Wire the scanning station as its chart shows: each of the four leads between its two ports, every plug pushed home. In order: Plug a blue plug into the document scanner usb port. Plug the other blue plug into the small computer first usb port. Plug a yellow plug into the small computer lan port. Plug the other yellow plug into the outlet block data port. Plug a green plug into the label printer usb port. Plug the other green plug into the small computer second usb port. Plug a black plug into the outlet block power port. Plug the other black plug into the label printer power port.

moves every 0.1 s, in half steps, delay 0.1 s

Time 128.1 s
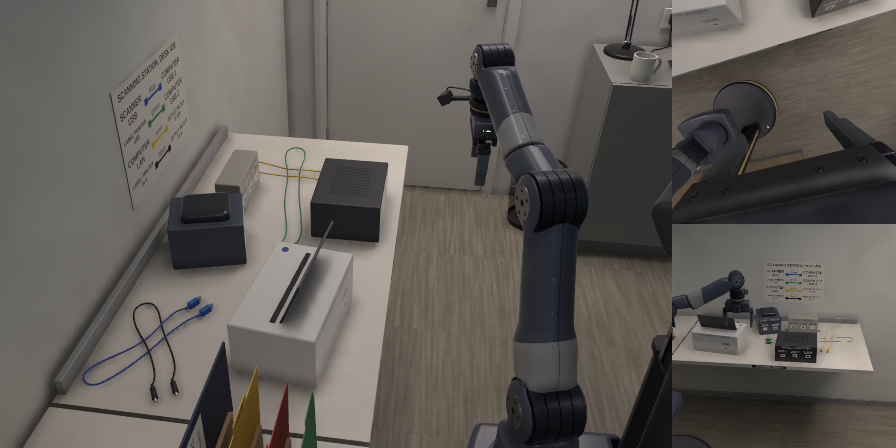C534 R574673555499600501511499599110e586644477

hold
R499496498
R500488500e500488500
R500478500e500476500
R502468499e500466497
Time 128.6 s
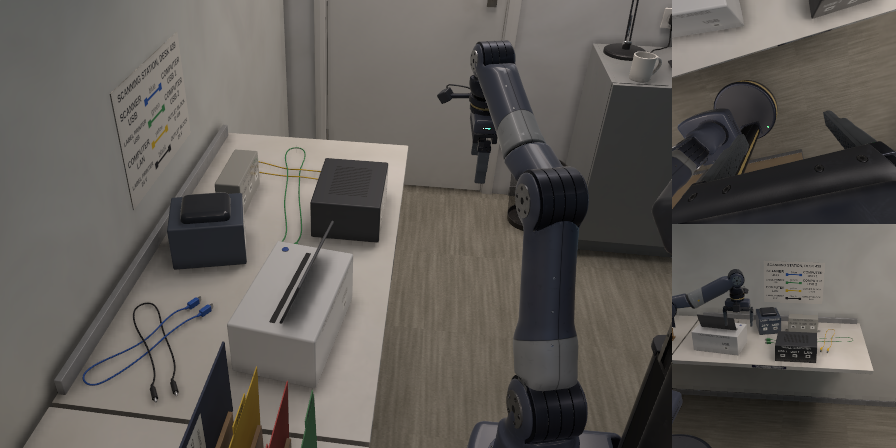C534 R574671556499600501511499599110e586643477

R500458497e500462500
R499448498e500460503
R499448498e499460506
R500454500e500460503
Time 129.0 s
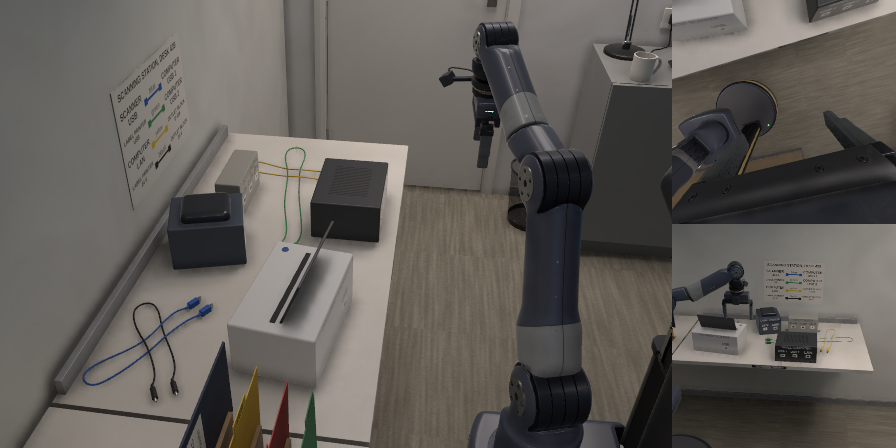C534 R574661555499600501511500599110e586635478

R500460500e500460500
R500460500e500458500
R499458498e500458500
R499460498e500458497
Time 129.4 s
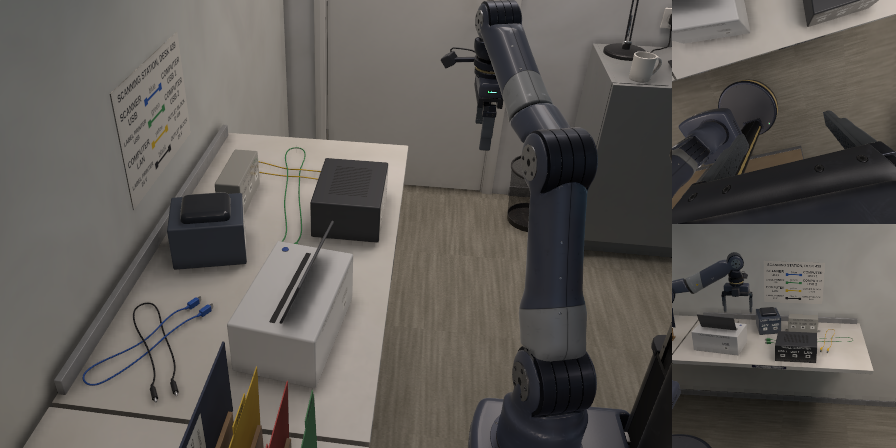C534 R574652556499600500511500599110e586626478

R500460500e502458499
R502458499e500458500
R502458499e500460500
R499458498e500460500
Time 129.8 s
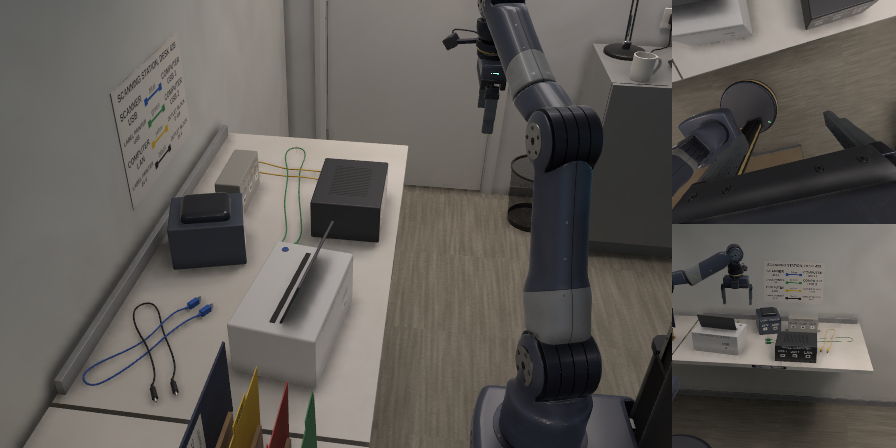C534 R574643555499600500511500599110e586616478

R499460498e500460500
R499460498e500460500
R500460500e500460500
R500458500e500458500
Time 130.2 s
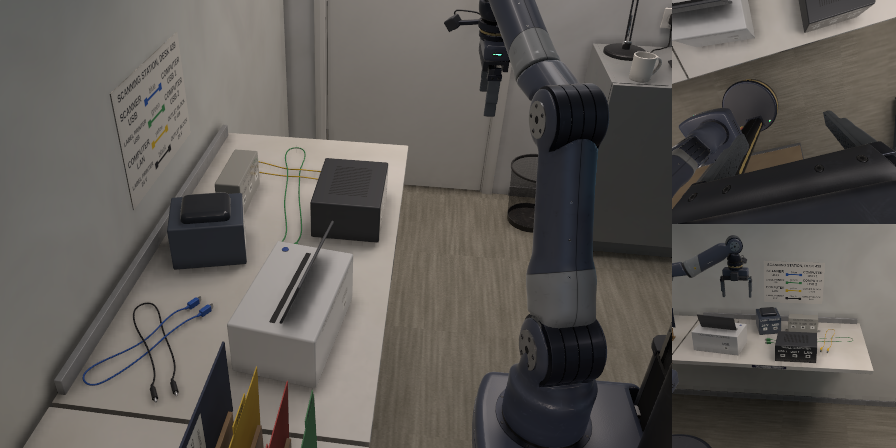C534 R574634555499600501511500599110e586608478

R502458499e500456500
R500460497e500458497
R499464498e500458497
R499476498e501462494
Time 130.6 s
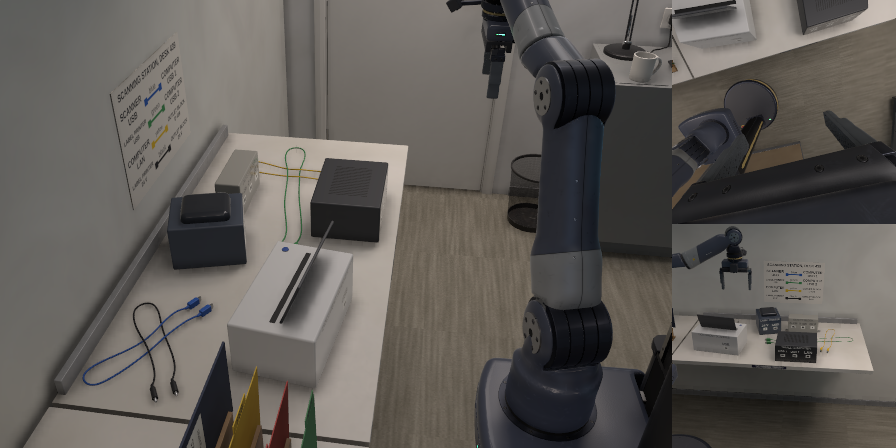C534 R574625555499600501511500599110e586598478

R500488500e500478497
hold
hold
hold
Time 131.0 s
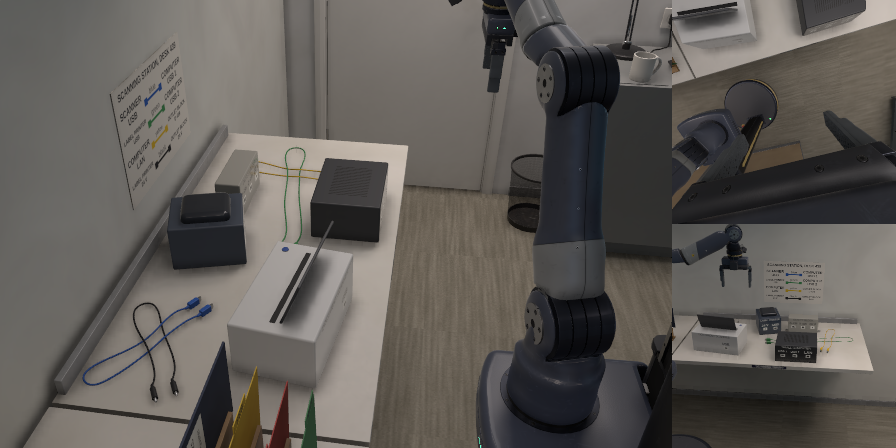C534 R574623556499600500511500599110e586593477

hold
B501500500
B509498500
R499498498 B523495500
B538492501
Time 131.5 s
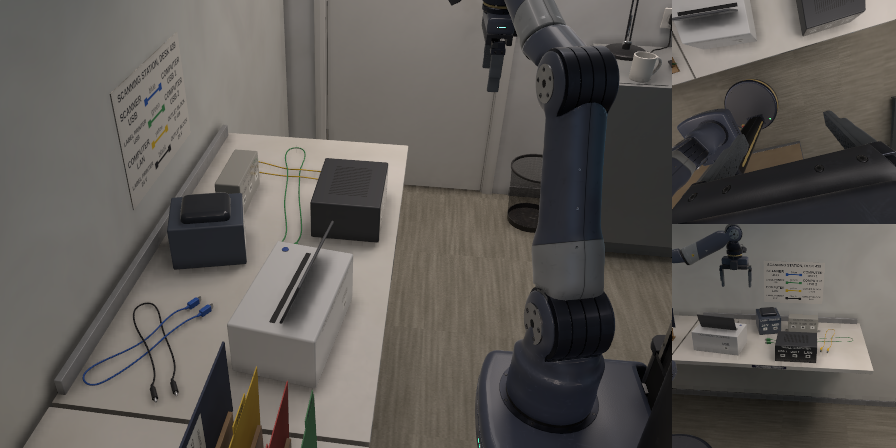C534 R573623556499600501511499599110e584593478

B547490501
B550489500
B546490500
B536493501
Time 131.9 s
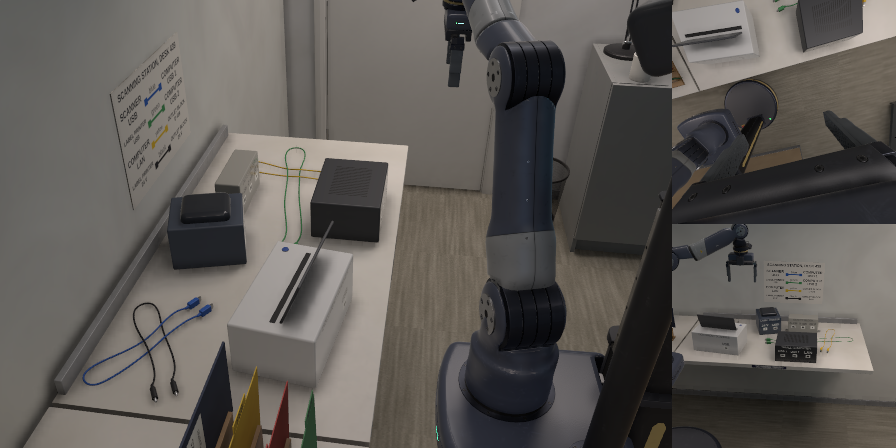C534 R554623562499600501511500599110e566593484

B521496501
hold
hold
hold
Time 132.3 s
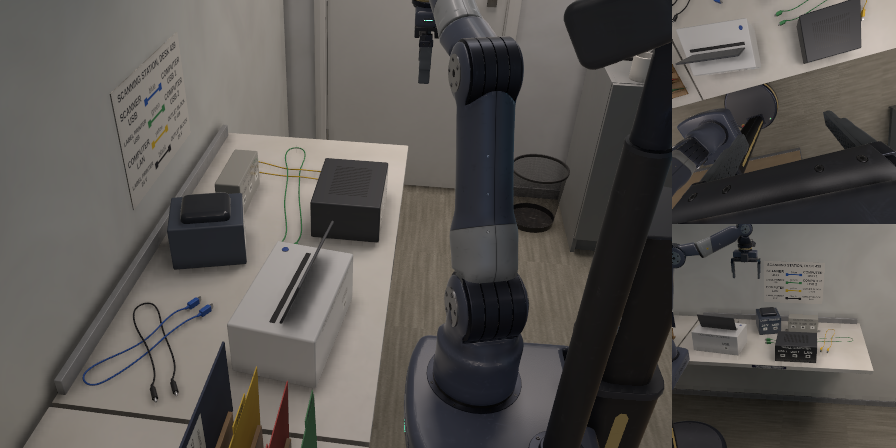C534 R543623566500600500511500599110e556593487

hold
hold
hold
hold
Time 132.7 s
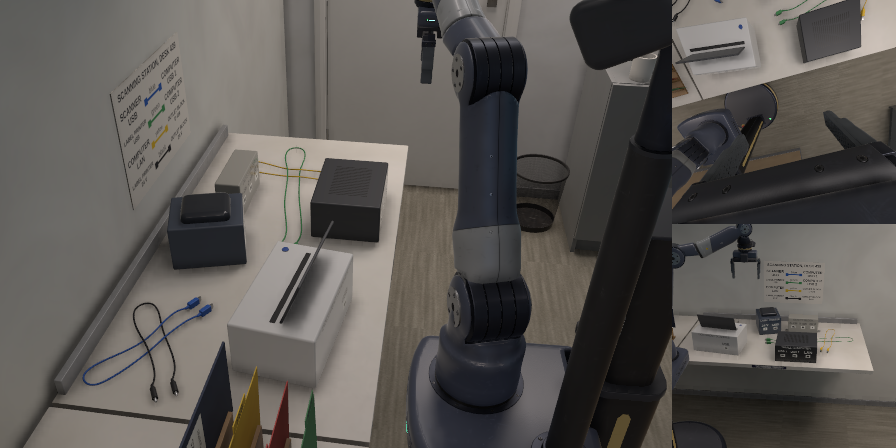C534 R544623565499600501511500599110e556593487

R485510494500508500496
R466524489500518500489
R446536483500526500500
R433546479502534499492
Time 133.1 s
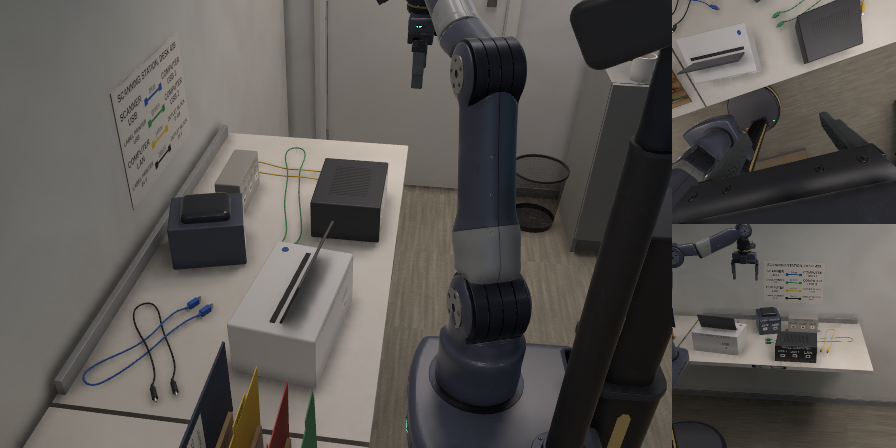C534 R539626564499600500520500598099e555593486

R423556476502540499500
R420556476500542500492
R419558474500542500500
R419558474501542502492
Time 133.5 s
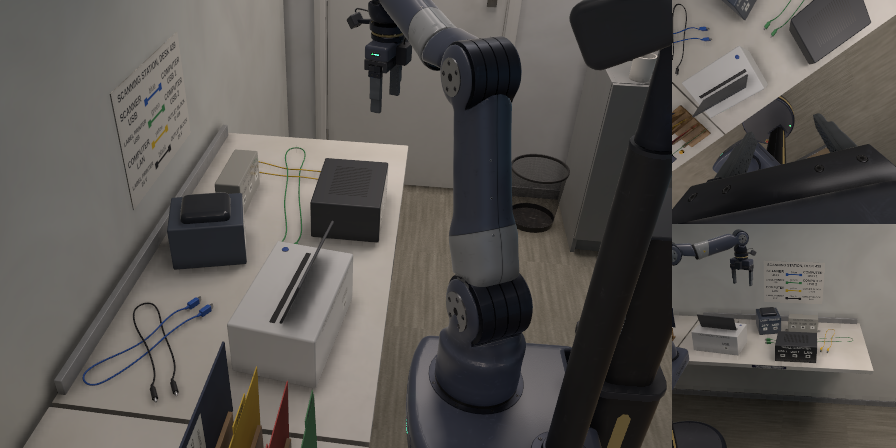C534 R522639559500600500549499587083e552592481

R419558474501542502500
R416560474500544500492
R418560476500544500500
R416560474501544502491
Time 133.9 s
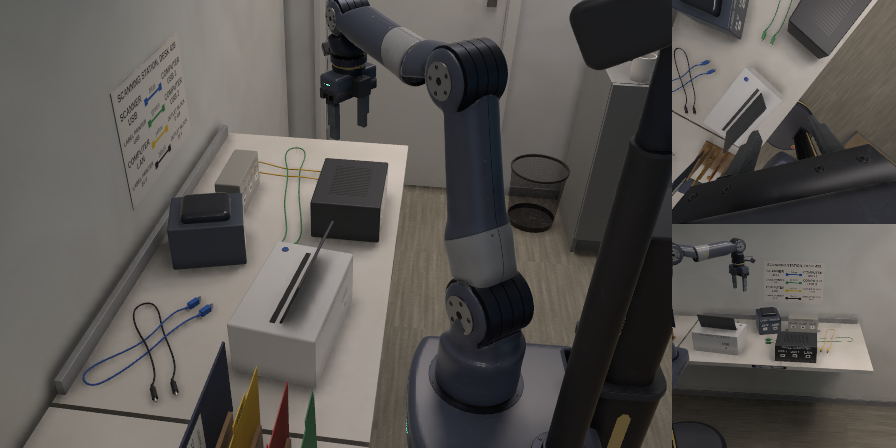C534 R504652554501600501574499567067e546592481

R416562474501544502500
R416560474500544503491
R415562475500544503500
R416562474500544500491
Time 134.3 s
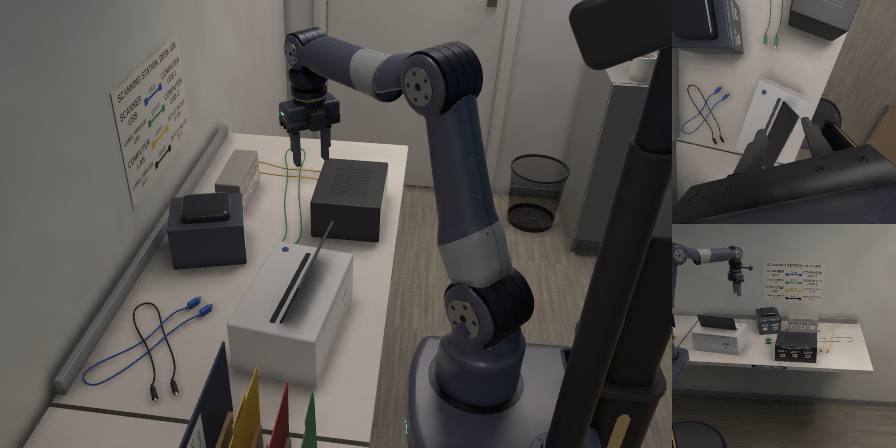C534 R485666548500600500592500539050e538595484

R412564472500546500500
R412564472501548502491
R411566473501548502500
R411568473501548502493
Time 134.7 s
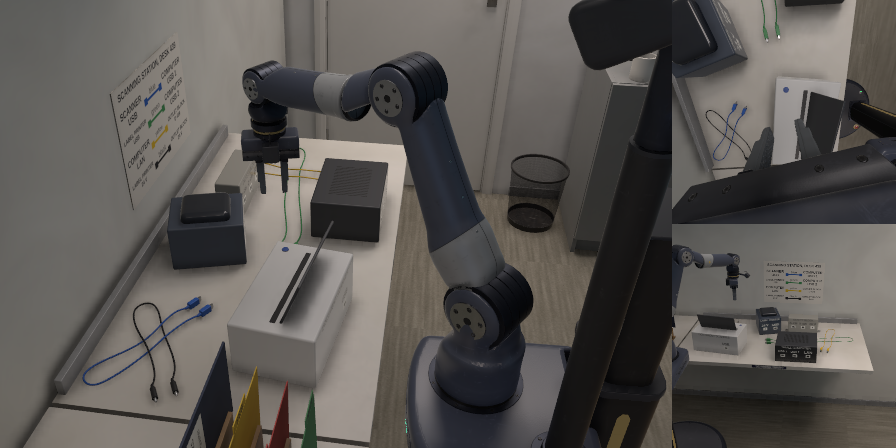C534 R465680543501600500600499504032e527600487

R413572474501546502500
R416582474500544503500
R423594476500542503500
R431600480501538502500
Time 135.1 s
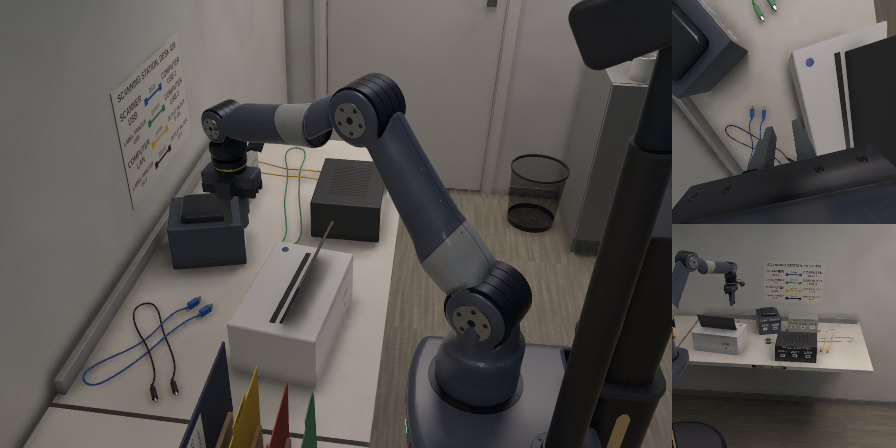C534 R446698537501600500595499470025e512610491

R437602481501534502500
R441604483501532502500
R445602485501530502500
R448596482501528502500
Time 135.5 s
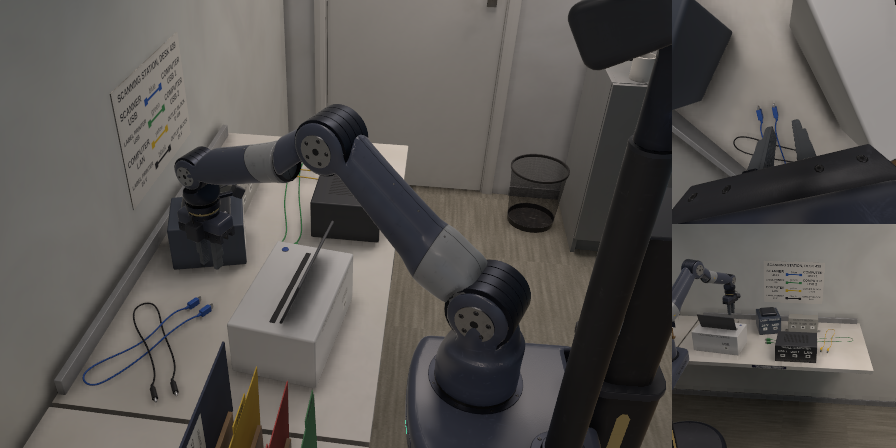C534 R430724533501600500583499444025e495629494

R460574488500522503500
R473552491500516503500
R486526495
R497506500501502502500
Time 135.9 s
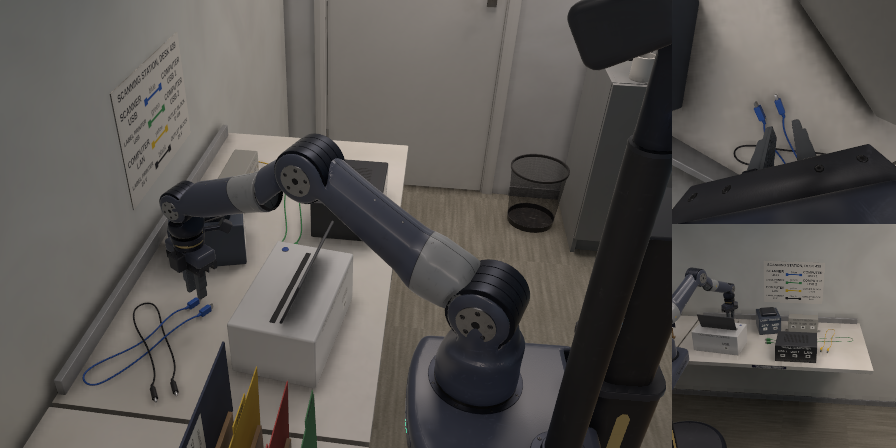C534 R423737531500600500575500434025e488639495

hold
hold
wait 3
R502496499
hold
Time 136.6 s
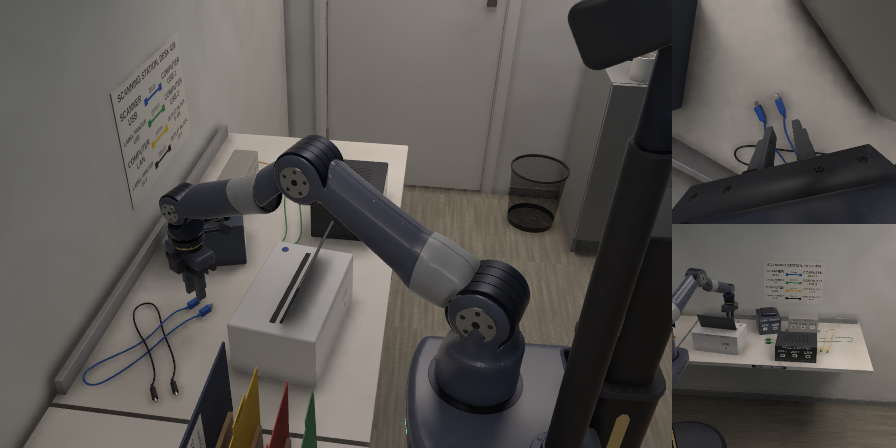C534 R423737531500600500575500434025e489639495

hold
hold
R506504501508500501497
R508512504518498504495
R512520506528496506500
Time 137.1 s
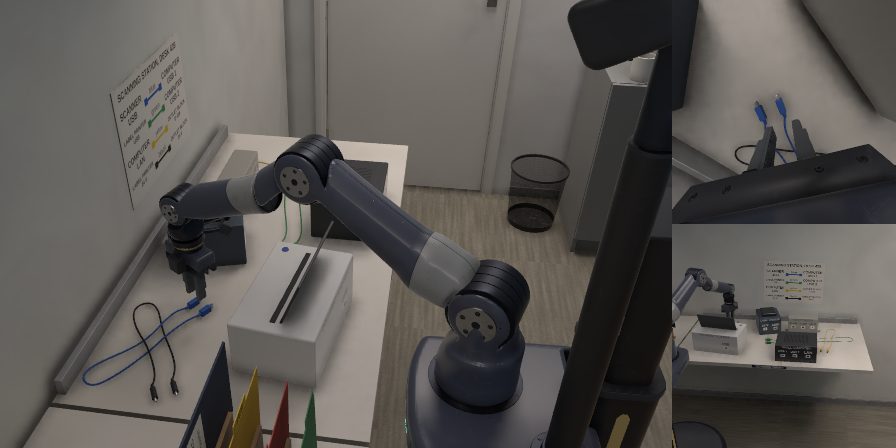C534 R423737531500600502575502434025e489638494

R515524506535498509500
R515524506535498509500
R514522505533498510497
R512518506529500508500
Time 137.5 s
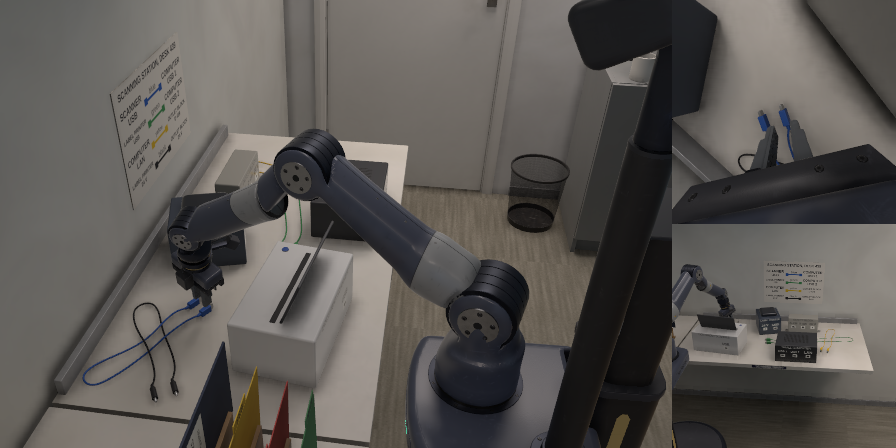C534 R426742532494596526575521438020e489634489

R510512503521500507500
R506506501511500504500
hold
hold
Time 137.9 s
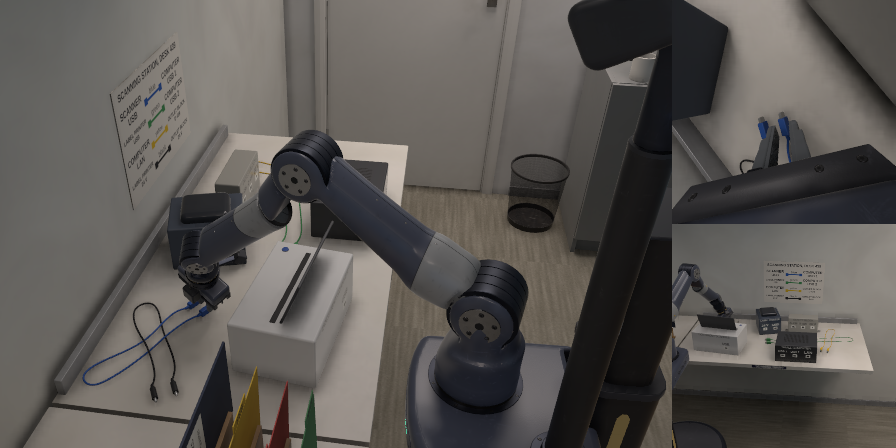C534 R428746533490591541574534442017e488633486

hold
R500506500
R500514500500498500500
R500518500
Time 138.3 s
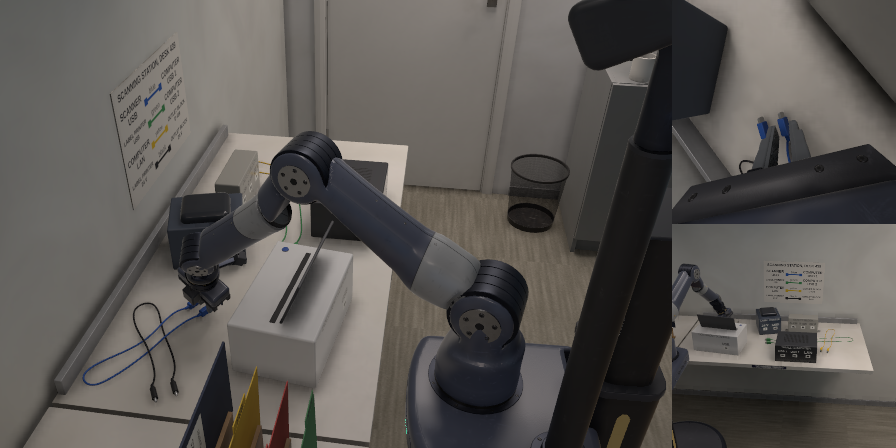C534 R428747533490591541574534442017e488633486

R503516500500498500500
R503510500
hold
hold
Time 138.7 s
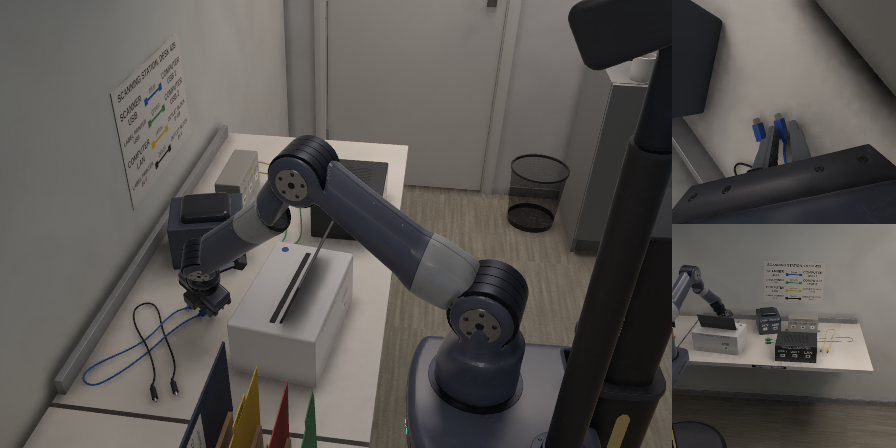C534 R427749533489591541575534443018e487635486

R495502507
R486504511
R487508513498500497500
R492510509495500494500
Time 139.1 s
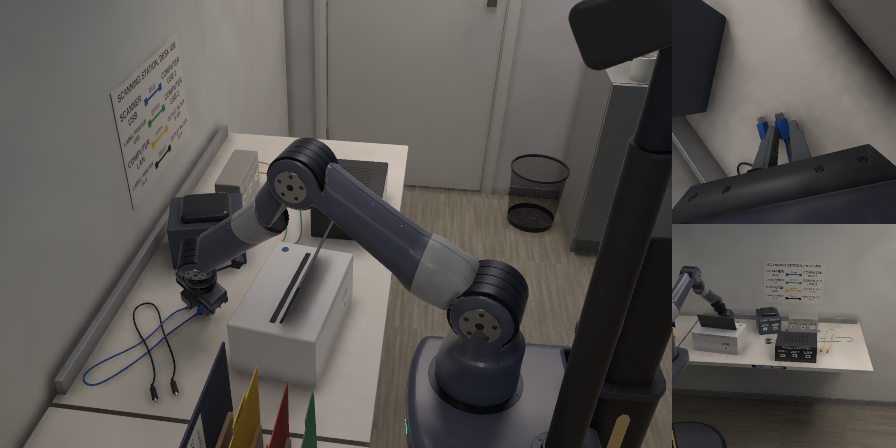C534 R425750535489591541575534443018e486637487

R495506507491500489500
R497502502490500487500
R500500500494500492500
hold
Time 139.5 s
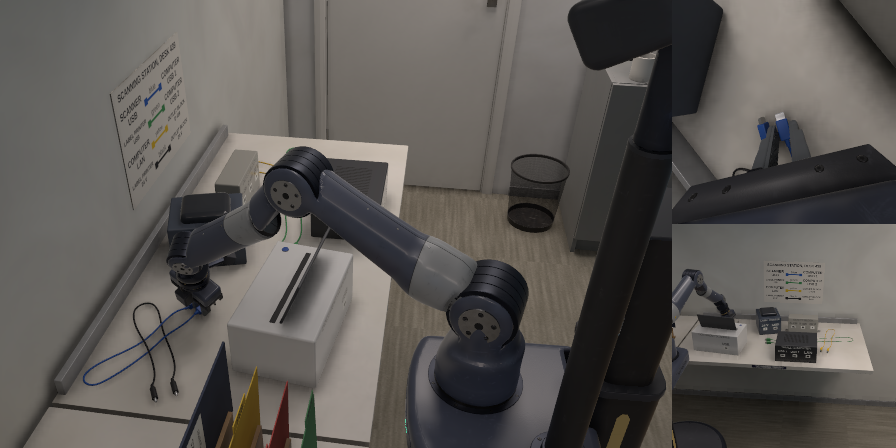C534 R424751536496594535577525442017e485642489

R503498500
R501498502500500500497
R501498502500500500496
R502498499
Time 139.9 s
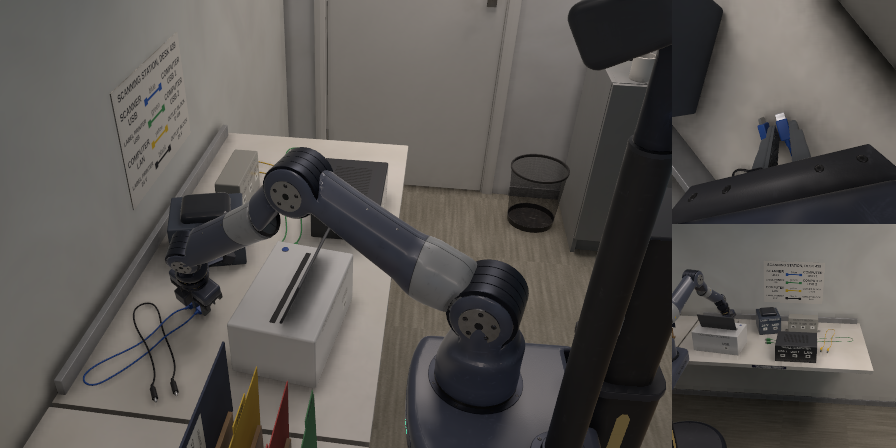C534 R424751536497594535577524441016e484642489

hold
R502498499499500498500
R501500502495500494500
R500502503491500489500
R500502503488500484500
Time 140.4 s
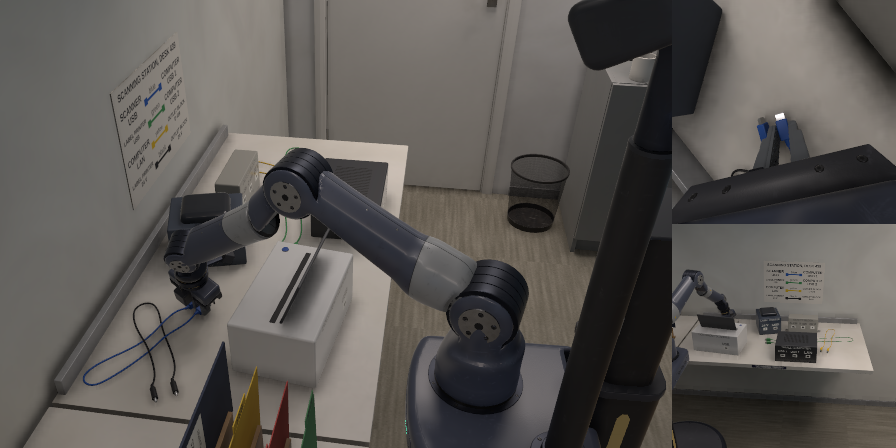C534 R424751536499594533578522441016e484643489

R500504500486500478500
R500506500487500480500
R500504500489500486500
R500504500492500493496
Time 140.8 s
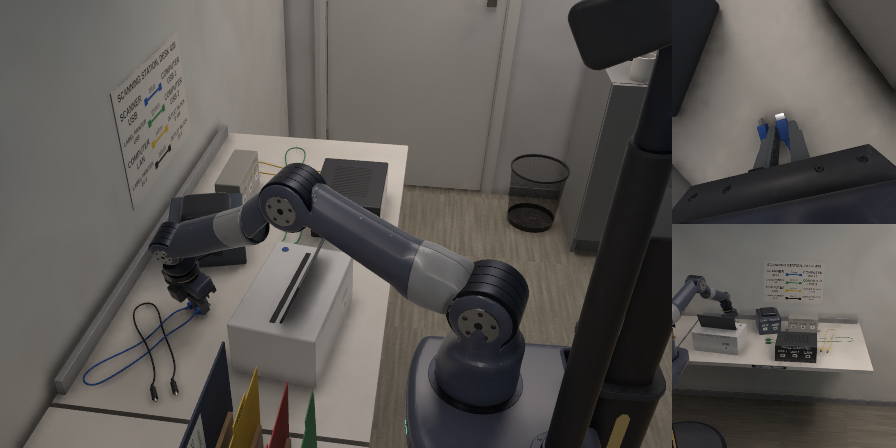C534 R423752536512596524580505440016e482652492

R500502500496500498509
R503502500
hold
hold
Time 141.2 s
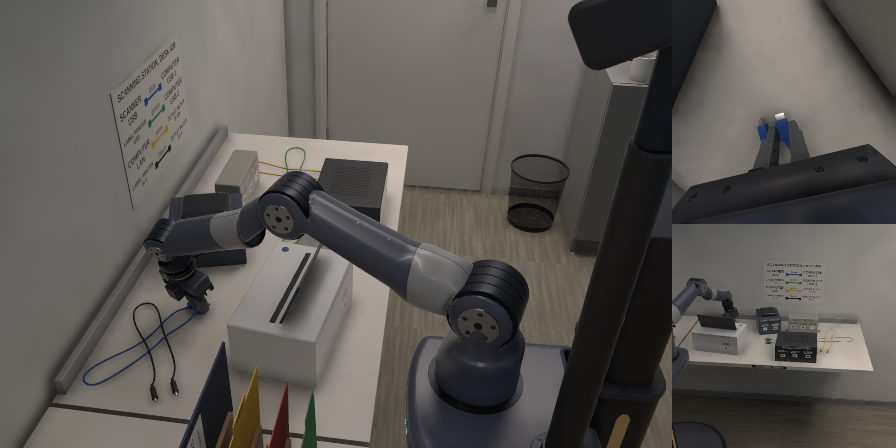C534 R423752536516597520580500440016e481655493

hold
R503472500501500502490
R501438502
R504404505500500500500
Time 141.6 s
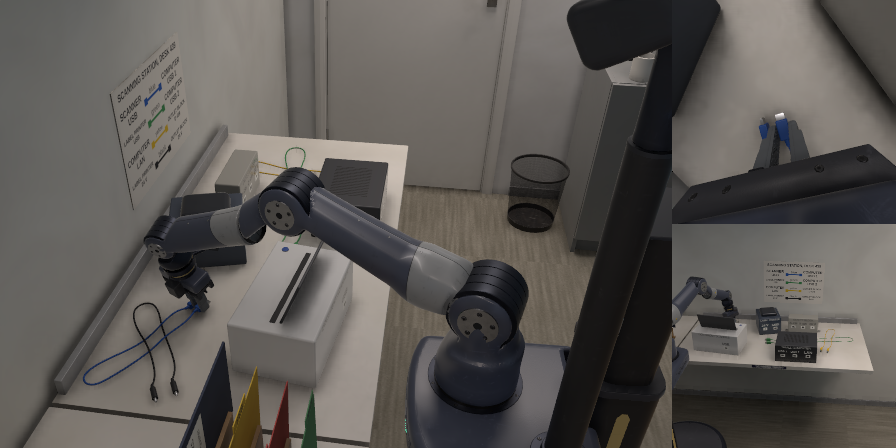C534 R423748536515597521580500440015e481654492

R512390516499498498500
R536410546500490500500
R562438579500484500500
R575462596500482500500
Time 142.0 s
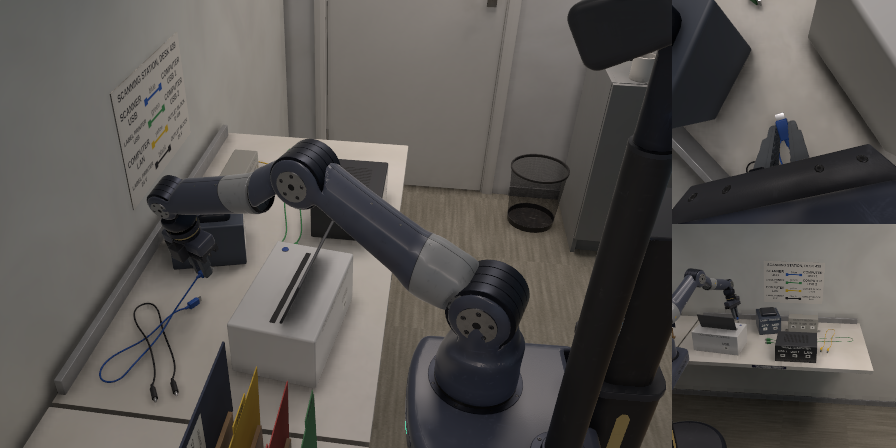C534 R429728543514597521583500444015e487640493

R579472601500480500500
R579476601499480498500
R580476600500478500500
R585476596500474500500
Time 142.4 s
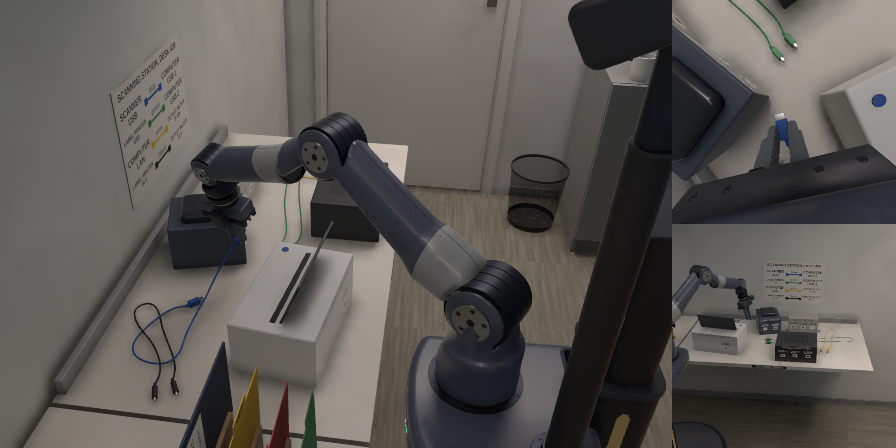C534 R448722569510597523591500459015e501631505

R591480584500470500500
R598484560500462500500
R600490534500456500500
R599494516500454500500
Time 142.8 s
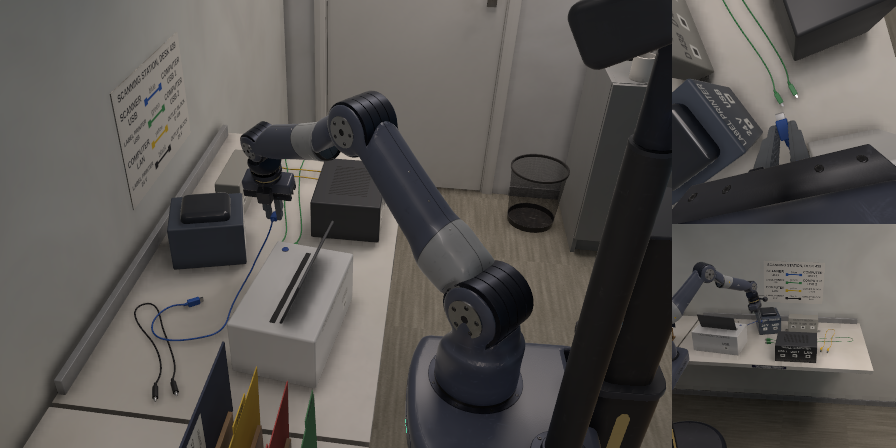C534 R466719582504597525598500482015e511626510

R592498507500456500500
R586498504500458500500
R582498502499458498500
R578498502499460498500
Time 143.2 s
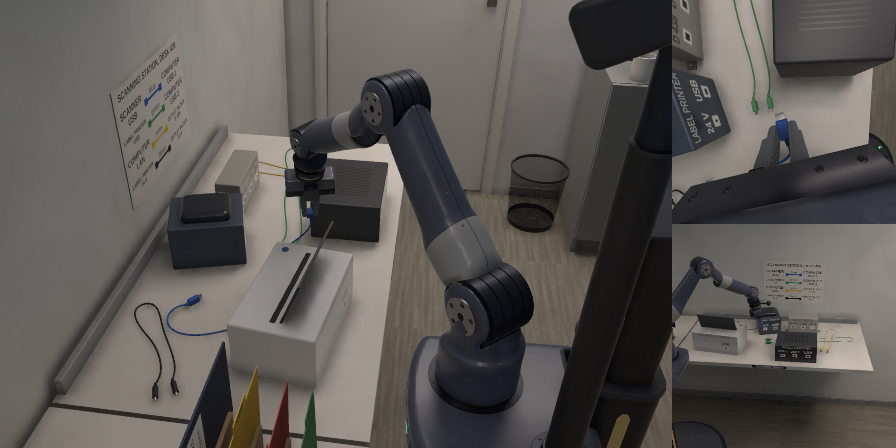C534 R486718584496597525599500516015e524616510

R575498502500462500500
R570498499500464500500
R566500494500462500500
R560502486499462498500
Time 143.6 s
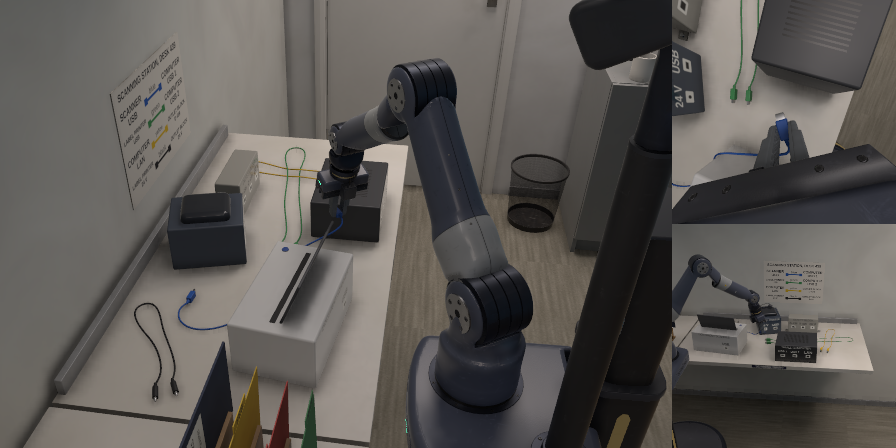C534 R502718584489597523590500544015e535611510

R552504479499462498500
R545506470500460500500
R542506462500458500500
R540508461500458500500
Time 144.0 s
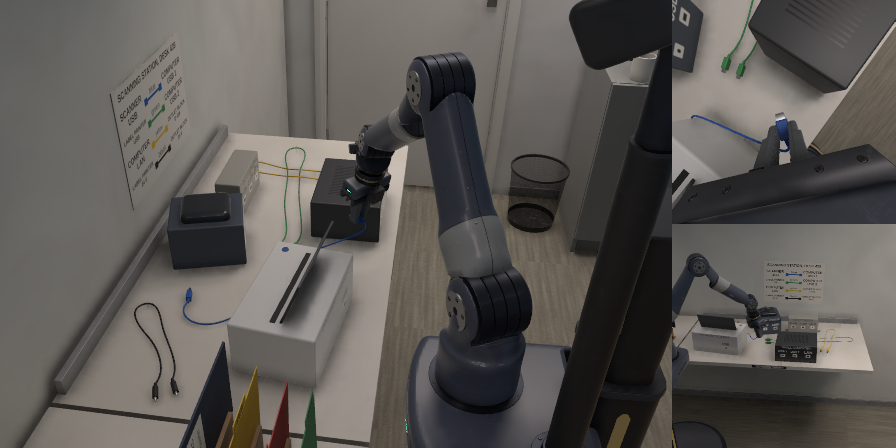C534 R515720578482597518570500571015e544606508

R539508459499456498500
R541510455497456500500
R538512448498456501500
R525526428500460500500
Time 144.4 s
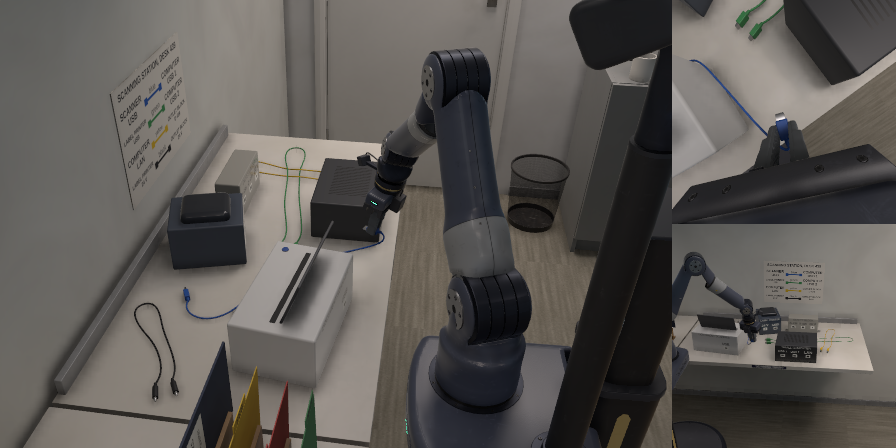C534 R523723568477597511543500590015e549604506

R509540404500466500500
R487548393500480500500
R473552394499492498500
R473546410
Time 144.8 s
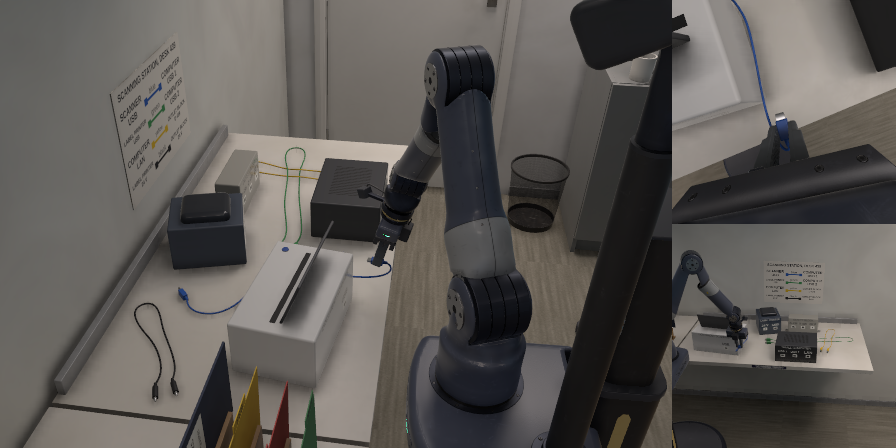C534 R522732549476597507528500596015e548602504

R478534433
R489518463
hold
hold
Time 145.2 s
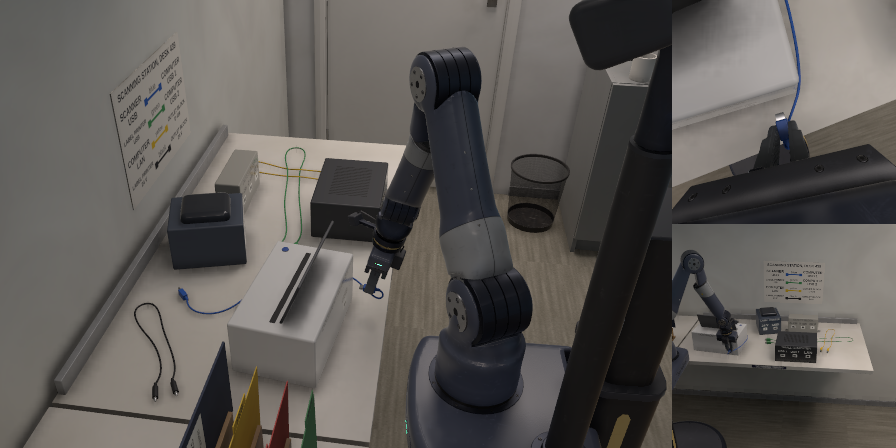C534 R518738537476597507528500596015e543603504

R500498500
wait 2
R499500498
R499500498501500502500
R499500498
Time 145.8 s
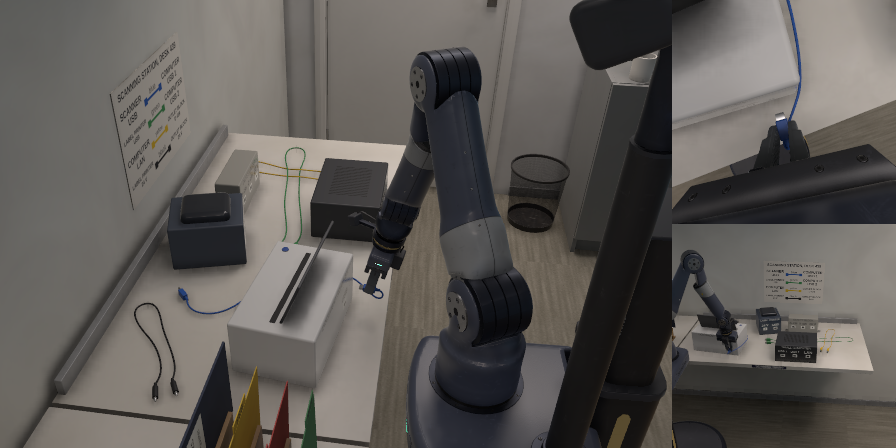C534 R518738537476597507528500596015e543603504

hold
hold
R490508480
R479518463
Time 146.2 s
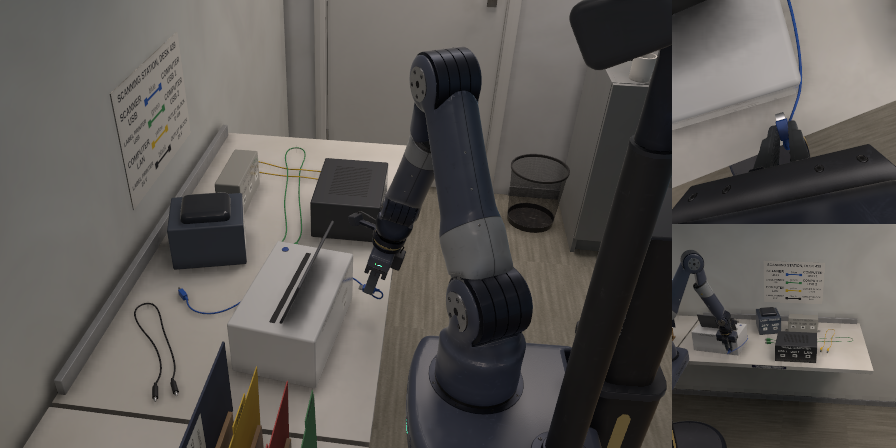C534 R518738537475597507528500596015e543603504

R474522457
R478520459500498500500
R487512474
hold
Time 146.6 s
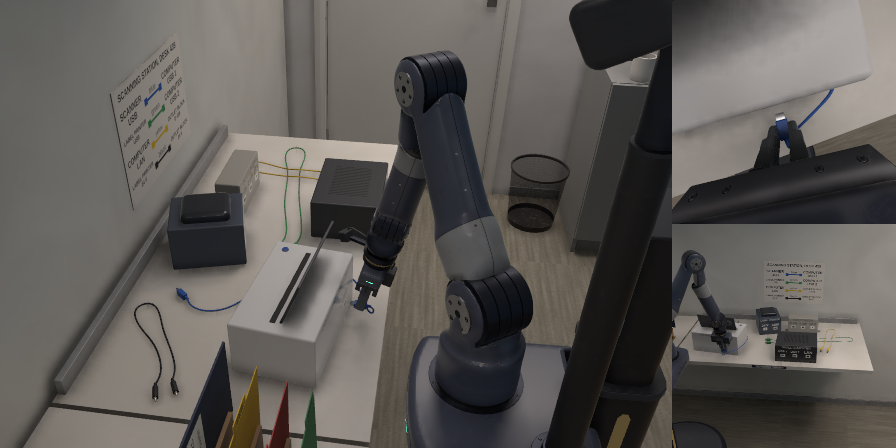C534 R513743528476597507527500596015e537605504

hold
hold
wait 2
R494500502
R487500503
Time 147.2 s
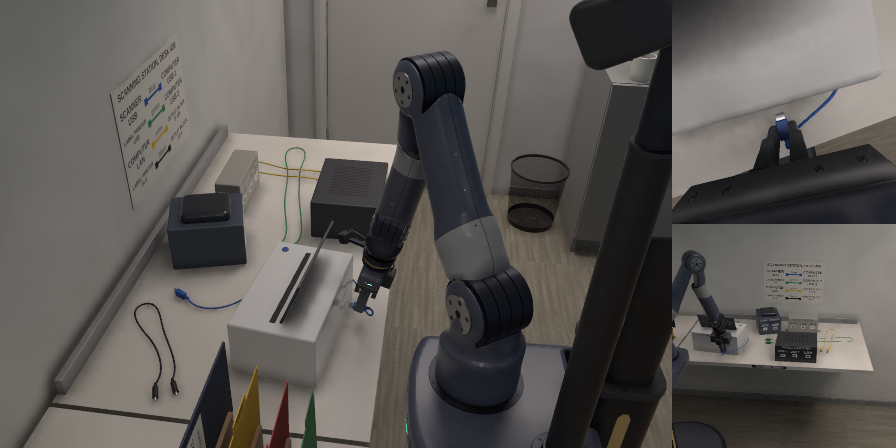C534 R512743528476597507527500596015e537605504

R485500504
R485500504
R487500503
R484502502
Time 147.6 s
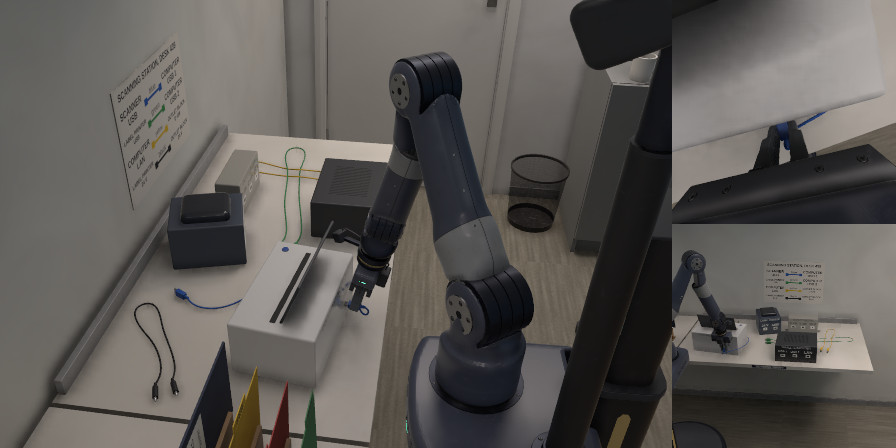C534 R510743528476597507527500596015e535605503

hold
R491502502
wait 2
R488500504
R484500505
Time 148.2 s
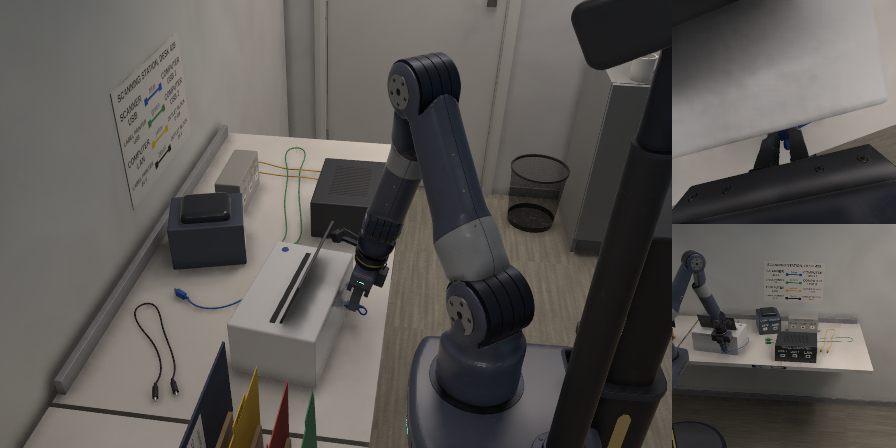C534 R509743528476597507527500596015e534606503

R481500505
R482500504
R485500504
hold
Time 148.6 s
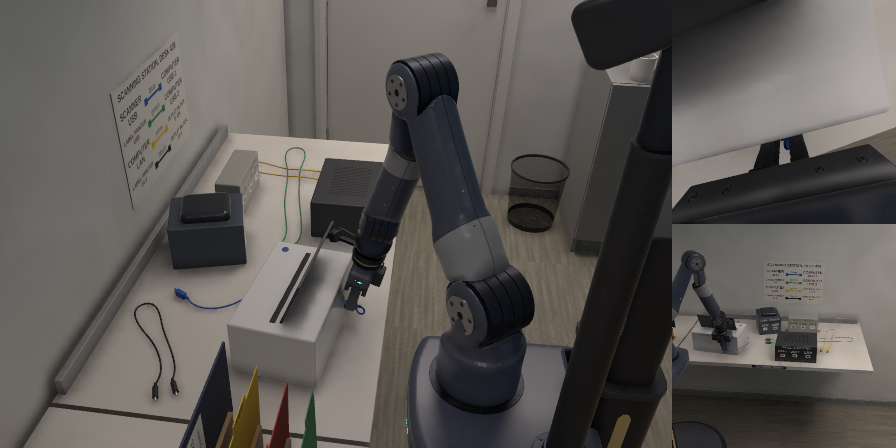C534 R508743529477597507527500596015e533606503

hold
R490500503
R494500502
R497500500
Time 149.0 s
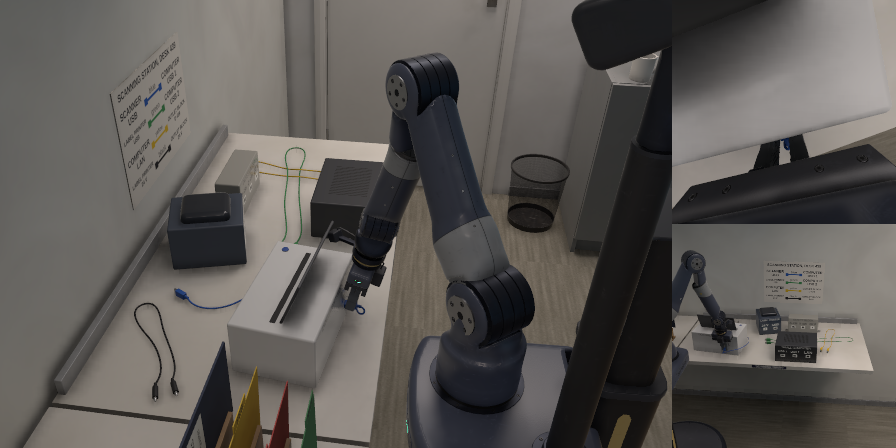C534 R508743529476597507527500596015e534606503

R502500499
hold
hold
hold
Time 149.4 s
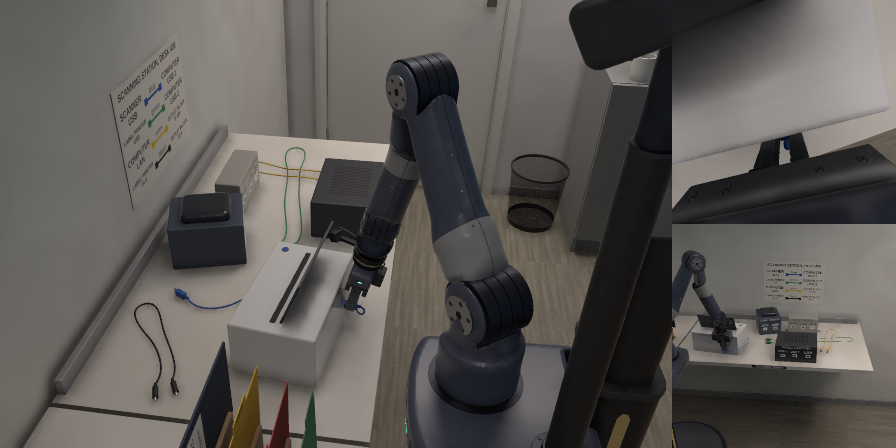C534 R508743529475597507527500596015e534606503

hold
R503500498
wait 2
R502500499
R500500500499500498512
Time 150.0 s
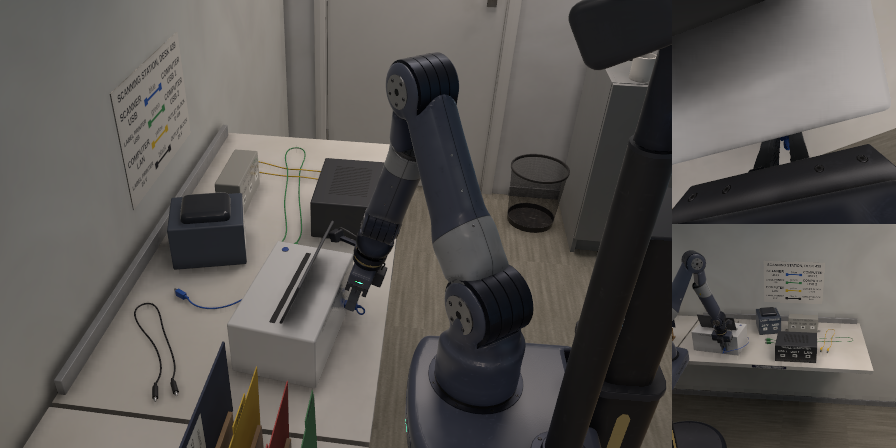C534 R508743529475597507527500596015e534606503

hold
hold
R499500498
R502496499
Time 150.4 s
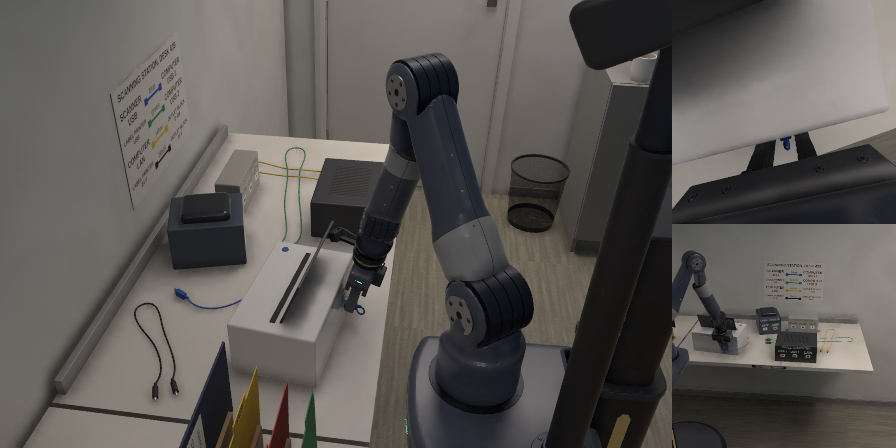C534 R508743529476597506527500596027e534606503

R509476498
R515450496
R512418496
R506392498
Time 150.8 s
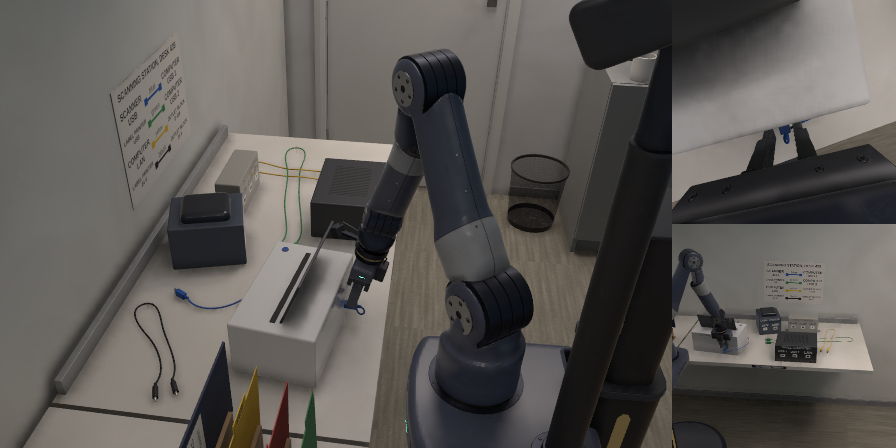C534 R509737528476597506527500596027e537602499

R503378500
R501374502500500500497
R497372502
R485374504500502500500
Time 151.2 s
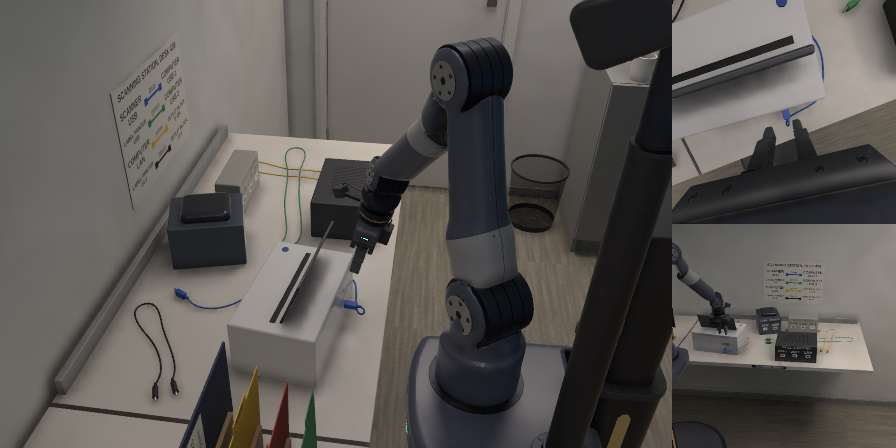C534 R510712528476597507527500596024e549590477

R456392509499506498500
R423416515496510498500
R392450521495514497500
R376482523495516497500
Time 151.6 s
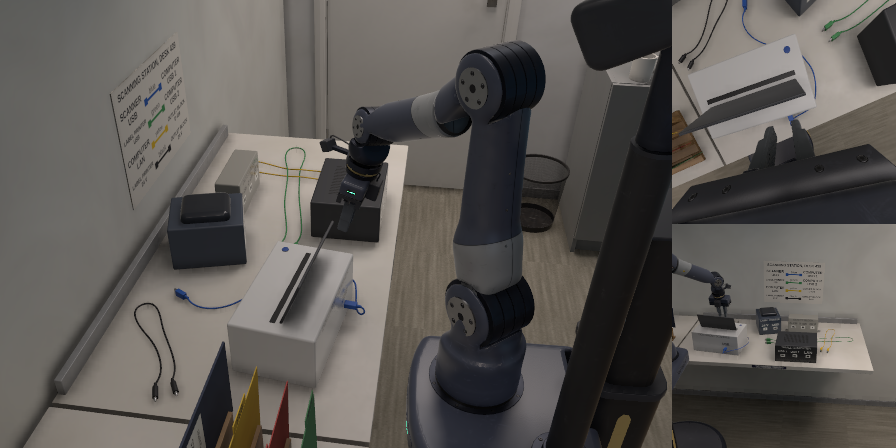C534 R501688530477597507531501595024e554588466

R373500523496518498500
R370508523496518498500
R376522520494516499500
R379542521494516499500
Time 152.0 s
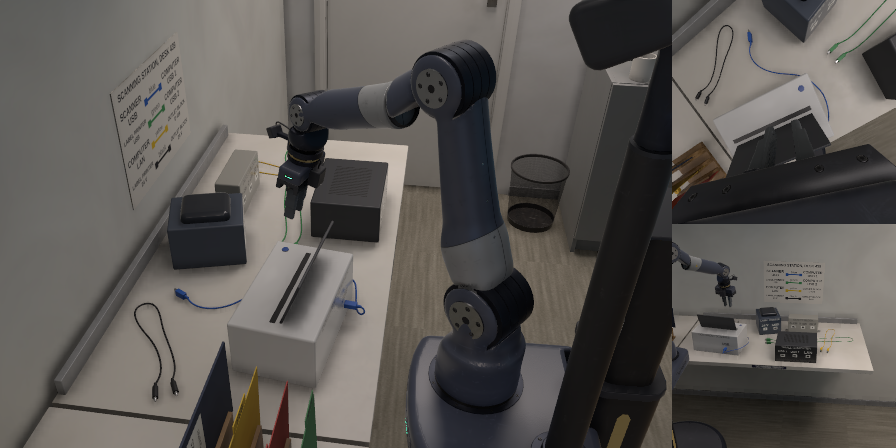C534 R474686535481598506544503590024e539593477

R391562519497514500500
R401578516497512500500
R408588516496512501500
R411592516496512501500
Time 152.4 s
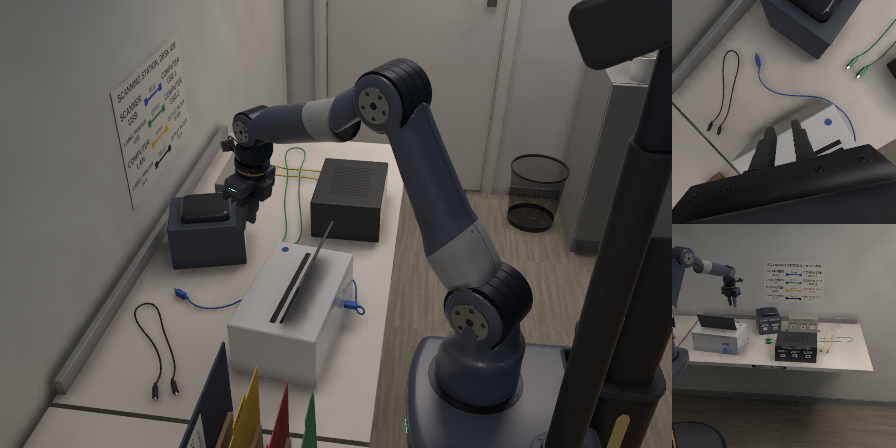C534 R450698539483598505553505584024e519605489

R413592515498512501500
R413594515498512501500
R413594515496512501500
R417590514496512501500
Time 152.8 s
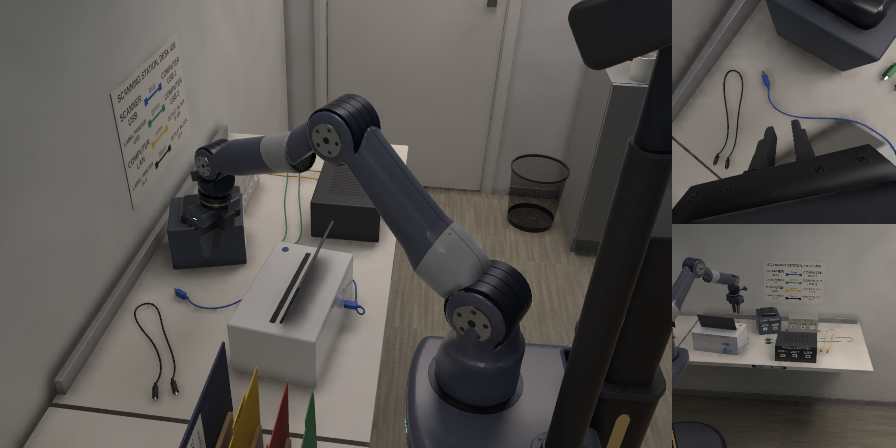C534 R430719543485599504561507579024e501624497

R431574513498510501500
R451554508500506503500
R472530504
hold
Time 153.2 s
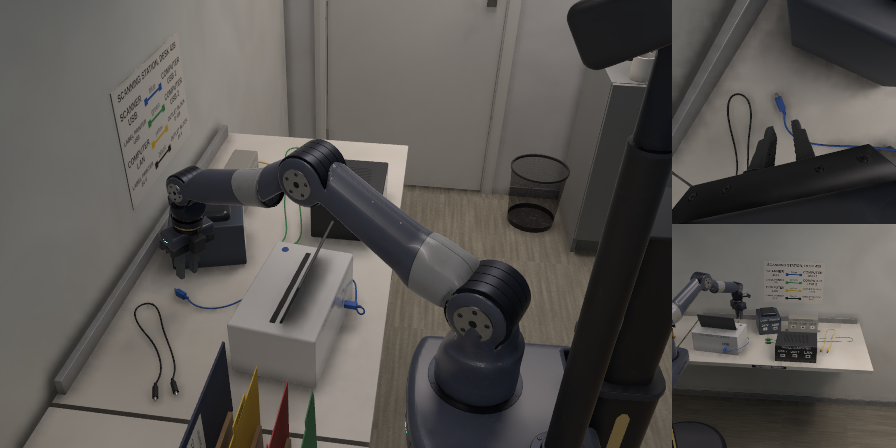C534 R415735546485599502567508574024e489646501

hold
R503498500500500500500
hold
hold
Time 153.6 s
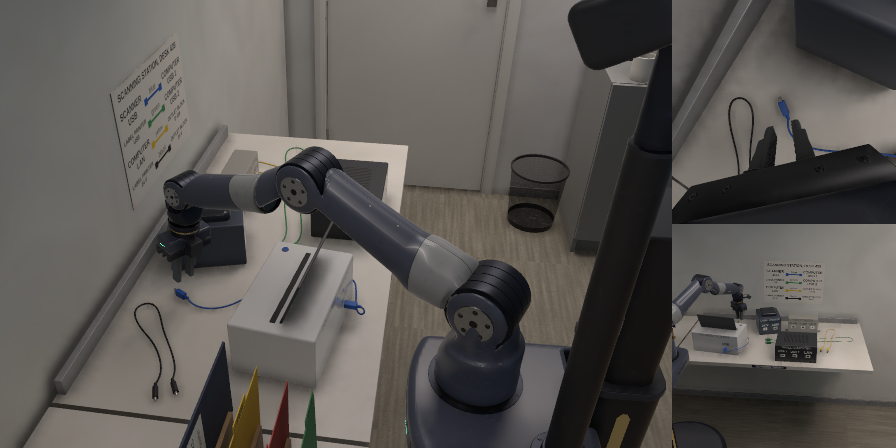C534 R413736546485599502567509574024e488648502

hold
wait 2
R501496502
hold
R502498499
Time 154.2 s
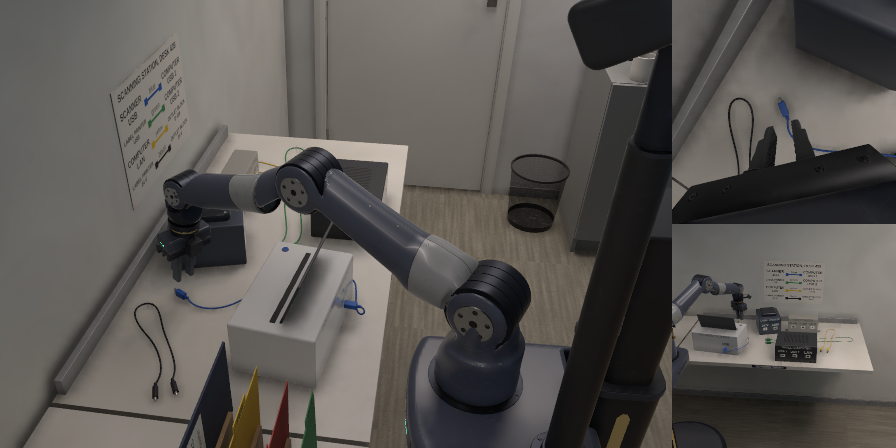C534 R413736546485599502567509574024e488649502

hold
hold
R500504500509500498500
R496512501519498495497
R490522500529494492500
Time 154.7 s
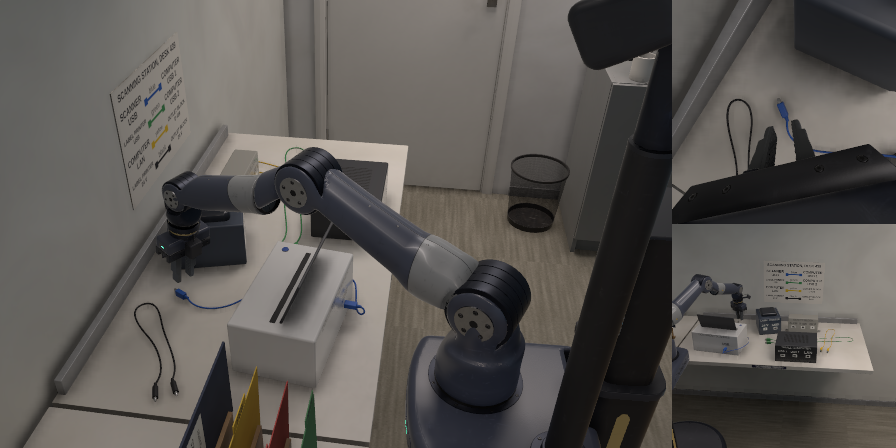C534 R413737546486599507567504574024e488648501

R488528501537492489495
R488528501541490488500
R490528500543488490500
R489524499535490493500
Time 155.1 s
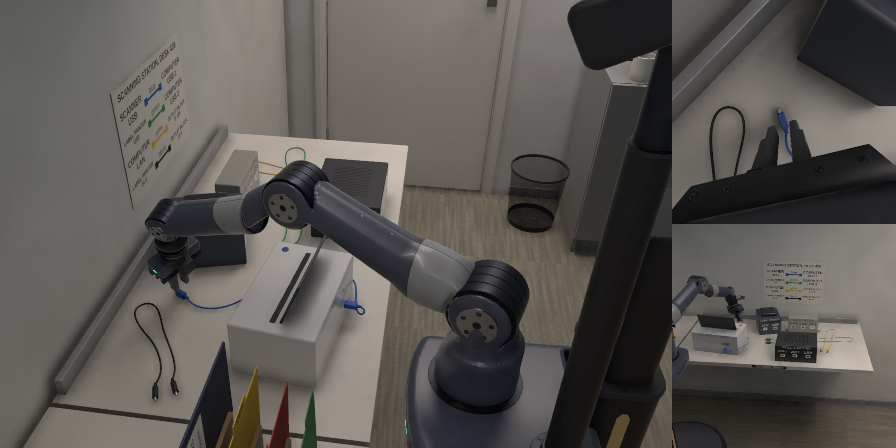C534 R410743547493594533561478576018e483651494

R489520499528490493500
R496520501518494496500
R500520500
R502514499
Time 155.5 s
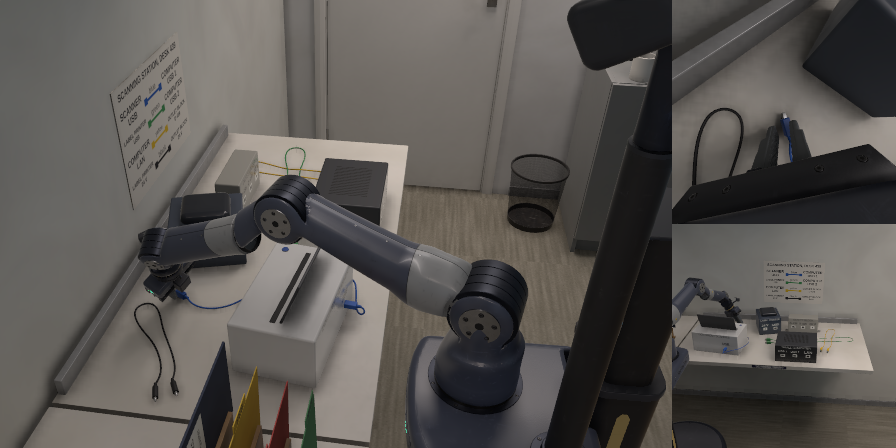C534 R408748547494587548556463574018e480656489

hold
hold
R509502508
R515502516
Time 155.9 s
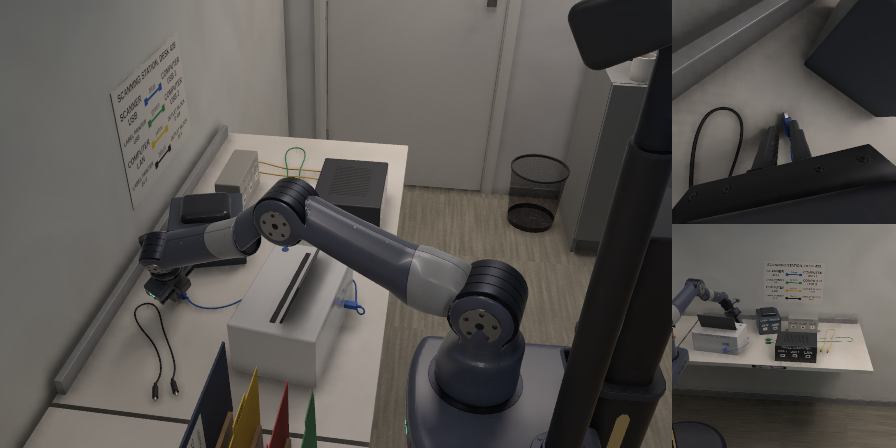C534 R409749547494587549556463574018e479656490

R516506518495500504500
R511508511491500507500
R508506507485500510500
R505500503484500512500
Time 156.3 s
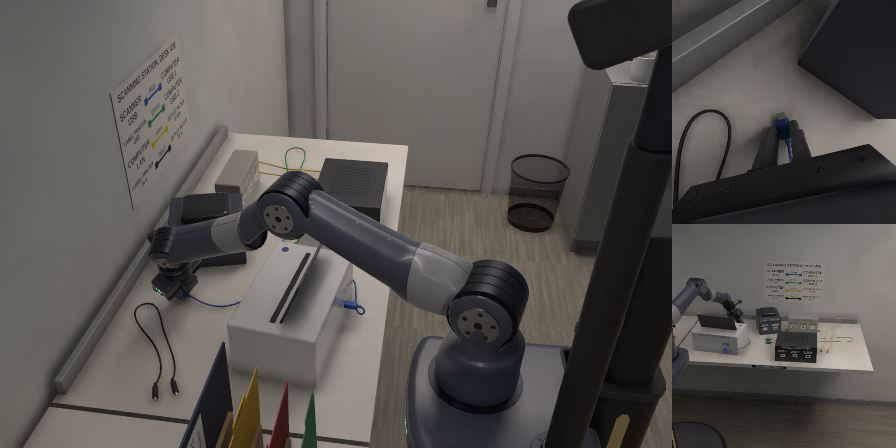C534 R411751550491589545557468576018e481655492

R504498502489500509497
R503498500495500504496
hold
hold
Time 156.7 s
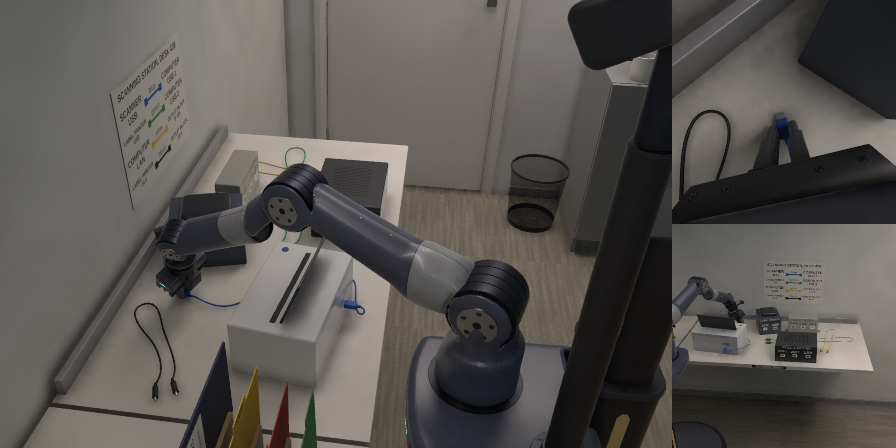C534 R411751550486591539559476577016e483653495

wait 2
R502500499494500505500
R503502500487500510500
R504504502481500512500
R504504502478500514500
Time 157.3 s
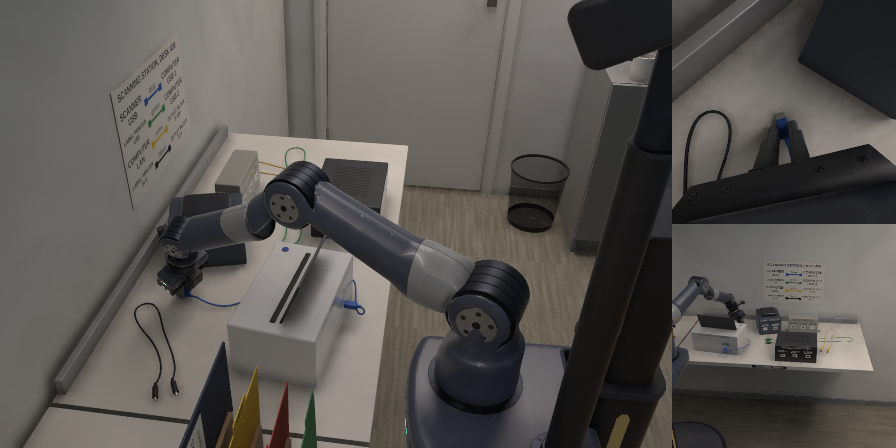C534 R411751550483592535559482578016e484652496

R504504502481500515500
R504504502486500511500
hold
hold
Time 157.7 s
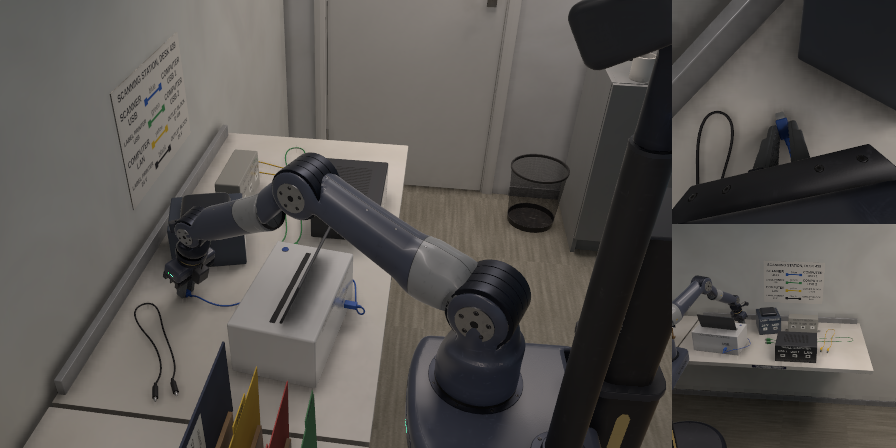C534 R411751551473594522560499580016e487651501

hold
R502474499500500500492
R502444499500500500492
R500408500500500500492
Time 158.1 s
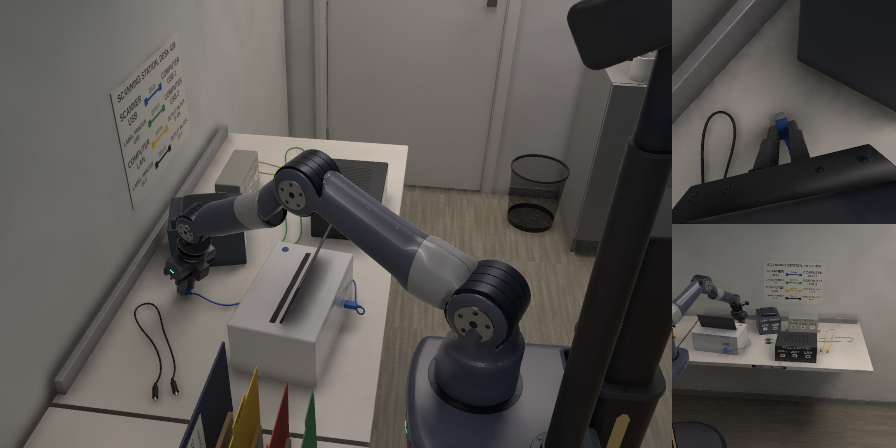C534 R411748551473594521560500580015e488649501

R504388502
R519382511
R538392523500498500500
R566424542500494500500
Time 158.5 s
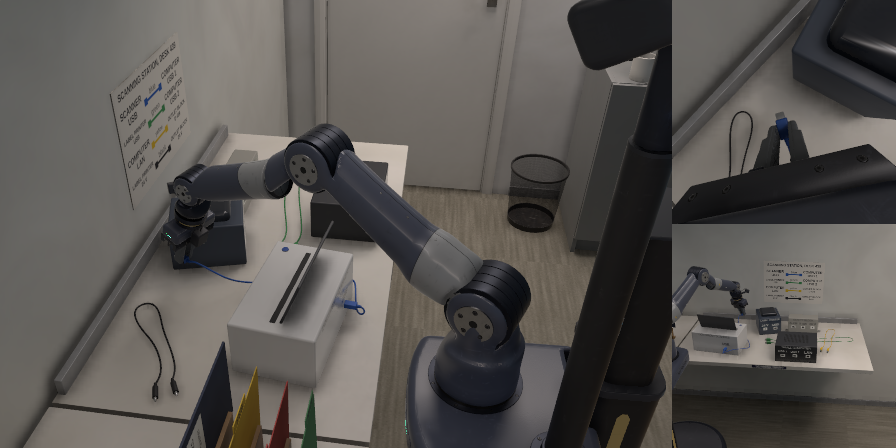C534 R414725553473594521560500580015e493636498

R590454557499490498500
R602474565499490498500
R603482564500490500500
R603486564500490500500
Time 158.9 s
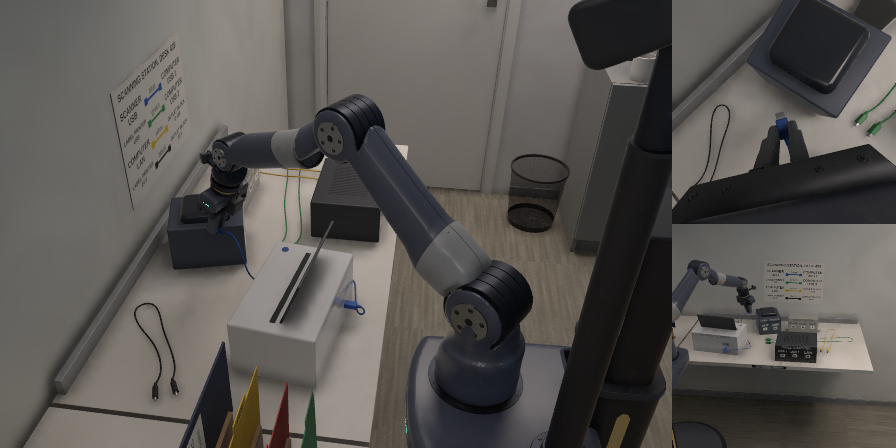C534 R434715565471594519554500584015e505624503

R609486565500490500500
R611490558499488498500
R611494551500484500500
R614498545500480500500
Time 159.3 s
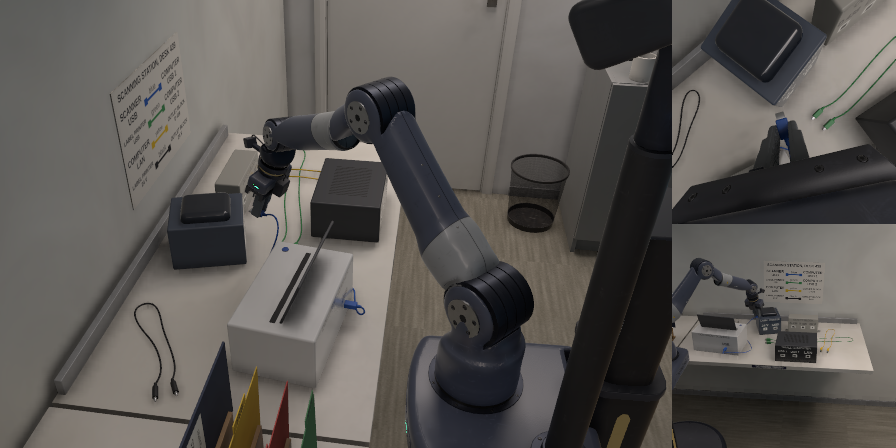C534 R457713579470594516546500589015e518619509

R616502539500480500500
R621506535500478500500
R619506532500476500500
R619506532499476498500
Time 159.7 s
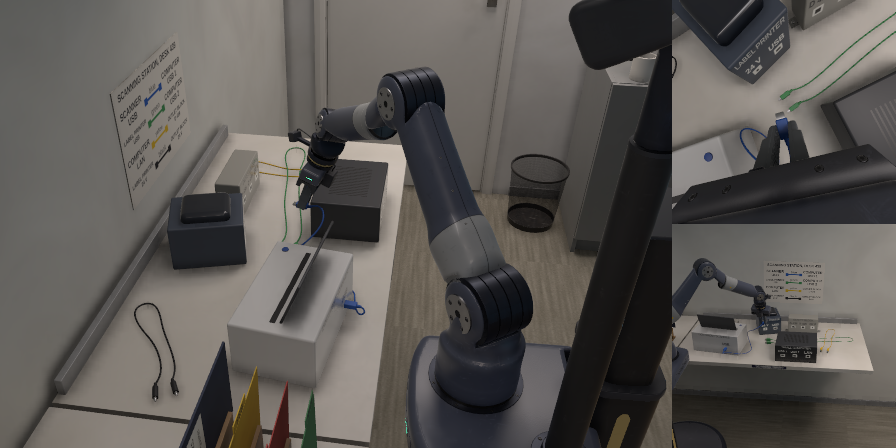C534 R483714587467594511531500595015e531616515

R619506532499480498500
R617510536500484500500
R618512537500488500500
R616514541502494499500
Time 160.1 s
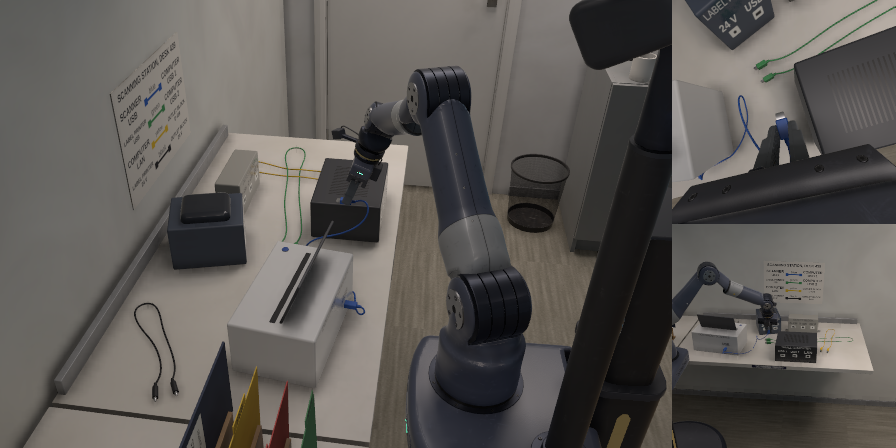C534 R509716595466594506517500598015e544617521

R616516544502496499500
R610522546
R601534551
R575554561
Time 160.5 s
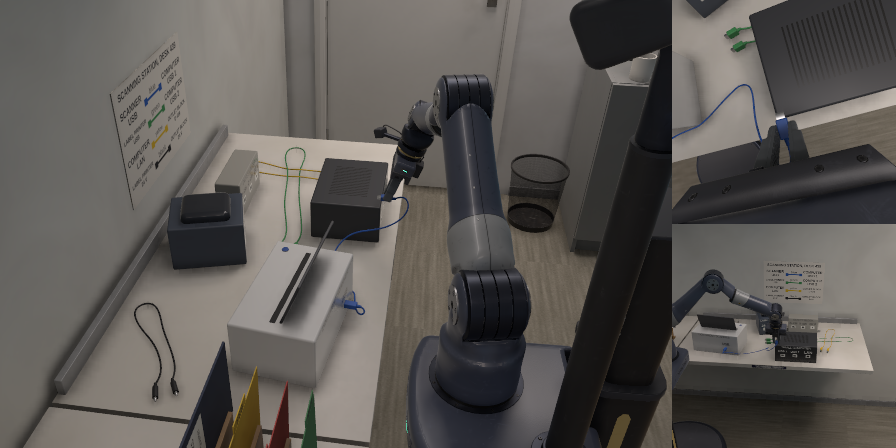C534 R534721605466594505515500599015e556623528

R547572567
R516570556
R495554539
R490530520
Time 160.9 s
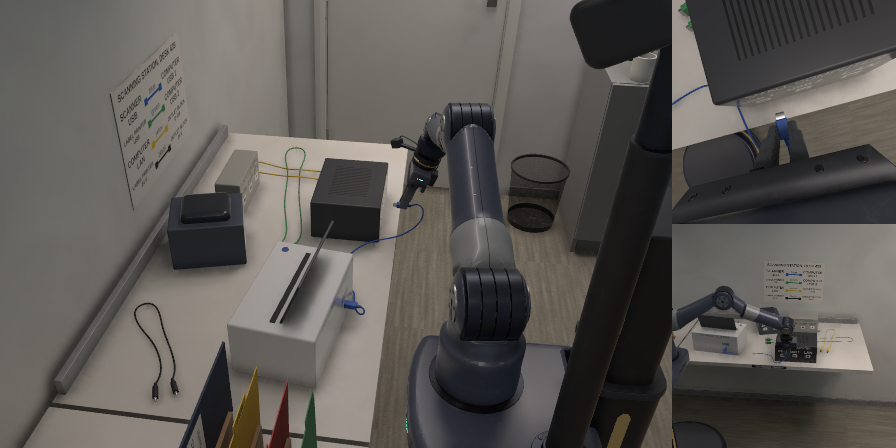C534 R543735618466594505515500599015e562642539

hold
hold
hold
hold
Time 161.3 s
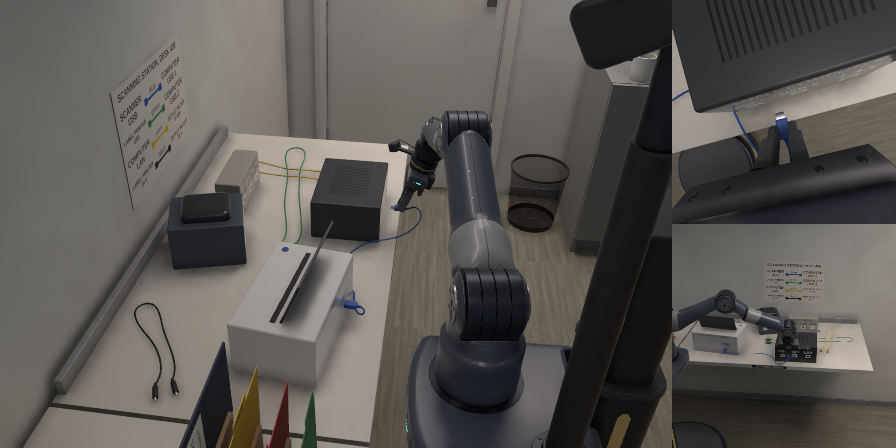C534 R542737620466594505515500599015e561647541

hold
hold
R498498497
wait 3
R494508482
R487516467
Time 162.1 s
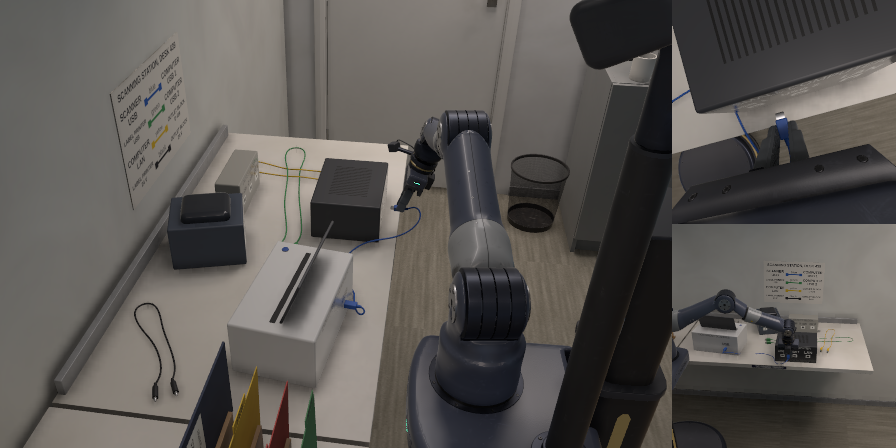C534 R542737619466594505515500599015e561646540

R482516461500498500500
R483514465
R484508480
R487502493
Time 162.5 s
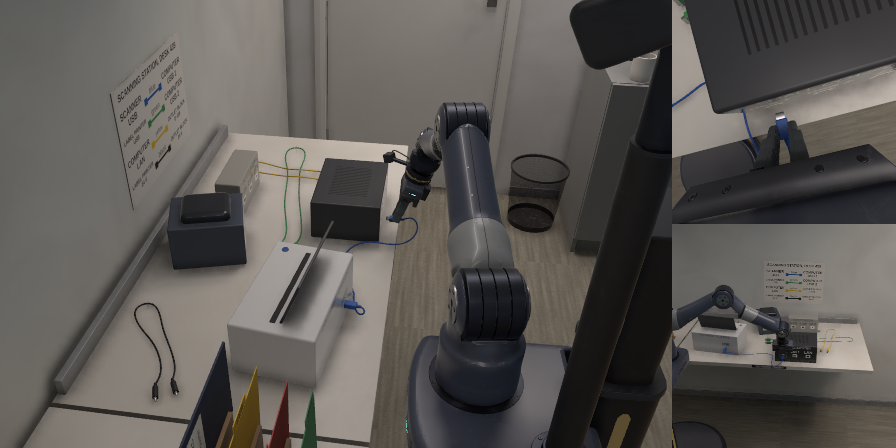C534 R538741612466594505514500599015e559641538

R486498498
R487498500
R487498500
R487498500
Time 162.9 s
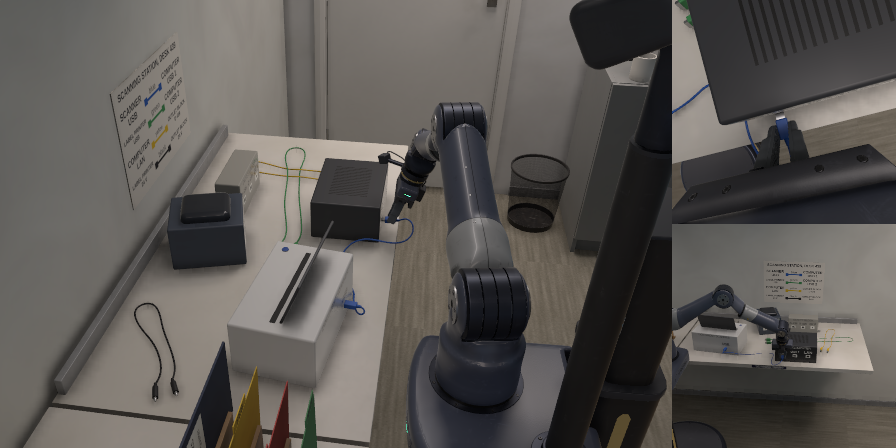C534 R535742612466594505514500599015e557642538

hold
hold
R488498501
R484498502
R481498502
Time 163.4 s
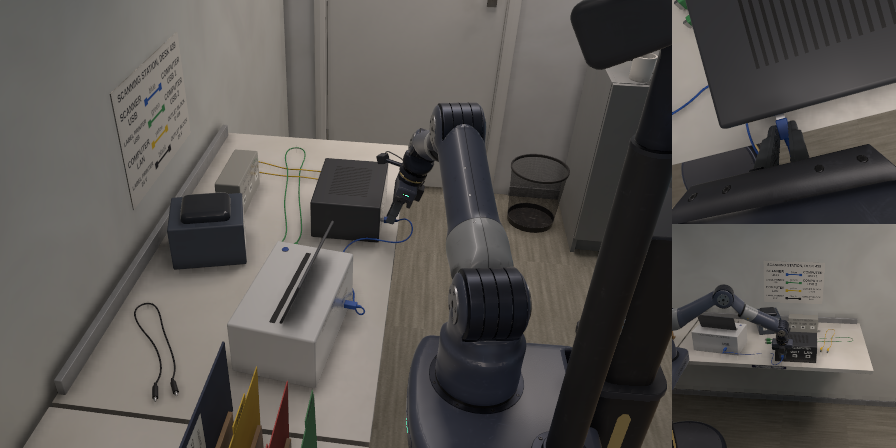C534 R535742612467594504514500599015e557642538

R481498502
R481498502
hold
hold
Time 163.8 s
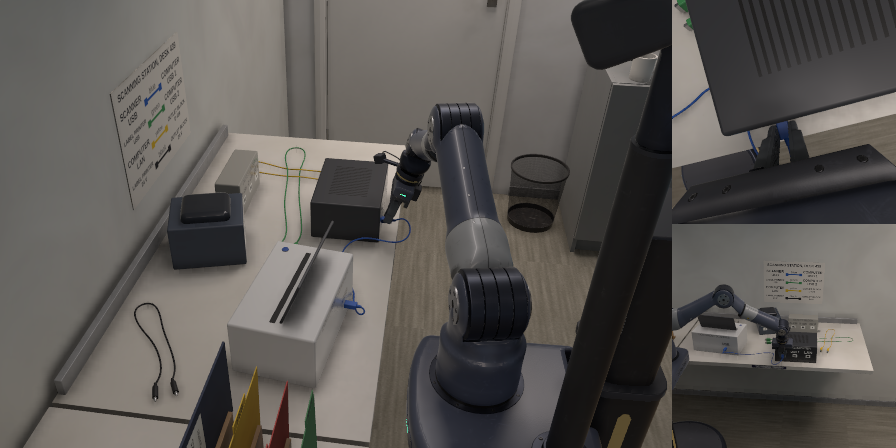C534 R533742612467594504514500599015e556642538

R496498501
R502498499
R504498499
R502498499
R502498499
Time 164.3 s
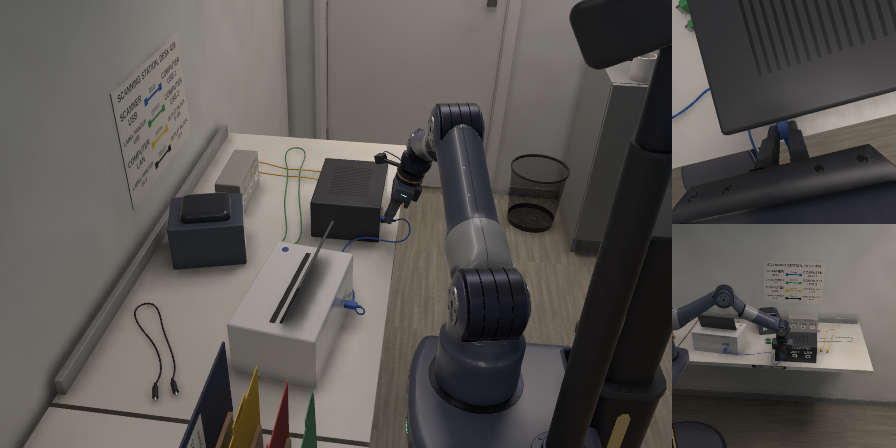C534 R533742612466594505514500599015e557642538

hold
hold
R500498500
R497498500500500500512
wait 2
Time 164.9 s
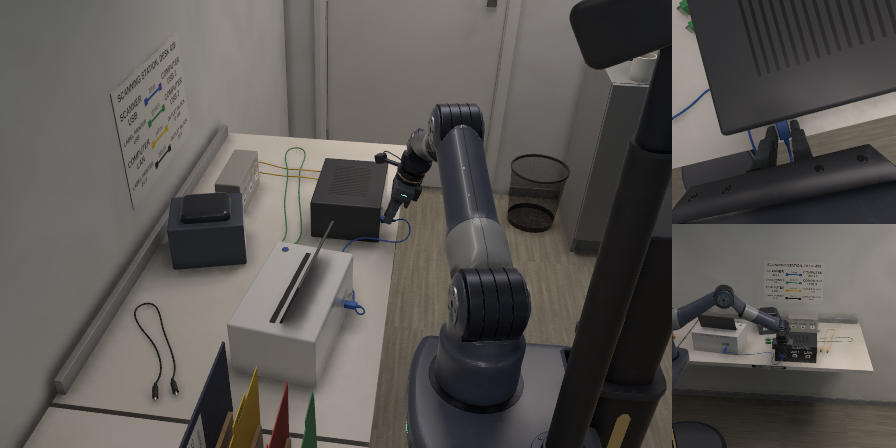C534 R533742613466594505514500599025e557642539

hold
R500494497
R508478497
R515454496
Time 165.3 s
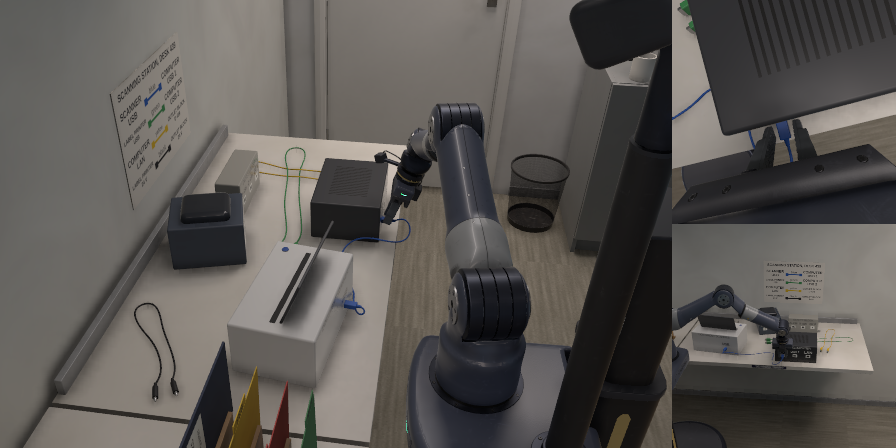C534 R533741612466594504514500599027e557642538

R513424497500502500497
R503408498499506498500
R490424490500522497500
R476454483499540496500
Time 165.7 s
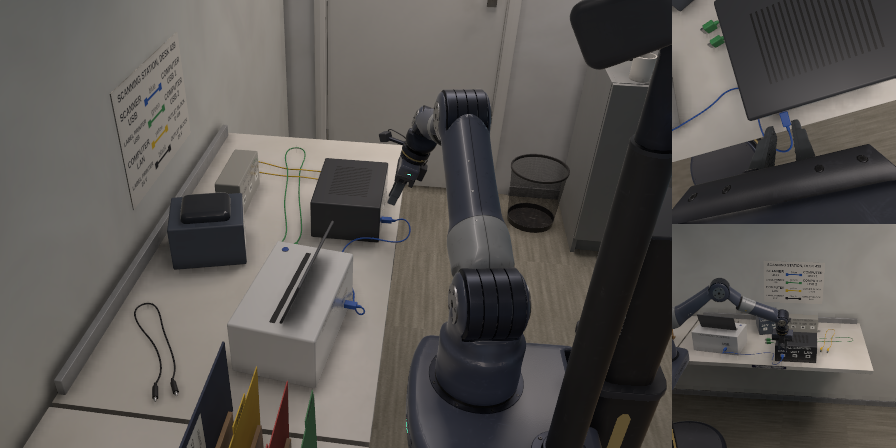C534 R535724612467594506519500598024e558633534

R471476479498548494500
R470488481498550494500
R471492479499548496500
R474492480499546496500
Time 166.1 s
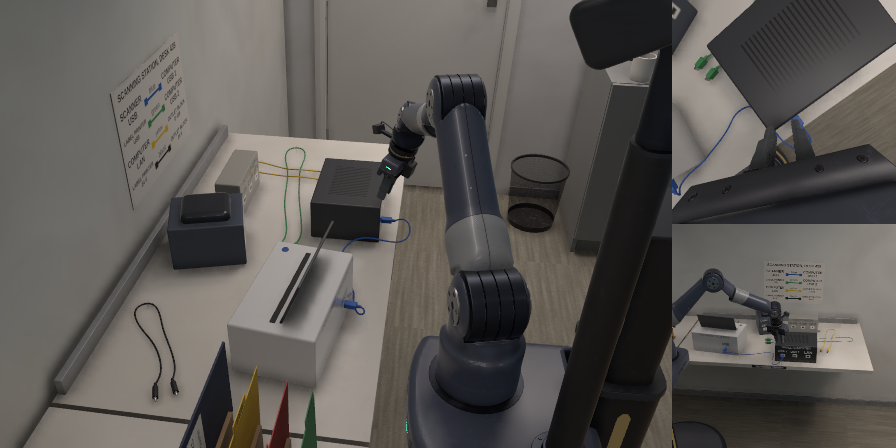C534 R529720608474595516552500585024e553623527

R477492480496546495500
R475494481496544495500
R475494481498542497500
R477494480496542498500
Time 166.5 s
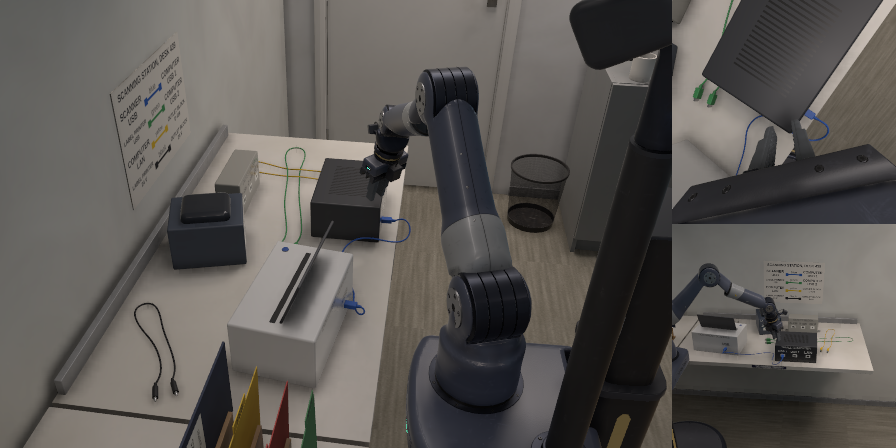C534 R523719604484596521578500563024e548618522

R478492482496542498500
R478492482498542497500
R477492480496542498500
R476494478496544498500
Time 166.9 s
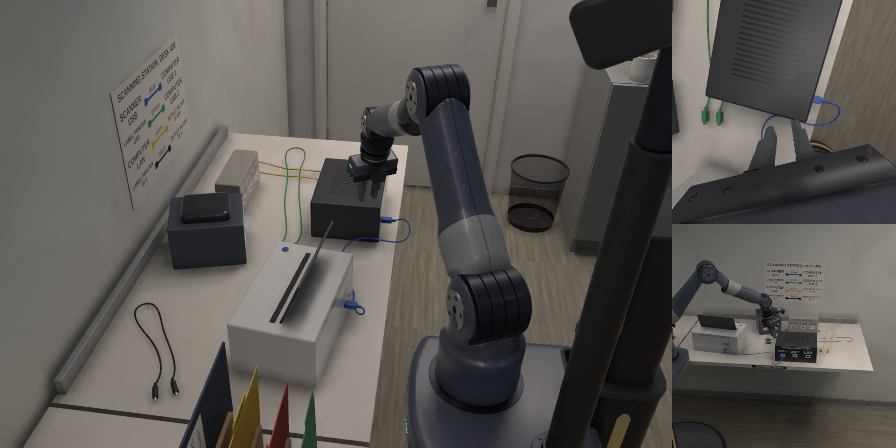C534 R518717600492597522594500535024e543616519

R476494478496546498500
R474494477496546501500
R474492477496544501500
R478492479496542498500
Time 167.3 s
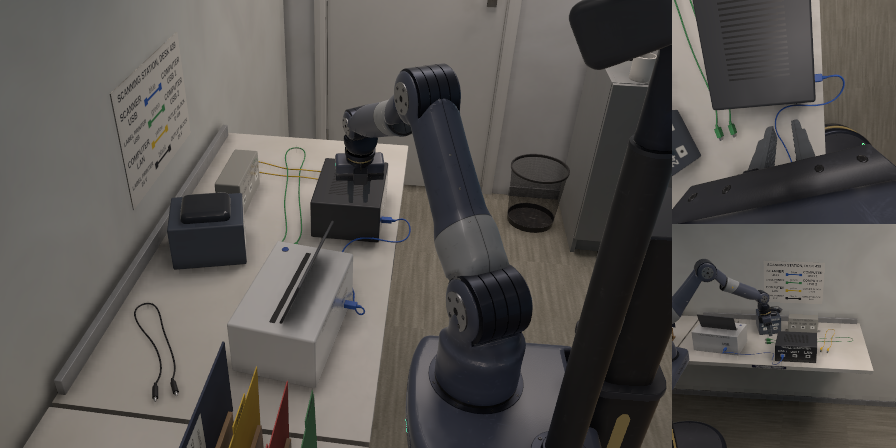C534 R513716595500598520600500500024e538615517

R482494484497534500500
R487496487498524501500
R493498491498514501500
hold
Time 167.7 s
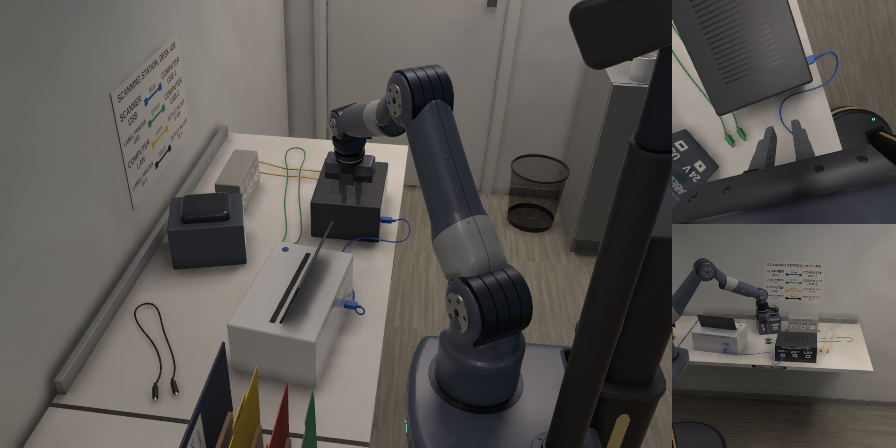C534 R509715592504598517597500478024e535615515

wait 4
R502500499
hold
hold
R502498499
hold
hold
B500495500
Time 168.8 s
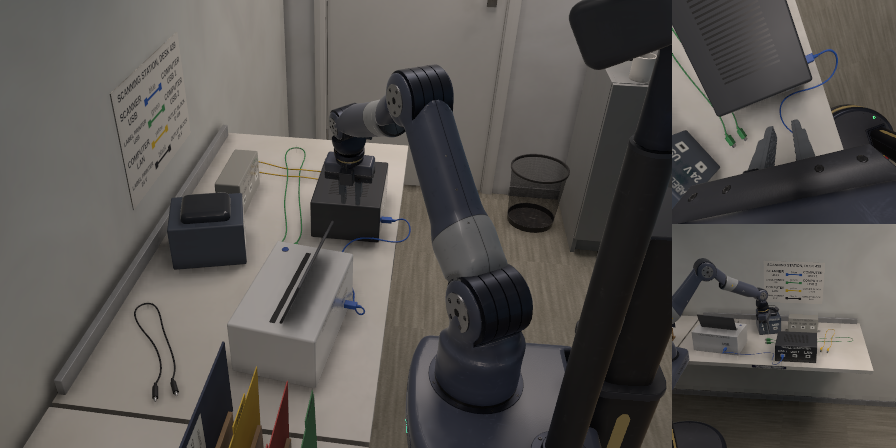C534 R509716592504598517597500477024e535615516

B499487500
B498477500
B497469500
B496460500
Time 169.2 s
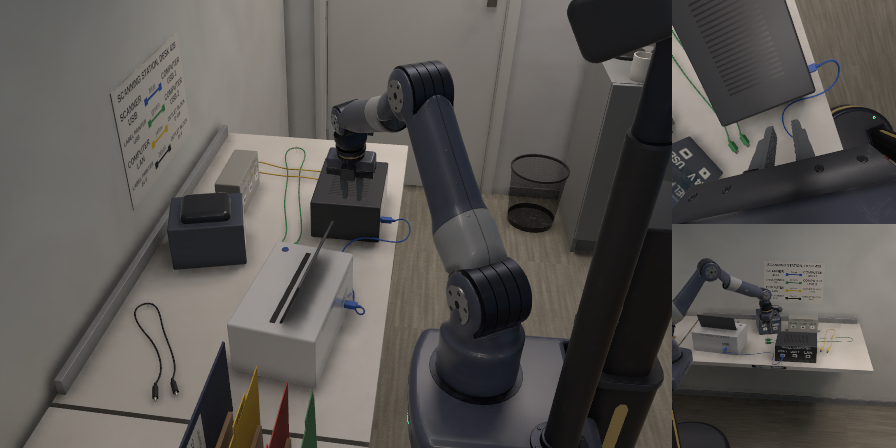C534 R511715601504598517597500477024e537615524

B495452500
B494447500
B494442500
B494437499
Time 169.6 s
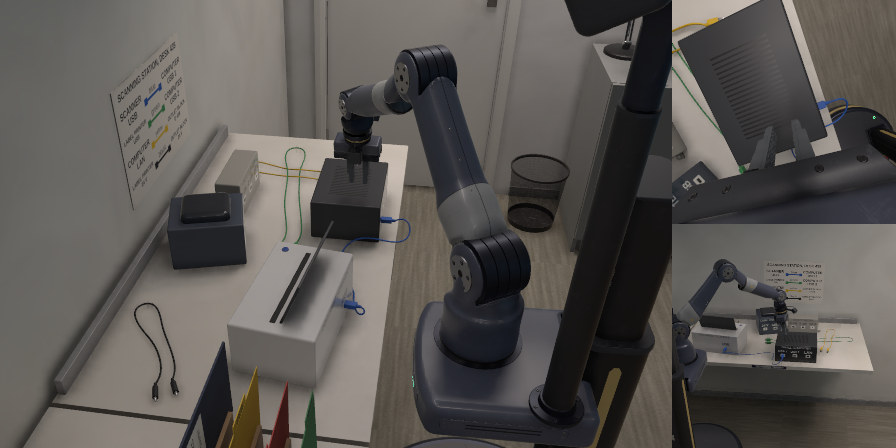C534 R515716620504598517597500477024e540615540

B494433499
B493432500
B493432500
B493433500
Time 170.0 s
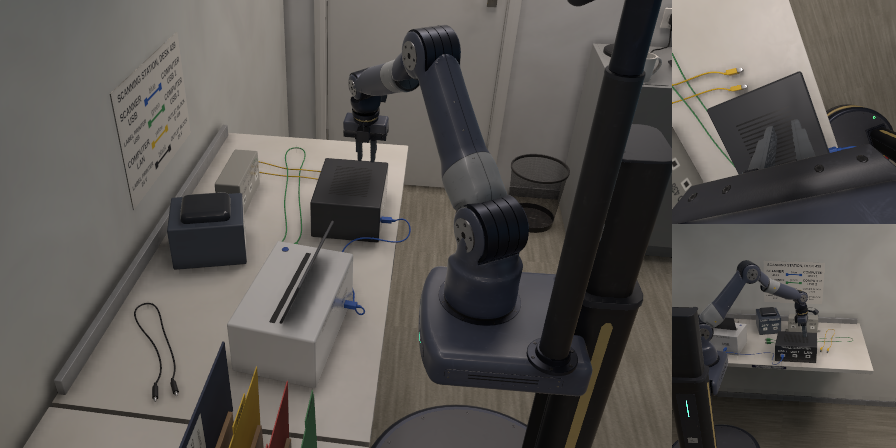C534 R521716649504598517597500477024e546615569

B494437500
B494439500
B495443499
B495451500
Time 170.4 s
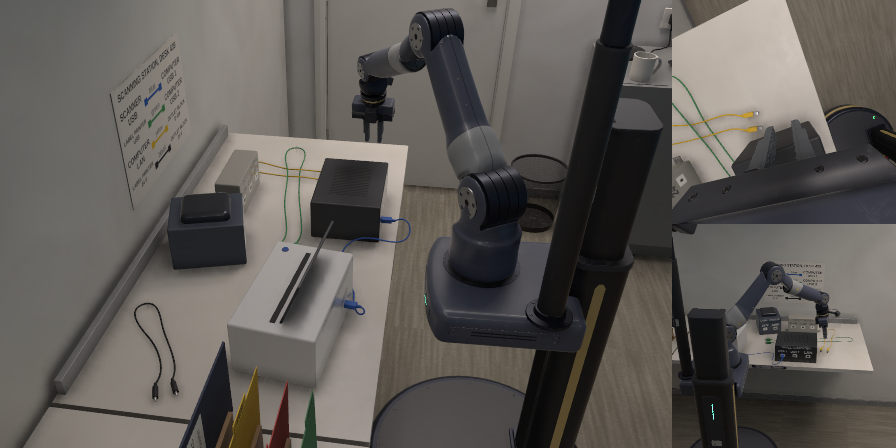C534 R528716680504599517597500477024e554615603

B496457500
B497465500
B498474500
B498483500
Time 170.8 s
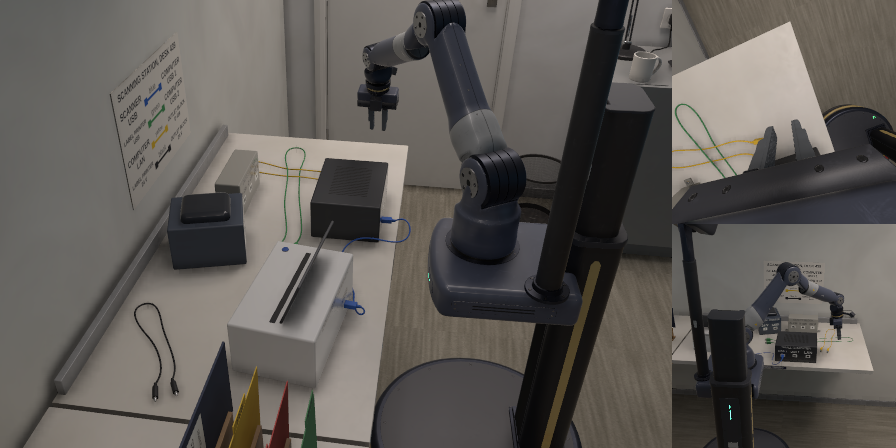C534 R531716694504599517597500477024e556615616

hold
hold
hold
hold
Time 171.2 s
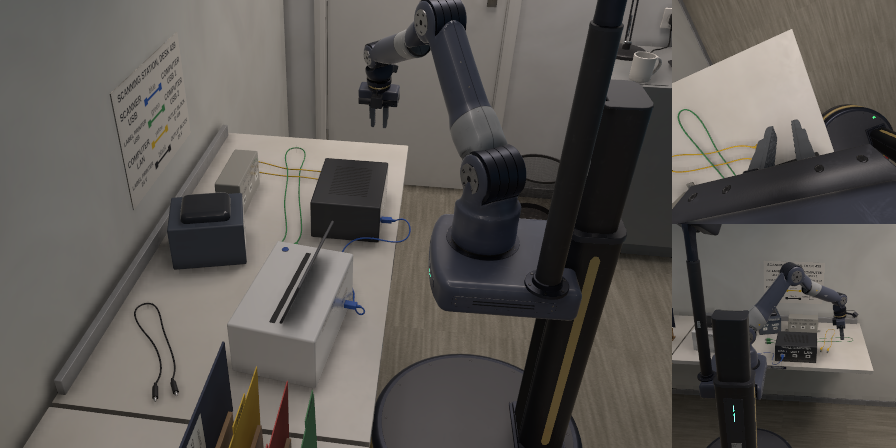C534 R532715696504598517597500477024e557615620

hold
hold
R495500494500510500500
R489500489498522501500
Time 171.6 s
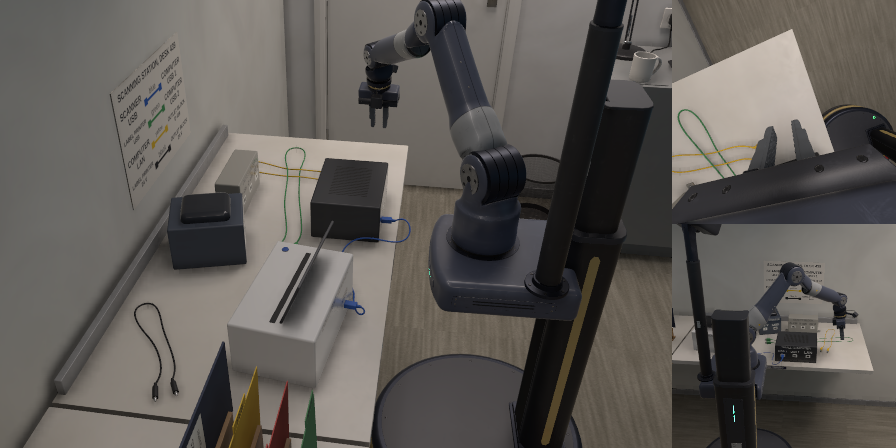C534 R532716697504598517597500476024e557615620

R479502483496532501500
R473504478496542501500
R470504475497552502500
R469504473497556502500
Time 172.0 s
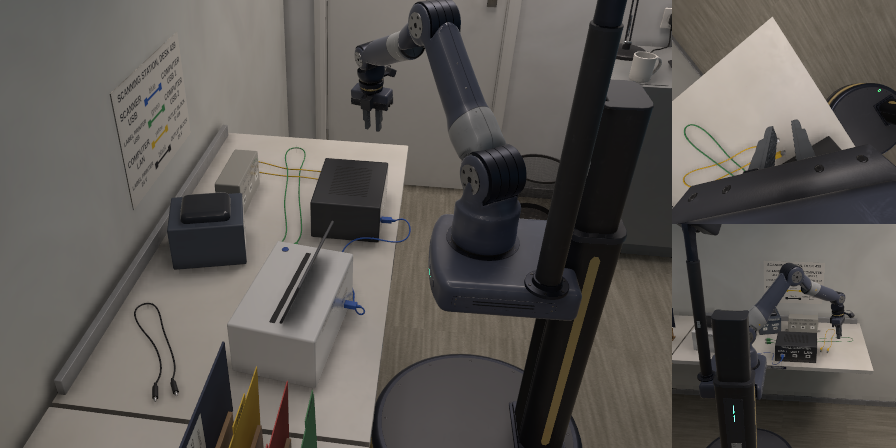C534 R526717693507599512587500450024e554617620

R465504472495558504500
R463506473497558505500
R463506473497558505500
R465504472497558505500
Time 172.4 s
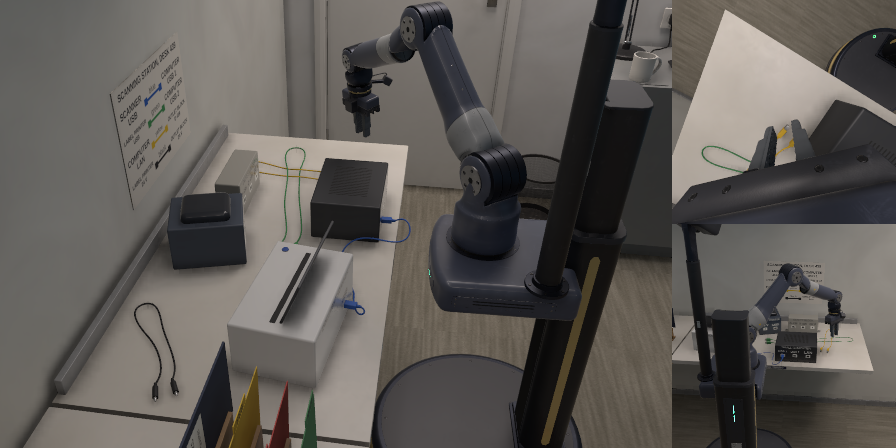C534 R519718687508600506557500418024e550618620

R463504473499560506500
R463504473499560506500
R463506473499558506500
R463506473501558507500
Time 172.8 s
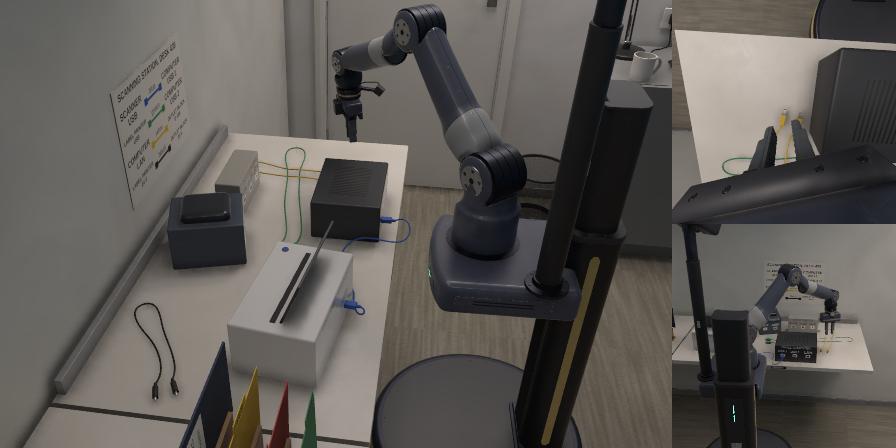C534 R510719681505600501515500401024e546620619

R466504476501554507500
R471502479501546504500
R476502483501538504500
R483502488501526504500
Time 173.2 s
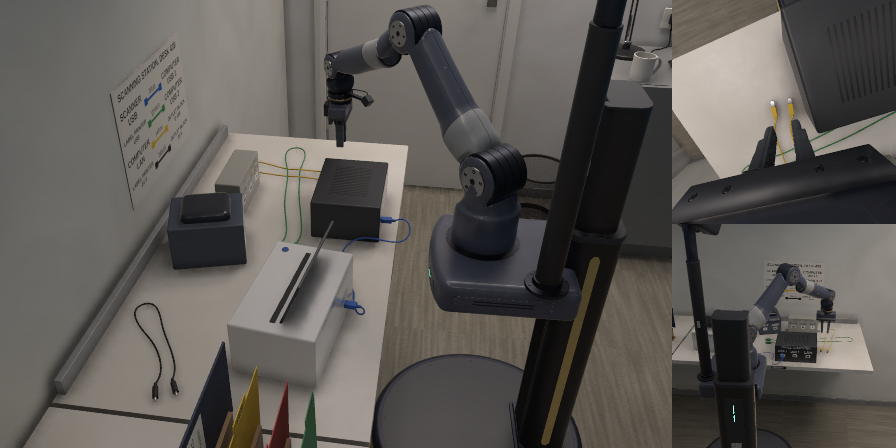C534 R503720677502600500476500403024e544620617

R492500493501514502500
R500500497500504500500
R502498499
hold
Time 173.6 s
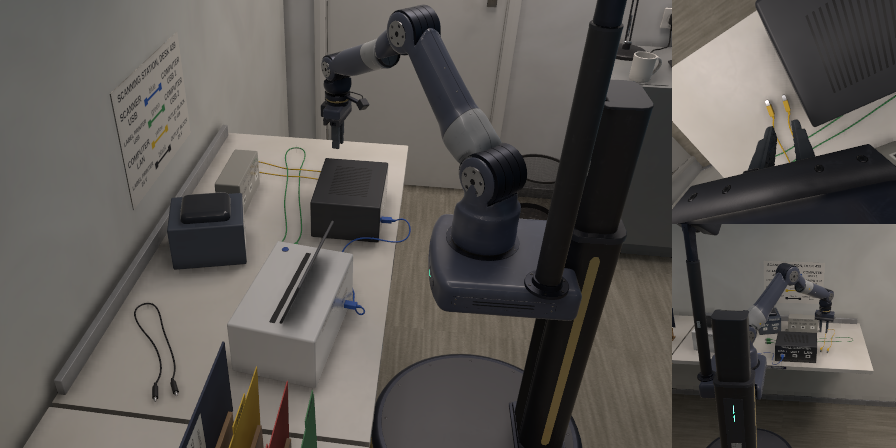C534 R501721676500600500467500405024e543619616

R502502499
R502516499492500499500
R502534499480498498497
R498554501470498498500
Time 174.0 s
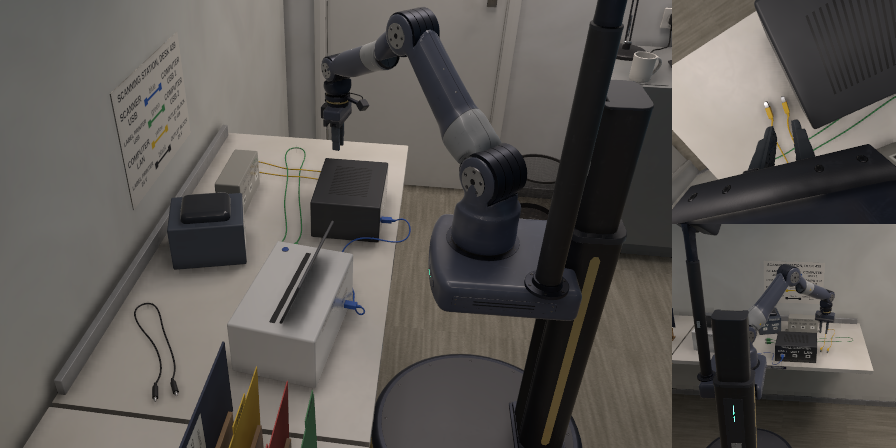C534 R501725676501600493468494405022e542624620

R497568500462498497497
R500576500458496498500
R500574500458494498500
R499564498465494497500
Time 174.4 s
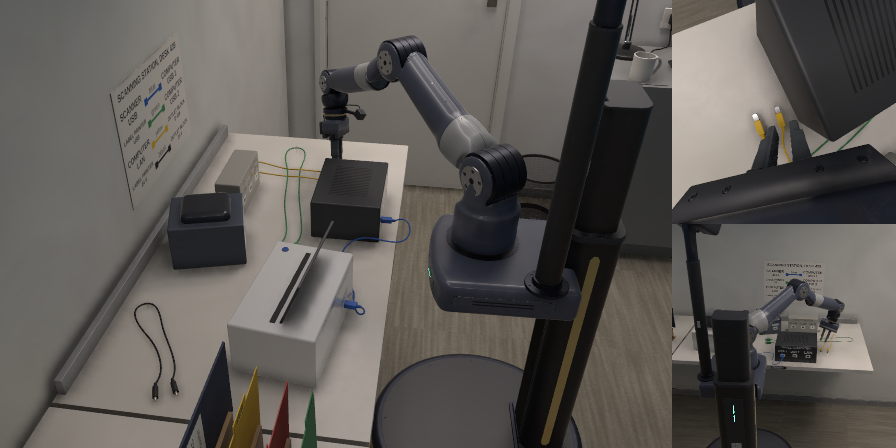C534 R501738676503594467470469410019e539641630

R499552498473496498500
R502540499484498500500
R502530499
R500512497
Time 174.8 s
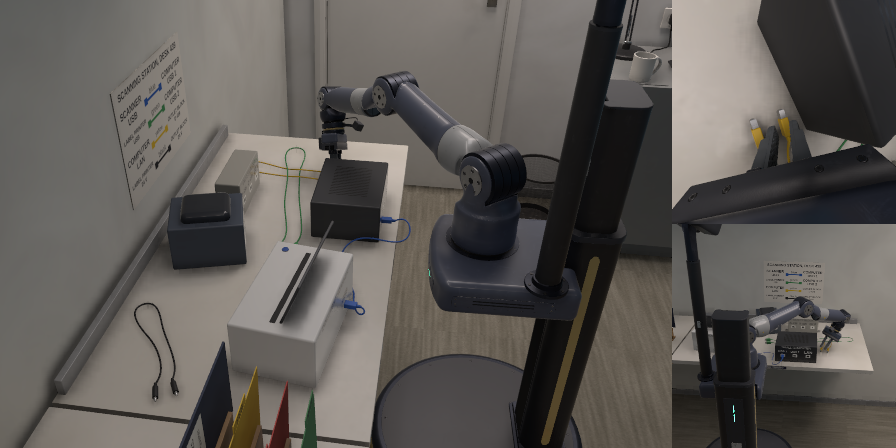C534 R501749676506587451472455415019e537666637

R500504497500500500500
hold
hold
hold
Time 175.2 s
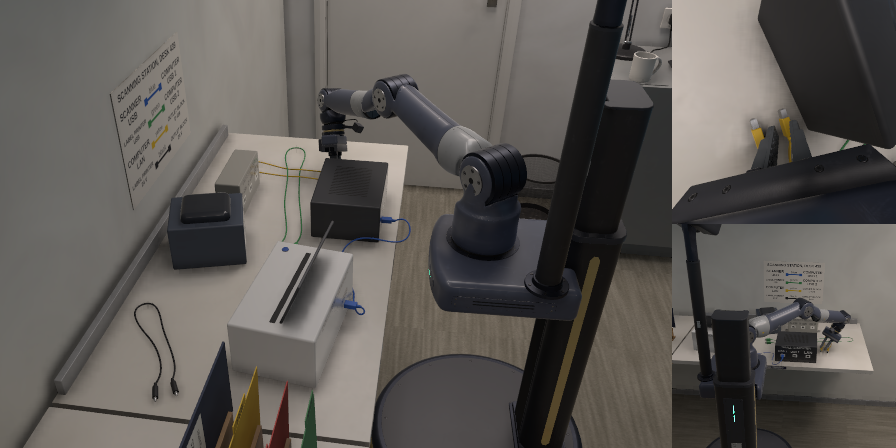C534 R501750676506587451472454416019e537668637

R499502488
R494502479503500500500
R494504479509500498500
R497504487513500494500
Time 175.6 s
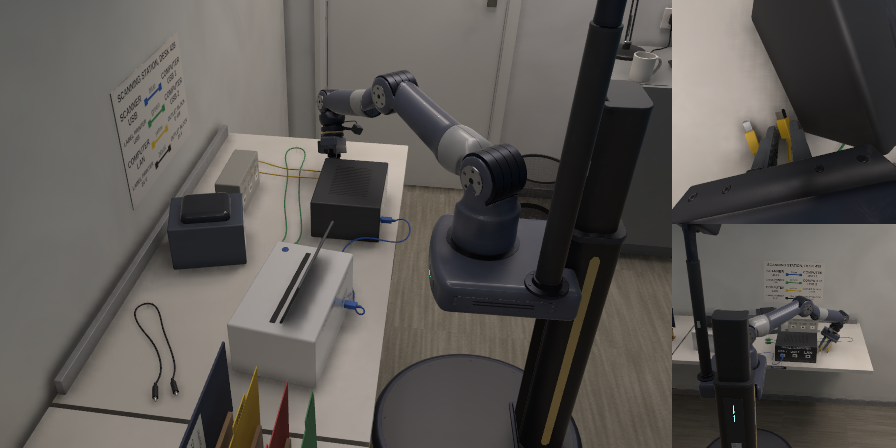C534 R500750674506588452472455415019e536665637

R499500493510500497497
hold
hold
hold
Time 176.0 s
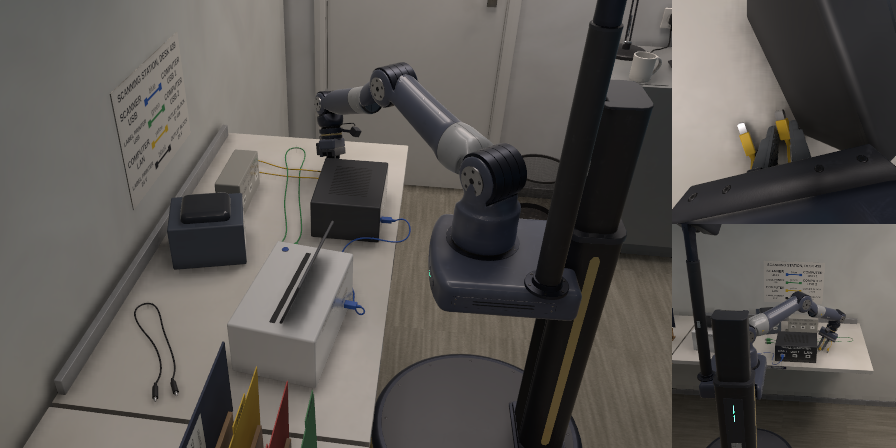C534 R499751673507590457471461413018e535659635

hold
R503498500502500499500
R506498511509500495500
R509500521518500494500
R507502522521500494500
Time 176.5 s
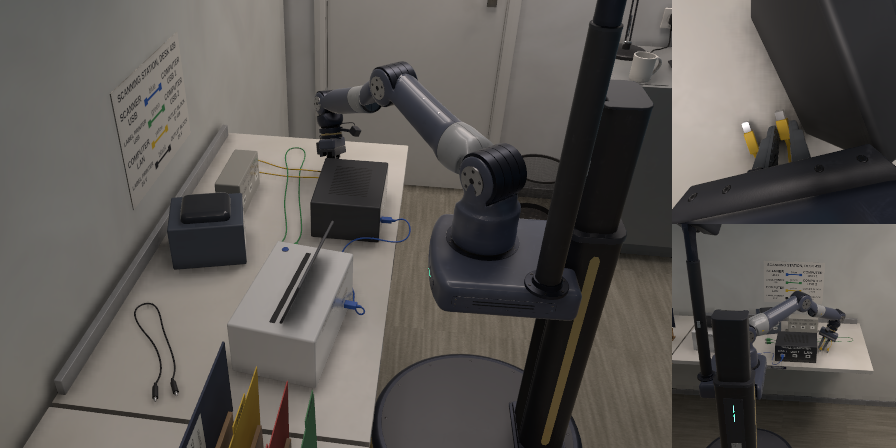C534 R500751674509592461470465411017e535659634

R506504518518500496500
R506502511510498497497
R504500505504500499496
R500500500500500500509
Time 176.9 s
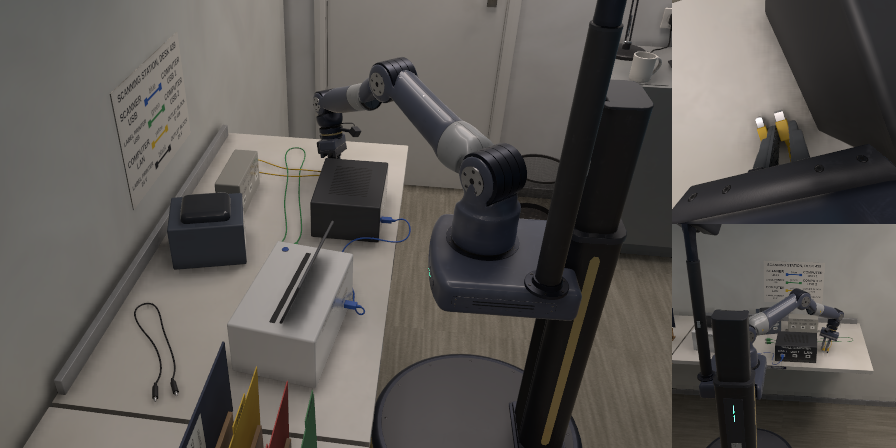C534 R501752678512595471470476408016e534656633

hold
hold
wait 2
R502472499500500500490
R503442500
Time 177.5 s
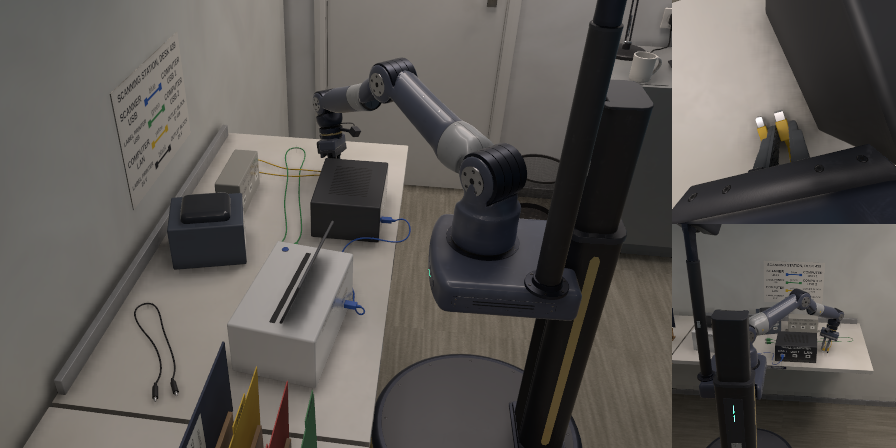C534 R501752678512595471470475408016e534656633

R507410509503500500500
R518396516504496499500
R548408519512486496500
R580434518522474493500
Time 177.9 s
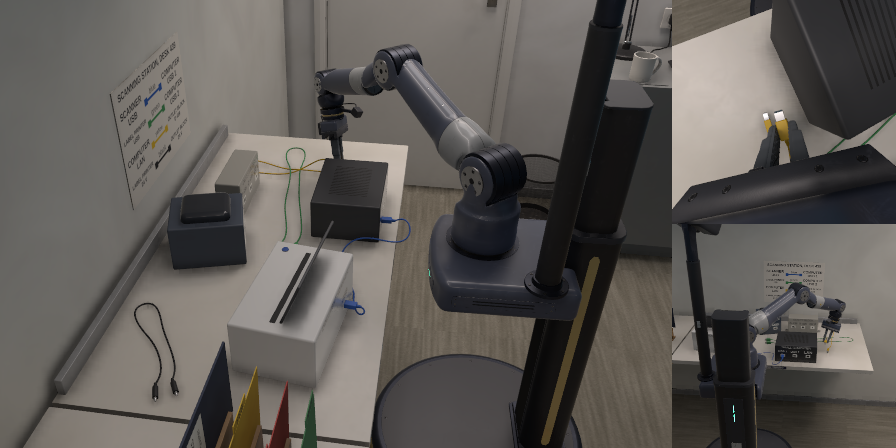C534 R503734680513595473471477407015e537645631

R598446517528462496500
R594454516526456497500
R573462509519448498500
R551470503509442498500
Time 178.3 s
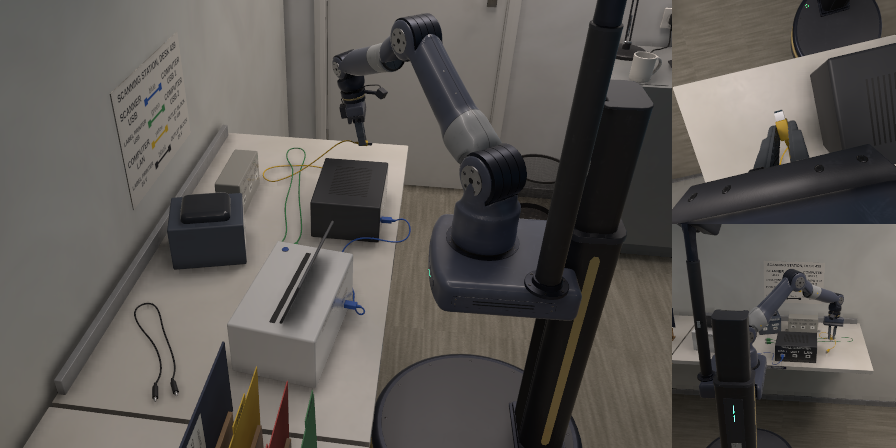C534 R522722684520598495496496400015e547624623

R536476500503442500500
R529478498500442500500
R526480497500442500500
R526480497500440500500
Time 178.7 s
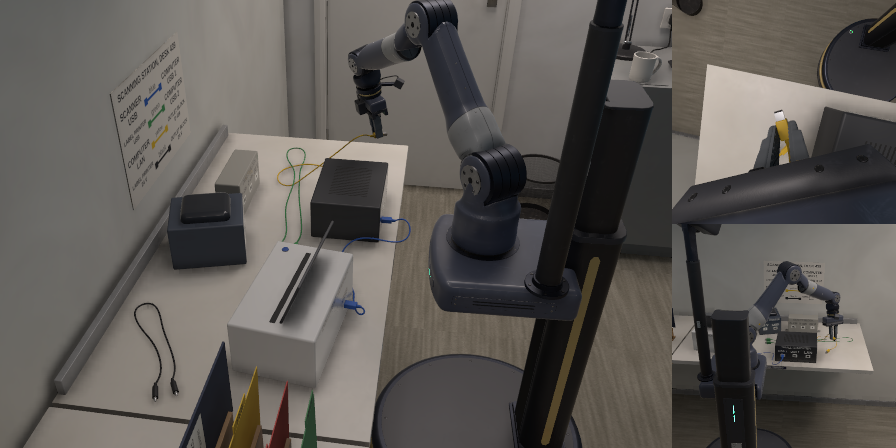C534 R531717684519598508539500408015e553614617

R528480496498440501500
R525480496497440500500
R525482496500444500500
R523482497500446500500
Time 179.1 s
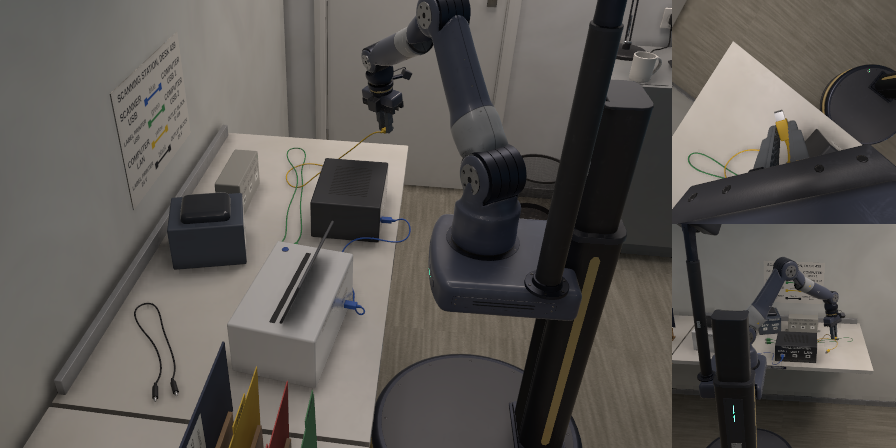C534 R537713684514598515576500435015e558608612

R522484496500446500500
R519488492500446500500
R517494489500448500500
R516502485498450501500
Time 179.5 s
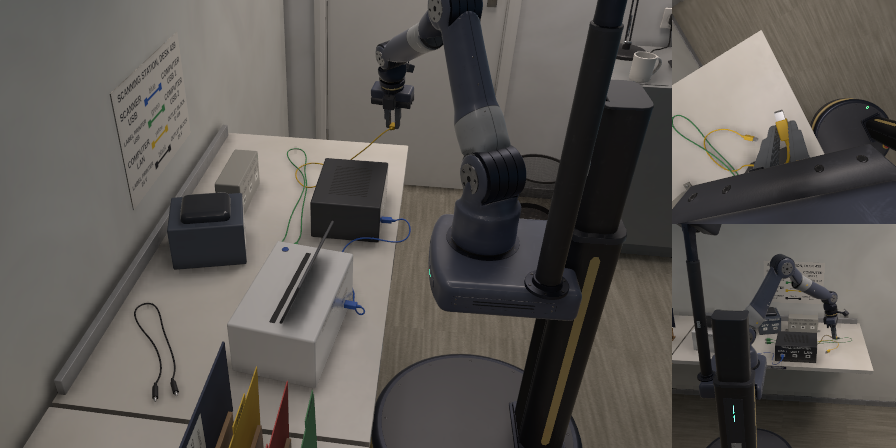C534 R542709683505598520597500475015e564603607

R515508483498448501500
R514510482500448500500
R510510480500452500500
R510512480499452498500
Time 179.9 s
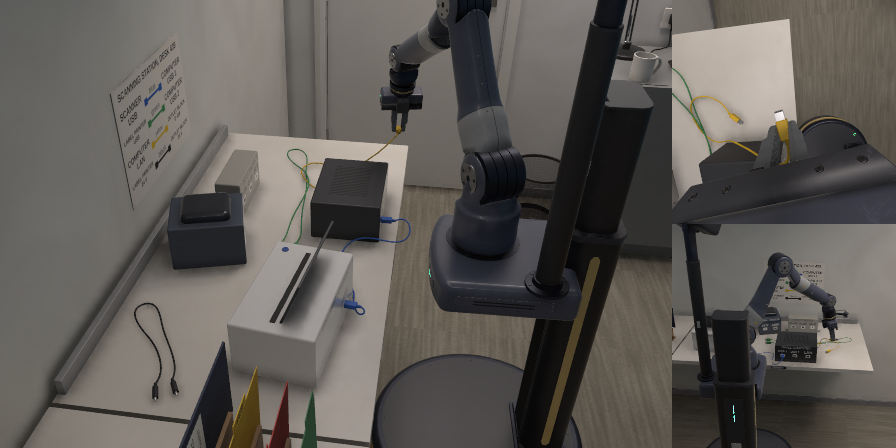C534 R544711680498598521600500510015e567601606

R511512481500452500500
R512512480500452500500
R512510480500452500500
R510510480500452500500
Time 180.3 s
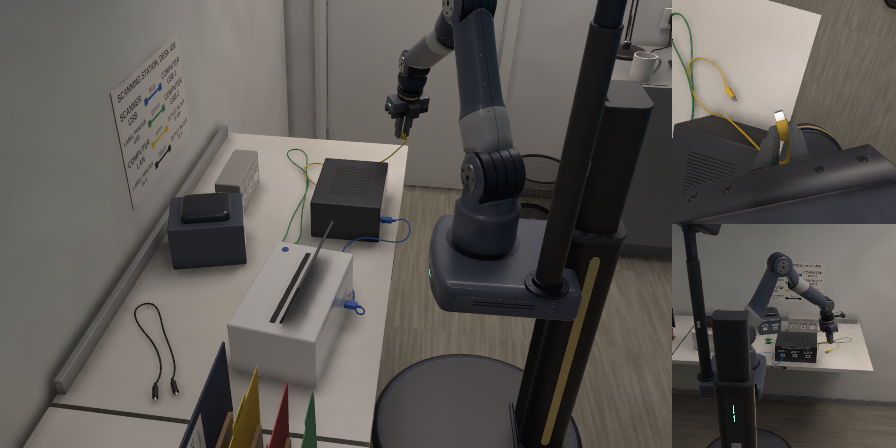C534 R547714675490598518588500548015e570600605

R511512479498454501500
R512512480498454501500
R511512479500450500500
R511514476500450500500
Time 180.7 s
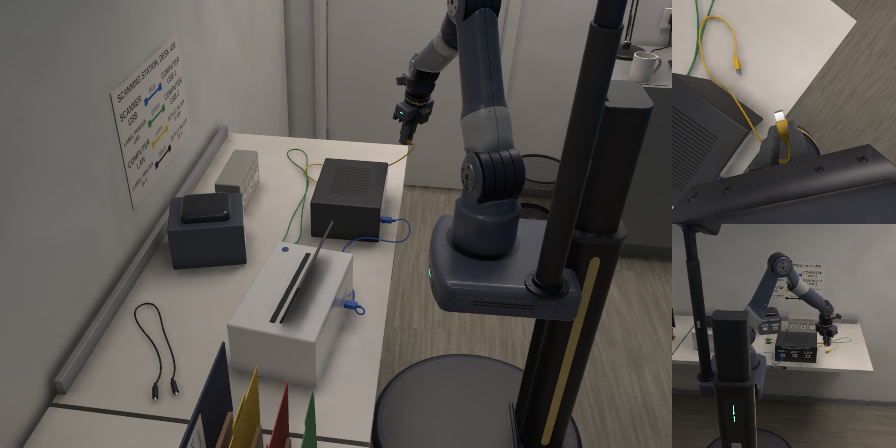C534 R549716671485598514569500573015e572600605

R508526471500450500500
R504542466500450500500
R493562459500454500500
R487574457500464500500
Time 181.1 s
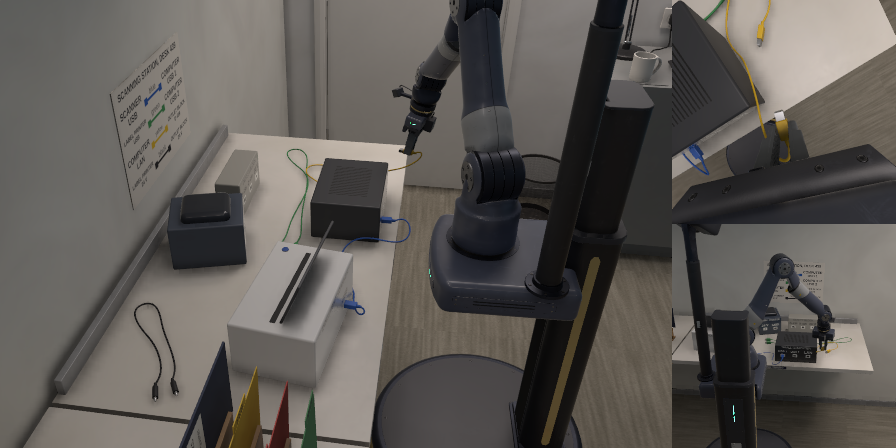C534 R551723665481598508536500593015e573602608

R486566463500474500500
R488550469500482500500
R494526482
R498508494500498500500
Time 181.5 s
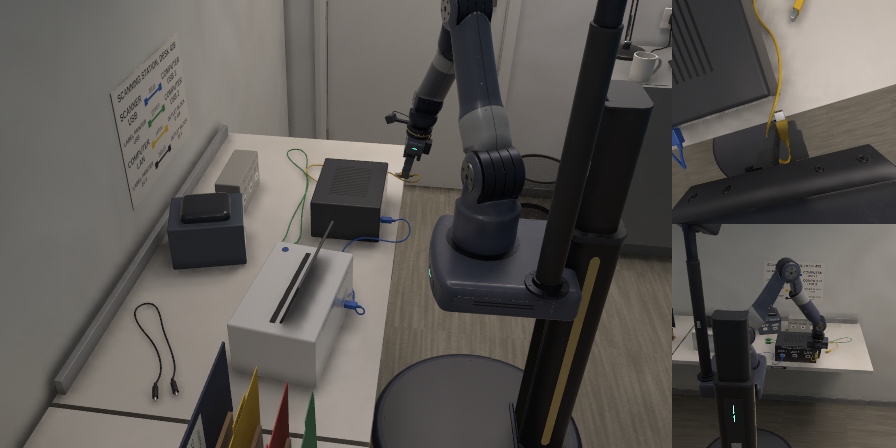C534 R548737658480598503516500599015e570607615

hold
hold
hold
R501512492500500503500
R499524483502500506500
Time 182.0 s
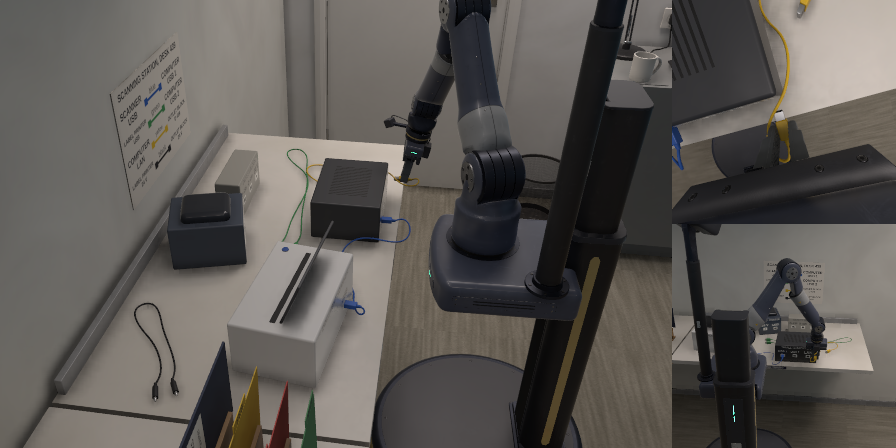C534 R547738657479598503515500599015e569607615

R495524474502500506500
R490516467501500504500
R486508466
R486502466
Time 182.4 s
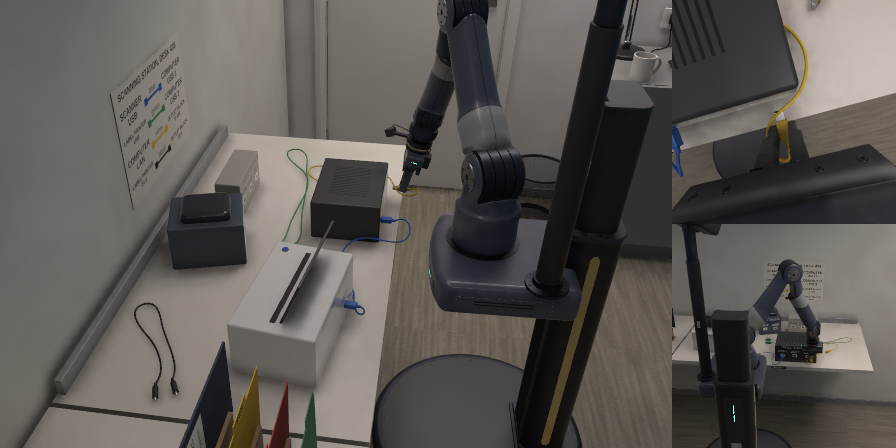C534 R546743651476597504515500599015e569609617

R491498479
R497498492
hold
hold
R508494517500506500500
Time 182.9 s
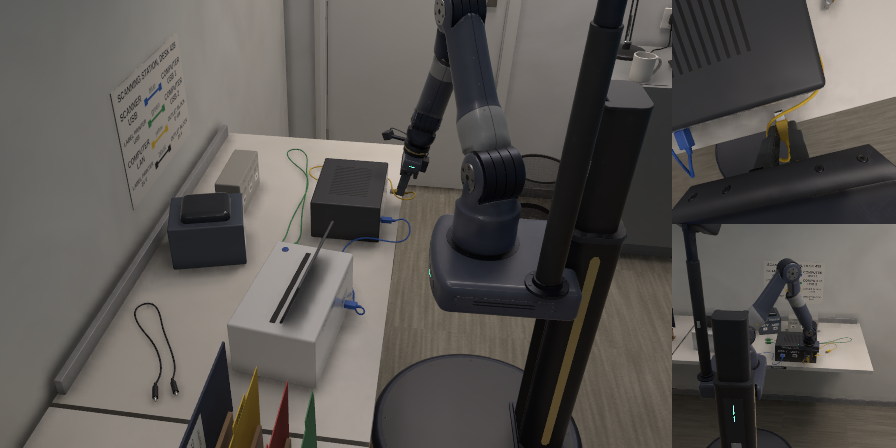C534 R544743647476597504515500599015e567608615

R518486536500516500500
R529476559500524500500
R532466574500528500500
R526448576500520500500
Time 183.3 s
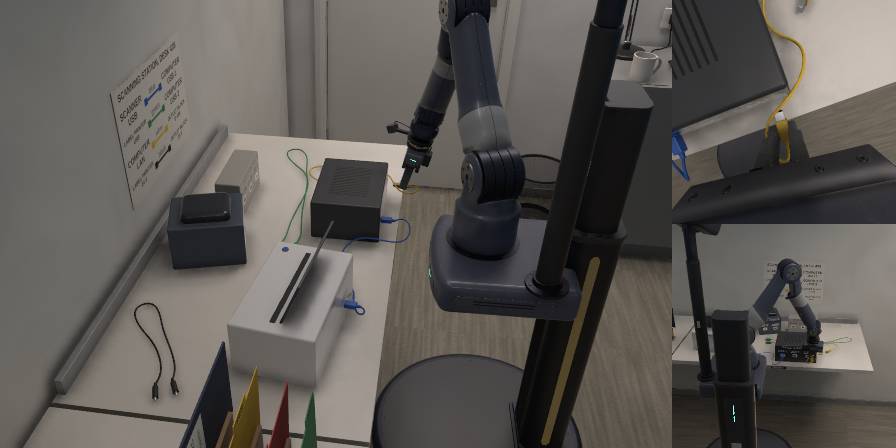C534 R548740655476597506525500597015e570608616

R513428569502506499500
R495410555502488499500
R482400542500474500500
R477398536500466500500
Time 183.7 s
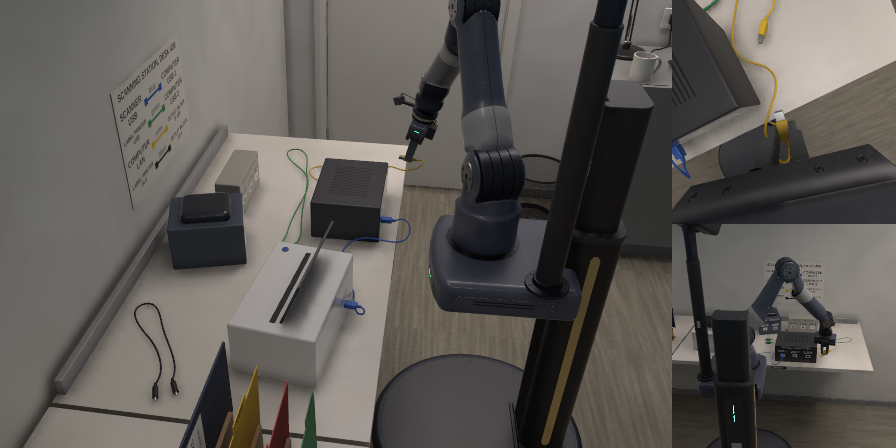C534 R550722671476597507527500596015e574603610

R478404533500462500500
R482432522498454501500
R486460511498446501500
R490484503500442500500
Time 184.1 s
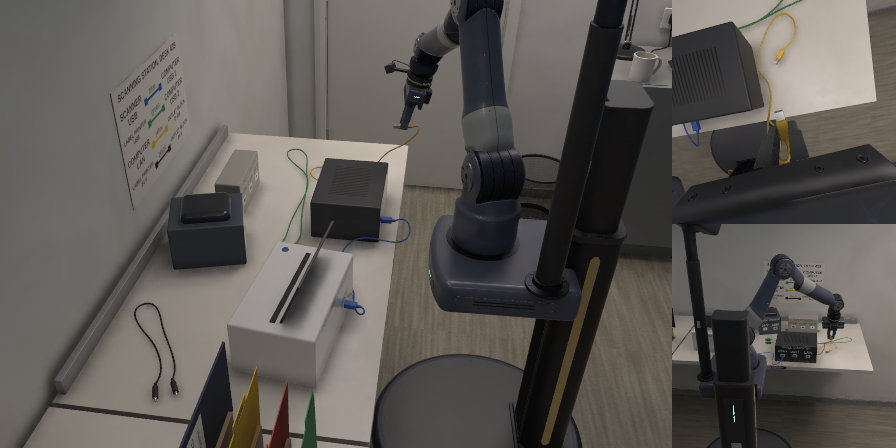C534 R546705676476597500500500600015e574602608

R493496498500442500500
R495500497498440501500
R495500497500440503500
R495500497501442502500
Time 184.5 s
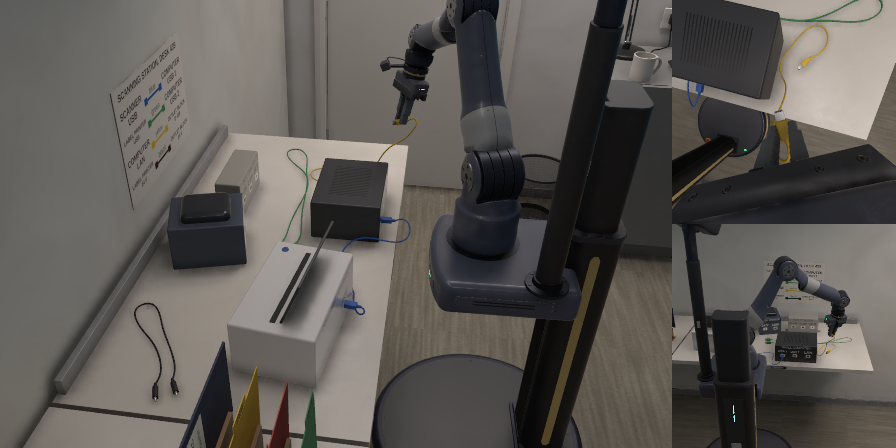C534 R545703677478597489456500590015e572605612

R496500498500442500500
R496500498500442500500
R496500498500442500500
R499498498500448500500
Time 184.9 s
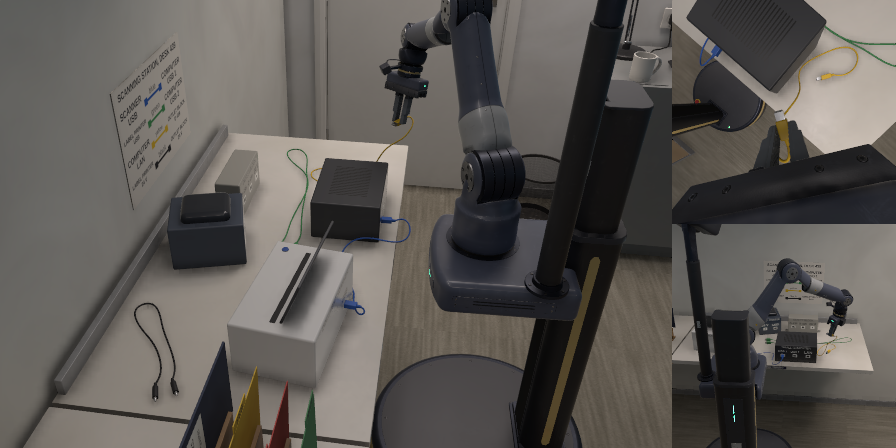C534 R544703676484597481421500562015e570608616

R499500498500454500500
R499498498500462500500
R499500498500472500500
R499500498500486500500
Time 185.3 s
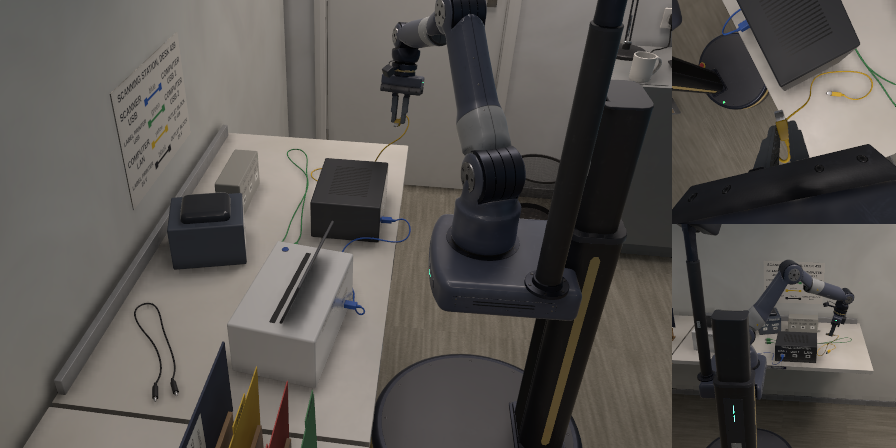C534 R543703676492597476405500530015e567610617

hold
hold
hold
R510520490500504500500
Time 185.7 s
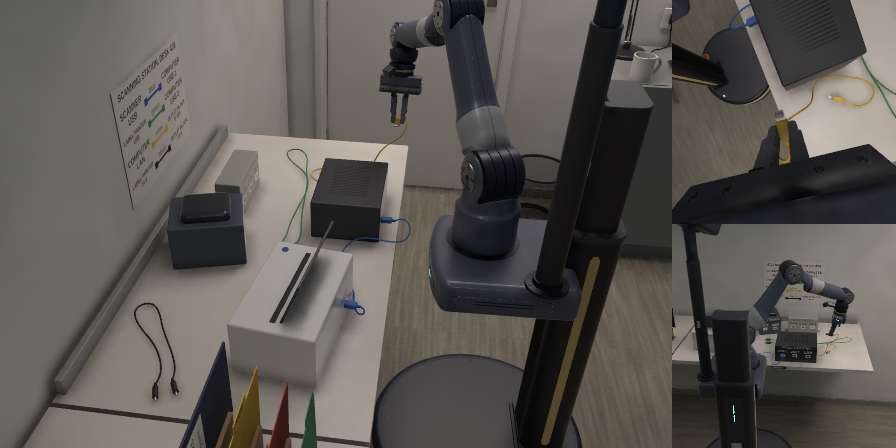C534 R543704676494597476403500524015e567610618

R518544481500508500500
R525566470500514500500
R530580464500518500500
R535588460500518500500
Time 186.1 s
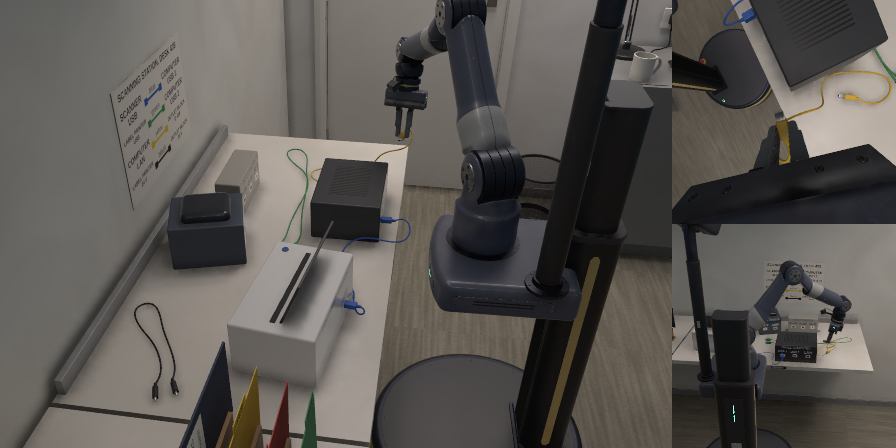C534 R547715672492597476405500532015e568610618

R536588459500520500500
R528578458502528499500
R519566457502540499500
R506544459502548499500
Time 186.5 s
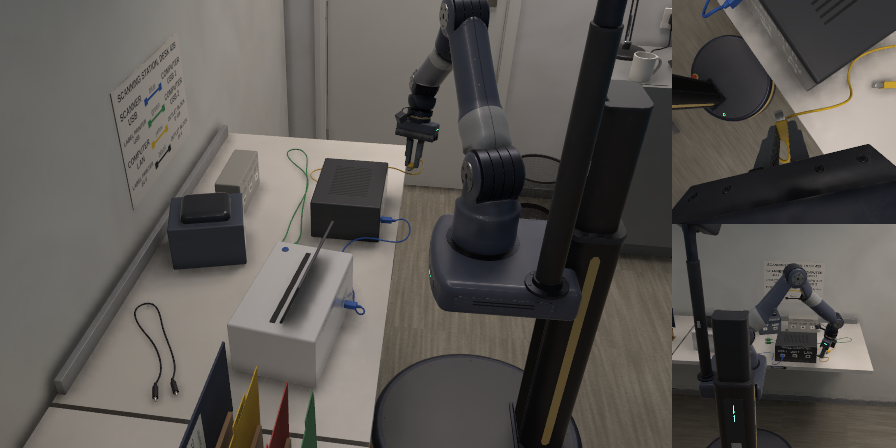C534 R554734663488597478413500550015e571613622

R496522465500554500500
R491512466500556500500
R490510467500556500500
R490510467500556500500
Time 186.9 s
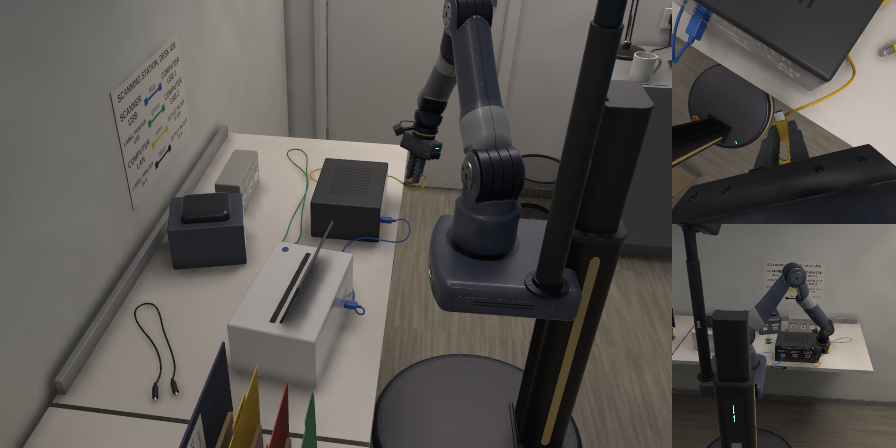C534 R553739655480597485441500580015e572612621

R488510469500556500500
R482510474502556499500
R477508480502556499500
R475506484500550500500
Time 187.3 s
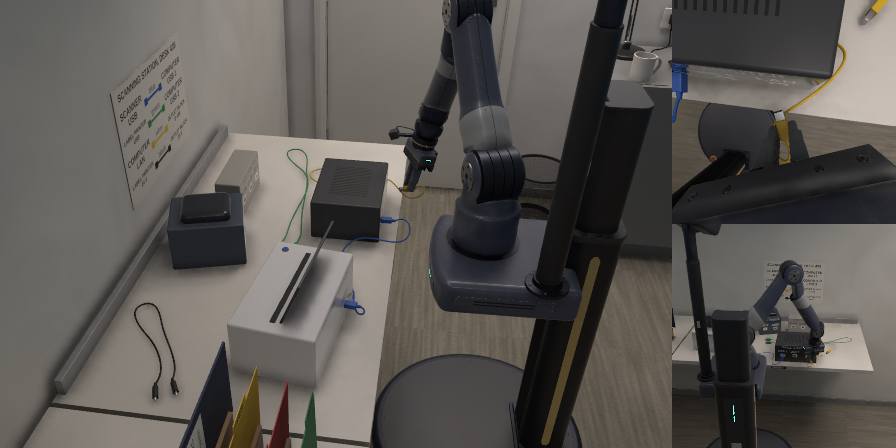C534 R550742650476597495480500598015e571609618

R476506489500544500500
R481504492500534500500
R486502496501524502500
R492500496501512502500
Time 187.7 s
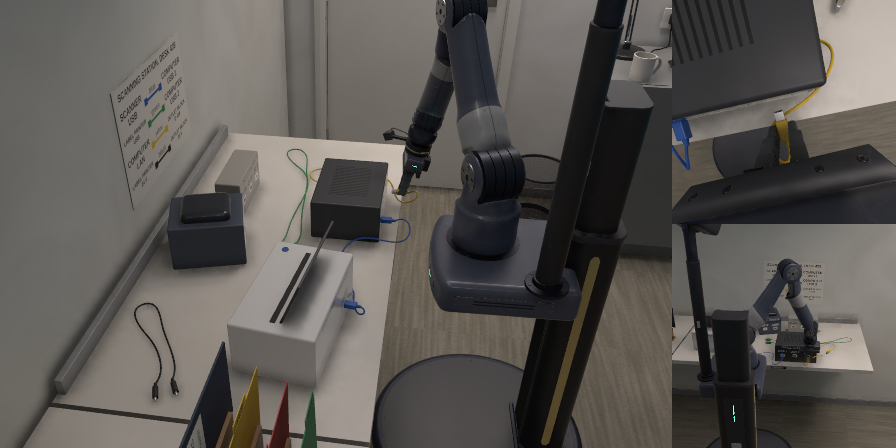C534 R545743647475597503511500599015e568608616

R498500497500504500500
hold
hold
R494498502
R485498504
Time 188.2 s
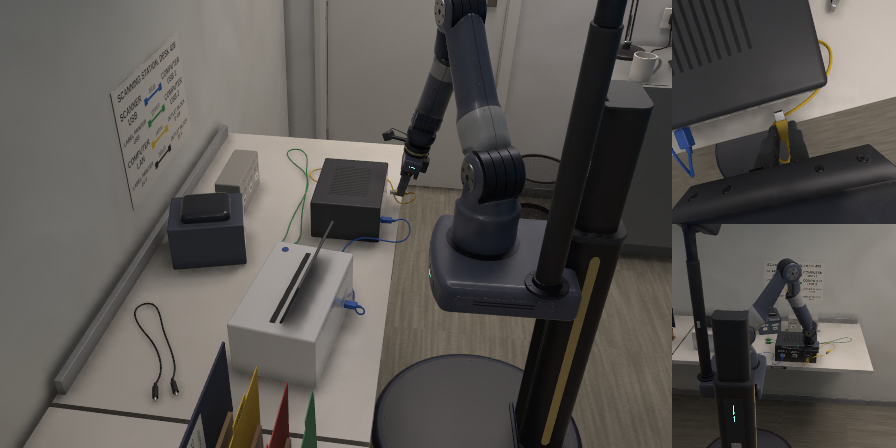C534 R544743647475597504514500599015e567608616

R482500504
R484500502
R486498501
R486498501
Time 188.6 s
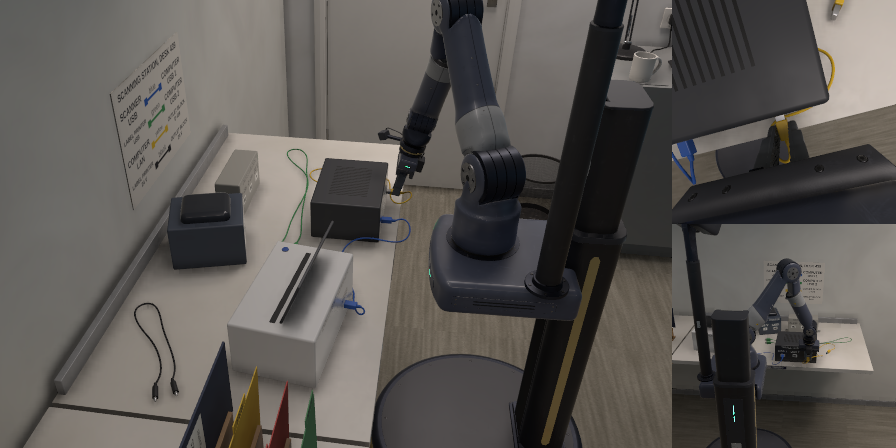C534 R541743648475597504514500599015e565609615

R488500501
hold
hold
R488500501
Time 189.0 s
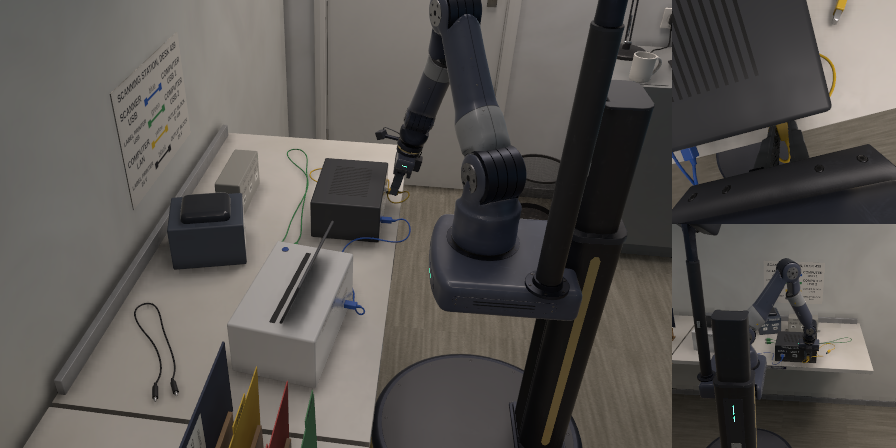C534 R540743648476597504514500599015e564609615

R484500502
R480500503
R475500504
hold
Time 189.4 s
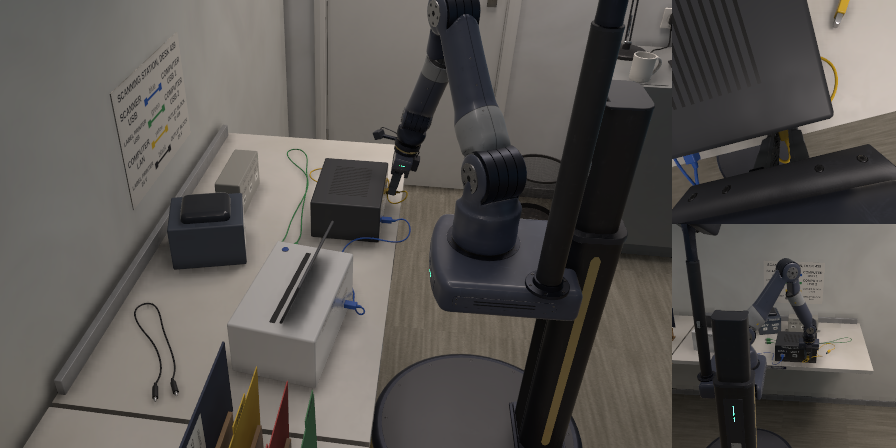C534 R538743648477597503515500599015e563609615

hold
R488500501
R494500502
R498500501
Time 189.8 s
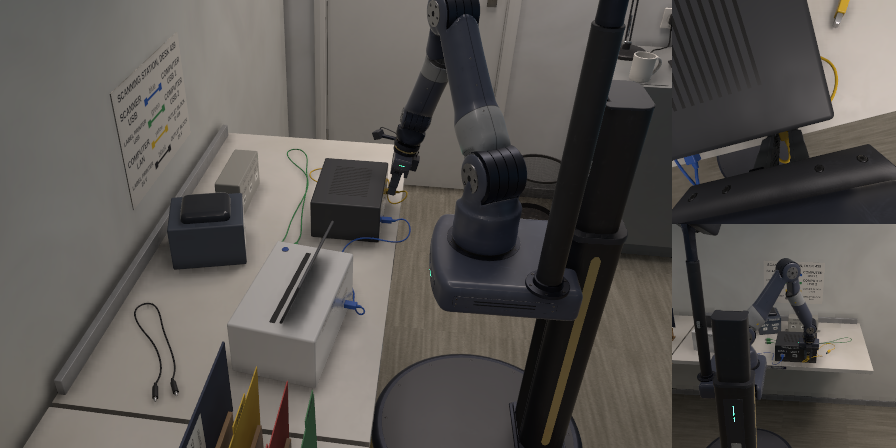C534 R538743648477597503515500599015e563609615

R503500500
hold
R502500499
hold
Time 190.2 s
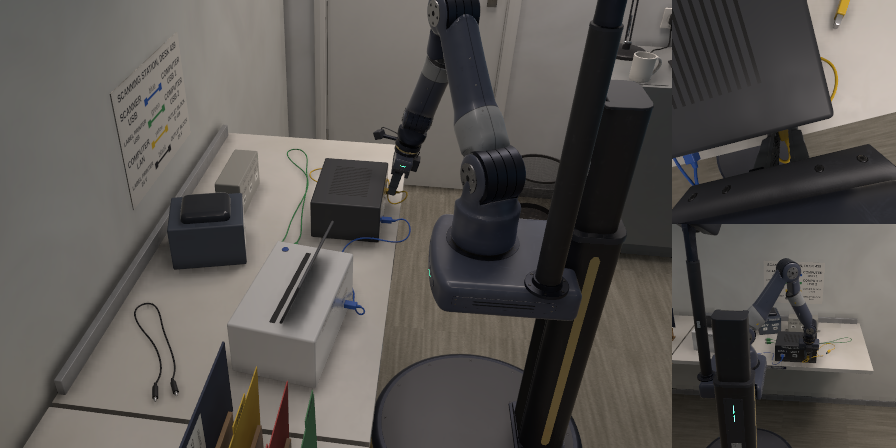C534 R538743648475597504514500599015e563609615

hold
R500500500
R497500500500500500512
hold
hold
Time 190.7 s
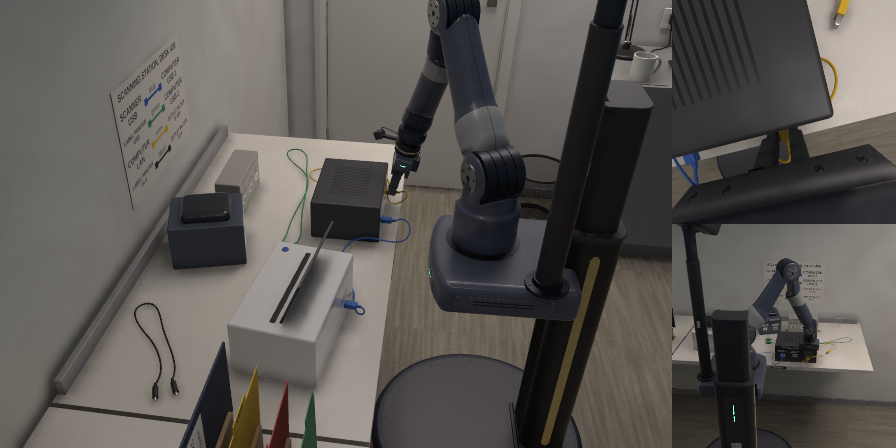C534 R538743648475597504514500599020e563609615

hold
R502494499
R509476498
R516450498
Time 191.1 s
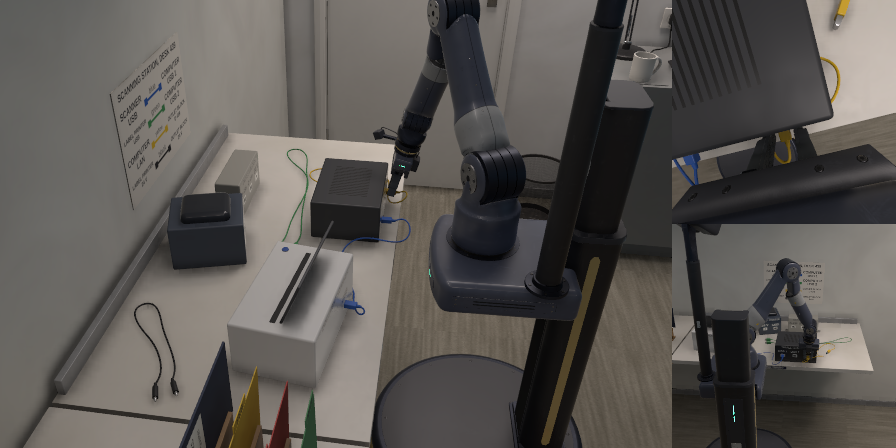C534 R538743648475597504514500599027e563609615

R514416499
R506394501500504500497
R497402505500516497500
R491422512499528496500
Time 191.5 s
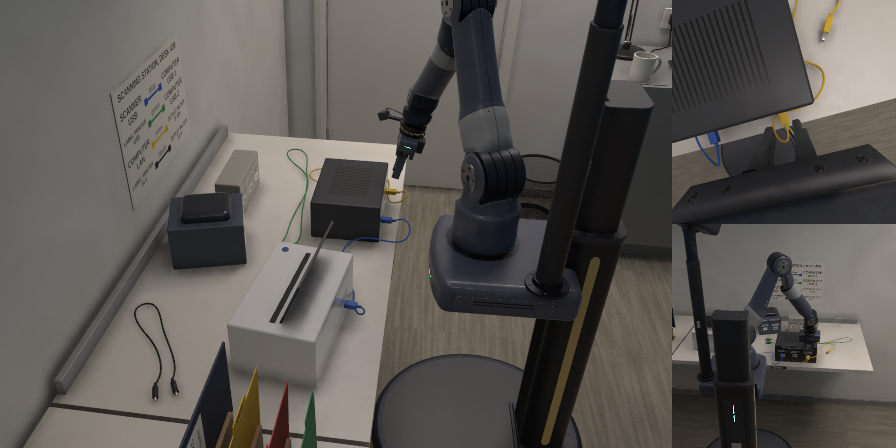C534 R541726648475597504516500599024e569599602

R487456515498538497500
R486488518499544498500
R485500520500546497500
R486500518499548496500
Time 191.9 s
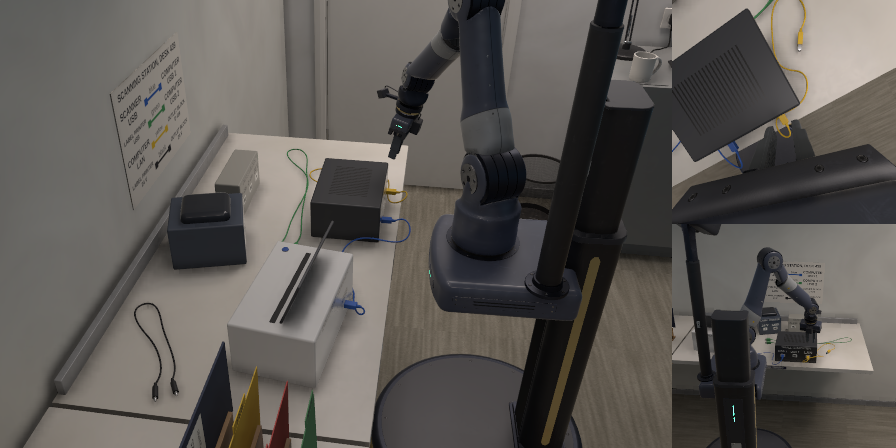C534 R538715651479597509541500591024e570595594

R487500515498546497500
R488500517499546498500
R488500517499546498500
R487500515499546498500
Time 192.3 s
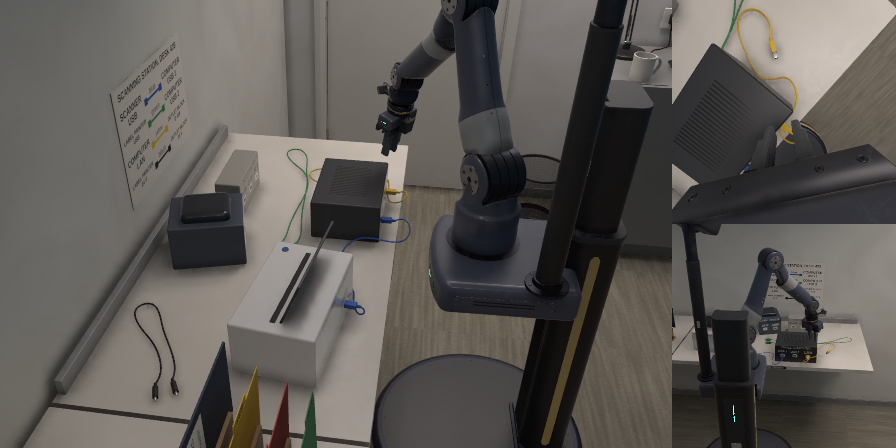C534 R535715655486598514570500571024e567596595

R485498517499546498500
R487500515498548497500
R488500517496550498500
R486500518497552500500
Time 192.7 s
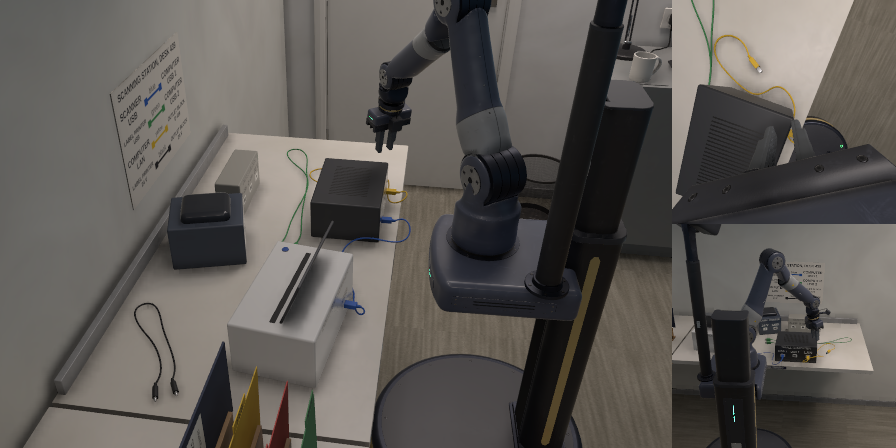C534 R532715659493598517591499542024e563598597

R486500518497554500500
R484500518497558500500
R482500519497560500500
R482500519497560500500
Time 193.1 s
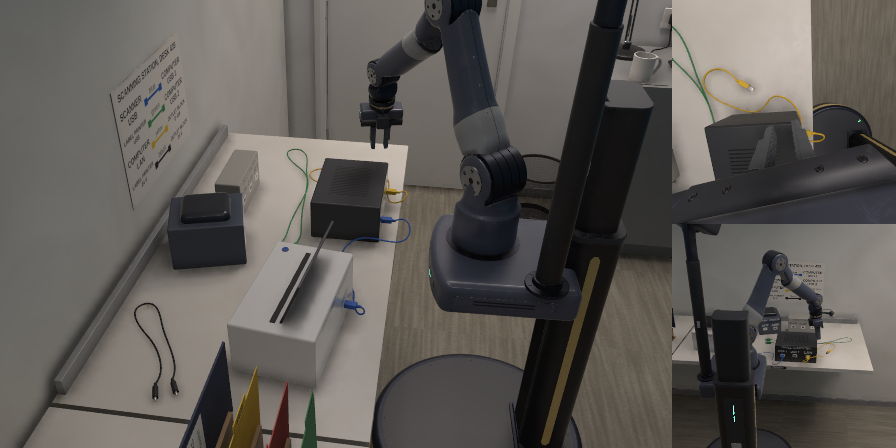C534 R529715663500599515600500501024e559601601

R482504519496562501500
R482510519497562502500
R482516519497560502500
R481520518497560502500
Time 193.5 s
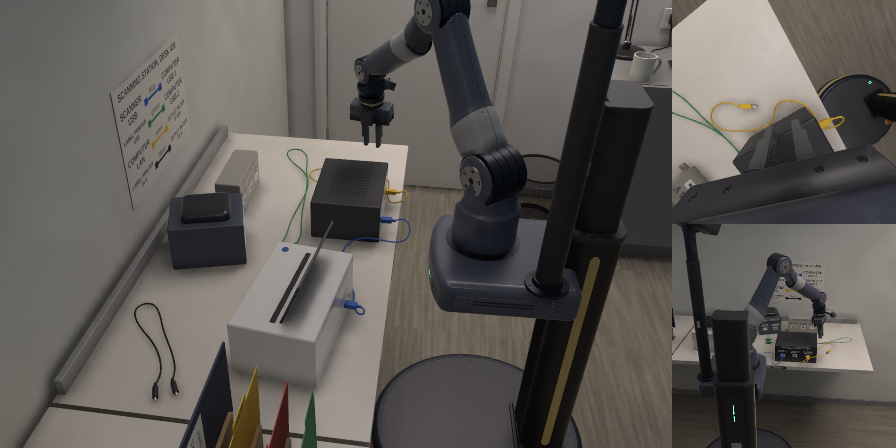C534 R525717668506599511590500456024e555605606

R481522518497562502500
R481522518498564504500
R481522518500562503500
R480524520500562503500
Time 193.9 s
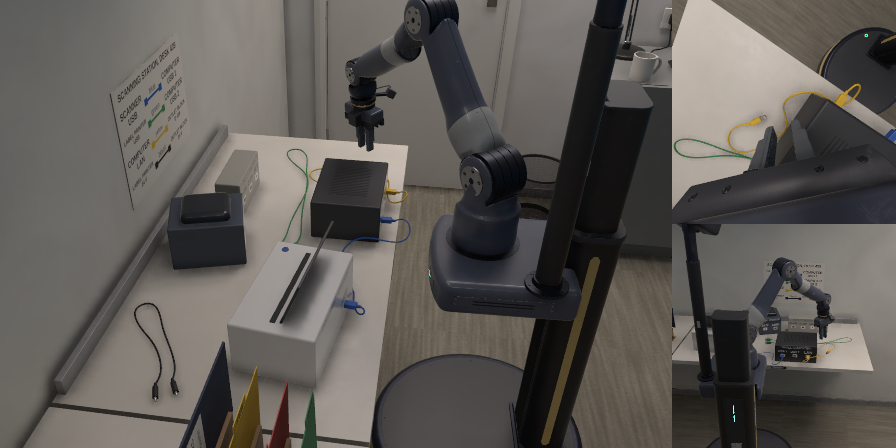C534 R520721672507600505560500420024e551612612

R479524519501562504500
R479522519499562506500
R479522519499560506500
R480522520501560504500
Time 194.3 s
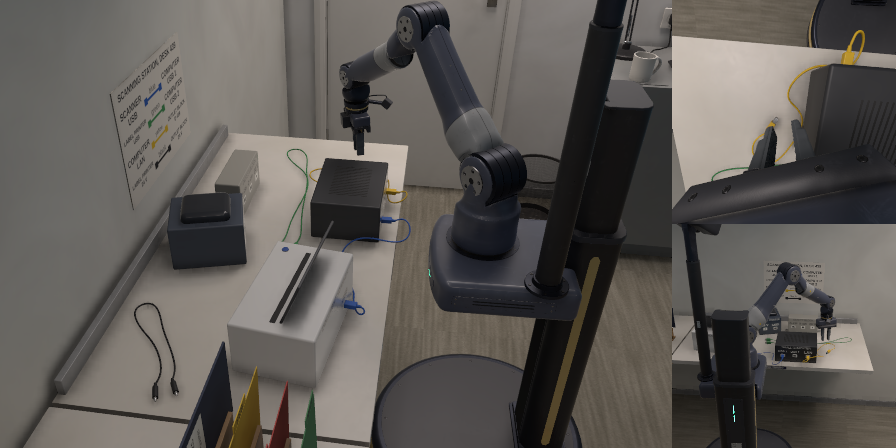C534 R516727677506600501516500401024e547618618

R480522520502562503500
R479522519502562503500
R481522518501558504500
R482520516502552503500
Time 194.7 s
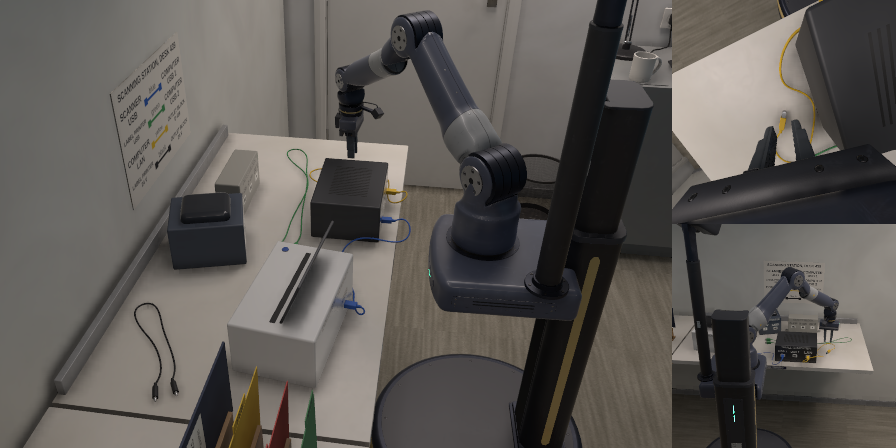C534 R511732681503600499470500405024e545625623

R487514513502540503500
R491508507502528503500
R497502505
R500500500500504500500
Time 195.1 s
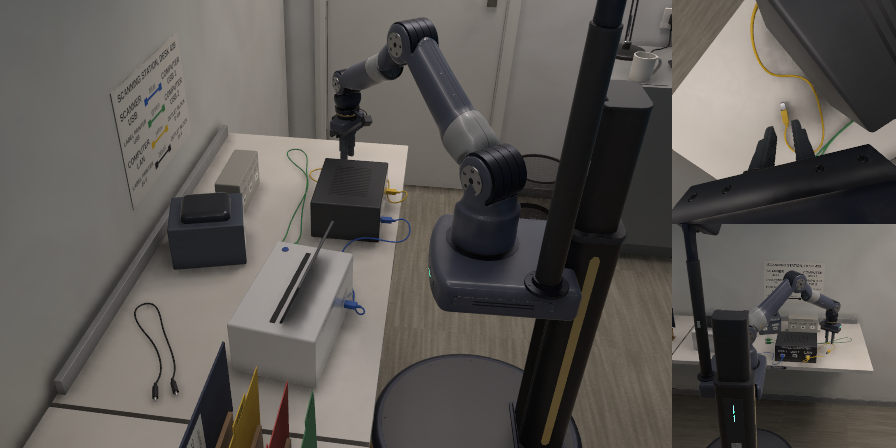C534 R508735684500600500441500419024e543629625

hold
hold
R502506499494500502500
R500516500484502502497
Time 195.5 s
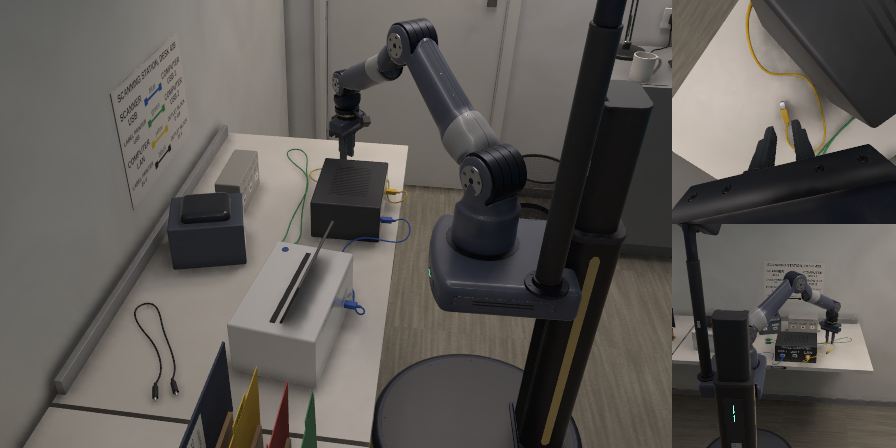C534 R508735685500600499440500420024e543629625

R502524503475504504500
R502530503467504506495
R502532503465502507500
R502534503465502507500
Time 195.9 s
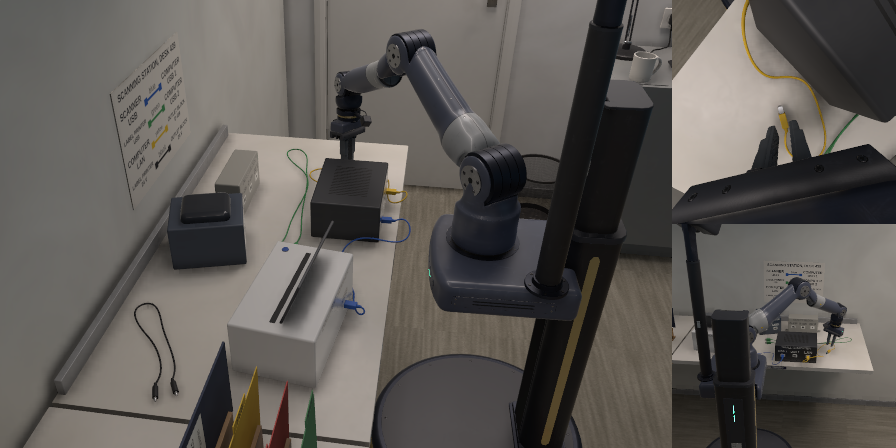C534 R508740685497598482438483423018e544640632

R501528502471502508500
R503524500478500504500
R502522499488500501500
R499520498496500501500
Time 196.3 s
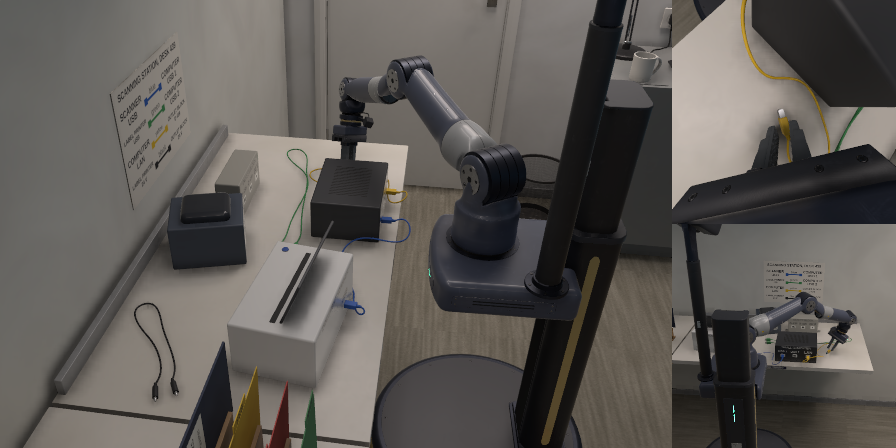C534 R508747686492591460439464429018e545658640

R499510498
hold
R502502499
hold
hold
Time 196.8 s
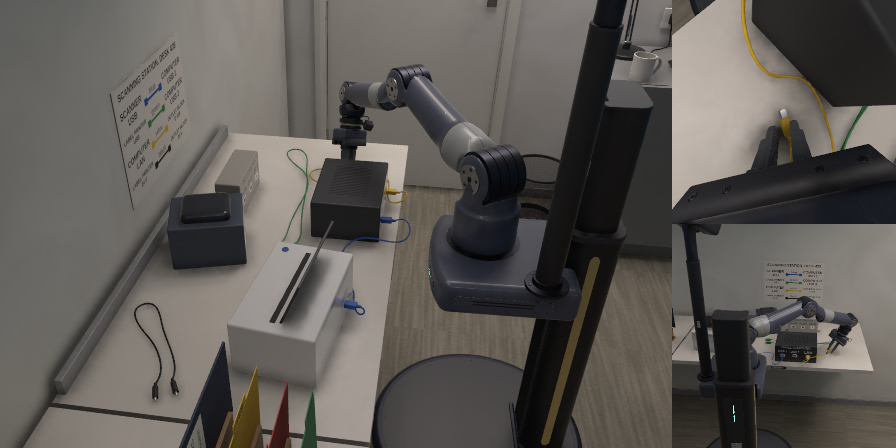C534 R508750686492590458439462430019e545662641

R494502489
R489504483
R488506481506500495500
R492508486511500491500
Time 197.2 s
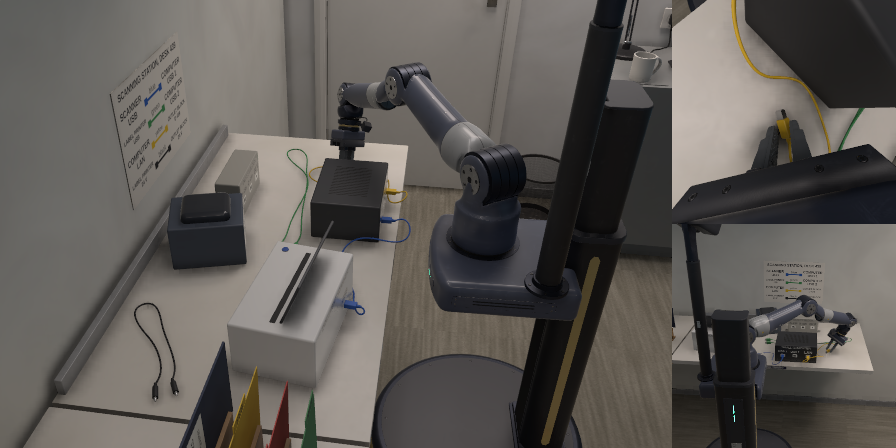C534 R506750684492591459439463430019e544661640

R495504491514500489500
R498500497516500488500
R498498497511500491500
R500498497503500498497
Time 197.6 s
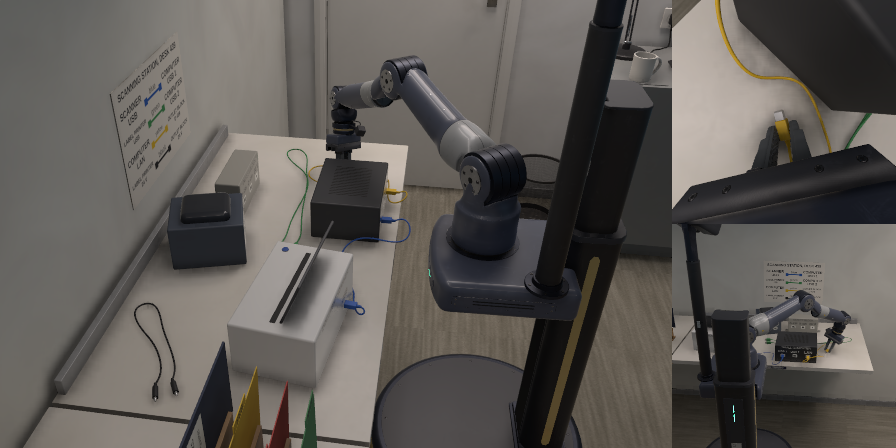C534 R505751683499595468437475427018e541656637

R502500499500500500496
hold
hold
hold
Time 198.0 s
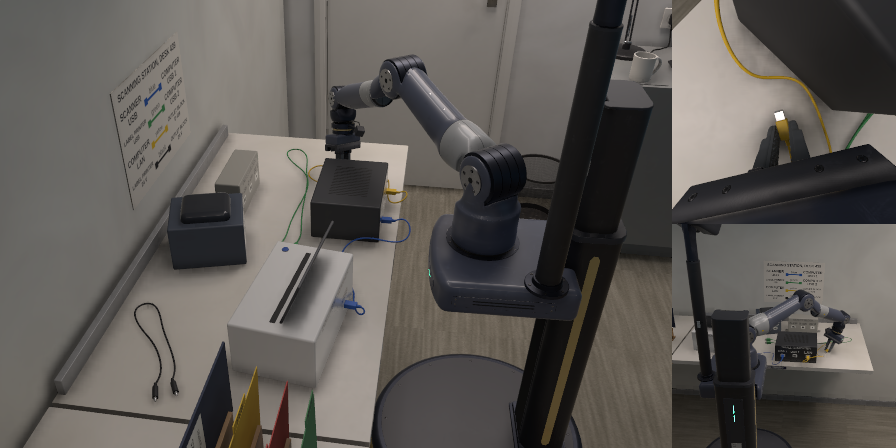C534 R505751683500595468436475427016e541655637

R500500497505500496500
R500502497509500493500
R498502497511500491500
R498502497509500493500
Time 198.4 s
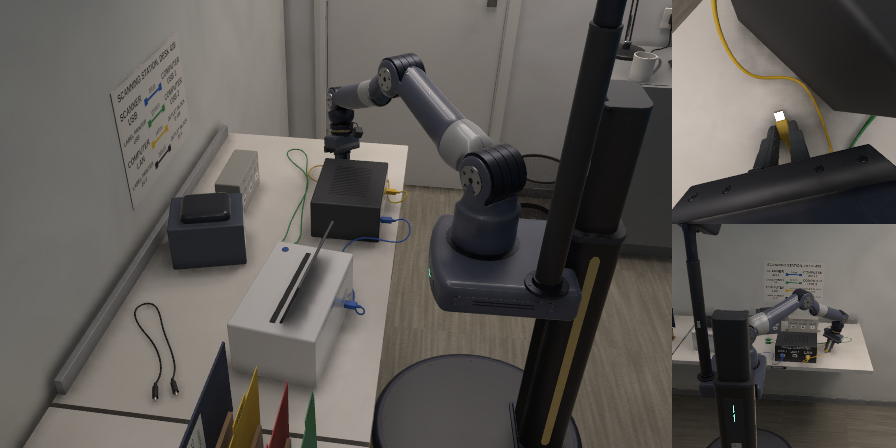C534 R505752683503596472436481426016e540654636

R500502497506500495500
hold
R502500499
hold
R502496499500500500492
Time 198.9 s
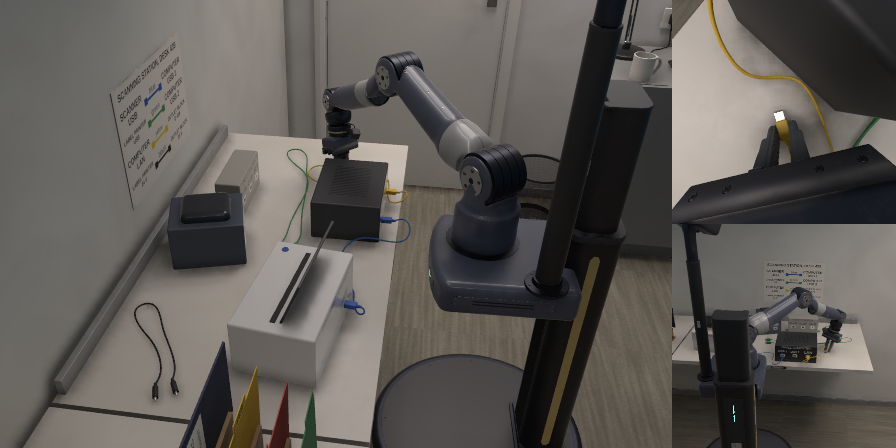C534 R505752683506597476435486425016e538652634

R502474499500500500492
R500444500500498500492
R498418501500492500500
R498412504502482499500
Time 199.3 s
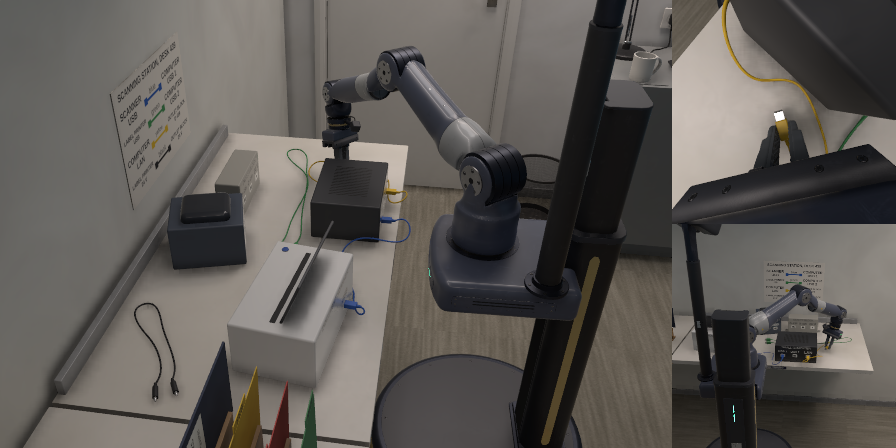C534 R505744683507597476436486424015e539649633

R498434514503464498500
R496466521503450498500
R494484525503442498500
R494486525504440499500
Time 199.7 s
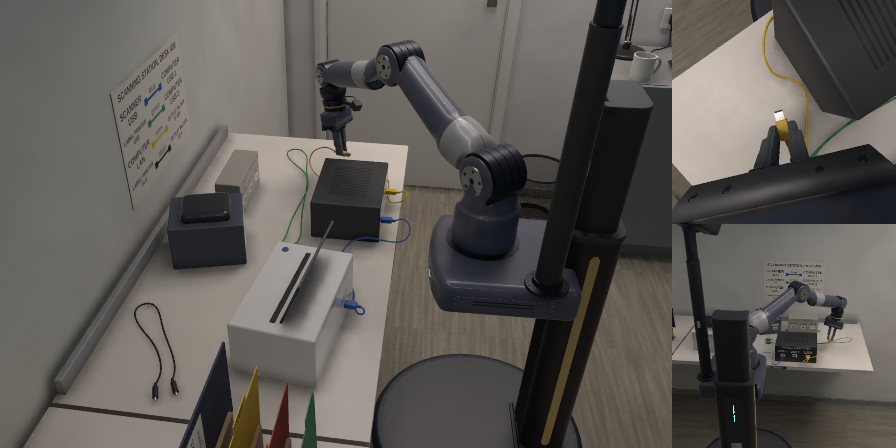C534 R504732686515597482461488409015e538644631

R493484523506440498500
R491482525507442499500
R493482526506440501500
R493484526504440502500
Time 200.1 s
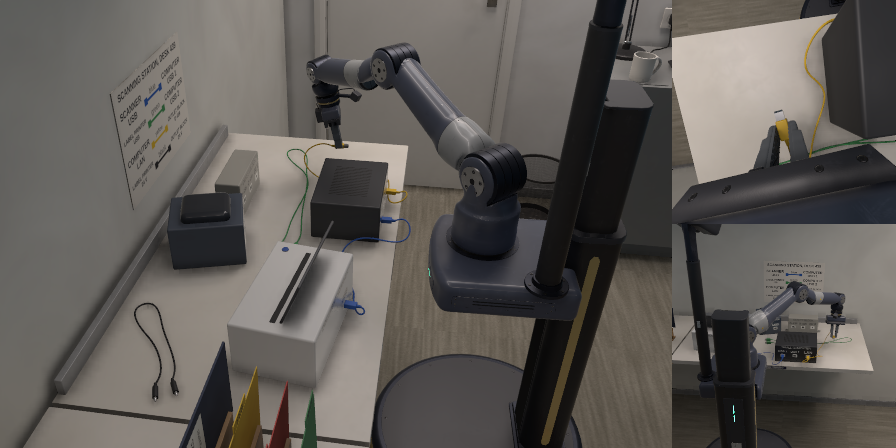C534 R502729692521598494506493400015e535645630

R490484523504442502500
R489484524507442502500
R489484524505442503500
R488484520505442503500
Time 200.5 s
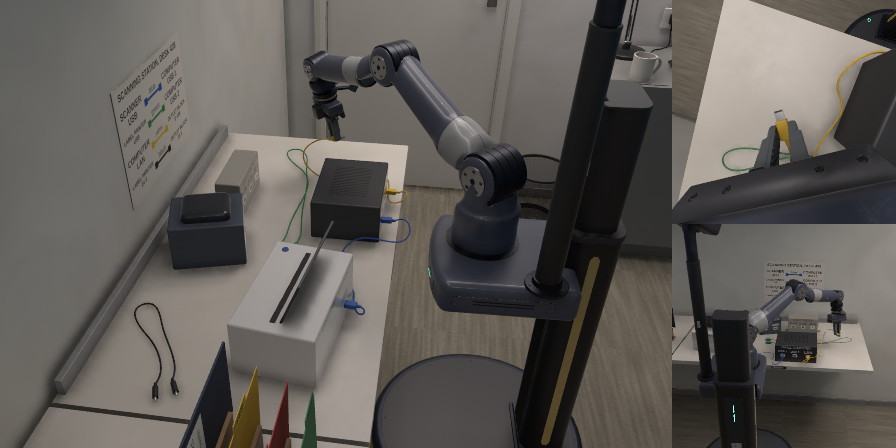C534 R499725698519598509553497416015e535642628

R483488514502440503500
R477492503501440502500
R471496495501440502500
R467500488500442503500
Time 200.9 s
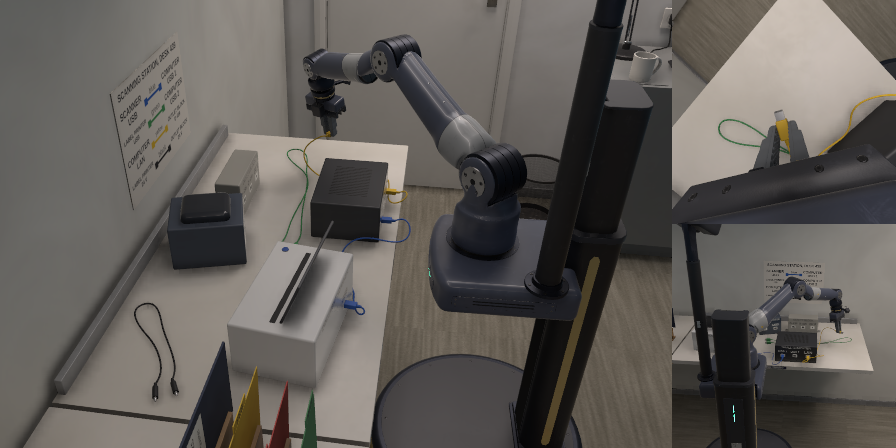C534 R494724700511598518585500448015e534638625

R466502483498440501500
R466500483500442500500
R465500482500442500500
R465502482500440500500
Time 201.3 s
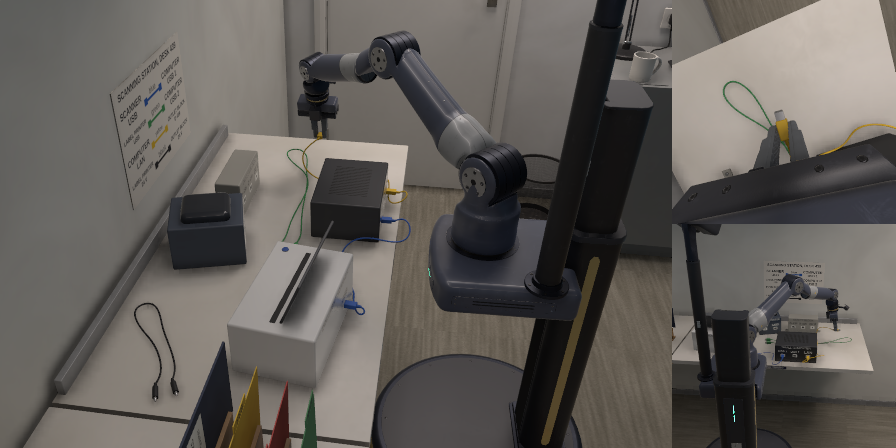C534 R486724697502598521600500490015e533636623

R465502482500440500500
R465500482498442501500
R465500482498440501500
R465502482500440500500
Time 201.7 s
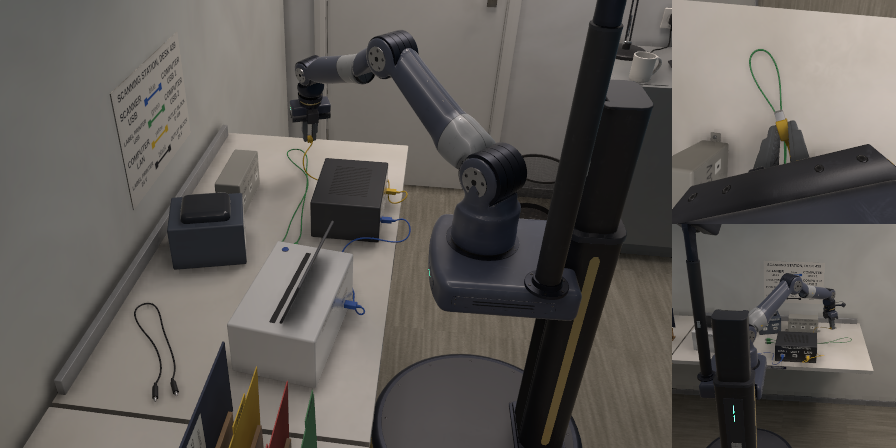C534 R479725693494598520595500530015e532635622

R465502482500442500500
R464504477498440501500
R462510464498440501500
R456518448500440500500
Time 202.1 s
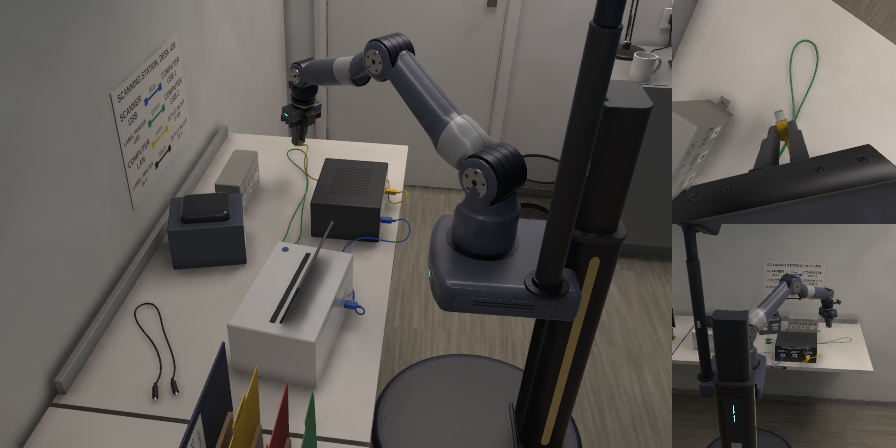C534 R471726689486598515572500569015e530637621

R452528429500442500500
R448534414500446500500
R451536411500450500500
R459530425500458500500
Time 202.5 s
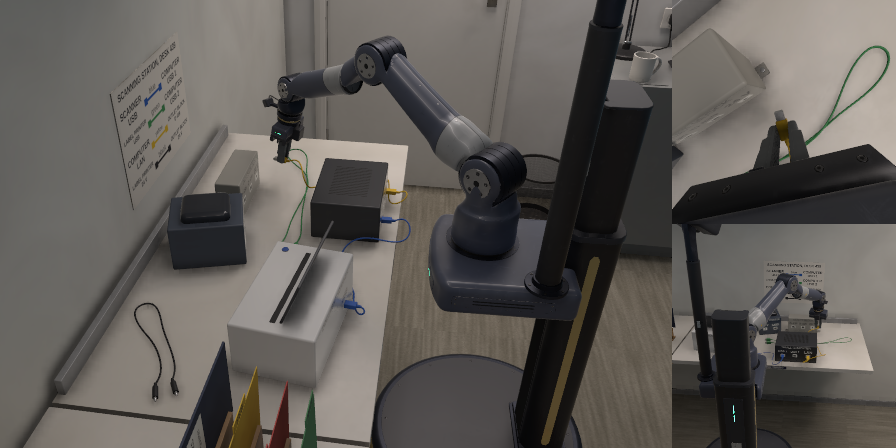C534 R460733673481598508536499593015e525637617

R470522445498470501500
R479514460498478501500
R491506479
hold
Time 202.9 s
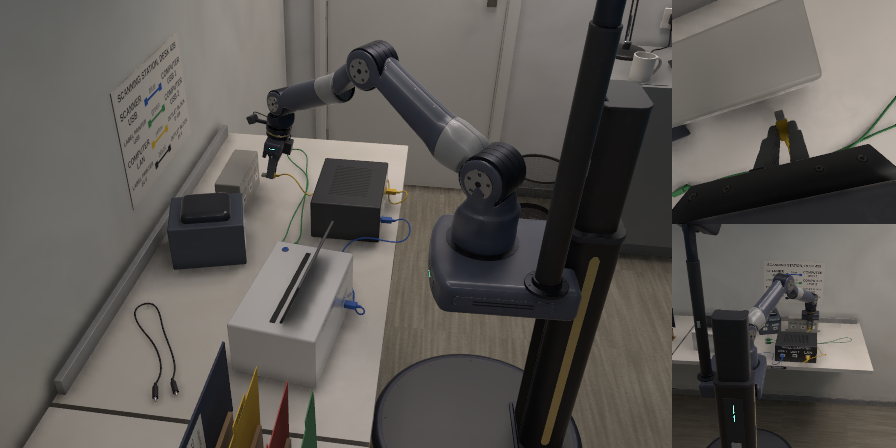C534 R453738662480598503516500599015e520639612

hold
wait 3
R503496500
hold
R503498500500498500500
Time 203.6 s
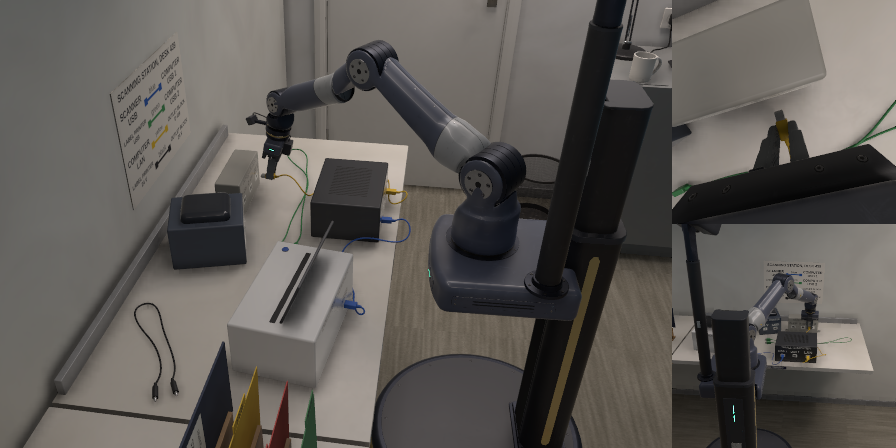C534 R453738662480598503516500599015e520638612

hold
hold
R494506479
R488514461
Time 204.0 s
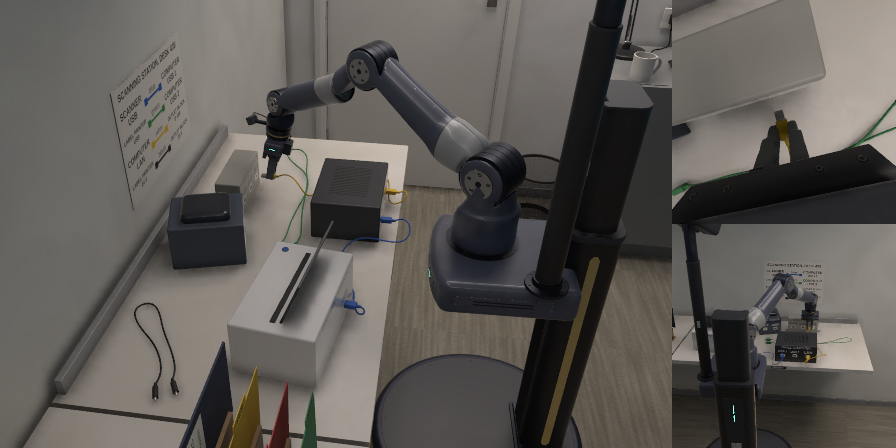C534 R453738662480598503515500599015e521639613

R484516454
R484514457
R483508472
R485504487
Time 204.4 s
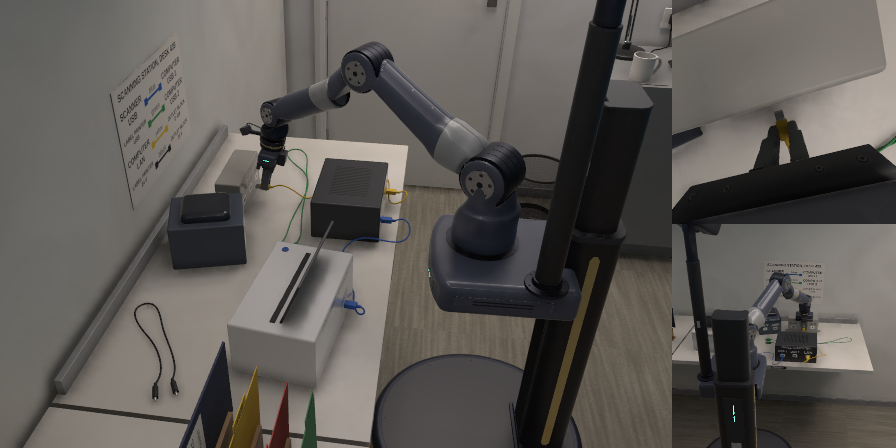C534 R449742652480598503515500599015e518638609

R487500500
R488500501
R487498500
R487496500
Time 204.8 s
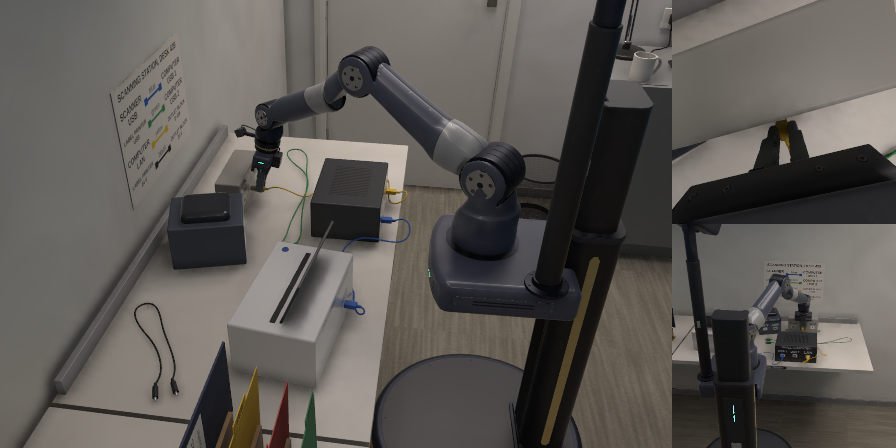C534 R446742652480598503515500599015e516641608

R488498501
hold
hold
R491500502
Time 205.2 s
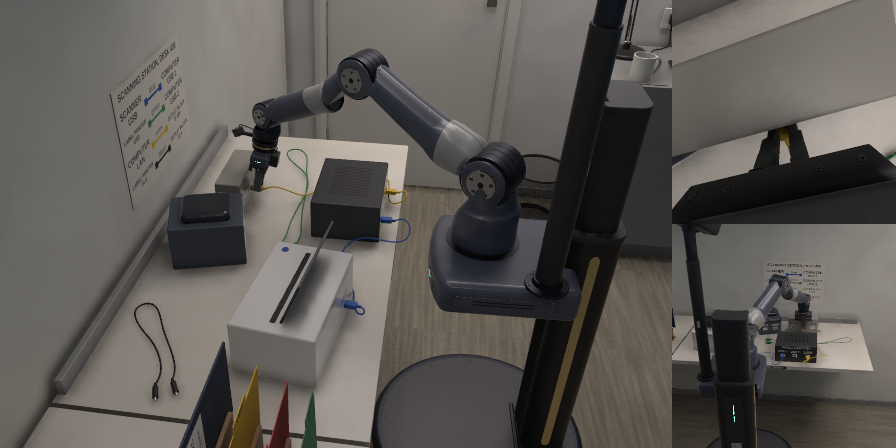C534 R445742652480598503515500599015e515642608

R486500501
R481500502
R477500503
hold
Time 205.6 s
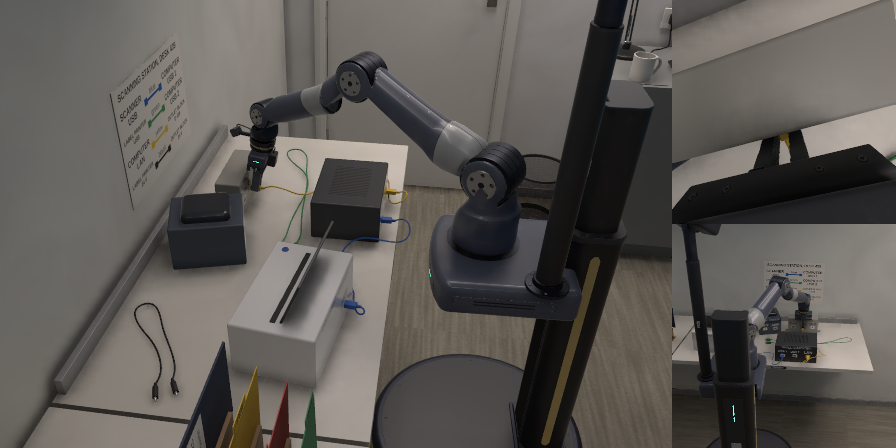C534 R443742652481598502515500599015e514644608

R484500502
hold
hold
R490500500
R494500499
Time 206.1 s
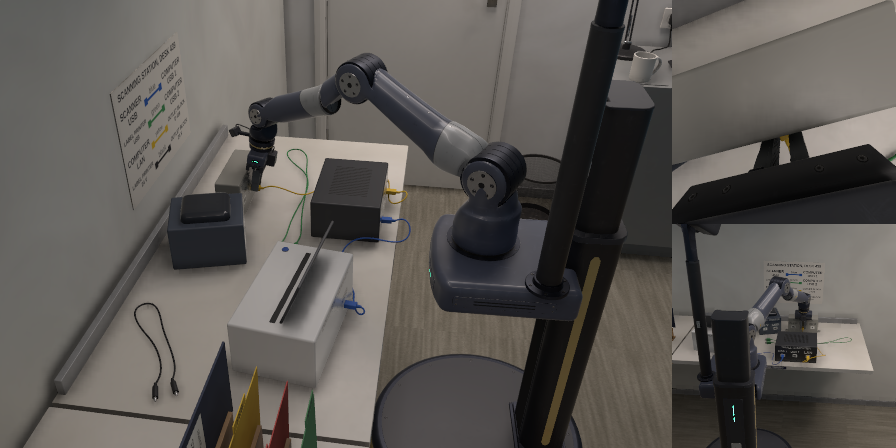C534 R443742652482598502515500599015e514645608

R500500500
R503498498
R503498498
R503498498
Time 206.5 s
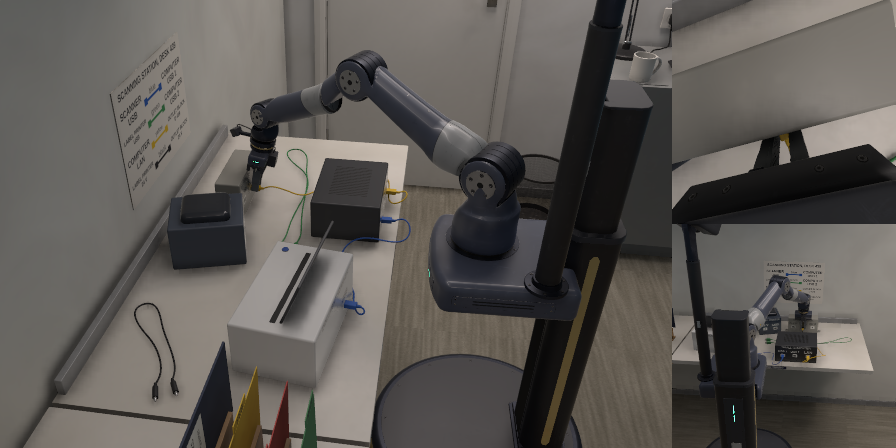C534 R443742652480598503515500599015e514643608

hold
hold
R502498499
R499498498500498500512
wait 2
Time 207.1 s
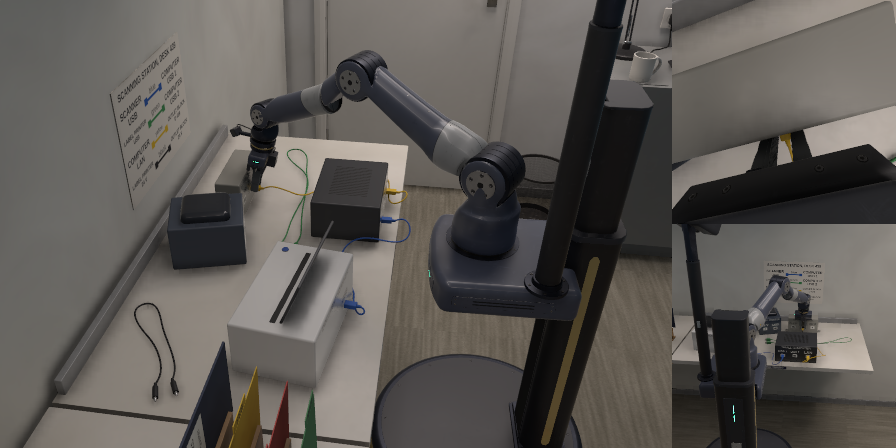C534 R443742652480598503514500599024e515643608

hold
R503494500
R510474500
R516448498
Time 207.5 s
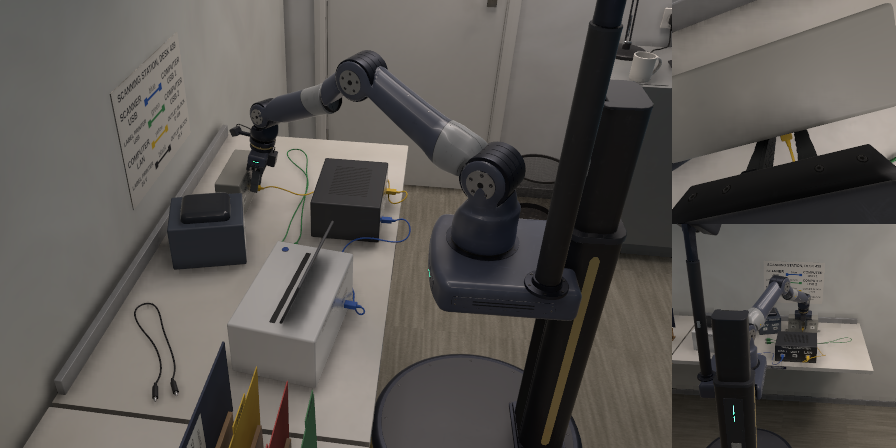C534 R443741652480598503514500599027e515643608

R515418493500498500497
R512404486499492498500
R514436466500472497500
R520482441501452494500
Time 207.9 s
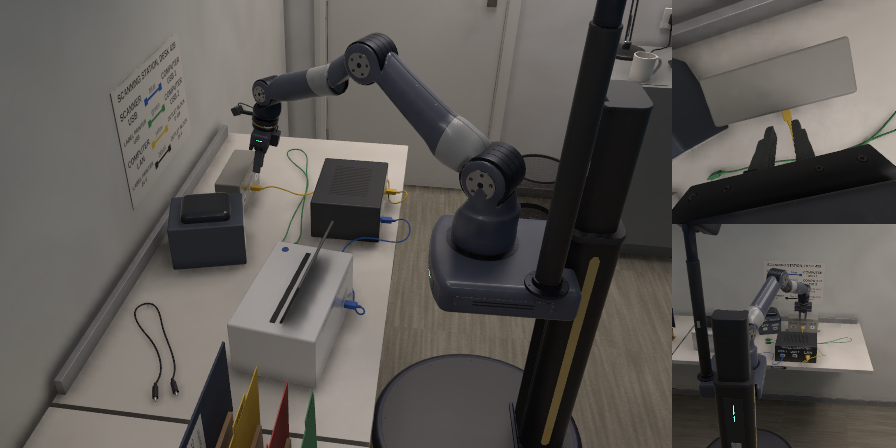C534 R446724650480598502509500600024e519632605

R523506429501442492500
R526514426501440492500
R526516426501438492500
R526516426502438493500
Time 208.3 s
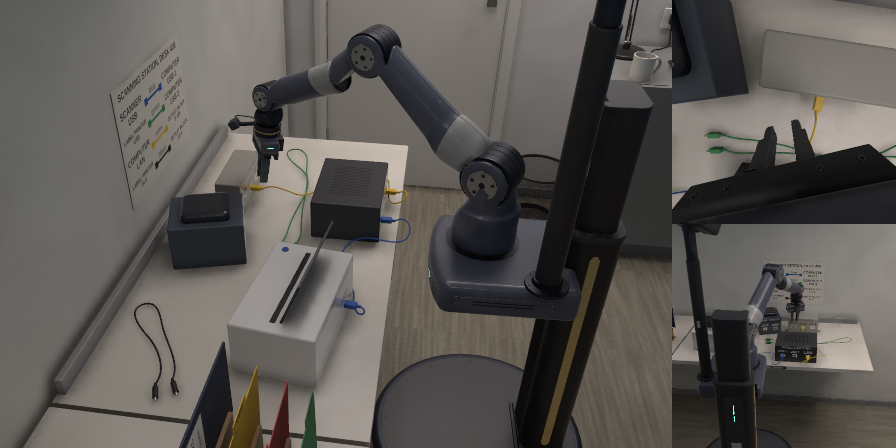C534 R451726635486599496466499594024e520626599

R528516425502438493500
R527514428502438493500
R526514429503438495500
R526516429506440495500
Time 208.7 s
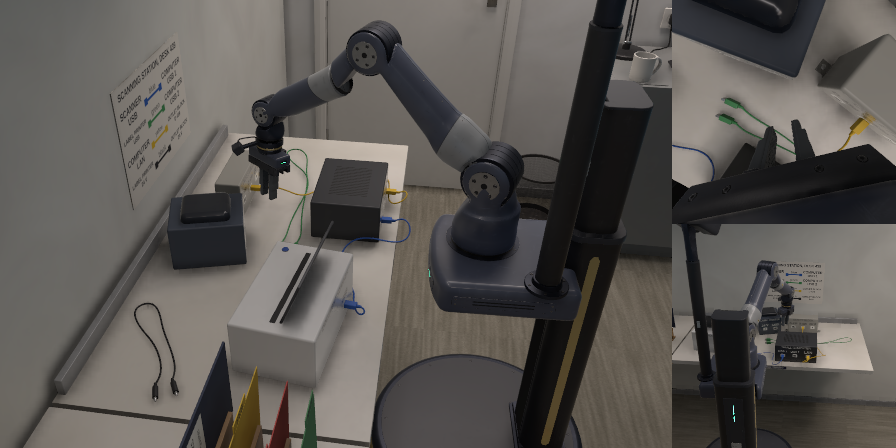C534 R456729619494600494426500568024e520621592

R524516427506438495500
R524514430505438496500
R523512436506444498500
R521512443506450498500
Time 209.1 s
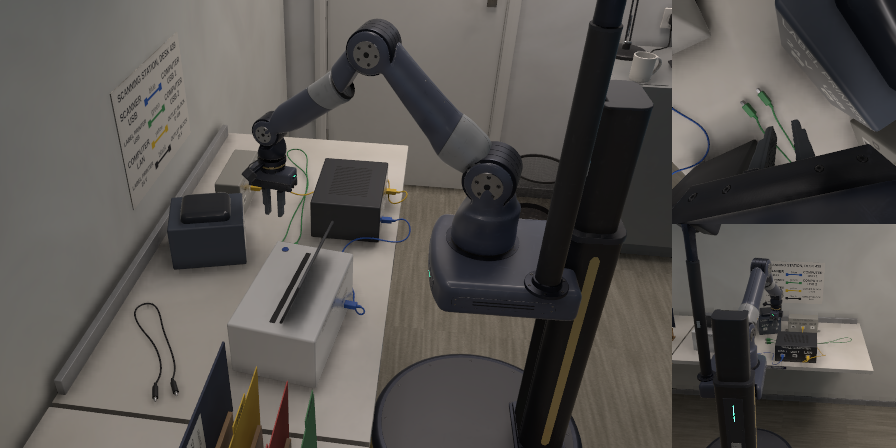C534 R461733603499600497404500527024e519618584

R515510458504462499500
R511506471503474500500
R506502485500488500500
hold
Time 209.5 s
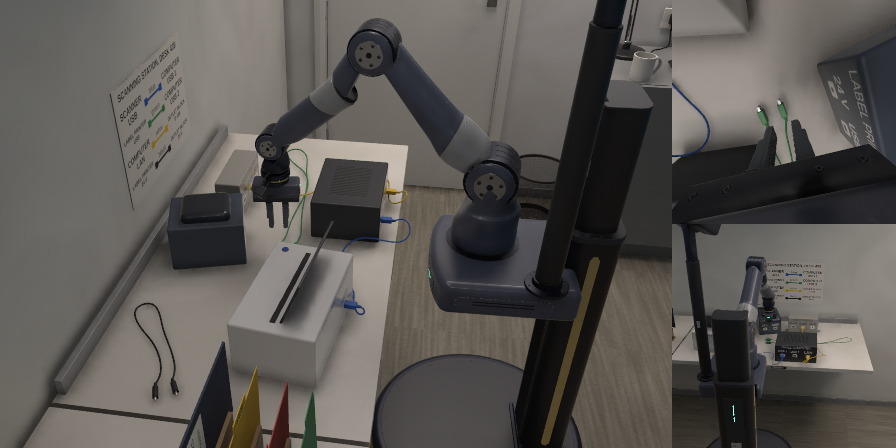C534 R464735595500600500400500502024e519616578

hold
hold
hold
R503508500497500510500
R506520498494498518496
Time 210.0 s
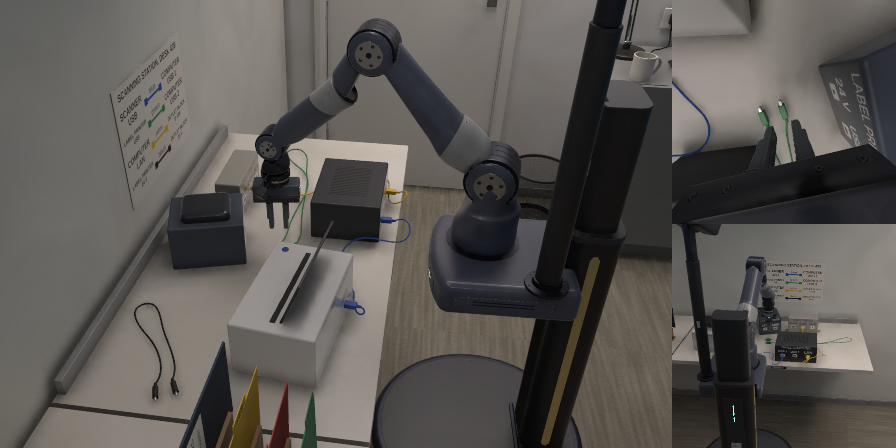C534 R464736594499600500400499502024e519616578

R508528497490496523500
R506532495490496526500
R508530497490498526500
R507526499492498522500
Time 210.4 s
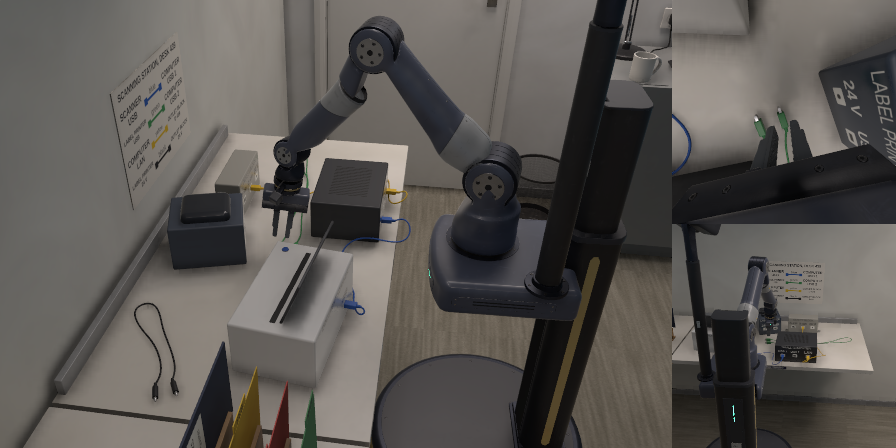C534 R465742594482598493402482500020e520616581

R506524498494496518500
R504520499496498514497
R503520500496498508500
R503520500
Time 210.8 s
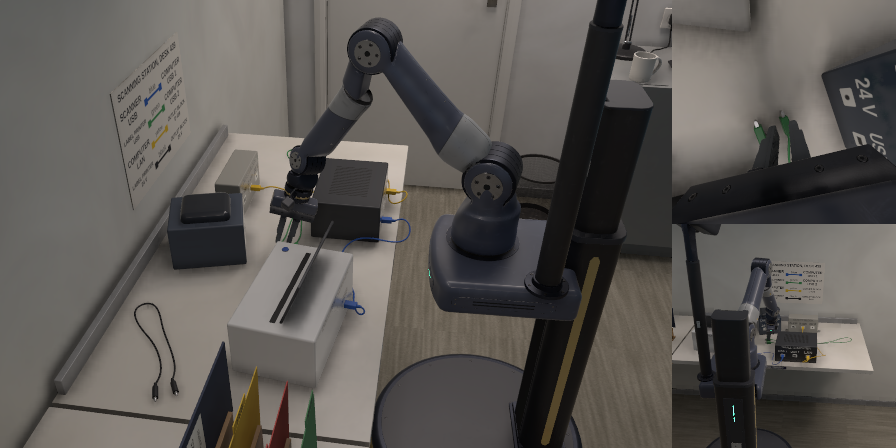C534 R466748594470595488405470499017e520618585

R503512500
hold
hold
R502500499
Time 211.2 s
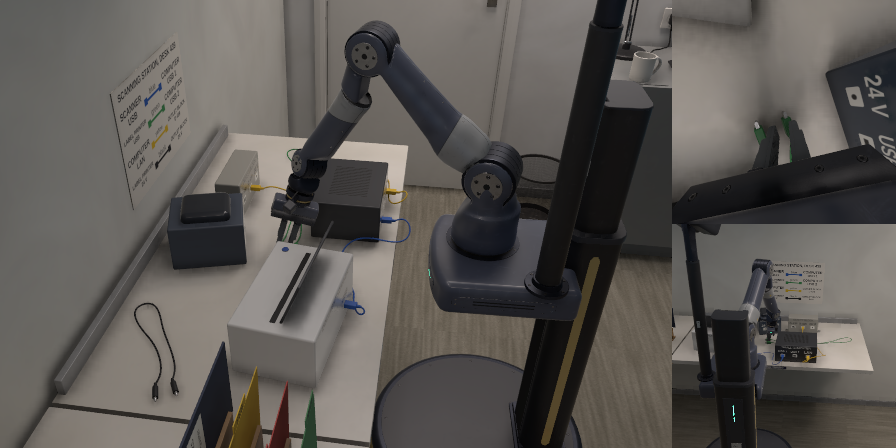C534 R466750594470594487405469499017e519620586

hold
hold
R492500499
R484502500
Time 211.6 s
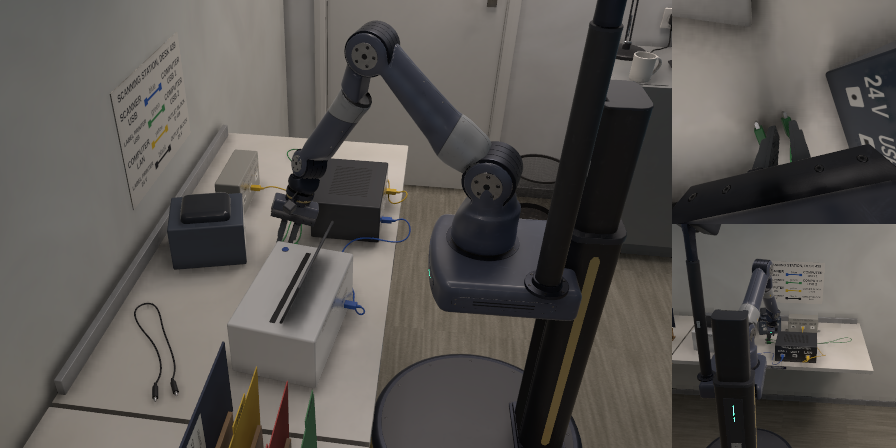C534 R466750594470594487405469499017e519620586

R482506499
R484510500500500497500
R492508499501500492500
R494502499501500489500
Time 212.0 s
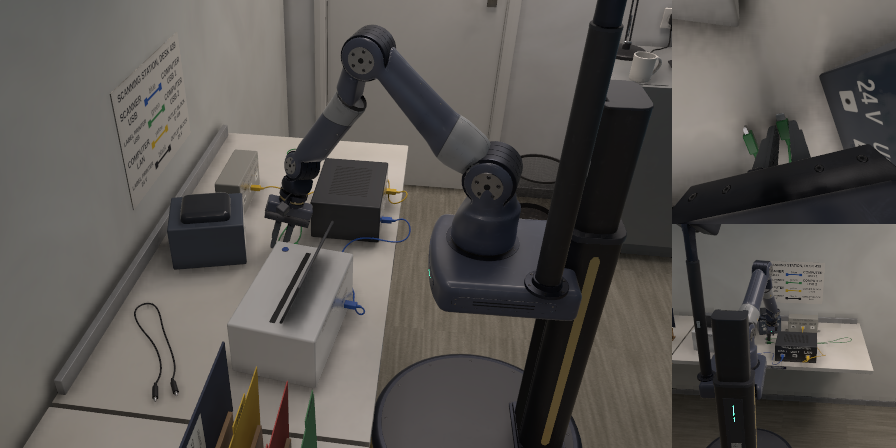C534 R462751593471595488404471499017e517622586

R497500500499500493500
hold
hold
R501498502500500500497
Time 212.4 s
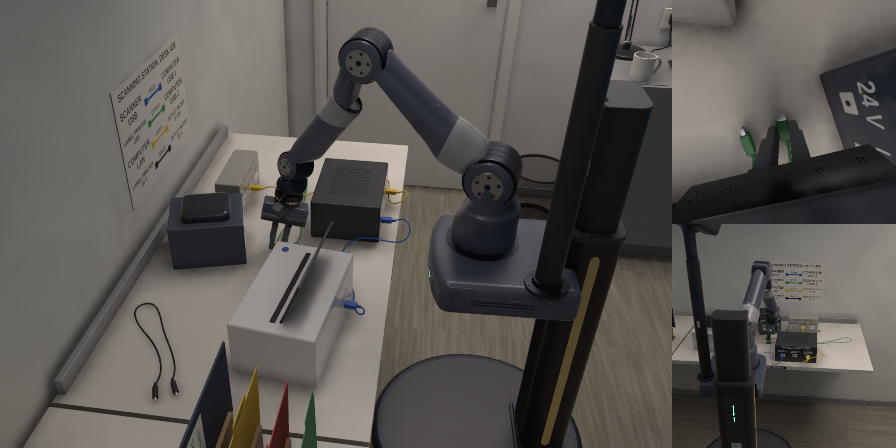C534 R461751593476596487403475499017e515623585

R501498502500500500509
R503498500500500500497
hold
hold
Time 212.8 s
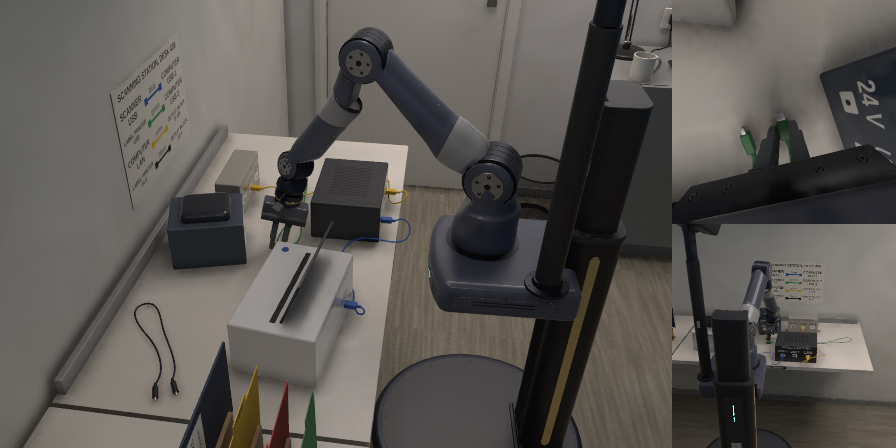C534 R461751593476596487403476499016e516623585

R500500500500500500496
R500500500500500500509
R500500500501500494500
R500502500501500489500
R499504498500500487500
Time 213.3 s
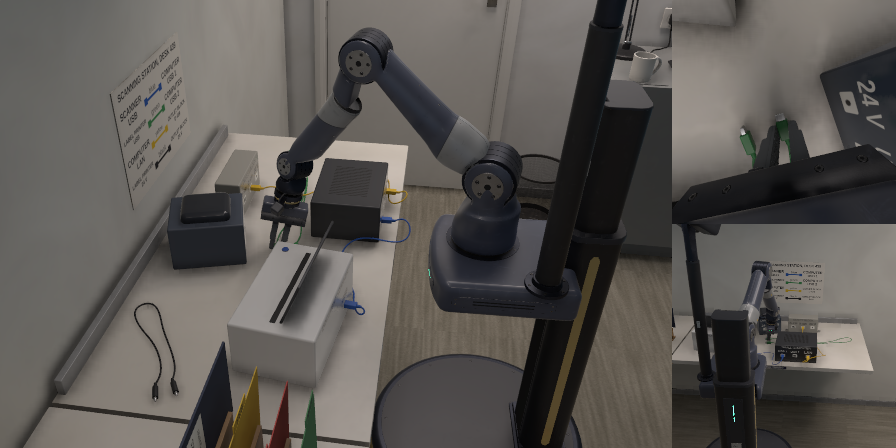C534 R461751594478597488403477499016e515623585

R500504500500500487500
hold
R501502502500502497500
hold
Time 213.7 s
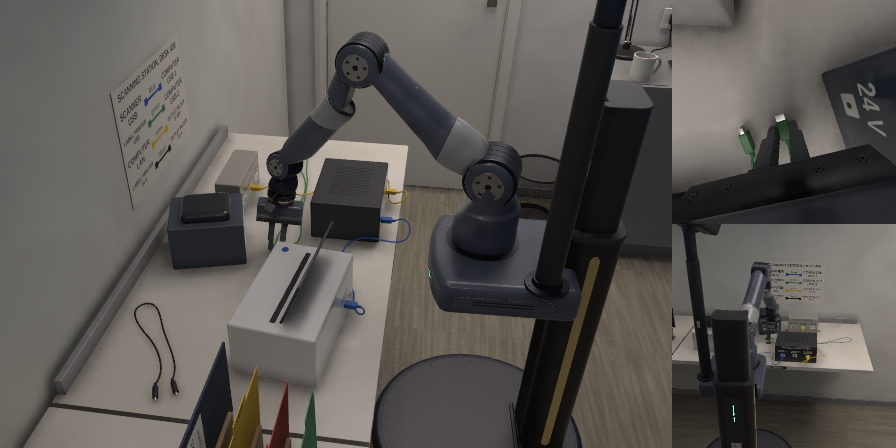C534 R461752593486598488401486499016e514625584

R502502499500500500500
R502498499500500500490
R502474499
R500446500500502500500
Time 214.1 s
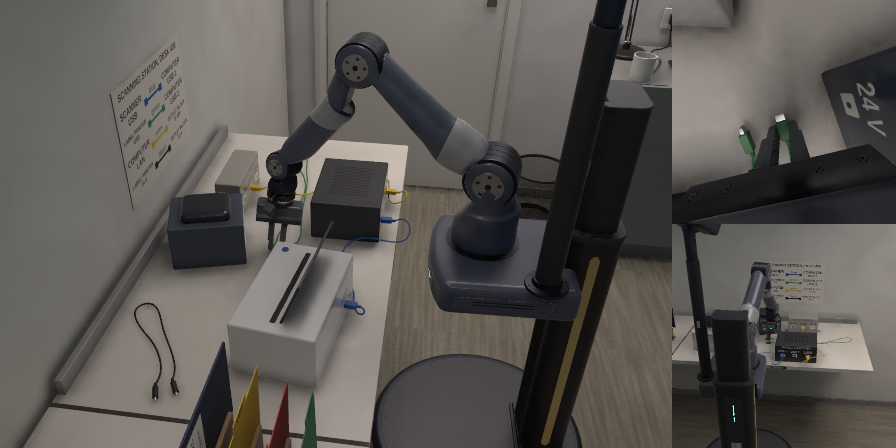C534 R461751593487598488401486499015e514625584

R498438501500514500500
R494444502500528497500
R491466502499540493500
R488488501499550493500
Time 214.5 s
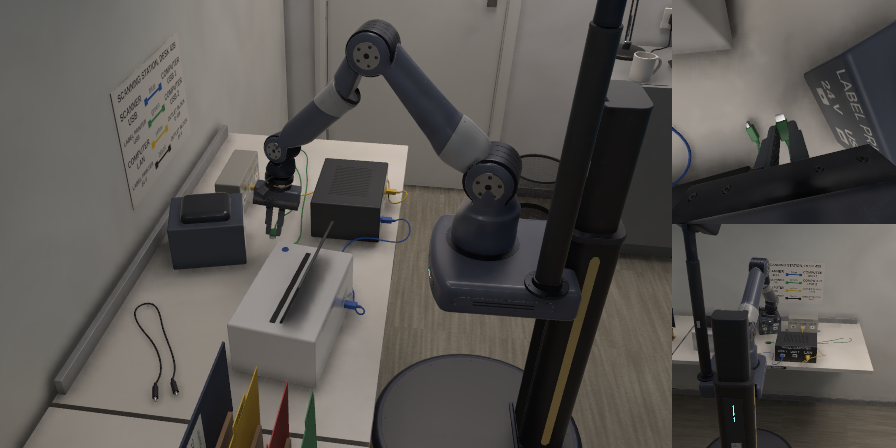C534 R459739594487599490402489518015e519617581

R486498501498556494500
R486496501498558494500
R487496503496556495500
R487496500495556494500
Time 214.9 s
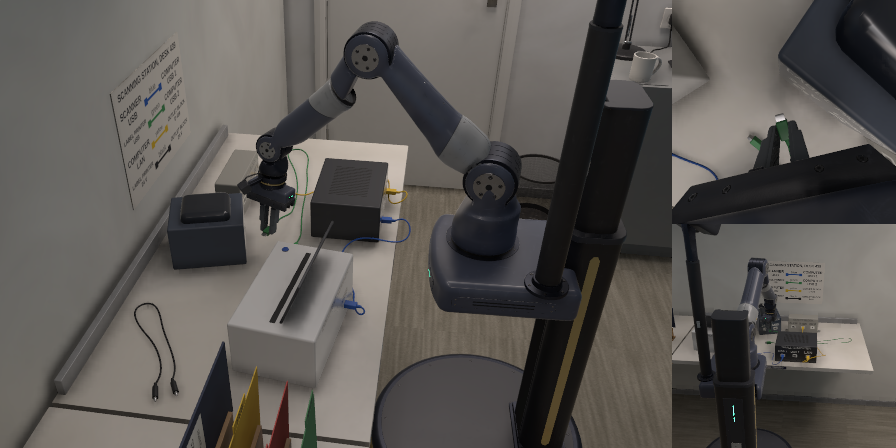C534 R456738594488599494416493553015e518618580

R487498500495556494500
R487498500496552495500
R491496502496540498500
R496496501497528500500
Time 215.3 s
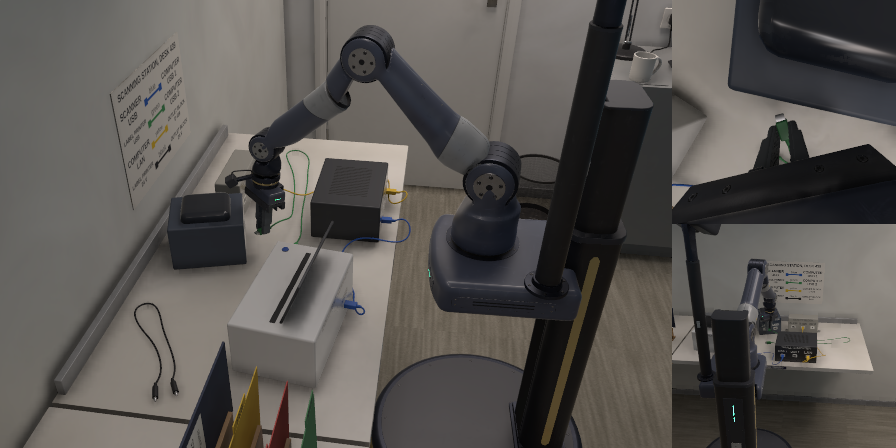C534 R453738594489599494446499584015e516620580

R498498501497514500500
R500500500500504500500
hold
R502498499
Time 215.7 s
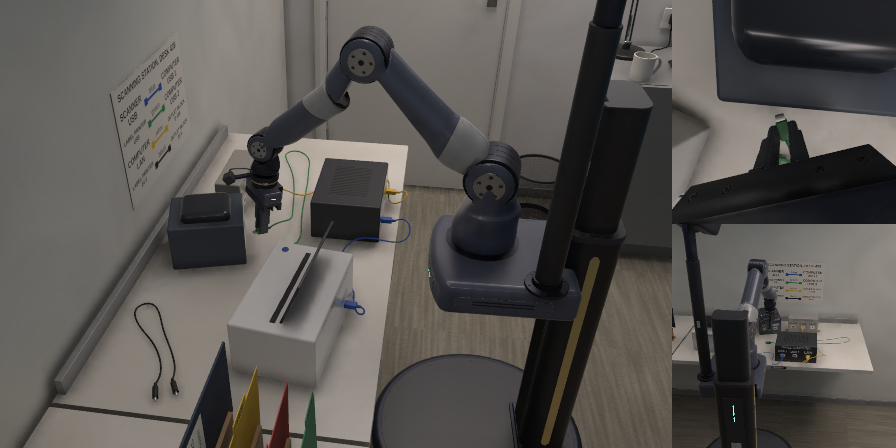C534 R453738594489599494451500587015e516620580

R501498502500502500500
R499502511500510500500
R494506525500520500500
R491510537500528500500
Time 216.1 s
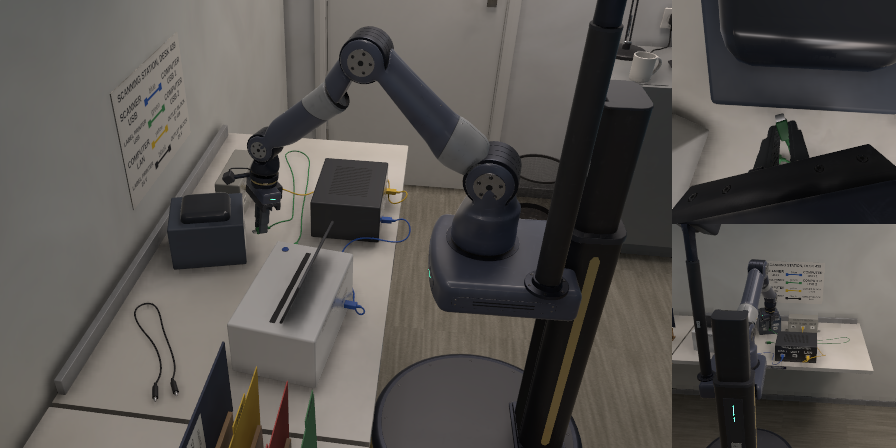C534 R452738596489599495456500590015e516621580

R489512541500534500500
R489514541501534502500
R490512536501530502500
R489506524500520500500
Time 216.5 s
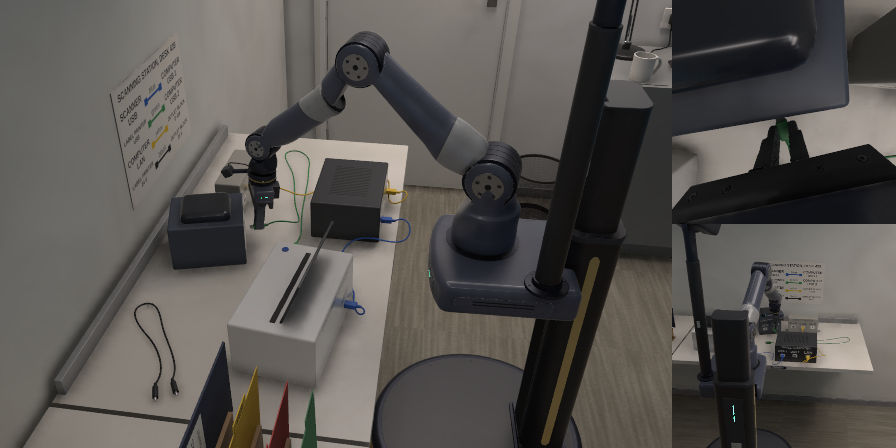C534 R450741605488599498479500598015e514625584

R487502513500510500500
R487500503500504500500
R488500497
R488498497
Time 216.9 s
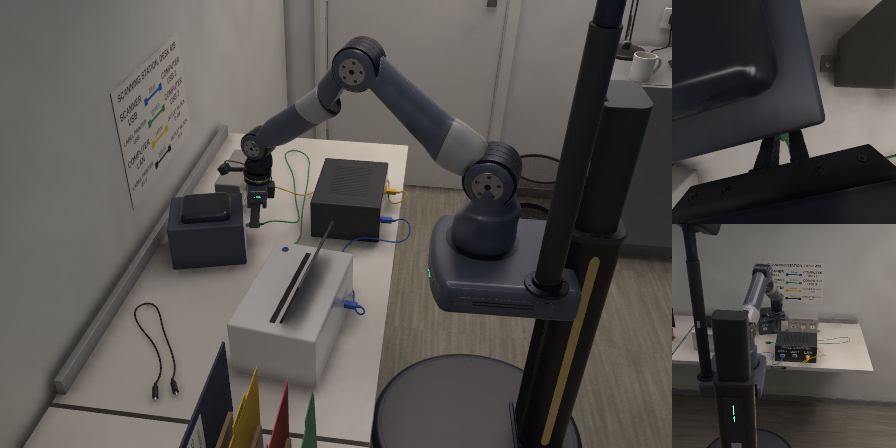C534 R446742607488599498486500599015e512628586

R485500497
R488500497
hold
hold
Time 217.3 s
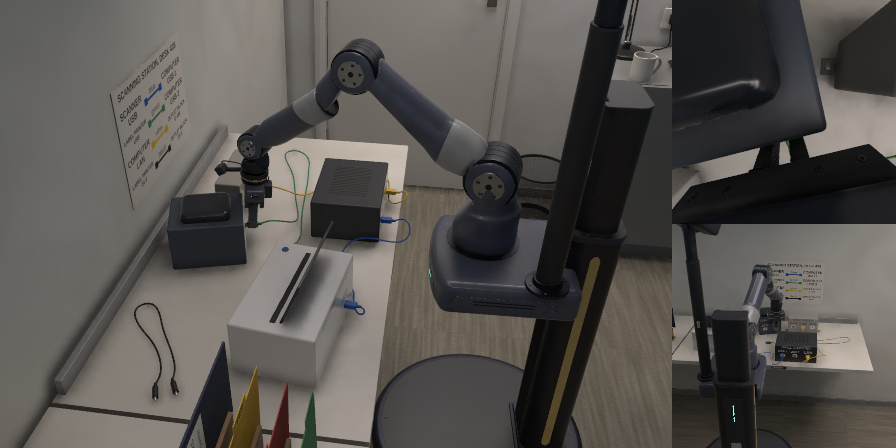C534 R446742607490599499487500599015e511629586

R486500498
R482500496
R478500497
R475498497
R473498495
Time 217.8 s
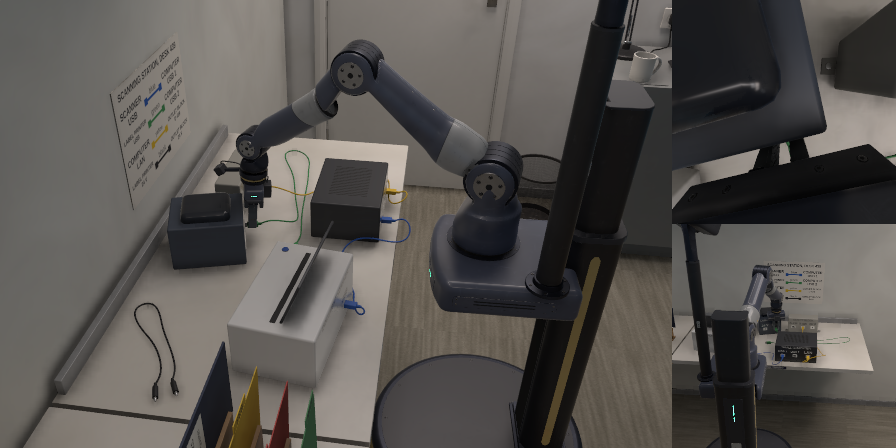C534 R446742607491600498486500599015e511630586

hold
R488498497
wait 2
R490498497
R496498498
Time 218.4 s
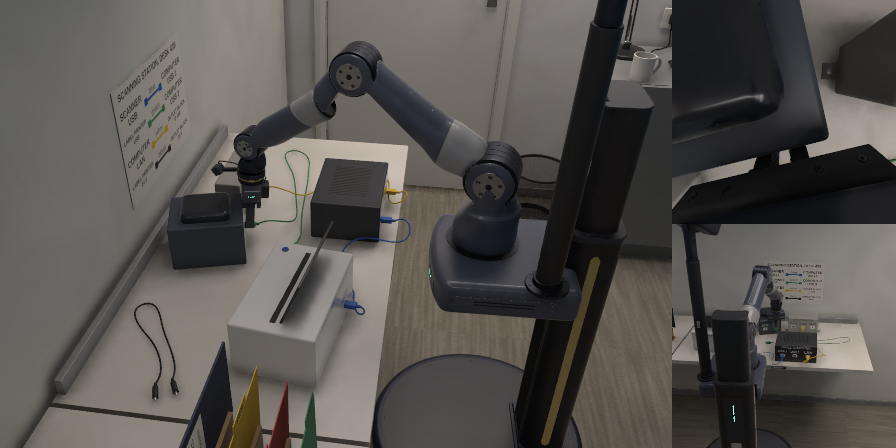C534 R444742607490600498487500599015e510630585

R500498500
R504498499
hold
R504498499
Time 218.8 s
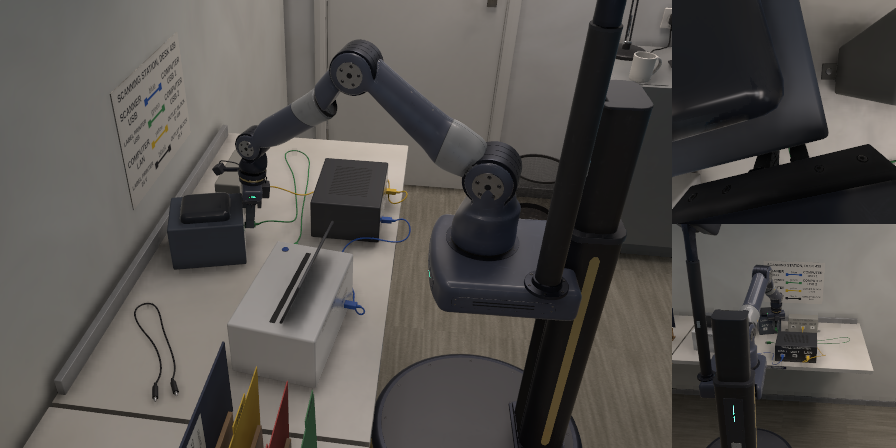C534 R444742607488599498486500599015e511629586

hold
R504498499500500500500
hold
R502498499
R500498500500500500512
hold
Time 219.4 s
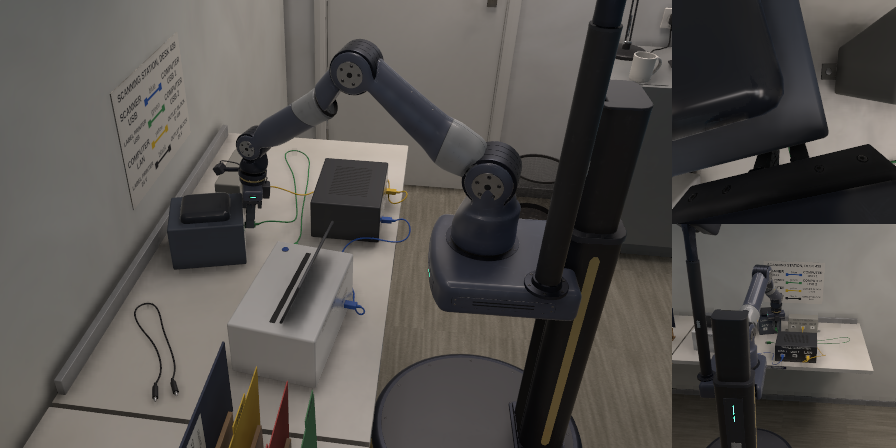C534 R444742607488599499487500599016e511629585

hold
R502498499
R502494499
R510478500
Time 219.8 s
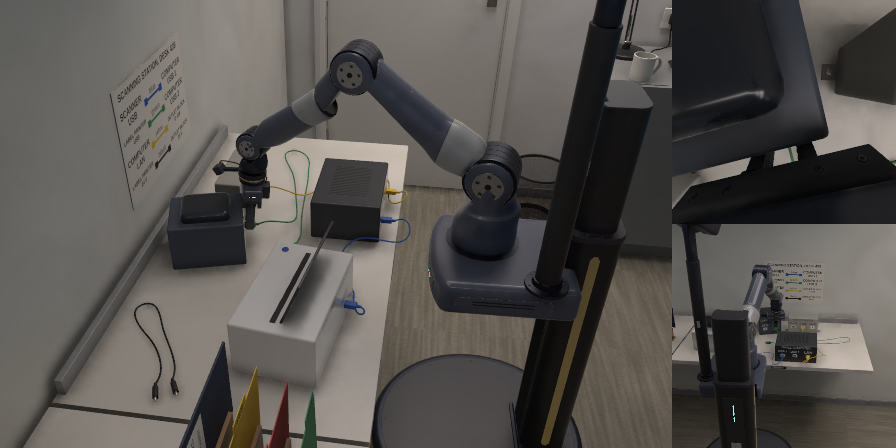C534 R444742607488599499487500599027e511629585

R517454502
R515422503
R508402501500498500497
R510398497500488497500
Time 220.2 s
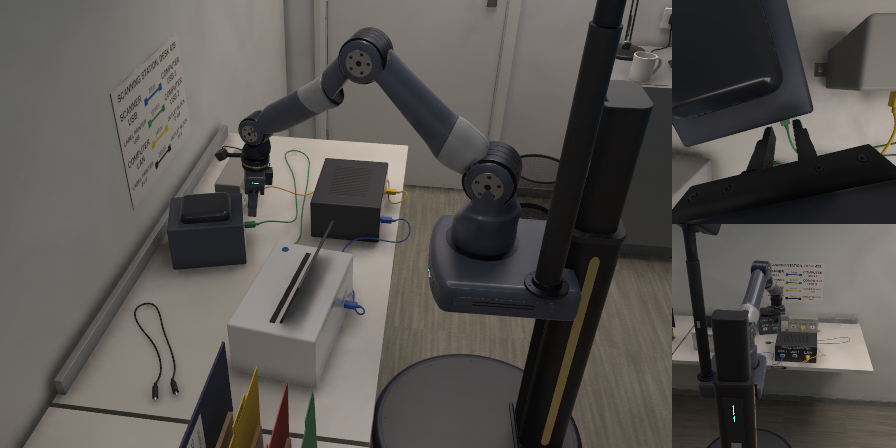C534 R446729607487599499487500599027e515623584

R517412492500476497500
R527460486500462497500
R538506483501448494500
R541530481501442494500
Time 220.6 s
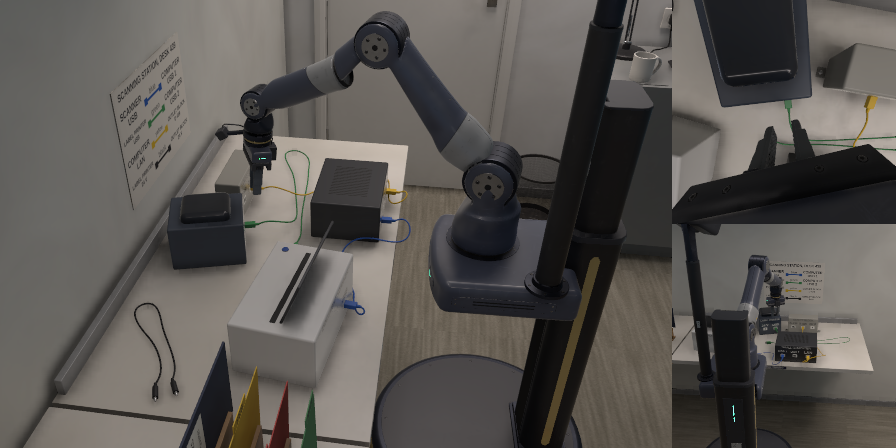C534 R451716604490599497464499593024e523613582

R539530482502442496500
R539528482502442496500
R541530481502442496500
R542530482503442498500
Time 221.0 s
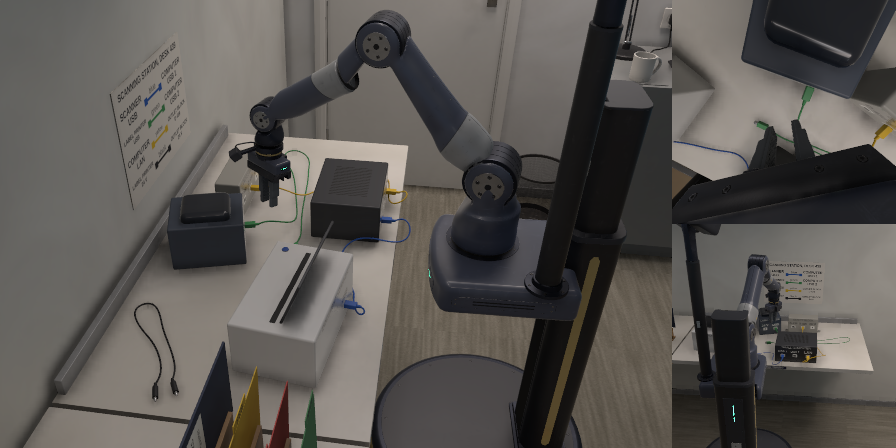C534 R459723600495600495427500569024e524613581

R540528483503442498500
R539528482505444496500
R538530483506444498500
R534526486504448499500
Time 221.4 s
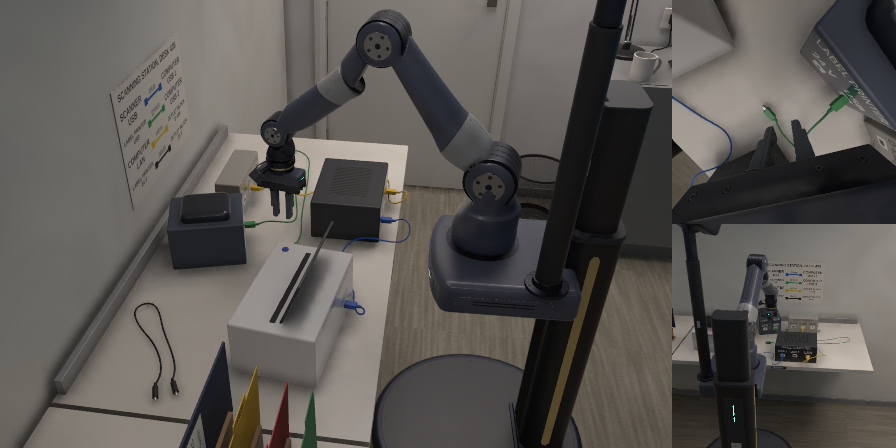C534 R467730596499600497405500531024e524612579

R533524487503454500500
R524518489503464500500
R517510492502476499500
R509504495500488500500
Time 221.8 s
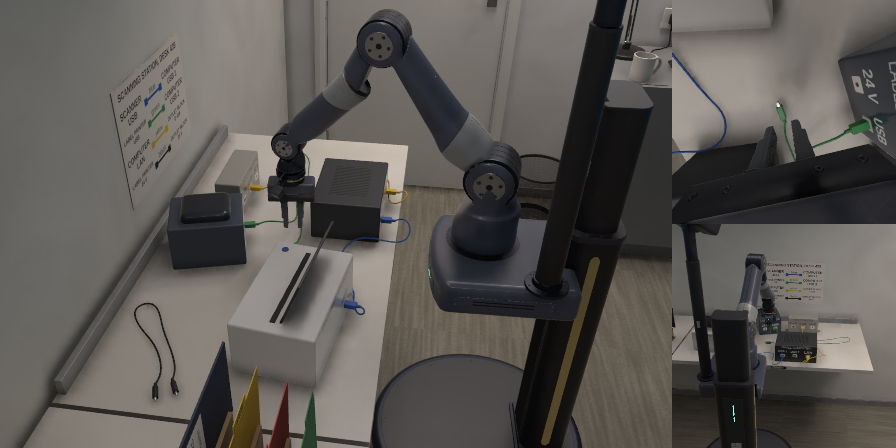C534 R473735594500600500400500500024e524611578

R504502499500496500500
hold
hold
R500508500495502491500
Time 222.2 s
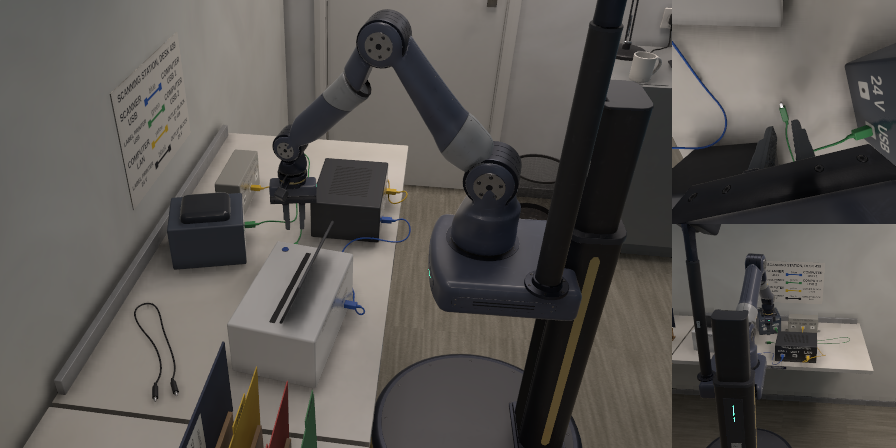C534 R474735593500600500400500496024e524611578

R498522501492502481496
R496536501489504470500
R496542501487506464494
R496540501487506464500
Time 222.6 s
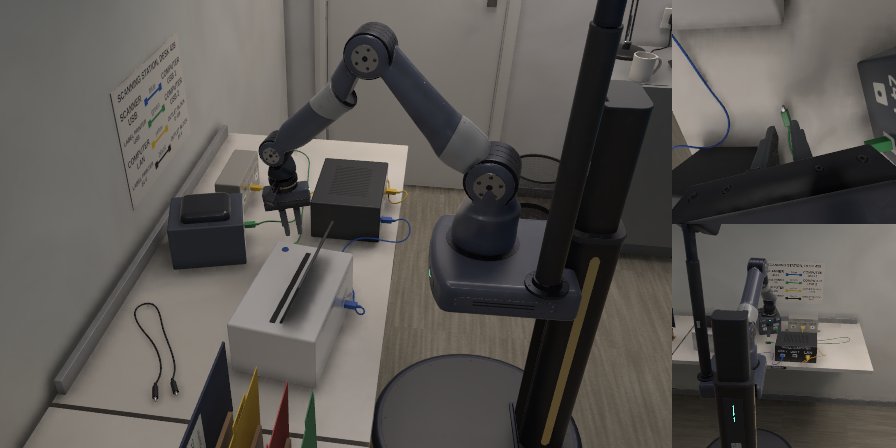C534 R473741593517598493401517498017e518618580

R496534501491504472500
R498530501495504484500
R500526500498502494500
R503514500
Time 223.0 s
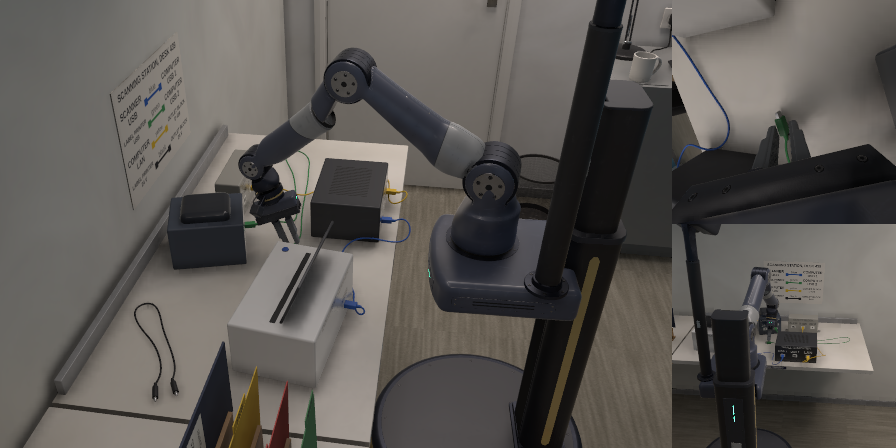C534 R472750594534593486406534500017e507634584

hold
hold
hold
R510500500
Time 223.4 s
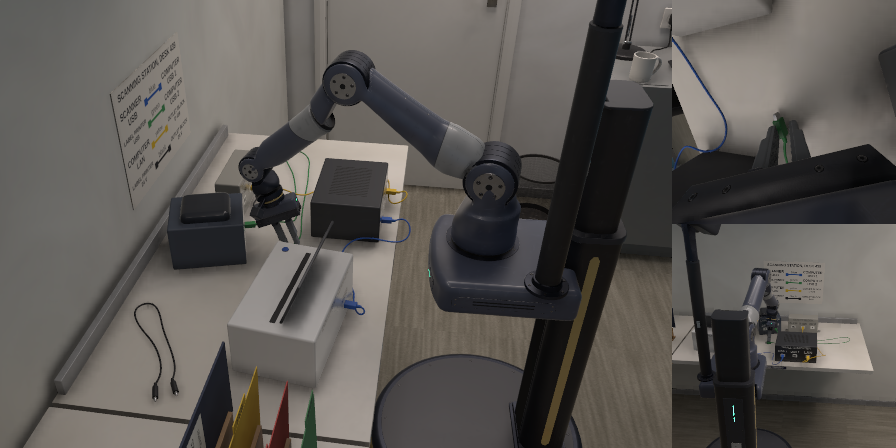C534 R472750594534593486406534499017e507634584

R517500499
R520504500
R518508501
R513506500
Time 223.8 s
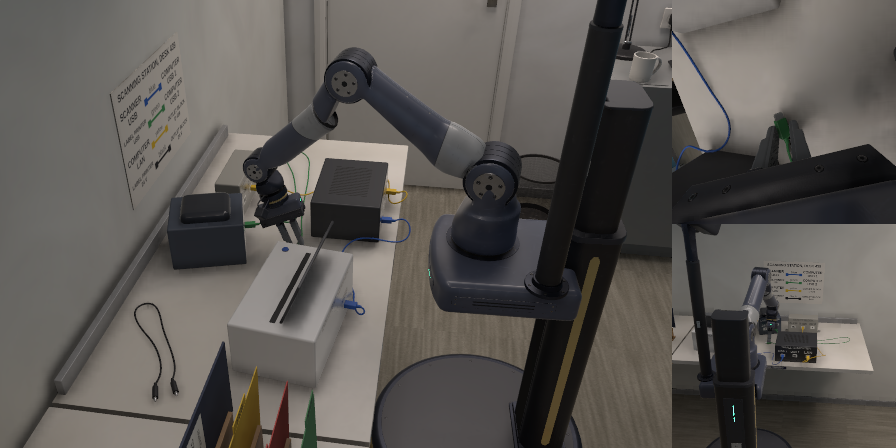C534 R475751594534593487406534499017e508633584

hold
hold
R500498500500500500497
hold
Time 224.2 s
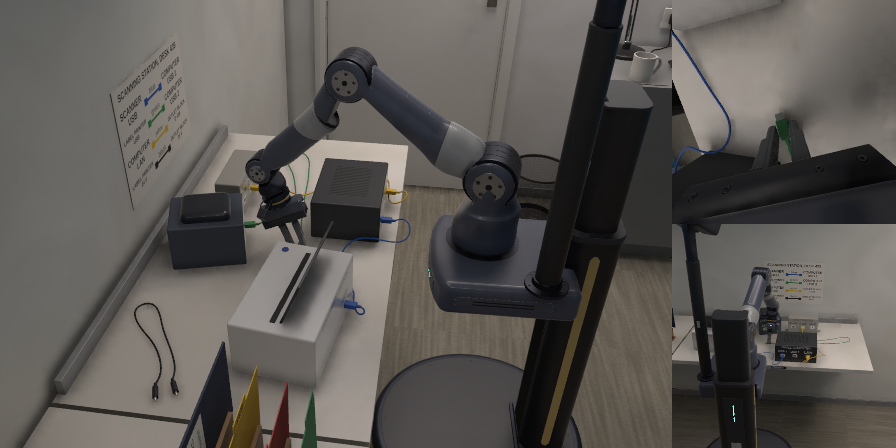C534 R476751594534593486406534499017e508633584

R503498500500500500496
R503498500500500500509
hold
R503500500499500506500
R504502499500500513500
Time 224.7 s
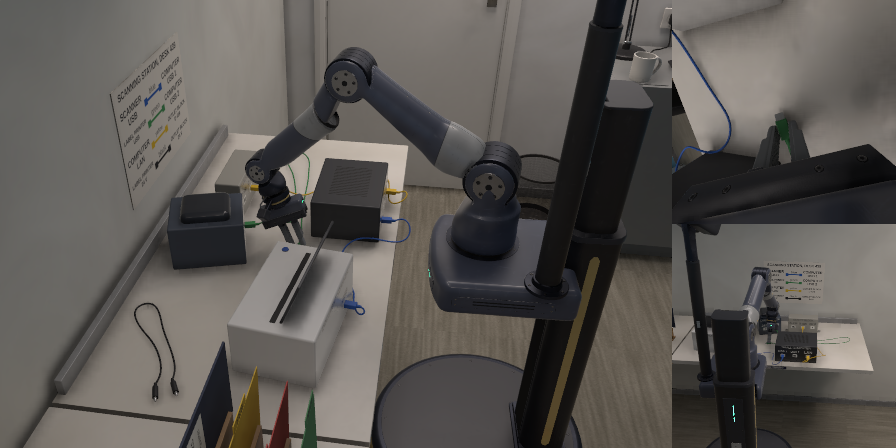C534 R476751594534593486406534499016e508633584

R506504501501500514500
R506504501500500513500
hold
R503500500500500503509
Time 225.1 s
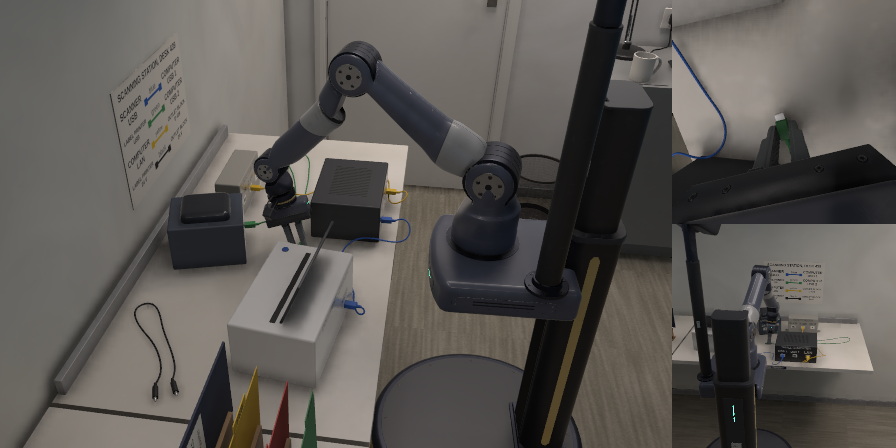C534 R477752594525596487403525499016e510629585

hold
hold
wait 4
R502502499
hold
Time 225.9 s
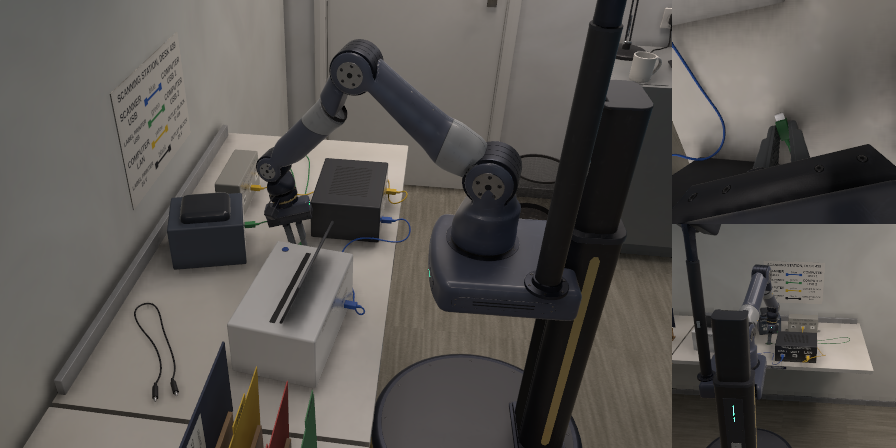C534 R477752594524596486403524499016e511629585

hold
hold
R502472499500500500490
R502440499
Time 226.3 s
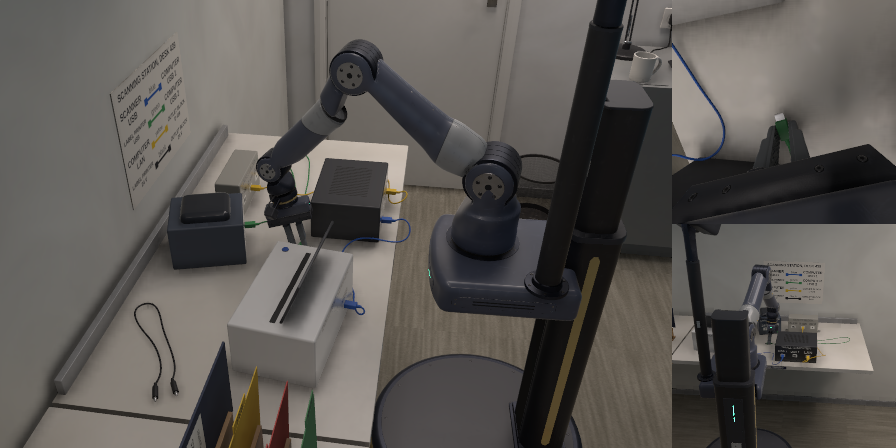C534 R477752594524596486403524499016e511629585

R500408500
R502390503
R510386513500506503500
R520392525499512506500
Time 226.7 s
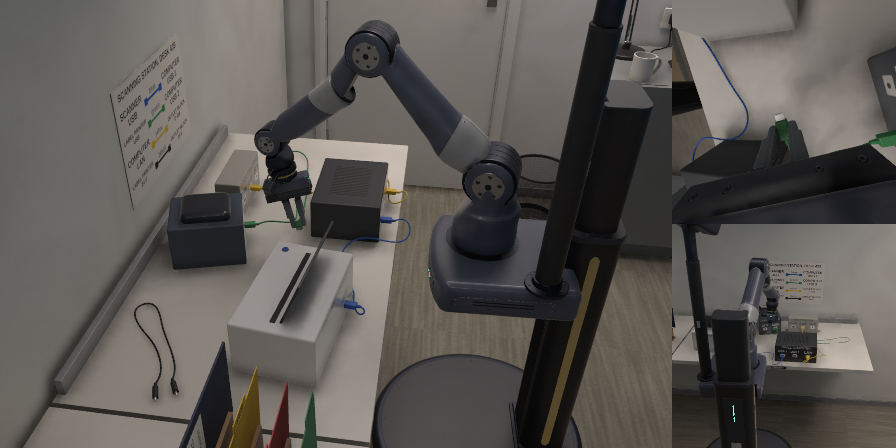C534 R477728595522597486403523501015e522614582

R540422548500524513500
R558450571501534517500
R569468581503538520500
R573474583506540521500
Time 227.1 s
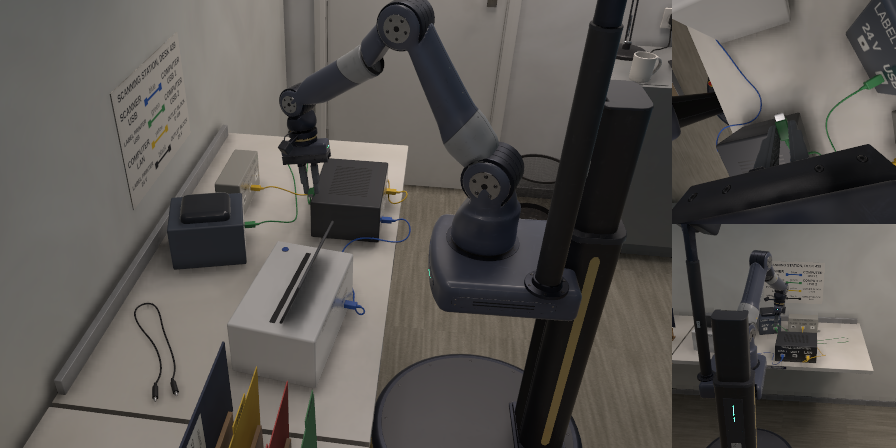C534 R487716606509598483403513520015e535605584

R582482575507542515500
R593488564506542511500
R605494547505542506500
R612498532502540503500
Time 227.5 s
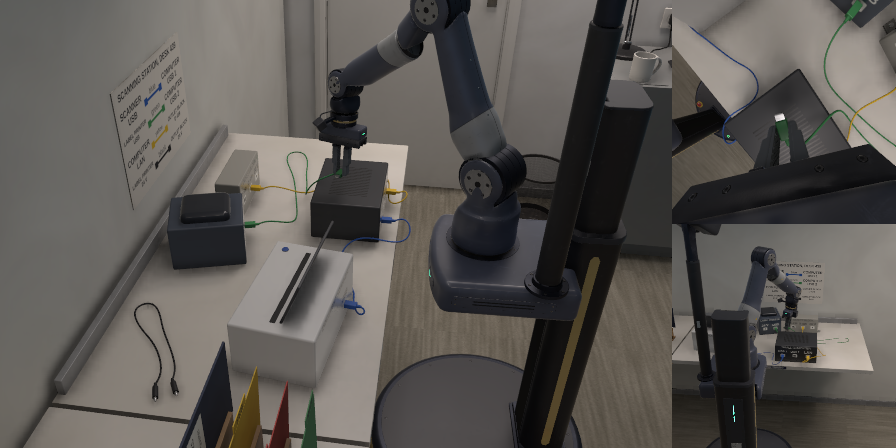C534 R506712622493599487414500550015e552597587

R613502524502538499500
R614506522500540497500
R610518523500542497500
R600536523500544497500
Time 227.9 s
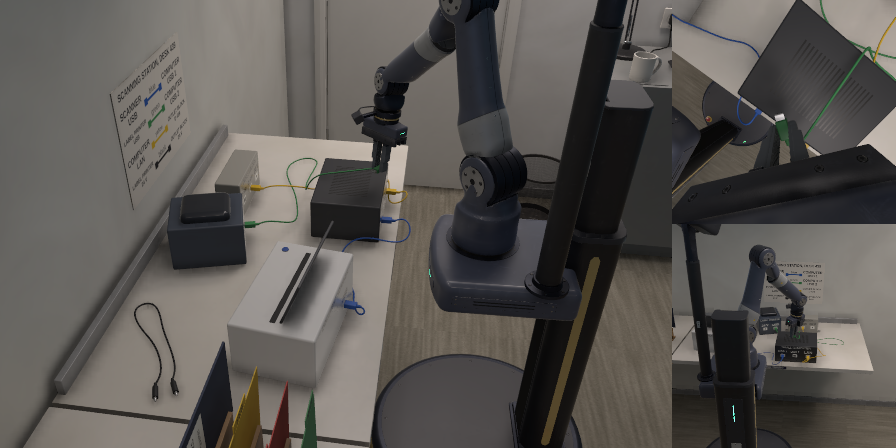C534 R533714628489599491436500577015e567593586

R574564523500546497500
R543584522502550499500
R520574522502554499500
R509554521502560499500
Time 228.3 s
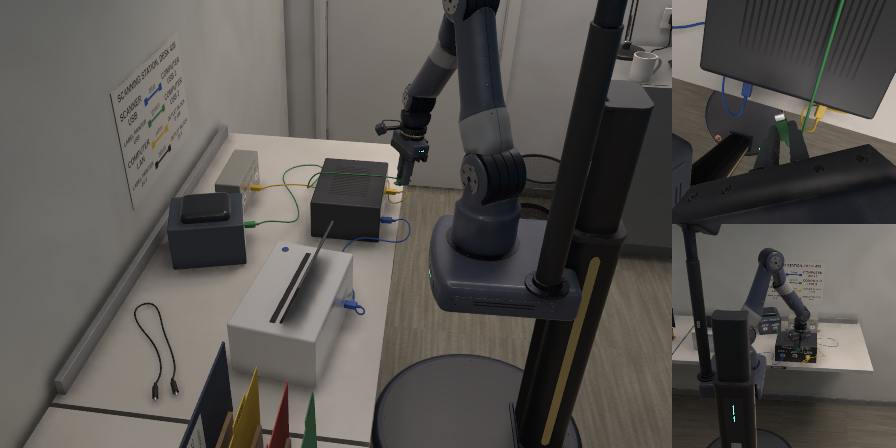C534 R544728632487599495464500593015e568596595

R503538520500558500500
R502534519500552500500
R501526514500540500500
R500518510502528499500
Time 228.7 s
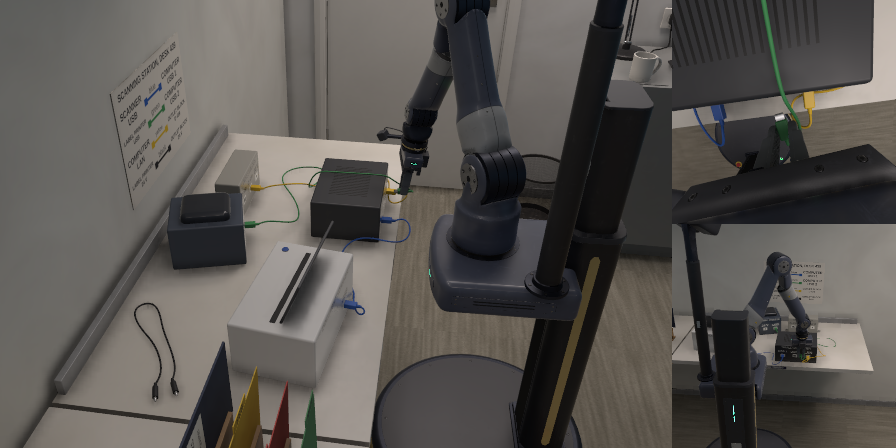C534 R545737637486599501504500600015e566601605

R501508504502516499500
hold
hold
hold
R492510483
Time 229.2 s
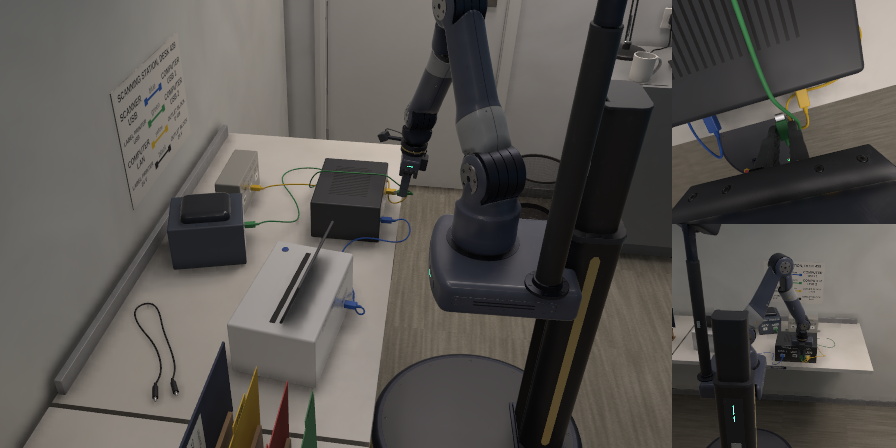C534 R545738638486599503515499599015e565602606

R486520466
R482522458
R482520461
R489514476
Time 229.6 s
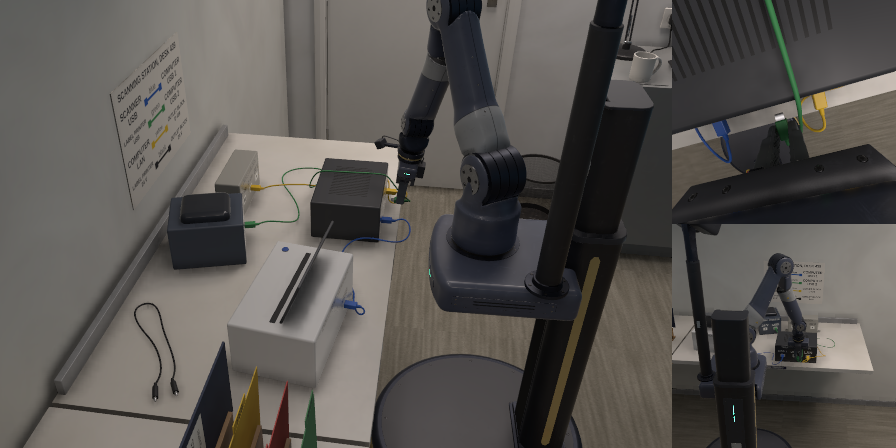C534 R542741632486599503514499599015e561604607

hold
hold
hold
R494500499
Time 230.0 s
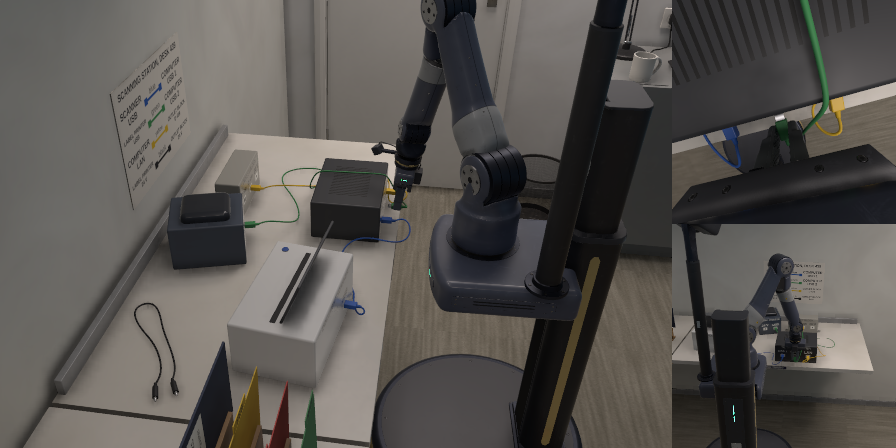C534 R541743629486599503514499599015e559604607

R487500500
R484500500
R486500501
R484500502
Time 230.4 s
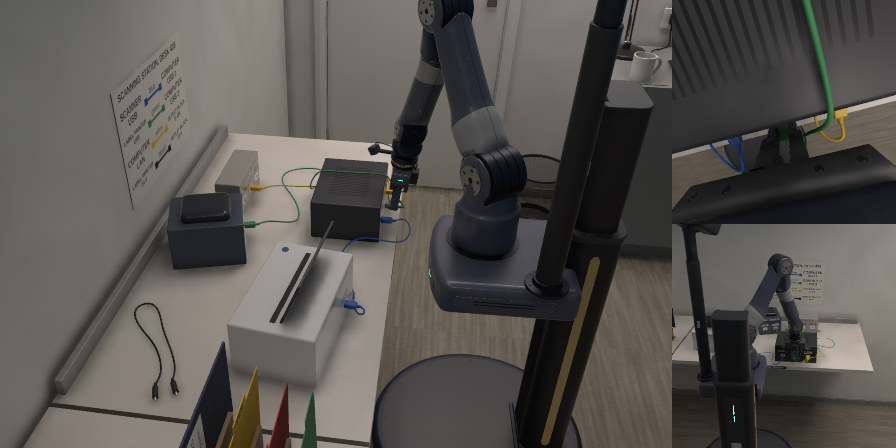C534 R538743629486599503514499599015e558605607

R484500502
R488500501
hold
hold
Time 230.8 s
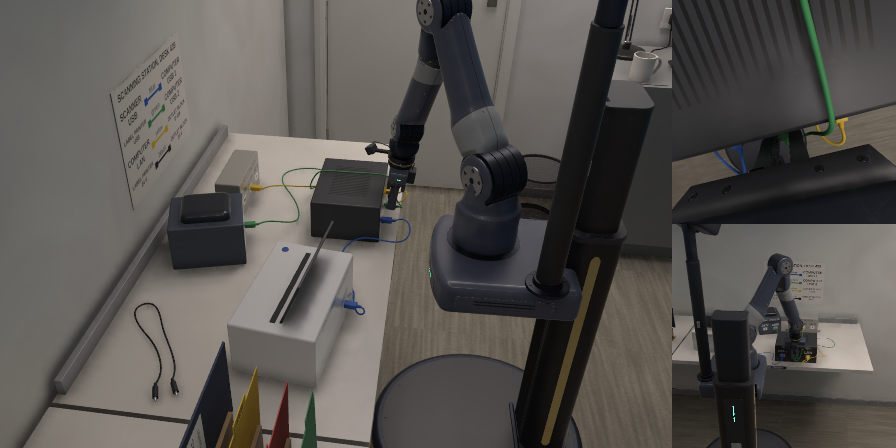C534 R537743629487599502515500599015e556605606

R488500501
R484500502
R481500502
R481500502
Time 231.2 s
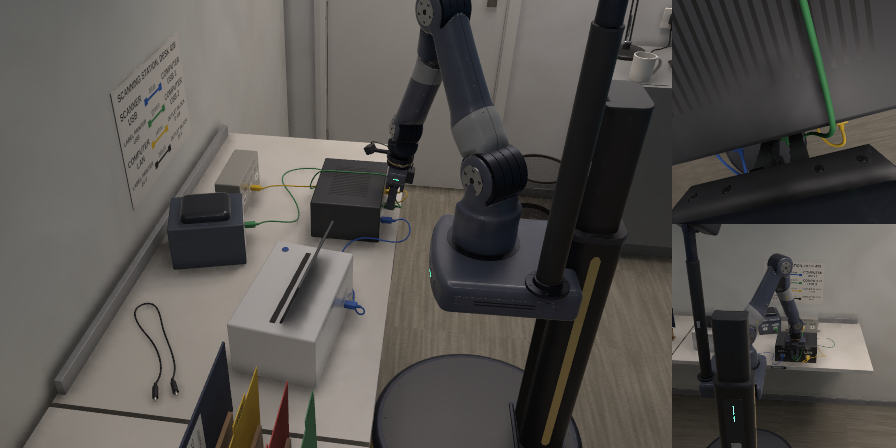C534 R536743630487599502515500599015e556605606

hold
hold
R488500501
R494500502
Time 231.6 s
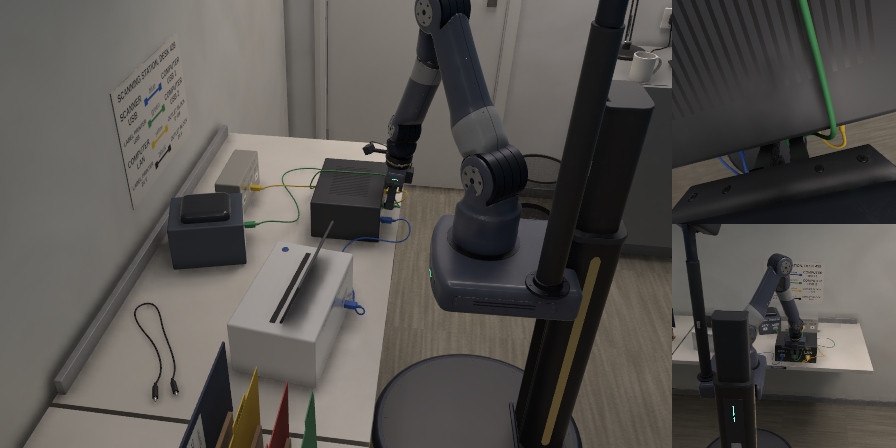C534 R535743630488599502515500599015e555605606

R498500501
R502500499
R502500499
hold
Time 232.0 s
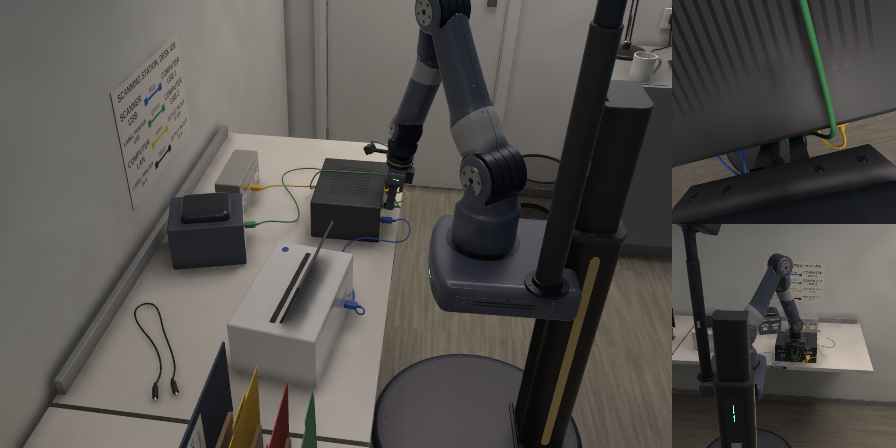C534 R535743630486599503515499599015e556605606

R502500499
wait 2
R500500500
R497500500499500498512
hold
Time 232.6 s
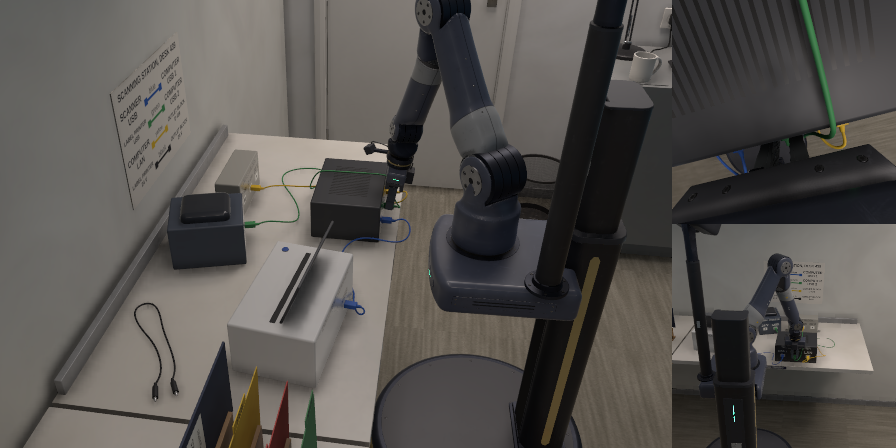C534 R535743630486599502515500599016e556605606

hold
hold
R502496499
R509476498
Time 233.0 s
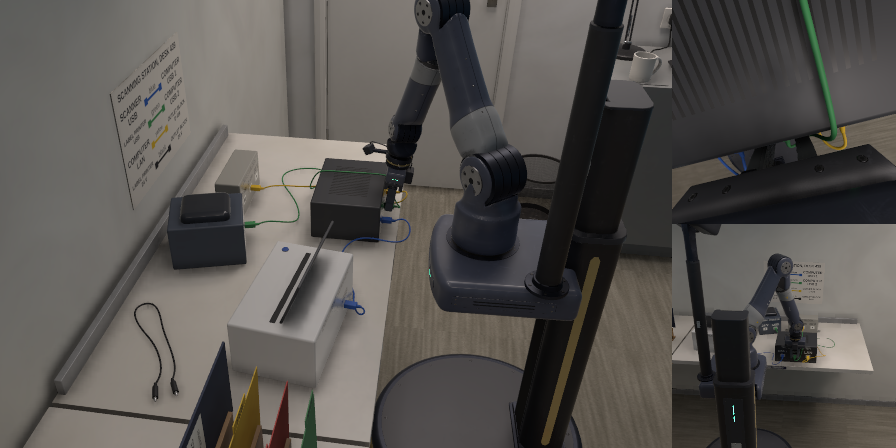C534 R535743630487599502515500599027e556605606

R516450498
R514418499
R503396498
R485386491500494500500
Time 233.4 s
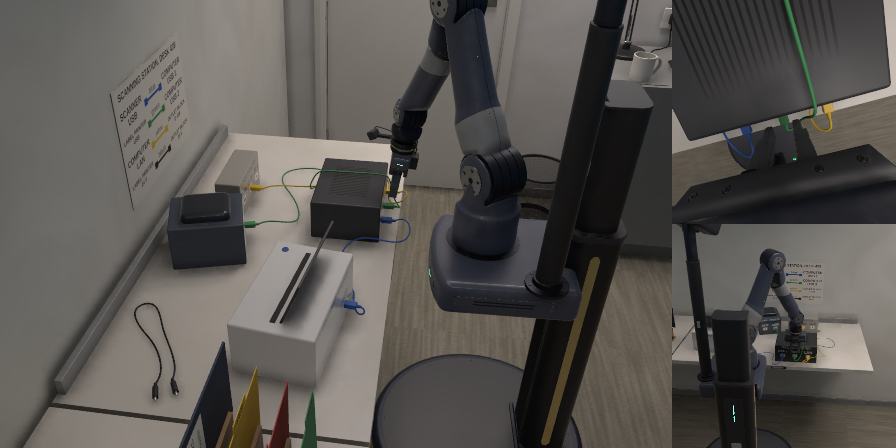C534 R538729629486599502515500599027e562598597

R464394480499484498500
R429430464499472498500
R399472449500462497500
R386494442500456497500
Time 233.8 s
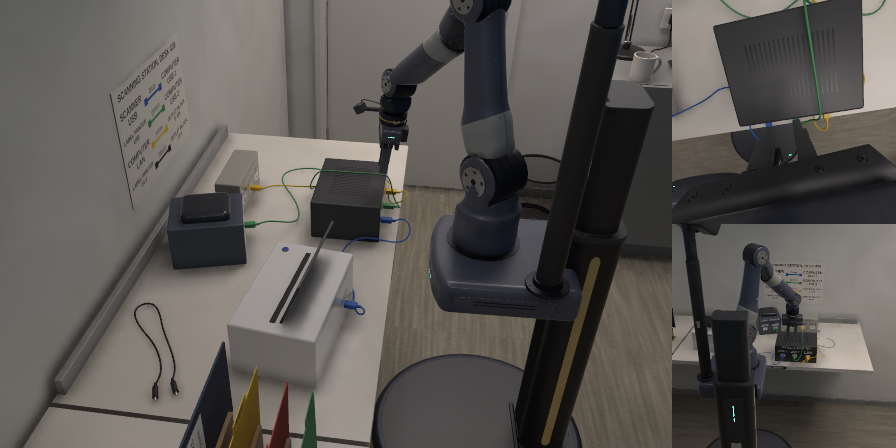C534 R526711623487599500499499600027e569590579

R385500438498454497500
R384502433499454498500
R389502430500454497500
R395502422500454497500
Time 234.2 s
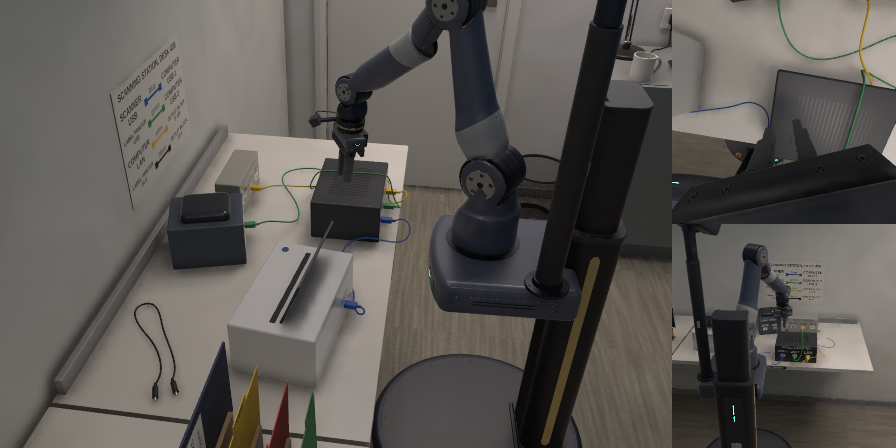C534 R502710610491600497466500594027e558593578

R402502414500454500500
R410502405500456500500
R417502397502456499500
R426502393502458499500
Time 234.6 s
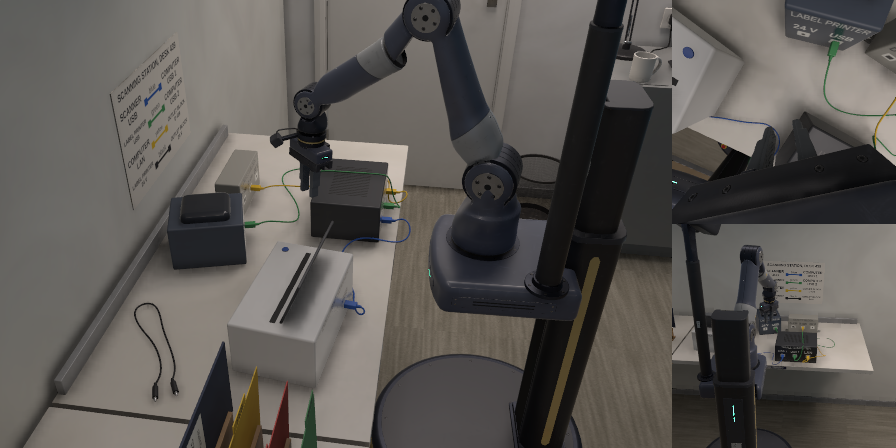C534 R481710591494600496437500577027e546596574

R434502387499460498500
R441502383499460498500
R446502380500462500500
R452500380500464500500
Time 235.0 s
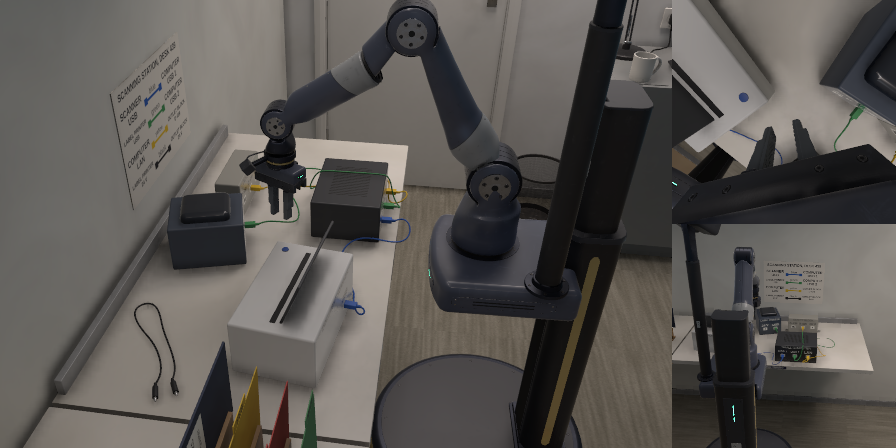C534 R467711566497600496416500555027e536601565

R452502377502462499500
R452502380503462500500
R450502381501464502500
R447506381500462500500
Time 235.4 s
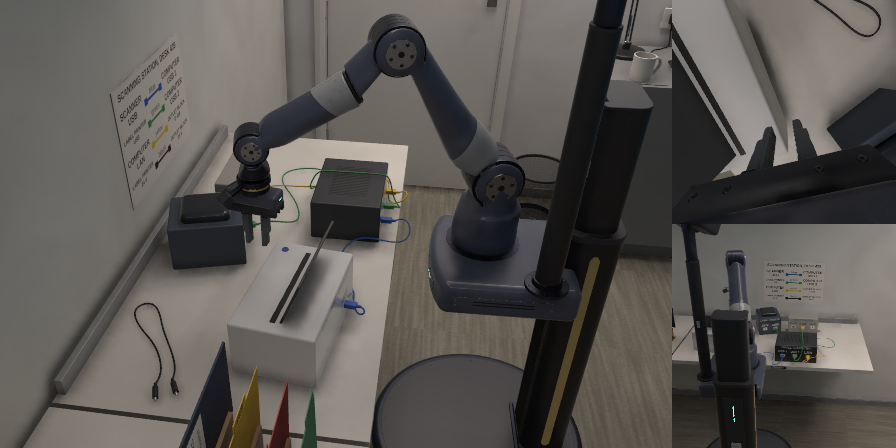C534 R456711540499600497404500529027e528606553

R442514390502462499500
R435522398502462499500
R430530405501462502500
R432532416501464502500
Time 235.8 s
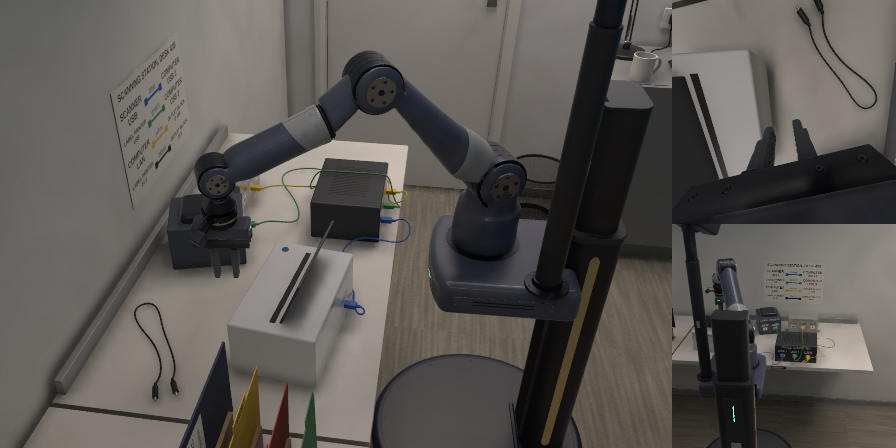C534 R440715513500600499400500497027e513624537

R439528429501468502500
R451522444500474503500
R465516459498482501500
R483508478500490500500
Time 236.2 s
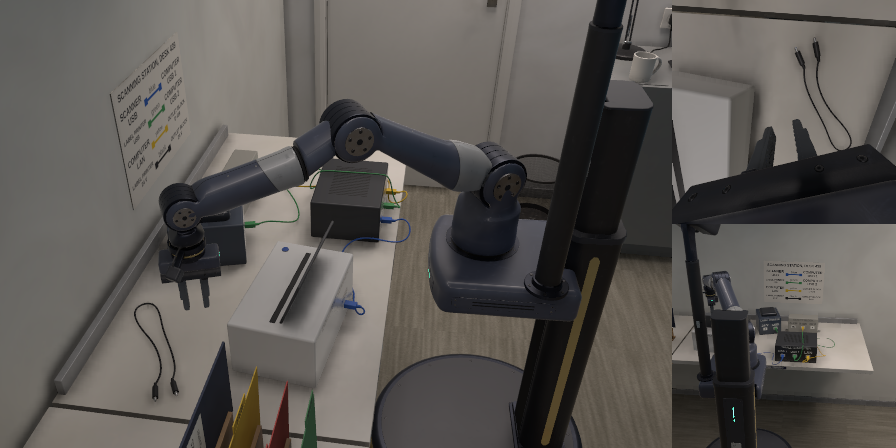C534 R429720501500600500402500478027e506638530

hold
hold
hold
hold
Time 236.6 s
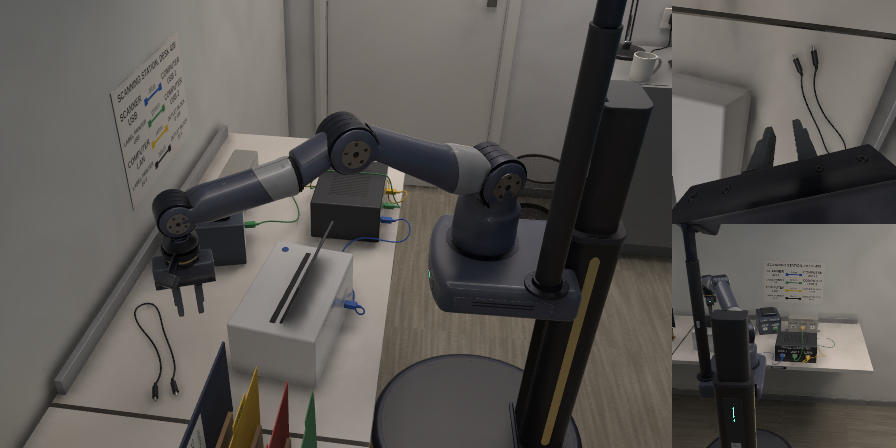C534 R428721499500600500403500476027e504644529

hold
R501496504
hold
R502496503
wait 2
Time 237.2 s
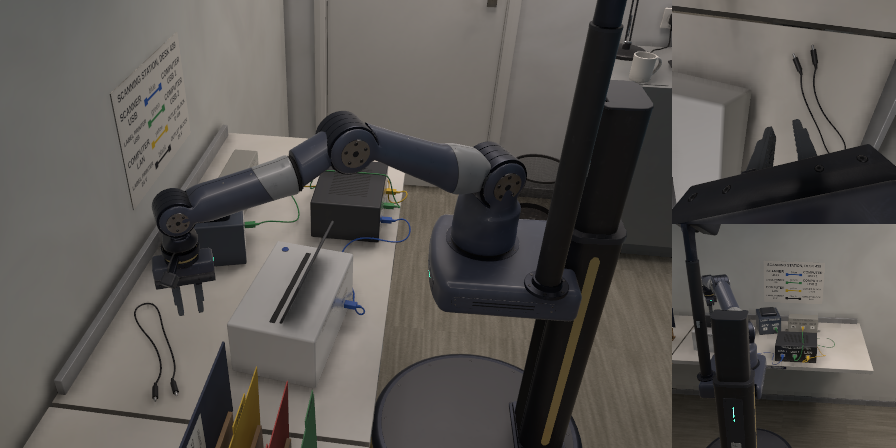C534 R428721499500600500403500476027e505644529

hold
B502504500
B507514500
B515528500
B521539500
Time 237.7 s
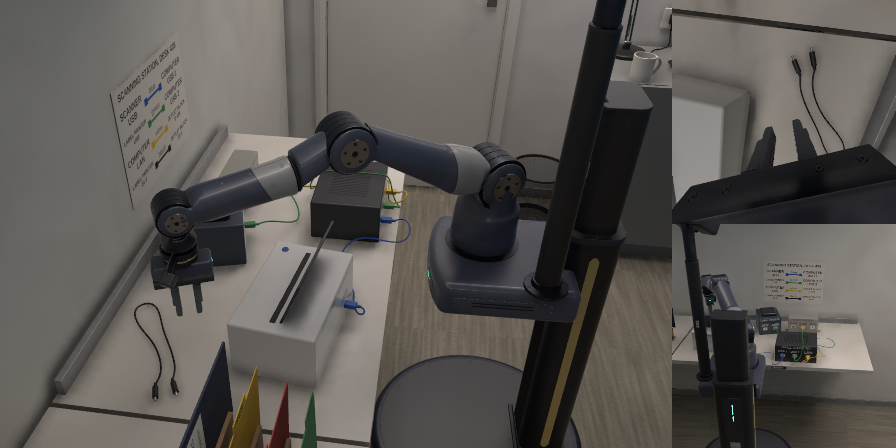C534 R427720498500600500403500476027e503644526

R499502498500500500500 B523543500
R501498502 B522542499
B517533499
B511521500
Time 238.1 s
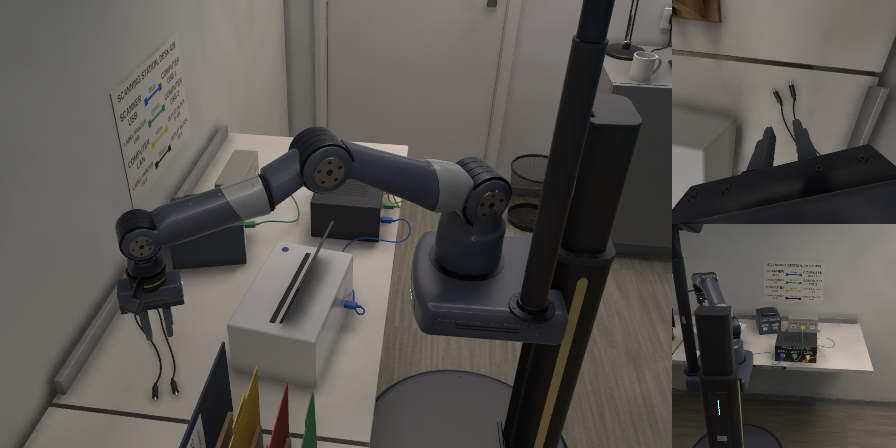C534 R415721481500600500403500476027e492644510

hold
hold
hold
hold
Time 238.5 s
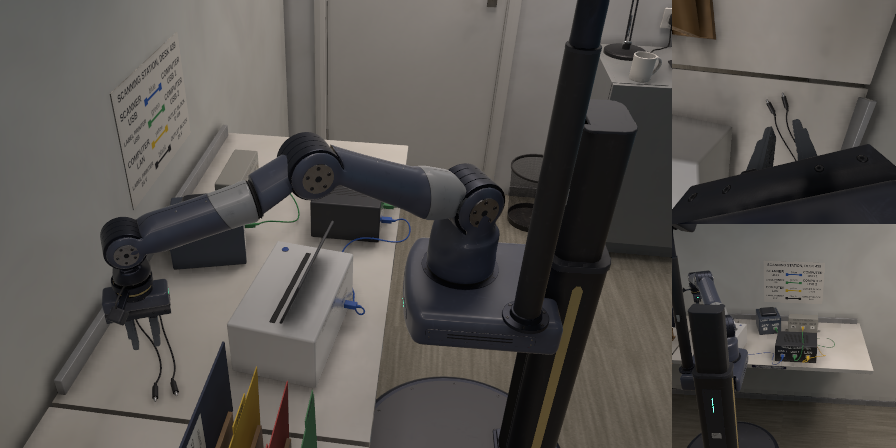C534 R412720476500600500403500476027e488643505

R502528499
R503556498
R505572496
R503564495
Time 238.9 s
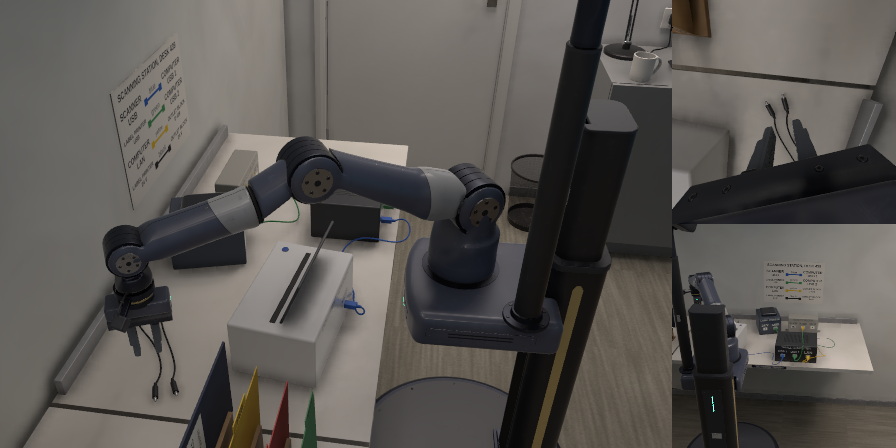C534 R411727476500600500403500476027e487646505

R503538498
hold
hold
hold
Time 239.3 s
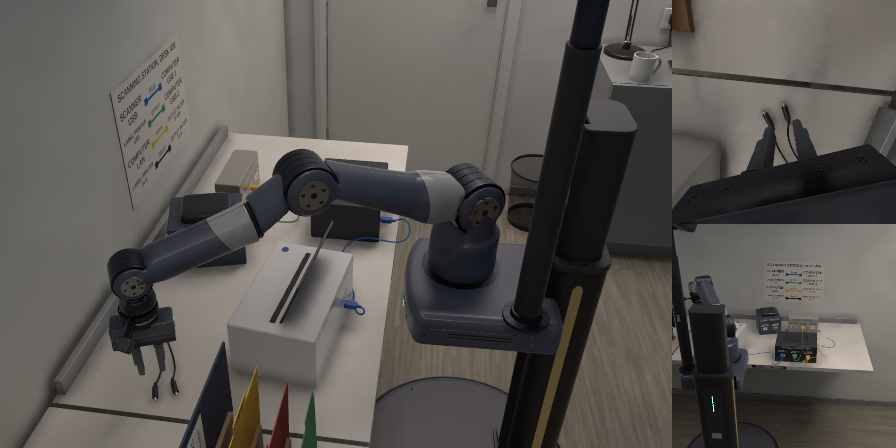C534 R412736475500600500403500476027e486650504

R500508503493500498497
R498520504485502497496
R498534507475502494500
R498540507471502492497
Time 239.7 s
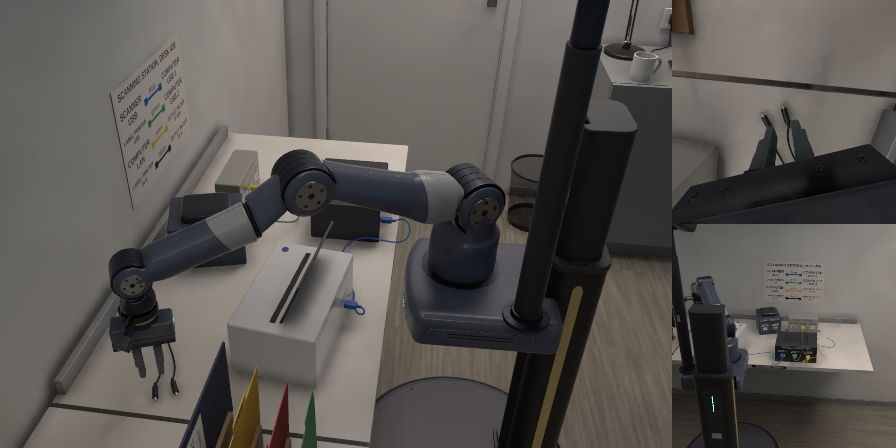C534 R411739475502600492403500476023e485652505

R498542504475504494500
R500540500480502498500
R500536497489500499500
R502528496
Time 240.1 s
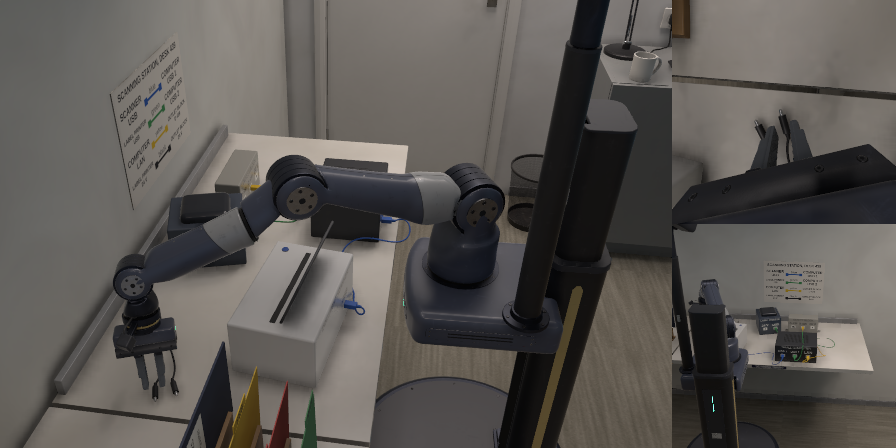C534 R410749476506597476402500478020e482657511

R503514498
hold
R503498500
R503498500500500500497
R501498502500500500496
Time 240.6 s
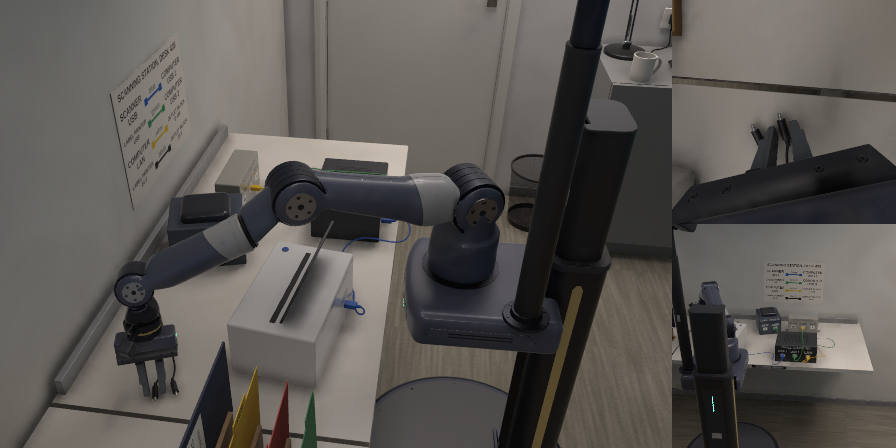C534 R410752475506597475402500478020e481660511

hold
R501498502500500500497
hold
R503498500500500500497
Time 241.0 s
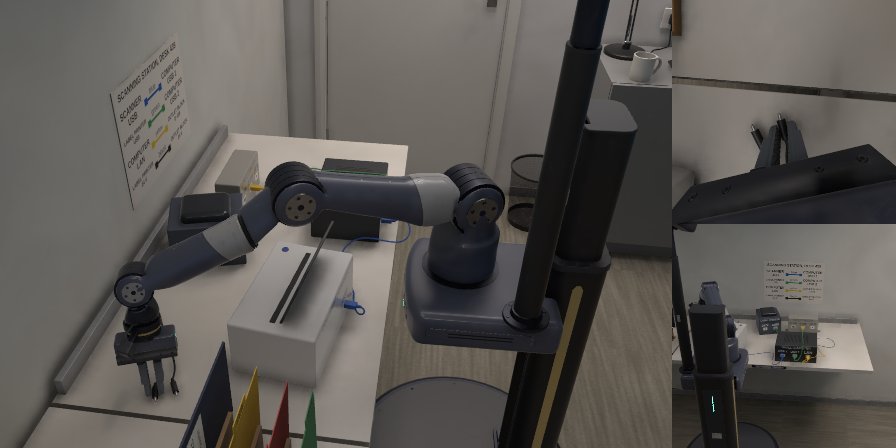C534 R410752475506597475402500478013e481661511

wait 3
R501500502
R501502502
hold
hold
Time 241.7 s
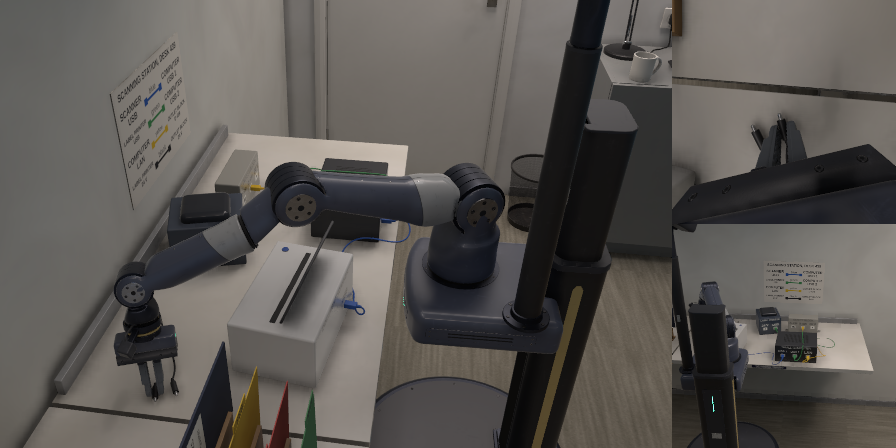C534 R410752475506597475403500478011e481661511

R501474502500500500494
R500442503500502500494
R491416512500510503494
R483414526500522500500
R466434544500540500500
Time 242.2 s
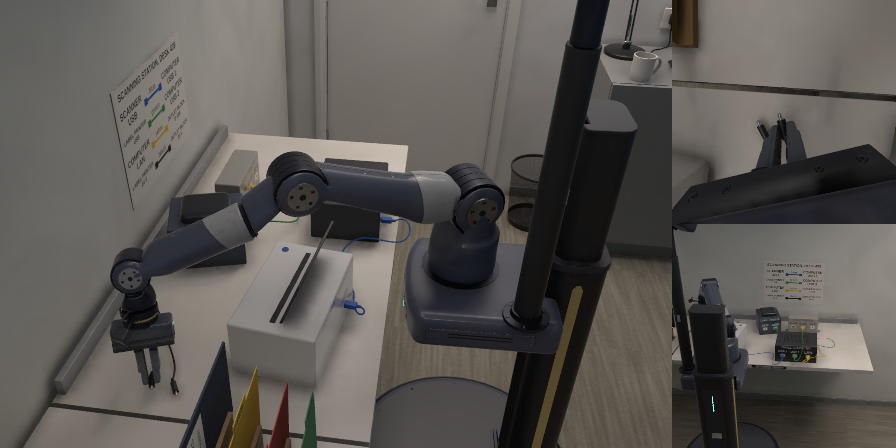C534 R410742475505597475402500481011e482654512

R453458560500554500500
R446466568500560500500
R448468569500562500500
R452470568501562502500
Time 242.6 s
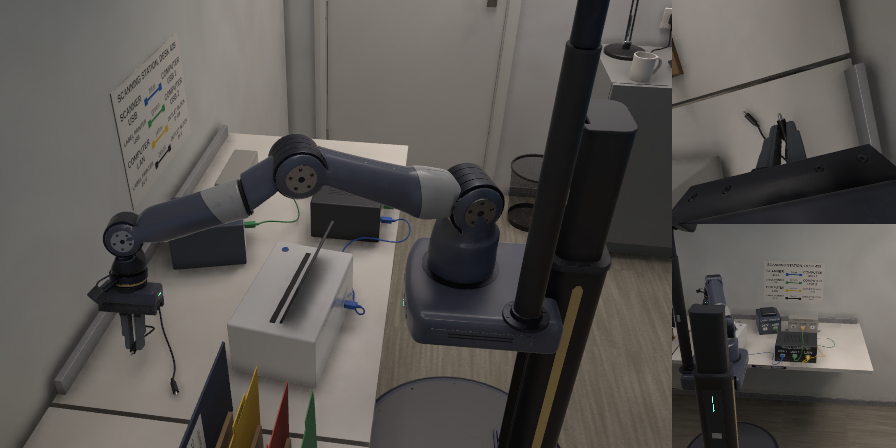C534 R400731487496597475402500518011e482650518

R461474567501562502500
R475478563501562502500
R487484564501562502500
R493484562500560503500
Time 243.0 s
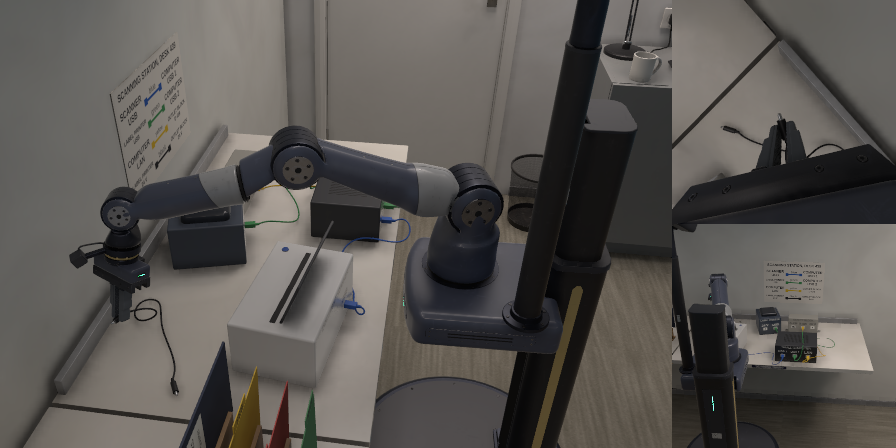C534 R391725502485597480421500561011e482648524

R494484563500562500500
R495484562500562500500
R495486562501560502500
R497486564501562502500
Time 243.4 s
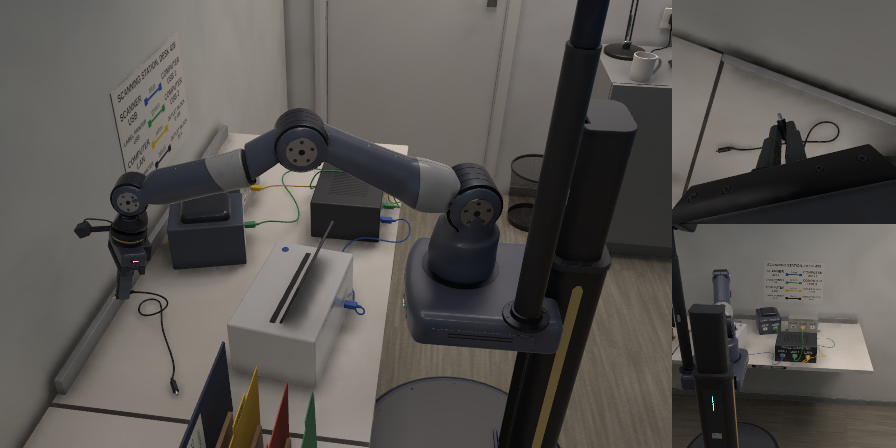C534 R389722515477597489458500591011e484642529

R498486562500562500500
R504486563500562500500
R514486566500562500500
R539484566500560500500
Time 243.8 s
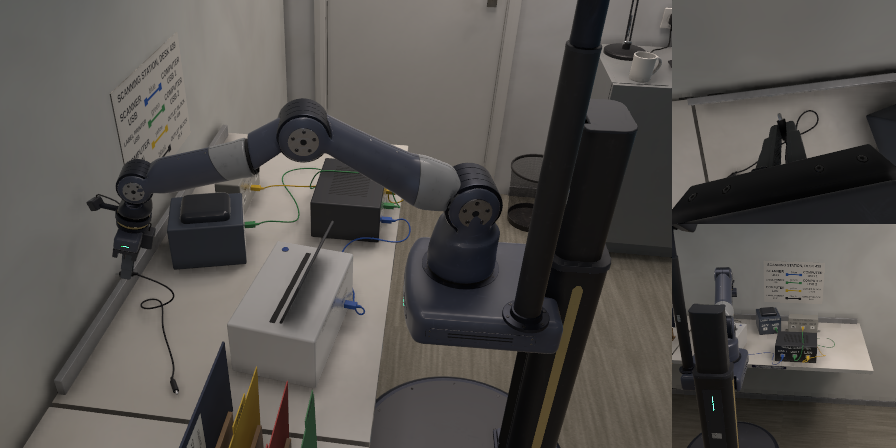C534 R389720529474597501504500600011e485639532

R569482568502558499500
R592482568503558500500
R603484566500556500500
R610482566500556500500
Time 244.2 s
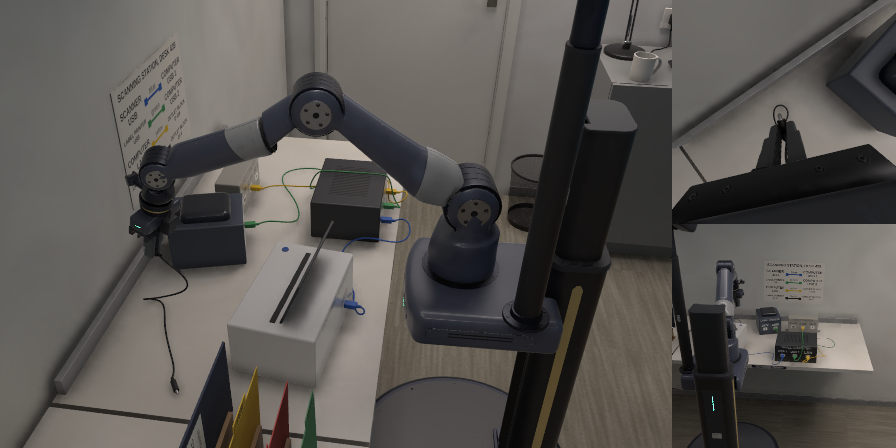C534 R402717544477597512548500588011e493625536

R612482567502556499500
R612484567500554497500
R608486570499552498500
R598490583500544500500
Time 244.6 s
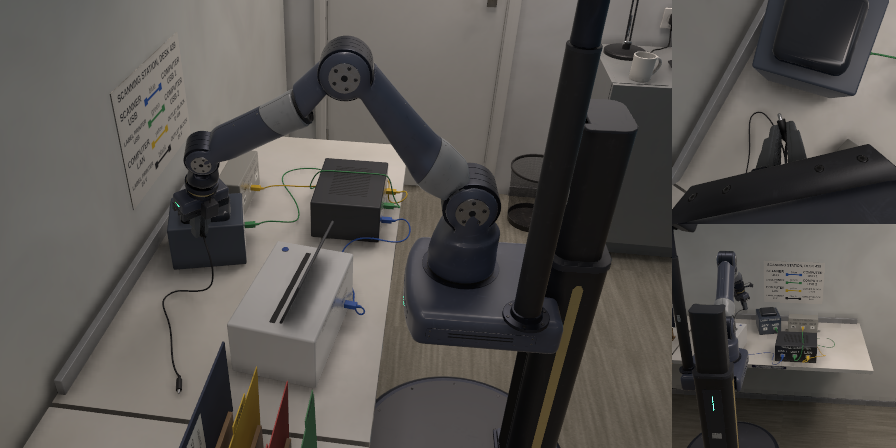C534 R429713561485597521582500557011e509608542

R580496595502530499500
R560504608
R540510616
R531514621500494500500
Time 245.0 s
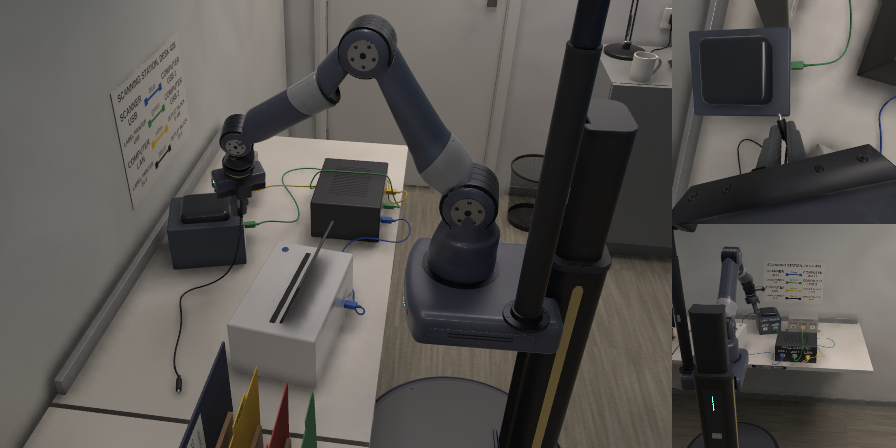C534 R444713579489597524591500541011e515605549

R526516624500490500500
R525514623500490500500
R526516620500490500500
R526516620500488500500
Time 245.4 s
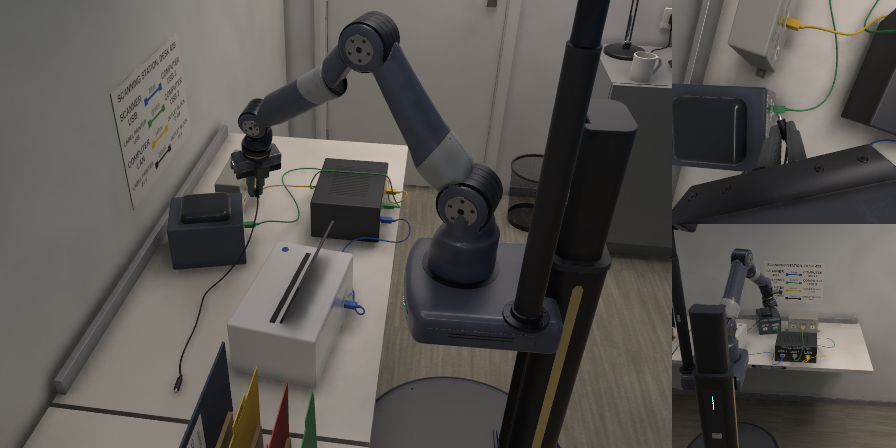C534 R450716606488597522589500546011e516608562

R526514620501488502500
R526514620503490500500
R525518623502488499500
R520524619500482500500
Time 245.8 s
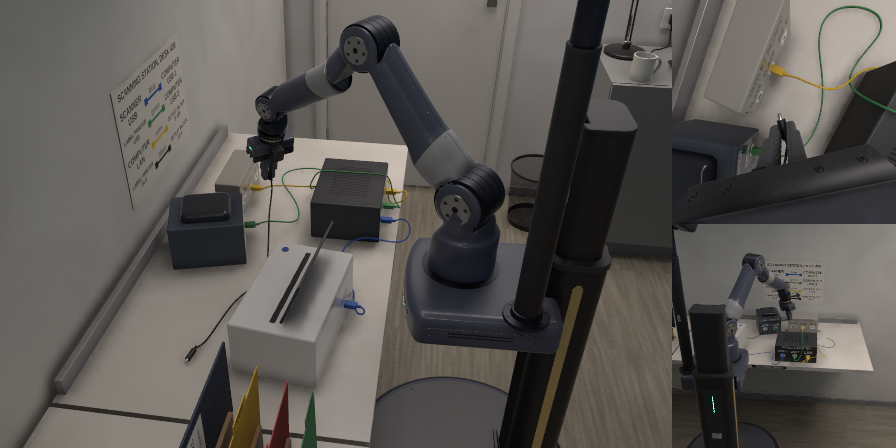C534 R456720633486597522584500553011e517614577

R513528617501476502500
R502536603501468502500
R493544585500460500500
R486548572500458500500
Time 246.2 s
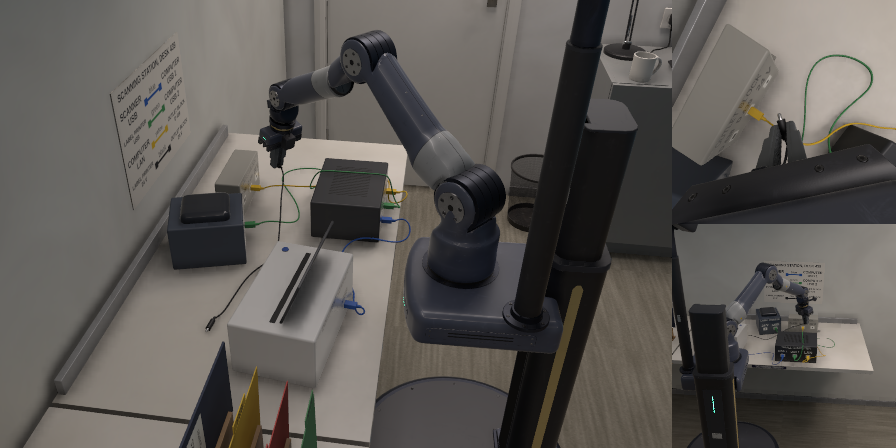C534 R458727658483597518573500568011e517628593

R485544562501458502500
R489534547501466502500
R493524533501476502500
R496512518
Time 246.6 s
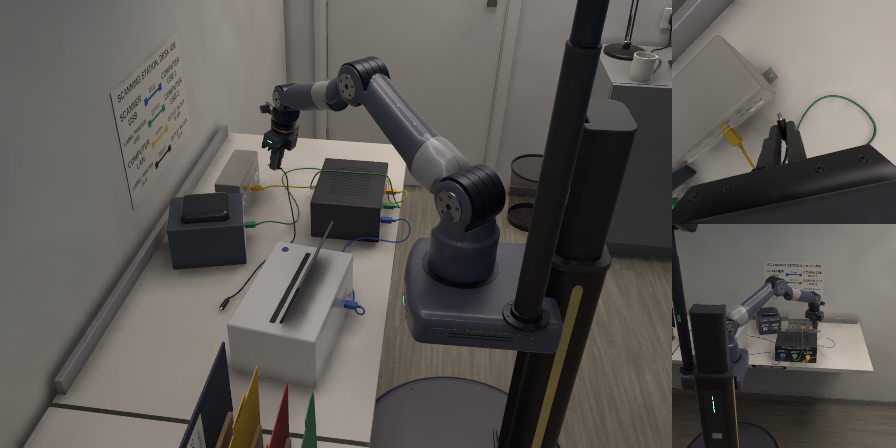C534 R455736672478597512550500587011e515646603

R499502506500496500500
R500496497
hold
hold
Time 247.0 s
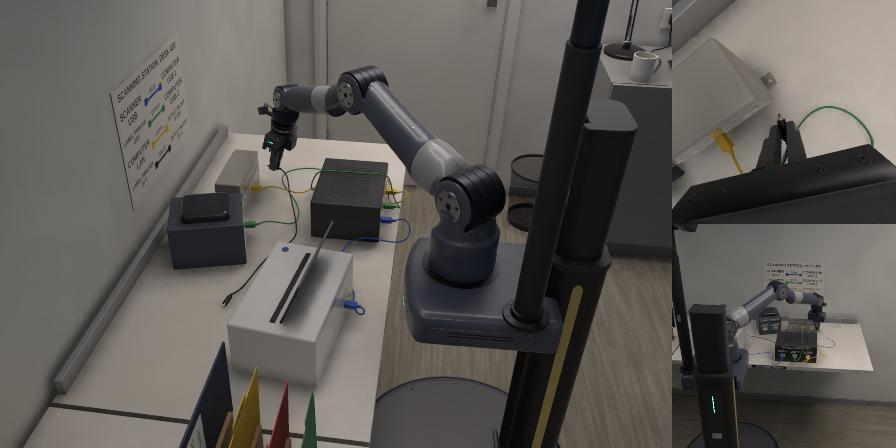C534 R455738675477597511544500590011e515650605

R498502491501492502500
R495506484500482500500
R490510477500472500500
R489512473500468500500
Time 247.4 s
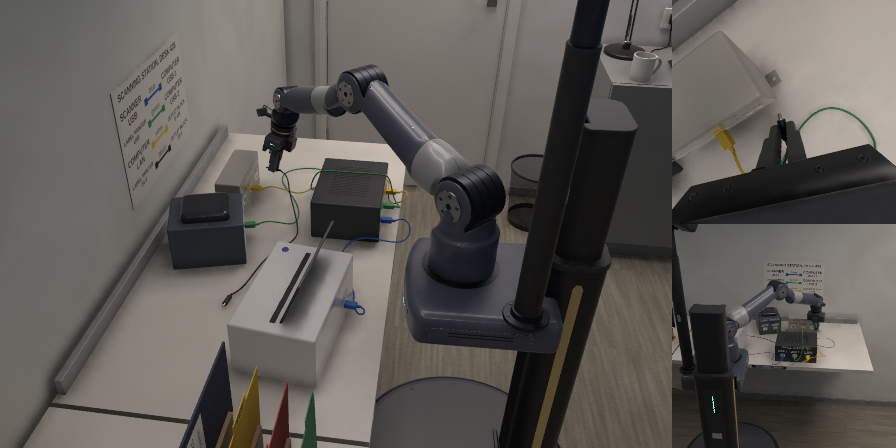C534 R454739672476597509536500593011e514650605

R490512475500470500500
R491508479500476500500
R489504489500486500500
R486500496500494500500
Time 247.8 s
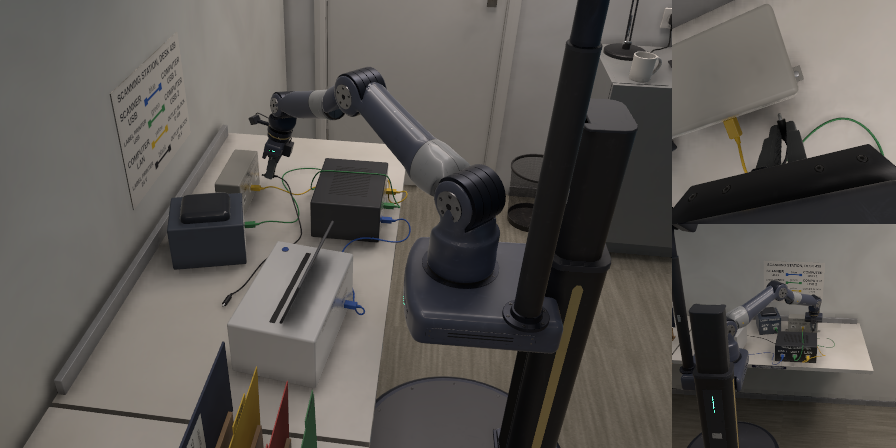C534 R452742668475597505518500598011e513651604

R487498500
R487498500
R487498500
R488498501
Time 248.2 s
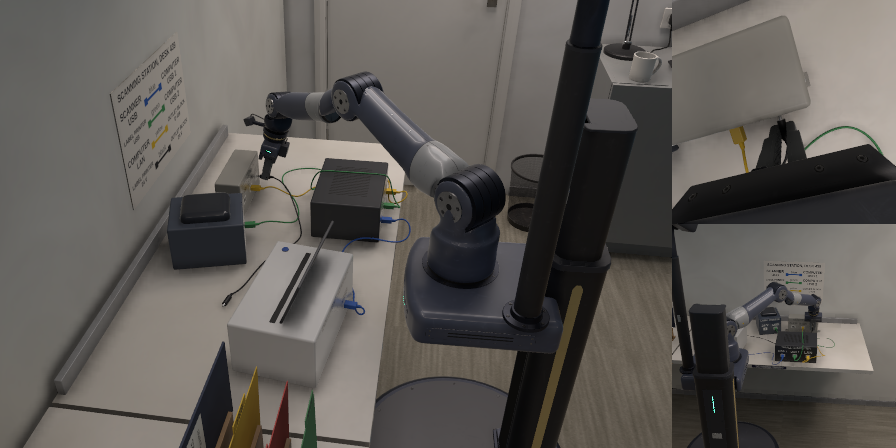C534 R448742668475597504515500599011e512654604

R492496499
hold
hold
R492496499
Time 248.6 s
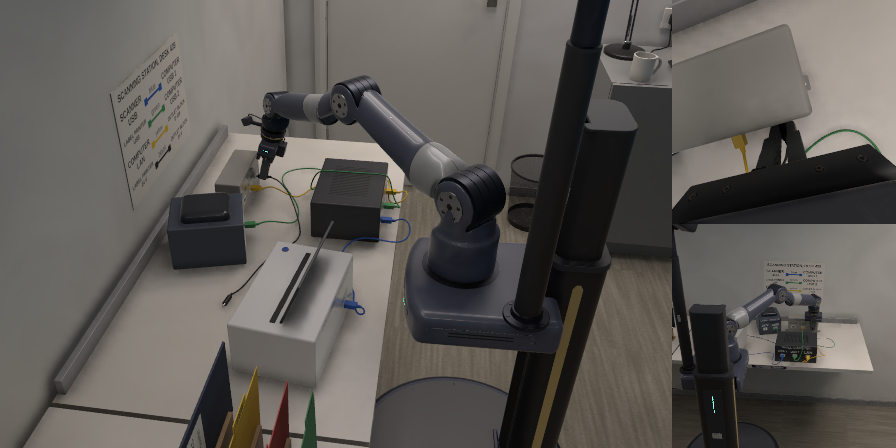C534 R447742668476597504515500599011e511656604

R487498500
R483498501
R483498501
R484498500501500504500
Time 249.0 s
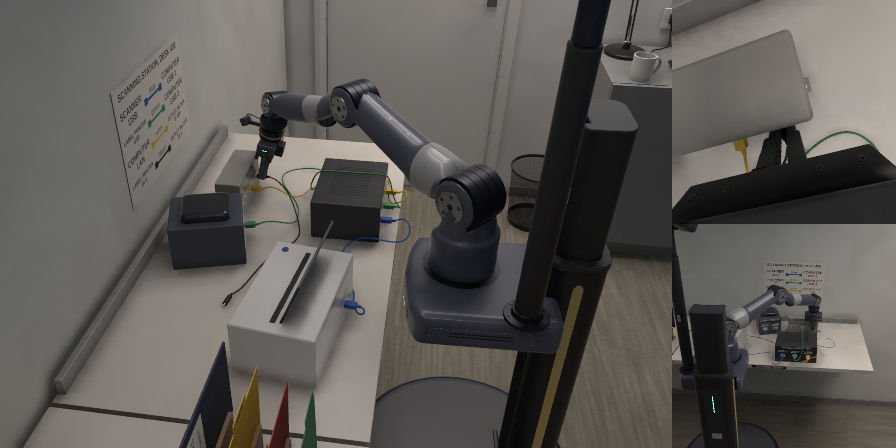C534 R446742669476597504515500599011e511658604

hold
hold
R496498498
R503498498
R505496496
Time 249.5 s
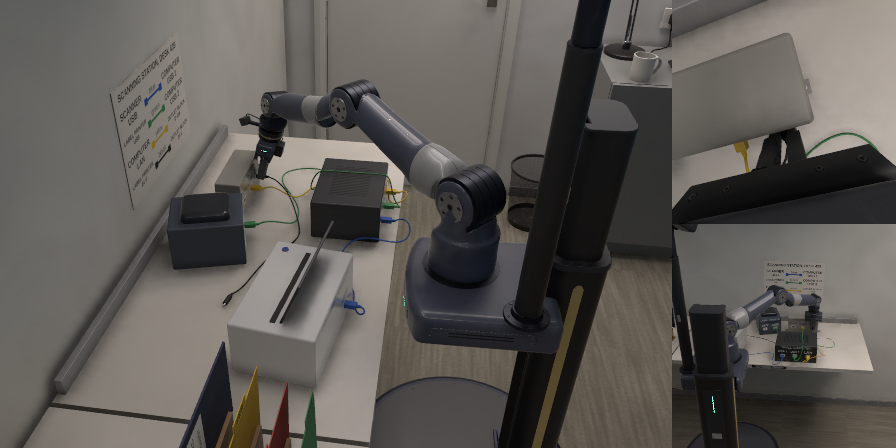C534 R446742669475597504515500599011e511657604

R505496496
hold
hold
R500496497
R499496498500500500516
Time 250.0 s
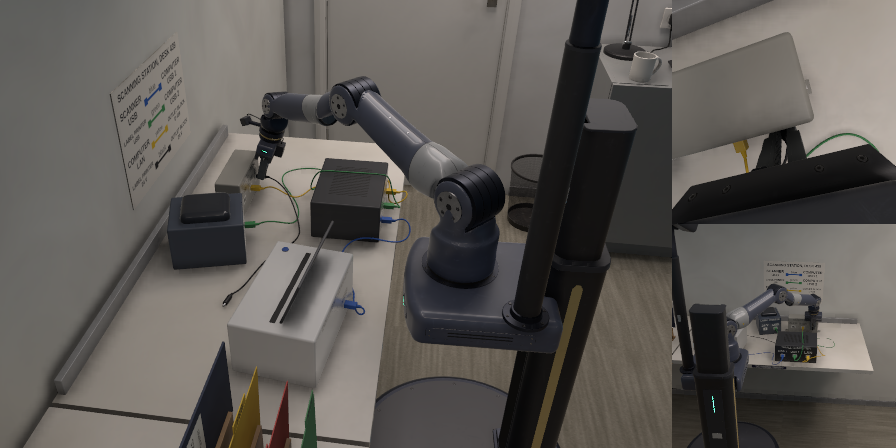C534 R446742669474597504515500599011e511656604

hold
R500498497
hold
R502494499
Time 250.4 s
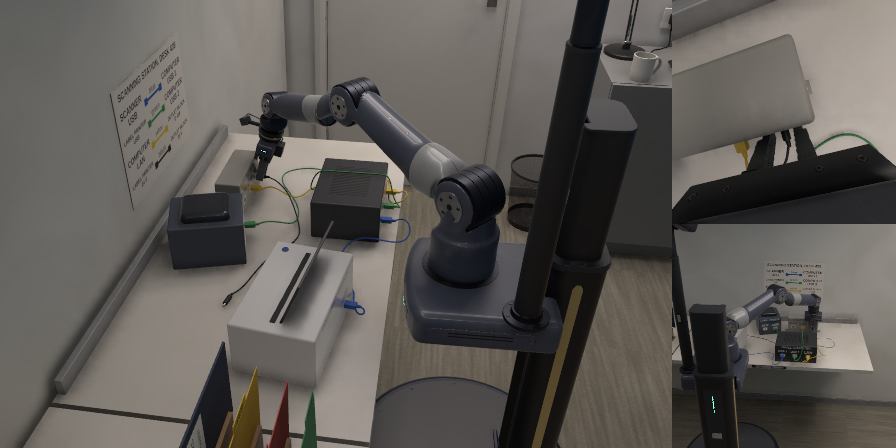C534 R446742668474597504515500599027e511657604

R509476498
R516452498
R516420498
R509398495500498500500
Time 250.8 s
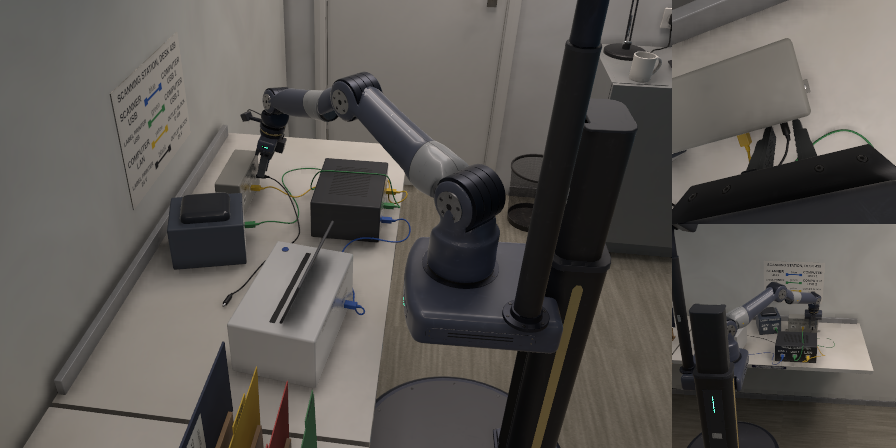C534 R447737668474597504515500599027e512652604

R502386480499494498500
R499396460499488496500
R493430424499476496500
R493470391499466493500
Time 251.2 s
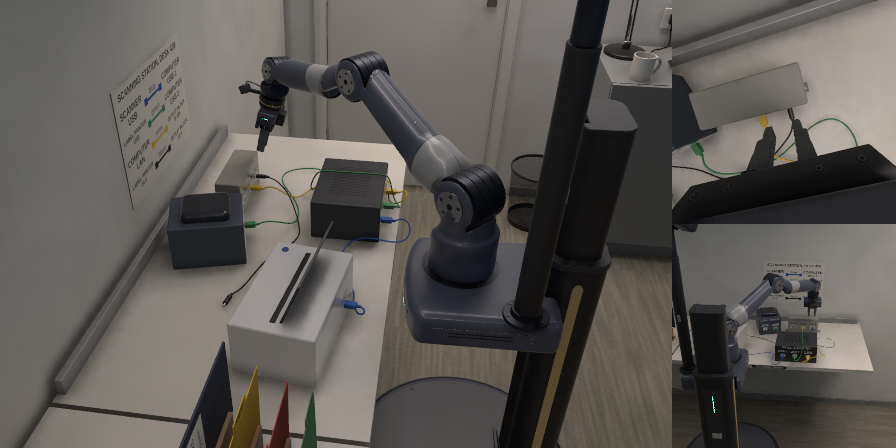C534 R448714664475597503510500599027e515638599

R491490375499462493500
R491496372499460493500
R494498373501460492500
R493498375501462492500
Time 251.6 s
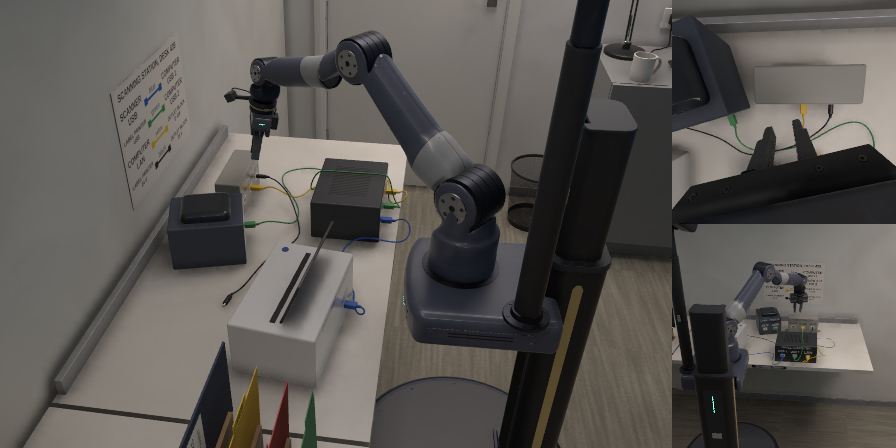C534 R446711638480598497483500598027e514623586

R492498374502462493500
R493498378502460493500
R493498378502460493500
R492498379502462493500
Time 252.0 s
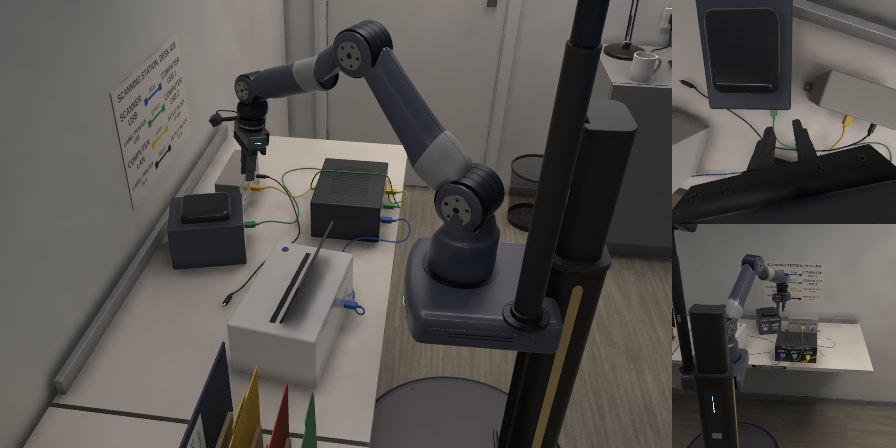C534 R444711611487599494454499589027e513614572

R492498374502462493500
R494500380503462495500
R492512379506460495500
R492526384506462495500
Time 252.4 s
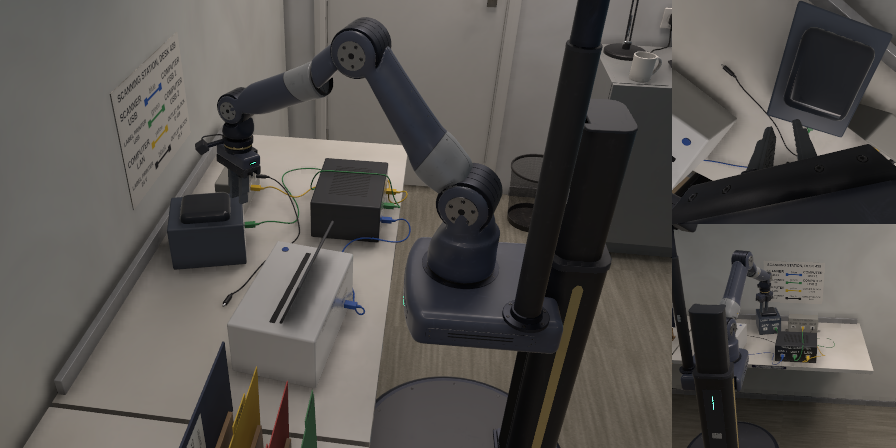C534 R442711584494600494430500572027e512610559

R491548392503466495500
R495566403503470498500
R495576412503472498500
R497574421503474498500
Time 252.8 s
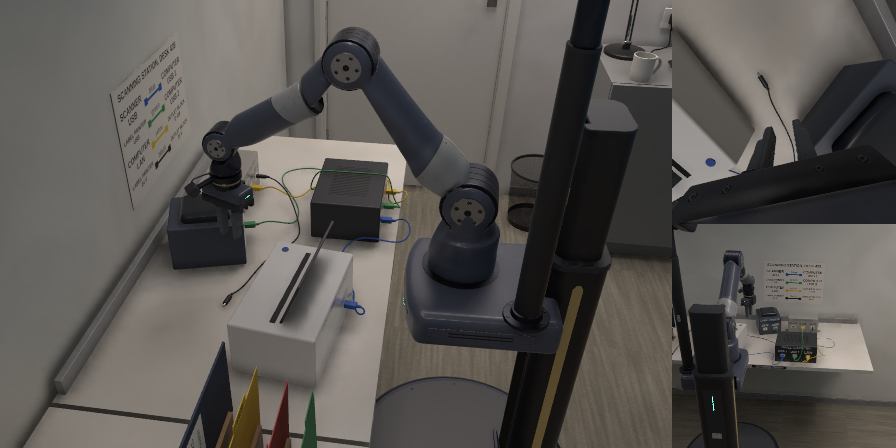C534 R439721560498600498414500551027e506612548

R496562440502480499500
R499544457503486500500
R500520480
R502504493498498501500
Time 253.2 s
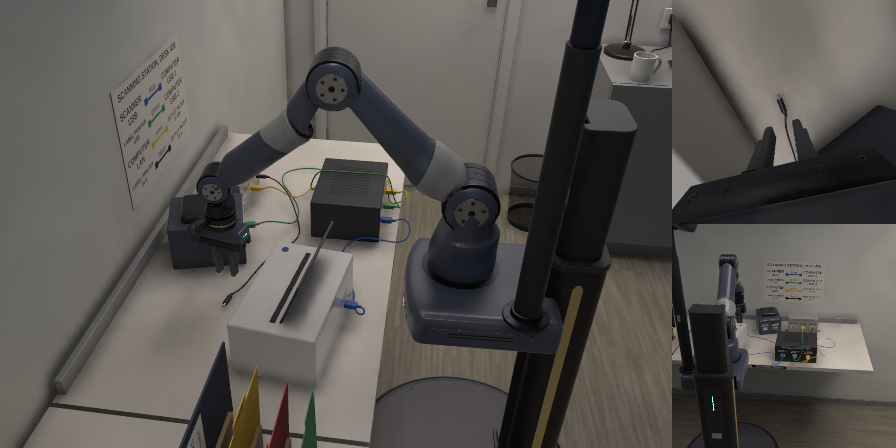C534 R438735546500600500407500537027e499618541

R501498502
R501498502500500500500
hold
hold
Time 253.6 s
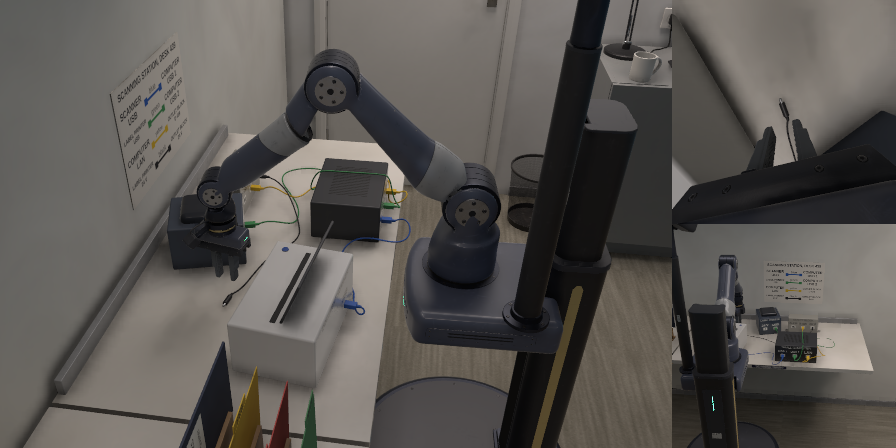C534 R438736545500600500407500536027e498619540

R501510502494498502497
R501522502487498506496
R501534502479496506500
R500542500476494509500
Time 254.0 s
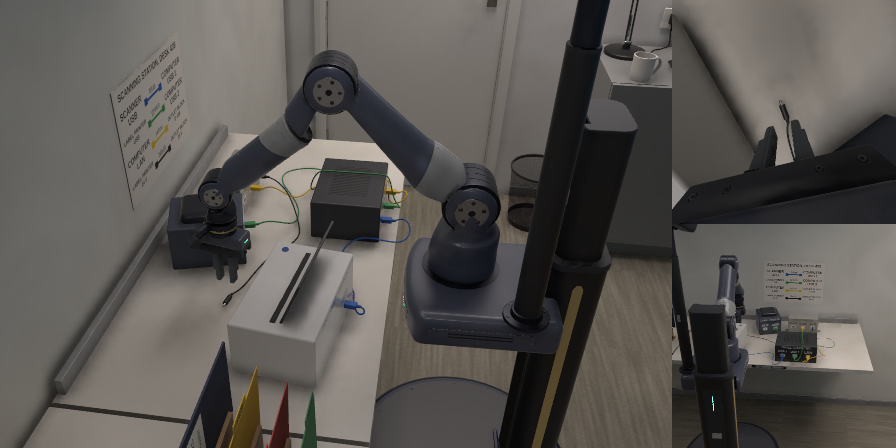C534 R438738545498600496406500535023e497620542

R498544501479496509500
R499542498484498505500
R499536496490498503500
R501526494
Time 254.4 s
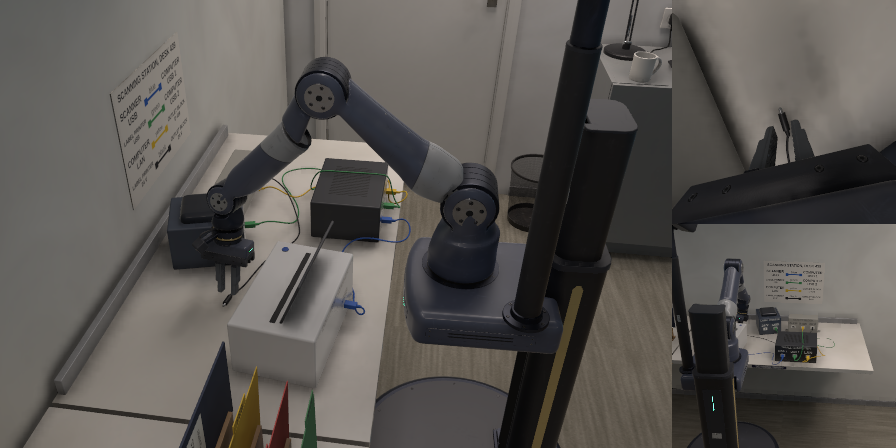C534 R437748545494598480405500532023e493626548

R502514496
hold
hold
R501498502500500500497
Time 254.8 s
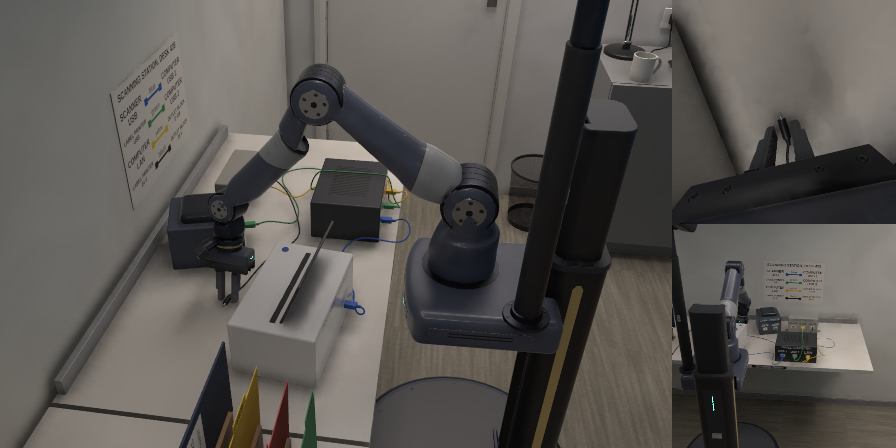C534 R437752544493597478405500531023e492628548

R501498502500500500496
hold
R502498499500500500497
hold
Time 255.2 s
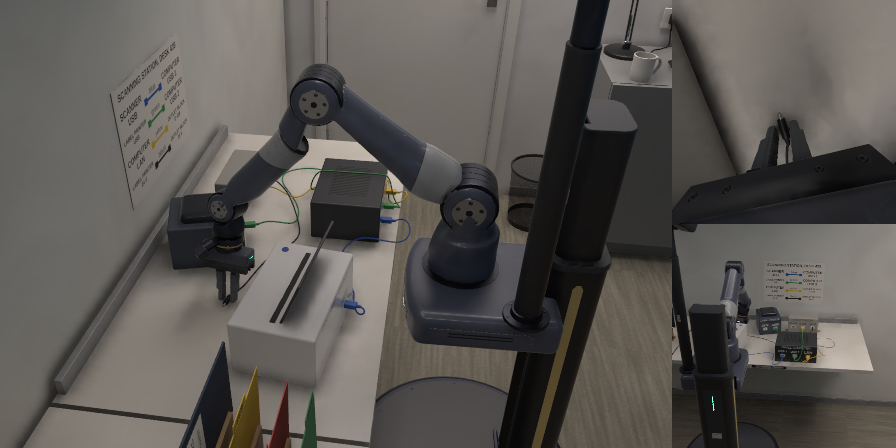C534 R437752544493597478405500531019e492628548

R503498500500500500497
hold
R501498502501500502497
hold
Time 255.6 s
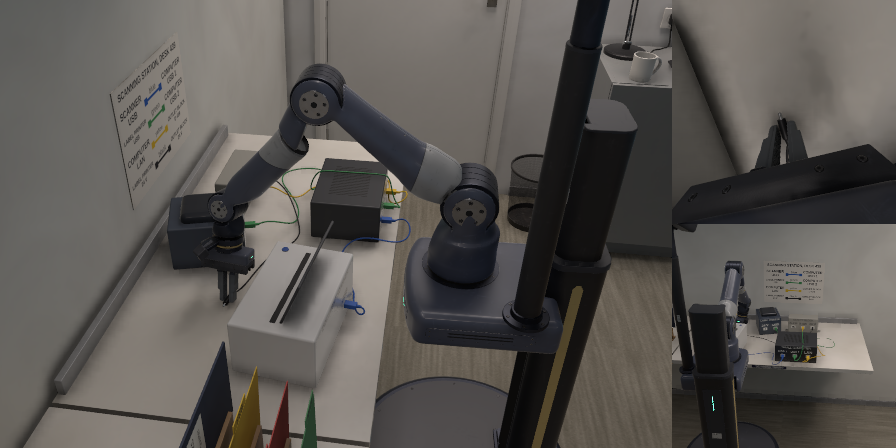C534 R437752544493597479405500531012e492628548

hold
hold
R503502500
R503504500
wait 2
R502478499499500498494
R503450500499502498494
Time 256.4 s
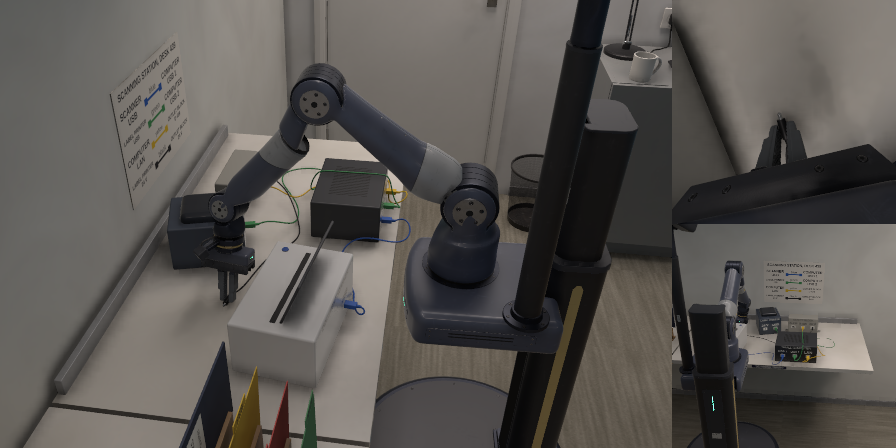C534 R437752544492597479405499531011e492628548

R509430511500508500494
R519428524500516500500
R534448547500532500500
R548478567500546500500
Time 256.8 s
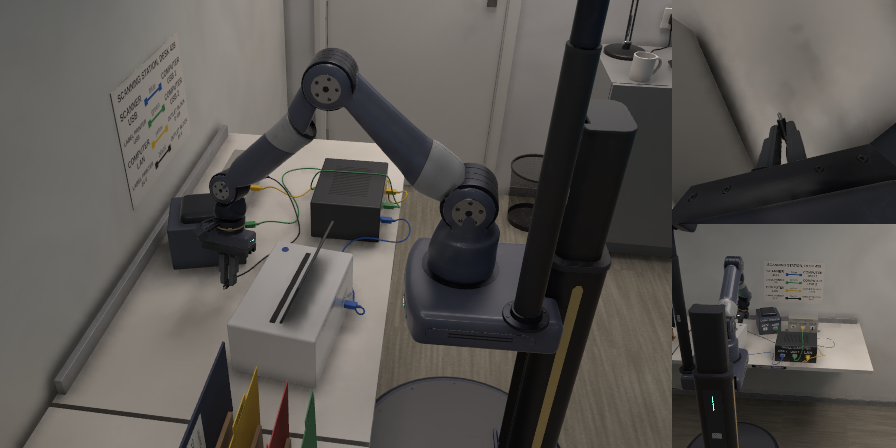C534 R440738548491597479408500540011e501617550

R556492581500556500500
R553498583502556499500
R544502582502550499500
R534506575500542500500
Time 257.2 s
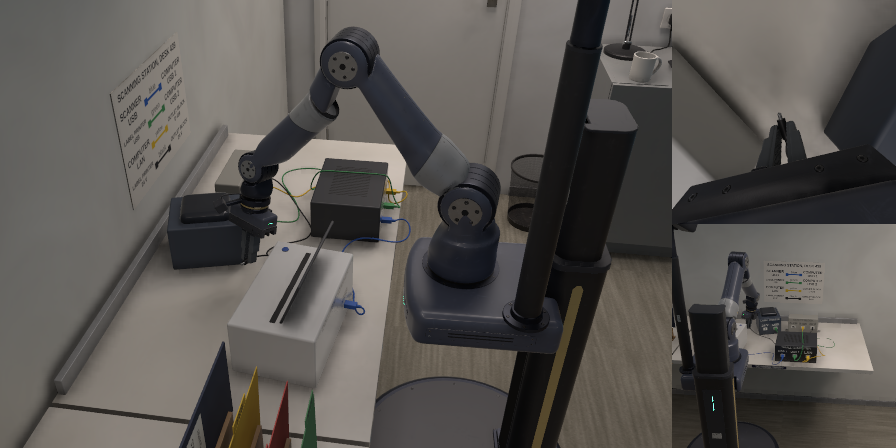C534 R451736565484597485432500574011e508612558

R526508559500532500500
R518506542502522499500
R509502521502512499500
hold
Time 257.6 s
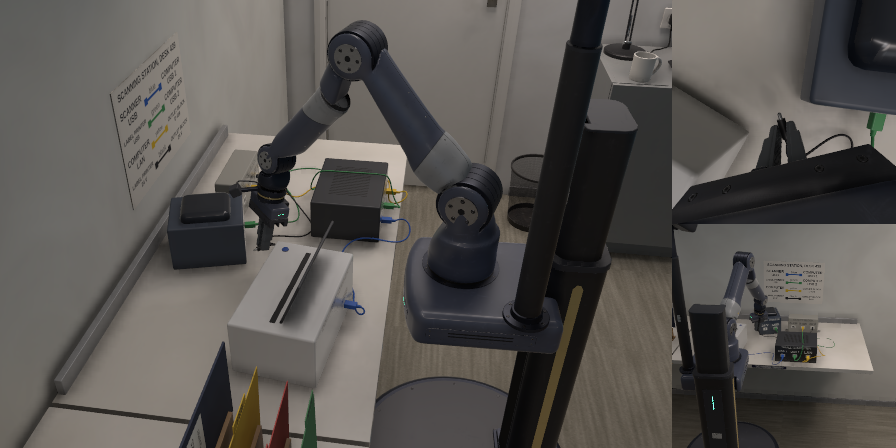C534 R455738576481597488449501586011e510612562

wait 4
R502500499
hold
hold
R502498499
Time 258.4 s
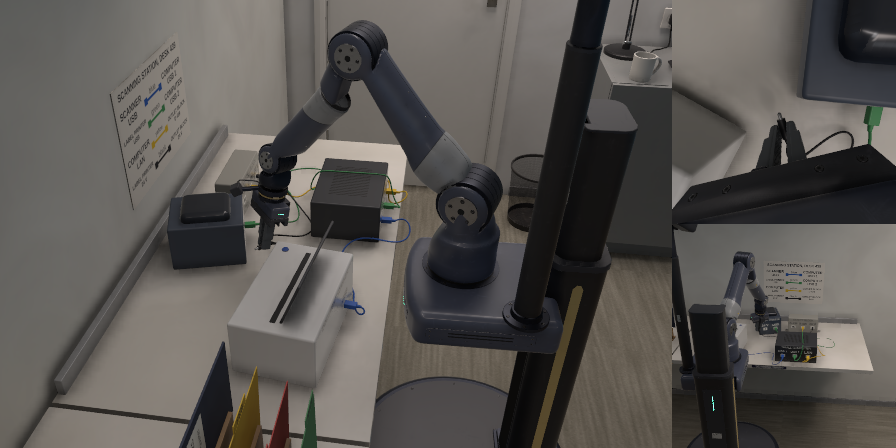C534 R456738577481598489451500587011e510612563

hold
R501500502501502502500
R499504511501510502500
R496506524500520500500
R490510536500530500500
R488512543500536500500
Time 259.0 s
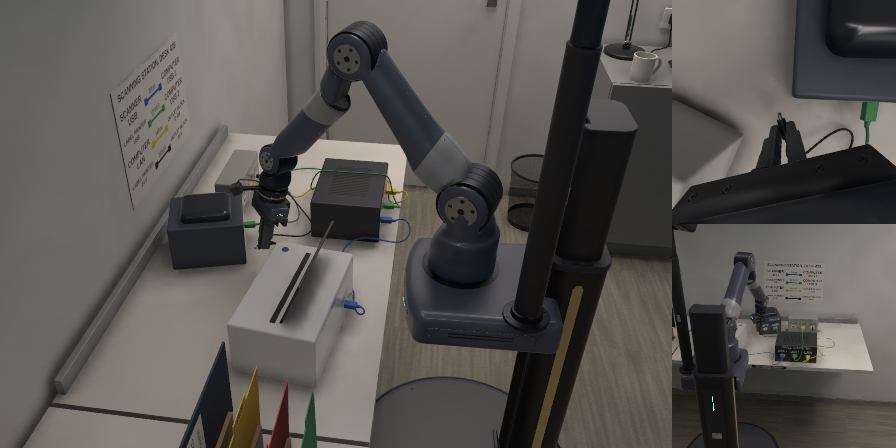C534 R455739579480598491457500590011e510613564

R489512541500536500500
R490510536501532502500
R490506523501520502500
R489502511500510500500
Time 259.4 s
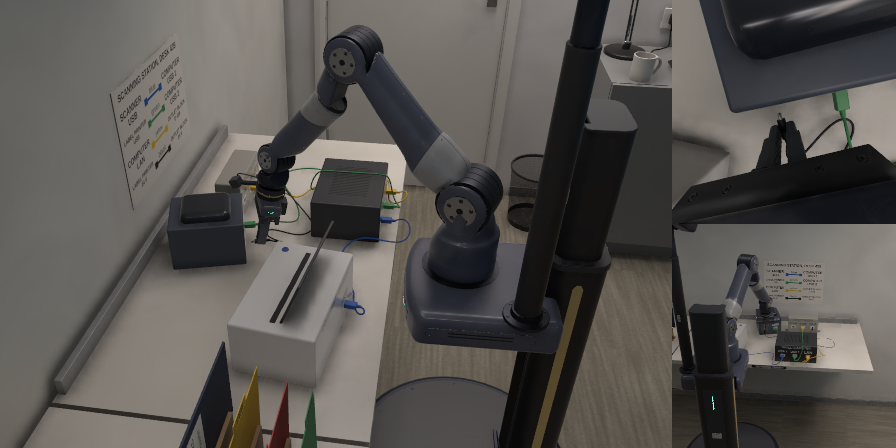C534 R452742588478597496482500598011e508616567

R487500503
R485500497
R485498497
R486498498
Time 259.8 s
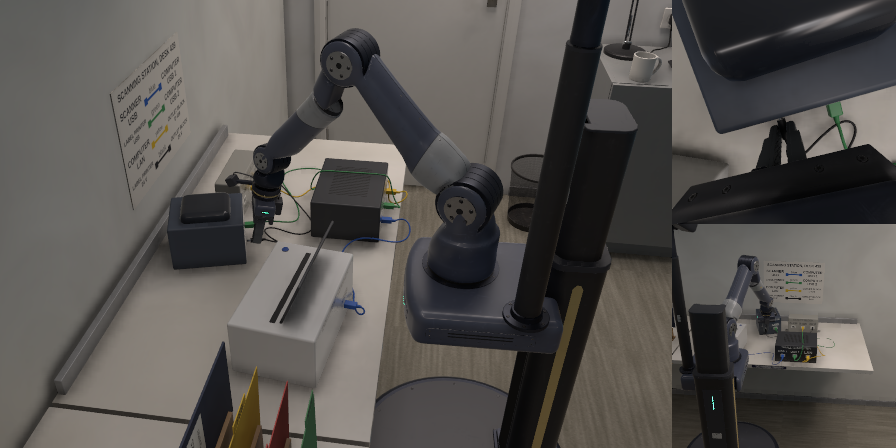C534 R449742589478597497487500599011e507618568

hold
hold
hold
R490498497
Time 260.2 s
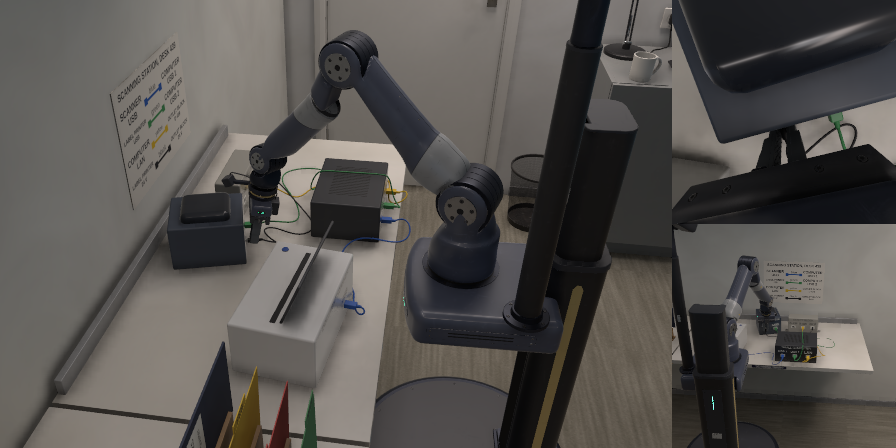C534 R448742590479598497487500599011e506619567

R488498497
R483498495
R482498496
R483498495
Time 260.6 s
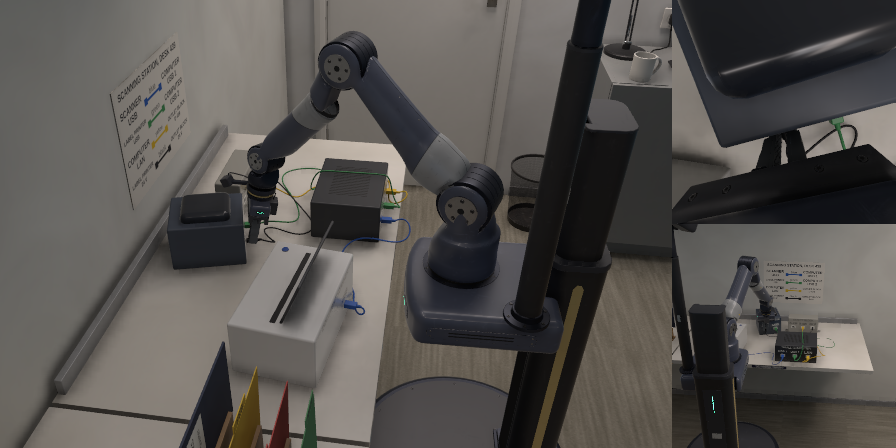C534 R447742589479598497487500599011e505619567

hold
hold
R496498498
R504498499
hold
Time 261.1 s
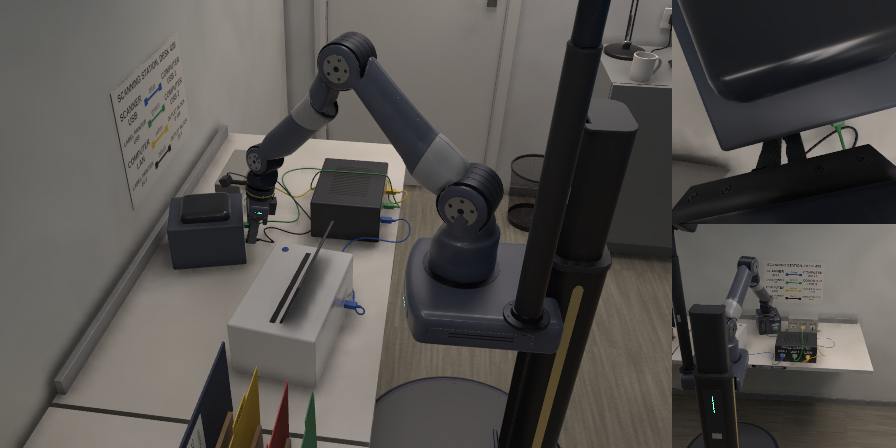C534 R447742589479598497487500599011e505619567

R506498498
R506498498500500500500
hold
hold
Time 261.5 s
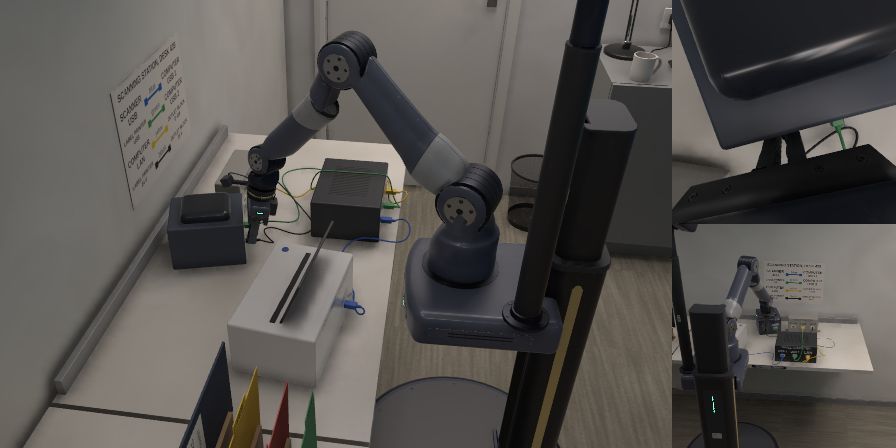C534 R447742589477597497487500599011e505619567

R502498499
R500498497499500498516
hold
hold
R500498500
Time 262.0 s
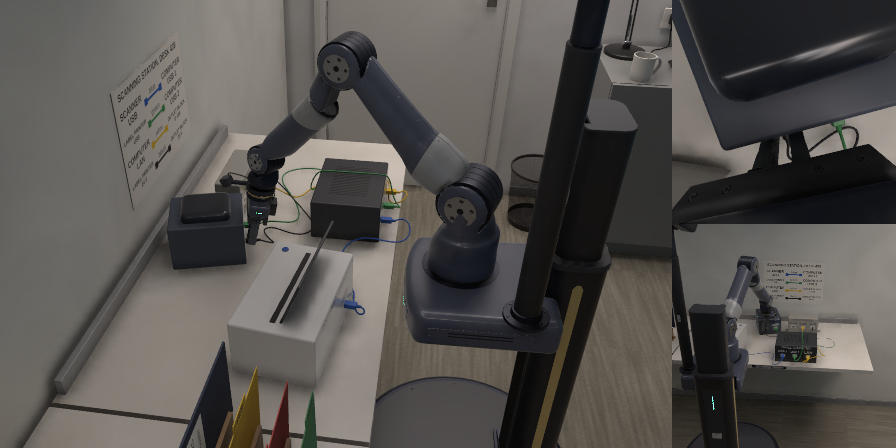C534 R447742589478598497487500599021e505619567

R503494500
R508478501
R515456503
R515430503
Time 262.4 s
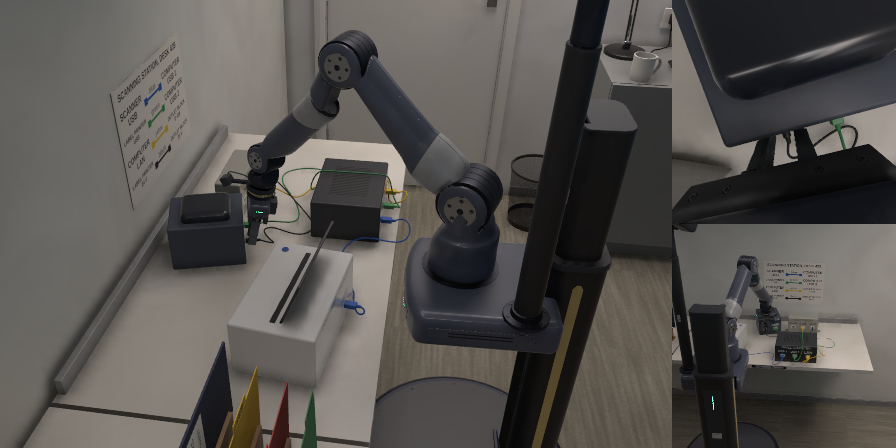C534 R447740589478598497487500599027e506618567

R512408503
R525398503
R541396506
R556400507
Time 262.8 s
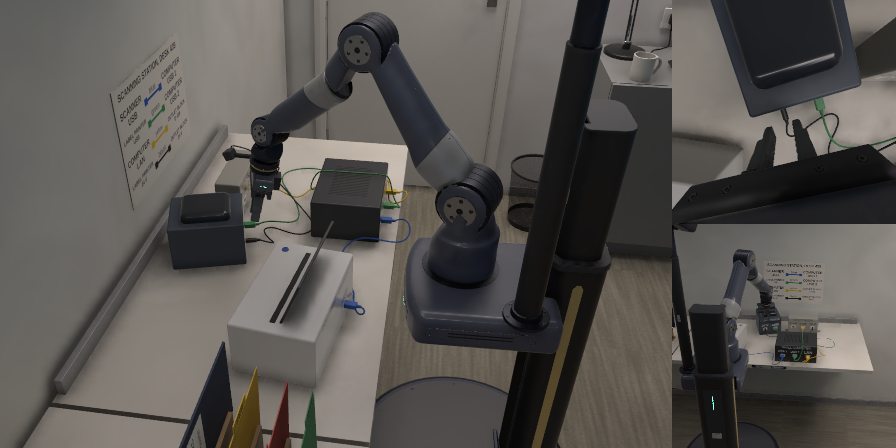C534 R451722590478597497487500599027e517607563

R565412508
R557430508
R543448507
R522472503
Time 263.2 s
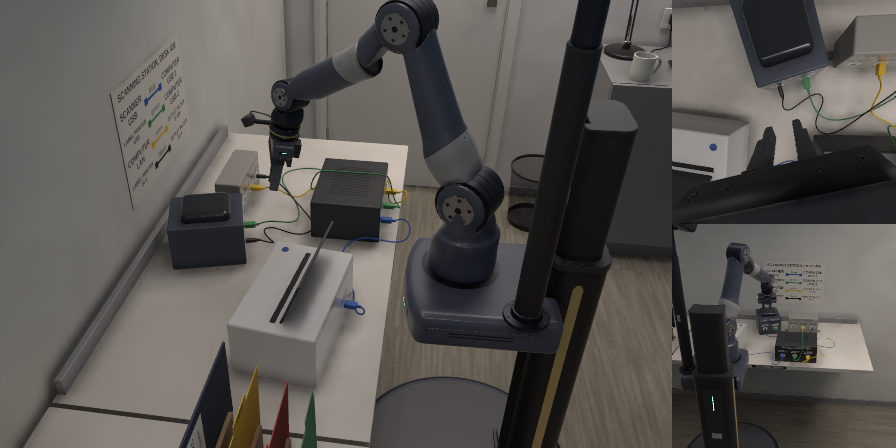C534 R464703591478597497487500599027e534596557

R508492501
hold
hold
hold
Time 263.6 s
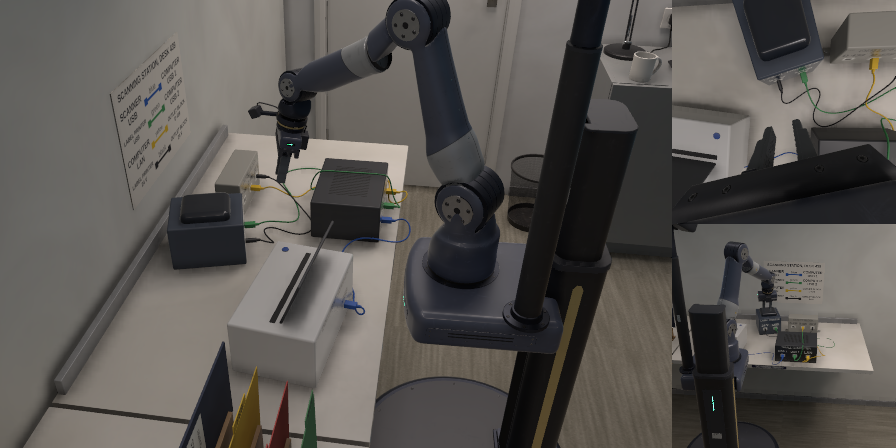C534 R467699592478597497487500599027e537594555

hold
hold
hold
hold
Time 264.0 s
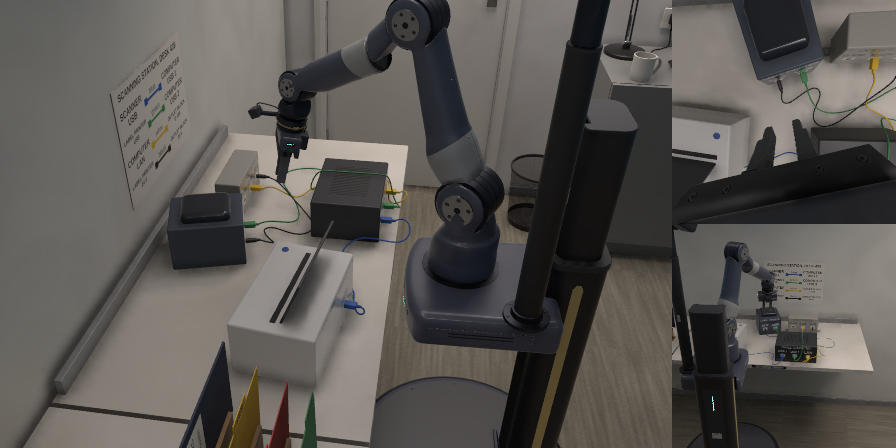C534 R467699592478598497487500599027e537594555

hold
hold
hold
hold
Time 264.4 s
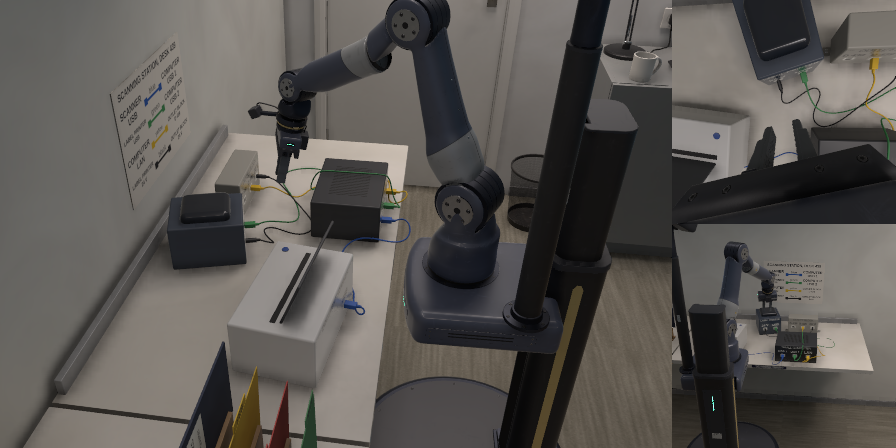C534 R467699592478598497487500599027e537594555

done
